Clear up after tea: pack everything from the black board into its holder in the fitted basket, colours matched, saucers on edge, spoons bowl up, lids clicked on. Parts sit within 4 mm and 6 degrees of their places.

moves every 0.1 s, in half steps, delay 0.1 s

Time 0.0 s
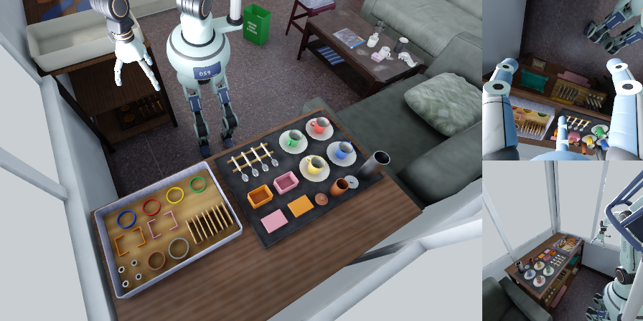C560 R413652427501600501594499535142t500418647i571541647m429541647e450548494

hold
R500494500
R501478497e500480500
R501460497e497460499
R501450494e497448499
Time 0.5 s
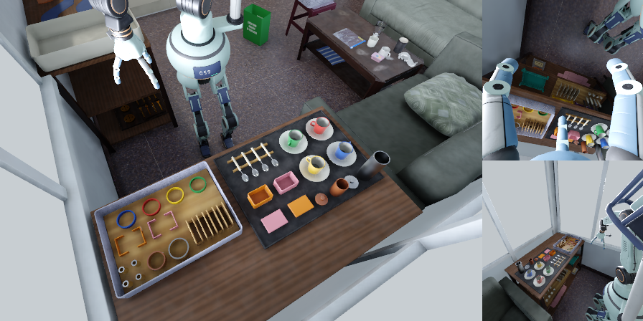C560 R413648427501600500594499535142t500418647i571541647m429541647e450547495

R501452497500500500500e498450501
R500458500e497452499
R499470503e494452494
R498492504e492466491
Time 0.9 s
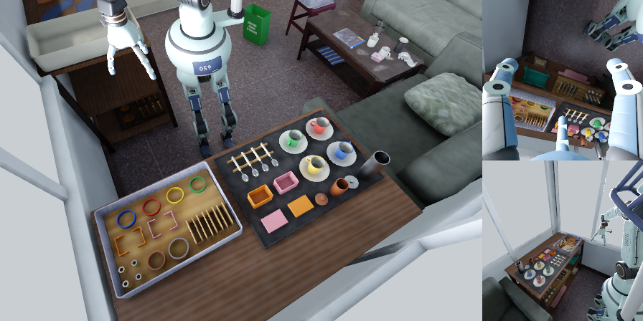C560 R413638427501600500594499535142t500418647i571541647m429541647e450536495

R499502503
hold
hold
R499494503500500500500
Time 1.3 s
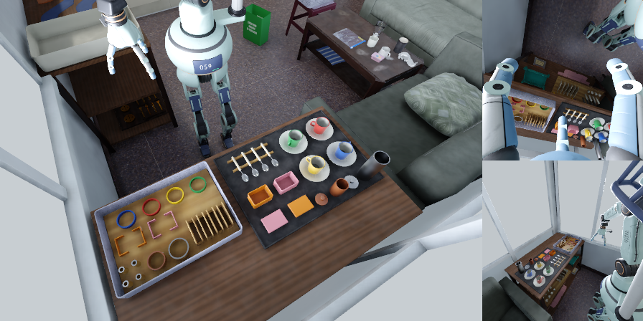C560 R413638428501600500594499535142t500418647i571541647m429541647e448532494

R501498497
B506498502
B515494505
B527490508
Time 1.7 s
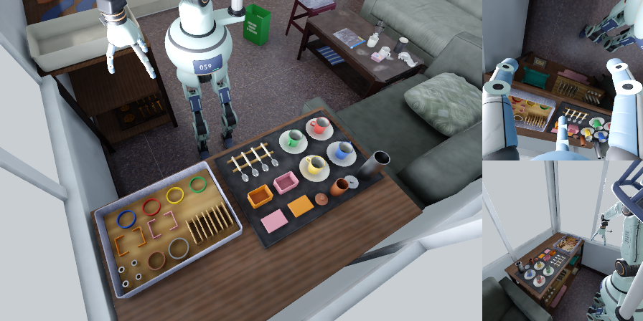C560 R413637426501600500594499535142t500418647i571541647m429541647e449532493

B538486512
B548482515
B554480517
B558479518
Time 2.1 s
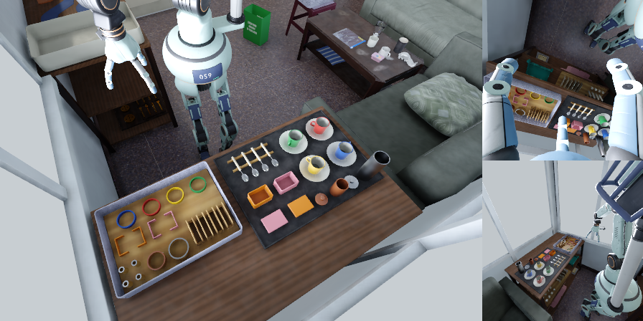C560 R417637406501600500592499539142t500418647i571541647m429541647e450532476

B560478519
B560478519
B556480518
B551482516
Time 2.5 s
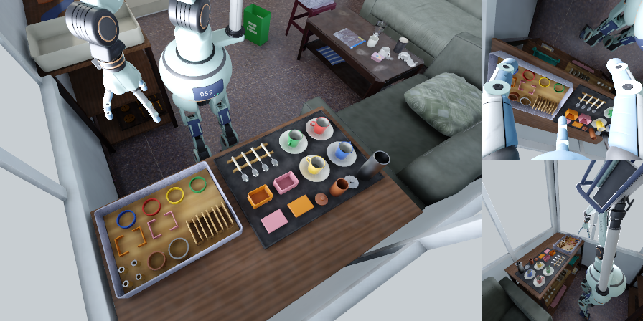C560 R424638376501600501590499544142t500418647i571541647m429541647e452532449

B543484514
B534487511
B523491508
B512496504
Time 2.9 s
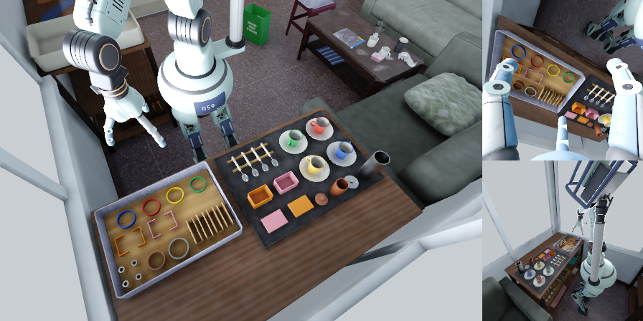C560 R430638355501600501588499547142t500418647i571541647m429541647e455532428

hold
hold
hold
hold
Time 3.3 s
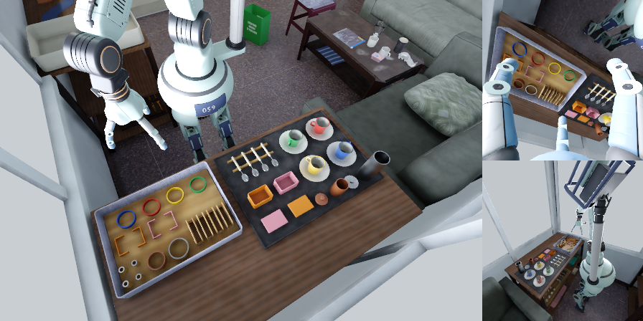C560 R430637355501600501588499548142t500418647i571541647m429541647e456532425

hold
hold
hold
R521502496t500507500i494497500m506497500
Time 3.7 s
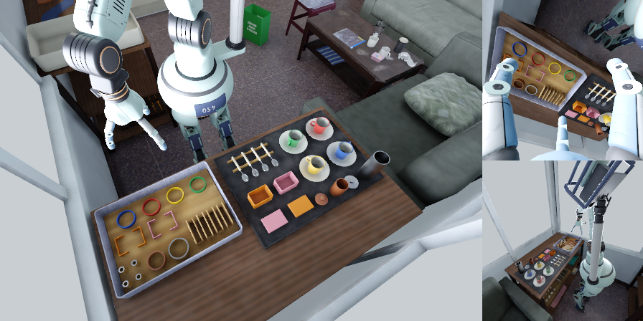C560 R430637354501600501588499548142t500418647i571541647m429541647e456532425

R546508488t500512500i490494500m510494500
R578522478t500511500i490494500m510494500
R601536473t500509499i491495499m509495499
R614544472t500506500i491495500m509495500
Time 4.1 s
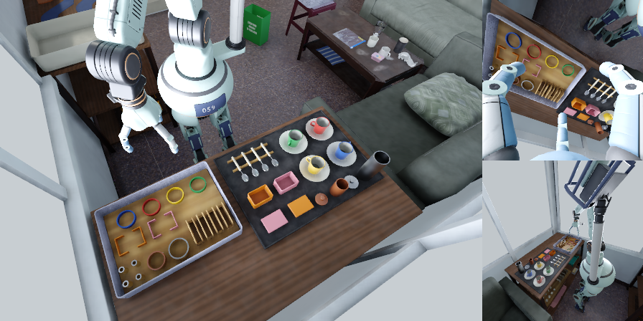C560 R443641351500600501588499548124t500430647i561535647m439535647e458532423

R618548470t500505500i490495500m510495500
R618552470t500506500i490494500m510494500
R618552470t500507500i490494500m510494500
R620552470t500508500i490494500m510494500
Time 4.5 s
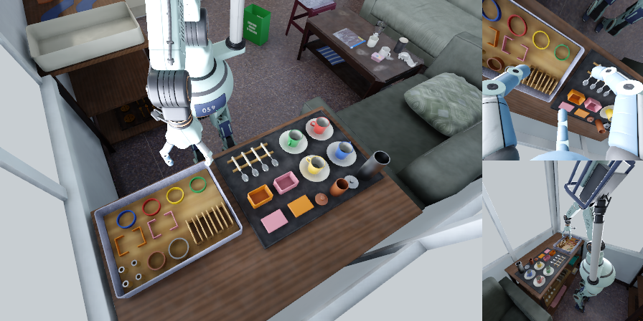C560 R468651345499600501588500548102t500437647i549529647m451529647e464536415

R620552470t500508500i496498500m504498500
R619552471t500508500i496498500m504498500
R618552470498500497500t500508500i497498500m503498500
R619554468t500497500i498499500m502499500
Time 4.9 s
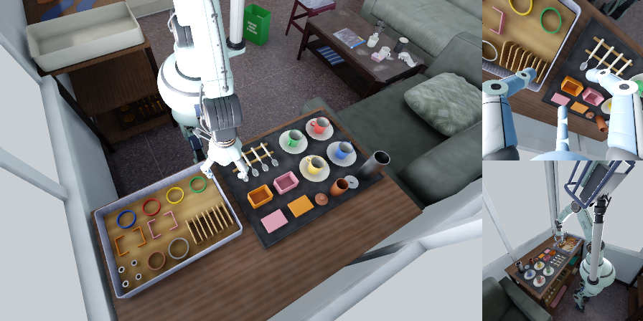C560 R490661340499600501588500548086t500446647i543525647m457525647e474543404

R616552471t500505499i488493498m512493498
R616552471t500505500i499499500m501499500
R618554470t500512499i489494498m511494498
R616558471t500503501i505503501m495503501
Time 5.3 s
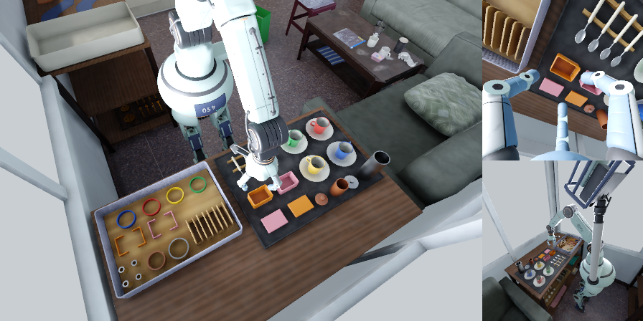C560 R519674333500600501588500548071t500452646i536521646m464521646e487555394

R613560470
R607560471t500497500
R597562475
R585564478497500499500
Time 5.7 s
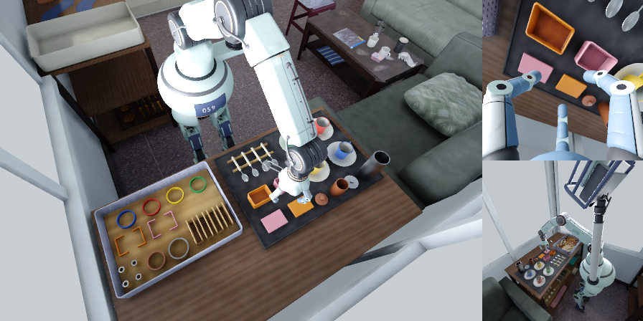C560 R540685328500600501588500548075t500454647i539523647m461523647e501572386

R573568481
R545562486
R519554493
R505530497
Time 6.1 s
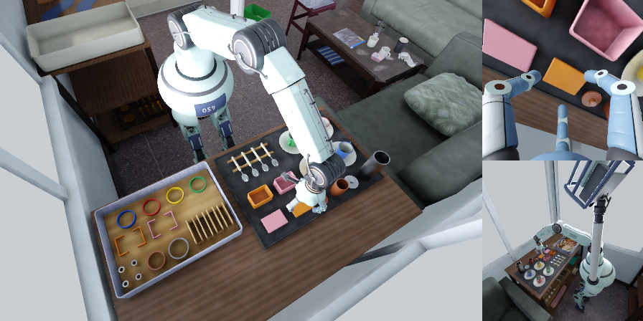C560 R555701324499600500588501548077t500453646i540523647m460523647e511590382

hold
R499500498
hold
hold
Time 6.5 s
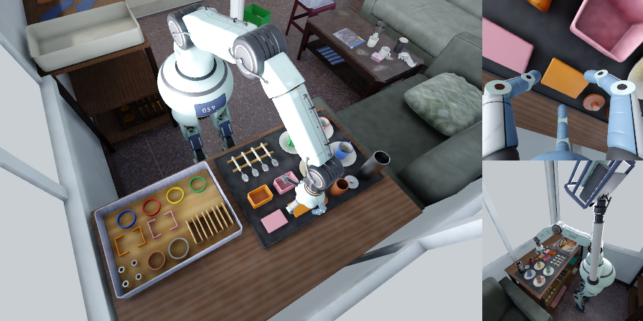C560 R556703324500600500588500548077t500453646i540523647m460523647e512592381

R500500500
R498506501500502500500
R493518504
R493526504
R497524502
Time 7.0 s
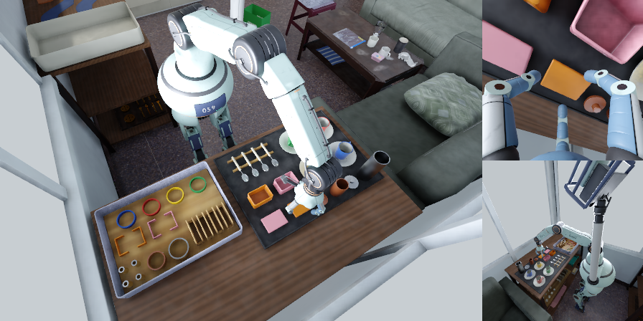C560 R555705324500600500588500547077t500453646i540523647m460523647e512593381

R500518500t500511501i491494500m509494500
R500516500t500503500i496497499m504497499
R500510500t500503500i496498500m504498500
R500504500t500502500i498499500m502499500
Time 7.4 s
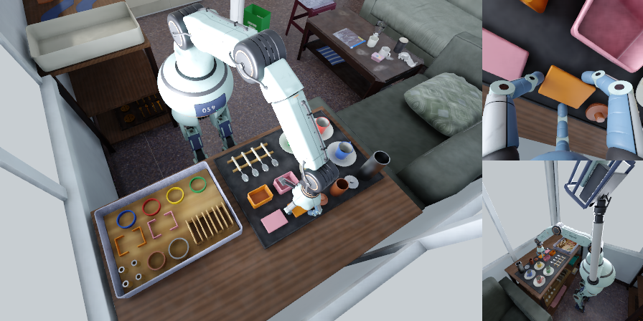C560 R555709324500600500588500547066t500460647i536520647m464520647e512596380

Rt500506499i494497499m505497499
Rt500509498i490495498m510495498
Rt500510498i487493497m512493497
hold
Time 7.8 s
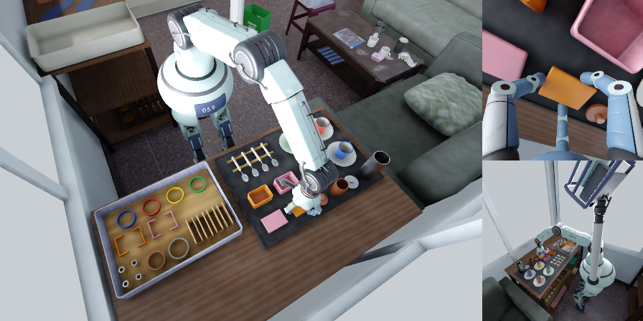C560 R555710324500600500588500547062t500462646i534520646m466519646e512596380

hold
R500484500500500500500m511494497
R497462499
R491430501
R480410505
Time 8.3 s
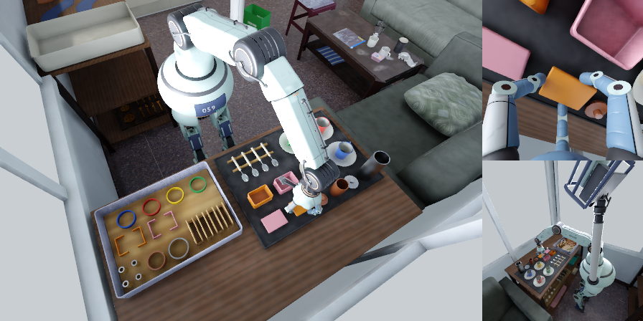C560 R554706324500600500588500547060t500463646i534519646m466519646e511593381

R454414512
R426432518
R403466522
R393500524
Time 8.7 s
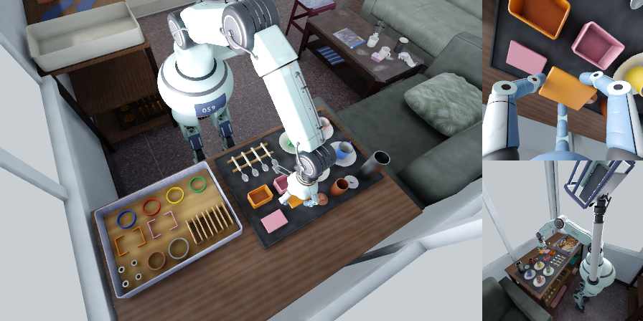C560 R545689326500600500588500547060t500463646i534519646m466519646e504575385

R397520524
R405528521
R431530517
R459526509
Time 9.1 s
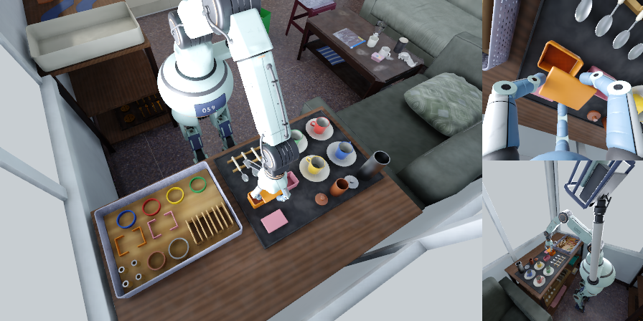C560 R523691332501600500588500547060t500463646i534519646m466519646e494567386

R482516504
hold
hold
R499514498499500503500
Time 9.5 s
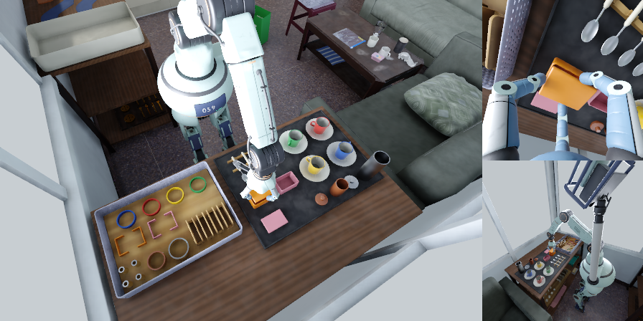C560 R517695333500600500588500547060t500463646i534519646m466519646e492567385

R498526497
R501526497501500502500
R502518499
R500512500m512495497
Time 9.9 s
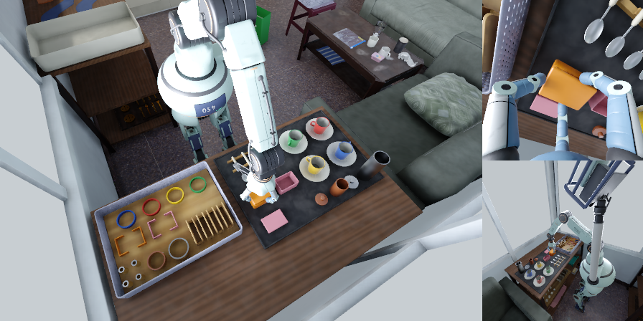C560 R517699332499600500588501547060t500463646i534519646m466519646e493570383

R500508500
hold
hold
Rt500506498i491496498m509496498
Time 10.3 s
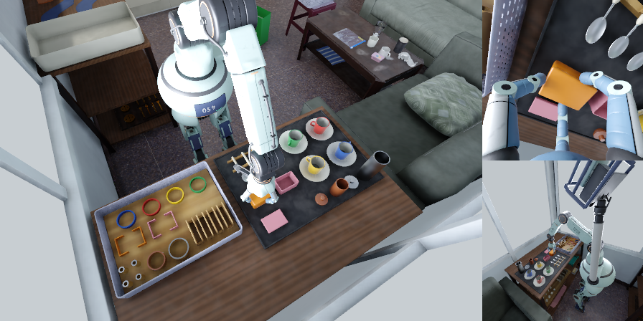C560 R517700332499600500588501547060t500463646i534519646m467519646e494571382

Rt500502500i497499500m503499500
Rt500499500i501501500m499501500
Rt500497500i503502500m497502500
Rt500497500
Ri502501500m498501500
Rt500497500i501500500
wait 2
Ri500501500
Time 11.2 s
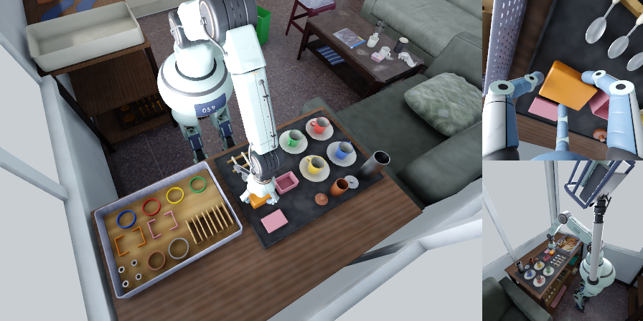C560 R517701332499600500588501547069t500457646i537521646m463521646e494571382

hold
R500506500
R501514502t500505500i496498500m504498500
R503518501
R503516501t500505500m504498500
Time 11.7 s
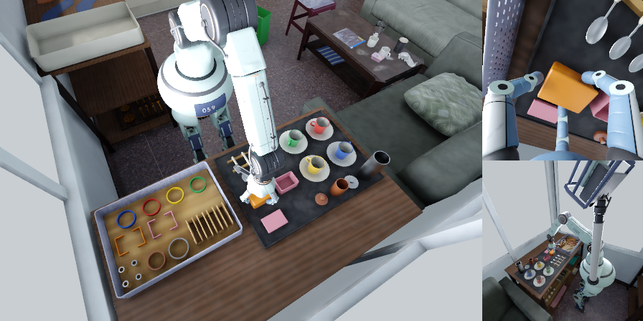C560 R517703333499600500588501547066t500459647i536521646m465521646e494572382

Rt500505500i496498500m504497500
R500504500t500502500i498499500m502499500
Rt500505499i493496499m507496499
Rt500508498i488493497m512494497
Rt500509497i487493496m513493496
hold
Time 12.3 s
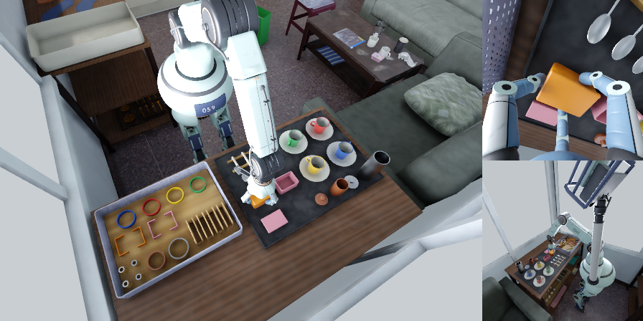C560 R517704332499600500588501547058t500463646i533518646m468518646e494573381

R500498500i488494497
R500480500
R497456499500504500500
R482430494500516500500
R463414490500530500500
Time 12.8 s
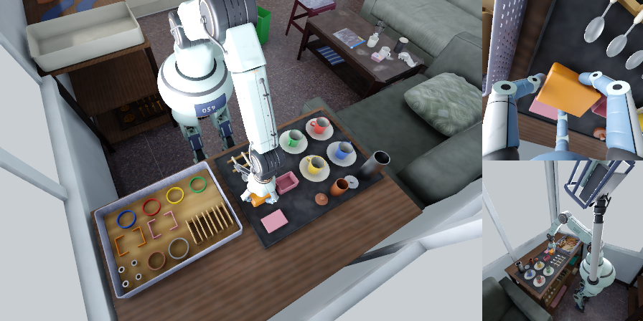C560 R517698332499600500590501545058t500464646i533518646m468518646e493570383

R447424483499542498500
R439446481500550500500
R435468479500554500500
R432480478500556500500
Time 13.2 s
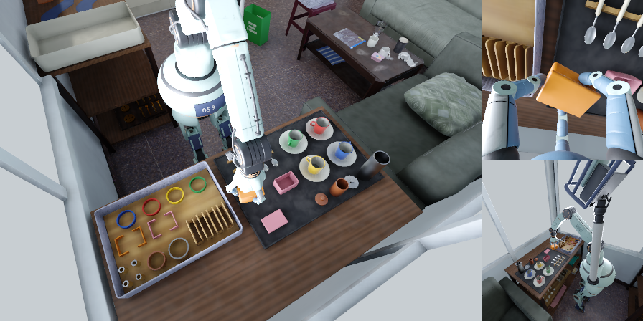C560 R505684329499600500599501513058t500464646i533518646m468518646e485560387

R432488478500556500500
R432494478500554500500
R434500480500554500500
R434502480500554500500
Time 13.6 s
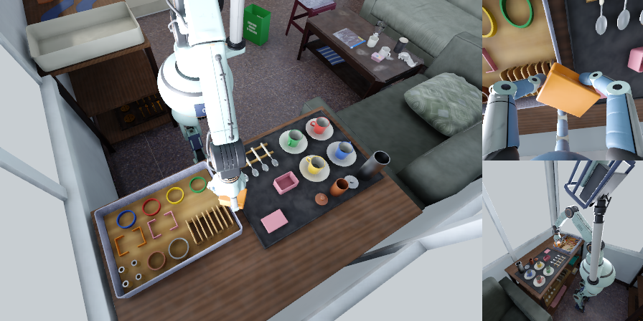C560 R491681324500600500596500472058t500464646i533518646m468518646e478559386

R435506479500554500500
R434508480498554501500
R434508480498556501500i487495497m513495497
R432508478500556500500
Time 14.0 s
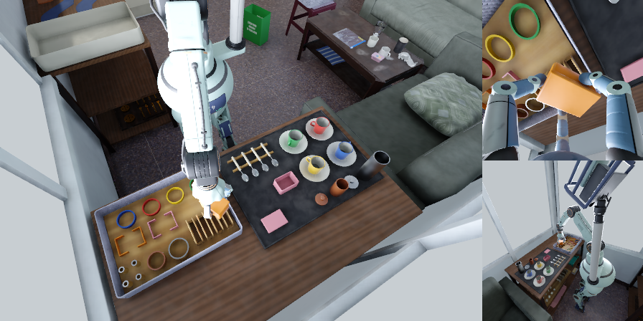C560 R476683319500600500577500436058t500464646i533519646m468518646e471560383

R432508478500554500500
R434508480500554500500
R435508479498554501500
R434510480498554501500
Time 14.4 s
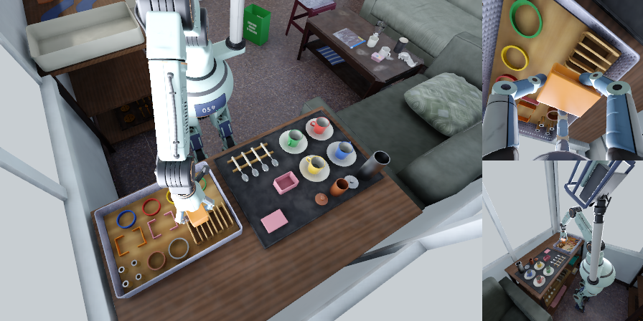C560 R462684315500600501543501410058t500464646i533519646m468519646e464563380

R434508480499554498500
R434508480499556498500
R435508479500554500500
R432510478500554500500
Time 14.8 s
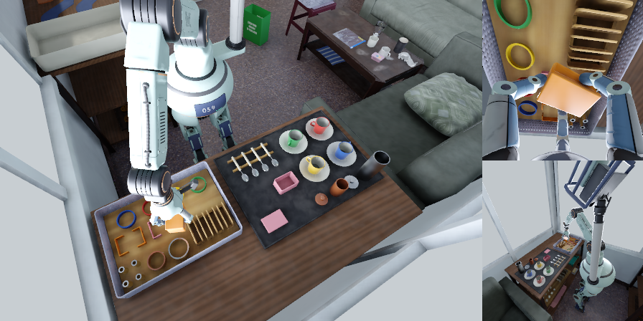C560 R448686310500600500503500400058t500464646i533519646m468519646e456567377

R432508478498554501500
R434508480498554501500
R435508479500554500500
R434510480500554500500
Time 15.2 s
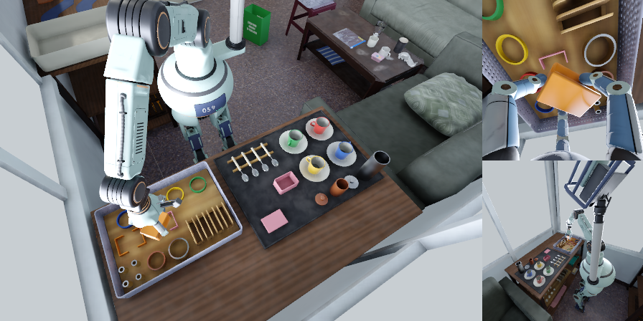C560 R433688305500600500463500407058t500464646i533519646m468519646e449573374

R432512478500556500500
R435512479500554500500
R434512480498554501500
R437514482498552501500
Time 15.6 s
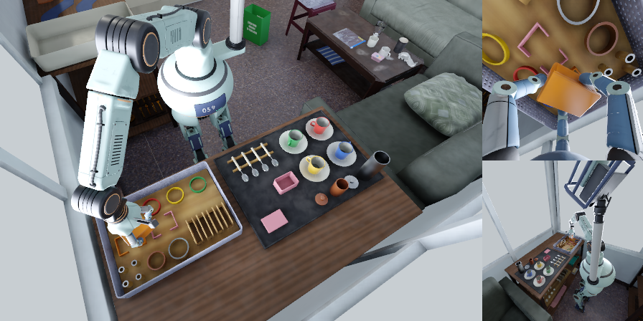C560 R419691301501600501429501430058t500464646i533519646m468519646e441581371

R451516486500542500500
R465518489500530500500
R482512494498514501500
R494504499498504501500t500507499m514495496
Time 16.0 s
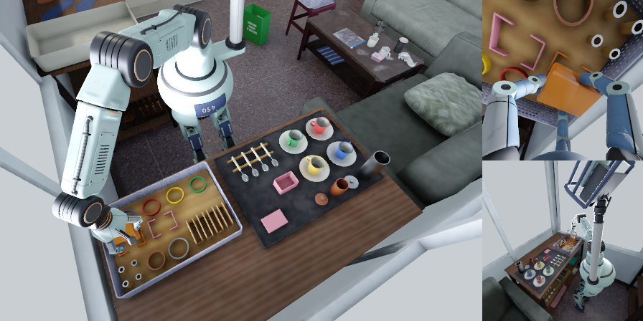C560 R409694298501600501412501453058t500464646i533519646m468519646e434589369

hold
hold
R504508495
R507518493
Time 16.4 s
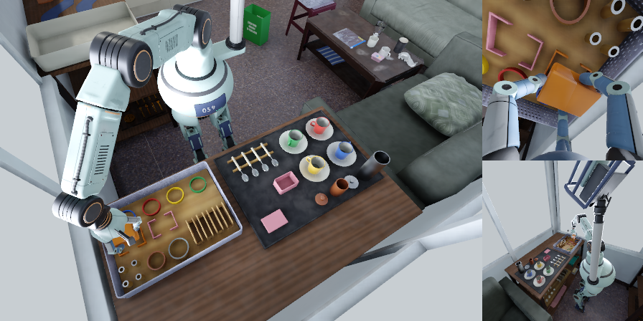C560 R409695297500600500412500453058t500464646i533519646m468519646e434589369

R509522492
R507522493501500502500
R502528496
R502532499
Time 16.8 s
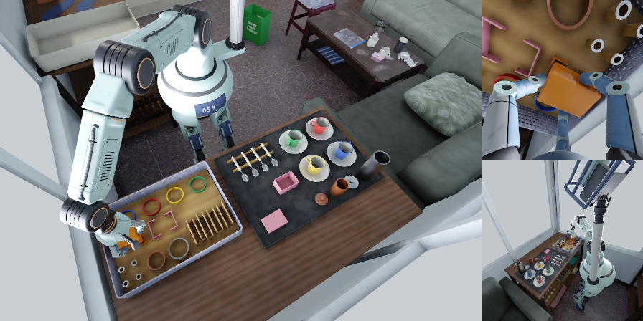C560 R411700296500600501412500453058t500464646i533519646m468519646e435593367

R500524500
R500516500
hold
hold
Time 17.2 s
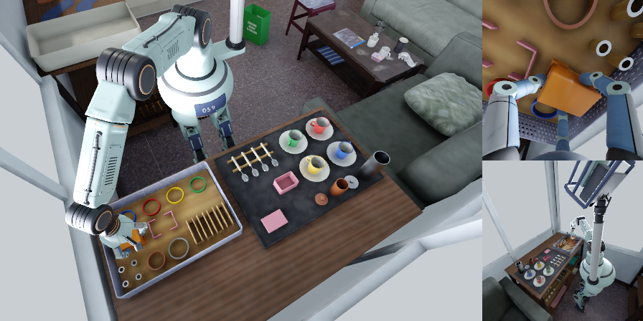C560 R410704296500600501412500453058t500464646i533519646m468519646e435597366

Rt500505499i489496497m510496497
Rt500502499i496499499m504499499
Rt500499500i501501500m499501500
Rt500497500i503501500m497501500
Rt500495500i504502500m496502500
hold
Rt500497500i501501500
Rt500498500
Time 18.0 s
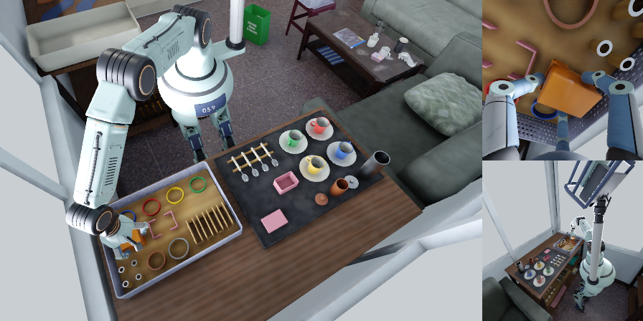C560 R410704296500600501412500453067t500459646i537521646m464521646e435597366

hold
hold
R500488500
R500476500
R500466500
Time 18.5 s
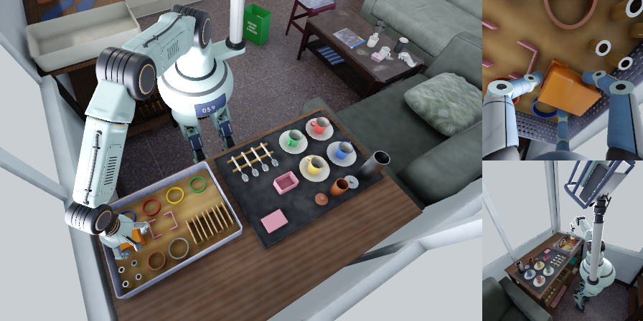C560 R411703296500600501412500453069t500458646i537521646m463522646e435596366

R500466500t500505500i495497500m505497500
R500476500t500511500i490494500m510494500
R497488499t500511500i490494500m510494500
R491496496t500511500i490494500m510494500
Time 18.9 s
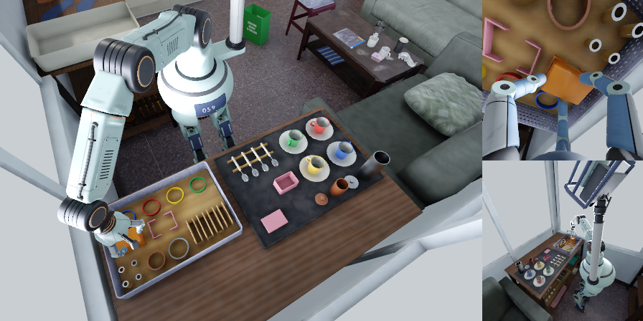C560 R411697296500600501412500453055t500465646i531518646m469518646e435592368

R486500492t500501500i498499500m502499500
R490502495t500504499i494497498m506496498
Rt500499500i499500500m500499500
R500504500t500504500i495497499m505497499
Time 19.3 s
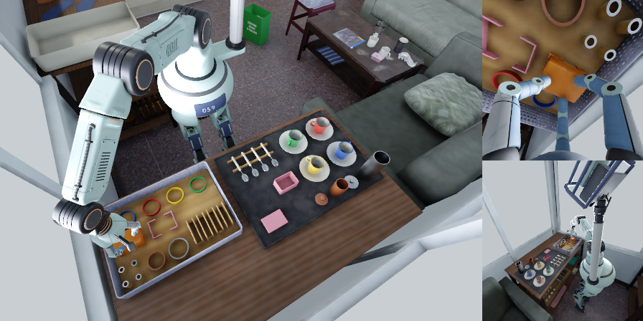C560 R408697295500600501412500453043t500470646i525515646m475515646e434594367

R500512500t500501501i500500501m500500501
R500516500t500501500i498499500m502499500
R500520500t500503499i496498499m504498499
R500526500t500502499i498499499m503499499
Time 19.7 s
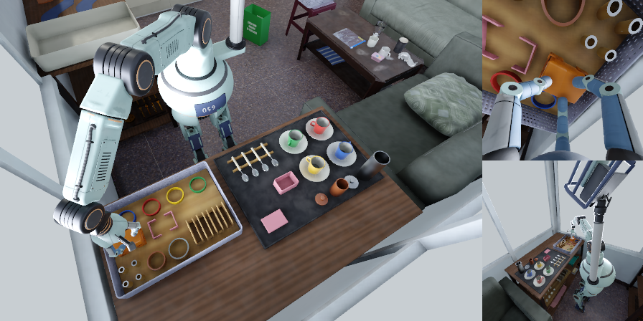C560 R408697295500600500412500453037t500472646i523513645m477513646e434594367

R500528500t500499501i502501501m498501501
R497530499t500496502i506503502m494503502
R497534499i507503502
Rt500495502i508504502m492504502
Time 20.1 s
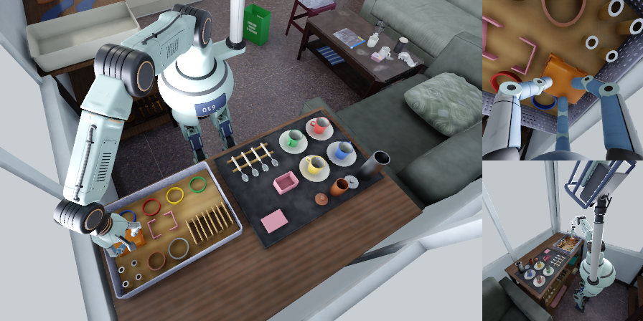C560 R409698295500600500412501453035t500472645i521513645m479512645e434595367

Rt500494503i510505503m490505503
Rt500493503i511505503m489505503
R498534501501500502500t500492504i511505504m488506504
Ri512506504m488506504
Rt500491504i512506504m487507504
Rt500490504i513506504m487507504
Rt500489504i513507504m487507504
Rm487507504
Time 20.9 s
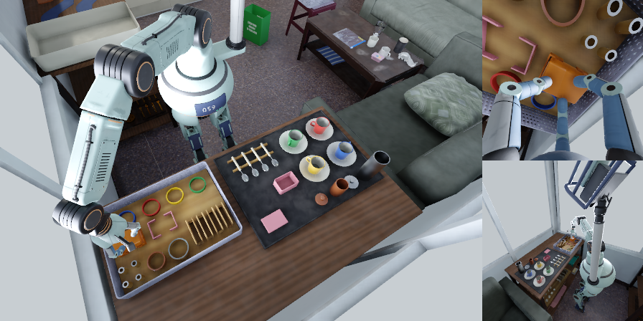C560 R408697294500600500412500453041t500472645i525514646m475514645e433596367

Rt500488504m487507504
R502528503t500488504i512508504m488508504
R502510503t500487503i512508503m488508503
R504486502t500487503
R511454503t500490502m497502501
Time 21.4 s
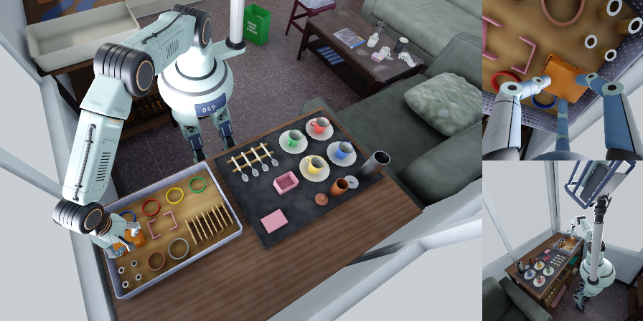C560 R408697295500600500412500453047t500470647i528516647m472516647e434594367

R533430503t500492499i507505499m498501498
R572432510t500493498i505503498m496502498
R606450515t500496498i502501498m496502498
R623472516
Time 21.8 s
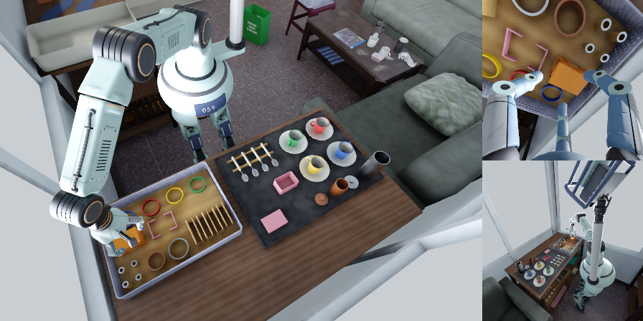C560 R416685296500600500412500453074t500455648i540523648m463522648e439584370

R627492515t500500499
R630504516
R631510518
R626516518
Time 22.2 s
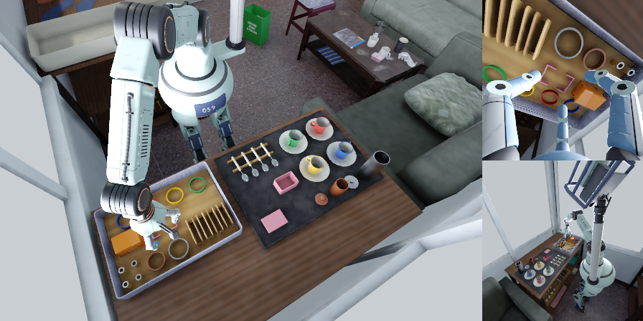C560 R443682300499600501412500453077t500453647i540523647m460523647e453574373

R625518516
R625520516501500497500
R628522517
R628522517
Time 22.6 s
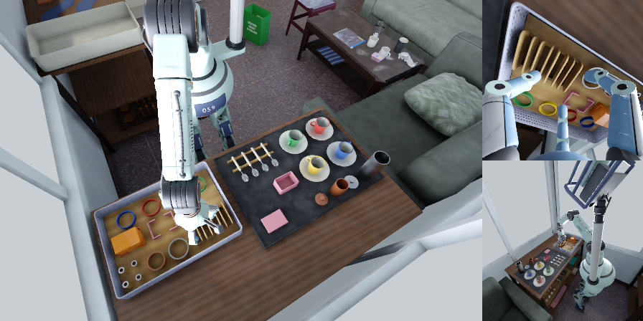C560 R471685304499600501412500453077t500453647i540523647m460523647e467572374

R628522517
R628522517
R625524516499500498500
R623526516
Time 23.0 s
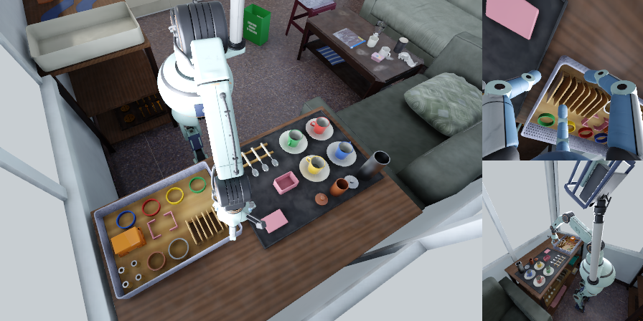C560 R495690307500600501412500453077t500453647i540523647m460523647e481576375

R617528514
R607532514
R587534512
R556538507
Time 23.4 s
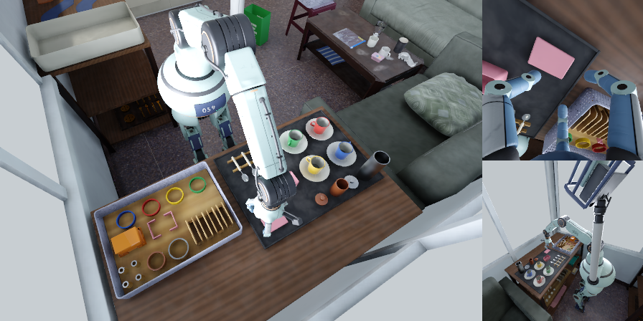C560 R524696311499600501412500453077t500453647i540523647m460523647e495584375

R531534504
R513520502
hold
hold
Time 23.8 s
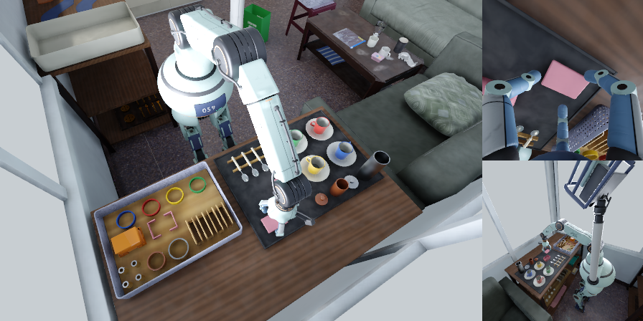C560 R533703312500600501412500453077t500453647i540523647m460523647e500590375

hold
hold
R500514500
R501528502
R501530502
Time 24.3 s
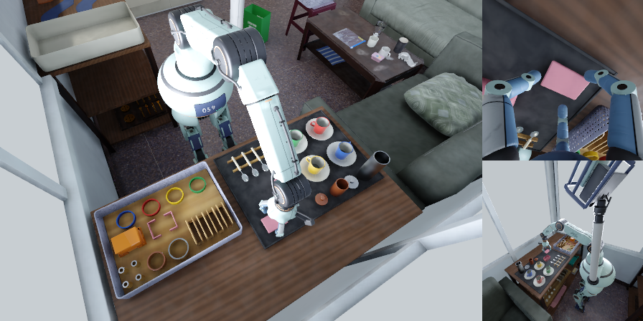C560 R532704312500600501412500453077t500453647i540523647m460523647e500591375

R500524500t500506500i495497500m505497500
R500516500t500501500i498499500m502499500
R500512500t500505500i493496499m507496499
Rt500505500i495497500m505497500
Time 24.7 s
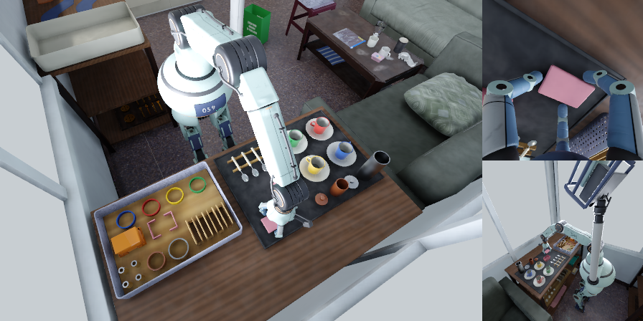C560 R533709312500600501412500453071t500456647i538522647m462522647e500594374

Rt500505500
Rt500505500i500500501m500500501
Rt500502499i496498499m504498499
Rt500505499i491495498m508495498
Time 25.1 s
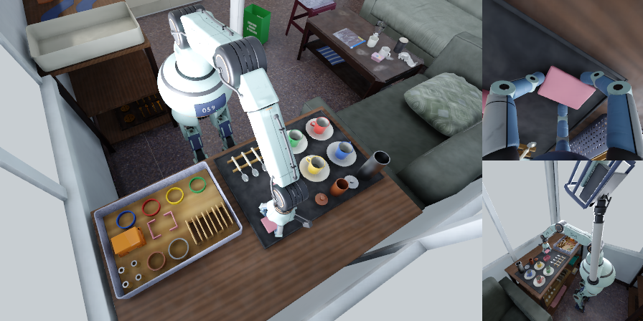C560 R533709312500600501412500453065t500460647i535520647m465520647e500595373

Rt500508498i487492496m513493496
R498498501i488493497
R499480503i488494497
R503456508i488495497
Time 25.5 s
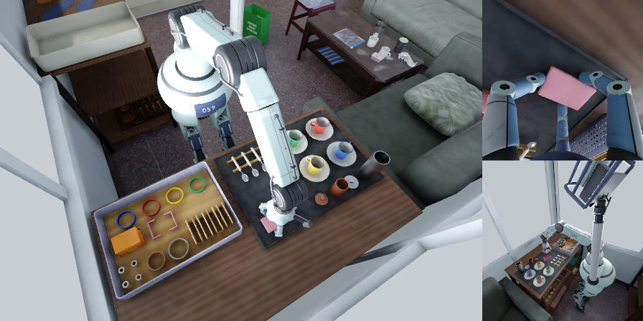C560 R532709313500600501412500453061t500461646i534518646m466519646e500594374

R516432533m511495498
R525420562
R536432588
R542454606
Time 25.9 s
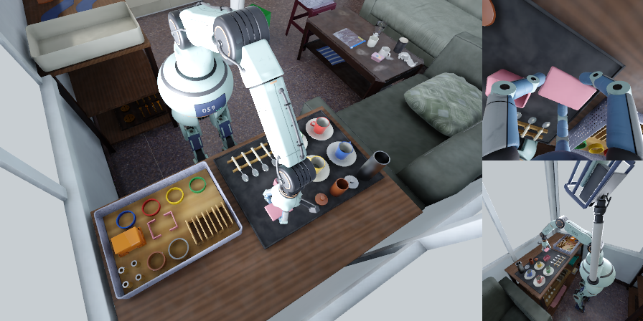C560 R536695322500600500412500453061t500461646i534519646m466519646e501581379

R544474614
R542490606
R529514574
R515530540
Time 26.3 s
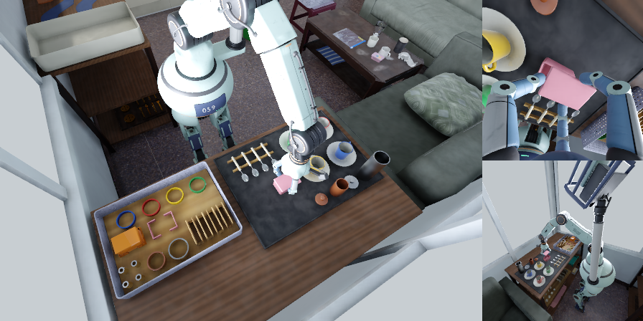C560 R545690345500600500412500453061t500461646i534519646m466519646e505567392

R504524514
R502510503
hold
hold
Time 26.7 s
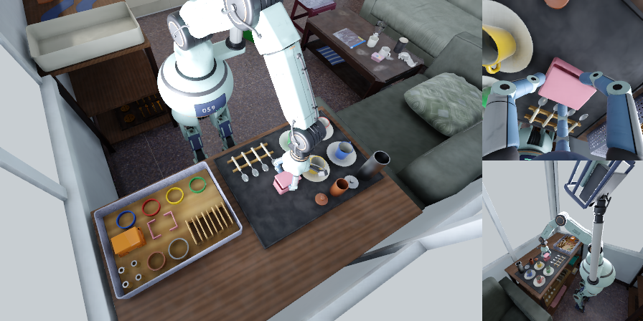C560 R546694348500600500412500453061t500461646i534519646m466519646e507568393

R500516500502500499500i488496497m512496497
R501532502
R501532502
R500520500
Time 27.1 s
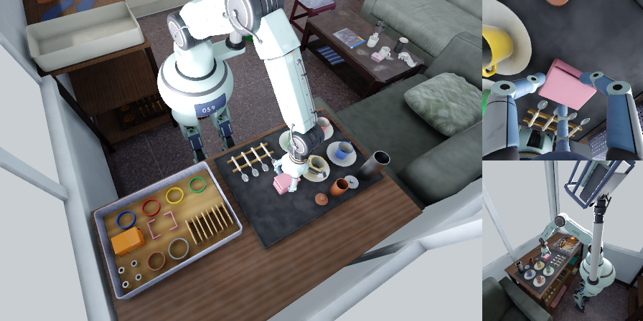C560 R546698348500600501412501453061t500462646i533519646m466519646e508570392

R498512501
R498508501
R500504500
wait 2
Rt500503499i494498499m506498499
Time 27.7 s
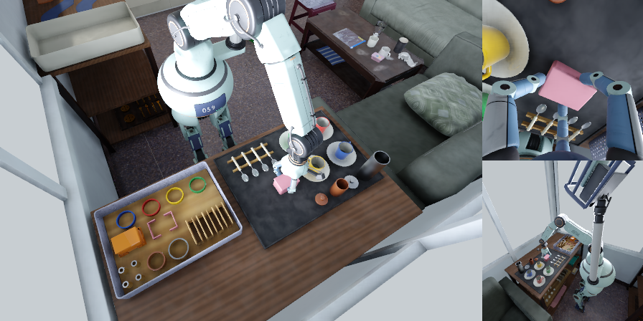C560 R546701348500600501412501453062t500461646i534520646m466520646e509572391

Rt500499500i500500501m501500500
Rt500498500i502501500m498501500
Rt500497500i503502500m497502500
Rm498501500
Ri501501500
Rt500499500
Rt500499500
R500502500
R500510500i501500500
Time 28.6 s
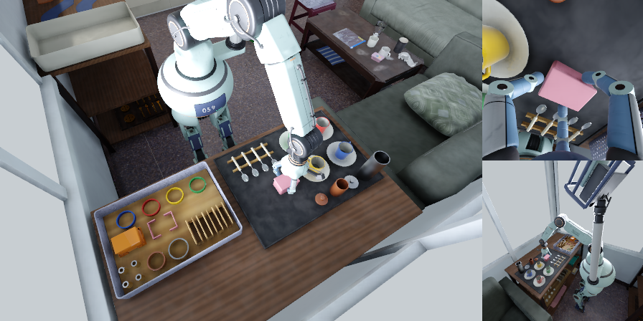C560 R546701348500600501412501453068t500458646i537521646m463521646e509572391

R500516500t500504500i496497500m504498500
R500516500
R498512501t500504500
Rt500504500i496498500m504498500
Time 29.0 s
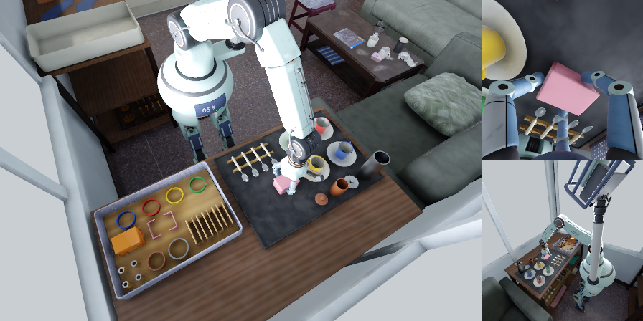C560 R546704348500600501412501453063t500460646i535520647m466520646e509574390

Rt500500501i498500500m501500500
Rt500504500i493497499m505497499
Rt500507498i488494497m510494497
Rt500510497i486493496m513493496
hold
R500488500
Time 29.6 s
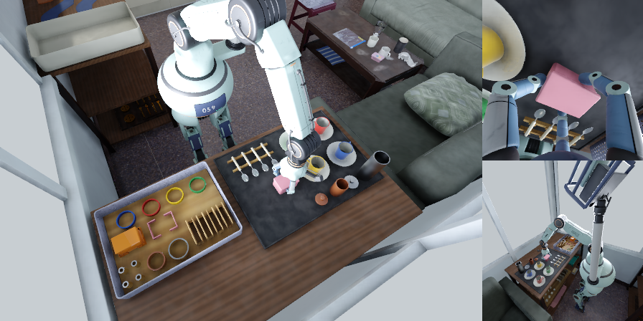C560 R546704348500600501412501453058t500463646i532518646m467518646e509575390

R497468499t500508498
R479444492
R449426482
R419426472
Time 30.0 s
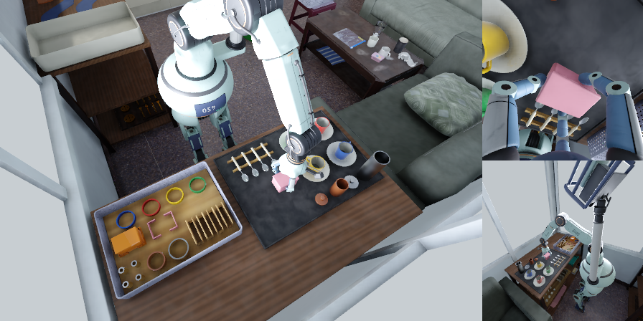C560 R543696347500600501412501453058t500463646i532518646m467518646e507570391

R398444464
R386464460501500502500
R379476457
R378486458
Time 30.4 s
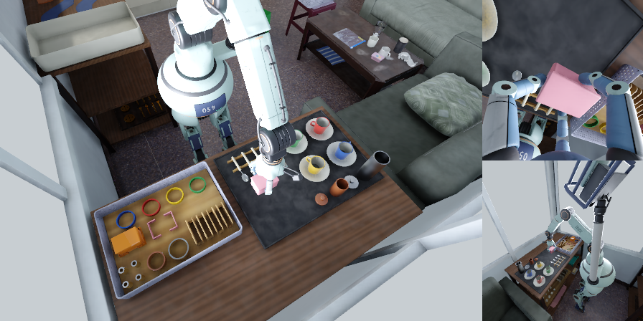C560 R520685339501600501412501453058t500463646i532518646m467518646e493560392

R378492458
R377494456
R375496458
R376498459m513495497
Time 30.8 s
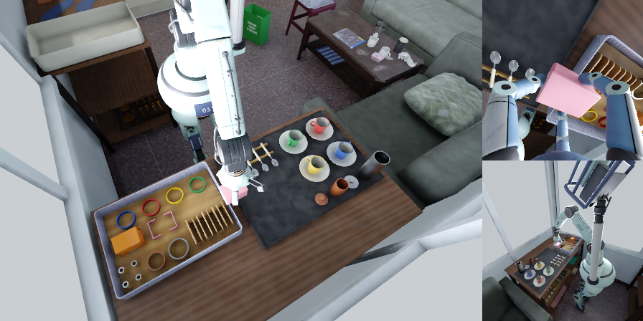C560 R494683330501600502412502453058t500463646i532518646m467518646e480558388

R378500458
R378502458
R378504458
R378508458
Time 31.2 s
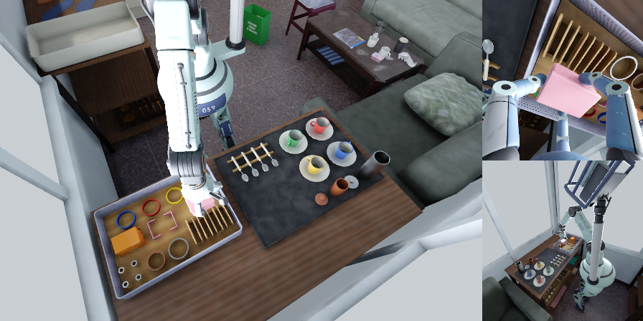C560 R467683321501600502412502453058t500463646i532518646m467519646e467560383

R384512461
R392520463
R405530467
R429540476
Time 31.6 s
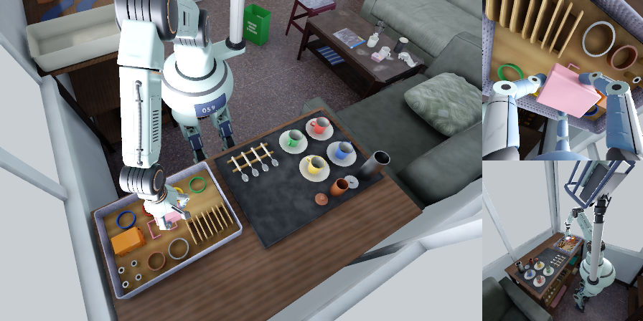C560 R443687312501600502412502453058t500463646i532518646m467519646e454567377

R461546486
R487538494
R499518498
hold
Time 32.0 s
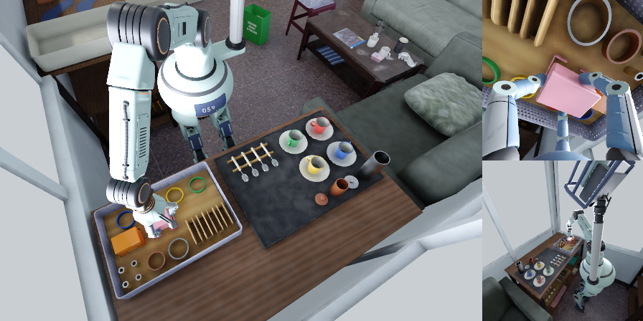C560 R435695309501600502412502453058t500463646i532518646m467519646e448575373

hold
R501516502498500501500
R501532502498498501500
R501540502499498503500
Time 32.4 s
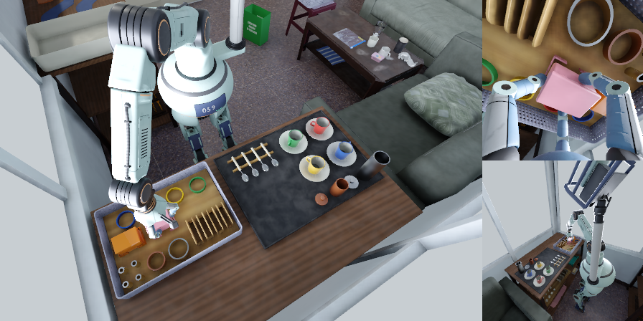C560 R435697309500600501412501453058t500463646i532518646m467519646e448576372

R500536500
R500526500
R498516501
hold
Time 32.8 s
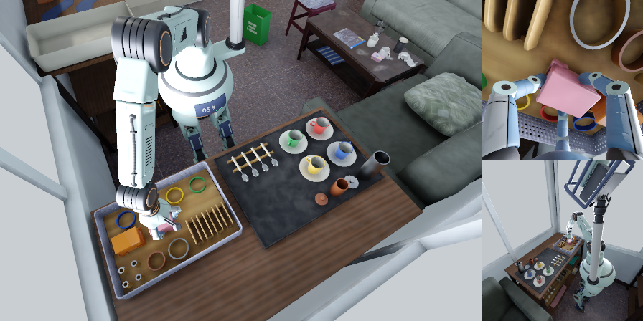C560 R435704309499600501412500453058t500464646i532518646m467519646e449580370

hold
hold
Rt500504499i493497499m507497499
Rt500500501i500500501m501500500
Rt500498500i502501500m498501500
Rt500496500i503502500m496502500
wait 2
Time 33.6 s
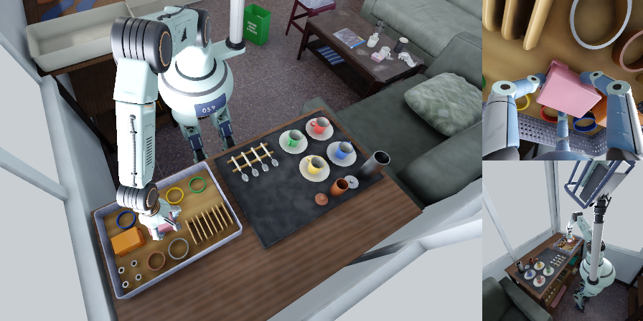C560 R435704310499600501412500453063t500461646i535519647m465520646e448580370

Rt500498500i502501500
hold
Rt500498500i501501500
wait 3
R500488500
R500474500m499501501
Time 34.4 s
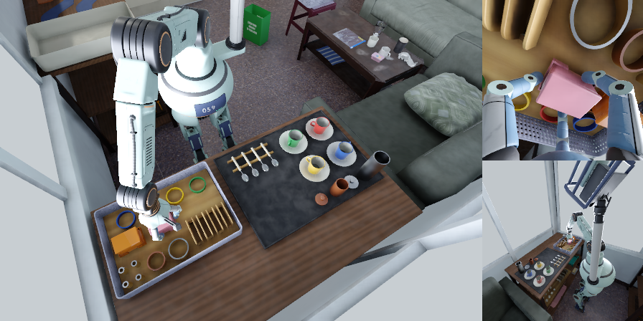C560 R435704310499600501412500453069t500457646i537521647m463521646e448580370

R500464500
R500466500t500505500i495497500m505497500
R500476500t500511501i490494500m510494500
R500488500t500511501i490494500m511494500
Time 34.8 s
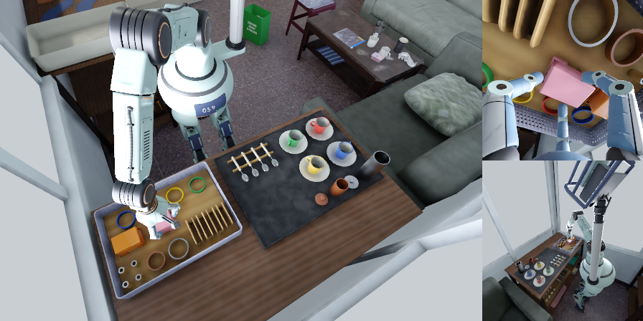C560 R435698309499600500412499453068t500458646i536521647m463521647e449576372

R492494495t500511500i489494500m510494500
R486498492t500502499i497498499m503498499
R488500496t500506498i492496498m507496498
R496502498t500501500i499499500m501499500
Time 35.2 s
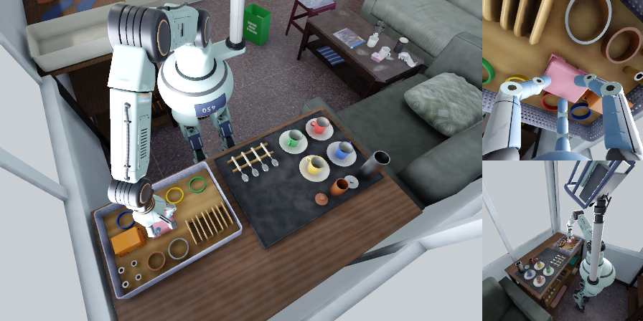C560 R434696309499600501412500453042t500470647i525514647m474515647e448576372

R500506500t500505500i494497499m506497499
R501512502t500500501i502501501m499501501
R500516500t500502499i497499499m503498499
R500518500t500497501i505503501m496502501
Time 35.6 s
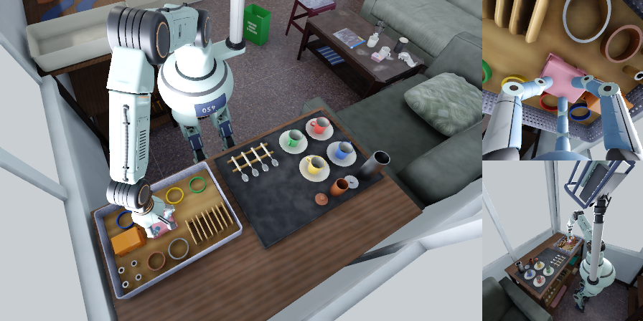C560 R433697309499600501412500453035t500474646i521512646m478513646e448577372

R500524500t500496501i506503501m495503501
R500526500t500493502i508505502m493504502
R500530500t500492502i509505502m492505502
R500532500t500491503i510505503m491505503
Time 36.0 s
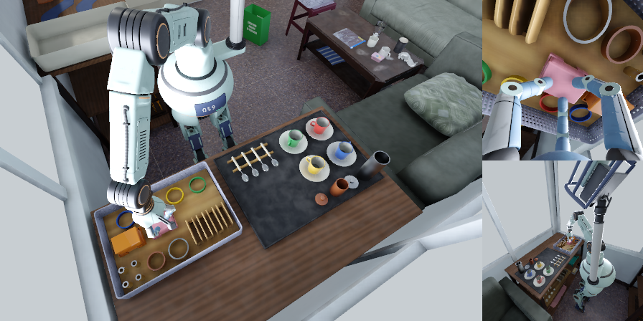C560 R433698308500600500412500452036t500474645i522513645m478513645e447577371

Rt500490503i511506503m490506503
R500532500t500489504i512507504m489506504
Rt500488504i513507504m488507504
Ri513507504m487508504
Rt500487505i514508504m486508504
Rt500486505m487508504
Rt500486505i513508504m487508504
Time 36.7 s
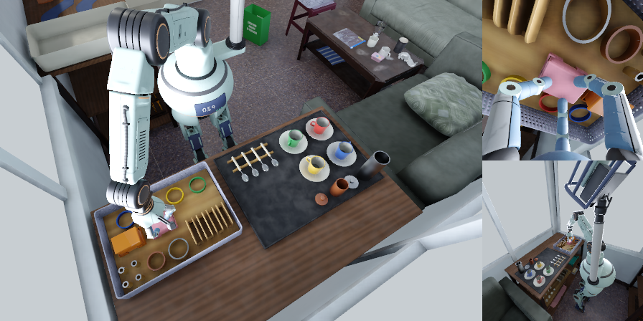C560 R433698308500600500412500452041t500472645i525514645m475514645e447577371

R501526502t500485505i512507504m488508504
R501508502
R502484503t500484504
R506454506503498501500i504502501m498502501
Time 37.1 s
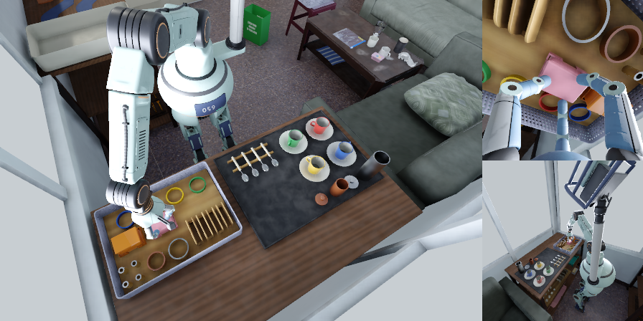C560 R433697308500600500412500452055t500468648i532518648m468519648e447577372

R517426513504490502500t500516499i496498498m513493498
R540416530510474505500t500522497m515491497
R561430545518462506500t500523497i495498498m515490498
R573458554522454505500t500510498i497499499m510493499
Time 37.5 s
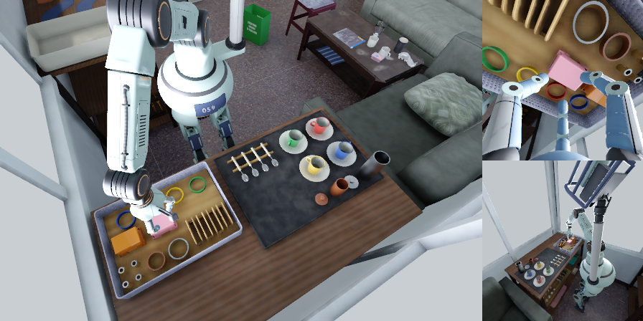C560 R437683312498600504417500444051t500471649i534519648m472517648e451568377

R577484560525450506500t500506497i492495498m505497498
R578502562526450505500t500502499i497498499m503499499
R580512561529450501500t500501500i489494500m504498500
R581520558529450498500i491495501
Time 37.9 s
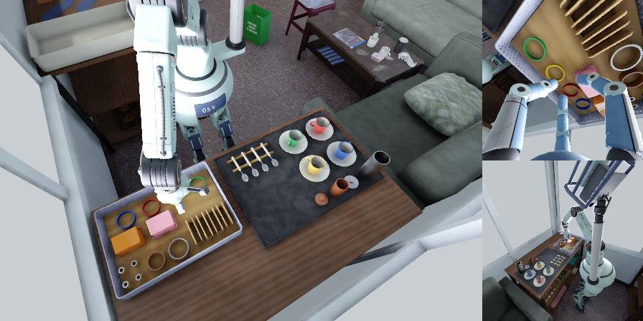C560 R453678325489598518442509419031t500483646i528516646m482511646e462562381

R579526559530450495500i490494500
R579530559530452495500t500502499i499499499m502499499
R579532559531454493500t500505498i496497497m507496497
R579534559531454490500t500501500i499499500m501499500
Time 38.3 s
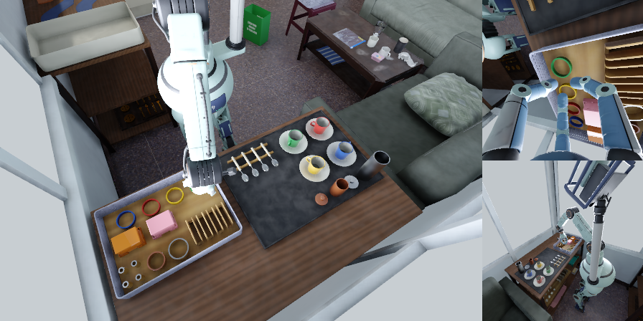C560 R470683338481592534476529407022t500483647i519511646m485509647e473565380

R579534559533456489500t500503499i494497498m504497498
R580536561535456488500t500505498i491495497m507496497
R579540559534458486500t500497501i497499501m497502501
R571542555533462484500i500500502
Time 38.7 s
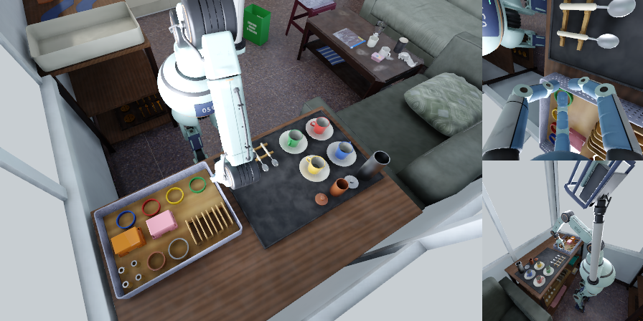C560 R487690352474584548510552415012t500487645i515509644m489506644e486573378

R559544546529470487500t500495502
R540544530518482491500
R521538515509490495500
R507520507
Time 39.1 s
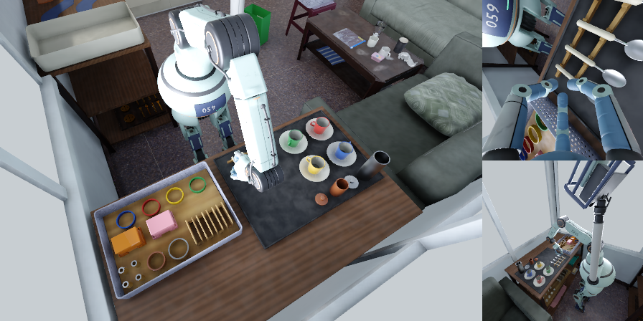C560 R500699362469576557533565432018t500483647i515509646m485509646e496584376

R501506502502500499500
hold
hold
R499512498
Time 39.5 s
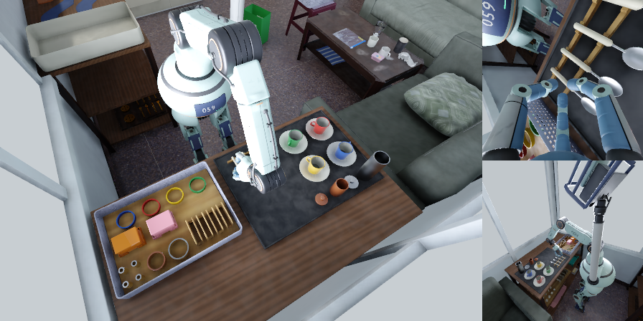C560 R501701363468575558535566434019t500483647i515509646m485509646e497586375

R498522497
R498524497
R501520497
R500518500
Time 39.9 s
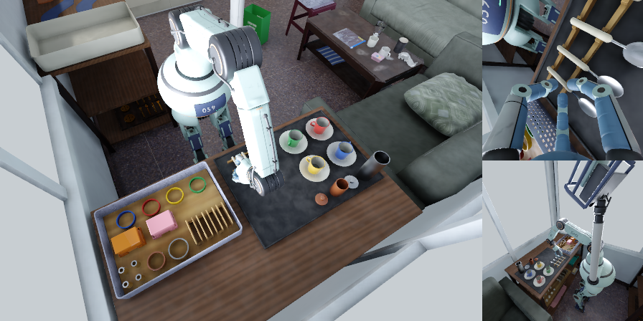C560 R501705363468575558535566434019t500483647i515509646m485509646e497589374

R500514500
hold
hold
R499504503t500505500i497500501m503499501
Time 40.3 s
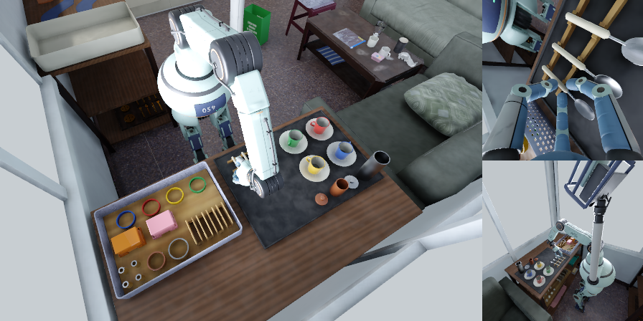C560 R501707362469575558535566434017t500483647i514507646m485508646e498591373

hold
Rt500505500i497499501
Rt500505500i496499500m504499500
Rt500501500i496499500m505499500
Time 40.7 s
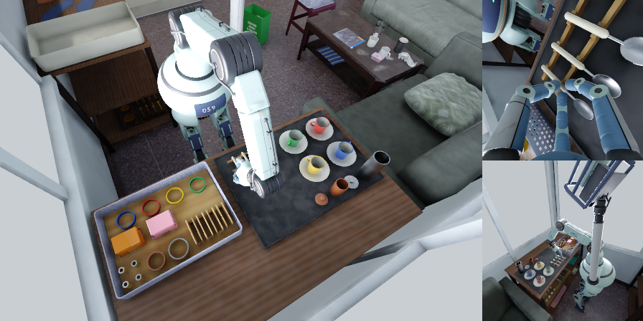C560 R501707362469575558535566434011t500487647i512506646m487506646e498591373

Ri500501500m504499500
Rt500503498i498500499m502500499
Rt500507497i494497497m505498497
Rt500509496i490496495m507496495
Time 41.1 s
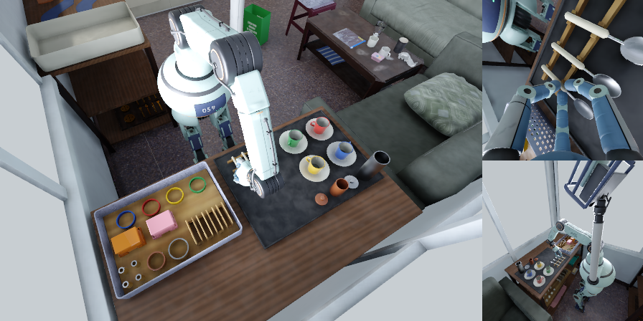C560 R501707362469575558535566434008t500488647i512506646m490505646e498591373

hold
Rm507496496
Ri492496496
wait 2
R498484501
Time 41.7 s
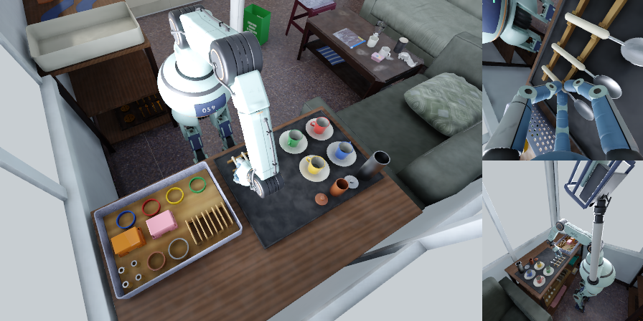C560 R501707362469575558535566434006t500490646i511506646m490505646e498591373

R498462501
R498436501i490494495m509496496
R492420495498502501500i489494494m511496495
R471428469487510510500m511496494
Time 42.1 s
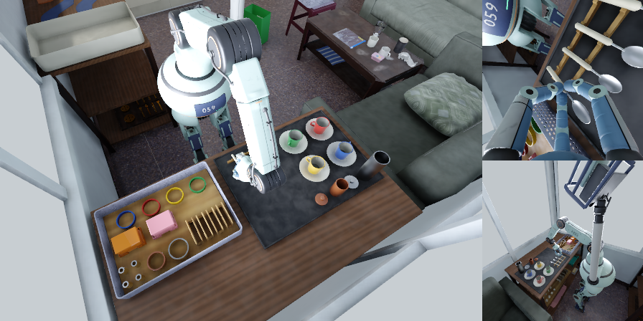C560 R501697362469575558535566433004t500493645i510505646m490504646e497585375

R446446439475518520500
R428464422468524524500i488496494m511497494
R420474413462528526500
R418480410459528525500
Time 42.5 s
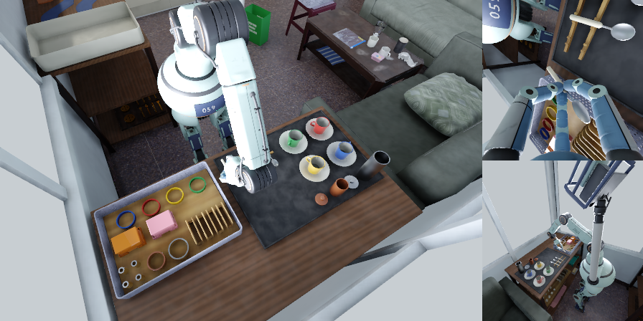C560 R488687348466581548515555418003t500493645i510504646m490504645e490576377

R421484410460528523500
R421486410459528521500
R418488410459530521500m511498494
R420488409458530519500
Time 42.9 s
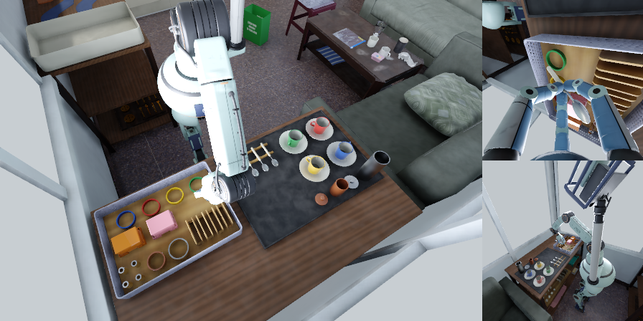C560 R471683328460587530488528405003t500493645i510505646m490504645e481574375

R420490409454530517500i487496493m512498494
R419490411455530514500
R419490411456530513500
R418490410455530511500t500503499i488497494
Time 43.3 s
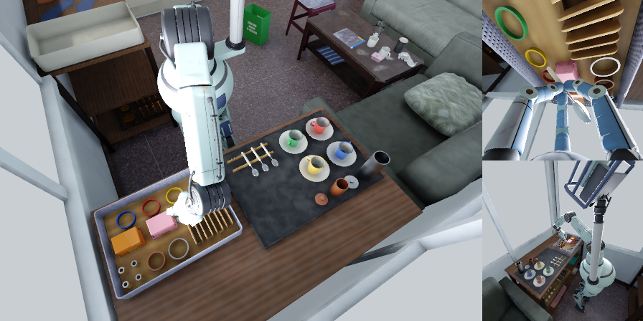C560 R453681308455589512464495407003t500493645i510505646m490505645e473576372

R420490409454530510500
R420492409452530506500
R420494409451528504500i487496493
R420496409453528503500
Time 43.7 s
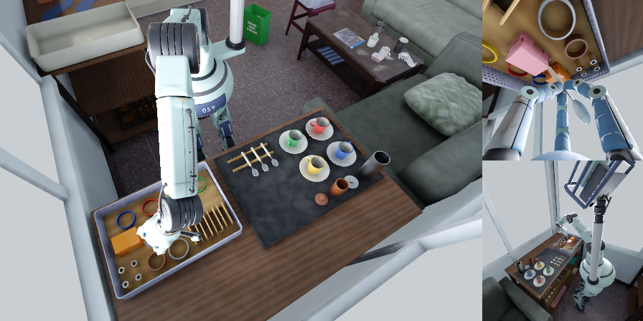C560 R435679288451587494445463425003t500493645i510505646m490505645e465582369

R421500410454528502500t500502499i487497493
R428506418456524501500
R438514430462520500500
R459524453473514498500m512498494
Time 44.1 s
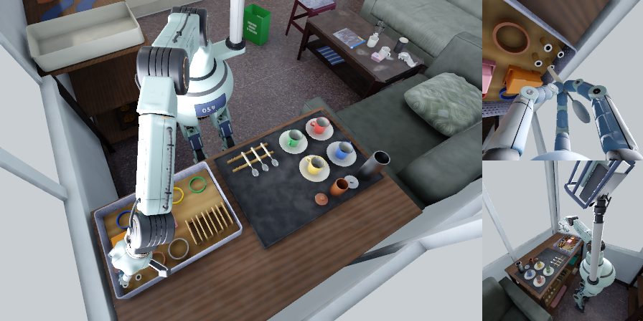C560 R419679269447582477433443453003t500493645i510505646m490505645e457592364

R479530473483508499500
R492520486
R500510496
R502502499m513499494
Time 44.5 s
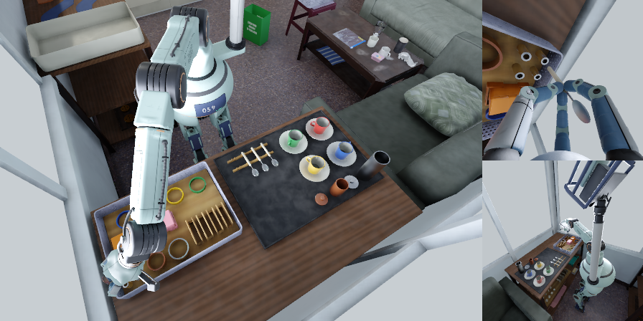C560 R414683263446580472430439463003t500493645i510505646m490505645e454601362

Rt500501499
R500502500
R504512500
R508520497t500501500
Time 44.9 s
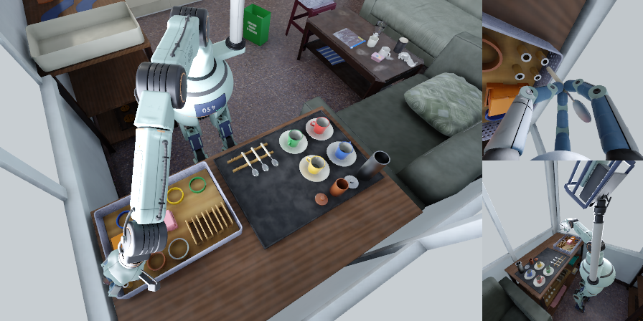C560 R415684263446579472430439463004t500493645i510505646m490505645e454601362

R508514497
Ri486497493
R500500500
hold
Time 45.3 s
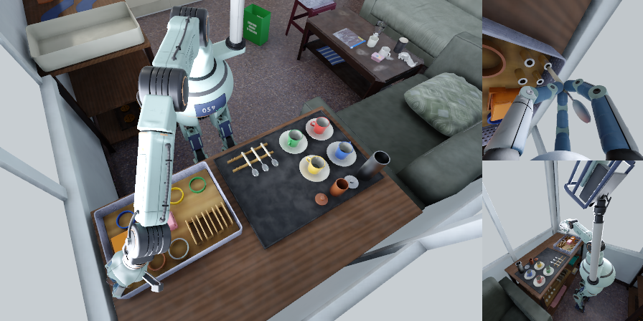C560 R416686263446579472430439462004t500492646i510505646m490505645e455603361

hold
hold
R499500498
R499502498
R499510498
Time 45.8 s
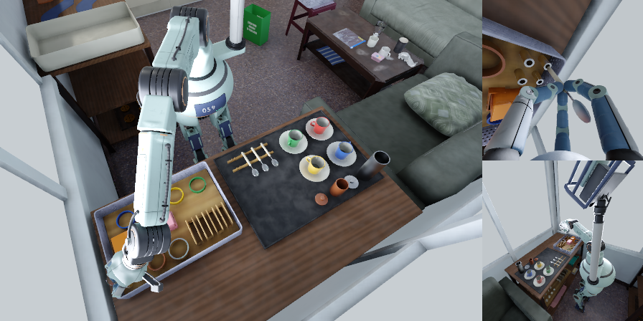C560 R416686263446579472430439462004t500493646i510505646m490505646e455604361

R500518500
R500522500
R500522500
R499520498
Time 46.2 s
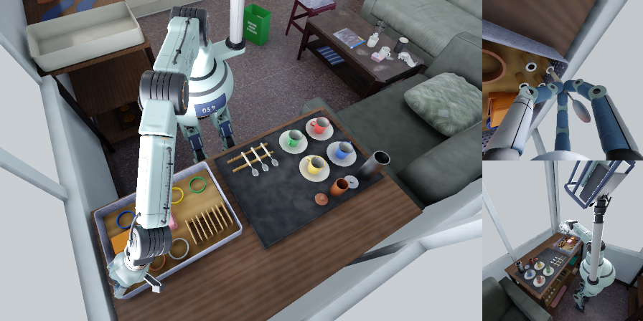C560 R416690263446580472430439462004t500493646i510505646m490505646e455606361

R499520498
R500522500
R500520500
R500512500
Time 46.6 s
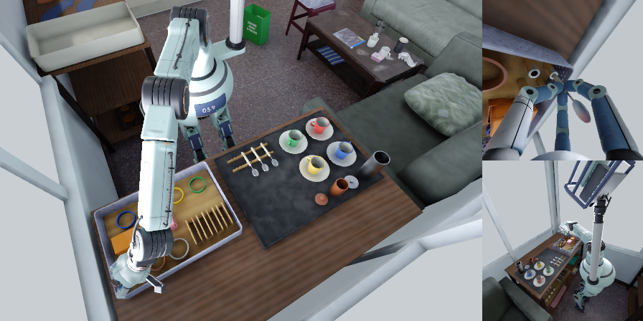C560 R416695263446580472430439462004t500493646i510505646m490505646e455610360

hold
hold
Ri490498495m509498496
Rt500501500i496499499m503500499
Rt500499500i501501500m499501500
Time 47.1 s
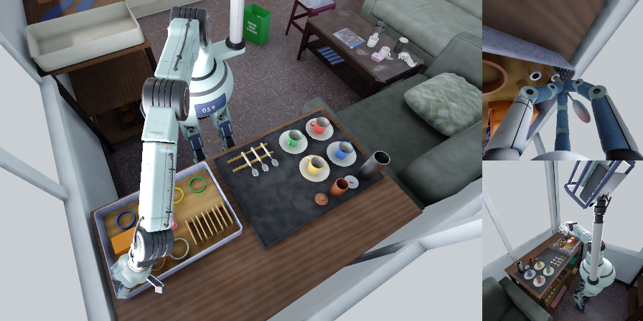C560 R416696263446579472430439462004t500492646i510505646m490505646e455611360

Rt500496500i503502500m497502500
Rt500494500i504502500m496503500
Rt500492501i505503500m495503500
Ri502502500m497502500
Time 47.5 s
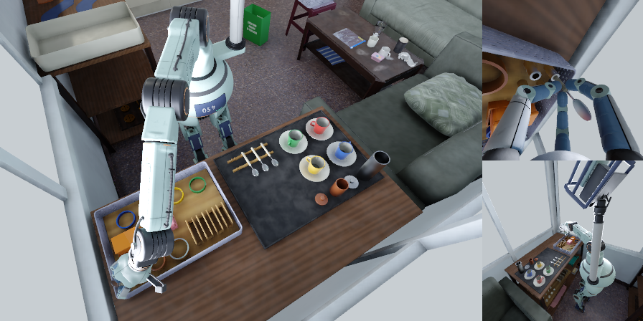C560 R416696263446579472430439462012t500488646i513507646m487507646e455611360

hold
Rt500498500
Rm500500501
hold
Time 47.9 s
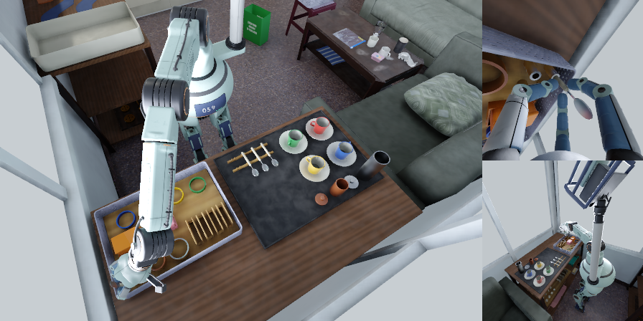C560 R416696263446579472430439462019t500483646i515509646m485509646e455611360

hold
R514492508
R528482515
R535468518
R534460521
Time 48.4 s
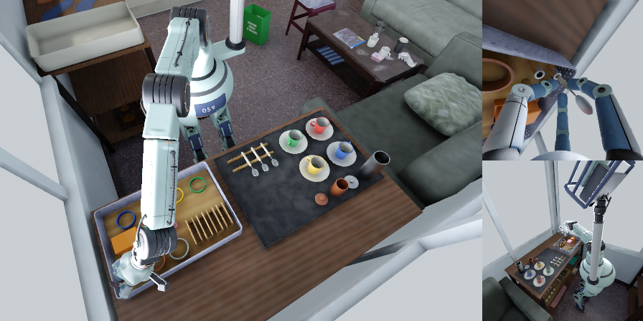C560 R418694264446579471430439463019t500483646i515509646m484509647e456607361

R535462526507496500500
R538470538517490501500
R555482558532482502500
R572488578542476502500
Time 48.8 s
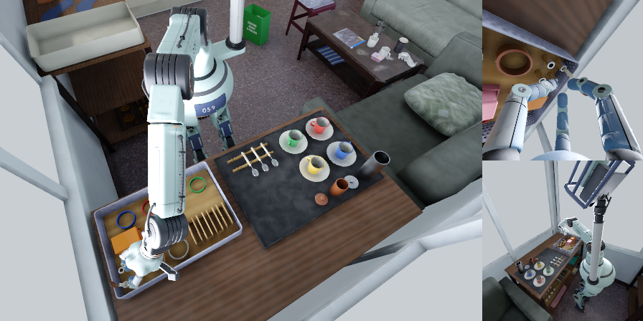C560 R426686271447581474432441456019t500483646i515509646m484509647e461594364

R582492590548472501500
R584496594548470498500
R584500594549470496500
R584498594548470494500
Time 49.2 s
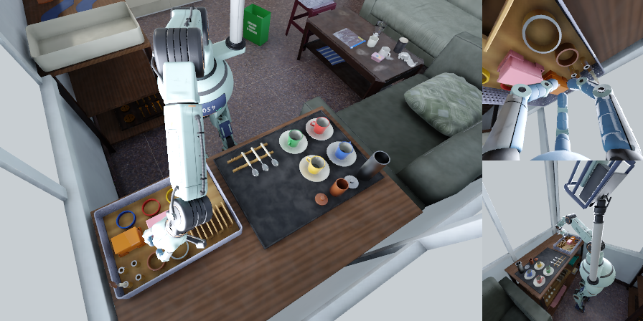C560 R440684287449585488443456431019t500483646i515509646m484509647e469583368

R586498593547470492500
R586498593549470491500
R586500593548470489500
R587500594548468487500
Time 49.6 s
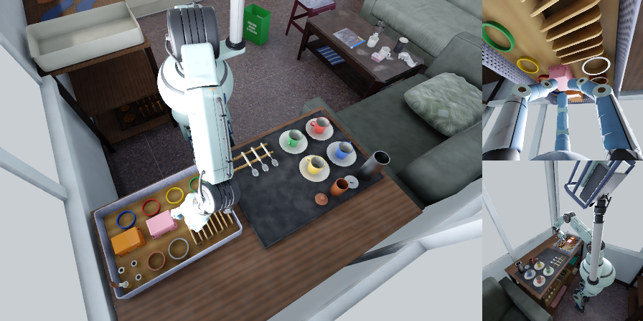C560 R461684311454588509463490408019t500483646i515509646m484509647e477576373

R585500596546468483500
R586498593545470482500
R587498594547470480500
R587500594546470479500
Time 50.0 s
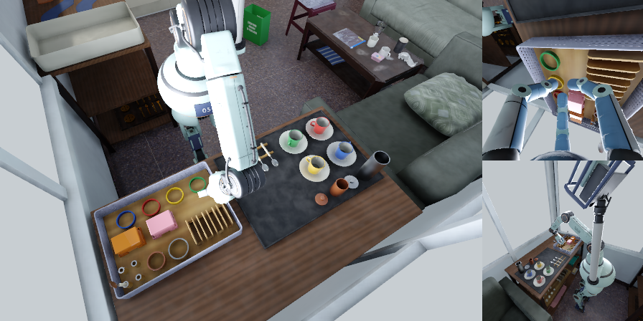C560 R479683332459587527487524404019t500483646i515509646m484509647e485572378

R587500594545470477500
R584502594542472476500
R582514590541474475500
R579530585538476474500
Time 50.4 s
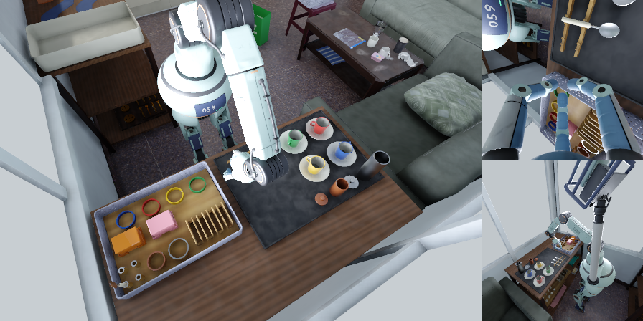C560 R497683353464581546514553416019t500483646i515509646m485509647e493572381

R560556562530482479500
R537574541519488486500
R517574520511496491500
R506558506
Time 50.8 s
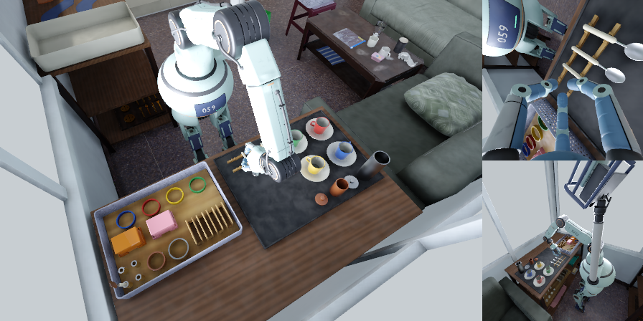C560 R510693367467575558533566433019t500483646i515509646m485509647e501581380

R502532499499500498500
hold
hold
hold
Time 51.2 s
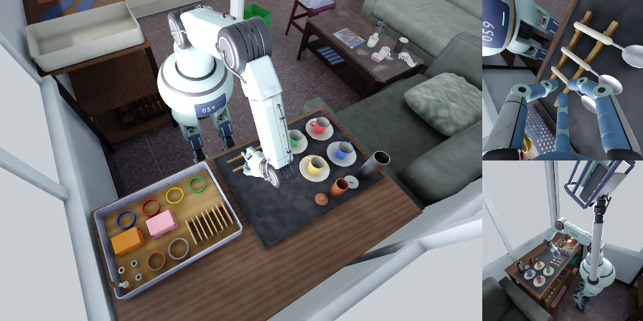C560 R511701368468575559535567434019t500483646i515509646m485509647e503586378

R500514500
R501524502
R501526502
R500520500
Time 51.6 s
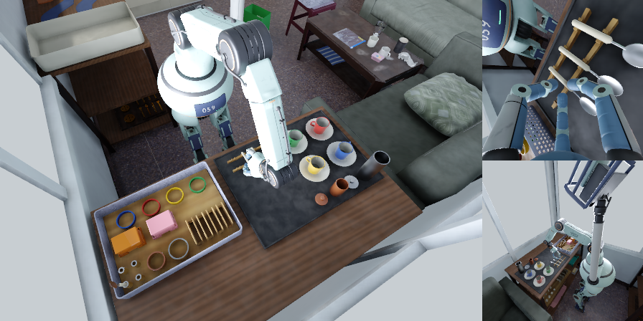C560 R511704368468575559535567434019t500483646i515509646m485509647e503588377

R500516500
R499512498
R500508500
Ri500500501
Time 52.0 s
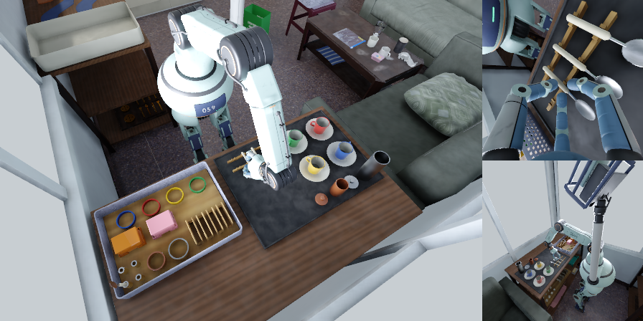C560 R511707368468575558535566434018t500483646i515508646m485507646e504591377

R499504503502500499500m499503501
Rt500505500i497499501m504500501
Ri497499501
Ri496499500
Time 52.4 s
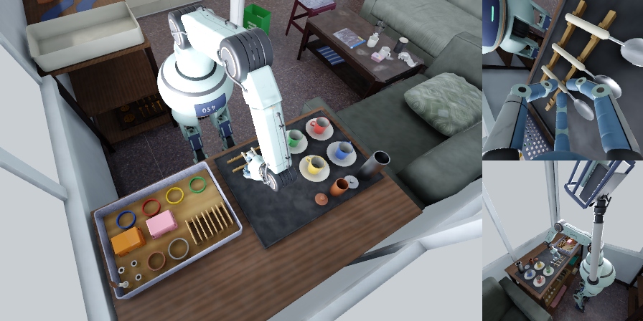C560 R511707368469575559535567434016t500483646i514507646m486506646e503591376

Rt500505500i496498500m505499500
Ri496498500m505499500
Rt500501500i499500500m501501500
Rt500503498i495498497m505499497
Rt500506496i491496495m509496495
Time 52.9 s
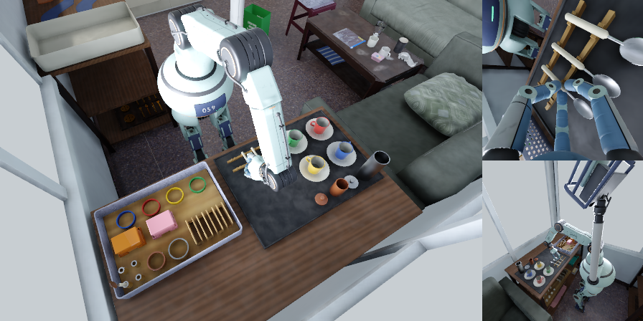C560 R511707368469575559535566434008t500488647i511506647m489505647e503591376

Rt500508495i489494493m511495493
Rt500507496i489495494m511495494
hold
hold
Rt500505498
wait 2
R498484504
R499462503
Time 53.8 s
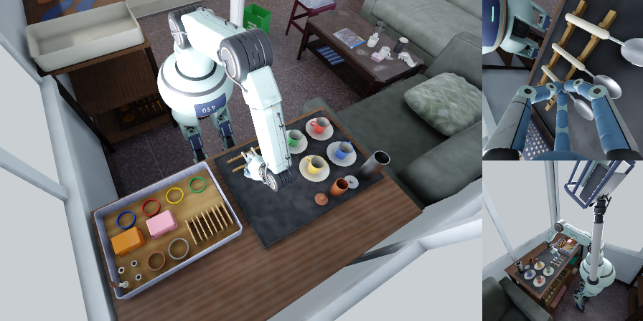C560 R511707368469574559535567434005t500491645i510505646m490504646e503592376

R498432501
R496412498498500501500i488496494
R476412480490502499500t500503498m511497494
R451424460481504500500
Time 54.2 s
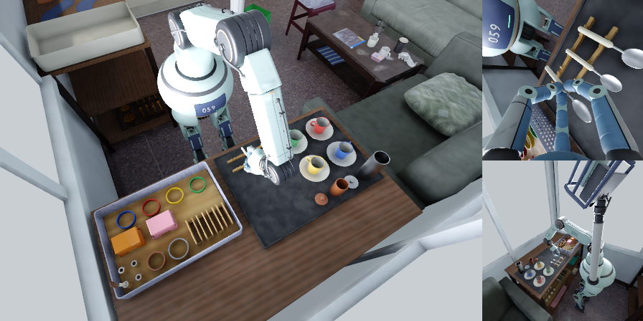C560 R510694368469575558535566434004t500492645i510505646m490504646e501581380

R429446438474506500500
R416466425468506498500
R409478422466508498500
R408484420463508497500t500503499m512497494
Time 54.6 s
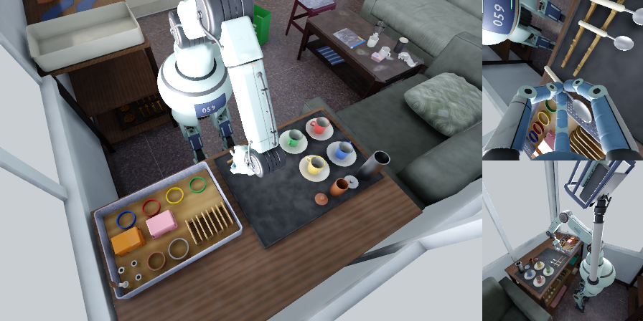C560 R497682355472585545533552421004t500492644i510505646m490504645e490567383

R408488420463508497500i488497494
R409490422465508496500m512498494
R408492420464510494500
R409496422464510494500
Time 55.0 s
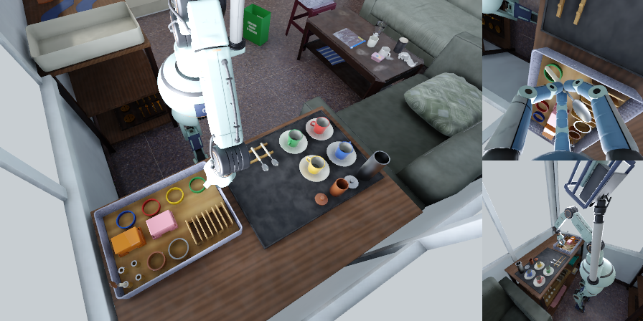C560 R477680337478595522528528408004t500492645i510505646m490504645e477560385

R408496420464510494500
R408496420464510494500
R407494419463510493500
R408496420464508492500t500502499
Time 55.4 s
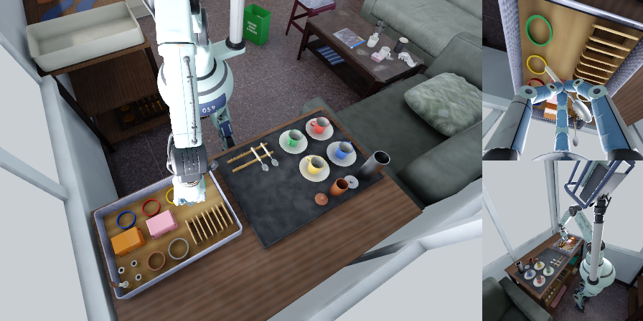C560 R458679320483599499521502402004t500492645i510505646m490504645e466558384

R407496419463508490500i487497494
R408498420463510490500
R408498420463510490500
R409502422465510489500i487497493
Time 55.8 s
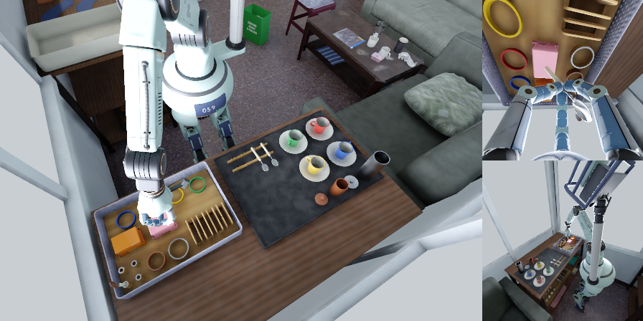C560 R438677301490596474513475404004t500492645i510505646m490504645e455560382

R408504420465508489500
R410508424467508488500
R419512430469508488500m512498494
R432518439472506489500t500501499
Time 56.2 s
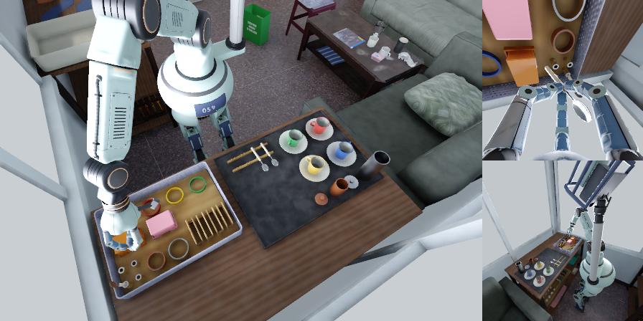C560 R419678284496588452504452412004t500492645i510505646m490504646e442568378

R454526456480504491500
R474530474488502496500
R492520486
R500508496497500499500t500501500
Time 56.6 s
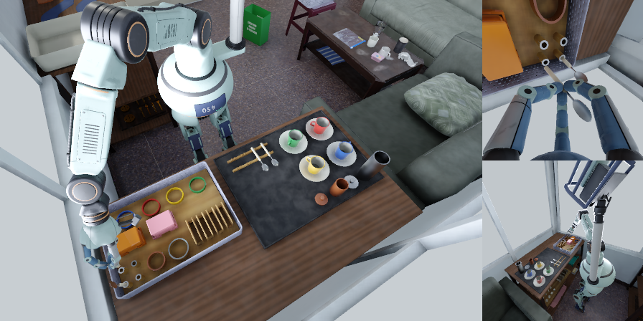C560 R409682275499580441498441420004t500492645i510505646m490504646e435577374

hold
hold
R503506498493502497500m513498494
R503512498489504497500
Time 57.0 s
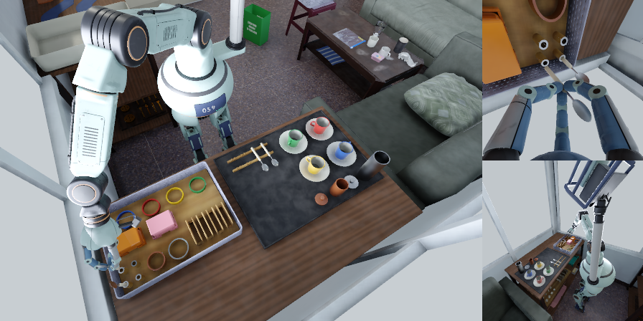C560 R408684274499579439497439421004t500491645i510505646m490504646e434578374

R500510500
R500504500
hold
hold
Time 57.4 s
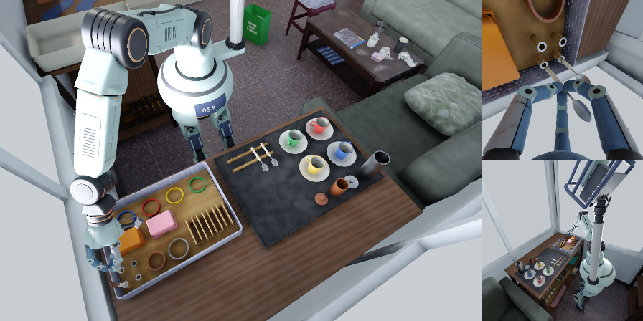C560 R408685273499576435495435424004t500491645i510505646m490504646e434579373

R500504500
R500510500
R500514500
R500518500i487498493
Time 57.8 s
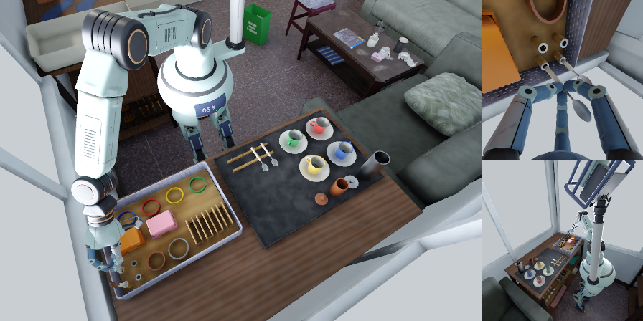C560 R408687273499576435495435424004t500491645i510505646m490504646e434580373

R500520500
R500522500m514499493
R500522500
R500520500i487497493
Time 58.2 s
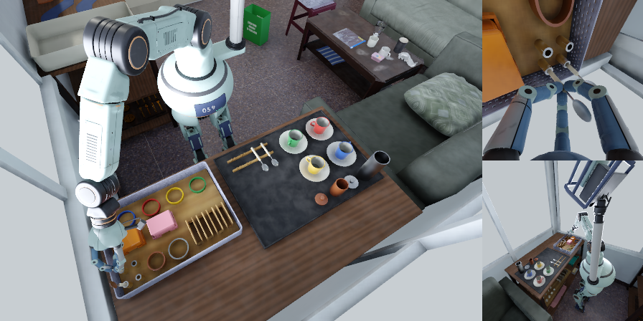C560 R408691273499576435495435424004t500492645i510506646m490505646e433583372

R500522500
R500520500
R500512500
hold
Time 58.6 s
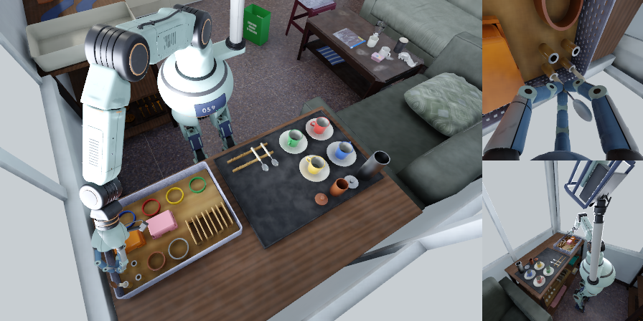C560 R408695273499576435495435424004t500492645i510506646m491505646e433586371

hold
Rt500500501i490498495m510498495
Rt500500501i496499499m503499499
Rt500499500i501501500m499501500
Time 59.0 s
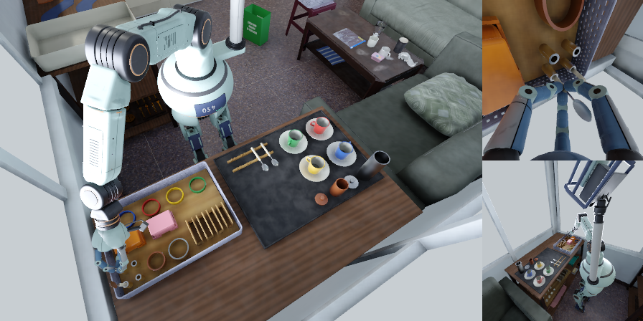C560 R408696273499576435495435424005t500491645i510506646m490505646e433586370

Rt500497499i503502500m497502500
Rt500495499i503502499m497502499
Rt500496500m498502500
Rt500496501i501501500
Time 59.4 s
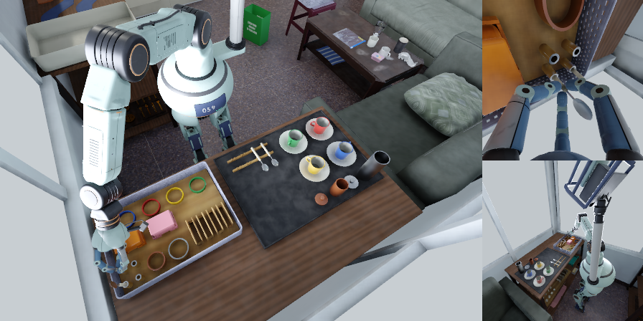C560 R408696273499576435495435424011t500488645i513507646m488506645e433586370

Rt500497501i501501501m498502501
Rt500497501i501501501
Rt500497501
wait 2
R501492516
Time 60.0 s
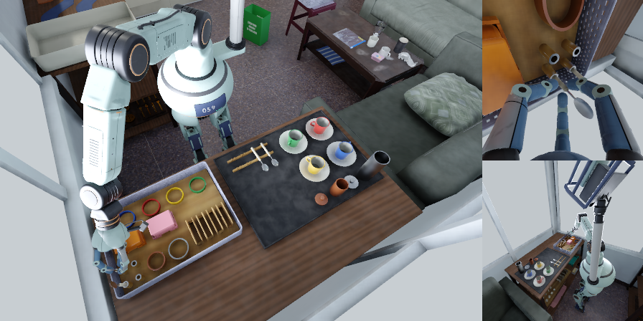C560 R408696273499576435495435424017t500483646i515508646m485508646e433586370

R501482532
R501468539
R504462537
R520466537507498503500
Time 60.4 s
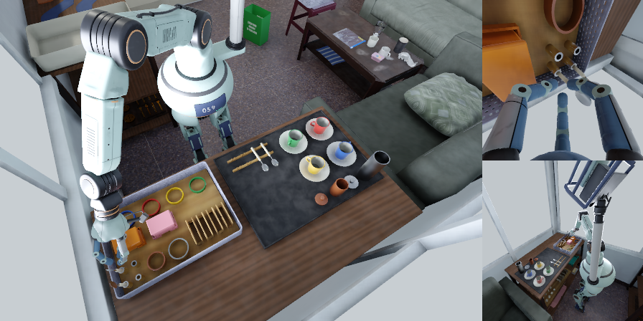C560 R409691280499576435495435424018t500483646i515508646m485508646e433580373

R538478538515496505500
R550490539519496507500
R556498541519496507500
R558500544520496509500
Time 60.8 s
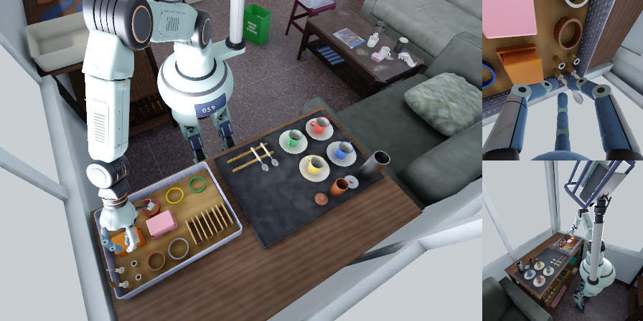C560 R417686288497582443500443418018t500483646i514508646m485508646e438570377

R555500543519496507500
R553502540519496507500
R550504539520496506500
R548504539519496507500
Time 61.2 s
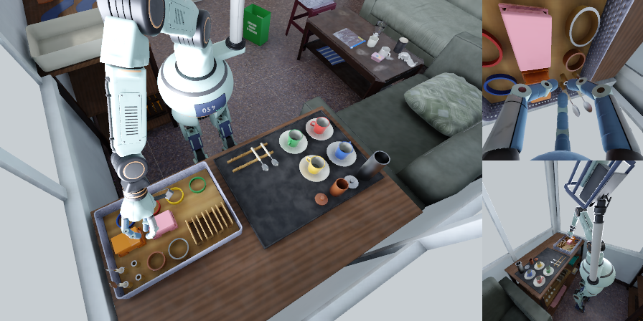C560 R429686297493589454506455411018t500483646i514508646m485508646e447565380

R560504548521494508500
R580504561529492508500
R595506573535492511500
R598506575538490512500
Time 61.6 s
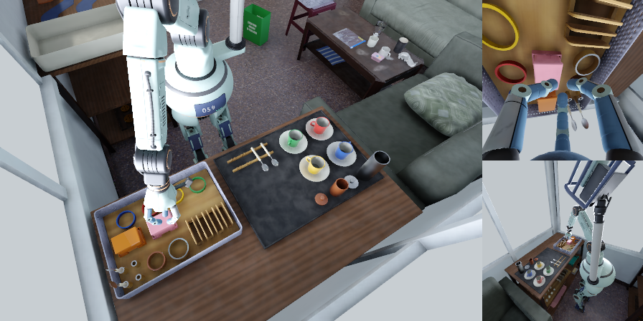C560 R443687310490595471513472405018t500483646i514508646m485508646e455561382

R602508578538490512500
R602508578539490509500
R602508578539490509500
R602508578539490506500
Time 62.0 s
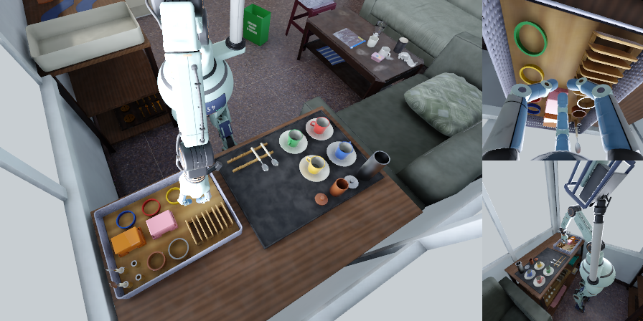C560 R465689327482598496522500402018t500483646i514508646m485508646e469559384

R605510578539490506500
R604510577541490505500
R604510577540490504500
R605512578540490504500
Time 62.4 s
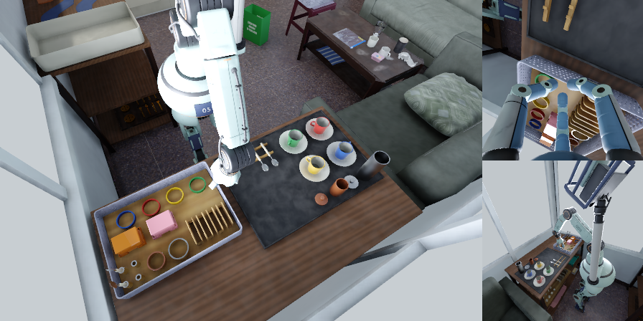C560 R486690345476595522528528408018t500483646i514508646m485508646e482563384

R603514579539492502500
R602518578540492501500
R597520574539492499500
R589524567535494500500
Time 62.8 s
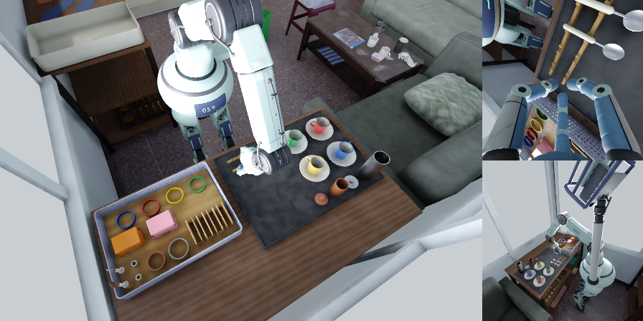C560 R508693363470584545533553422018t500483646i514508646m485508646e497572383

R571530555528496499500
R547536534518498498500
R525532517511500498500
R509518506
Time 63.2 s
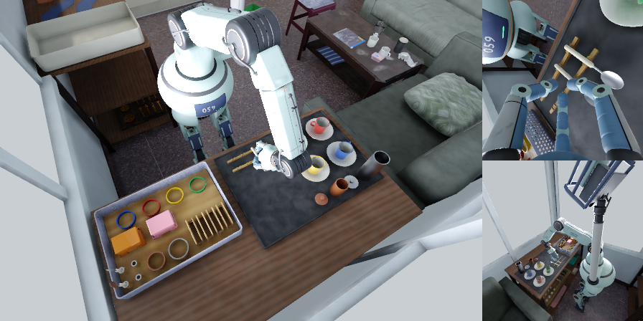C560 R520699373468575558535566433018t500483646i514508646m485508646e507584382

hold
hold
R498514501
R499528503
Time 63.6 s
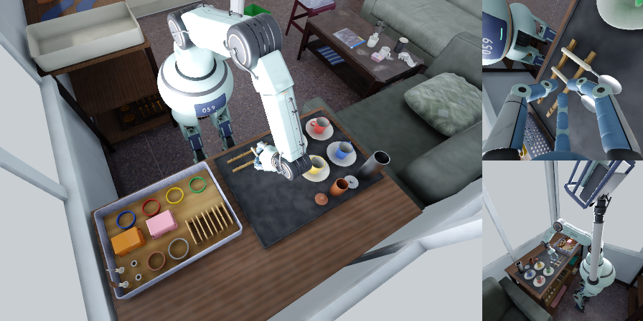C560 R521701373469575559535566434018t500483646i514508646m485508646e508586381

R501530502
R500522500
R498516501
R500512500
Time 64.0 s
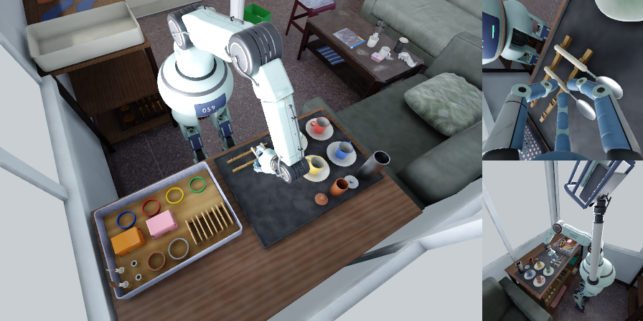C560 R521706374469575559535567434018t500483646i514508646m485508646e509591380

R500508500
Ri501501501m499502501
Rt500505500i497500501m503500501
Ri497500501
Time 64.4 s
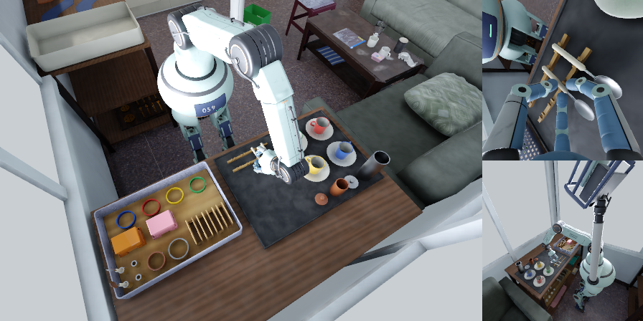C560 R521707373469575559535566434016t500483646i514507646m486507646e509592380

Rt500505500i497499501m503500501
Rt500505500i496499500m504499500
Rt500505500i496499500m504499500
Rt500501500i499501500m501501500
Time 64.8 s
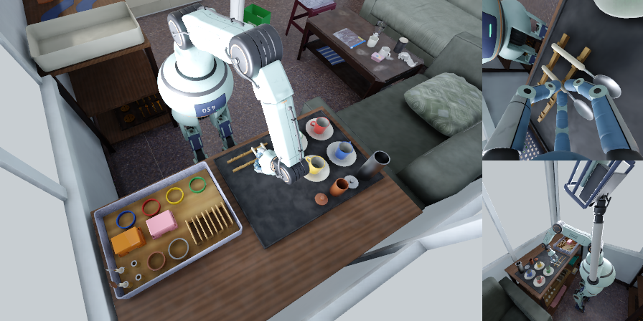C560 R521707373469575559535566434008t500489647i511506646m489505646e509592380

Rt500503498i495498498m504499498
Rt500506496i491496495m508496495
Rt500508495i489494494m511494494
hold
Rt500506497m510495495
Rm510496495
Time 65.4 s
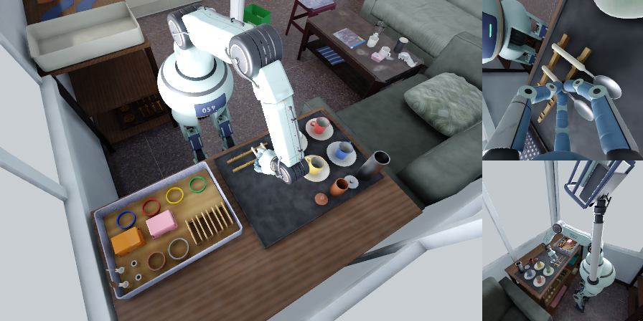C560 R521707373469575559535566434005t500491645i510505646m490505645e509592380

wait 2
R498486504
R498464504
R498436501t500503498i488494493m511496494
R494420494498502501500i488496494
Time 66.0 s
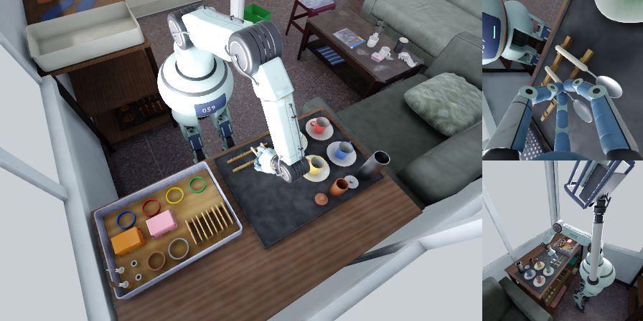C560 R521704374469575559535566434003t500493644i510504646m490504646e509589381

R471428469487508510500t500503499
R444448440478516518500
R425464421472522522500t500503499i488497494
R420474416467524523500
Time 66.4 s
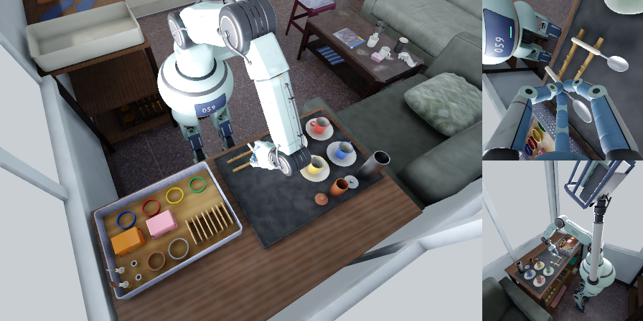C560 R515689367468578554526562426003t500493645i510504646m490504645e503577383

R417482412463526523500
R416486411463526523500
R416488411463526520500m512497494
R417488412462526519500t500502499
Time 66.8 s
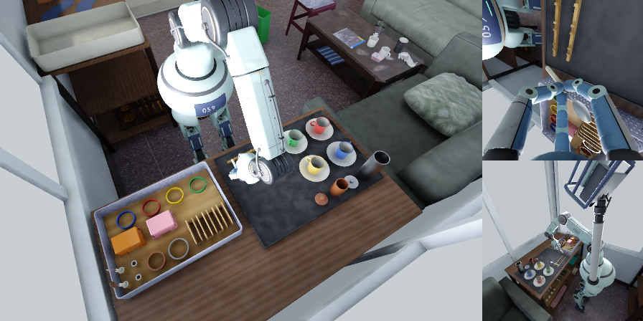C560 R497685348463584539501543410003t500493645i510504646m490504645e493573381

R417490412462526519500
R416490411459528518500i487497493m512498494
R416490411458528516500
R416490411459528514500
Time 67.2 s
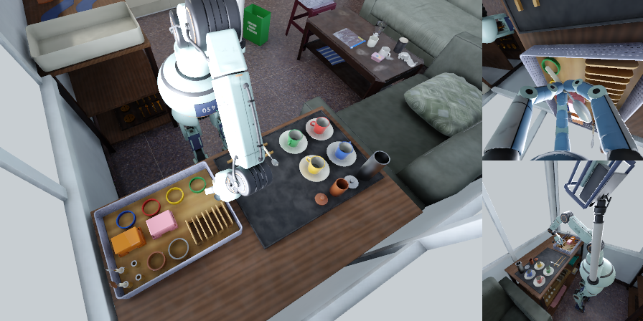C560 R481683331459588526481519404003t500493645i510504646m490504645e485572377

R416492411460528511500
R418492410459526509500i488498494
R418490410458526507500
R416490411458528507500t500501499
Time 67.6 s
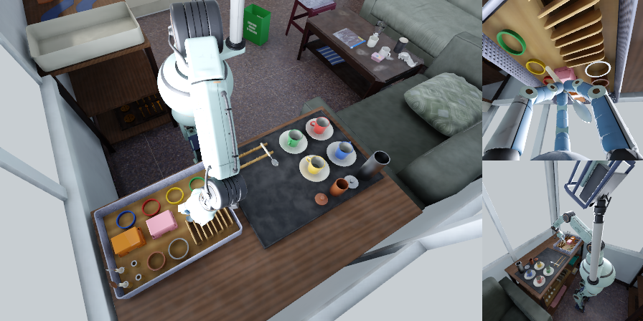C560 R461681308454589507458485411003t500493645i510505646m490505645e476575374

R417494412457528506500i487497493
R419496411455526504500
R419498411457526503500t500501500
R419500411458524500500i487498494
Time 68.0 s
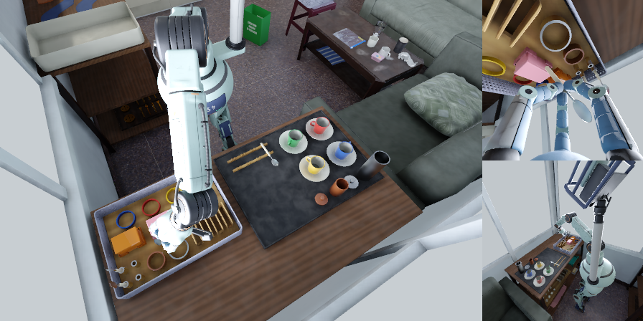C560 R443679289451586490441458431003t500493644i510505646m490505645e468580370

R427506420461522501500
R436514431465520500500
R458524451476512499500i487498493
R476530473486506500500
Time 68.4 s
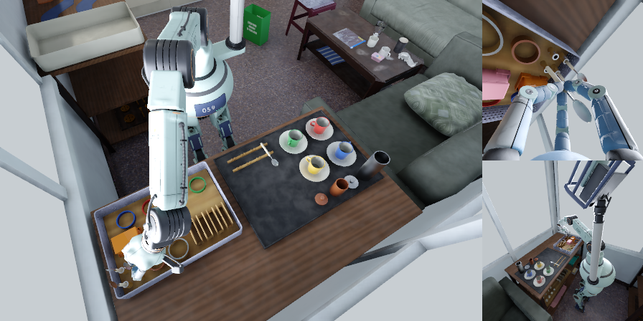C560 R427680271447581476431442456003t500493645i510505646m490505645e461590365

R492522486493502500500m513498494
Rm512498494
R502500499
Rm513498494
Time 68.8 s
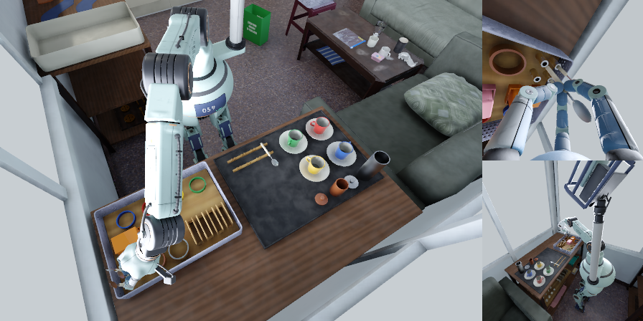C560 R424684267447580472430440462003t500493645i510505646m490505646e459596363

R500502500498500501500t501500500
R498508501
R497514502
R498514501m513498493
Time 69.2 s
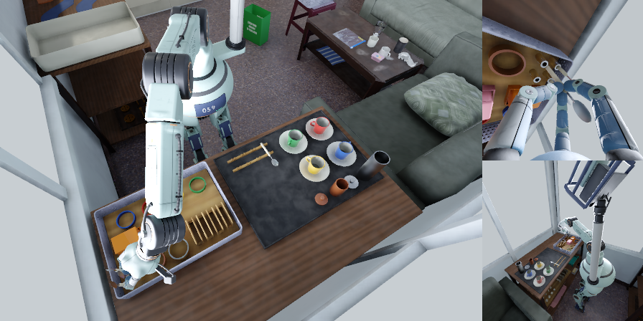C560 R424684267447580471430439462004t500492645i510505646m490505646e459596363

R500514500
R500516500
R500518500
R500520500
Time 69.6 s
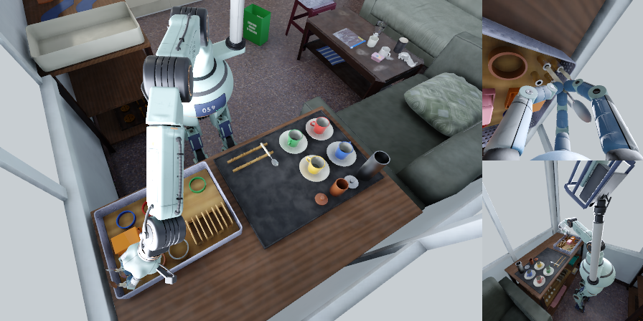C560 R424688268447580471430440462004t500492645i510505646m490505645e459598363

R502520499
R502520499
R503520501
R501522502
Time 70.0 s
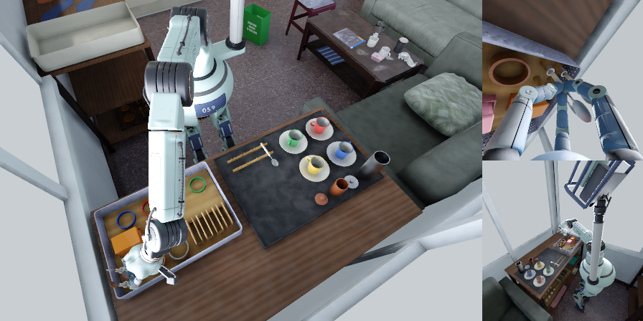C560 R424692267447580471430440462004t500492645i510505646m490505645e459601362

R500520500
R500512500
R500504500
hold
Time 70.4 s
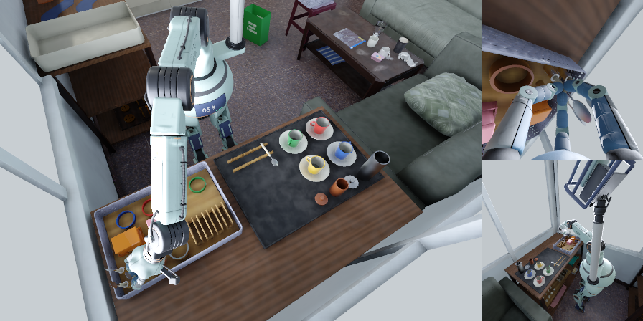C560 R424696268447580471430439462004t500492645i510505646m490505645e459603361

hold
Ri493499497m507499497
Ri499500500m501500500
Rt500498500i502501500m498501500
Rt500495500i503502500m497502500
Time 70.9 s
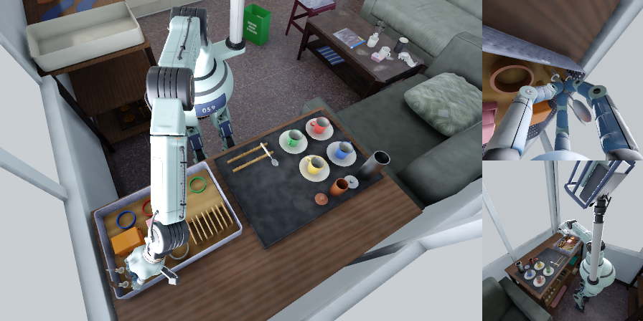C560 R424696268447580471430439462005t500492645i511505646m489505646e459603361

Rt500495500i503502499m497502499
hold
Rt500496500i501501500m499501500
Rt500496501i501501501m499501501
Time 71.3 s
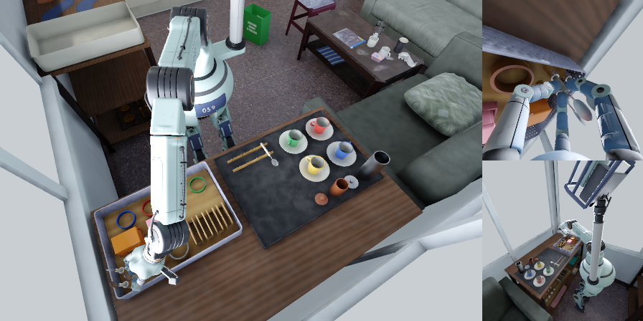C560 R424696268447580471430439462013t500487645i514507645m486507645e459603361

Ri501501501m499501501
Rt500498501i501501501m499501501
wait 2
R514492508
R528482515t500499501m500501500
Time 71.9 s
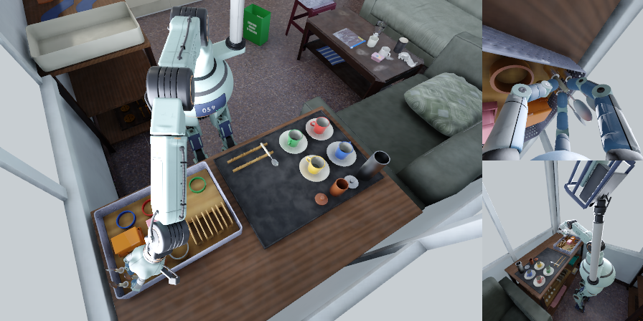C560 R424696268447580471430439462018t500483646i515508647m485508646e459603361

R535470518
R533460519502500499500
R535462526507496500500
R538472535517490501500
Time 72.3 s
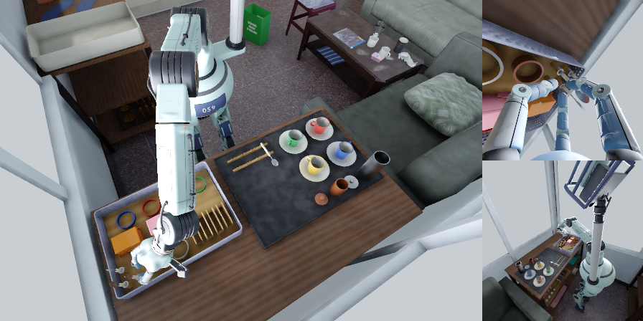C560 R432688272447580472430440461018t500482647i515508647m485509646e463594364

R554482556527484502500
R572488575536478501500
R583494588540476501500
R587498592544474499500
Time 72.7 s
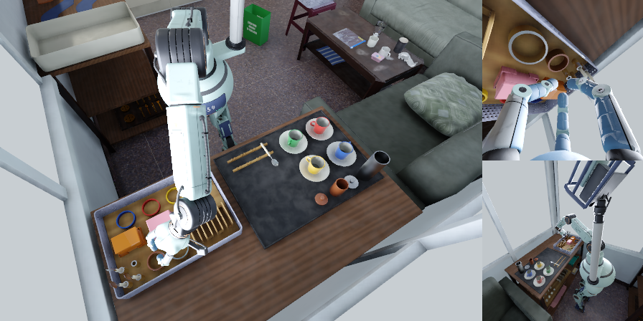C560 R444685286449584482438449440018t500482647i515508647m485509646e469584368

R589500591546472498500
R588500589545472496500
R587500592543472494500
R586498590542472493500
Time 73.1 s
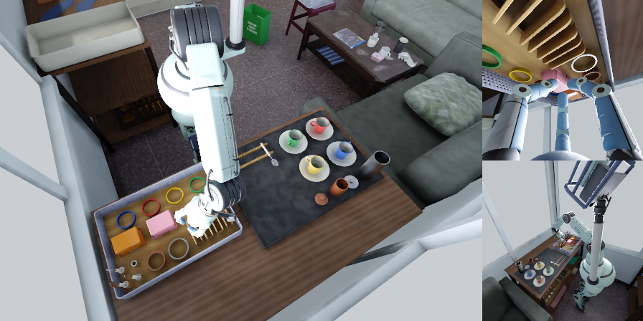C560 R463685306452588499453473416018t500482647i515508647m485509646e478576373

R586498590542472493500
R588500589543472490500
R589500591542472488500
R587500592541472486500
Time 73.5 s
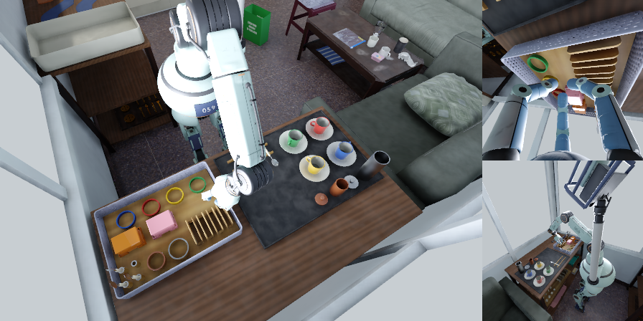C560 R482684326456588516472503404018t500482647i515508647m485509646e486572378

R588500593542472484500
R587500592542474484500
R588500589541474482500
R588502589540474480500
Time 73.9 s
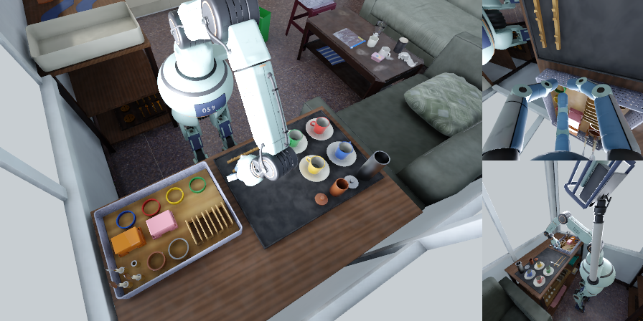C560 R501683347460586533494533406018t500482647i515508647m485509646e495571383

R587502592540474477500
R587504592539474476500
R585514588536474475500
R578532581533478477500
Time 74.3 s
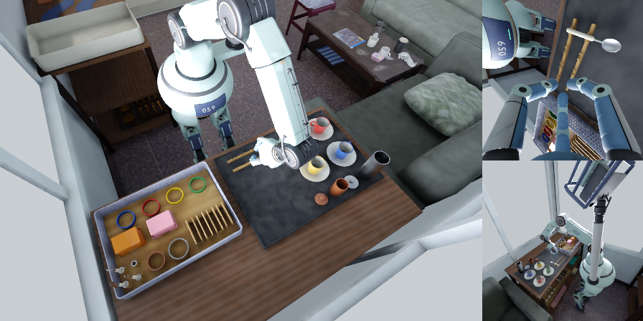C560 R519684367465580549520557420018t500482647i515508647m485509646e503572387

R558558560526484481500
R538576538518490487500
R519574516
R506556506
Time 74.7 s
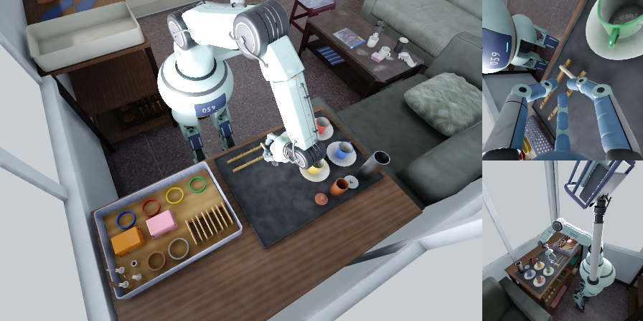C560 R530696379468575558534566434018t500482647i515508647m485509646e512582387

R501532502
hold
hold
hold
R502508499502500499500
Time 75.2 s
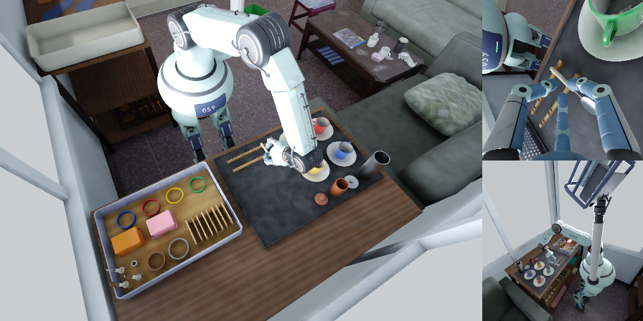C560 R531702379469575558535566433018t500482647i515508647m485509646e514588385

R502516499
R501520497
R501520497
R500518500
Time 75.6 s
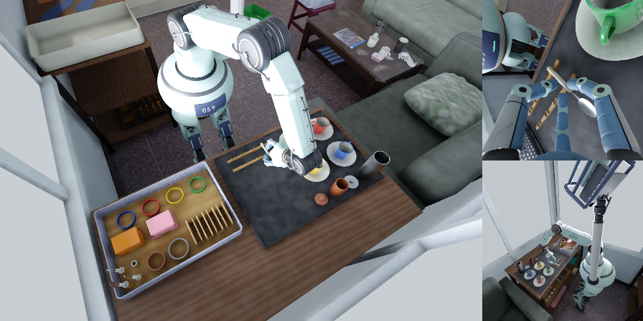C560 R531705379469575559535566434018t500482647i515508647m485509646e514591384

R501512502
R500506500
hold
Ri501502501m499501501
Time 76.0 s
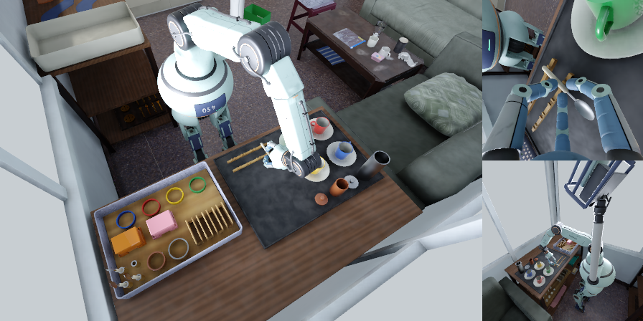C560 R531707379469575559535566434017t500482647i515507646m485508646e515593384

Rt500506500i496500501m503499501
hold
Rt500506500i496499501m504499501
Rt500506499i495498500m505498500
Rt500501500i495498500m505498500
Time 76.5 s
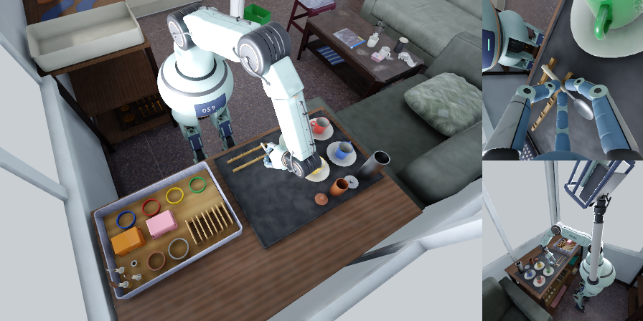C560 R531707379469575559535566434010t500488647i512506647m488506647e515593383

Rt500502499i498500499m502500499
Rt500505498i494498497m505497497
Rt500508495i490496494m509496494
Rt500508496m510495495
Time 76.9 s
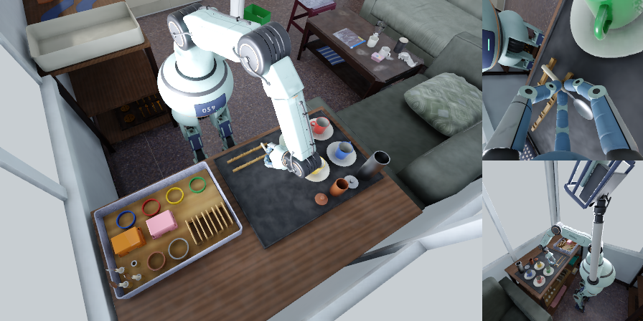C560 R531707379469575559535566434007t500490647i511505647m490505647e515593383

Ri489495494m510495494
Rt500507497i489494494m511495494
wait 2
R498482504
R498458504
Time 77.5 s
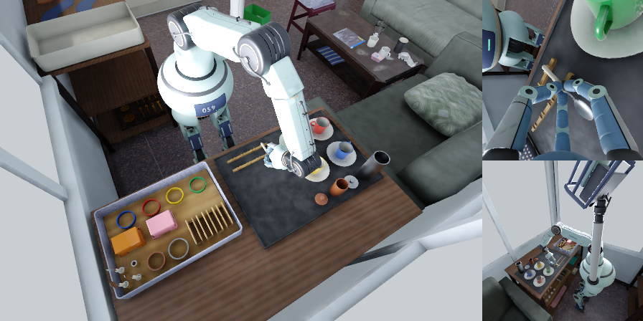C560 R531707379469575559535566434005t500492646i511505646m490505646e515593384

R498426501i487494493m511495494
R495406496498500501500
R470410474489504505500i487495493
R440428448479510508500m512496494
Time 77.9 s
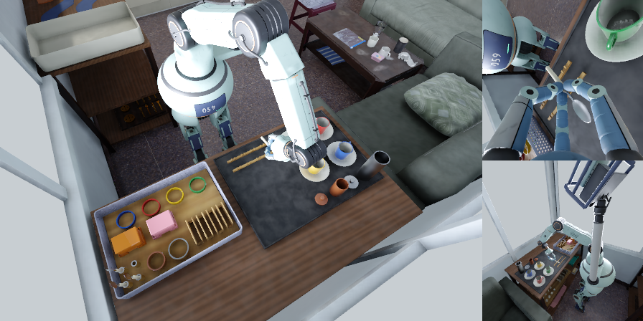C560 R530690378469576557534565432003t500493645i510504646m490505646e512581387

R418452428471514511500i487496493
R407470419465514512500
R403480416463516513500
R405486418462518512500t500504498
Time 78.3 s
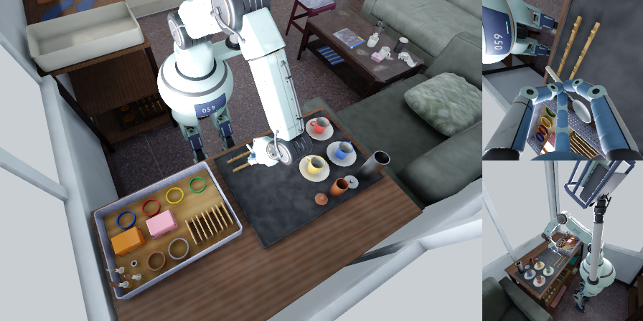C560 R512681362468585542522550416003t500493645i510505646m490505646e500568388

R401490416461518510500m513496493
R401494416460516508500
R401496416462518507500
R403494416461518505500i487496493
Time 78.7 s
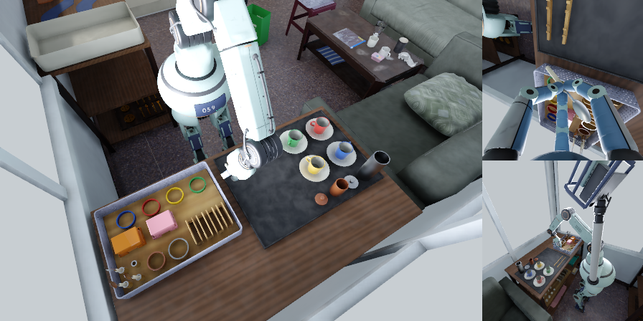C560 R491679343467592522508526404003t500493645i510505646m490505646e489562387

R401496416460518504500m513497493
R403496416462518503500
R402496415462518503500i487497493
R402496415461518501500m512497494
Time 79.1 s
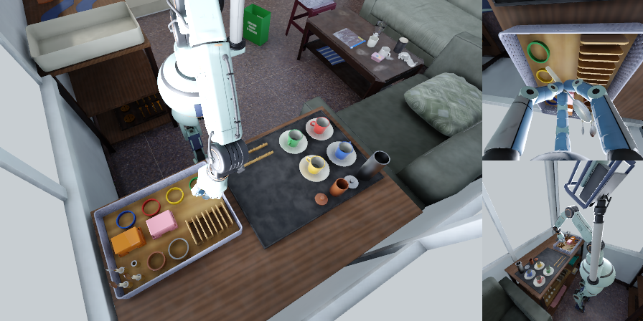C560 R470678324467594500493498400003t500493645i510505646m490505646e478559386

R402496417461518498500t500503499
R401496416460520496500
R400498414460520496500
R400500414459518495500i486497493m513497493
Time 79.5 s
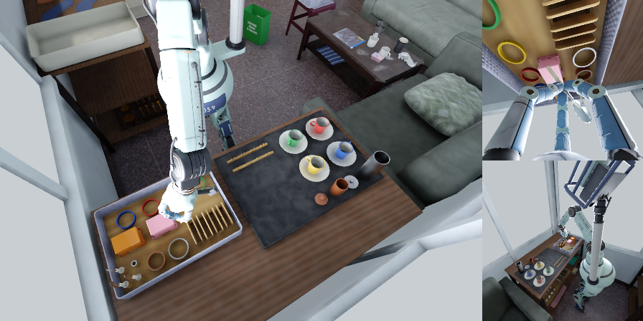C560 R449677306467592479478471407003t500493646i510505646m490505646e468560383

R403502416461516494500
R405506418461516494500
R412512423464514492500
R426516433469512491500t500502499
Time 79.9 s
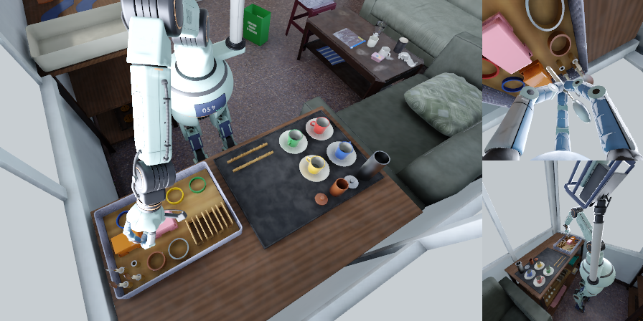C560 R428678287468585458465448422003t500493646i510505646m490505646e457565378

R447526453478508495500
R469532472486506497500
R487522487
R496508493497500499500
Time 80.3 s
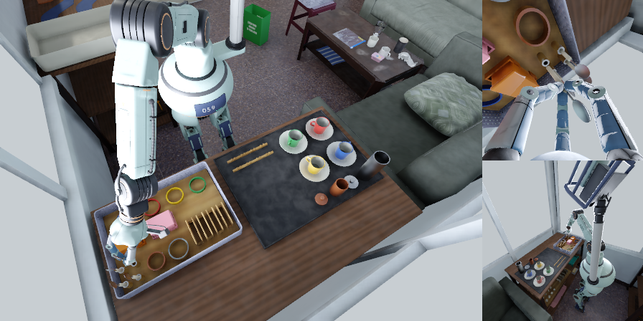C560 R418683279468580449458440432004t500493646i510505646m490505646e450573373

hold
R500502500
hold
hold
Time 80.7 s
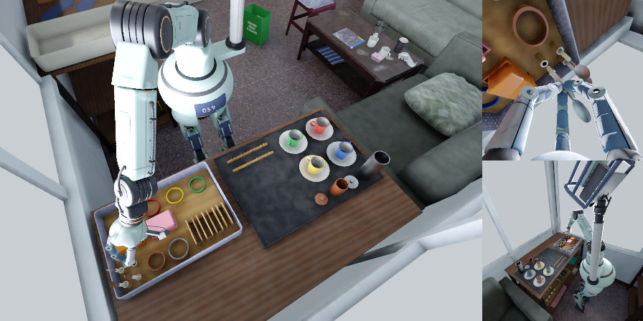C560 R418683278469580449458440432004t500493646i510505646m490505646e450574373

R498508501t500501499m514498493
R498516501
R498516501
R500512500i485497492
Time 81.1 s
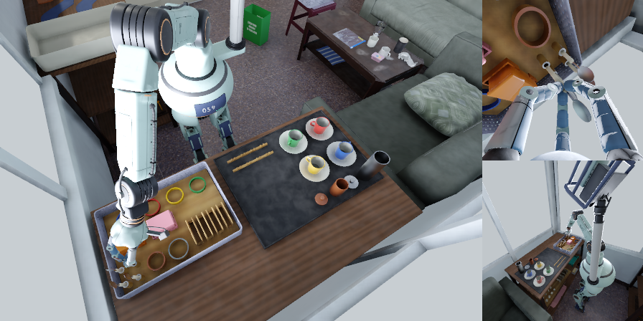C560 R418686278469580449458440432004t500492645i510505646m490506646e450575372

R500512500
R500518500
R500520500
R500522500m514497493
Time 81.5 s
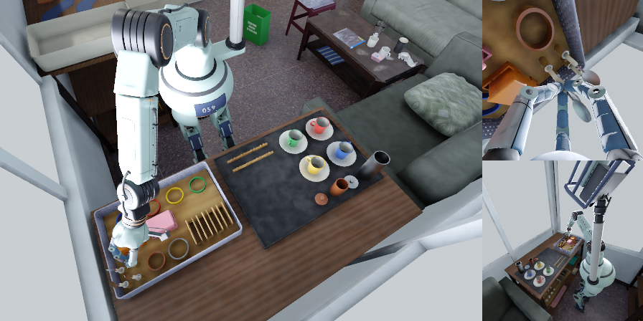C560 R418689278469580449458440432004t500492645i510505646m490506646e449577371

R500520500
R503520501
R503522501
R500520500
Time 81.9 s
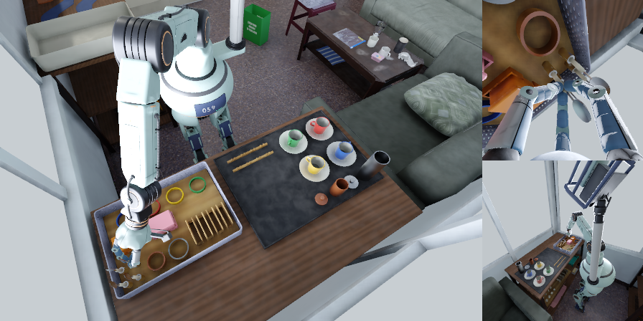C560 R418694278469580449458440432004t500492645i510505646m490505646e449580370

R500512500
R500504500
hold
hold
Rt500501500i492498497m507499497
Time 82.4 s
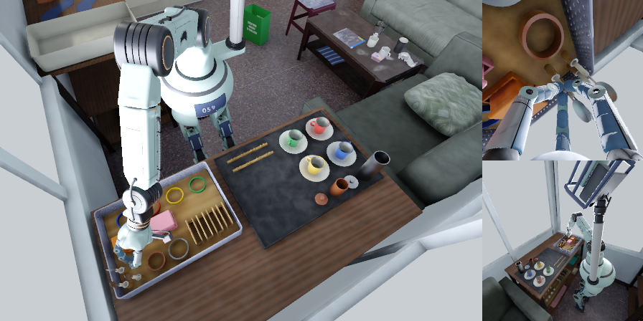C560 R418696278469580449458440432004t500492645i510505646m490505646e449582369

Rt500499500i499500500m501500500
Rt500498500i502501500m498501500
Rt500495500i503502500m497502500
Rt500493500i505503499m495503499
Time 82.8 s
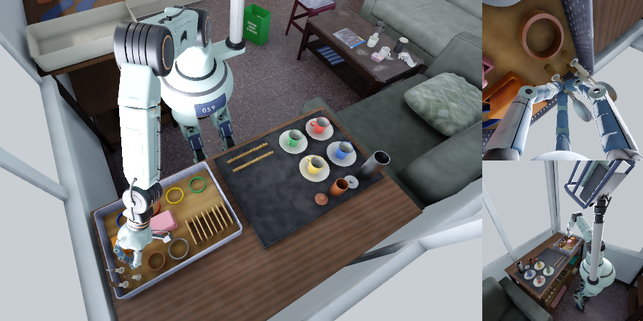C560 R418696278469580449458440432007t500491645i512506647m489506647e449582369

Rt500493501i504503500m495503500
Ri502502500m498502500
hold
Rt500499500
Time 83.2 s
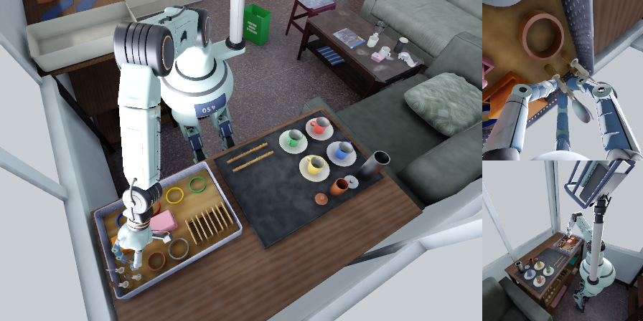C560 R418696278469580449458440432018t500484646i515509646m485509646e449582369

Rt500499500
hold
hold
R508492514
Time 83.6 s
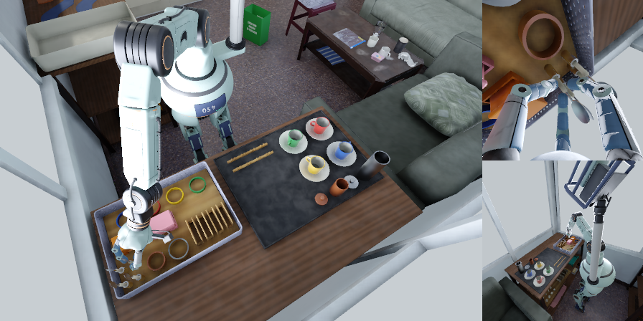C560 R418696278469580449458440432019t500483646i515509646m485509646e449582369

R518482529
R521468534
R524460532
R536466525503498501500
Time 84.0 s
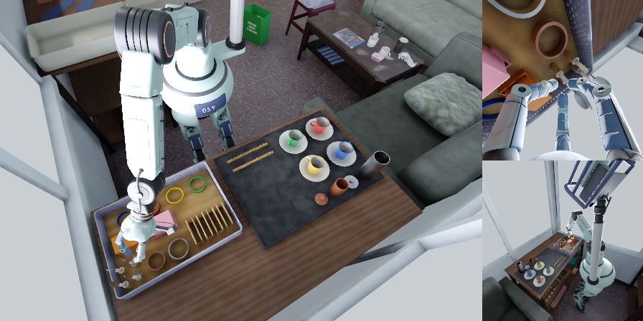C560 R422691284469580448458440432019t500483646i515509646m485509646e451576371

R554480523506496499500t500496500i503502500m496502500
R584490526511494498500
R609496531513492499500
R622502533515490498500
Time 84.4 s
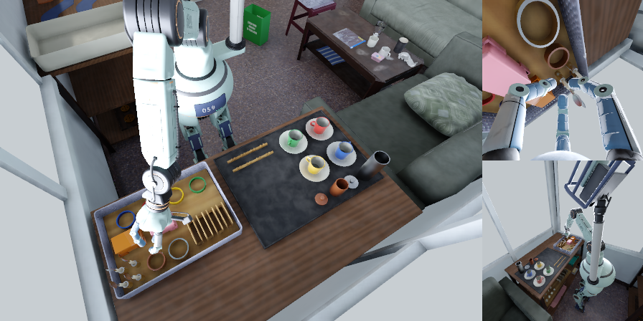C560 R436686289471583452461444427025t500479646i517510646m482511646e458569376

R623502535515490498500
R624504536517490497500
R625506535517490497500
R624506534514490496500
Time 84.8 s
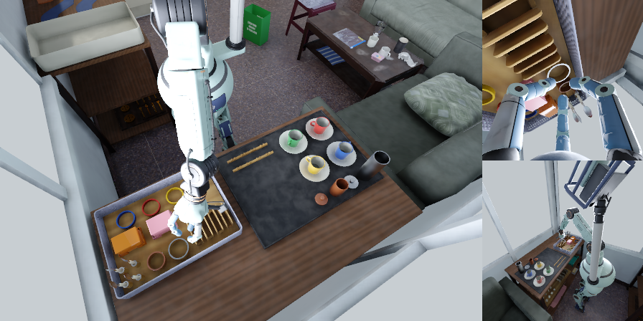C560 R463687298476588459466453419027t500479646i518511647m481511646e470566379

R623506535514488496500
R621506536516488495500
R623508535516488495500
R624506534514488496500
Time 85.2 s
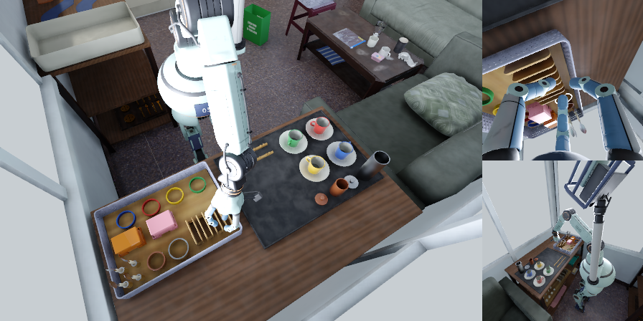C560 R490688306481592467472463412027t500479646i518511647m481511646e482566382

R623506535514490496500
R623506535515490493500
R623506535515488493500
R624506534513488494500
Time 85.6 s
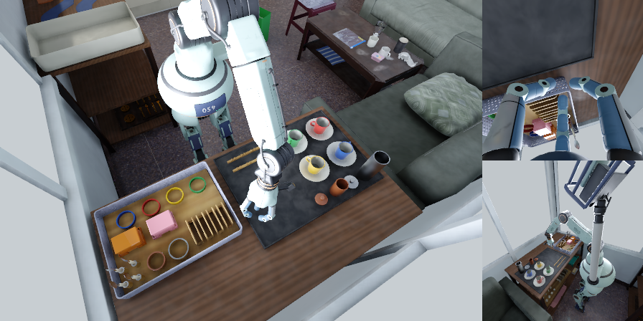C560 R517690314486596476478473406027t500479646i518511647m481511646e494569384

R624506534513488494500
R625508535513488494500
R620510534512488493500
R620512534512488493500
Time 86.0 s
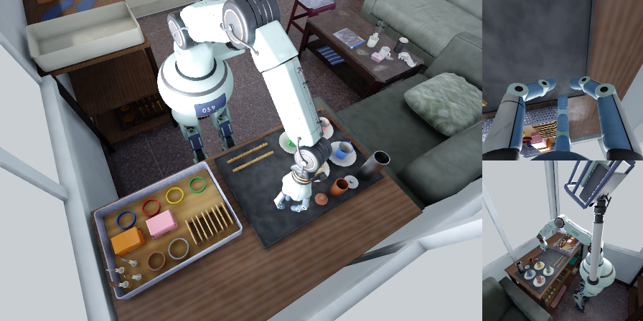C560 R544691322491598484486483402027t500479646i518511647m481511646e506576386

R619514532512488493500
R608518530512488493500
R591522526510490494500
R565530518506494494500
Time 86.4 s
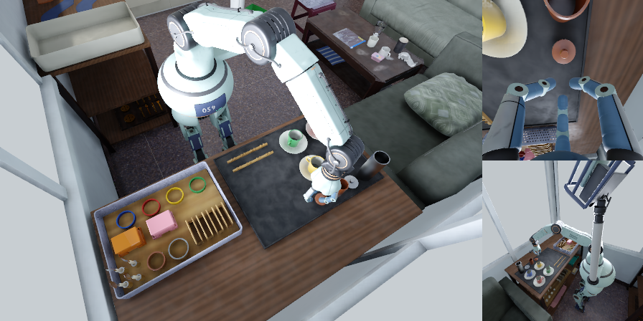C560 R568695329497600492494492400027t500479646i518511647m481511646e517587388

R537534510502496496500
R514522503
R503508501
hold
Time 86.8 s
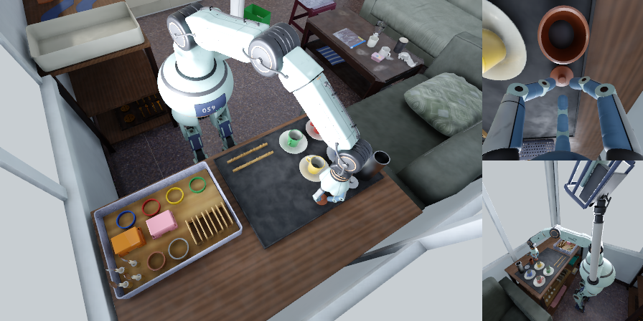C560 R576700331499600494497494400027t500479646i518511647m481511646e522596388

hold
R503510501502502499500
R504520502
R502524503
R501520502t500504500i496498500m503498500
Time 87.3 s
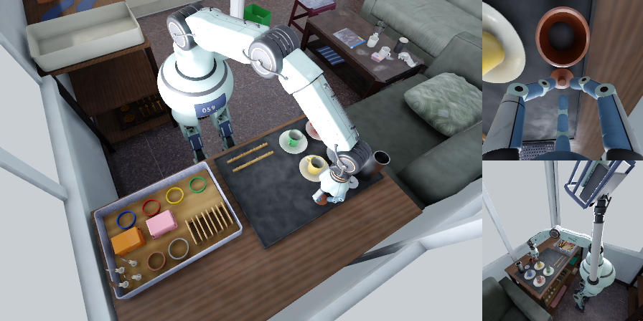C560 R576701331499600495496495400027t500479646i518511647m481511646e522598388

R500516500
R500512500t500504500i496497500m503498500
R500508500t500504500i497498500m504498500
Rm504498500
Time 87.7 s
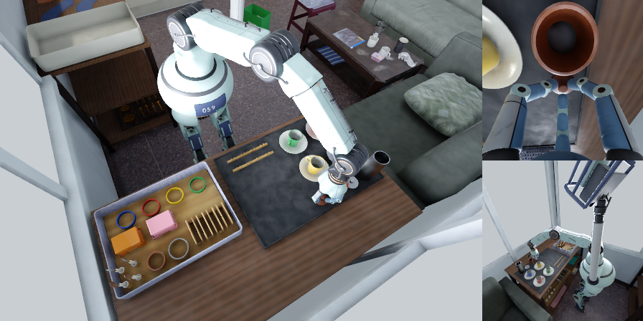C560 R576706332499600495496495400020t500483646i515509647m484510646e523600388

Rt500502499i496498498m503498499
Rt500507496i489494494m509495495
Rt500511494i483490490m514491491
Rt500511494i484491490m515492490
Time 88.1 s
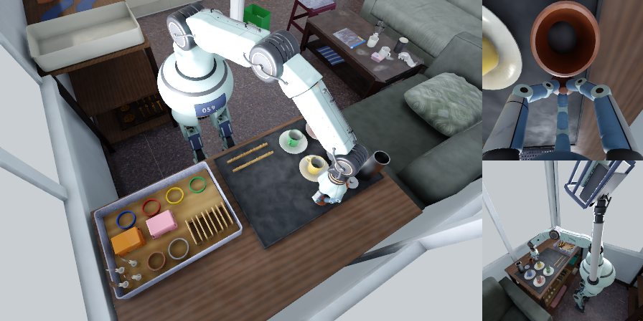C560 R576706332499600495496495400013t500486645i512507646m487507646e523601388

Rt500510495m515493491
Ri485492491
hold
hold
R500480500m514494492
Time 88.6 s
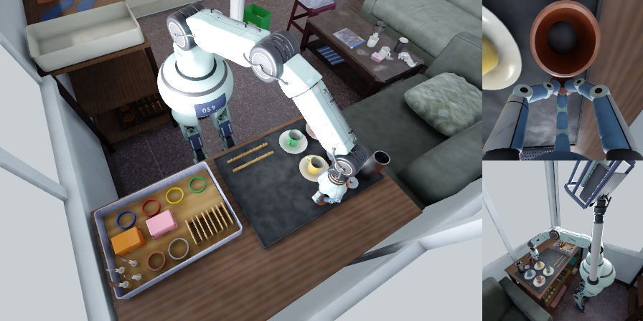C560 R576706331499600495496495400010t500487645i511506645m487506645e523601388

R500456500
R504426502
R510404505
R525394513
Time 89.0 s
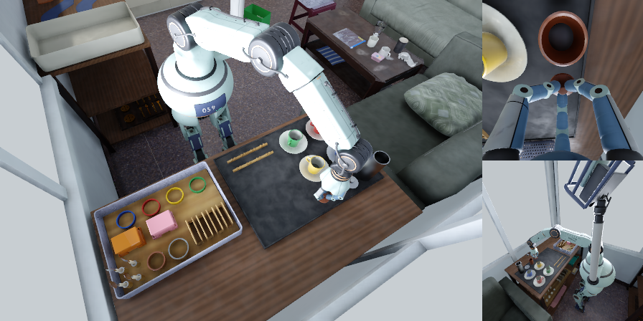C560 R576697332499600495496495400010t500487645i511506645m487506645e522595389

R541404521
R561442530
R573486537
R554522526
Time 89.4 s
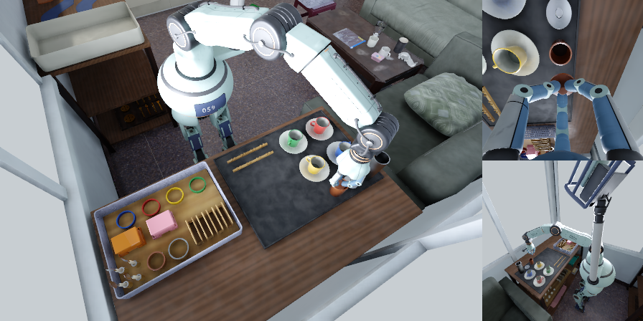C560 R585678336499600495496495400010t500487645i511506645m487506645e524588394

R525536510
R507526503
R500508500
hold
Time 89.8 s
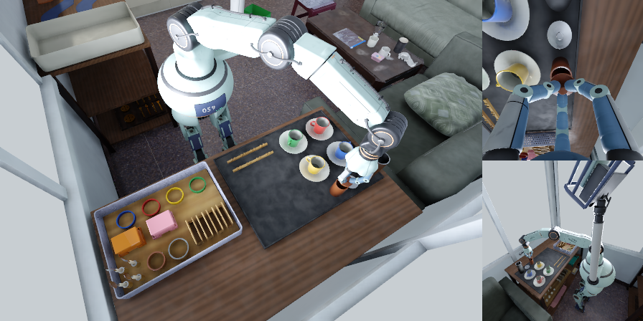C560 R592683340499600495496495400010t500487645i511506645m487506645e528596395

hold
R498516501503500498500
R498532501504500495500
R500534500
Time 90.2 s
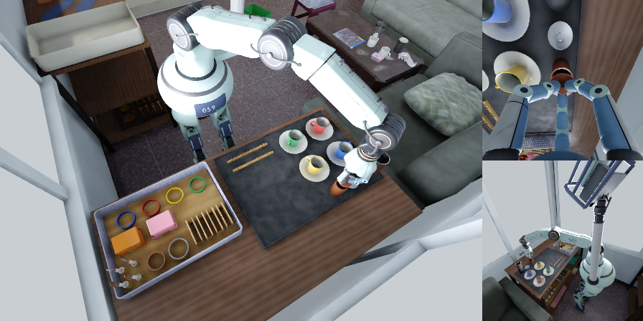C560 R592686340500600496496496400010t500487645i511506645m487506645e528596395

R500526500
R501518502
R500508500
R500504500
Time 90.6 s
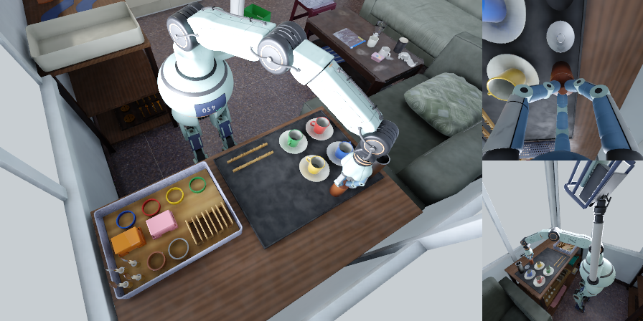C560 R592691340501600497496497400010t500487645i511506645m487506645e528599394

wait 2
R500508500
R500514500
R500520500
R500526500
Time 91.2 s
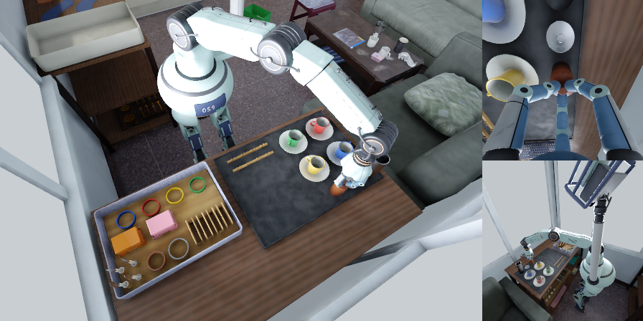C560 R592691340501600497496497400010t500488644i511506645m487506645e528599394

R500528500
R500530500
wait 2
R499514498
R499498498
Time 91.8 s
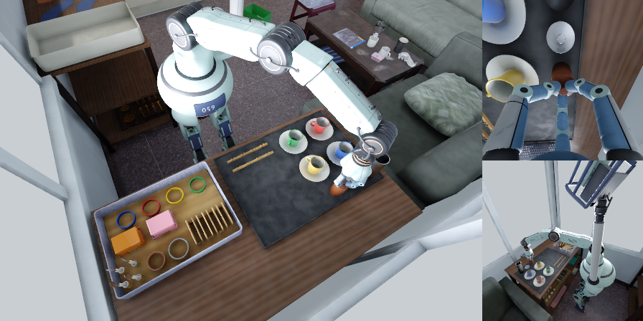C560 R592691340502600497496497400010t500488644i511507645m487507644e528600394

R500484500
R500474500
R500478500
hold
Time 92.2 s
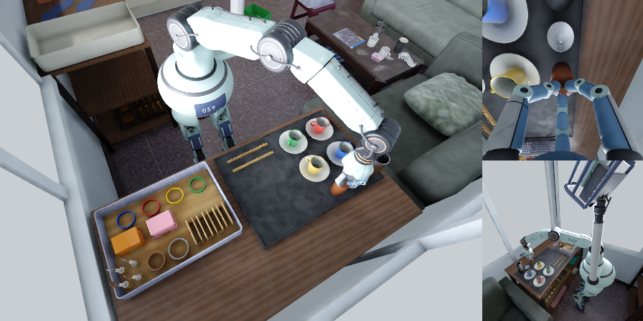C560 R592688340501600497496497400010t500488644i511506645m487507644e528598394

hold
R500500500
hold
R500498500
R496482498500502500500
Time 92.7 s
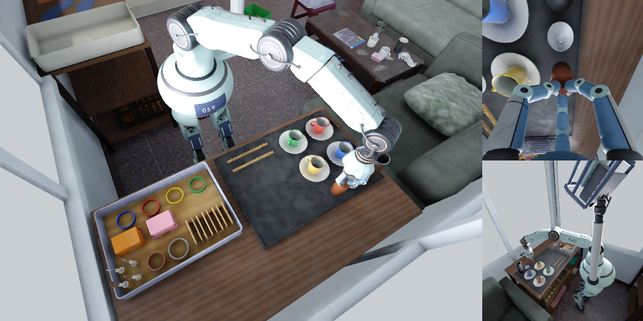C560 R592687340501600497496497400010t500488644i511506645m487507644e528597394

R488462496
R462442488501506502500
R433434476501510502500
R407444464500512500500
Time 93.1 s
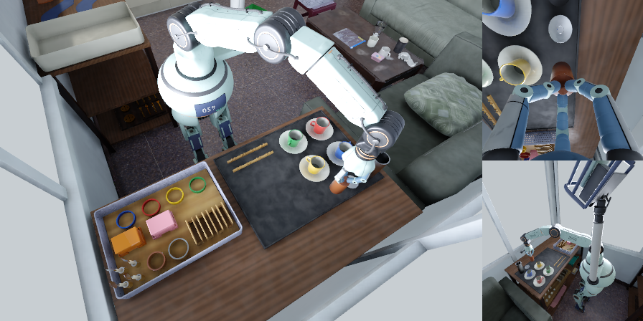C560 R587678338500600497493497400010t500488644i511506645m487507644e525591394

R393460460500514500500
R388476459501516502500
R385486458501516502500
R384494457500516500500
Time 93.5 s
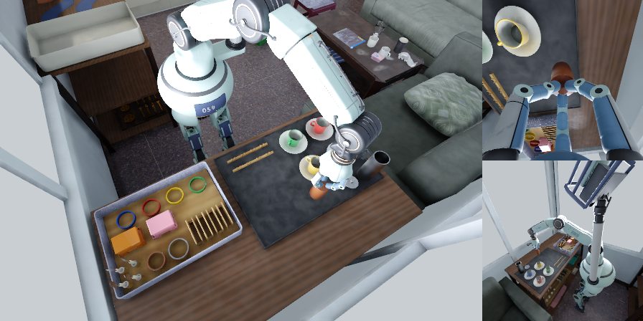C560 R564671329500600497482497402010t500488644i511506645m487507644e512575392

R383498455500516500500
R384500457501516502500
R384502457501516502500t500510495m514492492
R384504457501516502500
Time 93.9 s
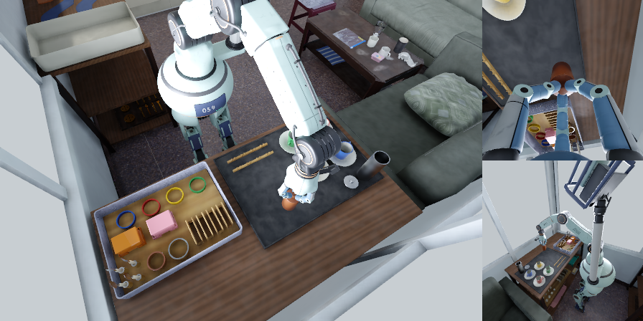C560 R538670319500600497470498405010t500488644i511506645m487507644e500568388

R384504457500516500500
R384502457500516500500
R382502458499516503500
R385504458499516503500
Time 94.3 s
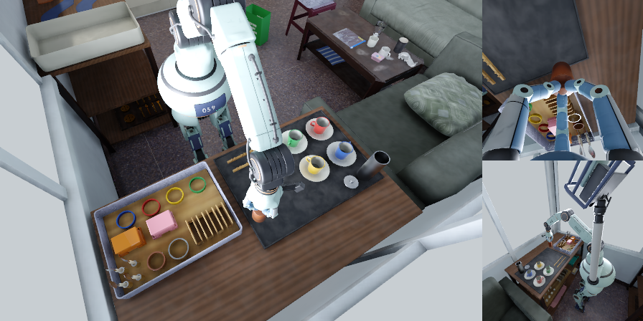C560 R513671310500600498459498409010t500488644i511506645m487506644e488566383

R387504457500518500500
R385504458500516500500
R384504457499516503500
R384504457499516503500
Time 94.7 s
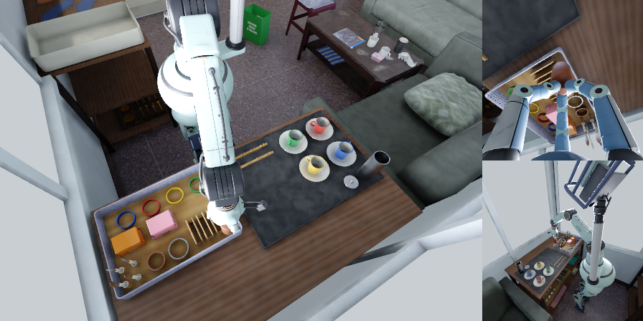C560 R488672300500600498448498415010t500488644i511506645m487506644e476568378

R384504457500516500500
R382504458500516500500
R385506458498516501500
R387508457498516501500
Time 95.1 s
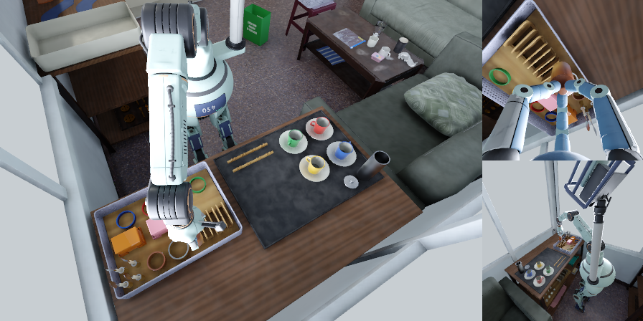C560 R463673291500600498438498422010t500488644i511506645m487506644e464574372

R389512458501516502500
R397516463501514502500
R412522468498512501500
R437526478498510501500
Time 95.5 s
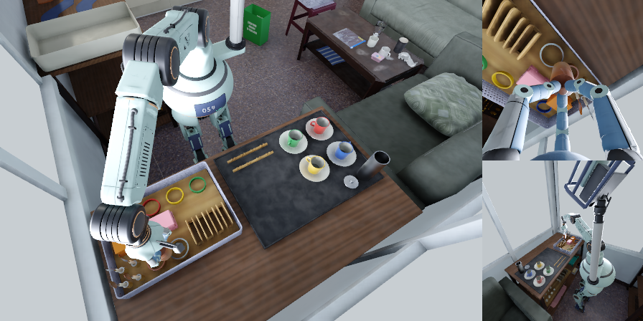C560 R440676282499600499429498429010t500488644i511506645m487506644e452587366

R464532487498506501500
R487522494
R496508498m514493493
hold
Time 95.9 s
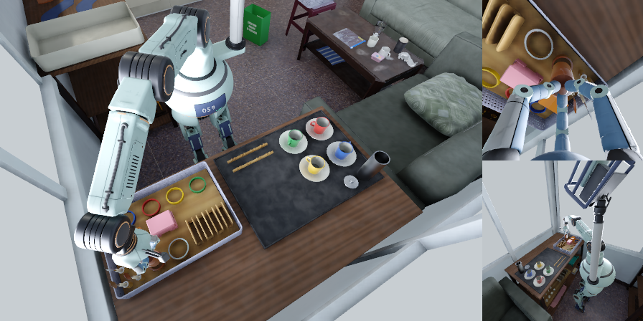C560 R433681279499600498427498432010t500488644i511506645m487506644e447596364

hold
hold
R503510498
R504520495
R502526496
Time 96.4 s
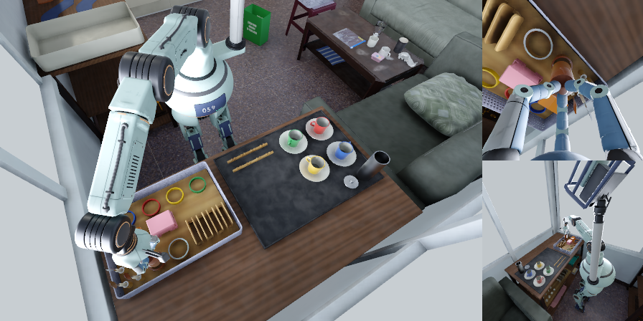C560 R433682279499600498427498432010t500488644i511506645m487506645e447597364

R502526499
R500524500
R500522500
R500518500
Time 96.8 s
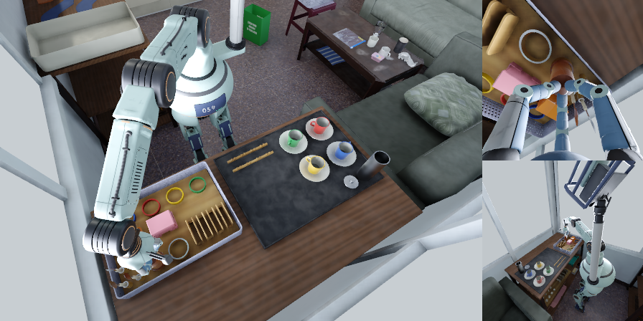C560 R433688279499600498427498432010t500488644i511506645m487506645e447601363

R502514499
hold
R500502500
hold
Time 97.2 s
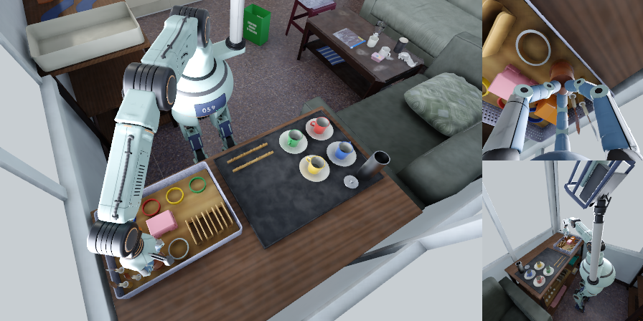C560 R434691279499600498427498432010t500488644i511506645m487506645e447603362

hold
Rt500506497i493496496m508497496
Rt500501500i499500500m501500500
Rt500498500i502501500m498501500
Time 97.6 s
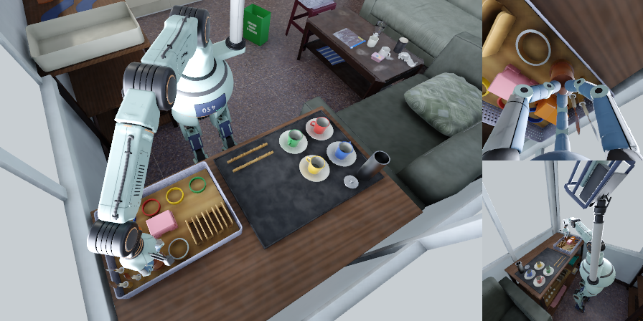C560 R434691279499600498427497432010t500488644i511506645m487506645e447602362

Rt500498500
hold
hold
Rt500499500
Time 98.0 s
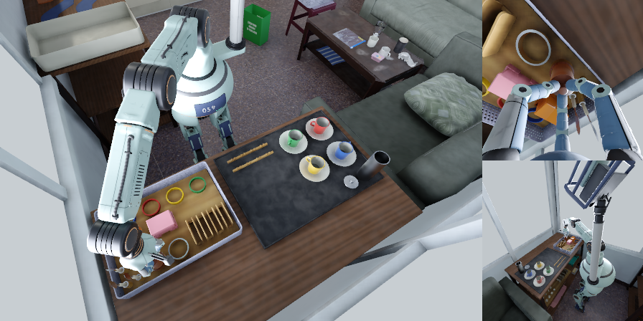C560 R434691279499600498427498432014t500486644i513507645m485507645e447602362

hold
hold
R500480500
R504456502t500492501i507504500m494504500
R526432515500498500500t500479502i518511501m483511501
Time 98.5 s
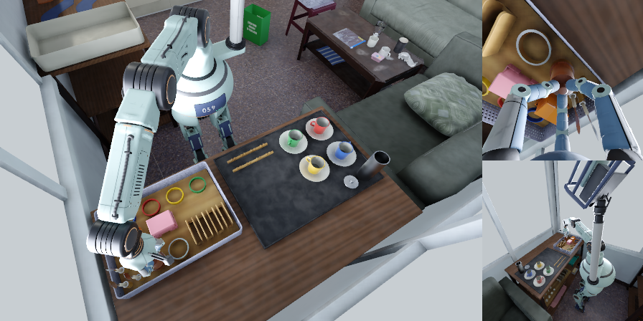C560 R434689279499600498427498432015t500485644i513507645m485507645e447601362

R551422529500494500500t500475502i521513502m480512502
R580434545500490500500i517510501m484510501
R599460557503486501500
R606480561503486501500t500497500m496503500
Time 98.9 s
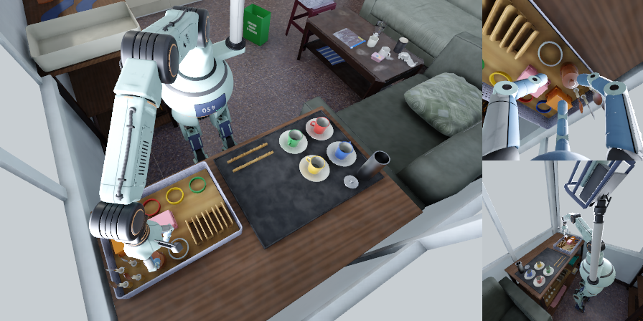C560 R444675285499600497430497429059t500462646i532518647m468518646e453583368

R609492562502486499500i502501500
R609500562502486499500t500499500
R609506562502486499500
R612510563502486499500
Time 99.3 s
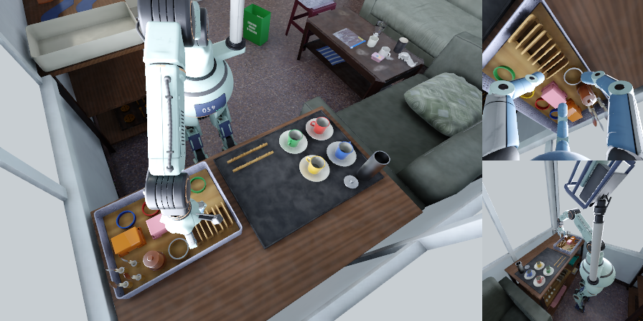C560 R467672298498600498438497422067t500459647i536521646m464521646e465568376

R612512563502486499500
R609512562502486499500
R609512562502486499500
R609512562502486499500
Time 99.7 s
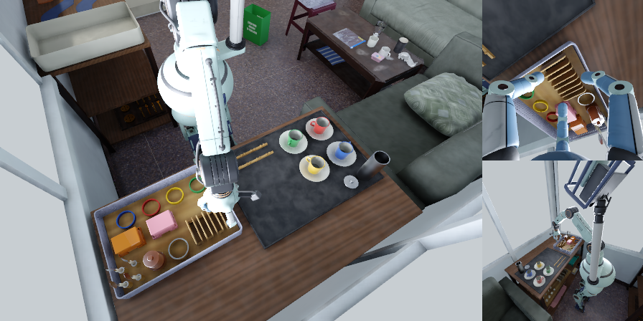C560 R491675312499600498446498416067t500458647i536521646m464521646e477562383

R610512564503486498500
R610512564502484499500
R609512562502484499500
R609512562502486499500
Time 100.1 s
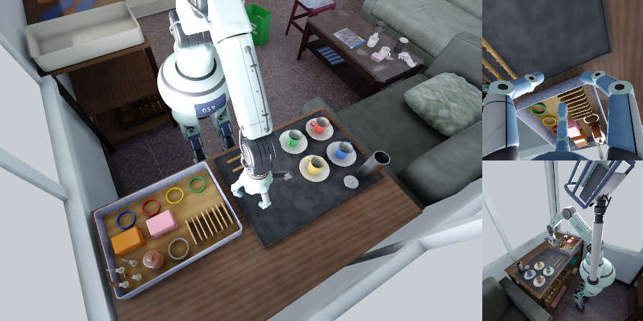C560 R514677326499600499456498410067t500458647i536521646m464521646e488560389

R607512563502488499500
R610512564502486499500
R612512563502486499500
R610514564502486499500
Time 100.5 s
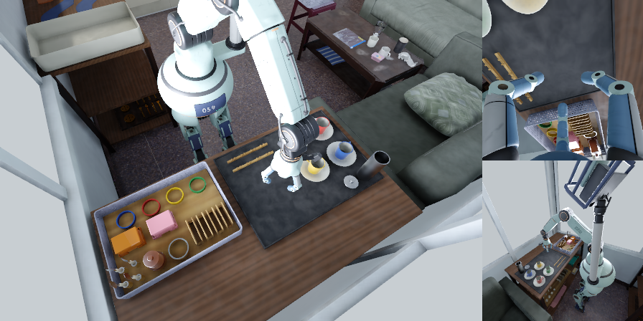C560 R538680340499600499466499406067t500458647i536521646m464521646e500561394

R609512562501486497500
R606512561501486497500
R607512563502486499500
R609512562502486499500
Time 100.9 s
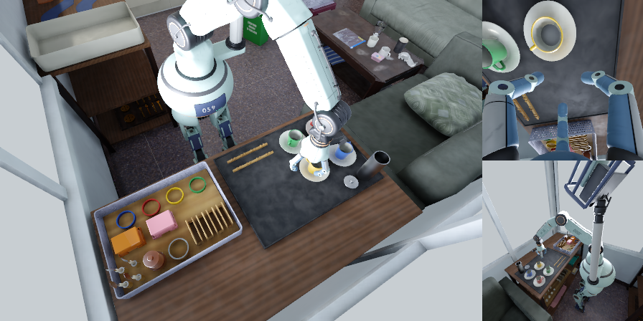C560 R558682352499600500475499403067t500458647i536521646m464521646e512565400

R610514564501486497500
R610516564501486497500
R606514561502486499500
R597516558502486499500
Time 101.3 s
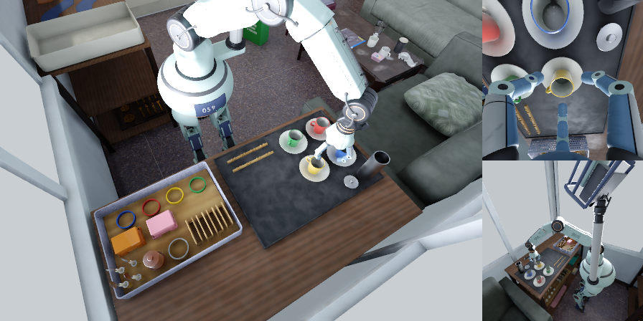C560 R585685368499600500486500401067t500458647i536521646m464521646e525574406

R584516549501488497500
R565518537501492497500
R544518525499494498500
R520512513
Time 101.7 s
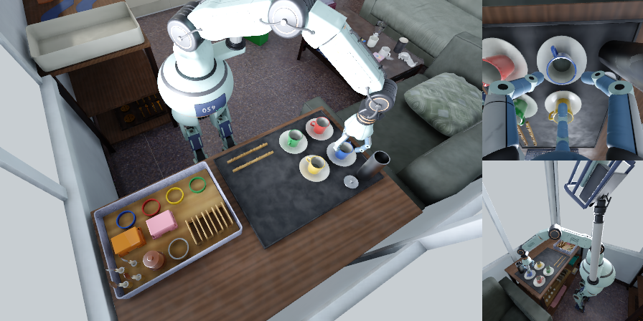C560 R603689379499600501495501400067t500458647i536521646m464521646e535585411

R507504503
R499500498502500499500
R499500498
hold
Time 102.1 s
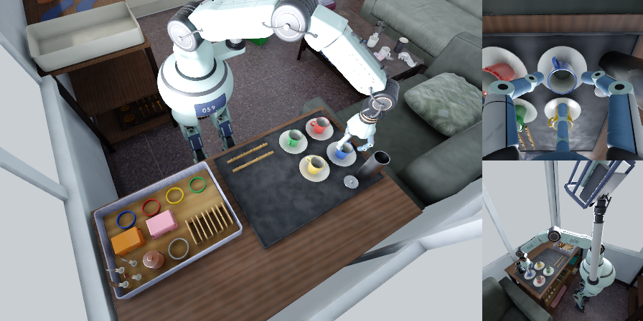C560 R606691380500600501497501400067t500458647i536521646m464521646e536587412

R500502500
R498514501500502500500
R496526500
R497528499
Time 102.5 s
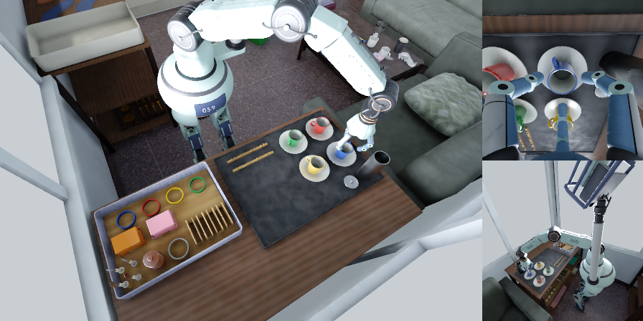C560 R606692380500600501496501400067t500458647i536521646m464521646e536588412

R500524500
R500522500
R500520500t500505500i496498500m504498500
R500516500
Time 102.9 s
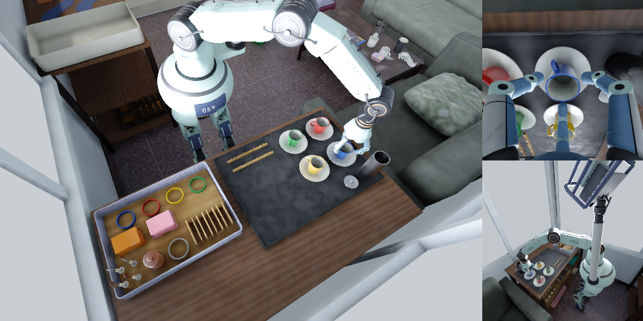C560 R605697380500600501496501400067t500458647i536521646m464521646e537591411

R500512500t500505500i496498500m504498500
Rt500505500i496498500m504497500
R500502500t500505500i496498500m504497500
Rt500505500i496498500m504497500
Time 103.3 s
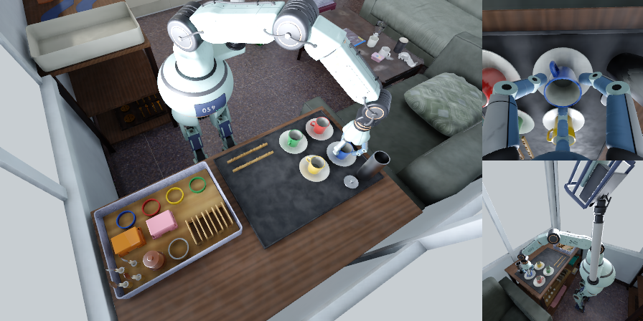C560 R605700380500600501496501400057t500464647i532519647m468519646e538593411

Rt500505500i496498500m504498500
Rt500502500i498499500m502499500
Rt500505498i494496498m506496498
R500498500t500508497i490494496m511494496
R500480500t500509497i489493496m512493496
R497456499500502500500
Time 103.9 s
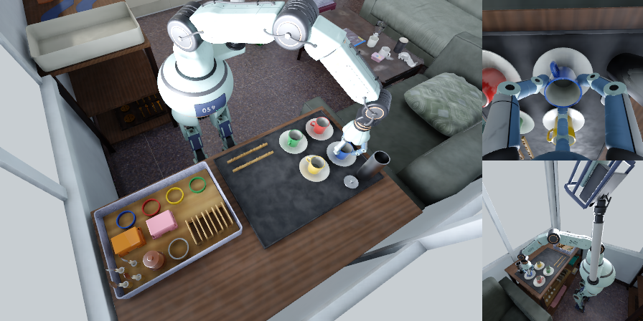C560 R605700380500600501496501400050t500468646i529517646m471517646e538593411

R481426495500508500500
R459408488500516500500
R429414476500528500500m510494497
R403434468501540502500
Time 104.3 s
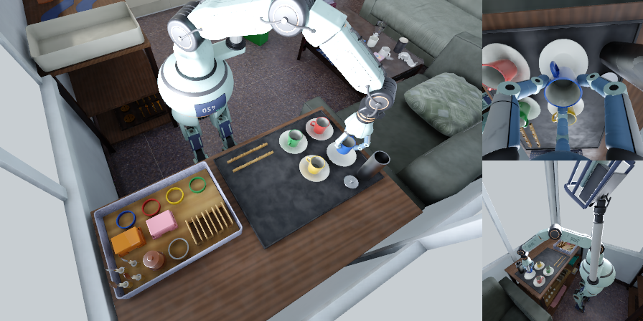C560 R601686379500600501489501401050t500468646i529517646m471517646e533581412

R388456464501548502500
R380474462501550502500
R376488459499550503500
R376496459499552503500
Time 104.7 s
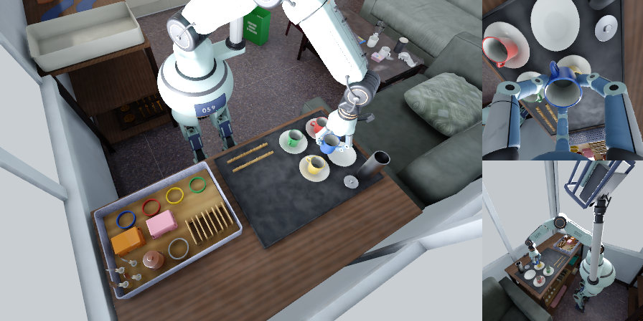C560 R578675372500600501457501410050t500468646i529517646m471517646e518563409

R377504461500552500500
R374506460500552500500
R374508460501550502500
R374508460499550503500
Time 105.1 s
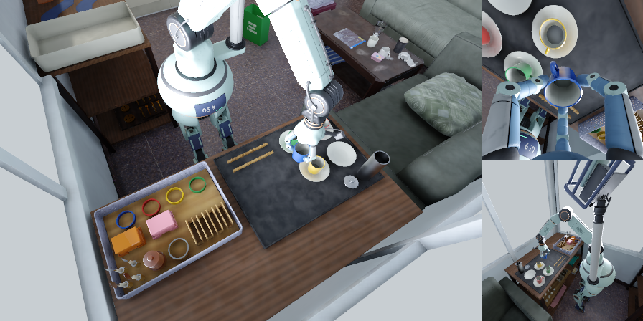C560 R551675363501600501426501433050t500468646i529517646m471517646e504554406

R376508459499550503500
R376506459501550502500
R374508460501552502500
R374508460499552503500
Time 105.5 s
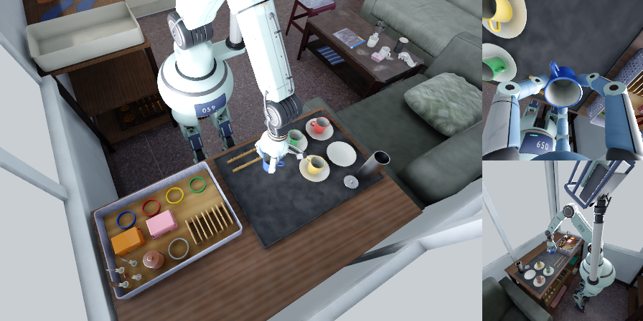C560 R524677354501600501406501465050t500468646i529517646m471517646e491550402

R374506460499552503500
R376506459498552501500
R376508459498550501500
R374508460501550502500
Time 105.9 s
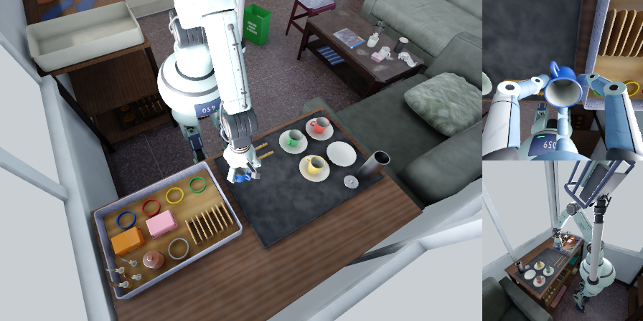C560 R497679345501600501400501504050t500468646i529517646m471517646e479549397

R376508459501550502500
R374508460499552503500
R375506462499550503500
R374506460498550501500
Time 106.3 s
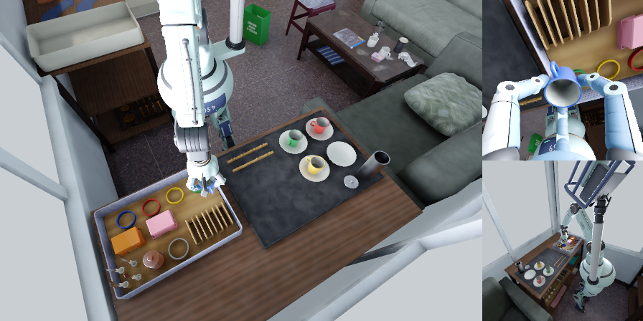C560 R470681336501600501409500542050t500468646i529517646m471517646e467551391

R375508458498552501500
R376508459499552503500
R374508460499550503500
R377510461501550502500
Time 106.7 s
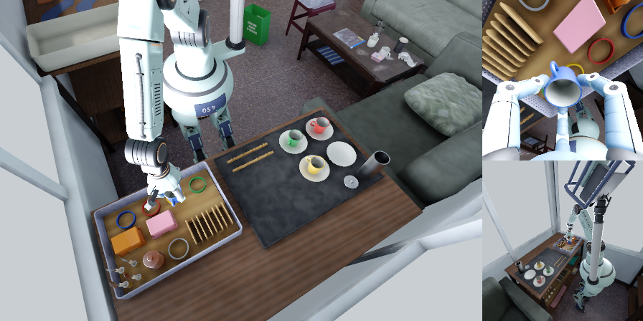C560 R443682327501600501432500573050t500468646i529517646m471517646e453557386

R377512461500550500500
R380516462498548501500
R389520465499546503500
R407524471499538503500
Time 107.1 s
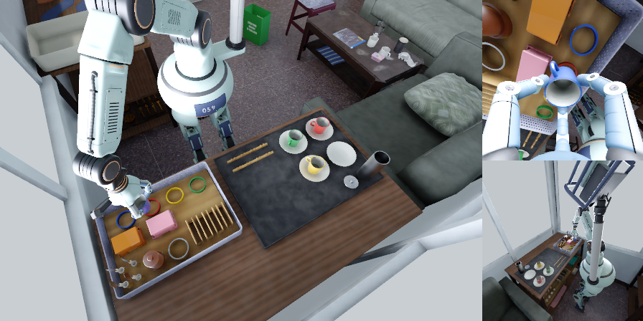C560 R416685319501600501464500593050t500468646i529517646m471517646e439566380

R435530479498526501500
R464534487498516501500
R487522494
hold
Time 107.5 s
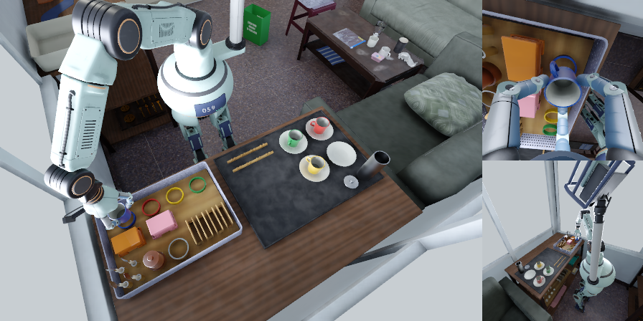C560 R401691314501600501485499599050t500468646i529517646m471517646e430576376

hold
hold
R499514498
R497530499498498501500
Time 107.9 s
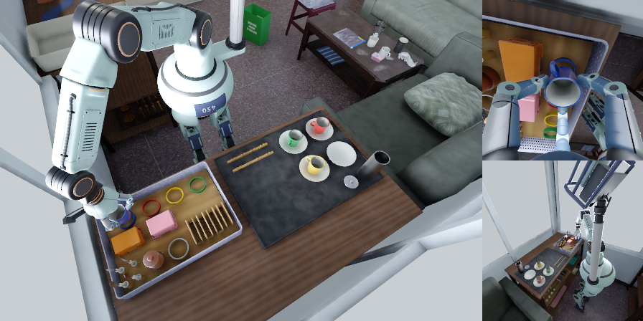C560 R401692314501600500485500599050t500468646i529517646m471517646e430577376

R497534499
R500530500
R502522499
R500514500
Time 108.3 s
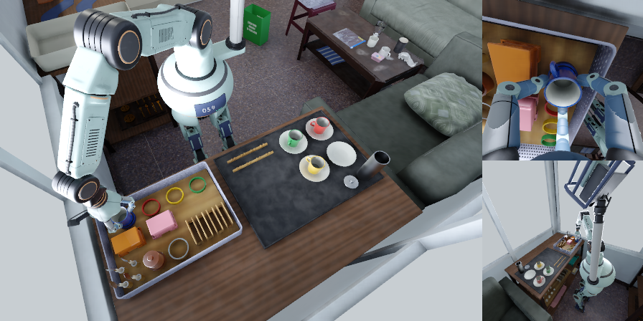C560 R400699313500600500484500599050t500468646i529517646m471517646e429581374

R500506500
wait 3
Rt500504499i495497499m505497499
Rt500499500i499500500m501500500
Rt500498500i502501500m498501500
Rt500496500i504502500m496502500
Rt500494500i505503500m495503500
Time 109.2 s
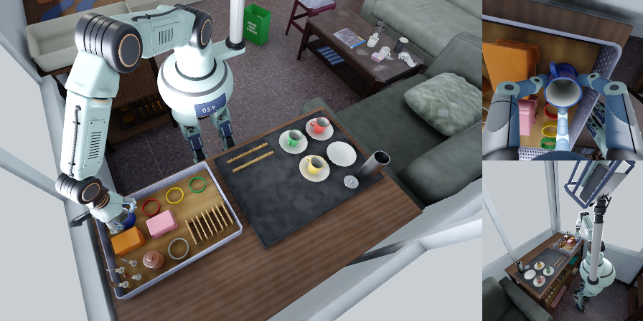C560 R400701313500600500484500599053t500466647i530517646m470517646e429582374

hold
Ri502501500
hold
hold
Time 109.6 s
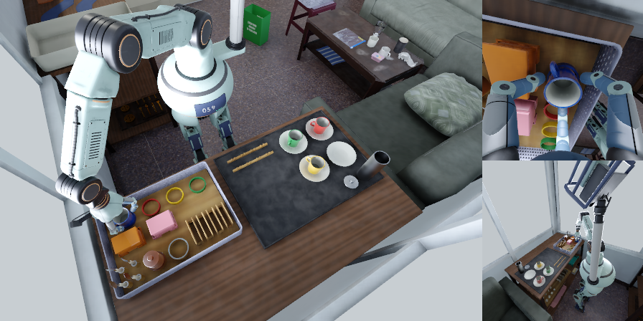C560 R400701313500600500484500599063t500460647i534520646m465520646e429582374

hold
R500478500
R501456502
R511440507500496500500
R528438515500488500500t500498500i502501500m498501500
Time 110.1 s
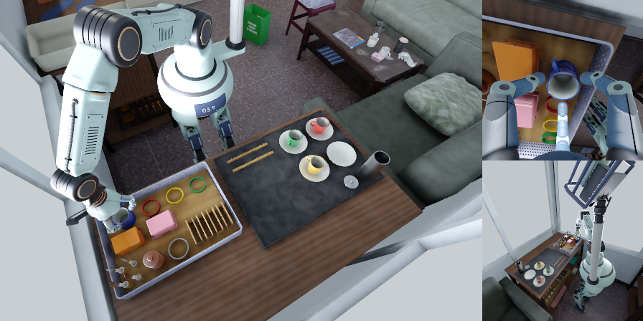C560 R401695314500600499484501599063t500460647i534520646m465520646e430579375

R561456530500474500500
R591482545500462500500
R606496554503456501500
R610500556503452501500
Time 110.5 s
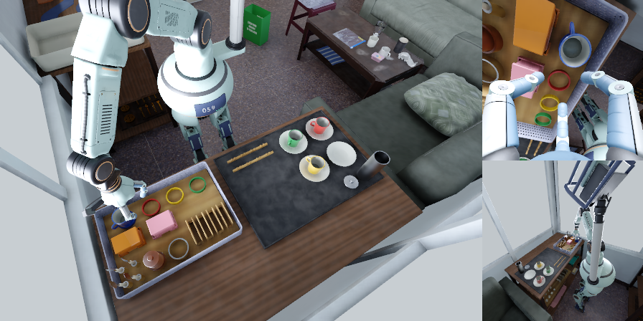C560 R416687321500600499463501593067t500459646i536521646m464521646e438566380

R614502559502450499500
R613502557502452499500
R614500559502452499500
R613500557502454499500
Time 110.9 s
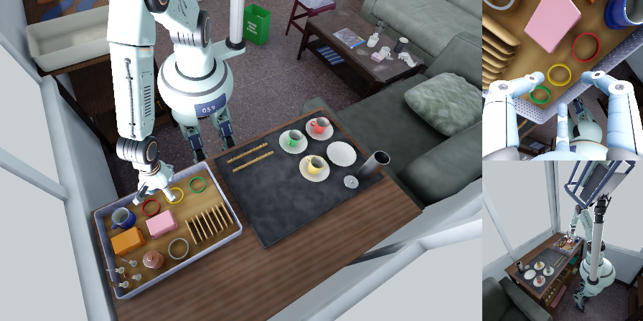C560 R440687334499600500432500573067t500459646i536521646m464521646e451557386

R613502557502452499500
R614502559502452499500
R613500557502452499500
R613500557502452499500
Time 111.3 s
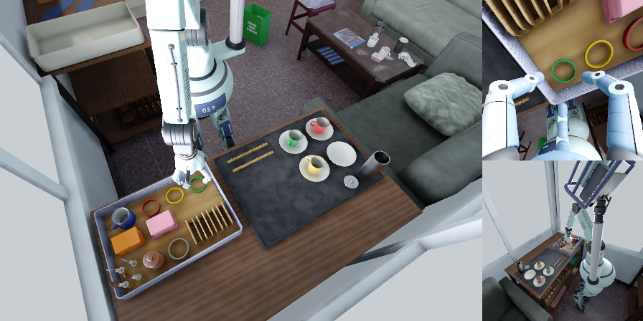C560 R465687347499600500410499544067t500459646i536521646m464521646e464551392

R613502557501452497500
R616500558501452497500
R616500558502452499500
R616500558502452499500
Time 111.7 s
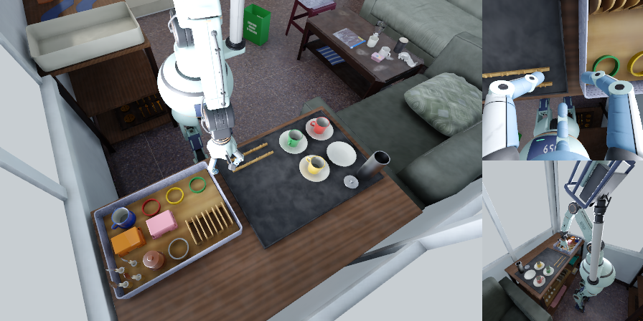C560 R489687360499600500400499509067t500459646i536521646m464521646e476548398

R614502559502452499500
R614502559502452499500
R613500557502454499500
R616500558501452497500
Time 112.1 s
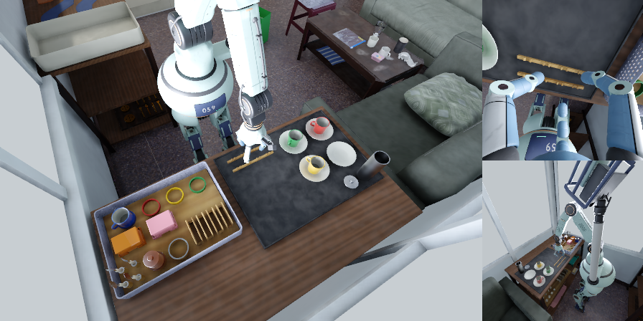C560 R513687373499600500404499473067t500458646i536521646m464521646e489547405

R617500559501452497500
R617500557502452499500
R615502556502452499500
R616502558502452499500
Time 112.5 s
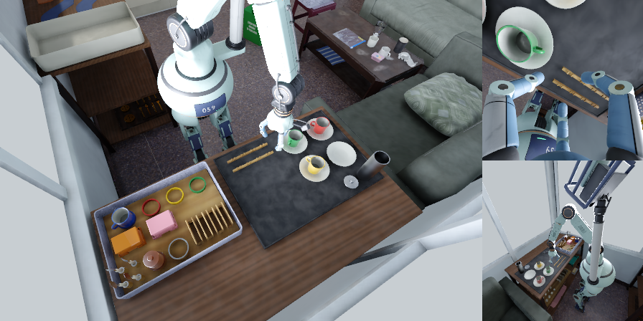C560 R538687386499600500420499440067t500458646i536521646m464521646e502549411

R613500557503452498500
R616500558503452498500
R616502558502452499500
R614502559501452497500
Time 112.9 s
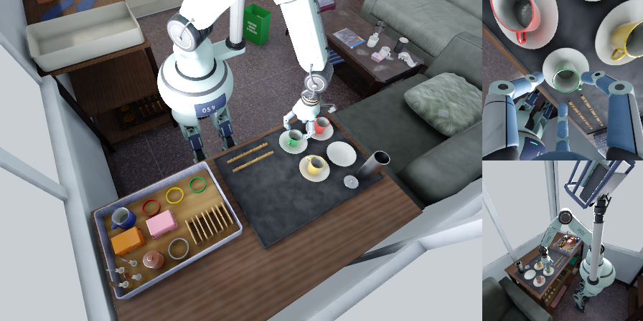C560 R562687399499600501447500415067t500458646i536521646m464521646e514554418

R609502557501454497500
R600502551502458499500
R573512537502470499500
R544520522501482497500
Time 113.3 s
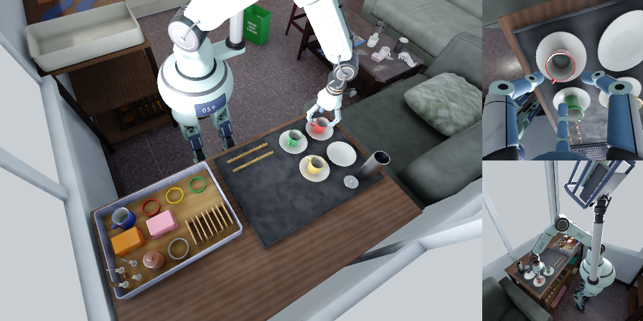C560 R585688411499600501477501403067t500458646i536521646m464521646e526562425

R520514509501492497500
hold
hold
hold
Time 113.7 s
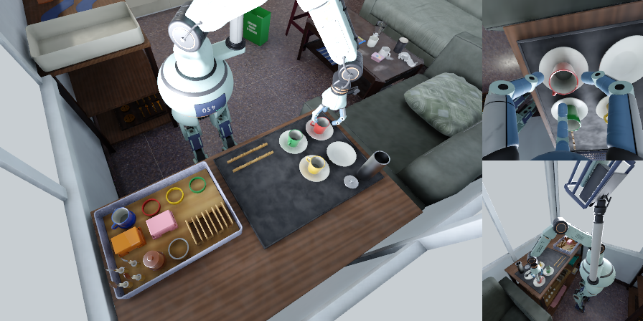C560 R588691413499600501483501402067t500458646i536521646m464521646e530566426

hold
R496514498498500501500
R495528496
R496530498
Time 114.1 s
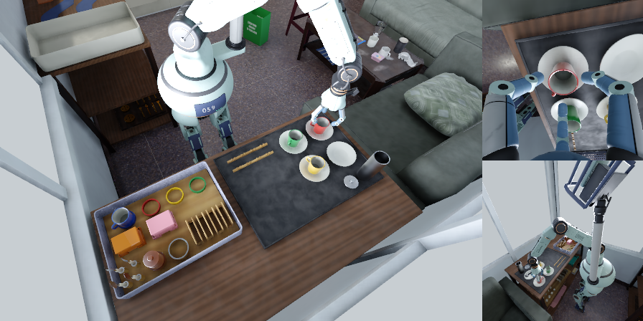C560 R588693412499600501482501402067t500458646i536521646m464521646e530566426

R499524498
R500520500
R500520500t500505500i496498500m504498500
R500518500
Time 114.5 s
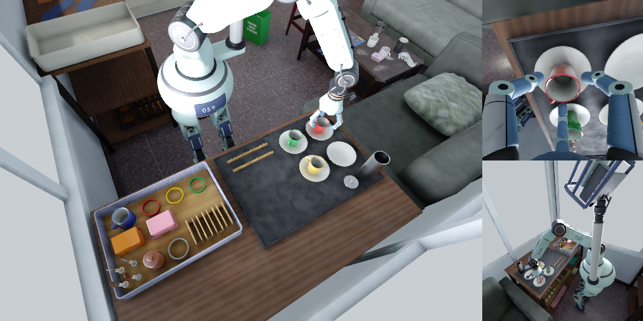C560 R588698412499600501482500402067t500459646i536521646m464521646e532570425

R500512500t500505500i496498500m504498500
R500506500t500505500i496498500m504498500
Rt500505500i496498500m504498500
Rt500505500i496498500m504498500
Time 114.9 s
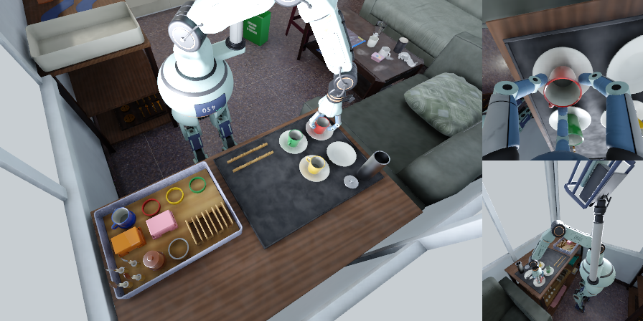C560 R588700412499600501482500402056t500465647i531518646m468518646e533571425

Rt500499500i501500500m504498500
Rt500502499i498498499m502498499
Rt500506498i493495498m506496498
R500498500t500510498i488493497m510494497
R500482500t500510498i488493497
R497460499m511494497
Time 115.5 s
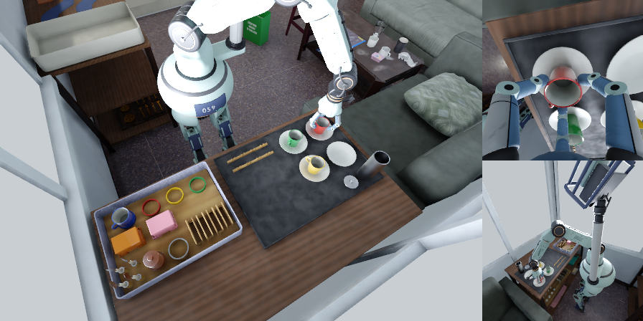C560 R588700412499600501482500402052t500467646i530517646m471517646e533571425

R484432493500498500500
R468414482500494500500
R441418469500488500500t500509497
R417432457500482500500
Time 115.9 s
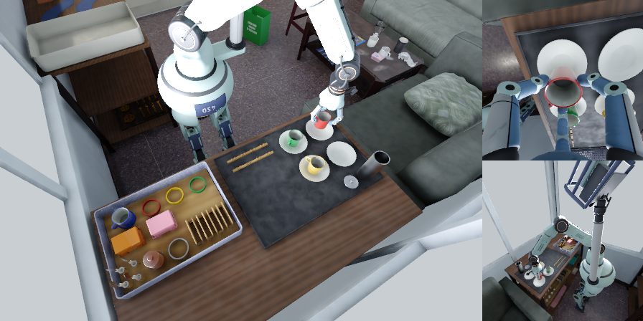C560 R584687410500600500485500401051t500467647i529518646m471517646e526562426

R400452449500478500500
R393470444499478503500
R391486443499478503500
R391494443501476502500
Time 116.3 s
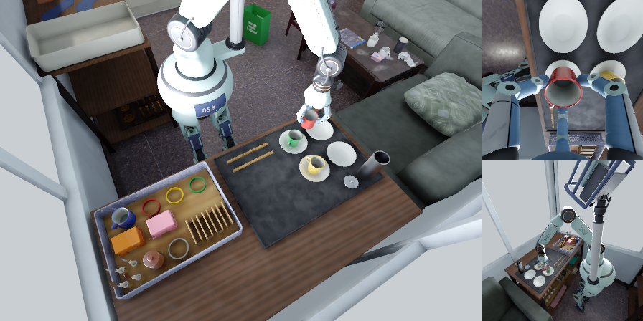C560 R564676400500600500499500400051t500468646i529518646m471517646e510549423

R389502442501476502500
R389506442498478501500
R389508442498478501500
R390508444498476501500
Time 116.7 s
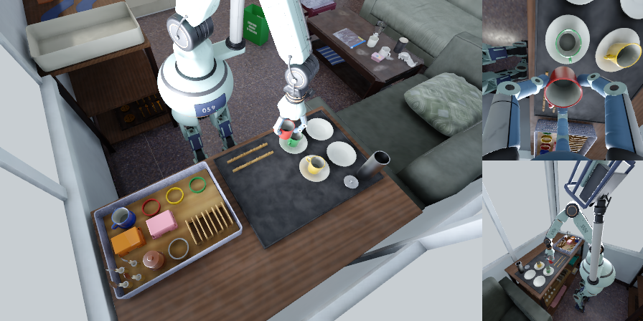C560 R540676387500600501517501401051t500468646i529518646m471517646e498544418

R390508444499476503500
R389508442499478503500
R389508442498478501500
R389508442498476501500
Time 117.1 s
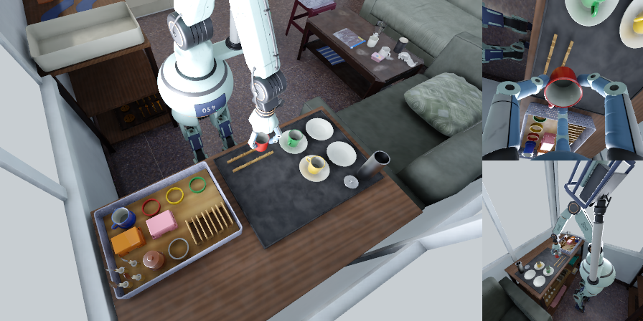C560 R517677375500600501534501406051t500468646i529518646m471517646e487542412

R389508442499476503500
R388510440499476503500
R388510440498478501500
R389508442498478501500
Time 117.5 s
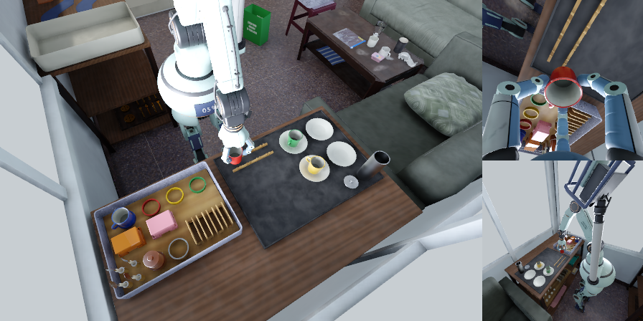C560 R493679363501600501550500413051t500468646i529518646m471517646e477543406

R389508442499476503500
R388508440499476503500
R388510440499478503500
R389510442498478501500
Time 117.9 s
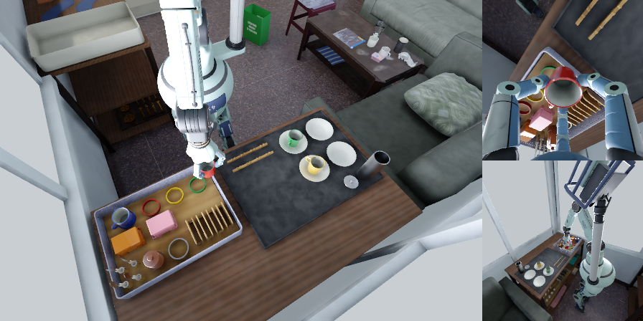C560 R469681350501600501564500424051t500468646i529518646m471517646e467546398

R387510443498476501500
R389512442499476503500
R391514443499478503500
R395518445498478501500
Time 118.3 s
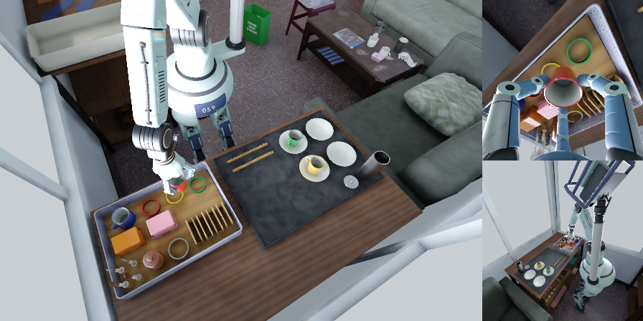C560 R445683338501600501577499436051t500468646i529518646m471517646e455552390

R403522450498480501500
R417524457499484503500
R444530471499488503500
R468534482i490492496m511495496
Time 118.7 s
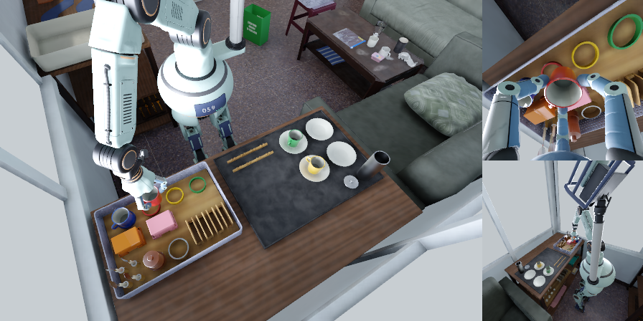C560 R425687327501600501585499448051t500468646i529518646m471517646e444561383

R488522491498498501500
hold
hold
hold
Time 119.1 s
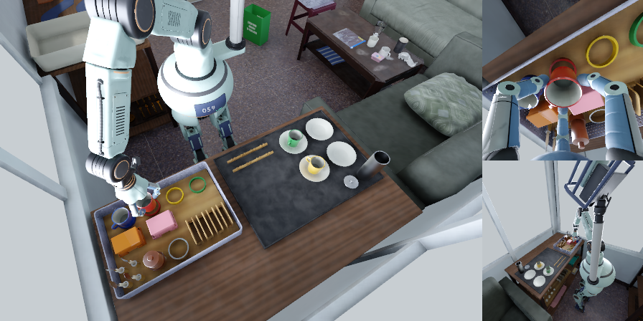C560 R420692324501600500587500451051t500468646i530517646m472517646e441566380

R500516500501498502500
R498532501503498501500
R498536501503498501500
R500528500
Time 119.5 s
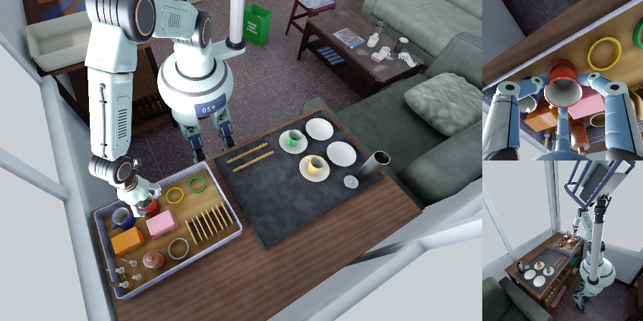C560 R420696325500600501587500451051t500468646i530517646m472517646e440568378

R500522500
R500514500
Ri488493496m509494497
hold
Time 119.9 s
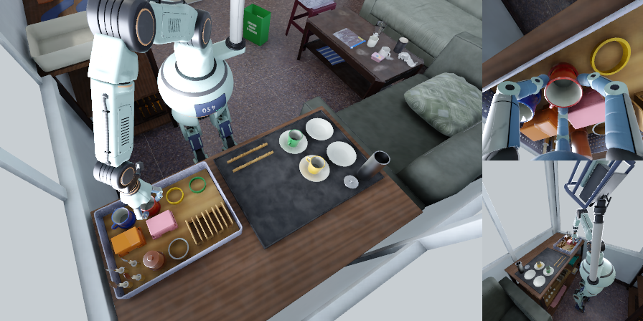C560 R420701325500600502588501452051t500468646i530517646m472517646e440572376

hold
Rt500506498i491495497m507496498
R500500500t500502499i497498499m503499499
Rt500499500i501500500m499501500
Rt500497500i503501500m498502500
Rt500495500i504502500m496502500
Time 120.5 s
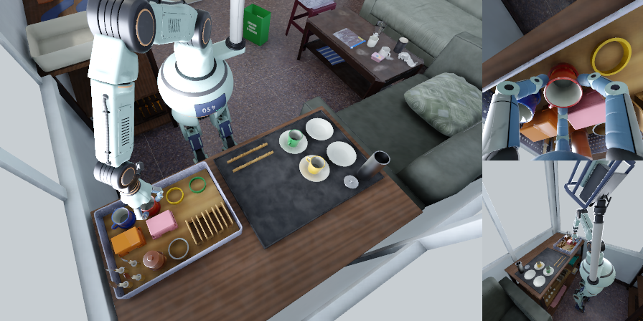C560 R420701325500600502588501452053t500466646i530518646m470517646e440572376

Rt500496500m497502500
Rt500497500m498501500
Rt500498500m499501500
hold
Rm499500500
hold
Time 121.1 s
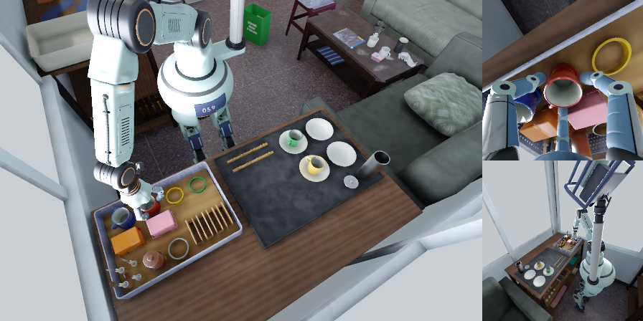C560 R420701325500600502588501452062t500461646i534520646m467520646e440572376

hold
R500480500
R503456501
R515440505500502500500
R532436511500508500500t500498500i502501500m497501500
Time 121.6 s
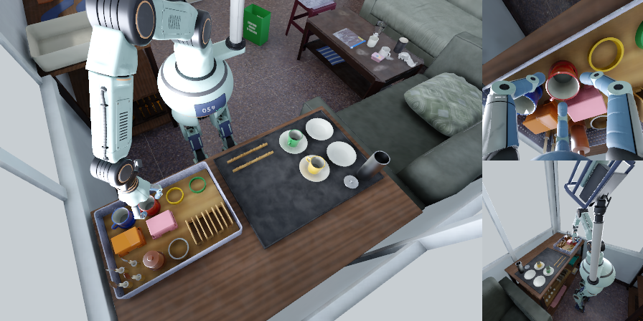C560 R421695325500600502588501452063t500461646i534520646m466520646e441569378

R567456517500516500500
R601482522500520500500t500498500
R618498528500524500500
R624502529500526500500
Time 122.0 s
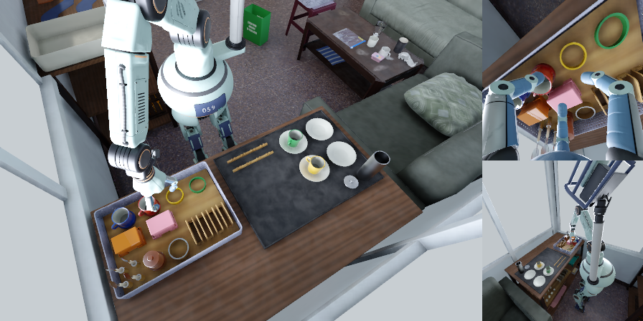C560 R437687329499600501581501441067t500459646i536520646m464520646e449559384

R624502529499526498500
R624500529501526497500
R625500531501526497500
R624502529500526500500
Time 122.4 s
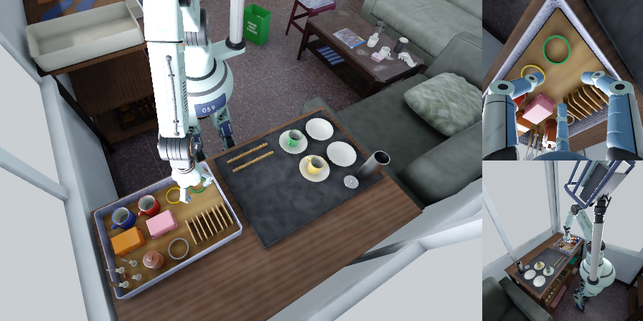C560 R464687336499600501568501426067t500458646i536521646m464520646e463555387

R625502531500526500500
R628502531501528497500
R622502530501528497500
R624502529499526498500
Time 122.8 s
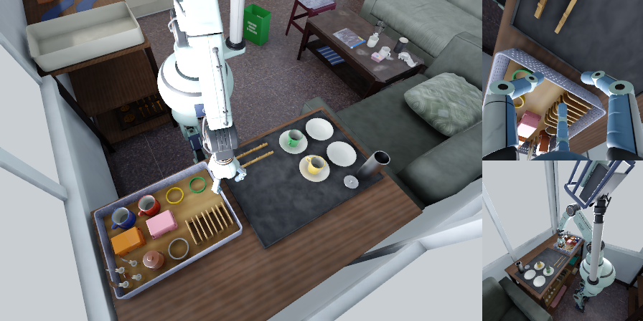C560 R491687343499600501552501414067t500458646i536521646m464520646e477554391

R625502531499526498500
R625500531501526497500
R622500530501526497500
R624502529499528498500
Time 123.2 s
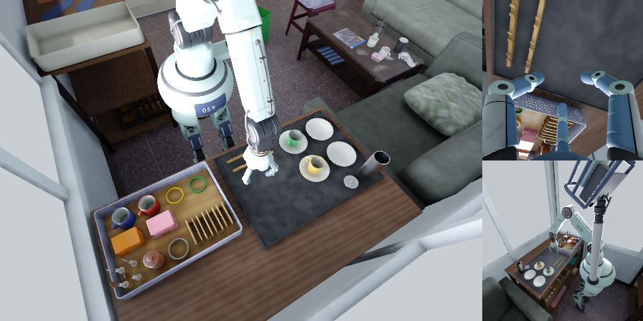C560 R518688350499600501534501406067t500458646i536521646m464520646e490555394

R625502531500528500500
R625502531502526499500
R625500531501526497500
R622500530499526498500
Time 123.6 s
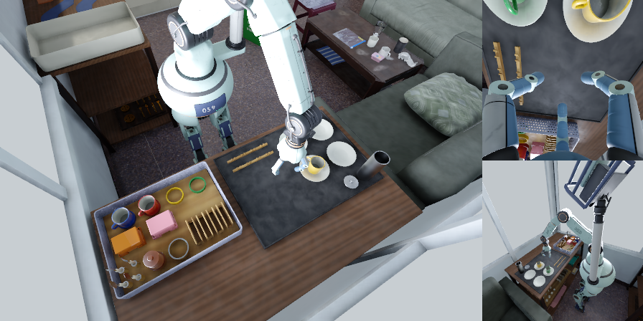C560 R545688356498600501515501401067t500458646i536521646m464520646e504560398

R622502530499526498500
R611504528501524497500
R581512520501518497500
R550520512499510498500
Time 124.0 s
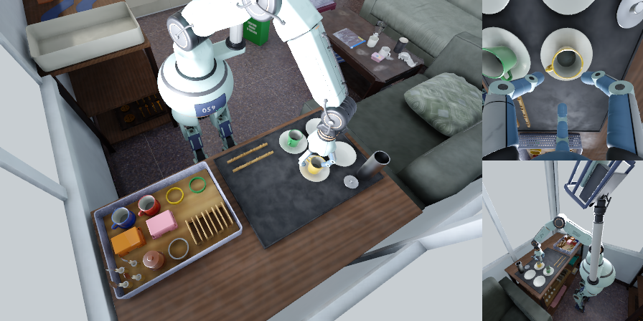C560 R570689363499600501496500400067t500458646i536521646m464520646e517568402

R521516503499504498500
hold
hold
hold
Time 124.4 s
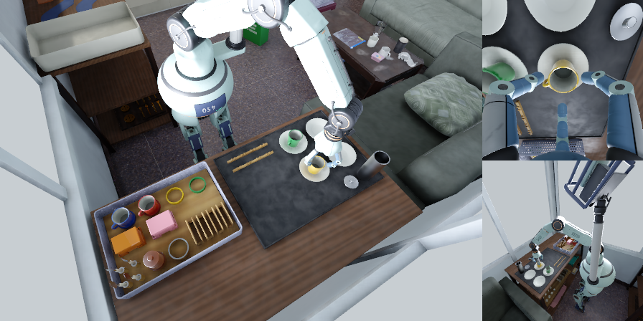C560 R574691364499600500493500400067t500458646i536521646m464520646e521572403

R500500500
R503506501500498500500
R506516501502494499500
R504524500502494499500
R502524499
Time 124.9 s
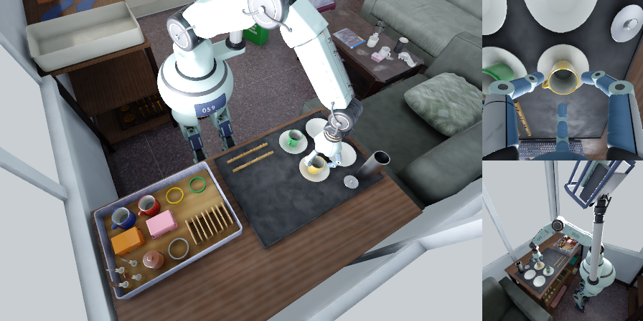C560 R574693364500600501495501400067t500458646i536521646m464520646e521573402

R500522500
R500520500
R500520500t500505500i496498500m504498500
R500516500
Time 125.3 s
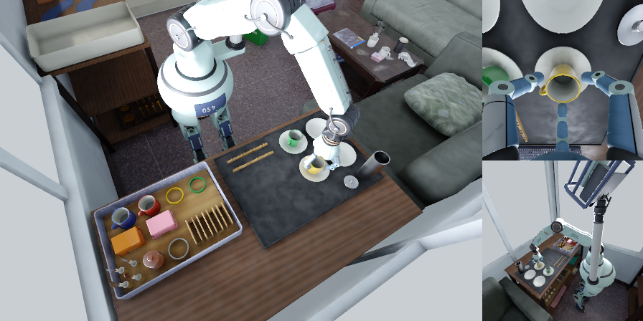C560 R575698364500600501496501400067t500458646i536521646m464520646e523576401

R500510500
Rt500505500i496498500m504498500
Rt500505500i496498500
Rt500505500m504498500
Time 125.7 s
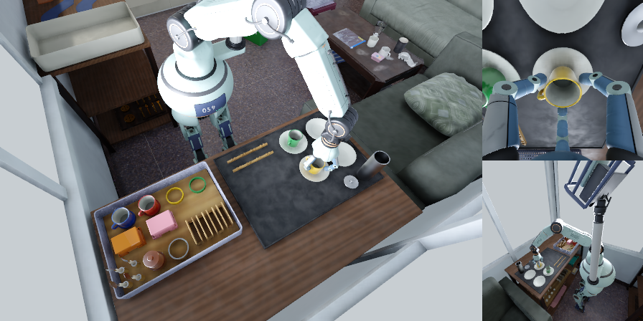C560 R575700364500600501496501400058t500464646i532519646m467518646e523578400

Rt500505500i496498500
Rt500499500i501500500m503498500
Rt500503499i497498499
R500490500t500506498i492495498m507496498
R500472500t500510497i488493496m510494497
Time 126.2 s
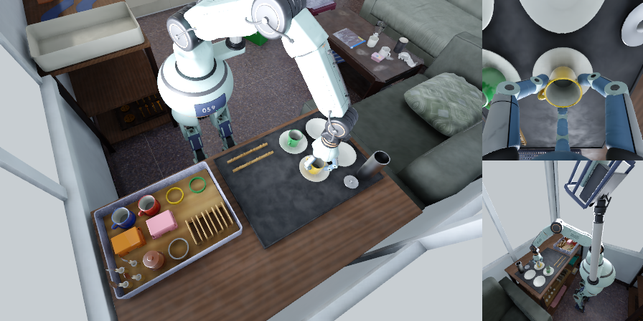C560 R575700364500600501496501400052t500467647i530517646m470517646e523578400

R482454497500492500500
R451442490500482500500
R421444483500472500500m510495497
R397456479501462502500
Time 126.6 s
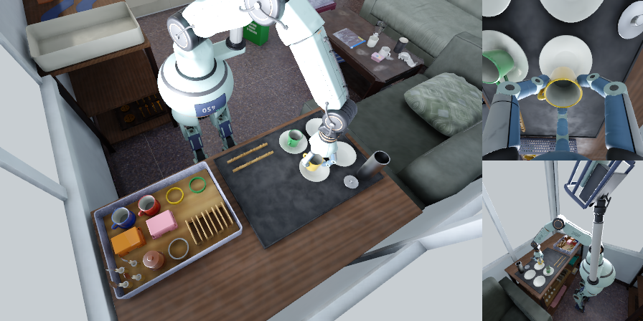C560 R568690362500600501505501400050t500468646i529517646m470516646e518570402

R384470476501456502500
R381480475500456500500
R379486476501456502500
R379490476501456502500
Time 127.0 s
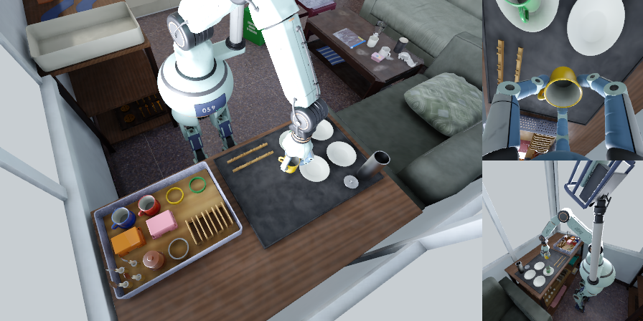C560 R543684357501600501537501407050t500468646i529517646m471517646e504558401

R381494475498456501500
R379496476498454501500
R379496476501454502500
R378496474501454502500
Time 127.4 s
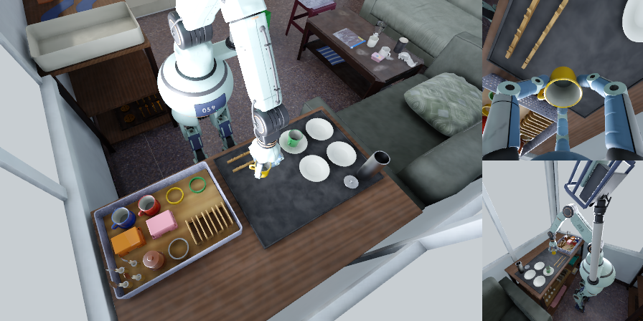C560 R517682352501600501565500424050t500468646i529517646m471517646e491552399

R378494474499456503500
R379496476499456503500
R381496475499454503500
R378496474498454501500
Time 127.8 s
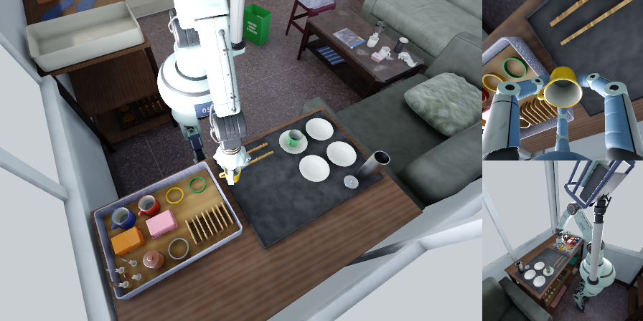C560 R491682346501600501587500450050t500468646i529517646m471517646e479549396

R379498476500456500500
R379500476501454502500
R384504476499456503500
R385510475499456503500
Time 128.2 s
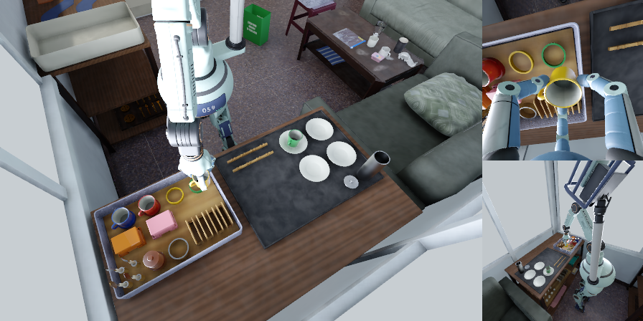C560 R465681341501600501598499482050t500468646i529517646m471517646e466549394

R395520478501460502500i491493497
R406530481500464500500
R431538487498474501500
R465544493499486503500
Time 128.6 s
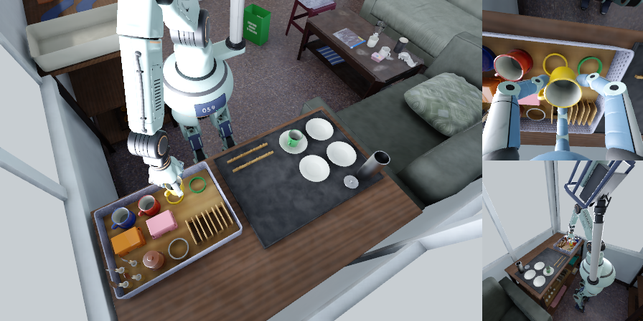C560 R445685337501600502600498508050t500468646i529517646m471517646e454554388

R489534497
R499516498
hold
hold
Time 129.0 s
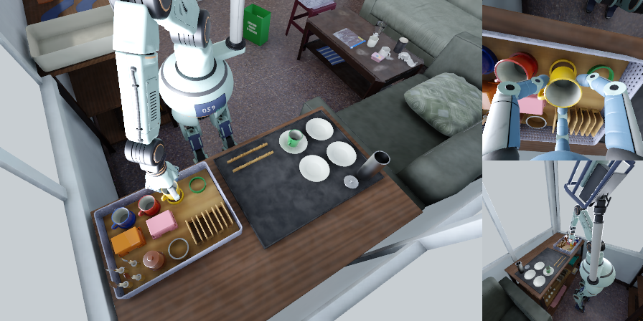C560 R440692336500600501599499514050t500468646i529517646m471517646e452559384

R501516502497500499500
R501532502497498499500
R500534500
R500528500
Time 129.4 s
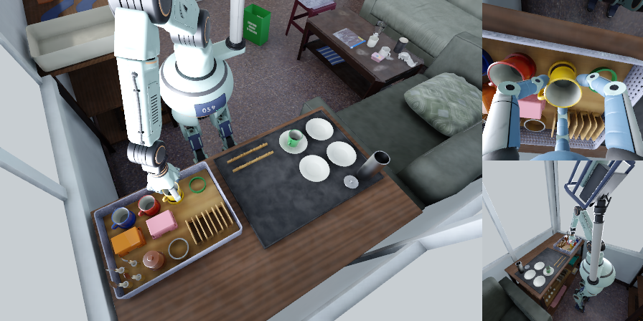C560 R440697336501600500599499515050t500468646i529517646m471517646e451560382

R500522500
R500514500
R500506500
hold
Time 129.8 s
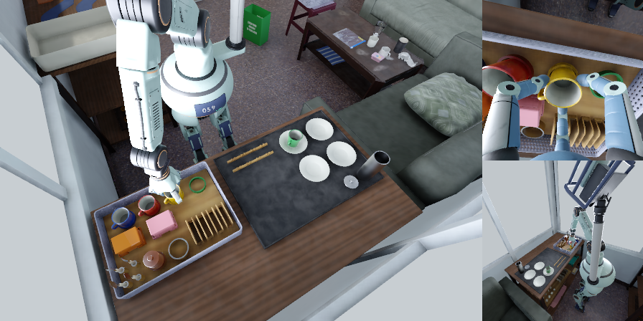C560 R440701336501600500599499515050t500468646i529517646m471517646e451564380

hold
Rt500504499i495497499m505497499
Rt500501500i500500501m501500500
Rt500498500i502501500m498501500
Rt500496500i504502500m496502500
Rt500493500i505503500m495503500
Ri504502500
Ri502501500m498501500
Rt500499500
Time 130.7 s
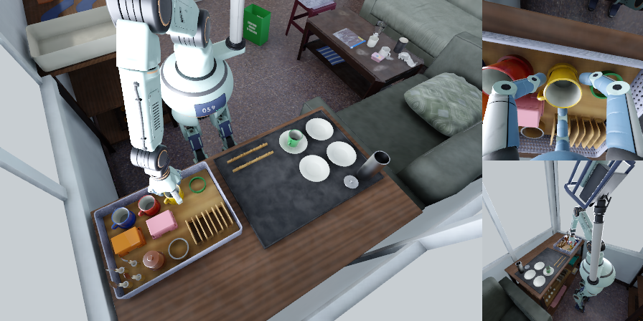C560 R440701336501600500599499515062t500461646i534519647m466519646e451564380

hold
hold
R500480500
R501458502
R510436505
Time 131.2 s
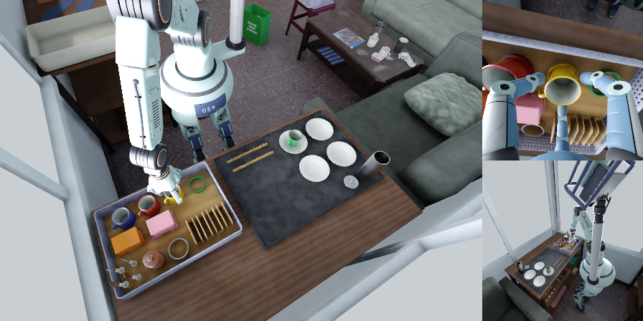C560 R440698336501600500599499515063t500460646i534520646m465520646e451563381

R525424513500502500500t500498500i502501500m498501500
R555426527
R582440541500504500500t500498500
R599462549
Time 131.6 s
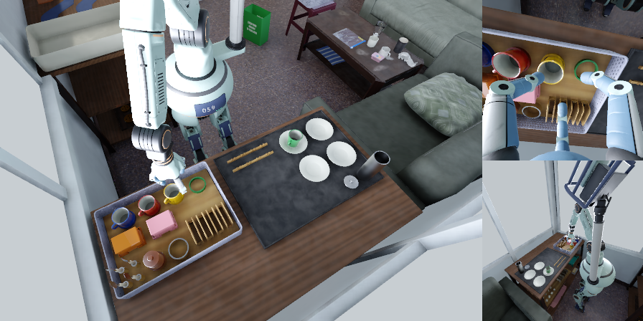C560 R449683340500600499599500513066t500459646i536520646m464520646e456552390

R607478551502504499500
R610488552502506499500
R611496554502506499500
R610502556502504499500
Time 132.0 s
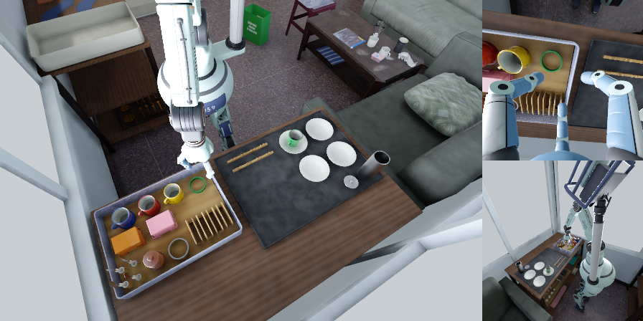C560 R471678352500600500600500510067t500458646i536521646m464521646e467544400

R609504555501504497500
R612506555501504497500
R611508554502506499500
R611508554502506499500
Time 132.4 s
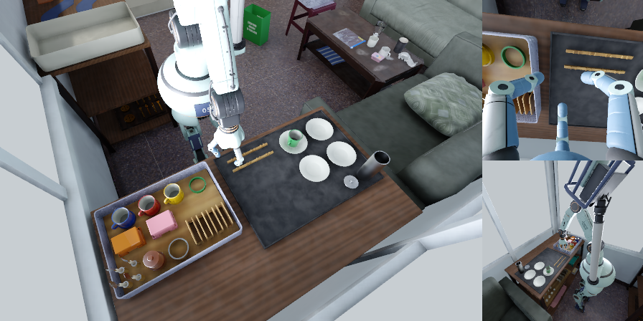C560 R495679364499600500600501506067t500458646i536521646m464521646e477542406

R612508555501504497500
R611508554501504497500
R614510554501504497500
R611510554502504499500
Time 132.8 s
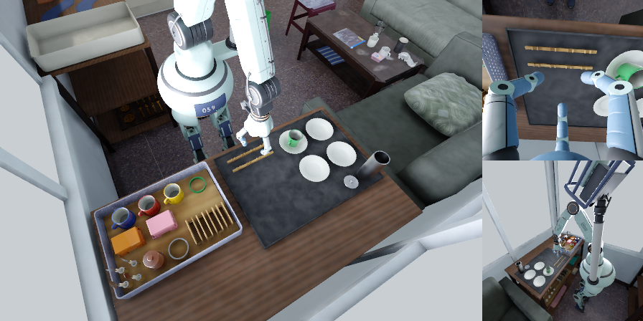C560 R518680376499600500600501503067t500458646i536521646m464521646e489543411

R611512554502506499500
R610514552501506497500
R604518551501504497500
R596522549502504499500
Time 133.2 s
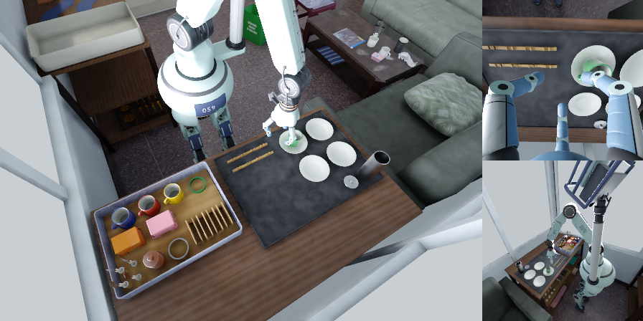C560 R542683388499600500600501499067t500458646i536521646m464521646e501547415

R584524540
R557530528501502497500
R530532514501502497500
R513522506
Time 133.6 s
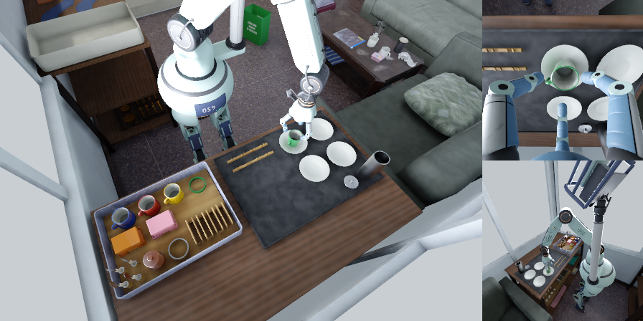C560 R557689396499600500600501497067t500458646i536521646m464521646e513553417

hold
hold
hold
R498512497
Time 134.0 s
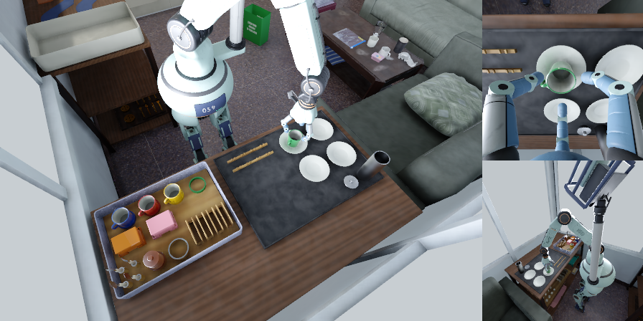C560 R558691396500600500600500496067t500458646i536521646m464521646e515555417

R495526496
R495528496
R499524498500498500500
R500522500
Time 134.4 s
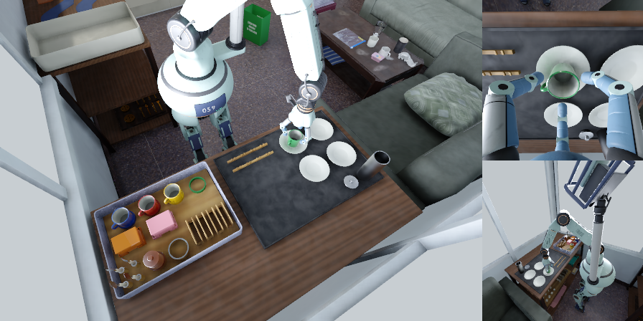C560 R557695395500600500600500497067t500458646i536521646m464521646e516558415

R500520500t500505500i496498500m504498500
R500516500
R500512500t500505500i496498500
R500508500t500505500i496498500m504498500
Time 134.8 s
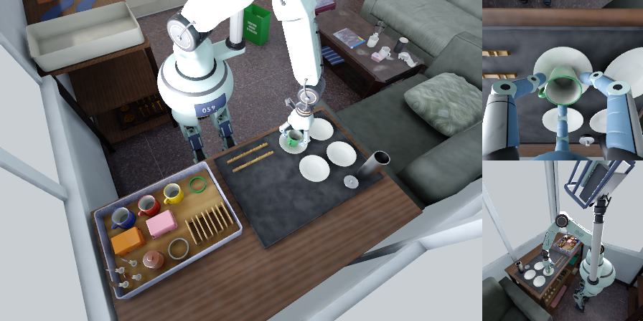C560 R557699395500600500600500497060t500462646i533519646m467519646e519560414

Rt500505500i496498500m504498500
Rt500505500i496498500m504498500
Rt500505500i496497500m504498500
Rt500499500i501500500m501500500
Rt500503499i496497499m504498499
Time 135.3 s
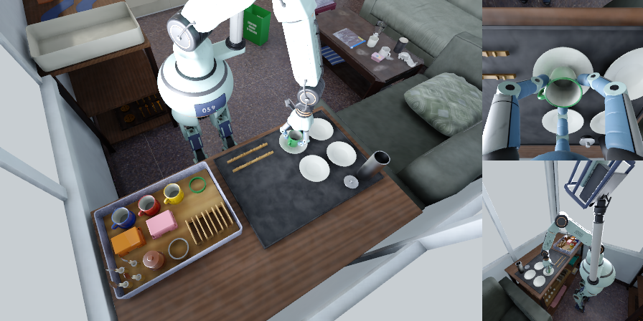C560 R557700395500600500600500497052t500467647i530518647m470517647e519561413

R500496500t500507498i491495497m508495498
R498482501t500510497i487493496m511493497
R491464496i488493496
R462454481500498500500
R431454465500496500500
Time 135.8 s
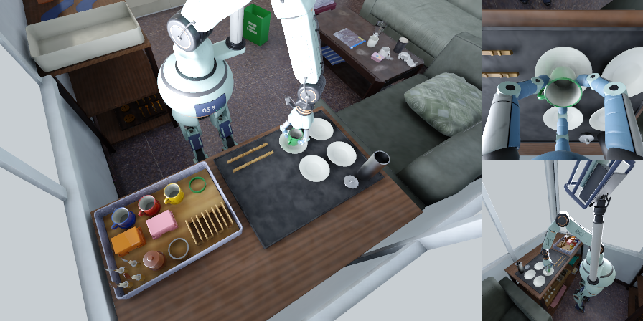C560 R556696395500600500600500497050t500468646i529517646m471516646e517558414

R407458452500496500500
R397466448500496500500
R391472445500494500500
R391478445499494503500
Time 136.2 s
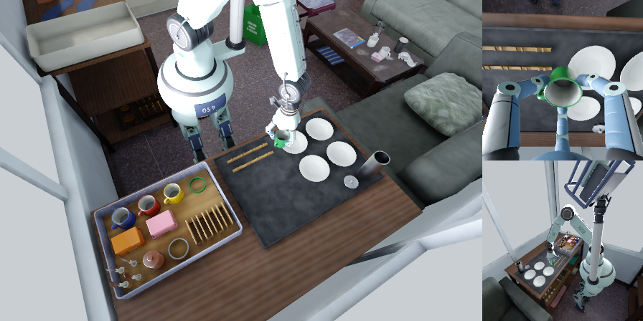C560 R538687386501600501600499500050t500468646i529517646m471516646e503549412

R389480446499494503500
R389480446499494503500
R390480444498494501500
R390484444499494503500
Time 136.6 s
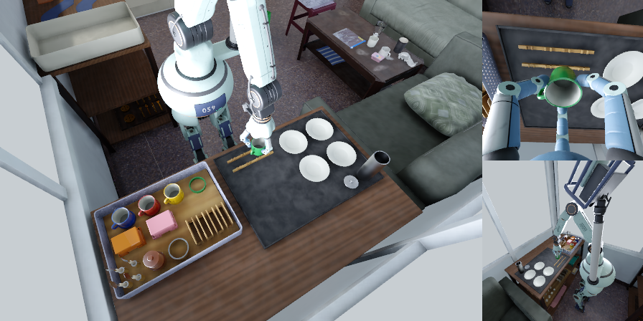C560 R515682374501600501600499505050t500468646i529517646m471516646e489544409

R388486445499494503500
R390488444501494502500
R390490444500494500500
R388496445498494501500
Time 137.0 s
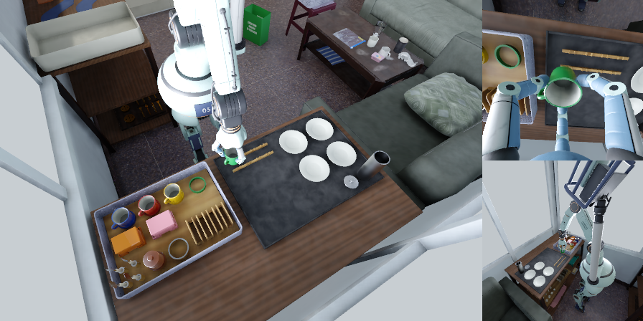C560 R491679362501600501600499509050t500468646i529517646m471516646e477543405

R396506449499494503500i490492496m511495496
R404518451499496503500
R422536457499496503500
R438552468
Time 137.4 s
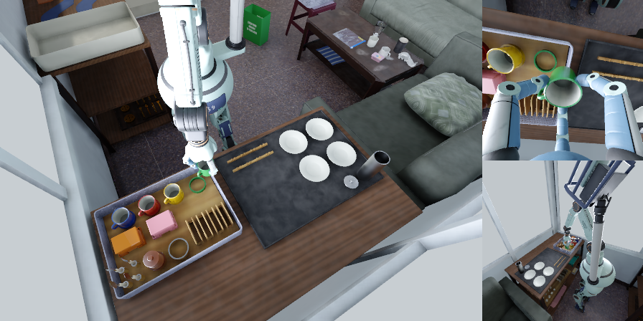C560 R469680351501600501599498513049t500468646i529517646m472516646e466545399

R465556482498498501500
R489548493
R499530498
hold
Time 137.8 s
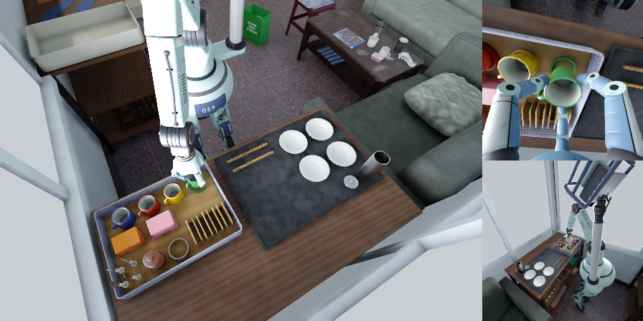C560 R460691346501600501599499515050t500468646i530517646m472517646e462553389

hold
Ri489494497m509494497
R501502502
R499514503501502502500
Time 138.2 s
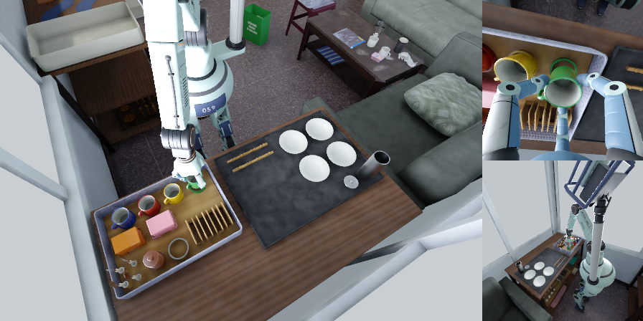C560 R460693346501600500599499515050t500468646i529517646m472516646e463554388

R500528504
R501532502501500502500
R500530500
R500522500
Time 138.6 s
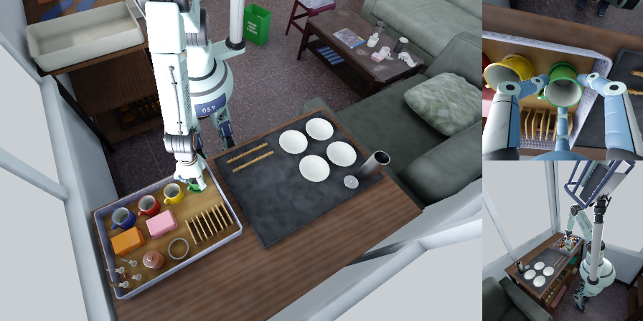C560 R460698347500600501599500515050t500468646i529517646m472516646e463557385

R500512500
R500504500
hold
R500502500
hold
Rt500506498i492495498m507495498
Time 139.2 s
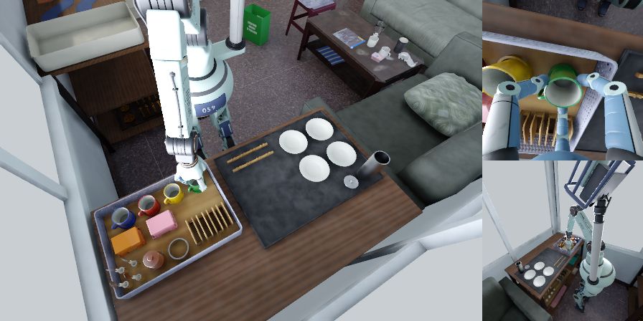C560 R460701347500600501599500515050t500468646i529517646m472516646e463559383

Rt500502499i497498499m502498499
Rt500499500i501501500m499501500
Rt500497500i503502500m497502500
Rt500495500i504503500m496503500
Rt500493500i505503500m495503500
Rt500495500i503501500
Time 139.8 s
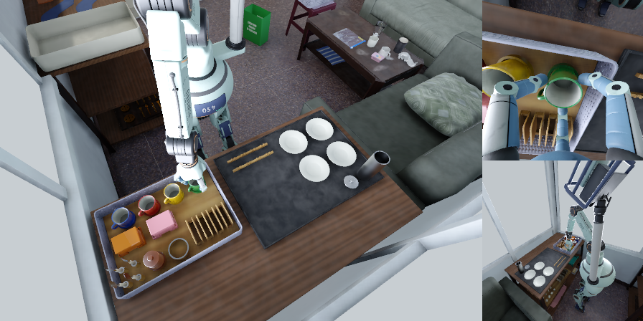C560 R460701347500600501599500515058t500464646i533519646m468518646e463559383

Rt500498500i501500500
hold
hold
R500478500
R503454501
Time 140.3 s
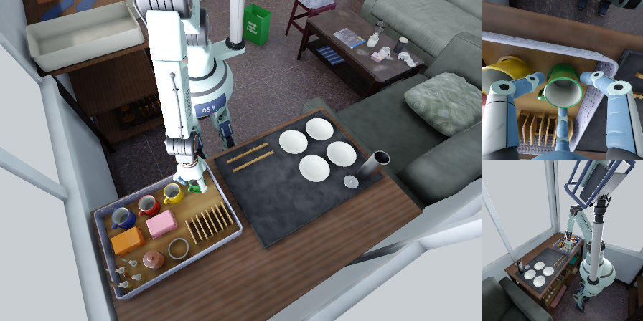C560 R460700347499600501599500515064t500460646i535520646m465520646e463559383

R510428505
R525412513500498500500t500494500i506503500m495503500
R555416527500494500500t500482500i516509500m484509500
R585436542500492500500t500480500i518510500m483510500
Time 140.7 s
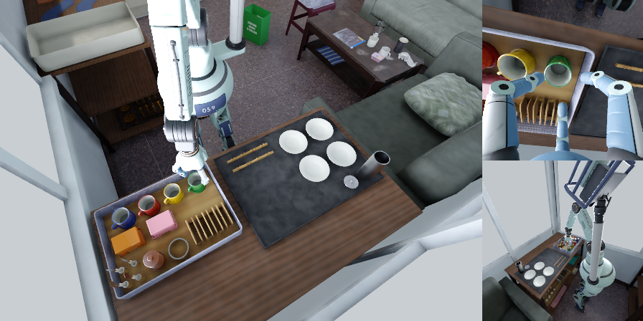C560 R464684349500600500599500516069t500457646i537521647m463521646e464549393

R605464552502490499500t500485500
R615490556502490499500m493504500
R618508558502488499500
R617516557502488499500
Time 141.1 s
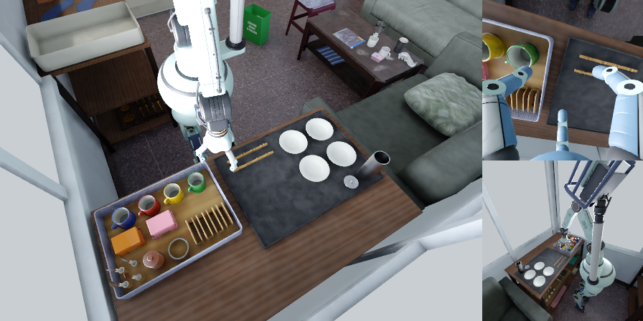C560 R487678360499600500597501523105t500439647i552530647m448530646e474542405

R616524558502490499500
R617530557501490497500
R616532555501488497500
R617534557501488497500
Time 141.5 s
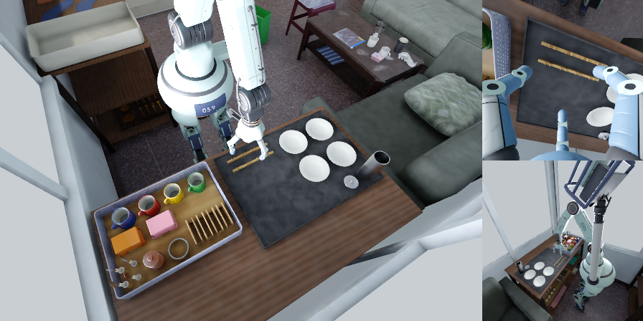C560 R511683373499600501595501531106t500439647i553530646m447531647e486544408

R616534558501490497500
R616534558501490497500
R616534558502488499500
R615534556502488499500
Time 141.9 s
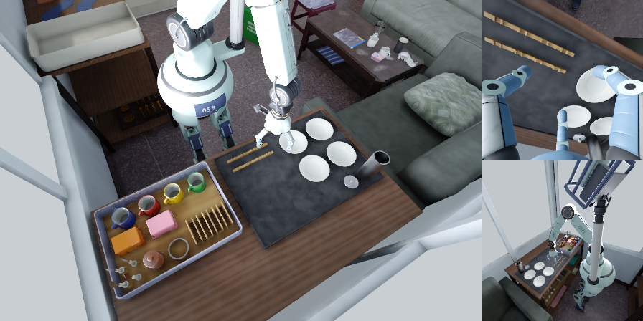C560 R536689385499600500592501539106t500439647i553530646m447531647e502550410

R605534552501490497500
R591532545501492497500
R568532533501494497500
R547528523501496497500
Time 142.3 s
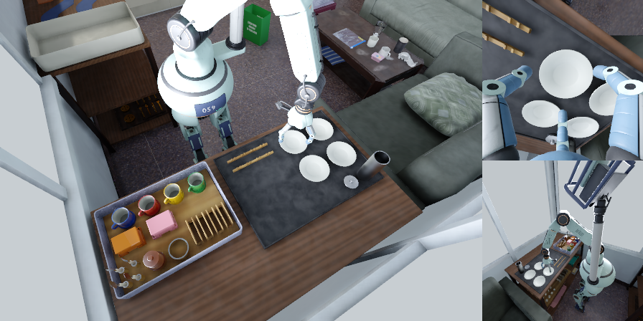C560 R557696396498600500589501545106t500439647i553530646m447531647e516558414

R523516511
R507506503500498500500
R500502500
hold
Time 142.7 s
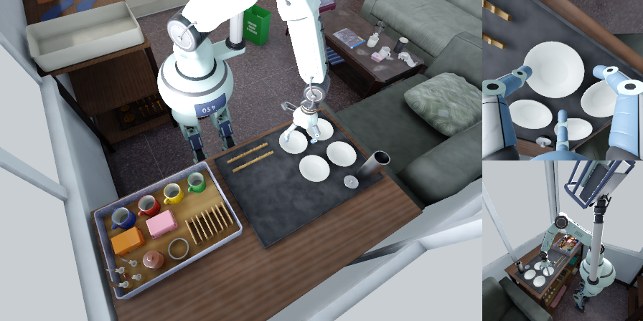C560 R561699398499600500588501547106t500439647i553530646m447531647e521562416

R500502500
R499512498
R499524498499500498500
R499528498
R500528500
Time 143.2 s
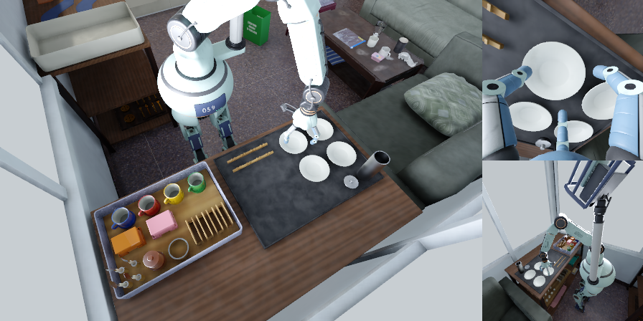C560 R561702398499600500588501547106t500439647i553530646m447531647e522564415

R500526500
R502520499
R500516500
R498512501t500507500i495498500m504497500
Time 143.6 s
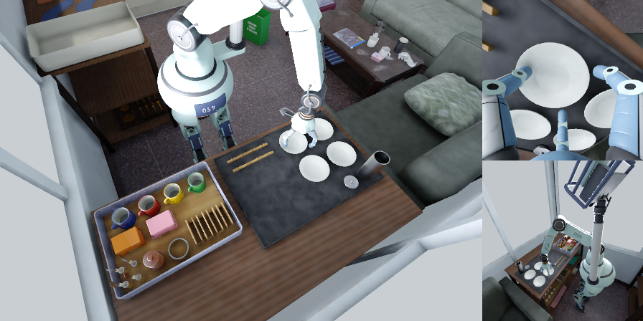C560 R561707398499600500588500547106t500439647i553530646m447531647e525567413

R496508498
R495504496t500513500i491495500m509495500
R492502495t500502500i497498500m503499500
R492502495t500505500i493496500m507496500
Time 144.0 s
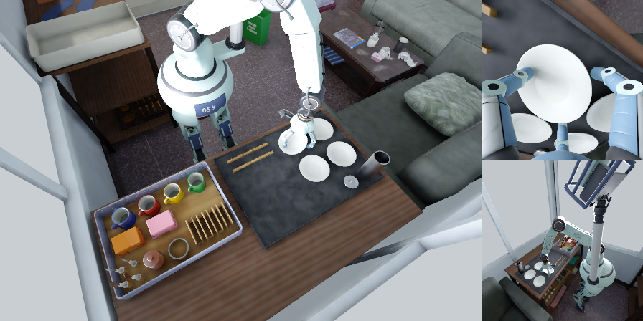C560 R560709397499600500588501547096t500444646i548528646m451528647e525568413

R492502495t500509500i489494500m511494500
R492502495t500508500i490494500m510494500
R493500497499500503500t500513499i487492498m513492498
R497498499496500509500t500512499
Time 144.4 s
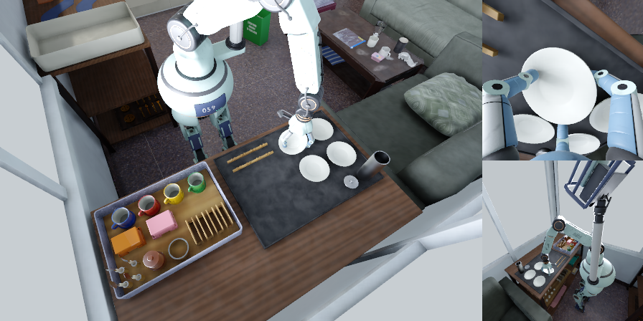C560 R559709396499600500588501547076t500451646i538522647m461522647e524568412

R501496502490500518500t500511498i489494497m511494497
R506494501487500525500
R508494502485500528500t500511499i489494498m511494498
R509496504485500528500t500507500i494497500m506497500
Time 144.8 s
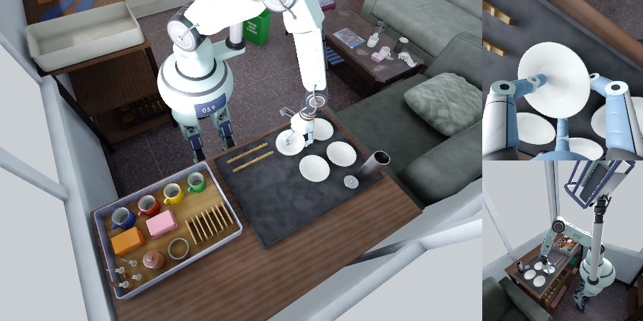C560 R558708396487599494587515546050t500464645i527516644m472516644e527570415

R510498505485500528500t500507499i494497499m506496499
R511500507485500528500t500500501i500500501m500500501
R511500507485500528500t500507499i493496499m507496499
R511502507485500526500t500504500i496498500m504498500
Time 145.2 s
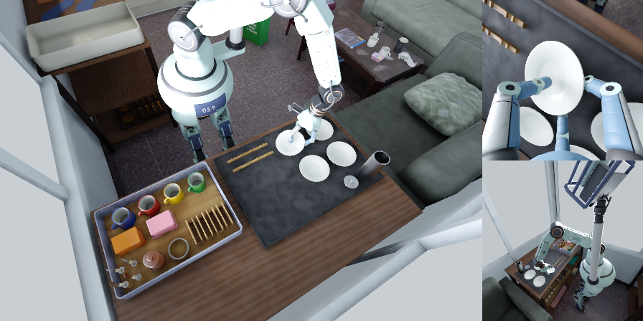C560 R560707397469594484583535544035t500472644i521512643m479513643e535577421

R510502505489500521500t500507499i493496498m507496498
R508502505492500517500i497498500m503498500
R508502505493500511500t500506499i495496498m506496498
R508504505t500505499i494496498m506496498
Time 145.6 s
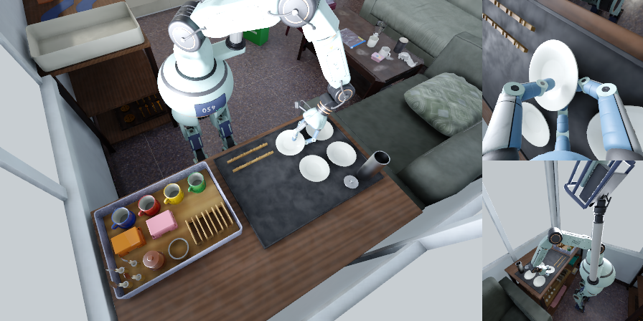C560 R562707398452584475574555539023t500478644i515509643m484510643e541585425

R505502504499500503500t500506499i494496498m506496498
R503500501t500505499i495497498m505497498
Rt500504499i496498499m504498499
R500500500t500503499i496498499m504498499
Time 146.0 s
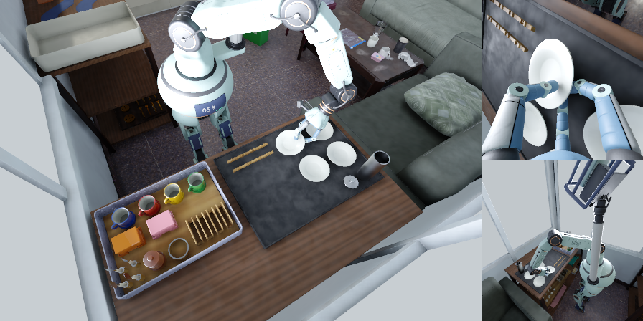C560 R563707399449582473572558538009t500485643i510505641m490506641e542588426

Rt500503500
Rt500503500i497498500m503498500
Rt500503500
Rt500504499i496497499m503497499
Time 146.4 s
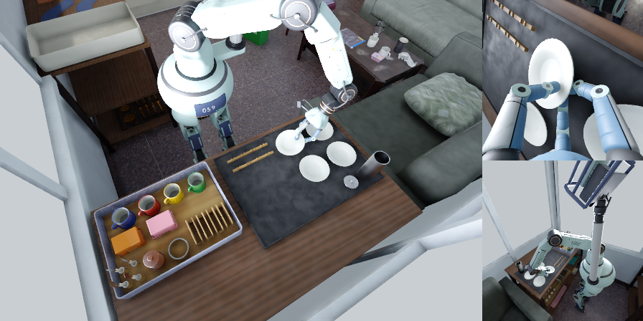C560 R563707399449582473572557539004t500487643i507505641m492505641e542588426

Rt500505499i495496498m504497498
hold
Rt500505498i495496497m505496497
Rt500506498
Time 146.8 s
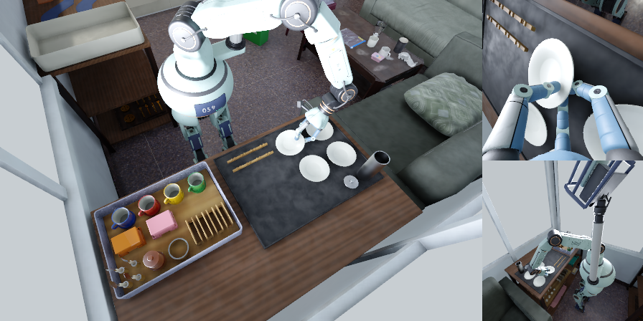C560 R563707399449582473572557539003t500488644i507505642m493505642e542588426

Ri494495496m506496497
hold
Rt500506497m506495497
hold
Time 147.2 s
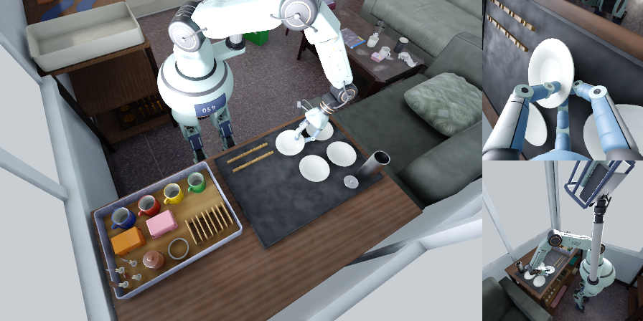C560 R563707399449582473572558538003t500489644i507505642m493505642e542588426

hold
R500482500501500497500
R497460499501500494500
R491438496508500483500
R486424492516500473500
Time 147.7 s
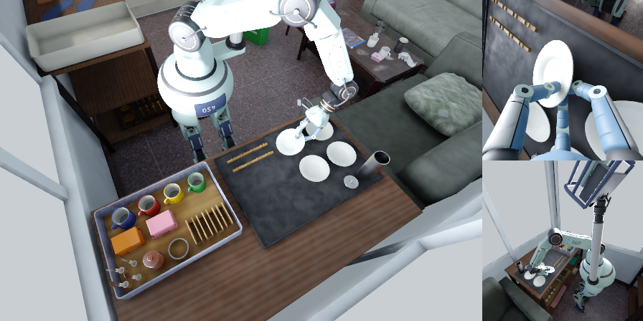C560 R563703398451583474573556539002t500489644i507504642m493504643e540583426

R485414491515500472500t500507497
R483416487513500475500i494496497
R465430466508500479500i494497497m506497497
R439452439504498483500
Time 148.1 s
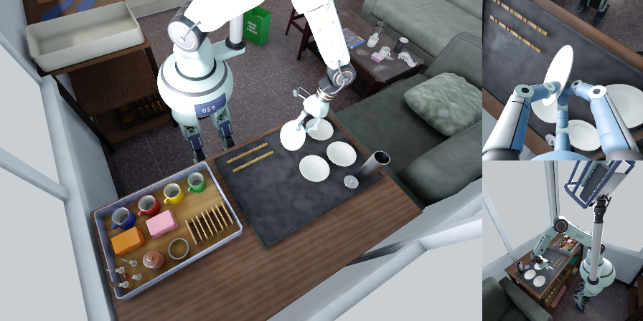C560 R560686397468593483582536544001t500489644i506503642m494503642e526562424

R423466421501498483500i493496497
R415472412500498481500
R408474409502498480500t500507497
R408476409502498480500t500508496i493496496
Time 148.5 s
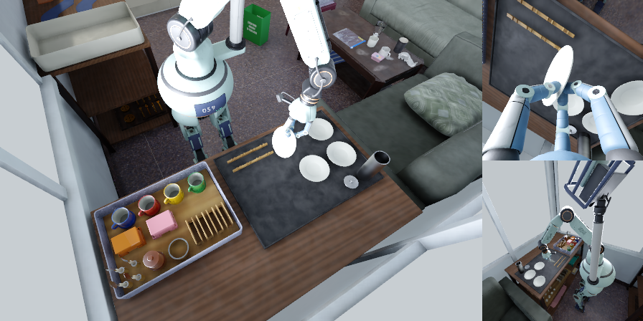C560 R545678381482597485586523546001t500489645i506504643m494504643e508550418

R409478410500498481500m507496496
R409480410500496481500
R408480409500496481500
R410480408499498479500
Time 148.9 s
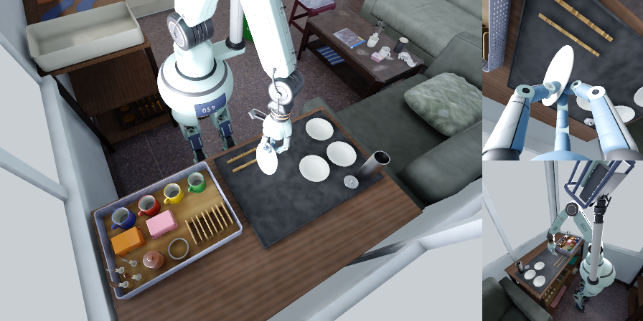C560 R526674361498599486588508547001t500489645i506504643m494504643e491544411

R407480407499498479500
R408482409498496482500
R408486409498496482500
R412490411500496481500
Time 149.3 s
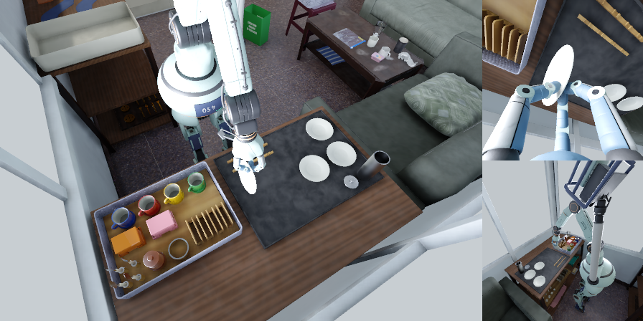C560 R507669341514598487587494549001t500489645i506504643m494504643e478543405

R419496418500496481500
R428504429499496484500
R451516451498498489500
R472524470499500494500
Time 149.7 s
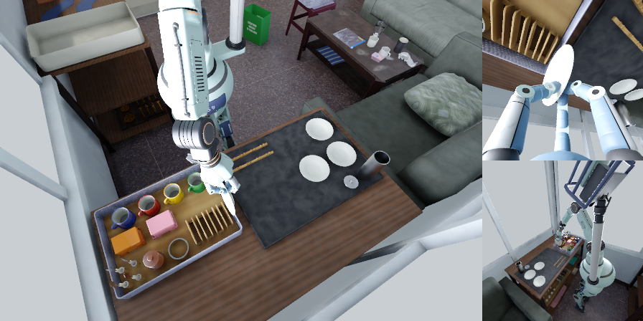C560 R490668323528595488584481551001t500489645i506504643m494504643e468549394

R488518489
R496508498
hold
hold
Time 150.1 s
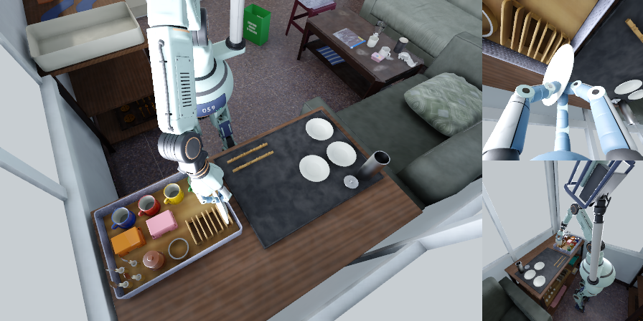C560 R486672319531594487584479551001t500489645i506504643m494504643e465553390

hold
hold
hold
R504512500501496494500
R506524499501494490500
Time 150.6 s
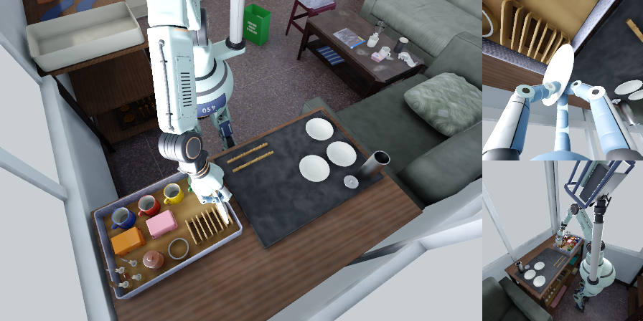C560 R486672319531594487584479551001t500489645i506504643m494504643e465553390

R502528496500496493500
R499526498
R496526498
R493530497
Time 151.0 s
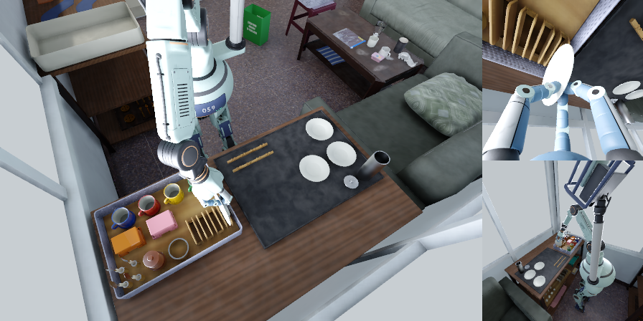C560 R487678319536593489581475553001t500489645i506504643m494504643e464556386

R496530498
R500530500
R501524502501500497500
R501520502
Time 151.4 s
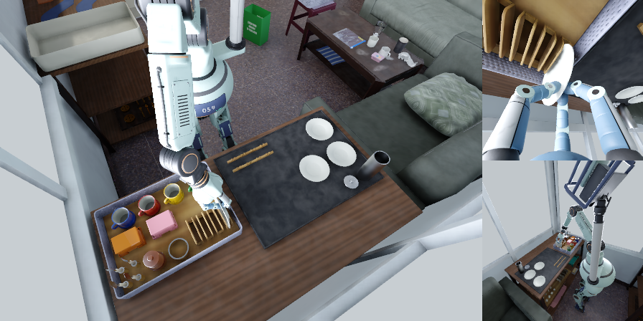C560 R486684318536593489581475553001t500489645i506504643m494504643e464560382

R500512500
hold
hold
hold
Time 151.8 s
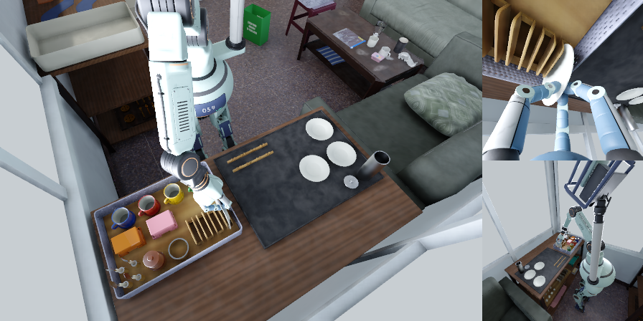C560 R486687318537592489581474553001t500489645i506504643m494504643e464562381

R498502501
R499504503
R501506502
hold
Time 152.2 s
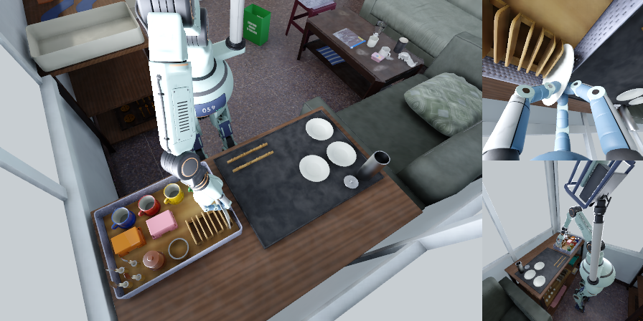C560 R486687319537592489581474553001t500489645i506504643m494504643e464562381

hold
R500502500t500506497i495496497m505497497
Rt500502499i498499499m502499499
R500502500t500499500i501501500m499501500
Rt500497500i503502500m497502500
Rt500497500
hold
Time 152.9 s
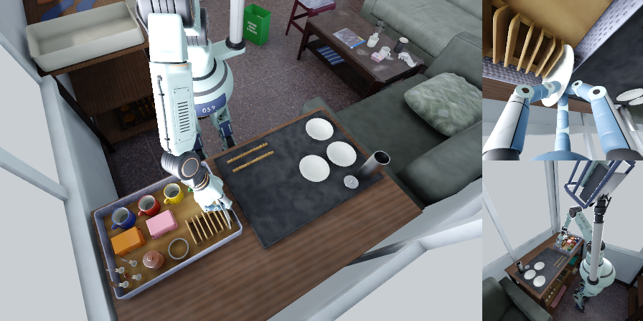C560 R487688319537592489581474553004t500488645i507505643m492505643e464562380

Rt500497500i504502501m497501501
Rt500496501i506503502m495502502
Rt500496501i507503502m494503502
Rt500497501i505502502
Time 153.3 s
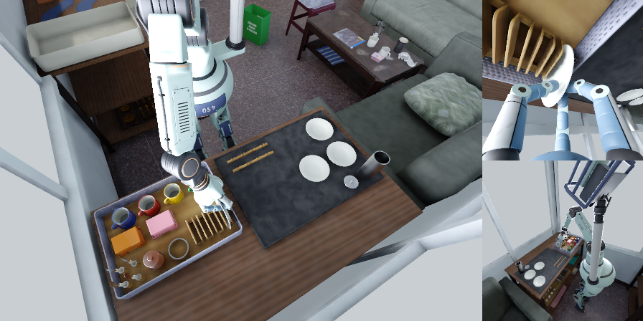C560 R487688319537592489581474553012t500484645i511507644m489507644e464563380

Rm497502501
Ri502501501m498501501
Rt500499501m498501501
Rt500499501i502501501
hold
R497498499
R491482501
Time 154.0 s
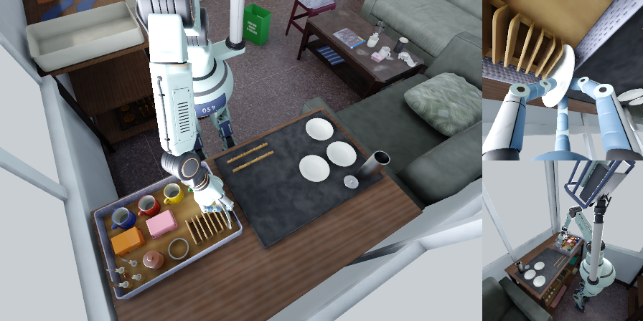C560 R487688319537592489581474553023t500481647i517510646m483510646e464563380

R482466502
R485454502
R499450506t500494500i505503500m495503501
R531444516502500503500t500482500i515509500m484509501
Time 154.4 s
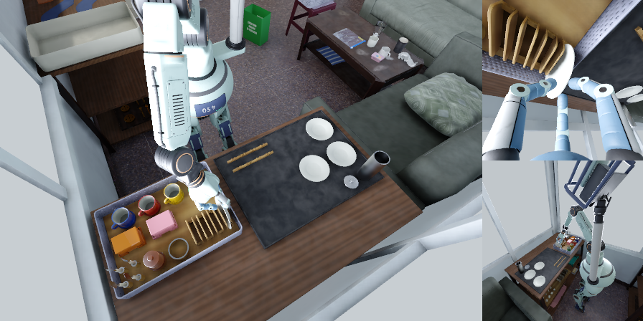C560 R484682319537592489581474553023t500480647i517510647m483510646e463559384

R567446532504500507500t500473500i525514500m475515501
R597468546505502511500t500467500i531518500m469518500
R613492553506502513500t500474499
R616512555506500513500m486508499
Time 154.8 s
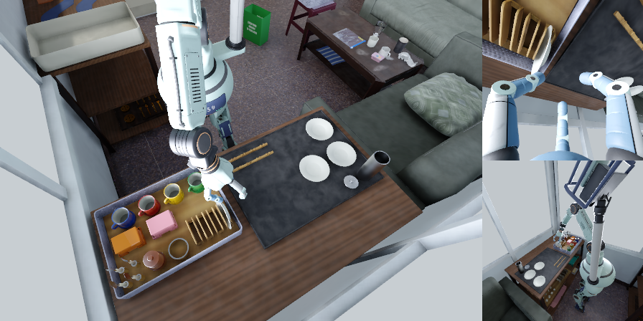C560 R496672325532594491582477552074t500454647i538522647m462522648e470551392

R616524555505502511500i506503499
R613530553505502511500
R614534554505502511500
R615538553505502511500
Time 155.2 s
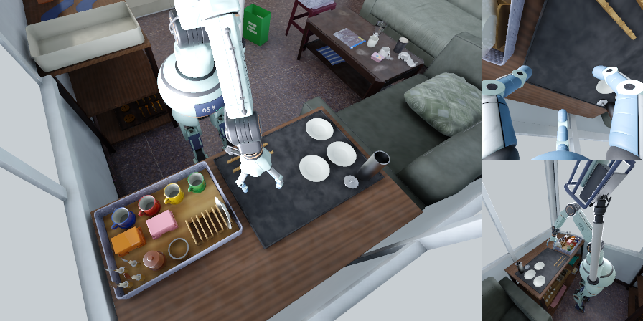C560 R521676338522597494585484550105t500439646i552530647m448530647e484551396

R613538553505502511500
R613538553505502511500
R613538553505502511500
R611540554505502511500
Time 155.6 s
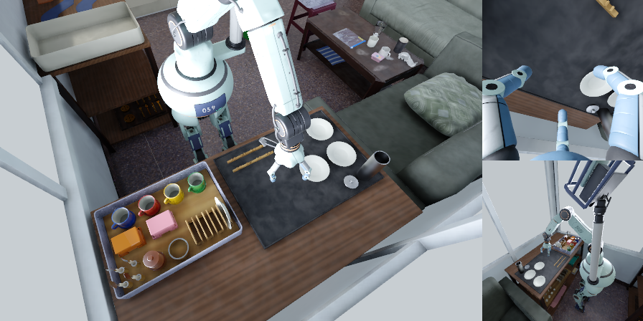C560 R545684350513599497587491549106t500439646i553530646m448530647e500558398

R608540553504502510500
R601538548504502510500
R587536542504502510500
R567534532501502506500
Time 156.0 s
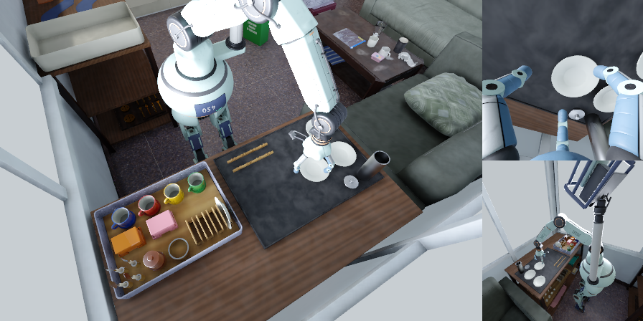C560 R568693361503600499588497548106t500439646i553530646m448530647e517570401

R543528520502500503500
R521518511
hold
R500500500
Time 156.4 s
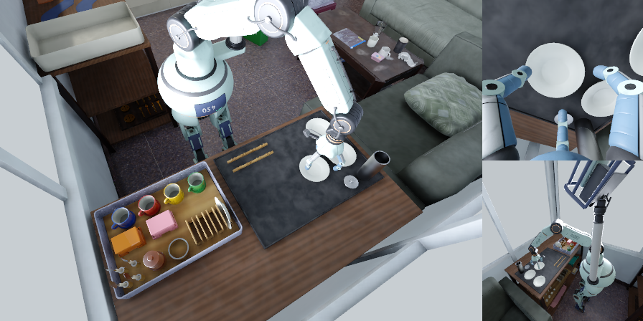C560 R578699366499600501588500547106t500439646i553530646m448530647e525578402

hold
hold
R502512499
R503526498498502501500
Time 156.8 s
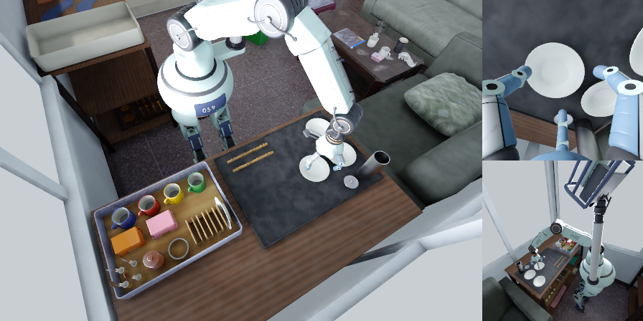C560 R578699366500600501588500547106t500439646i553530646m448530647e525578402

R503532498
R503530501
R500526500499500498500
R500522500
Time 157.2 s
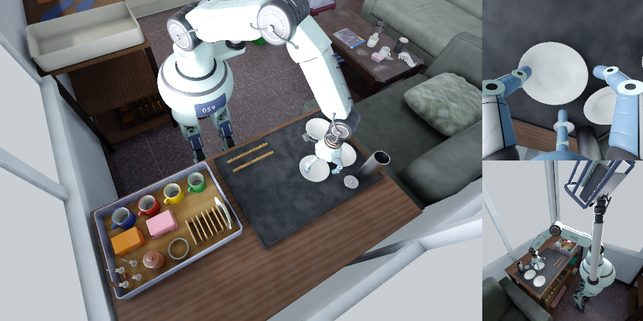C560 R579706366499600500589501546106t500439646i553530646m448530647e527583401

R500518500
R500512500t500508500i495497500m504497500
R496506498
R493504497t500508500i491495500m509495500
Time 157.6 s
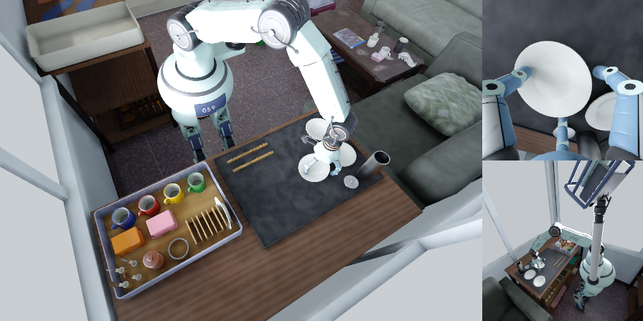C560 R579709366500600500589500546101t500442646i551529646m449529647e528585401

R491502496t500509500i495497500m504498500
R491502496i491495500m508495500
R492500495t500507501i495497500m504498500
R492500495500500500500i496497500m504498500
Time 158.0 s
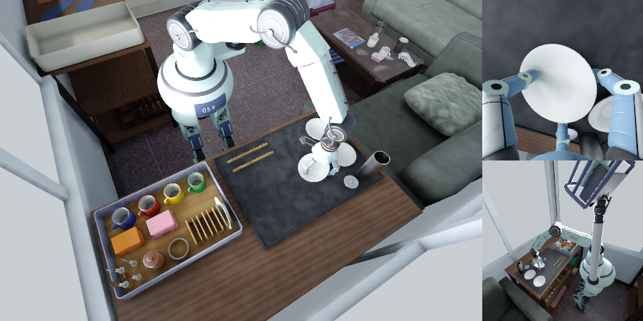C560 R577709365499600500588501547083t500450646i543525646m457525647e527584400

R495500496498500504500t500504500i496498500m504498500
R499498498495500510500t500510500i491495500m509495500
R503496501491500520500t500503500i496498500m504498500
R504494502488500526500t500505499i492496499m507496499
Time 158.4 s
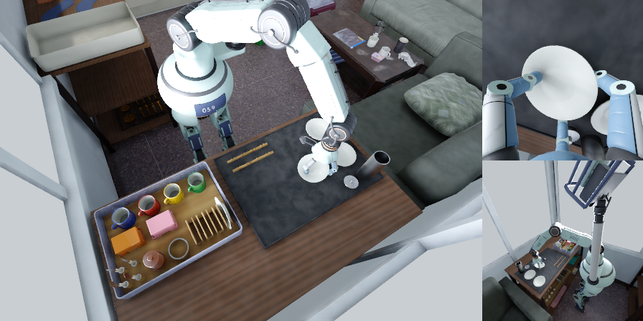C560 R576708364494600497588507547069t500458647i537521647m463522647e527585400

R507494503485500528500t500506498i490494497m510494497
R510496505485500528500t500510498i488493497m512493497
R510498505485502528500t500510498i489494497m511494497
R510500505485502528500t500504500i497498500m504498500
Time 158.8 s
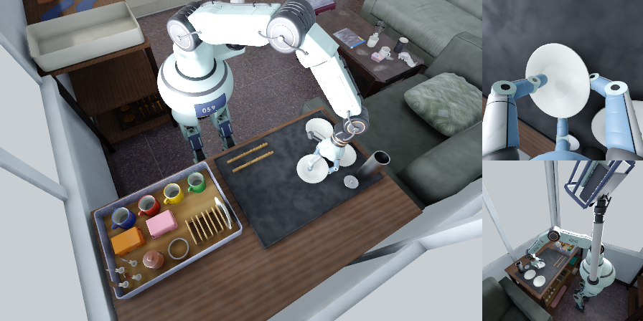C560 R577707365473595486584530545048t500466645i526515644m473516644e534591405

R511500507485500528500t500503500i497498500m503498500
R511500507485500526500t500499501i501501501m499500501
R510502505489500521500t500508499i492495498m508495498
R510504505492500517500t500506499i495497499m505497499
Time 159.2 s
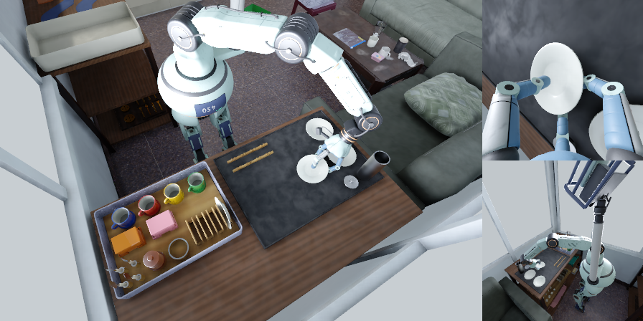C560 R579707366455586477577550540041t500470645i524514644m476514644e540603410

R508504505493500511500t500507499i492495498m507496498
R505502504495498508500t500504499m505497498
R505502504t500507499i493496498m507496498
R504502502500500500500t500506499i494496498m506496498
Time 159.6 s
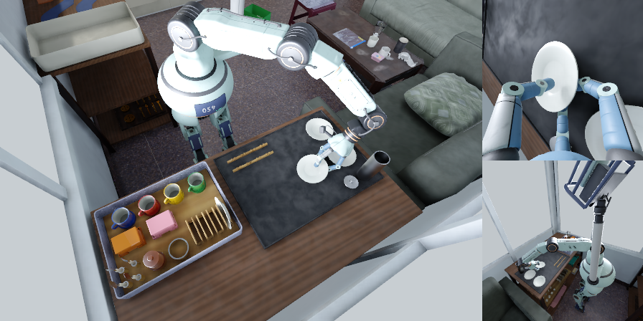C560 R580707367449582473572558538025t500478644i516509643m483510642e543611413

Rt500506499i494497499m505497499
Rt500505499i495497499m505497499
Rt500501501i499499501m501499501
Rt500501500i498499500m502499500
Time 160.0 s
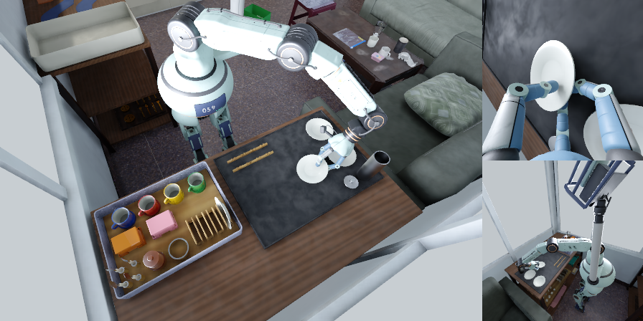C560 R580708367449582473572558538010t500485642i510506641m489507641e543612413

Rt500501500i498499499m502499500
Rt500505499i495497498m505497499
hold
hold
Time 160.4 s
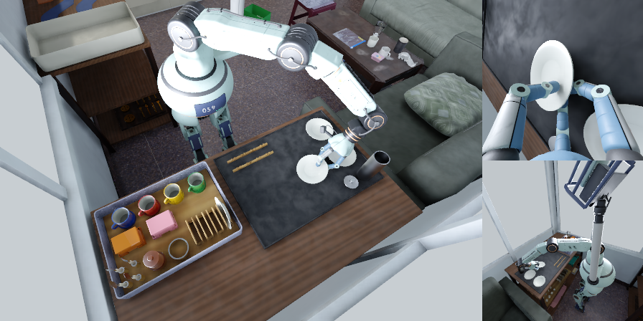C560 R580708367449582473572557538006t500487643i508505641m491505642e543612413

Rt500504499i496497499m504498498
Rm504497498
Rt500505499
Ri496497498
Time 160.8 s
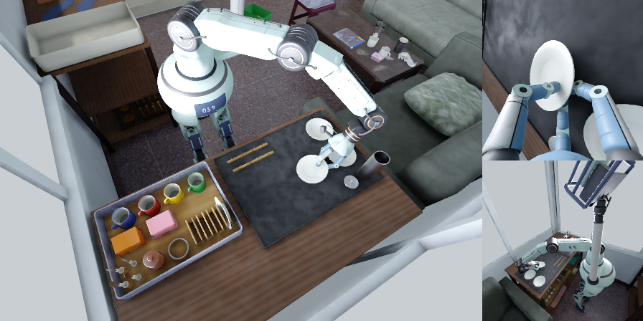C560 R580707367449582473572558538003t500488643i507505642m492505642e543612413

Rt500505498i495496497m504497498
Rt500505498m505496498
hold
Rt500506498
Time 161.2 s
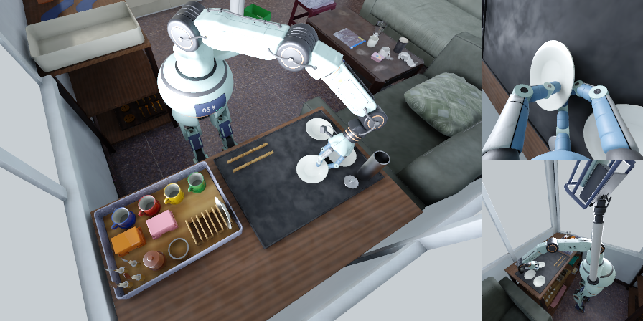C560 R580707367449582473572558538003t500489644i507505642m493505643e543612413

Ri494495497m505496497
hold
hold
R499480498
R499458498502500496500t500507497i493494496m506495497
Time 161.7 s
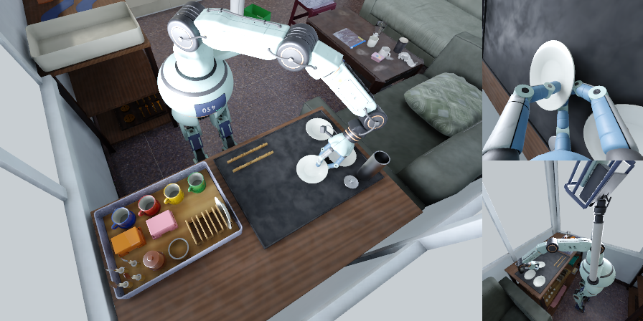C560 R580707367449582473572558538002t500489644i506505643m493505643e543612413

R492436495510500482500
R486422492517500471500
R483408492514500470500
R480406491512500474500t500509496i493496496m507496496
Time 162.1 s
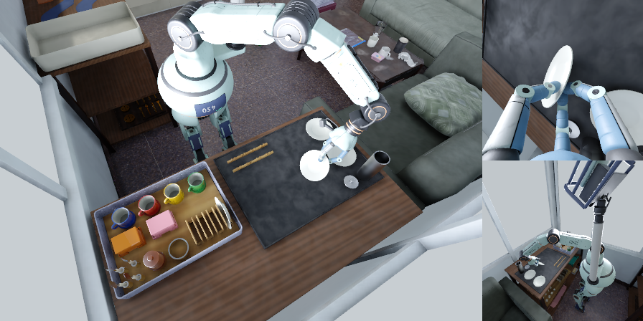C560 R579693366462590480580543542001t500489645i506504643m493504643e538594411

R455422481509500480500
R426440464504498483500
R401452451502498485500
R388458445501498483500
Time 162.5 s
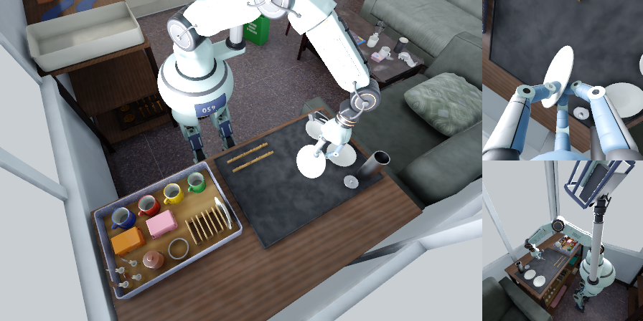C560 R567677360477596484585528545001t500490645i506504643m493504643e524570409

R385460444500498481500
R385460444502498480500
R385460444503498482500
R385460444501498483500i493495496
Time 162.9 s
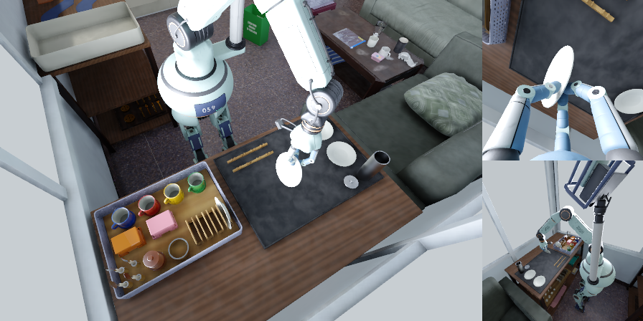C560 R543669348492599485587514546001t500490645i506504643m493504643e503554406

R386462446500496481500
R384462445500496481500
R383460443500498481500
R385460444501498483500
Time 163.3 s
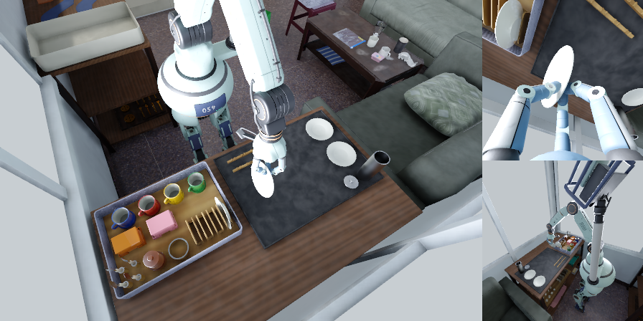C560 R518661336507599486588501548001t500490645i505504643m493504643e485545405

R385462444501496483500m508495496
R385462444498496482500
R384462445498496482500
R390470448501498483500t500509496
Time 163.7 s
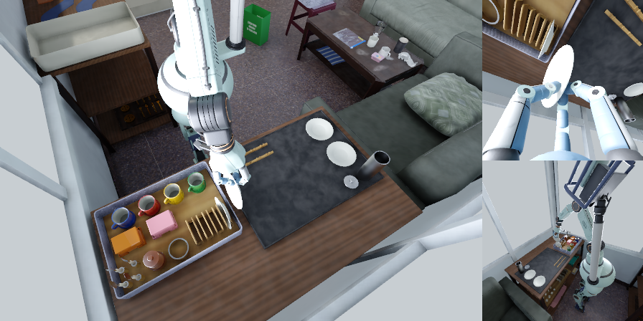C560 R494652323521597486586488550001t500489645i506504643m493504644e472543404

R416504460500498486500
R445542473499498491500
R474576485i492495495
R492590495t500510495m508495495
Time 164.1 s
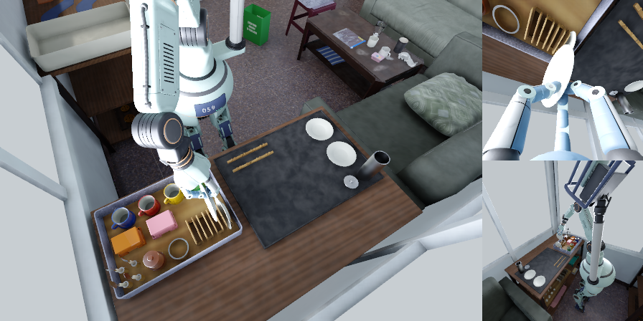C560 R478656315531594487584480551001t500490646i506504643m493504644e462547397

R501580502
R501560502
R501534502
hold
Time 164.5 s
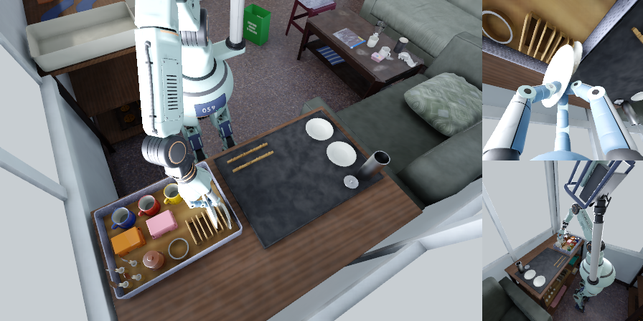C560 R478671315531594487584480551001t500490646i506504643m493504644e462554388

hold
hold
hold
hold
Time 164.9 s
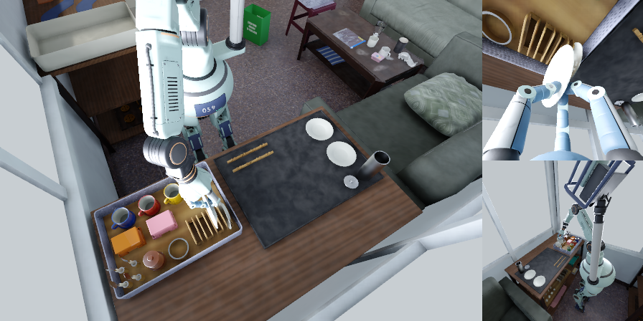C560 R478672315530594487584480551001t500490646i506504643m493504644e462554388

hold
R502516496500496493500
R503534493503494489500
R501536494502496492500
R500526496
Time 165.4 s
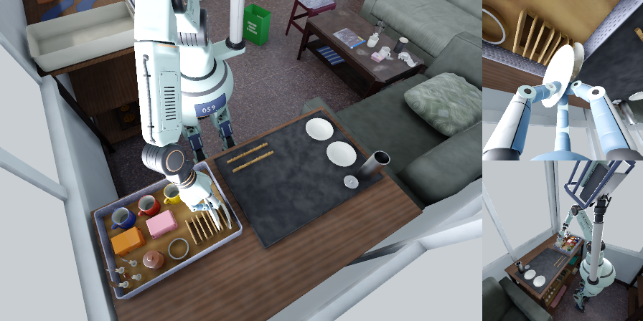C560 R479676314535593489581475553001t500490646i506504643m493504644e461557385

R496524498
R494528499
R494530499
R497530499
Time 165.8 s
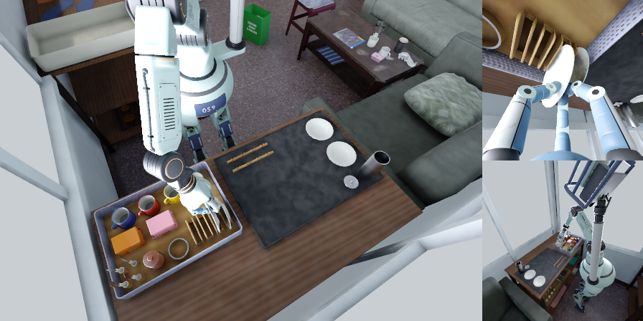C560 R478682314536593489581475553000t500490646i506504643m493504644e460561381

R501526502502500499500
R504520502
R502510499501500497500
R500504500
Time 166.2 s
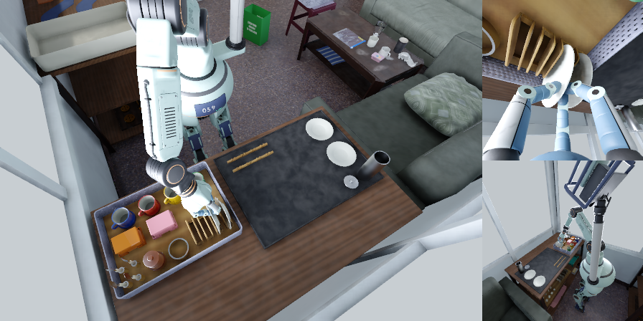C560 R478687314537592489581474553000t500490646i506504643m493504644e460564379

hold
hold
R500500500
R500502500
R500504500
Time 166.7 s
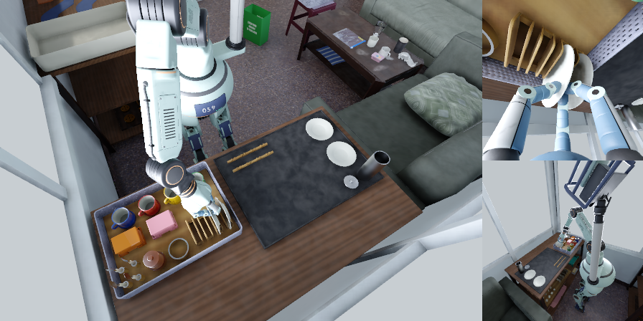C560 R478688314537592489581473553000t500490646i506504643m493504644e459565378

R500504500
hold
Rt500507496i494496496m506496496
R500502500t500502499i498498499m502499499
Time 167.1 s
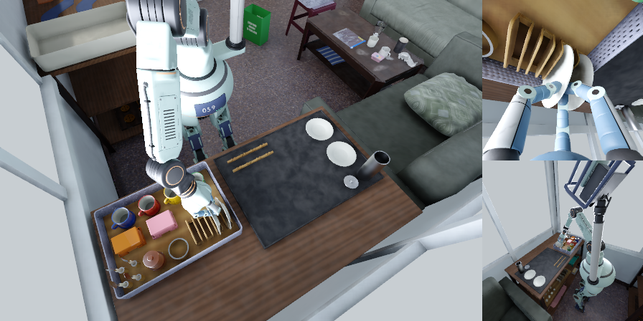C560 R478688314537592489581473553000t500490645i506504643m494504644e459565378

Rt500499500i501501500m499500500
Rt500497500i503502500m497501500
Rt500495500i504502500m496502500
hold
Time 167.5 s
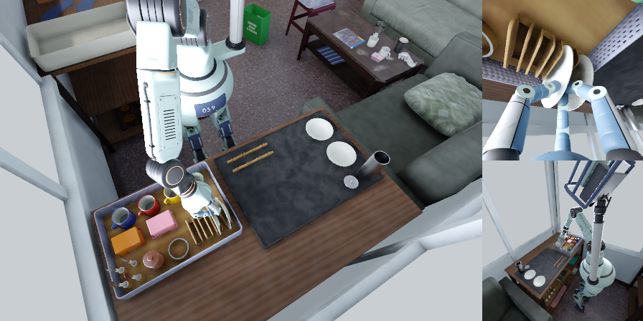C560 R478689314537592489581473553005t500488646i507506644m492506644e459565378

Rt500497500
hold
Rt500497500i504502501m496502501
Rt500497501i506502502m495502502
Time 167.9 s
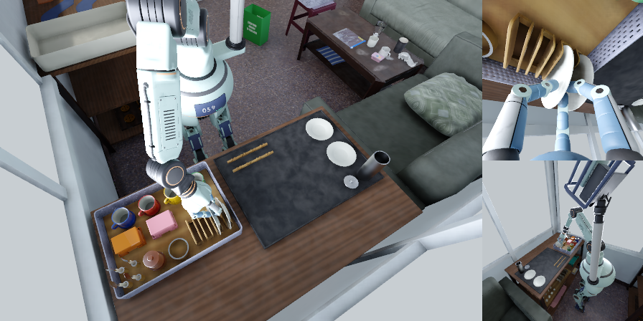C560 R478689314537592489581473553011t500484646i510507644m489507644e459565378

Rt500497501i506502502m495502502
Ri504502502
Rm498501501
Rt500499500i502501501
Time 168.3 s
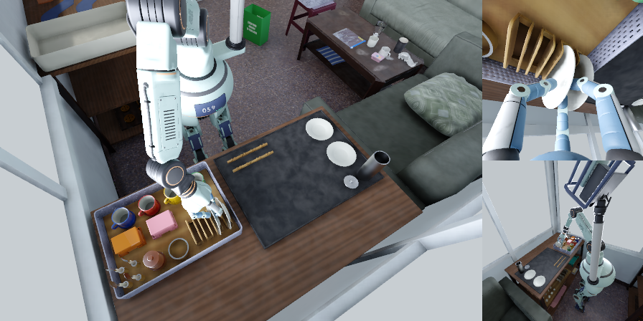C560 R478689314537592489581473553021t500481647i516509646m484509646e459565378

hold
R498498501
R491484501
R485466502
R485458502m499500500
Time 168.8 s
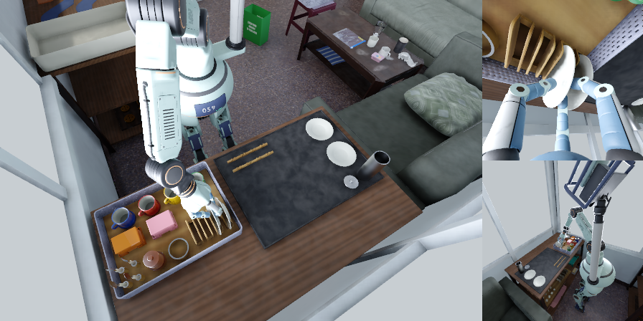C560 R477687314537592489581473553023t500480647i517510647m484510646e459565379

R493452507501500502500t500494500i505503500m494503500
R518444522502500503500t500482500i515509500m484509500
R548438539500500504500t500472500i525515500m475515500
R574454558501500506500t500466500i531518500m469518500
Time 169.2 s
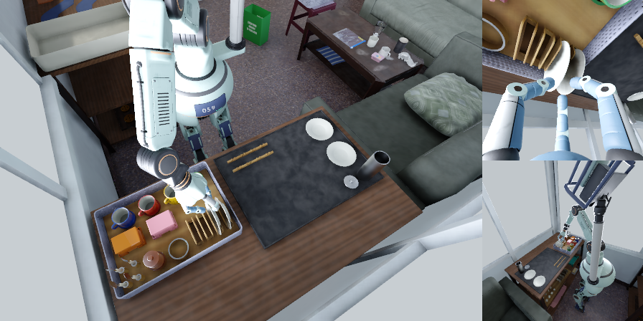C560 R477677316536593490581474552034t500474647i522512647m478512646e459557385

R587476573504500507500t500475500
R595494578505502509500
R595506578504502510500
R598516578503500508500
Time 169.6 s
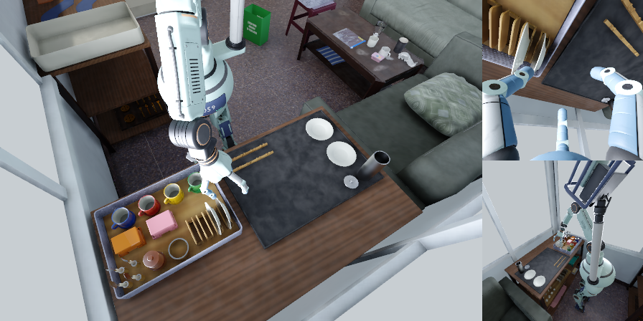C560 R494670331531595491583478551101t500441647i551529647m449529647e469548396

R595520578504500507500
R594522576504500507500
R595524578504500507500
R595526578503502508500
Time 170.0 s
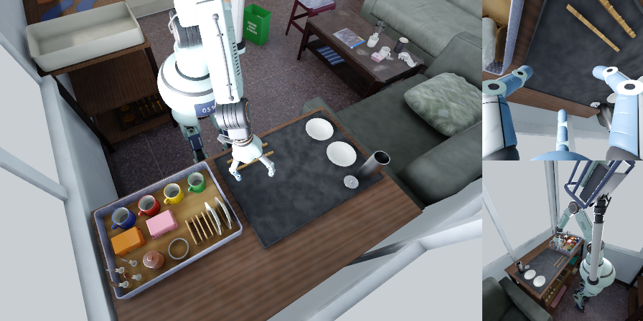C560 R515674348525597493584482550105t500439647i552530647m448530646e480545403

R595526578503502508500
R595526578504500507500
R595526578504500507500
R594526576504502507500
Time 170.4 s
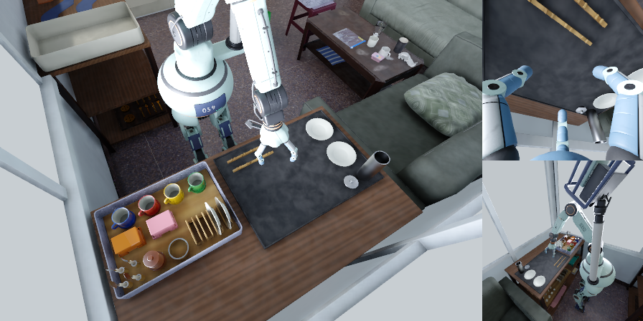C560 R535680366518598494586487550105t500439647i552530647m448530646e493547407

R595524578504502507500
R595526578504502507500
R593526579503502508500
R593526579504502510500
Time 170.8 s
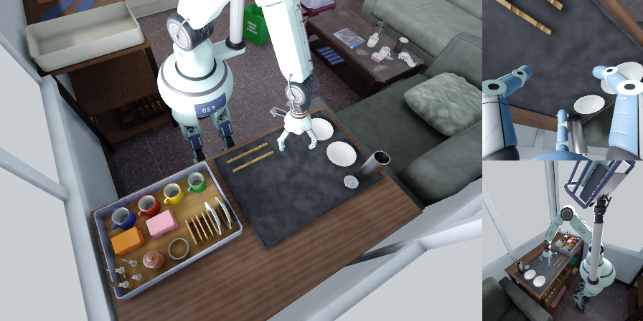C560 R555686382512599496587491549105t500439647i552530647m448530646e507552412

R593526579504502507500
R592528577504502507500
R591528575504502507500
R584528568503500505500
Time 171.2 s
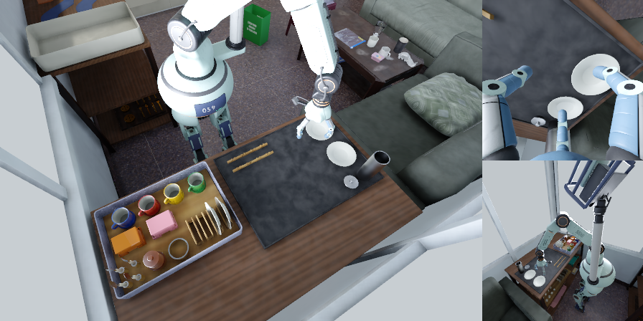C560 R575692400505600498588497547105t500439647i552530647m448530646e522560420

R572526559503500505500
R553526545502500503500
R535524530501500502500
R518514514
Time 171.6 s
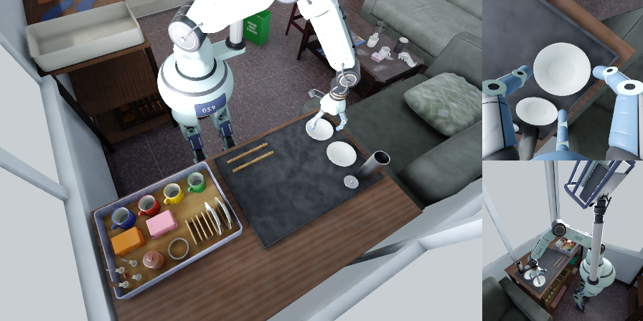C560 R590698413500600500588500547105t500439647i552530647m448530646e533571426

hold
hold
hold
hold
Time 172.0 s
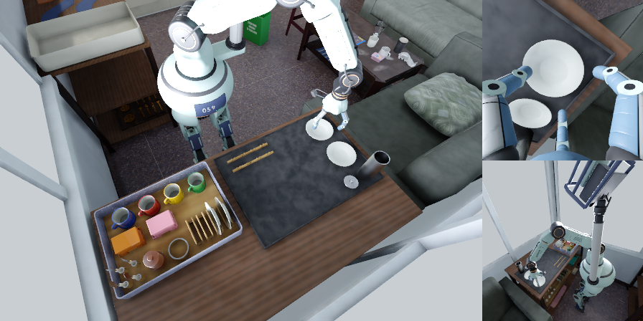C560 R593699414499600500588500547105t500439647i552530647m448530646e535573427

R498512501
R497524499500502500500
R497530499
R497528499
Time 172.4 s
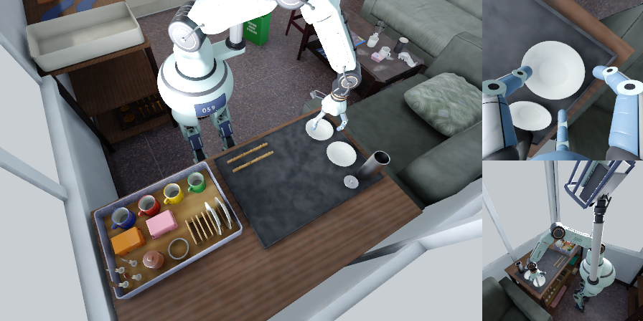C560 R592702414499600500588500547105t500439647i552530647m448530646e536574427

R498526501
R500522500
R500516500
R500512500t500506500i496497500m505497500
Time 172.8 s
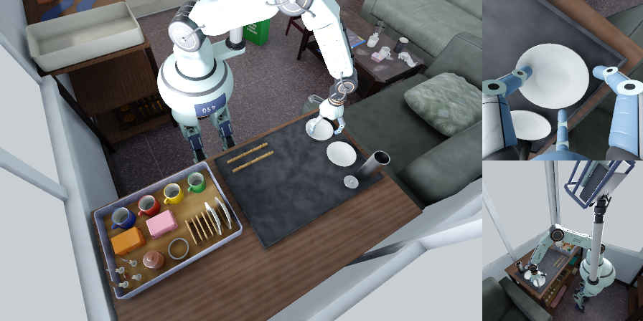C560 R592707414499600500589500546105t500439647i552530647m448530646e538578426

R496508498t500507500
R492504495t500512500i491495500m509495500
R492502495t500502500i497499500m503498500
R492502495t500505500i493496500m507496500
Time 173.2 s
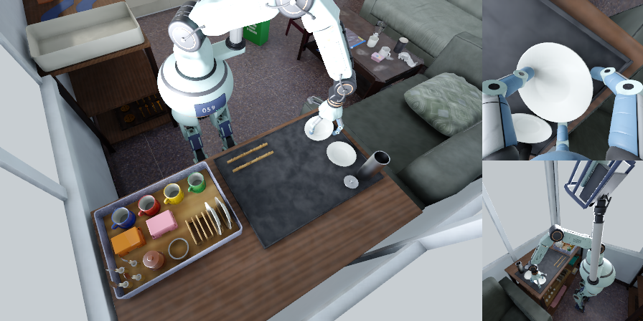C560 R591709414499600500589501546095t500444647i548527647m453527646e538579426

R492502495t500509499i489494499m511494499
R491502496i490494499m510494499
R493500497499500503500t500513499i487492498m513492498
R498498497495500510500t500511499m509495499
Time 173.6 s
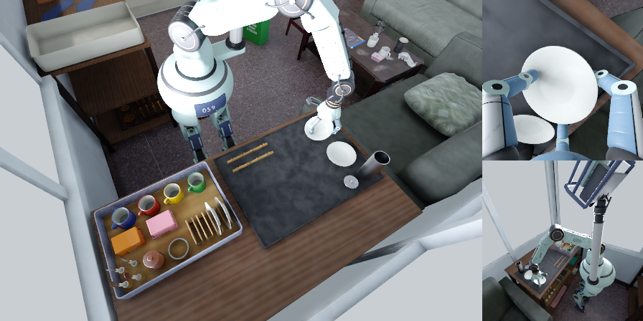C560 R589709413499600500589501546074t500451646i538522646m463522646e537578425

R502496499491500520500t500511499i489494498m511494498
R504494502487500525500t500504500i496498500m504498500
R508494505485500528500t500503499i496498499m504498499
R508496505485500528500t500498500i502501500m499501500
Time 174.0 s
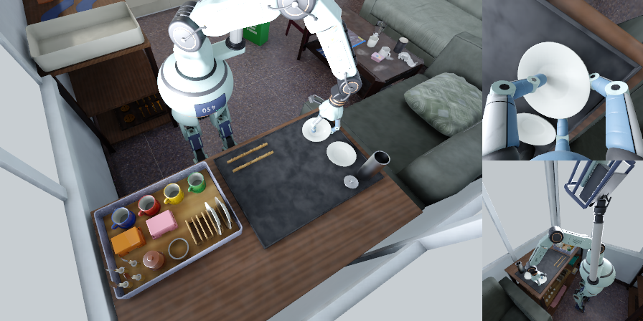C560 R589708413486599494588515546050t500464645i527516644m473516644e540581428

R510498505485500528500t500510499i491495498m509495498
R512500504485500528500t500507500i495497500m506497500
R511500507485500528500t500506502i495497503m505497503
R511502507487500525500t500508502i495497503m505497503
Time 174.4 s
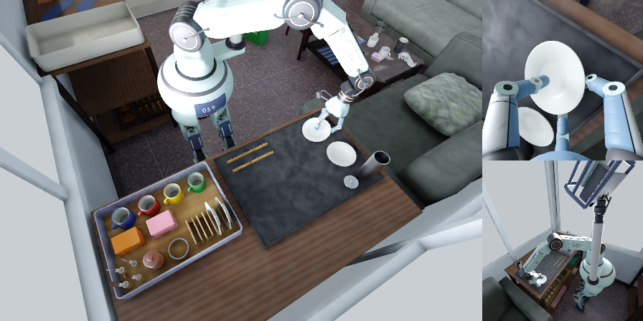C560 R591707414466592483582538543039t500470645i523513644m478513644e546593433

R510502505489500521500t500509502i493496502m507496502
R508502505490500518500t500511500i490494500m509494500
R508502505493500511500t500505500i495497500m505497500
R506504506497500507500t500506500i495497500m504497500
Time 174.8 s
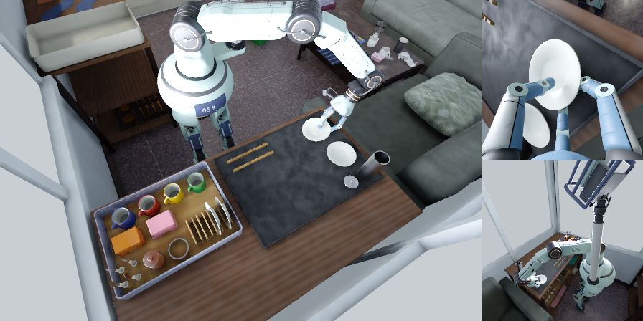C560 R592707415451584475574555539024t500479647i517510647m484510647e551607438

R504502502t500501500i498499499m502499499
R503500501t500504498i494496497m506496497
Rt500506496i490494494m510494494
Rt500509496i488493493m512493493
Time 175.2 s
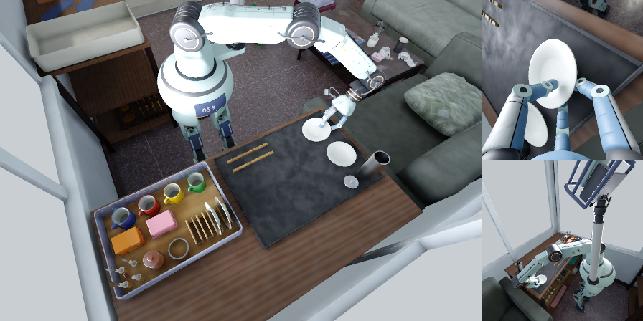C560 R593707415449582474572557538014t500484646i513508646m488507646e551611439

Rt500504498i494497497m506497497
Rt500505498i495497497m506497497
hold
Rt500506497i493495496m507495496
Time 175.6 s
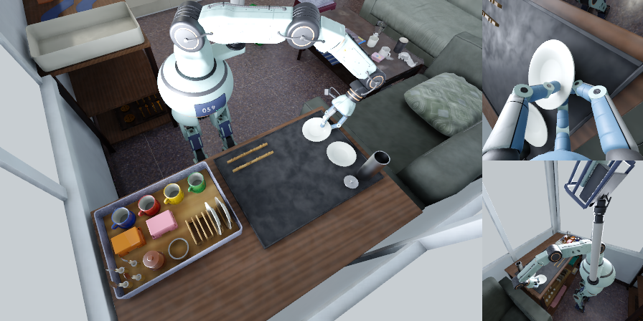C560 R593707415449582474572557538003t500488644i507505643m493504643e551611439

hold
Rt500506497
hold
Rt500507497
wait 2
R500482500
R499462498502500496500
R495442496508500483500
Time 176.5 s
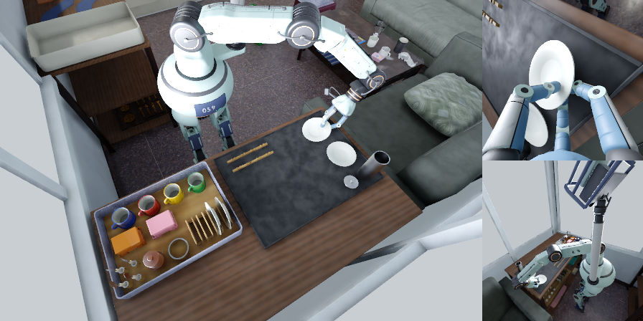C560 R593706415449582474572557538002t500488644i507504643m494504643e551610439

R489426493514500473500
R486408492514500473500i492496496m507495496
R485398491513500475500m508496496
R475398483508500483500t500507497
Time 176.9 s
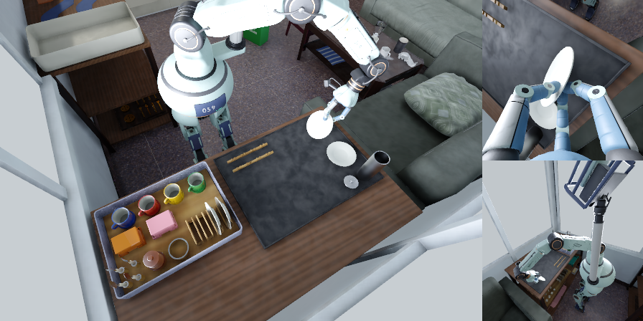C560 R592691414463591481580542542001t500488644i506503643m494503643e544585435

R462402469505500490500i492496496
R441420450502498492500
R420444432501498490500t500508496i492495495m508495495
R408456423500498488500m509495495
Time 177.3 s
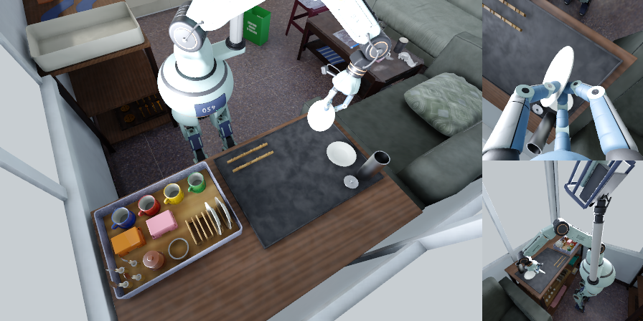C560 R584671408473595485584531545001t500488645i506503644m494503644e529563431

R405462422500498488500
R405466422500500488500
R407470421500500488500
R404472421500498488500
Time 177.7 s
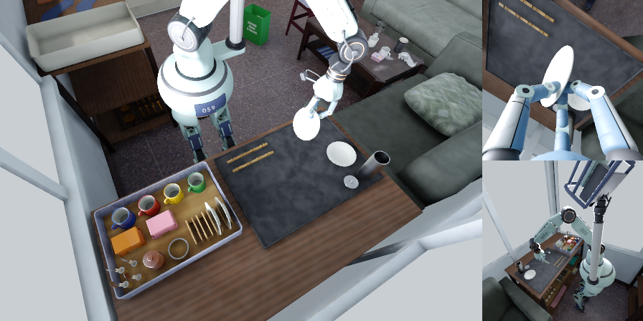C560 R564663391483597485586522546001t500489645i506503644m494503644e511548425

R405474422500498488500
R404474421500498488500
R404474421500498488500
R404474421499498487500
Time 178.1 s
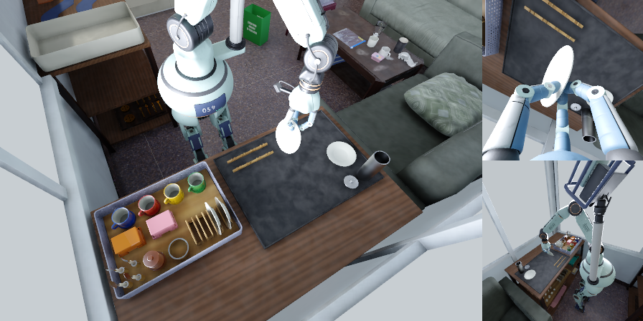C560 R544657373494599486587513547001t500489645i506503644m494503644e494540422

R403474419499498487500
R404476421500498488500
R404474421500498488500
R404474421500498488500
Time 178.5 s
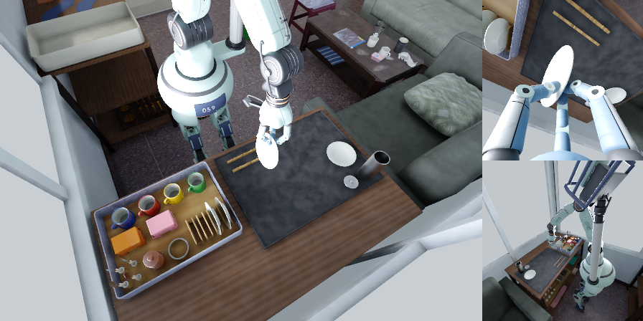C560 R526653358503599486588504548001t500489645i506503644m494503644e481536420

R404476421500498488500
R405480422500498488500
R404482421500498488500
R401488420499498487500
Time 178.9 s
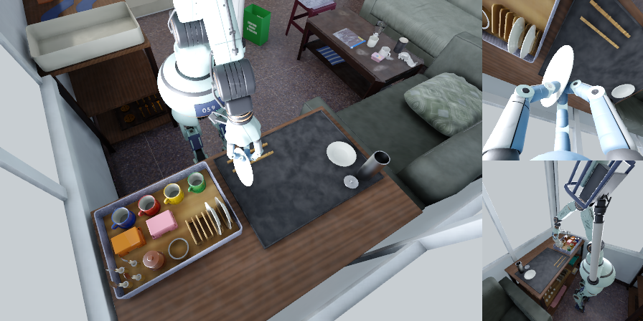C560 R503647339515598487587493549001t500489645i506503644m494503644e473536416

R402498422499498487500
R409512425498498489500
R417526431499500491500
R430546444499500491500
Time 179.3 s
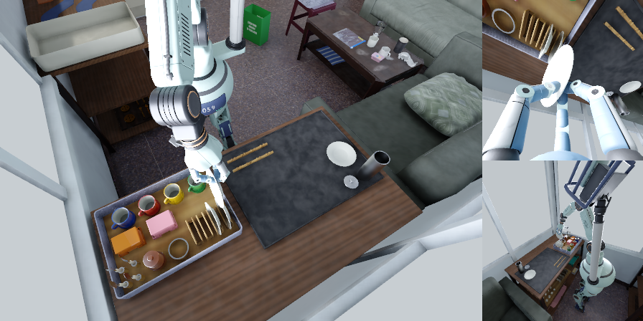C560 R483646321525596487585485550000t500489645i506503644m494503644e465542404

R445564457499500491500
R465578470
R481586484499500498500
R492576495
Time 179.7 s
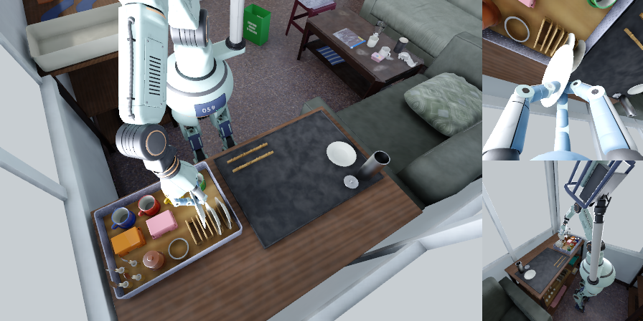C560 R471659311531594488584479550000t500489645i506503644m494503644e458551391

R499554498
R501530502
hold
hold
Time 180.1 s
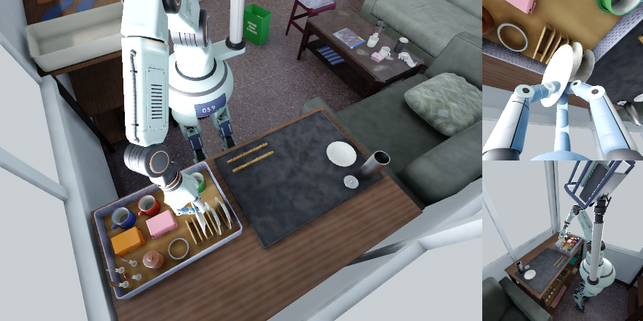C560 R470672311531594487584479550000t500489645i506503644m494503644e457557385

hold
hold
hold
hold
R504516495502494496500
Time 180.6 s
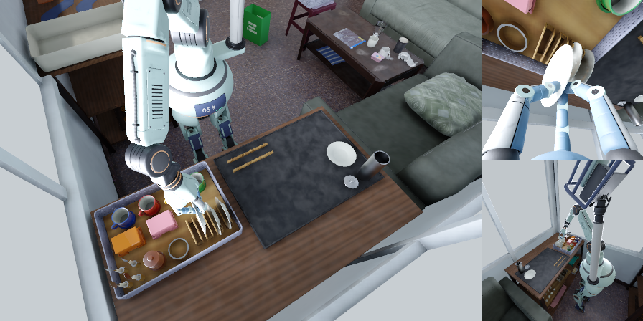C560 R470672311531594487584479550000t500489645i506503644m494503644e458557385

R506530491503492493500
R503534493503494493500
R501526497
R497526499
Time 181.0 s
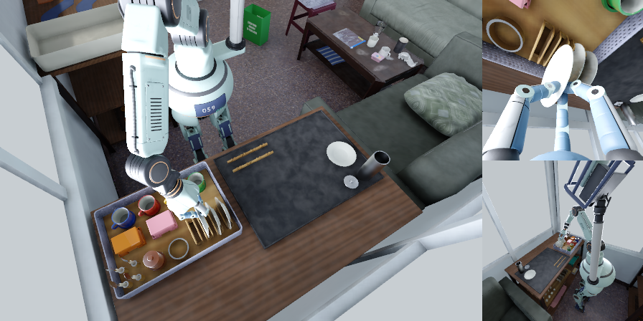C560 R471677309535593490581475554000t500489645i506503644m494503644e457561381

R494530499
R496532498
R499528498
R500526500
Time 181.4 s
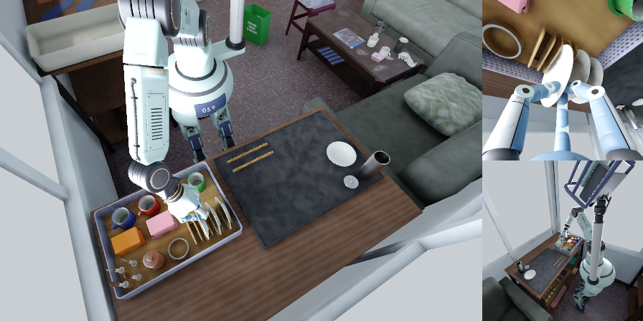C560 R470684309535593490581475554000t500489645i506503644m494503644e456565378

R501520502501500497500
R501512502
hold
hold
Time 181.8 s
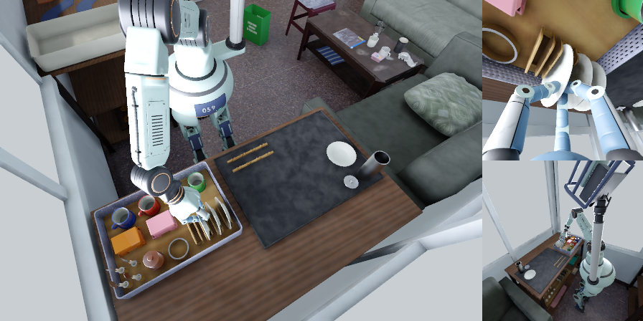C560 R470688309536593491580474553000t500489645i506503644m494503644e455568376

hold
R500500500
R498502501
R498504501
R500504500
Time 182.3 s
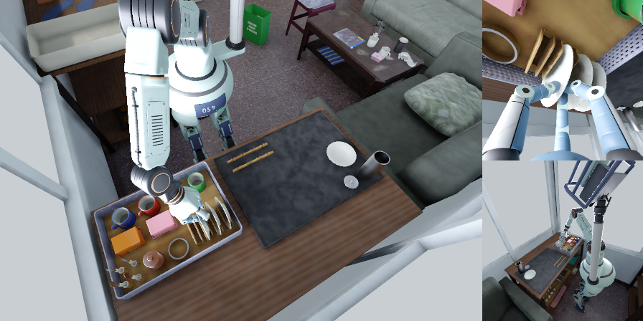C560 R470688309536593491580474553000t500489645i506503644m494503644e455568376

hold
Rt500506497i493497496m506497496
Rt500502499i498499499m502499499
Rt500499500i501500500m499500500
Rt500497500i503501500m497501500
Rt500496500i503502500m497502500
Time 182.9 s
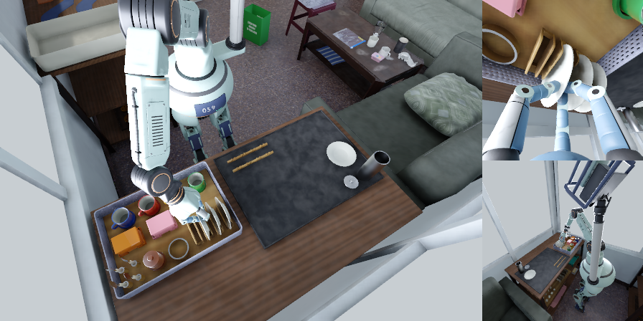C560 R470688309536593491580474553003t500487645i507504644m493504644e455568376

hold
Rt500499500i502501500
Ri502501500m497501500
Rt500498500i505502501m495503501
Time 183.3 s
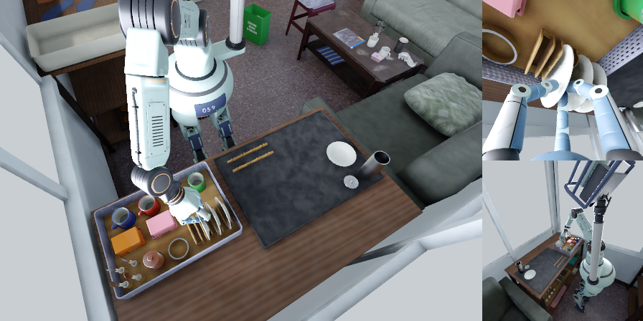C560 R470688309536593491580474553009t500484645i510506644m491505644e455568376

Rt500497501i506503502m494503502
Rt500496501i505503502m494503502
Ri504503502m496502502
Rt500498501
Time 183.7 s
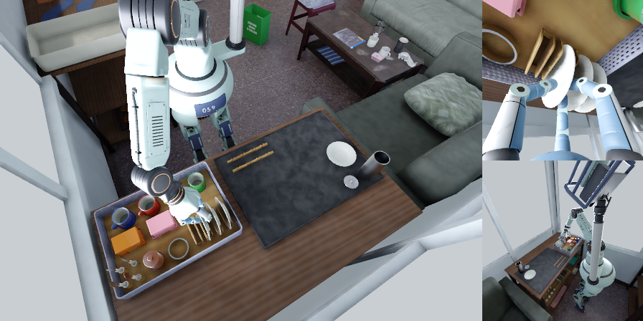C560 R470688309536593491580474553019t500481646i515508645m485508646e455568376

Rm499501501
Rm499501500
R498498501
R491484501
R485466502
R485456502
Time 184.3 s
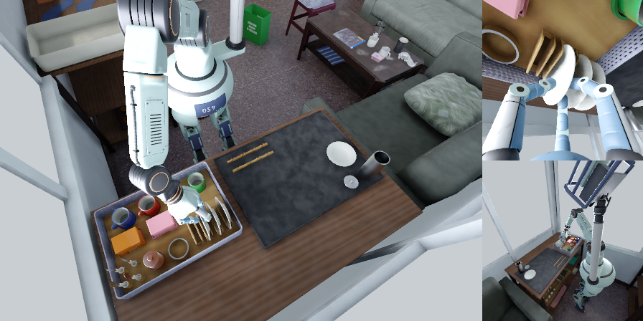C560 R469686310536593491580474553024t500480647i517510646m483510646e455567377

R494454506500498500500t500494500i506503500m495503500
R521444515498492504500t500482500i516509500m485509500
R553438528497484507500t500473500i525515500m475515500
R583452543494476509500t500466500i531518500m469518500
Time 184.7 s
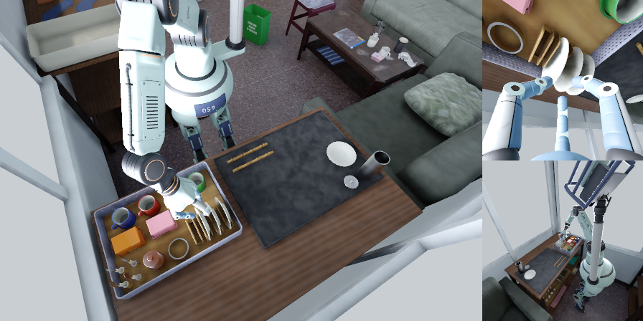C560 R471675312535593491579476557043t500469647i525514647m475514647e456561382

R602476554492470510500
R610496556493468511500t500485499
R611508558493466511500
R611516558493466511500
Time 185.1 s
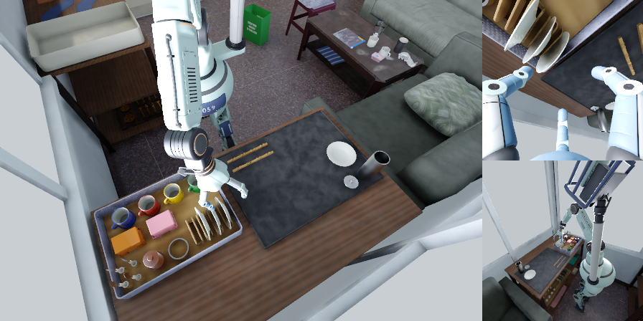C560 R492670324529595493565486574103t500440647i551530647m449530647e467552391

R609520557494468509500
R609524557494468509500
R609526557495466510500
R607526556496466509500
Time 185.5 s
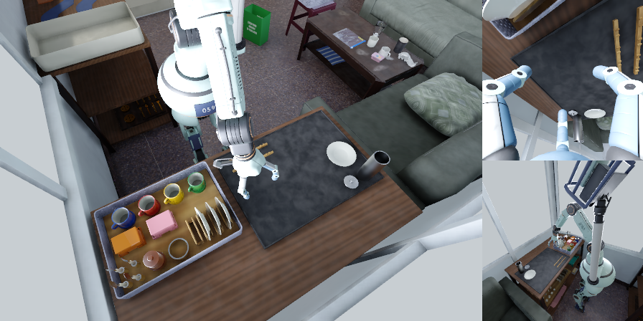C560 R516675337523597494546495589105t500439646i552530647m448530647e480550396

R609526557496466509500
R609526557496468509500
R609526557496468509500
R609526557498466508500
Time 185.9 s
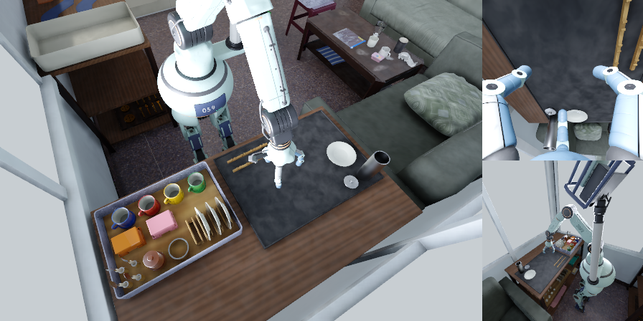C560 R539681349516599496522500597105t500439646i552530647m448530647e493553399

R610526556498466508500
R609526557498466508500
R610526559498466508500
R609526557500468507500
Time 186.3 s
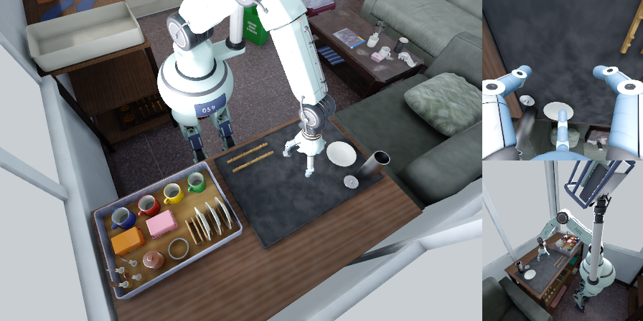C560 R562686362510599498496503600105t500439646i552530647m448530647e508560402

R606526557500468507500
R607528556500466507500
R605528555500466507500
R595528551501470506500
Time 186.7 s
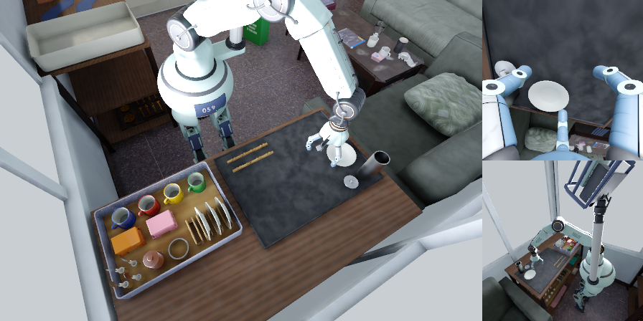C560 R585692375504600499471502596105t500439646i552530647m448530647e524571407

R585528546500474504500
R560526533502480503500
R539524521501488502500
R520514509500494500500
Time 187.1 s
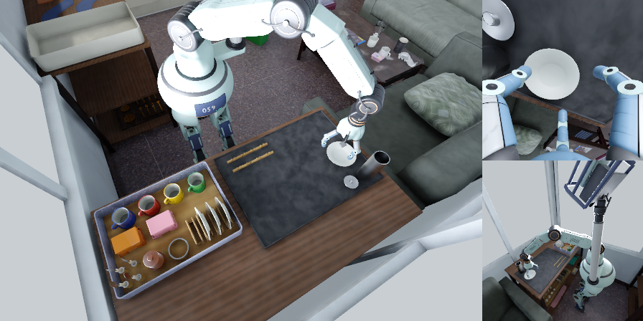C560 R601698384499600501455499589105t500439646i552530647m448530647e535585412

R507504503
hold
hold
hold
R502512499
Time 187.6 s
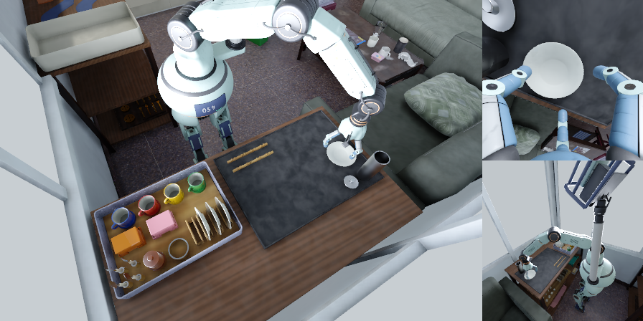C560 R602699384499600500453499588105t500439646i552530647m448530647e537588413

R503524501
R503530501
R503528501501498497500
R502526499
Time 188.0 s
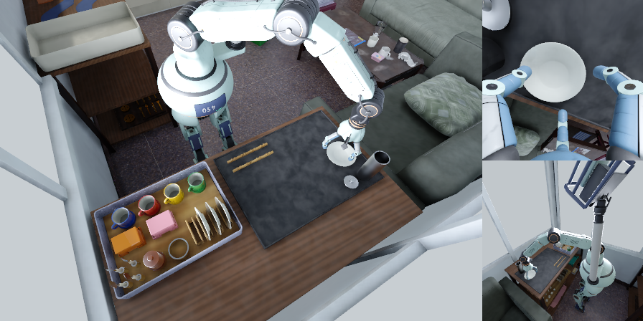C560 R603704384499600500453499588105t500439646i552530647m448530647e538591413

R500520500
R500516500
R500512500t500508500i496497500m504497500
R502508496
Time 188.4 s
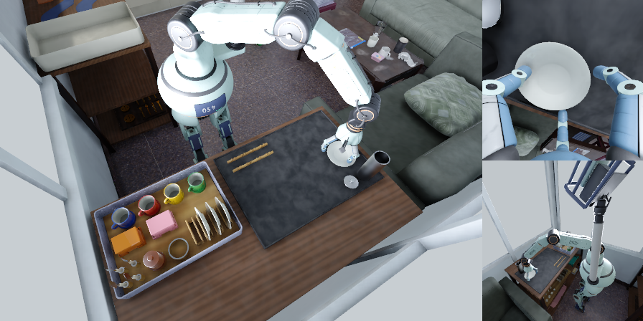C560 R603708384501600501453500588106t500438646i552530647m448530647e539594412

R503504493t500508500i491495500m509495500
R504502491t500509500i495498500m505498500
R504502491i491495500m509495500
R504502491t500507500i496497500m504497500
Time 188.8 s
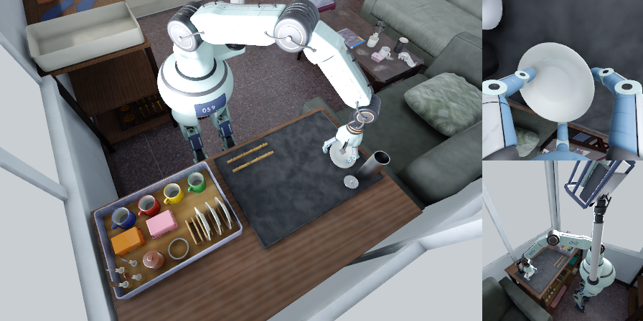C560 R604709383501600500452500588090t500447646i546526646m455526647e539595412

R503502493t500504500i496497500m504497500
R502500496494502499500t500504500i496497500m504497500
R501498497488502496500t500510500i491495500m509495500
R500494500482500490500t500503501i496498500m504498500
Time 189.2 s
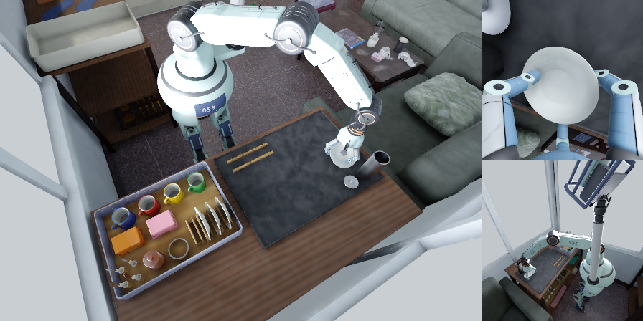C560 R605709382501600499453502588077t500453646i541523647m459523647e539596411

R499492503475500487500t500505500i493496499m507496499
R497492507472500485500t500506498i490494497m510494497
R496494509470500486500t500504499i493496498m507496498
R496496512470500486500t500504499i494497498m506497498
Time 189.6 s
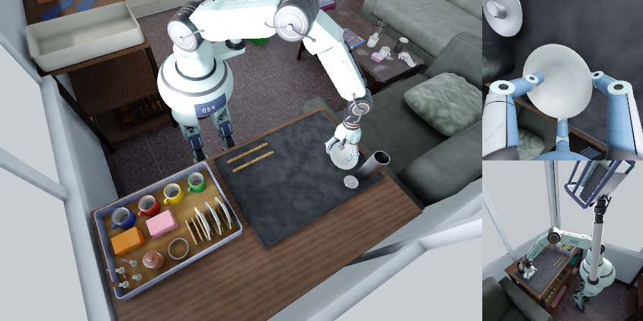C560 R604708381508598485454518587064t500459647i534520646m466520646e538588416

R496500512472500485500t500506499i493497499m507496499
R494502513474500485500t500510498i491495498m509495498
R496500512475500487500t500506500i495497500m505497500
R495500510477500489500t500505500i495497499m505497499
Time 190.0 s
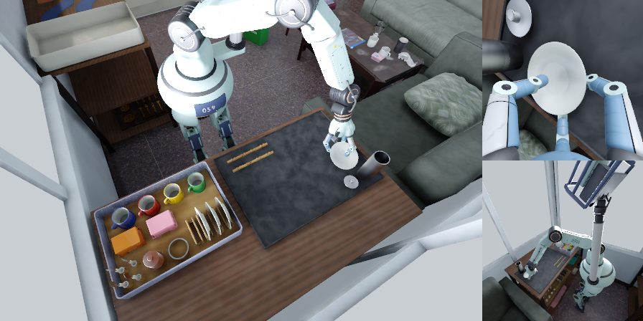C560 R603707383520590462458543580043t500468644i524514644m476514644e538583421

R496502509482500490500t500504500i496498500m504498500
R500502507489500493500t500507499i493496499m507496499
R499500506t500507499i493495498m507496498
R499500506496500498500t500507499i493495498m507496498
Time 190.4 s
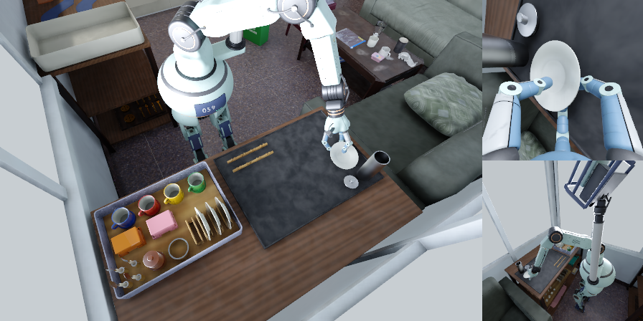C560 R603708385527583451461556573030t500475644i519511643m481511643e540582425

R498500504t500506499i493496498m507496498
Rt500505499
Rt500505499i495497499m505497499
Rt500502501i499499501m501499501
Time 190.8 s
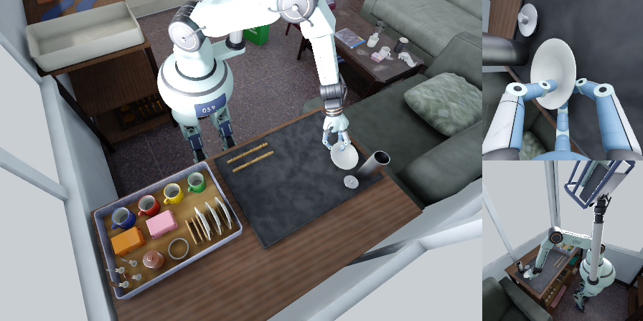C560 R602708386528582450461558572013t500483643i511507641m489507641e540582426

Rt500502500i498499500m502499500
Rt500502500i498499499m502499499
Rt500505499i495497498m505497498
hold
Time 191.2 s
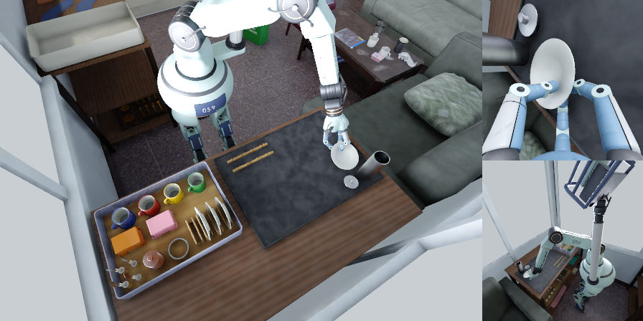C560 R602708386528582450461557572008t500486643i509505642m491505642e540582426

hold
Rt500504499i496497499m504497499
hold
Rt500505498i495497498m505497498
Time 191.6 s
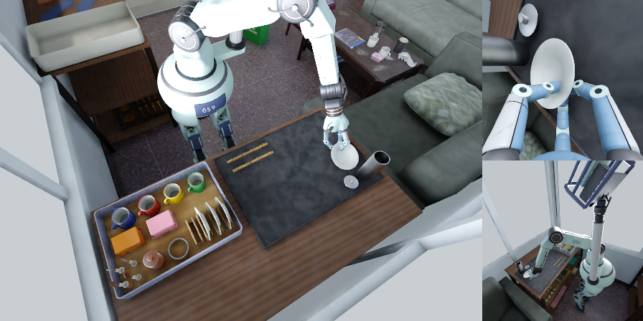C560 R602707386528582450461558572003t500488643i507504642m493505642e540582426

Rm505496497
Rt500506498i495496497m506496497
hold
hold
Ri494496497
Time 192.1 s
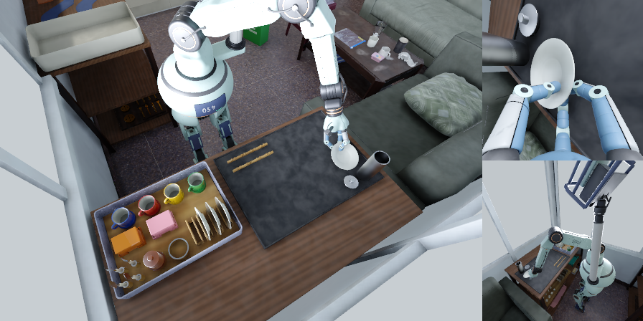C560 R602707386528582450461558572002t500488644i507504642m494505643e540582426

Rm506495497
Rt500506497
hold
R500498500
R502482499503500501500t500507497i493495496m506495495
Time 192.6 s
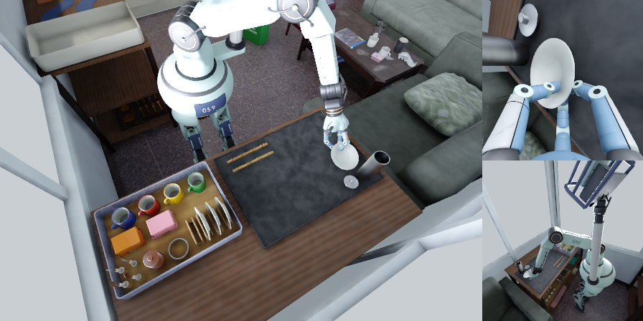C560 R602707386528582450461558572002t500488644i507504643m494504643e540582426

R501464497505500504500
R499448491512502509500
R503436486522502512500
R508422486527500514500
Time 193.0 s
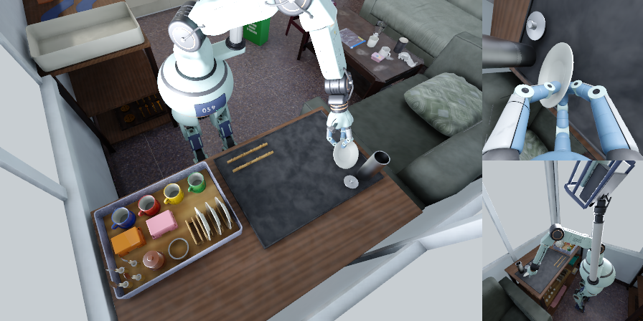C560 R602699385524586455460551576001t500489644i506504643m494503642e537577425

R506406487527500514500m506497497
R492398486521502508500
R470398481514508500500
R438416465509516495500m507496497
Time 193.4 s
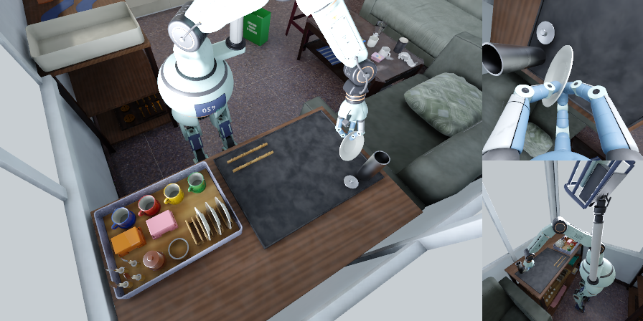C560 R602679382517594470458534584001t500489645i506504643m494504643e529567422

R411436452508524490500
R397454444510530489500t500507497
R391462443510532489500
R390468441510532489500t500508496m507496496
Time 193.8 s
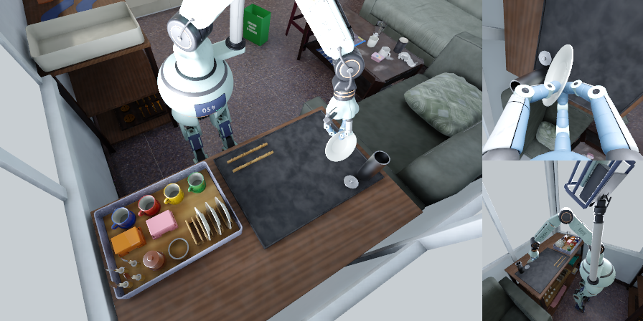C560 R583666372519594473477531592001t500489645i506503643m494503643e513553420

R390472441510530489500i493496496
R390474441510530489500t500508496
R390476441510532489500
R390476441511532491500
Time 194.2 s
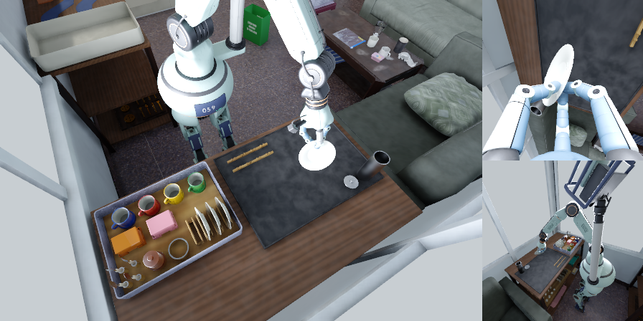C560 R559660359522595476502525597001t500489645i506504643m494503643e497544417

R388476440511532491500i492496496
R390476441511530491500
R390476441513530490500
R389476439513532490500t500508496
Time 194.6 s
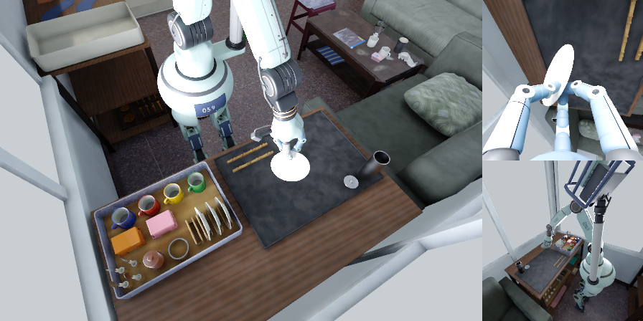C560 R535655346524595479526515595001t500489645i506504643m494504643e485540415

R389476439511532491500
R390476441511532491500
R389476442512532493500
R388478440512532493500
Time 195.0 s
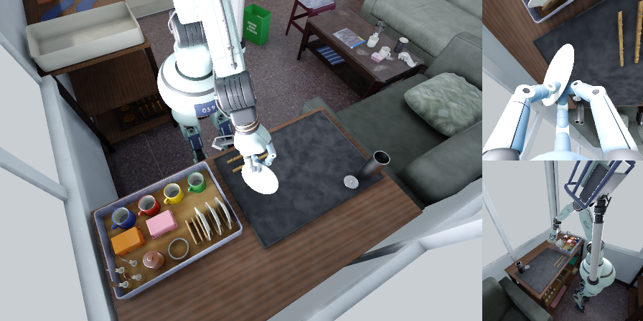C560 R512649333527594481549503587001t500489645i506504643m494504643e475539412

R388480440514532492500
R388484440514532492500
R388492440514532492500
R391506443512530493500
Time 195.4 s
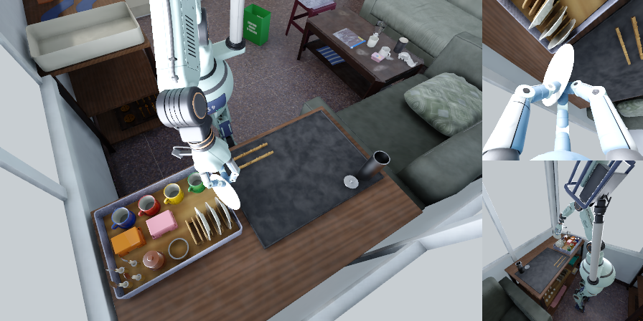C560 R488645320529594484568491573001t500489645i506504643m494504643e467541405

R398520446510528494500
R414538452510526494500
R429556462509522495500
R451574474506514499500
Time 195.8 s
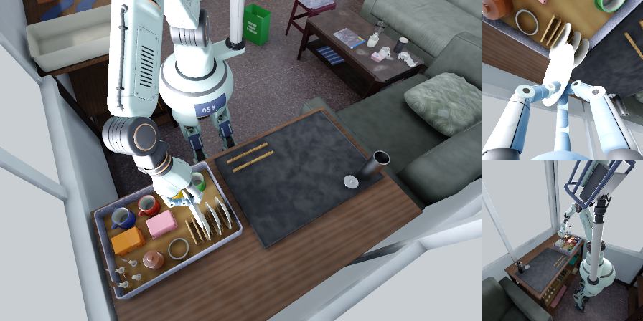C560 R467651309532594487580481556001t500489645i506504643m494503643e458549394

R472586485503508501500
R488582491500504500500
R496566498
R501540502
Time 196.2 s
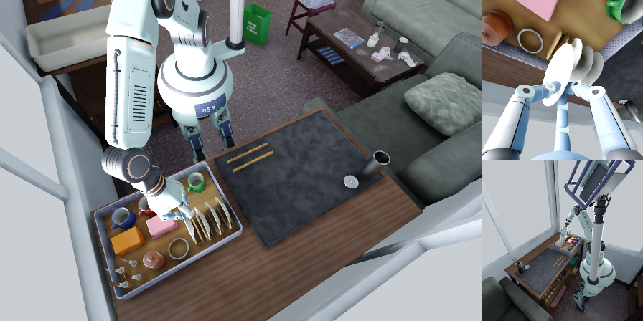C560 R462669305532594487583479551001t500489645i506504643m494503643e453558384

R501516502
hold
hold
hold
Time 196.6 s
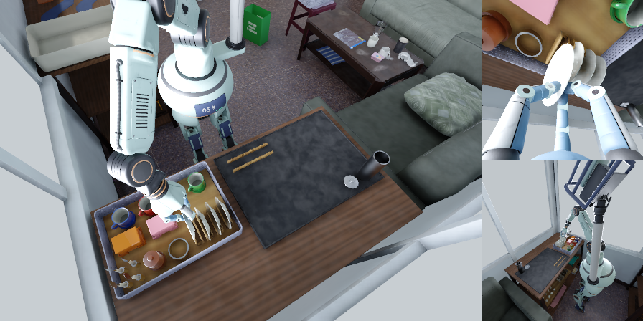C560 R462672305531594487583479551001t500489645i506504643m494503643e453561382

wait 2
R502514499497500492500
R504526500494498487500
R502528499
R498526501
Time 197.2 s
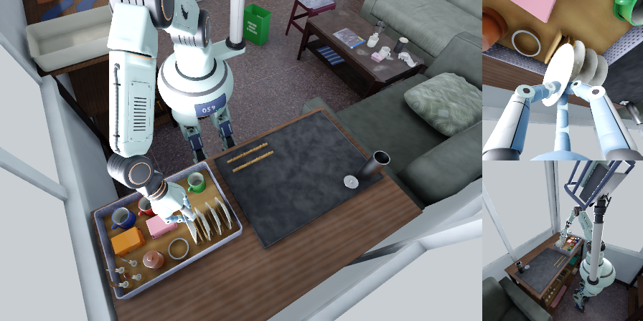C560 R462675305536592485582476552001t500489645i506504643m494503643e452562381

R497528499
R493530497
R496530498
R500528500499500498500
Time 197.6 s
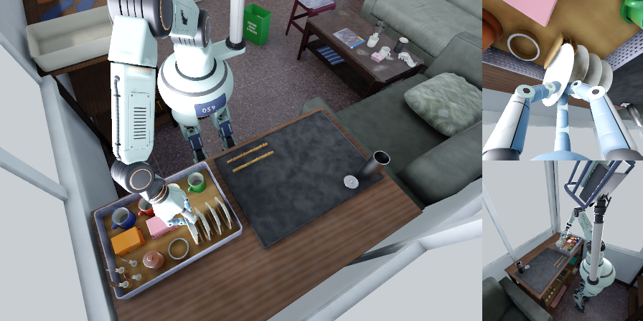C560 R462681305537592485582476553001t500489645i506504643m494503643e451566378

R501526502501500497500
R500520500
R500510500502500499500
hold
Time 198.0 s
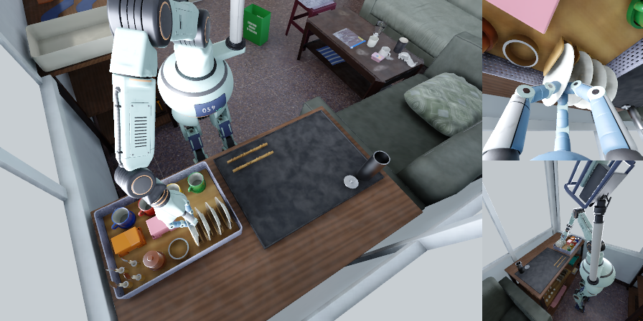C560 R462687305538591485581475553001t500489645i506504643m494503643e450569376

hold
R501502502
R501504502
R500504500
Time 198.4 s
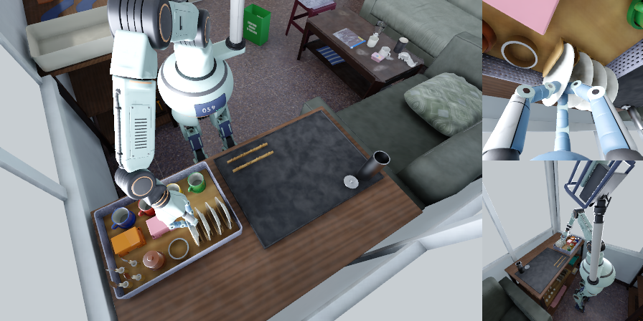C560 R462687305538591486581474552001t500489645i506504643m494503643e450570375

R500504500
R500502500
Rt500506497i494496497m506497497
Rt500502499i498499499m502499499
Rt500499500i501500500m499500500
Rt500497500i503502500m497501500
Rt500496500i503502500m497502500
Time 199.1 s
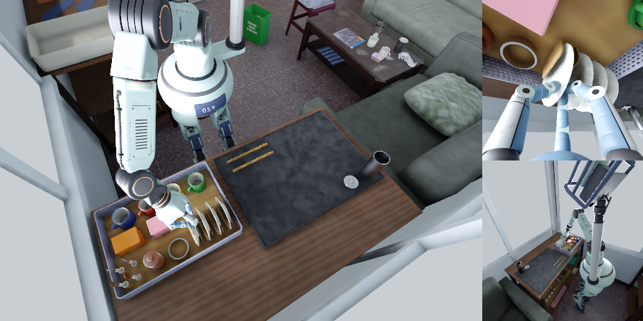C560 R462688305538591486581474553002t500488645i506504644m493504644e450570375

hold
Rt500499500
Rt500499500i502501500m498501500
Rt500497501i505503502m495503502
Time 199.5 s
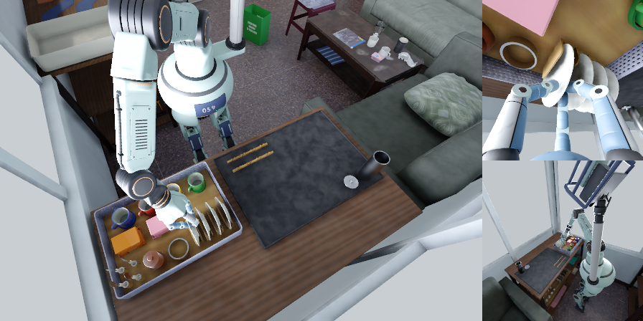C560 R462688305538591486581474552009t500485645i509506644m491506644e450570375

Rt500496501i506503502m494503502
Ri506503502m494503502
Rt500498501i504502502
hold
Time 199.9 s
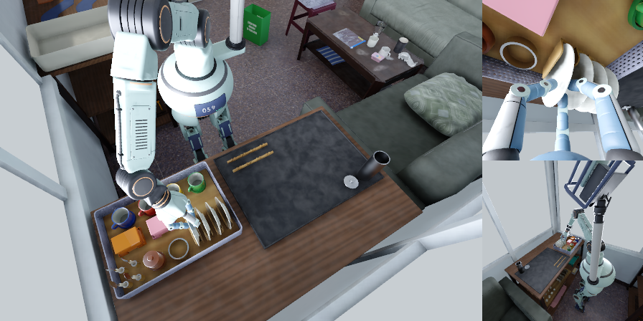C560 R462688305538591486581474552019t500481646i514509645m485509645e450570375

Rt500499500
Ri501500500
R498498501
R491482501
R482464502
R485454502
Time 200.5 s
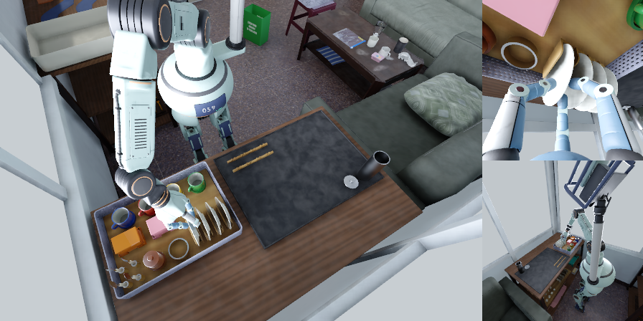C560 R461687305538591486581474553023t500480646i517510646m484510646e450569376

R499450503t500498500i501501500m498501501
R536442508502500503500
R575442515503500505500i501501500
R606464524505500509500
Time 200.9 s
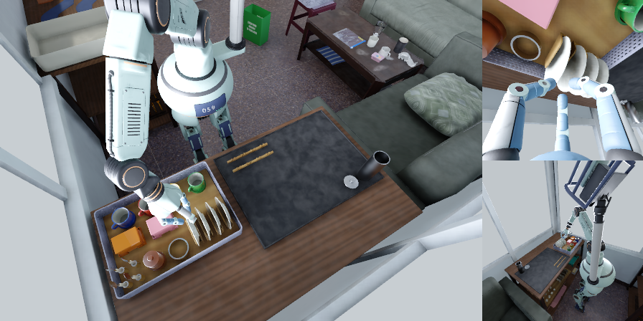C560 R462676306537592486581475552025t500479646i518510646m482510647e451563381

R625488526507500507500
R629508526507500507500
R626520525506500510500
R627526527506502510500
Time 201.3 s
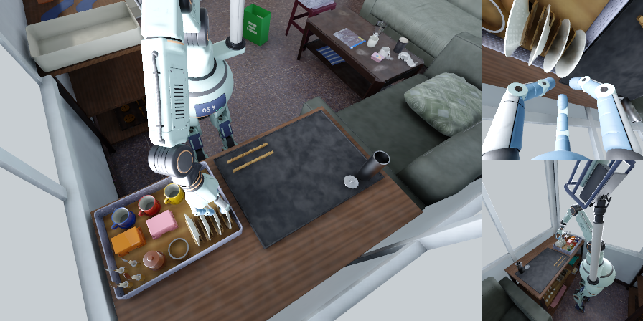C560 R487672312532594490583478551026t500478646i518511647m482510647e465557385

R626530525505502509500
R625532526507500507500
R625534526507500507500
R625534526505500509500
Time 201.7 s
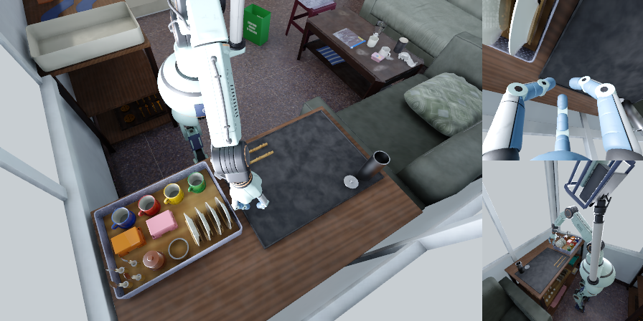C560 R514678318524597494585482550027t500478646i518511647m482510647e481561385

R625534526504502507500
R625534526504502507500
R625534526505500509500
R625536526507500507500
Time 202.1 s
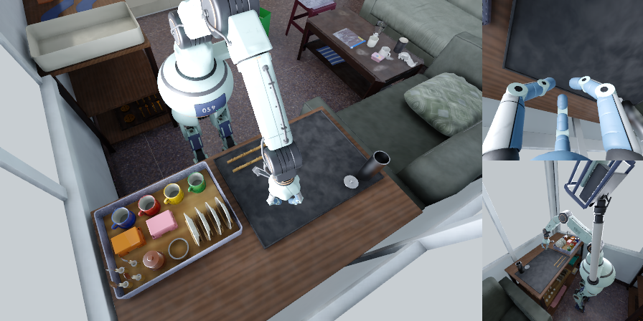C560 R540686324518598498586486548027t500478646i518511647m482510647e496570385

R622536526507502507500
R611534523504502507500
R600532521504500507500
R573530516
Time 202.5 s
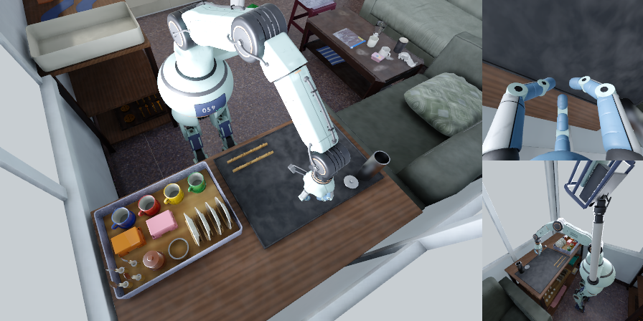C560 R566693330510599503588490547027t500478646i518511647m482510647e513585385

R550528512501500502500
R525516506
hold
R500500500
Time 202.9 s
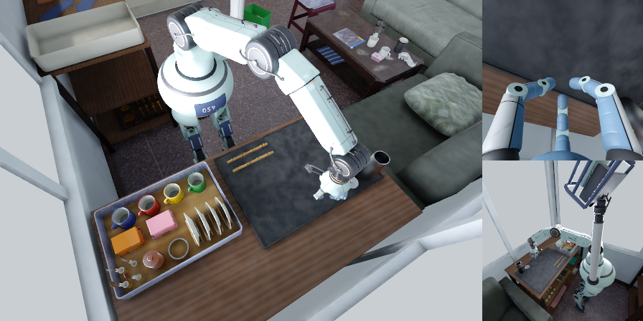C560 R578699333508600504588491547027t500478646i518511647m482510647e520597386

hold
hold
B500504500
B500511500
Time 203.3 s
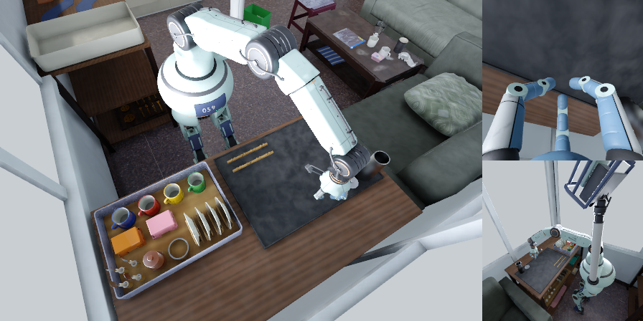C560 R578699333508600504588491547027t500478646i518511647m482510647e520597386

B500519500
B500525500
B500530500
B500532500
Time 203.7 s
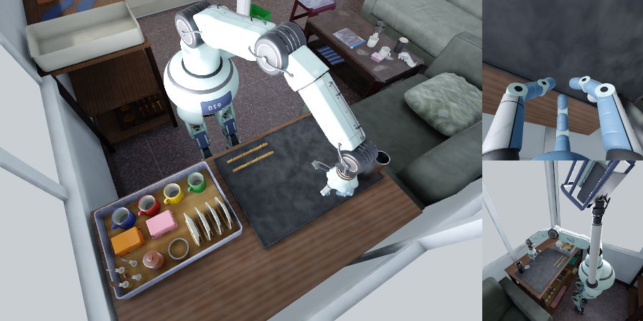C560 R586699337508600504588491547027t500478646i518511647m482510647e526597390

B500532500
B500530500
B500526500
B500520500
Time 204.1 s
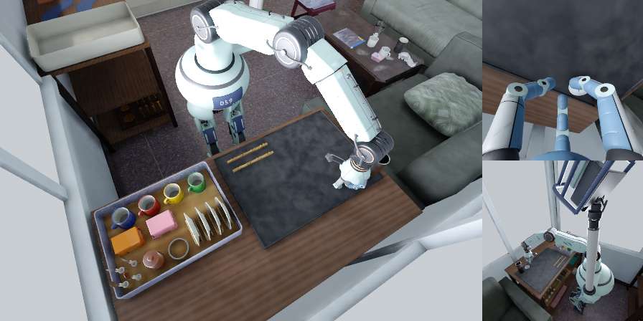C560 R598699343508600504588491547027t500478646i518511647m482510647e538597396

B500513500
hold
hold
hold
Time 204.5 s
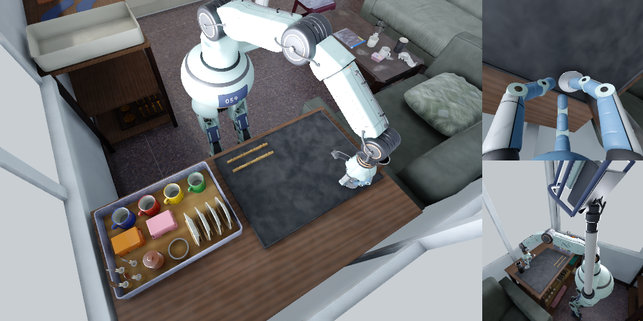C560 R602699346508600504588491547027t500478646i518511647m482510647e544597399

R509504504 B500501500
R520510509
R523512511
R520512509
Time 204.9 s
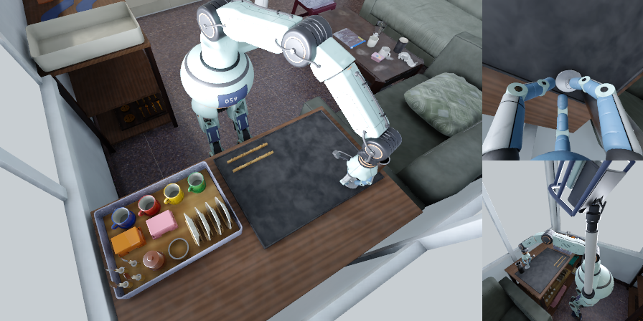C560 R604700346508600504588491547027t500478646i518511647m482510647e545598399

R513510506503500501500
R513512506
R509516504
R504518502t500504500i496497500m505497500
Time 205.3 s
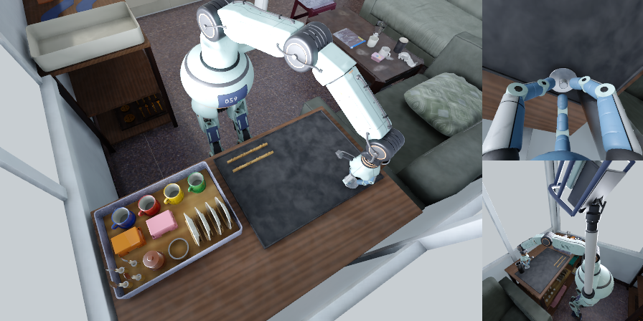C560 R608703348508600505588491547027t500478646i518511647m482510647e547603400

R500516500
R500512500t500504500m505497500
R500508500t500504500i497498500
Rt500503499i496498498m505497498
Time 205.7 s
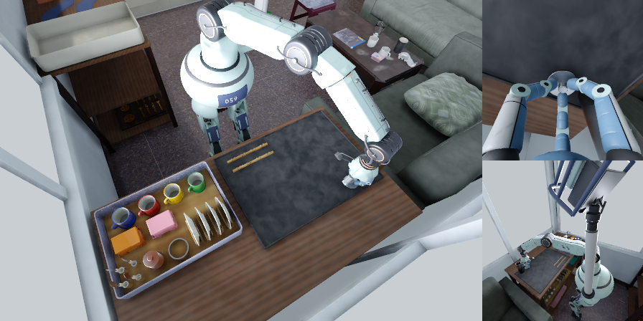C560 R608706348508600505588491547017t500482646i515508647m486508647e547605400

Rt500508497i489494495m511494494
Rt500511494i484491490m517490489
Rt500511494i483491490m517491489
hold
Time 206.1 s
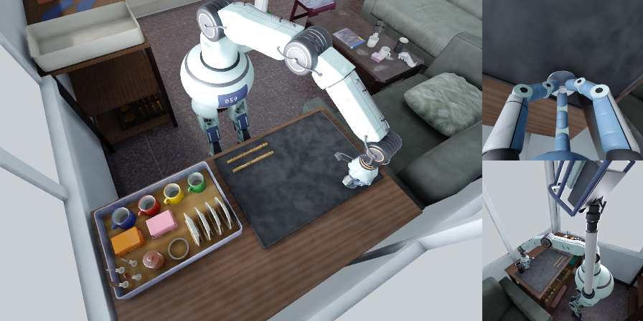C560 R608706348508600505588491547011t500486645i512506645m489506646e547605400

Ri484492491m516492491
hold
hold
R499482498
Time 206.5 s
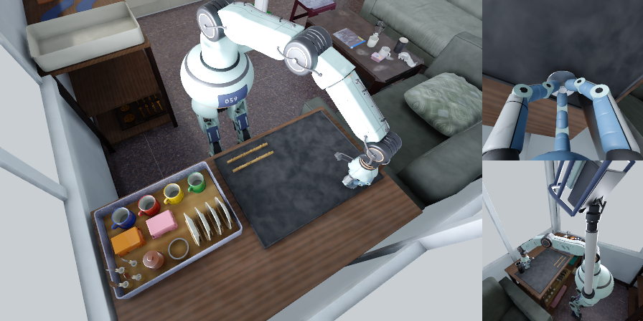C560 R608706348508600505588491547010t500487645i512506645m489506646e547605400

R496460498
R493430497500502500500
R491408496
R491394496500504500500
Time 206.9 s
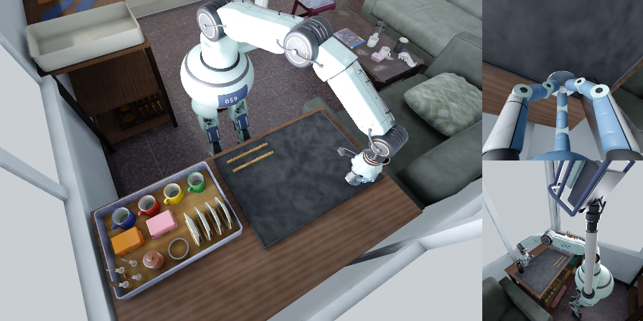C560 R607695348508600505588491546010t500487645i512506645m489506646e546599401

R494388499500506500500
R503386501500512500500
R511392507501518502500
R532416518501530502500
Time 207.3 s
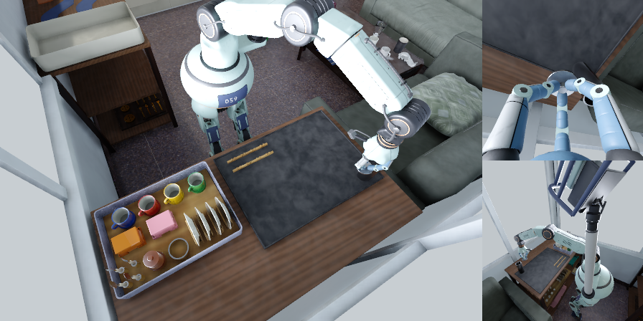C560 R607671348508600504591491540010t500487645i512506645m489506646e542585404

R552444527501542502500
R564484531500546500500
R565512533500546500500
R551524525502534499500
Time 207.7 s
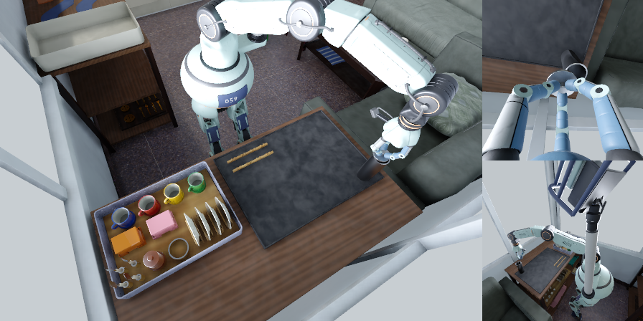C560 R618662353508600502599492511010t500487645i512506645m489506646e546584408

R531524516502522499500
R513514506
R504504500499502498500
hold
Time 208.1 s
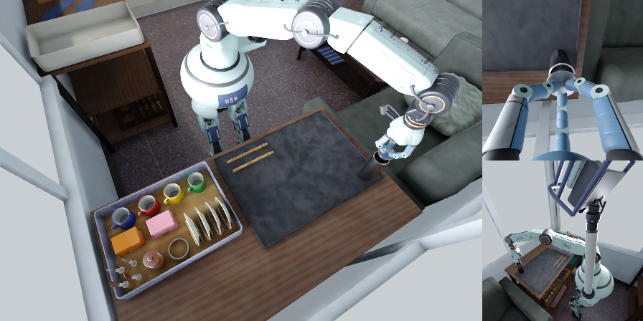C560 R624666356509600501600491497010t500487645i512506645m489506646e551591409

Rt500509495m516493490
R498504501
R499516503
R502528503501500502500
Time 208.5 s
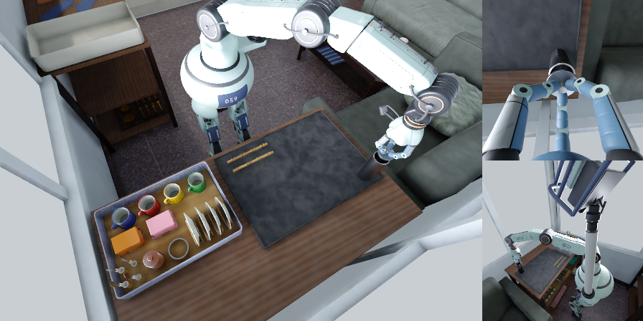C560 R624667356509600501600491497010t500486645i512506645m489506645e551590409

R502530503
R501526502
R500516500
R500510500i483493490m516494491
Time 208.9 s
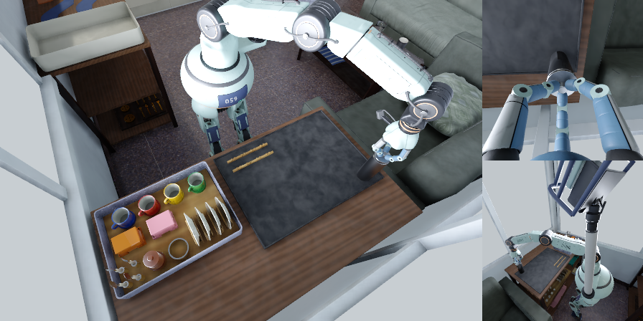C560 R624672357508600501600492497010t500486645i512506645m489506645e552593409

hold
hold
R500508500
R500514500
R500520500
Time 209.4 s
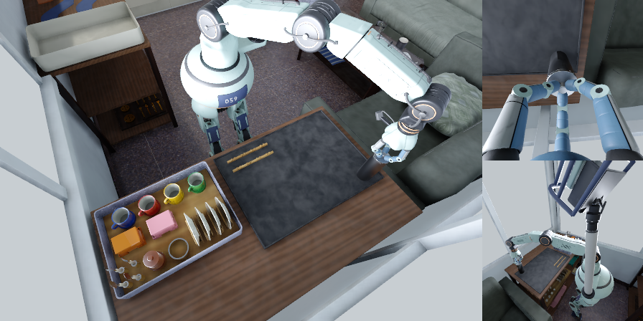C560 R624673357508600501600492497010t500487644i512506645m489506645e552593409

R500526500
R500528500
R500530500t500509496i485491491m515491491
hold
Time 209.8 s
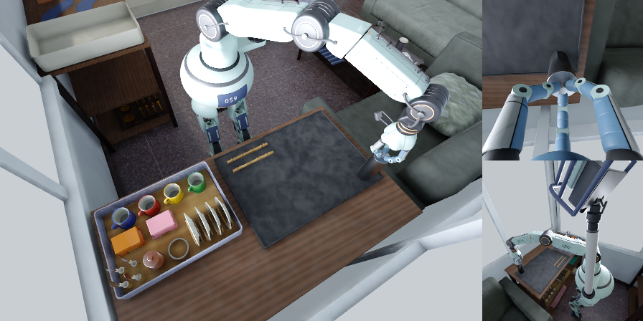C560 R624674357509600501600491497010t500487643i512507645m489507645e552593409

hold
R502514499
R502498499
R502484499
R500472500
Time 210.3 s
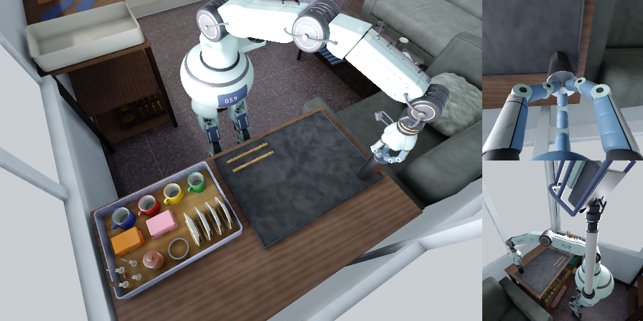C560 R624673357508600501600492497010t500487644i513506645m489506645e552594409

R500476500
hold
R500498500t500511495i484493492m515493491
hold
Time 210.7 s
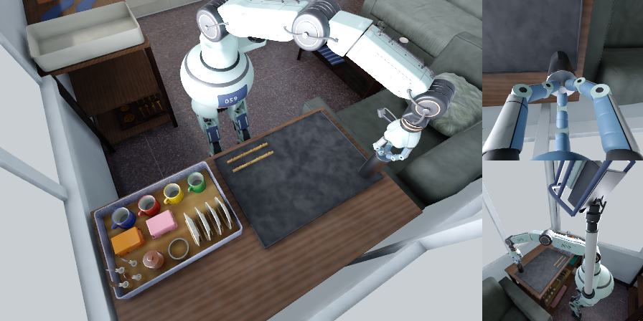C560 R624670357508600501600492497011t500486645i513506645m489505645e552592409

hold
R500510500
R500520500t500509495i485493492m514493492
R500518500t500508496i486493493m513493493
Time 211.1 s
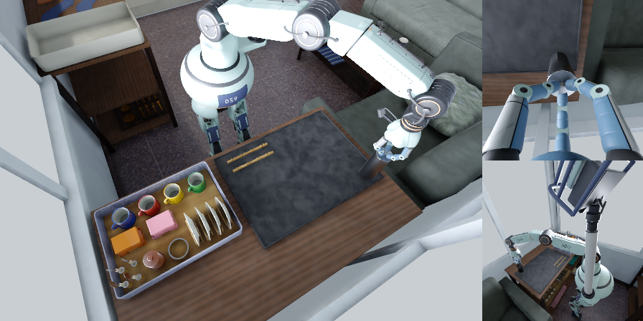C560 R624670357508600501600492497010t500487645i513506646m489506645e552592409

R500510500t500506497i490495495m510495495
Rt500502499i496498498m504498498
Rt500499500i501501500m499500500
R498496501t500497500i503502500m498502500
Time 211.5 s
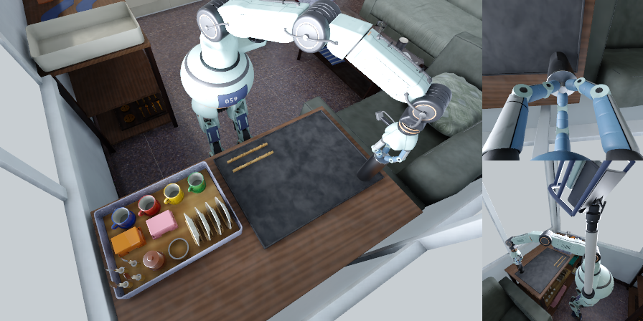C560 R624673357508600501600492497011t500486645i513506646m489506646e552593409

Rt500500499i500500499m500500499
R500496500t500498499i501501499m499501499
Rt500491501i508505500m491505500
Rt500477502i519511501m477513501
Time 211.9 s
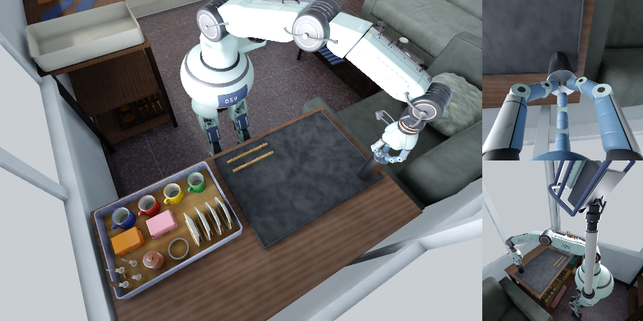C560 R624672357508600501600492497015t500484644i515507645m487507645e552593409

Rt500473502i524514501m475515501
Rt500479501
Ri510507500
Ri504503500
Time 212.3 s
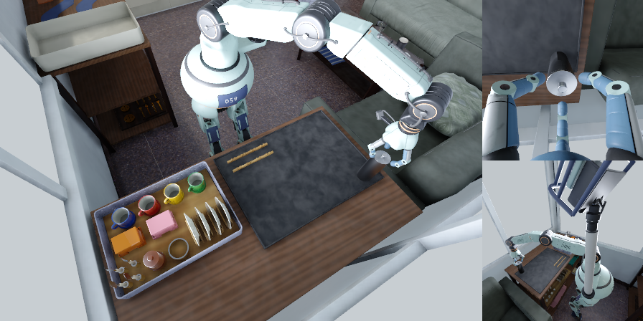C560 R624672357508600501600492497061t500461647i533518647m467519647e552593409

hold
hold
R500504500
R501520502500500496500
R499536503500500493500
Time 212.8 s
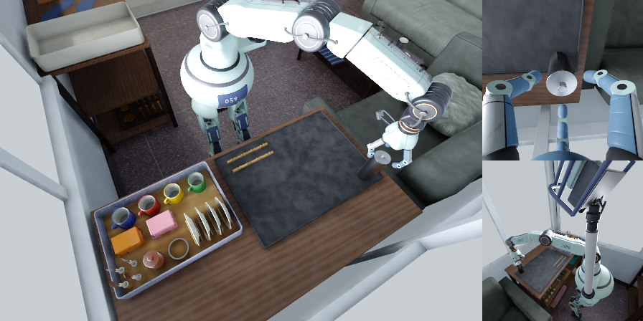C560 R624673357508600501600492497075t500454647i539522647m461523646e552593409

R498542501501500490500
R500540500501500490500t500506500i495497500m505497500
R500530500t500512500i490494500m510494500
R500518500t500512500i490494500m510494500
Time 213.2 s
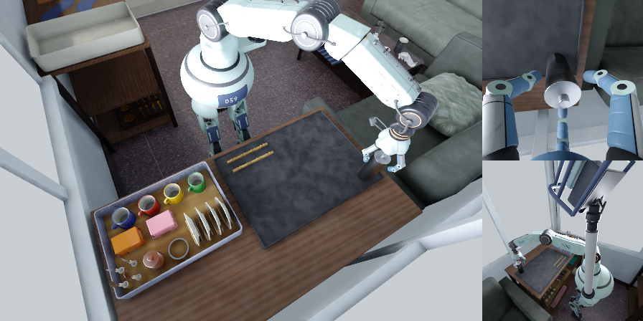C560 R624681357515599502599485497074t500455647i539522647m461523646e551592408

R500508500t500511500i490495500m510494500
Rt500503499i496498499m504498499
Rt500506497i493496497m508495497
Rt500510496i488493495m513491495
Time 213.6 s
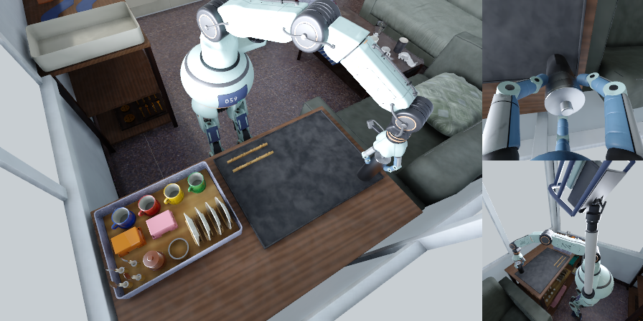C560 R624683357515599502599485497053t500466647i529517647m469519647e551593408

hold
hold
R494482499500502500500m512491496
R482466494500504500500i489495497
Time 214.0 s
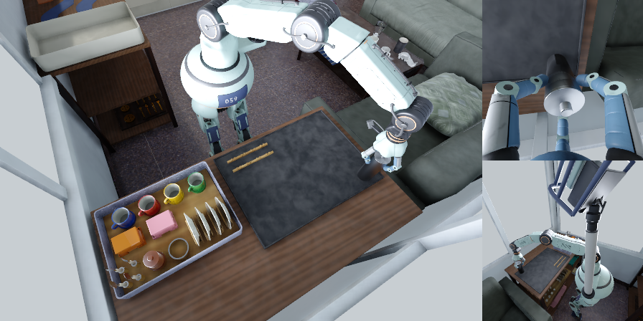C560 R624683357515599502599485497051t500467646i528516646m470518646e551593408

R448458480500508500500
R416462467500514500500
R395464459501518502500
R389470458501520502500
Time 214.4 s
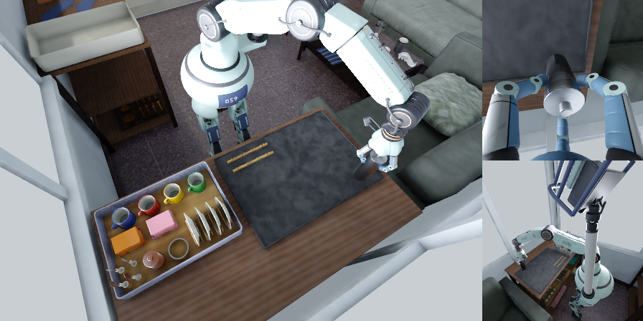C560 R614676353515599500598485491051t500466646i528516646m470518646e544582407

R387474457501520502500
R387474457499518503500
R384472457499518503500
R385472456501520502500
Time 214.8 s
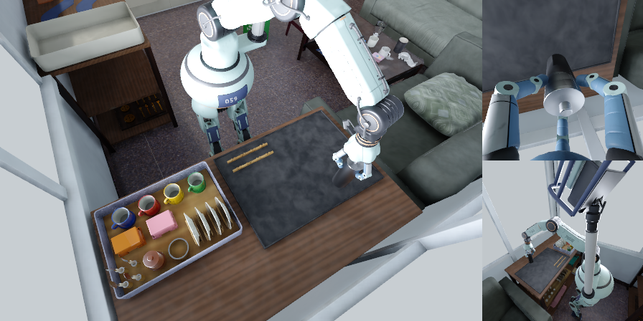C560 R589670344515599498596485476051t500466646i528516646m470518646e531569405

R385474456501520502500
R385474456501520502500
R387474457499520503500
R385472456499520503500
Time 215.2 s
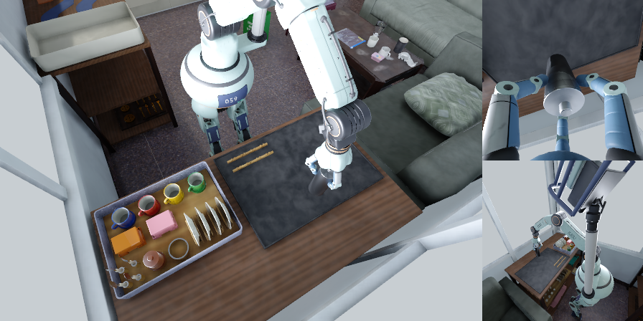C560 R568665335514599497592486464051t500466646i528516646m470518646e518562403

R387474457501520502500
R385472456501520502500
R387474457499520503500
R384474457499520503500
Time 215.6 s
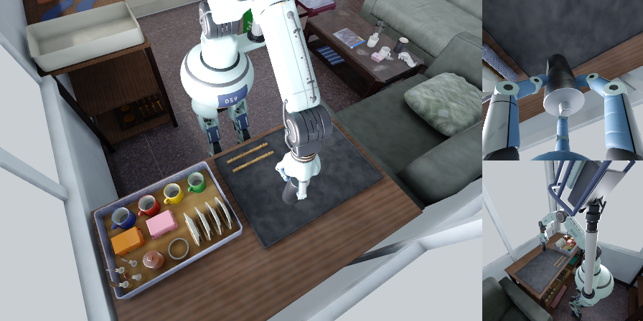C560 R540658324513599495585487449051t500466646i528516646m470518646e507558401

R388474459500518500500
R387472457498520501500
R385472456498520501500
R387474457500520500500
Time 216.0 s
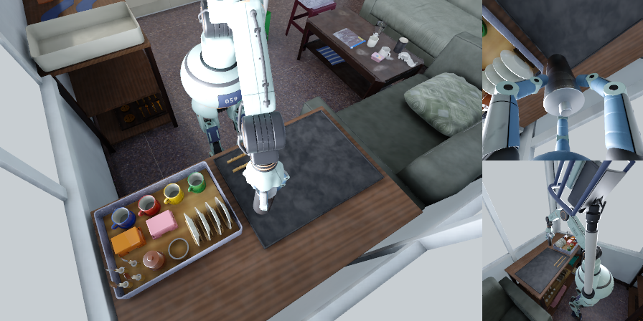C560 R515653314511599493577487437051t500466646i528516646m470518646e496558399

R387476457500520500500
R387474457498520501500
R387474457498520501500i490494497m512490496
R387474457498520501500
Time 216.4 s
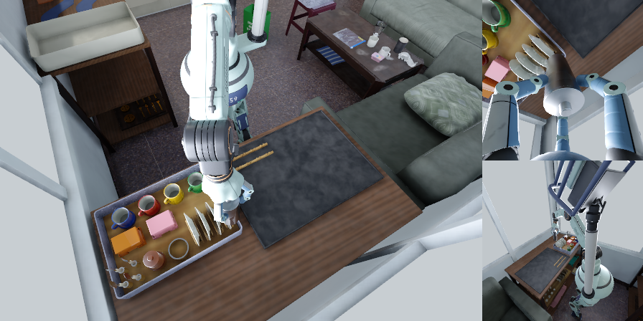C560 R490647305511599491566486426051t500466646i528516646m470518646e485561394

R384476457500520500500
R387482457500518500500
R393504460498518501500
R411532466498516501500
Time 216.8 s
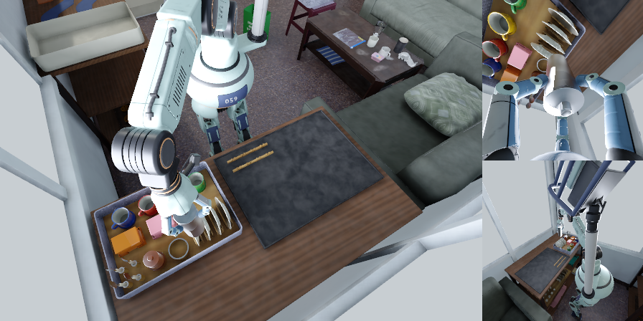C560 R465642295510599490555486417051t500466646i528516646m470517646e473572387

R438560475498512501500
R462582484
R484590493498502501500
R496590498
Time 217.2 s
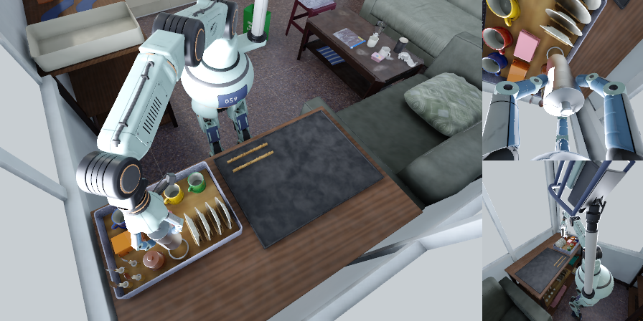C560 R450654289508599488547486413051t500466646i528516646m470517646e465586381

R502576499
R502556499
R500528500
R501508502
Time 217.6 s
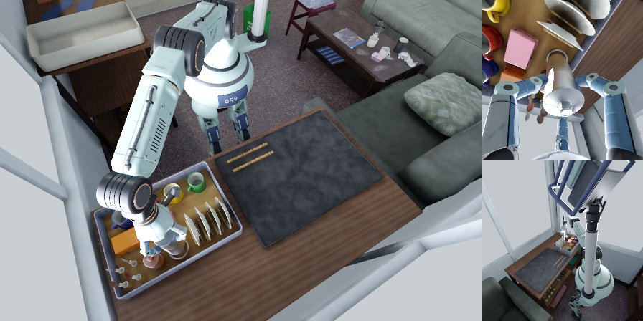C560 R450671289508599488547486413051t500466646i528516646m470517646e465591379

R501498502
hold
hold
hold
R502516496
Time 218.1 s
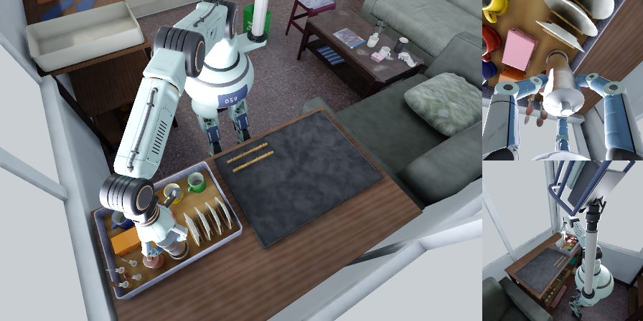C560 R450672289508599488547486413051t500466646i528516646m470517646e465591379

R503532493
R502536496
R499528498
R500524500
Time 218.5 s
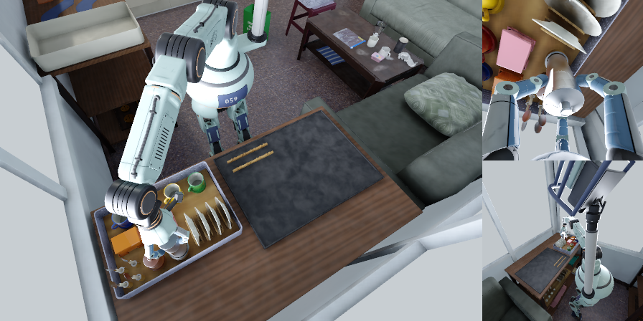C560 R450677288508599488547486413051t500466646i528516646m470517646e465595378

R501524502
R500518500
R500512500
hold
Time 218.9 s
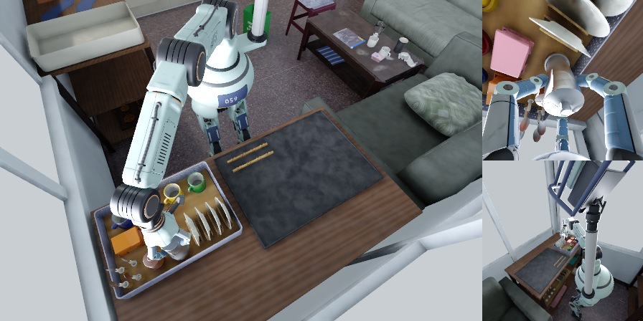C560 R450682288508599488547486413051t500466646i528516646m470517646e465597377

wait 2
R500502500t500507498i493496498m510493497
Rt500502499i498499499m503498499
Rt500499500i501501500m499500500
Rt500497500i503502500m497501500
Rt500495500i504502500m496502500
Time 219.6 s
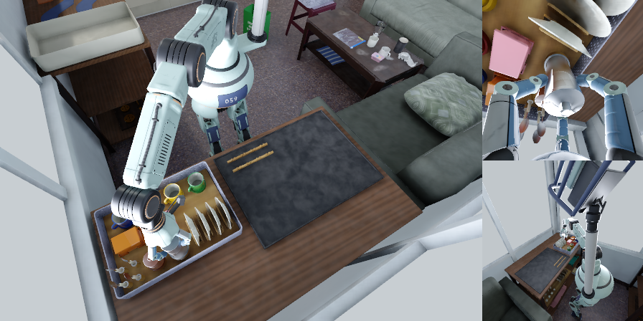C560 R451683288508599488547486413053t500465646i529516646m469518646e465598377

R500502500t500494500i506503500m495503500
Rm497502500
Ri503502501
Rt500500501
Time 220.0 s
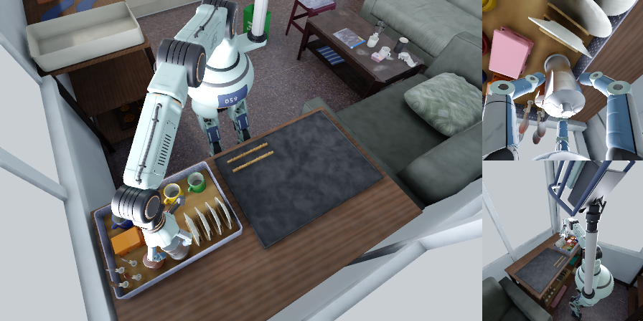C560 R451683288508599488547486413064t500460646i534519646m464520646e465598377

hold
hold
R500480500
R500460500
R500444500
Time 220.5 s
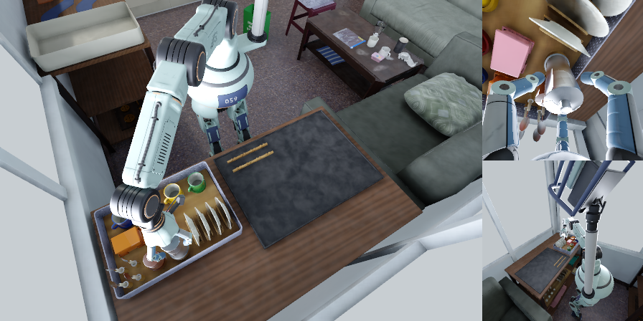C560 R451680288508599488547486413066t500459647i535520647m464520646e465597378

R503438505t500494500i505503500m496503501
R520430521t500485500i513508500m488508501
R543430539
R565442559
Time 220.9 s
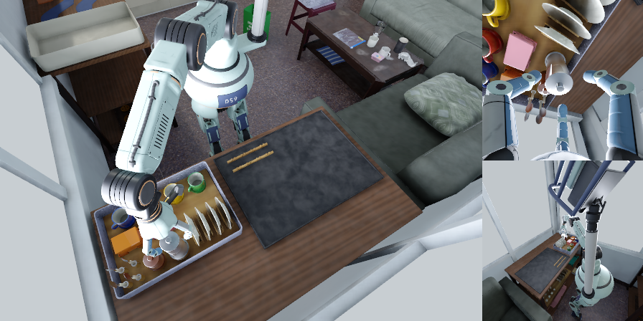C560 R453667291508599487547485413082t500450647i542524647m458524647e466587380

R579460571
R584474575502500499500
R585484577
R586490578
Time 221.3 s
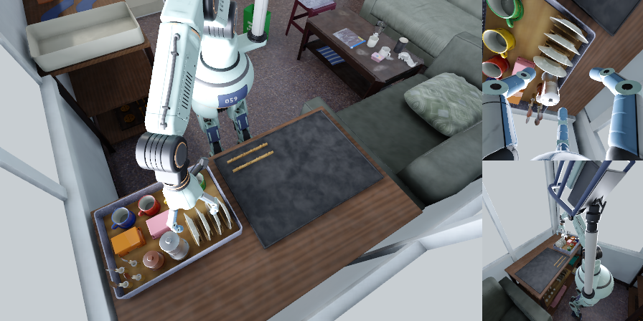C560 R470658306508599487547485413094t500445647i548528647m452528647e476564392

R587492580
R587494580
R586496578
R581498574
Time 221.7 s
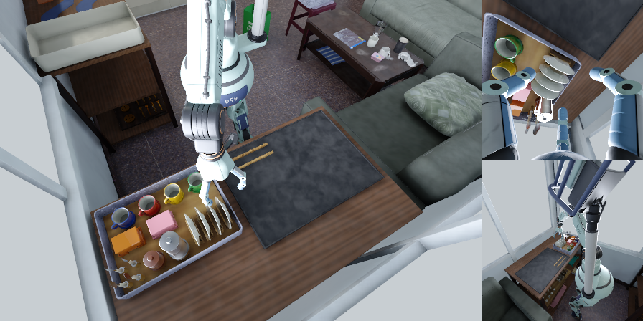C560 R489657324508599487547485413095t500445647i548528647m452528647e485551405

R571500565
R553508547
R533512531
R516510514
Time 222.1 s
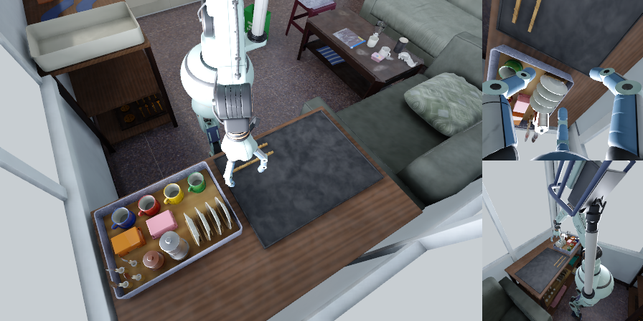C560 R503658337507599488547486413095t500445647i548528647m452528647e491544414

hold
hold
hold
hold
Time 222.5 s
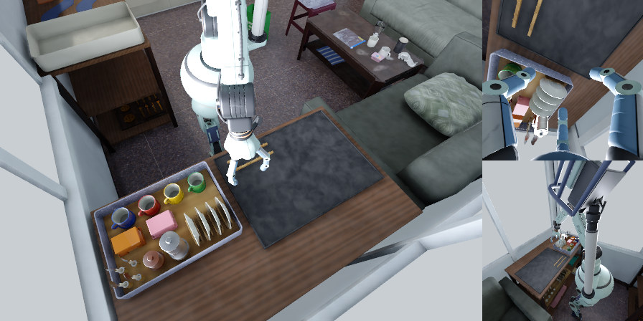C560 R504659338508599488547486413095t500445647i548528647m452528647e492544414

hold
hold
hold
hold
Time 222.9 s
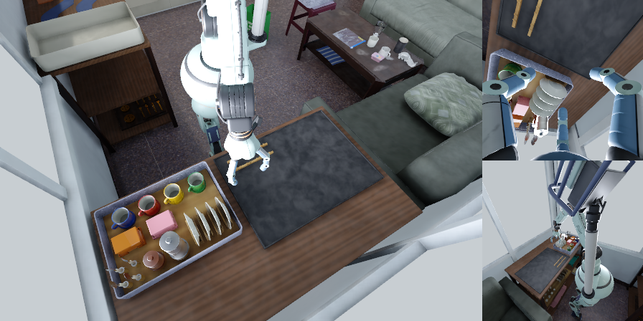C560 R504658338508599488547486413095t500445647i548528647m452528647e492544414

hold
hold
hold
hold
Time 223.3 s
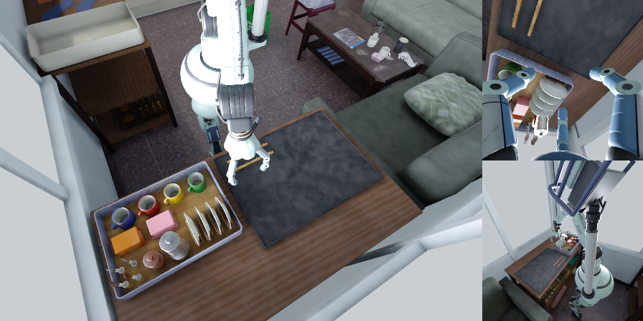C560 R504658338508599488547486413095t500445647i548528647m452528647e492544414

done
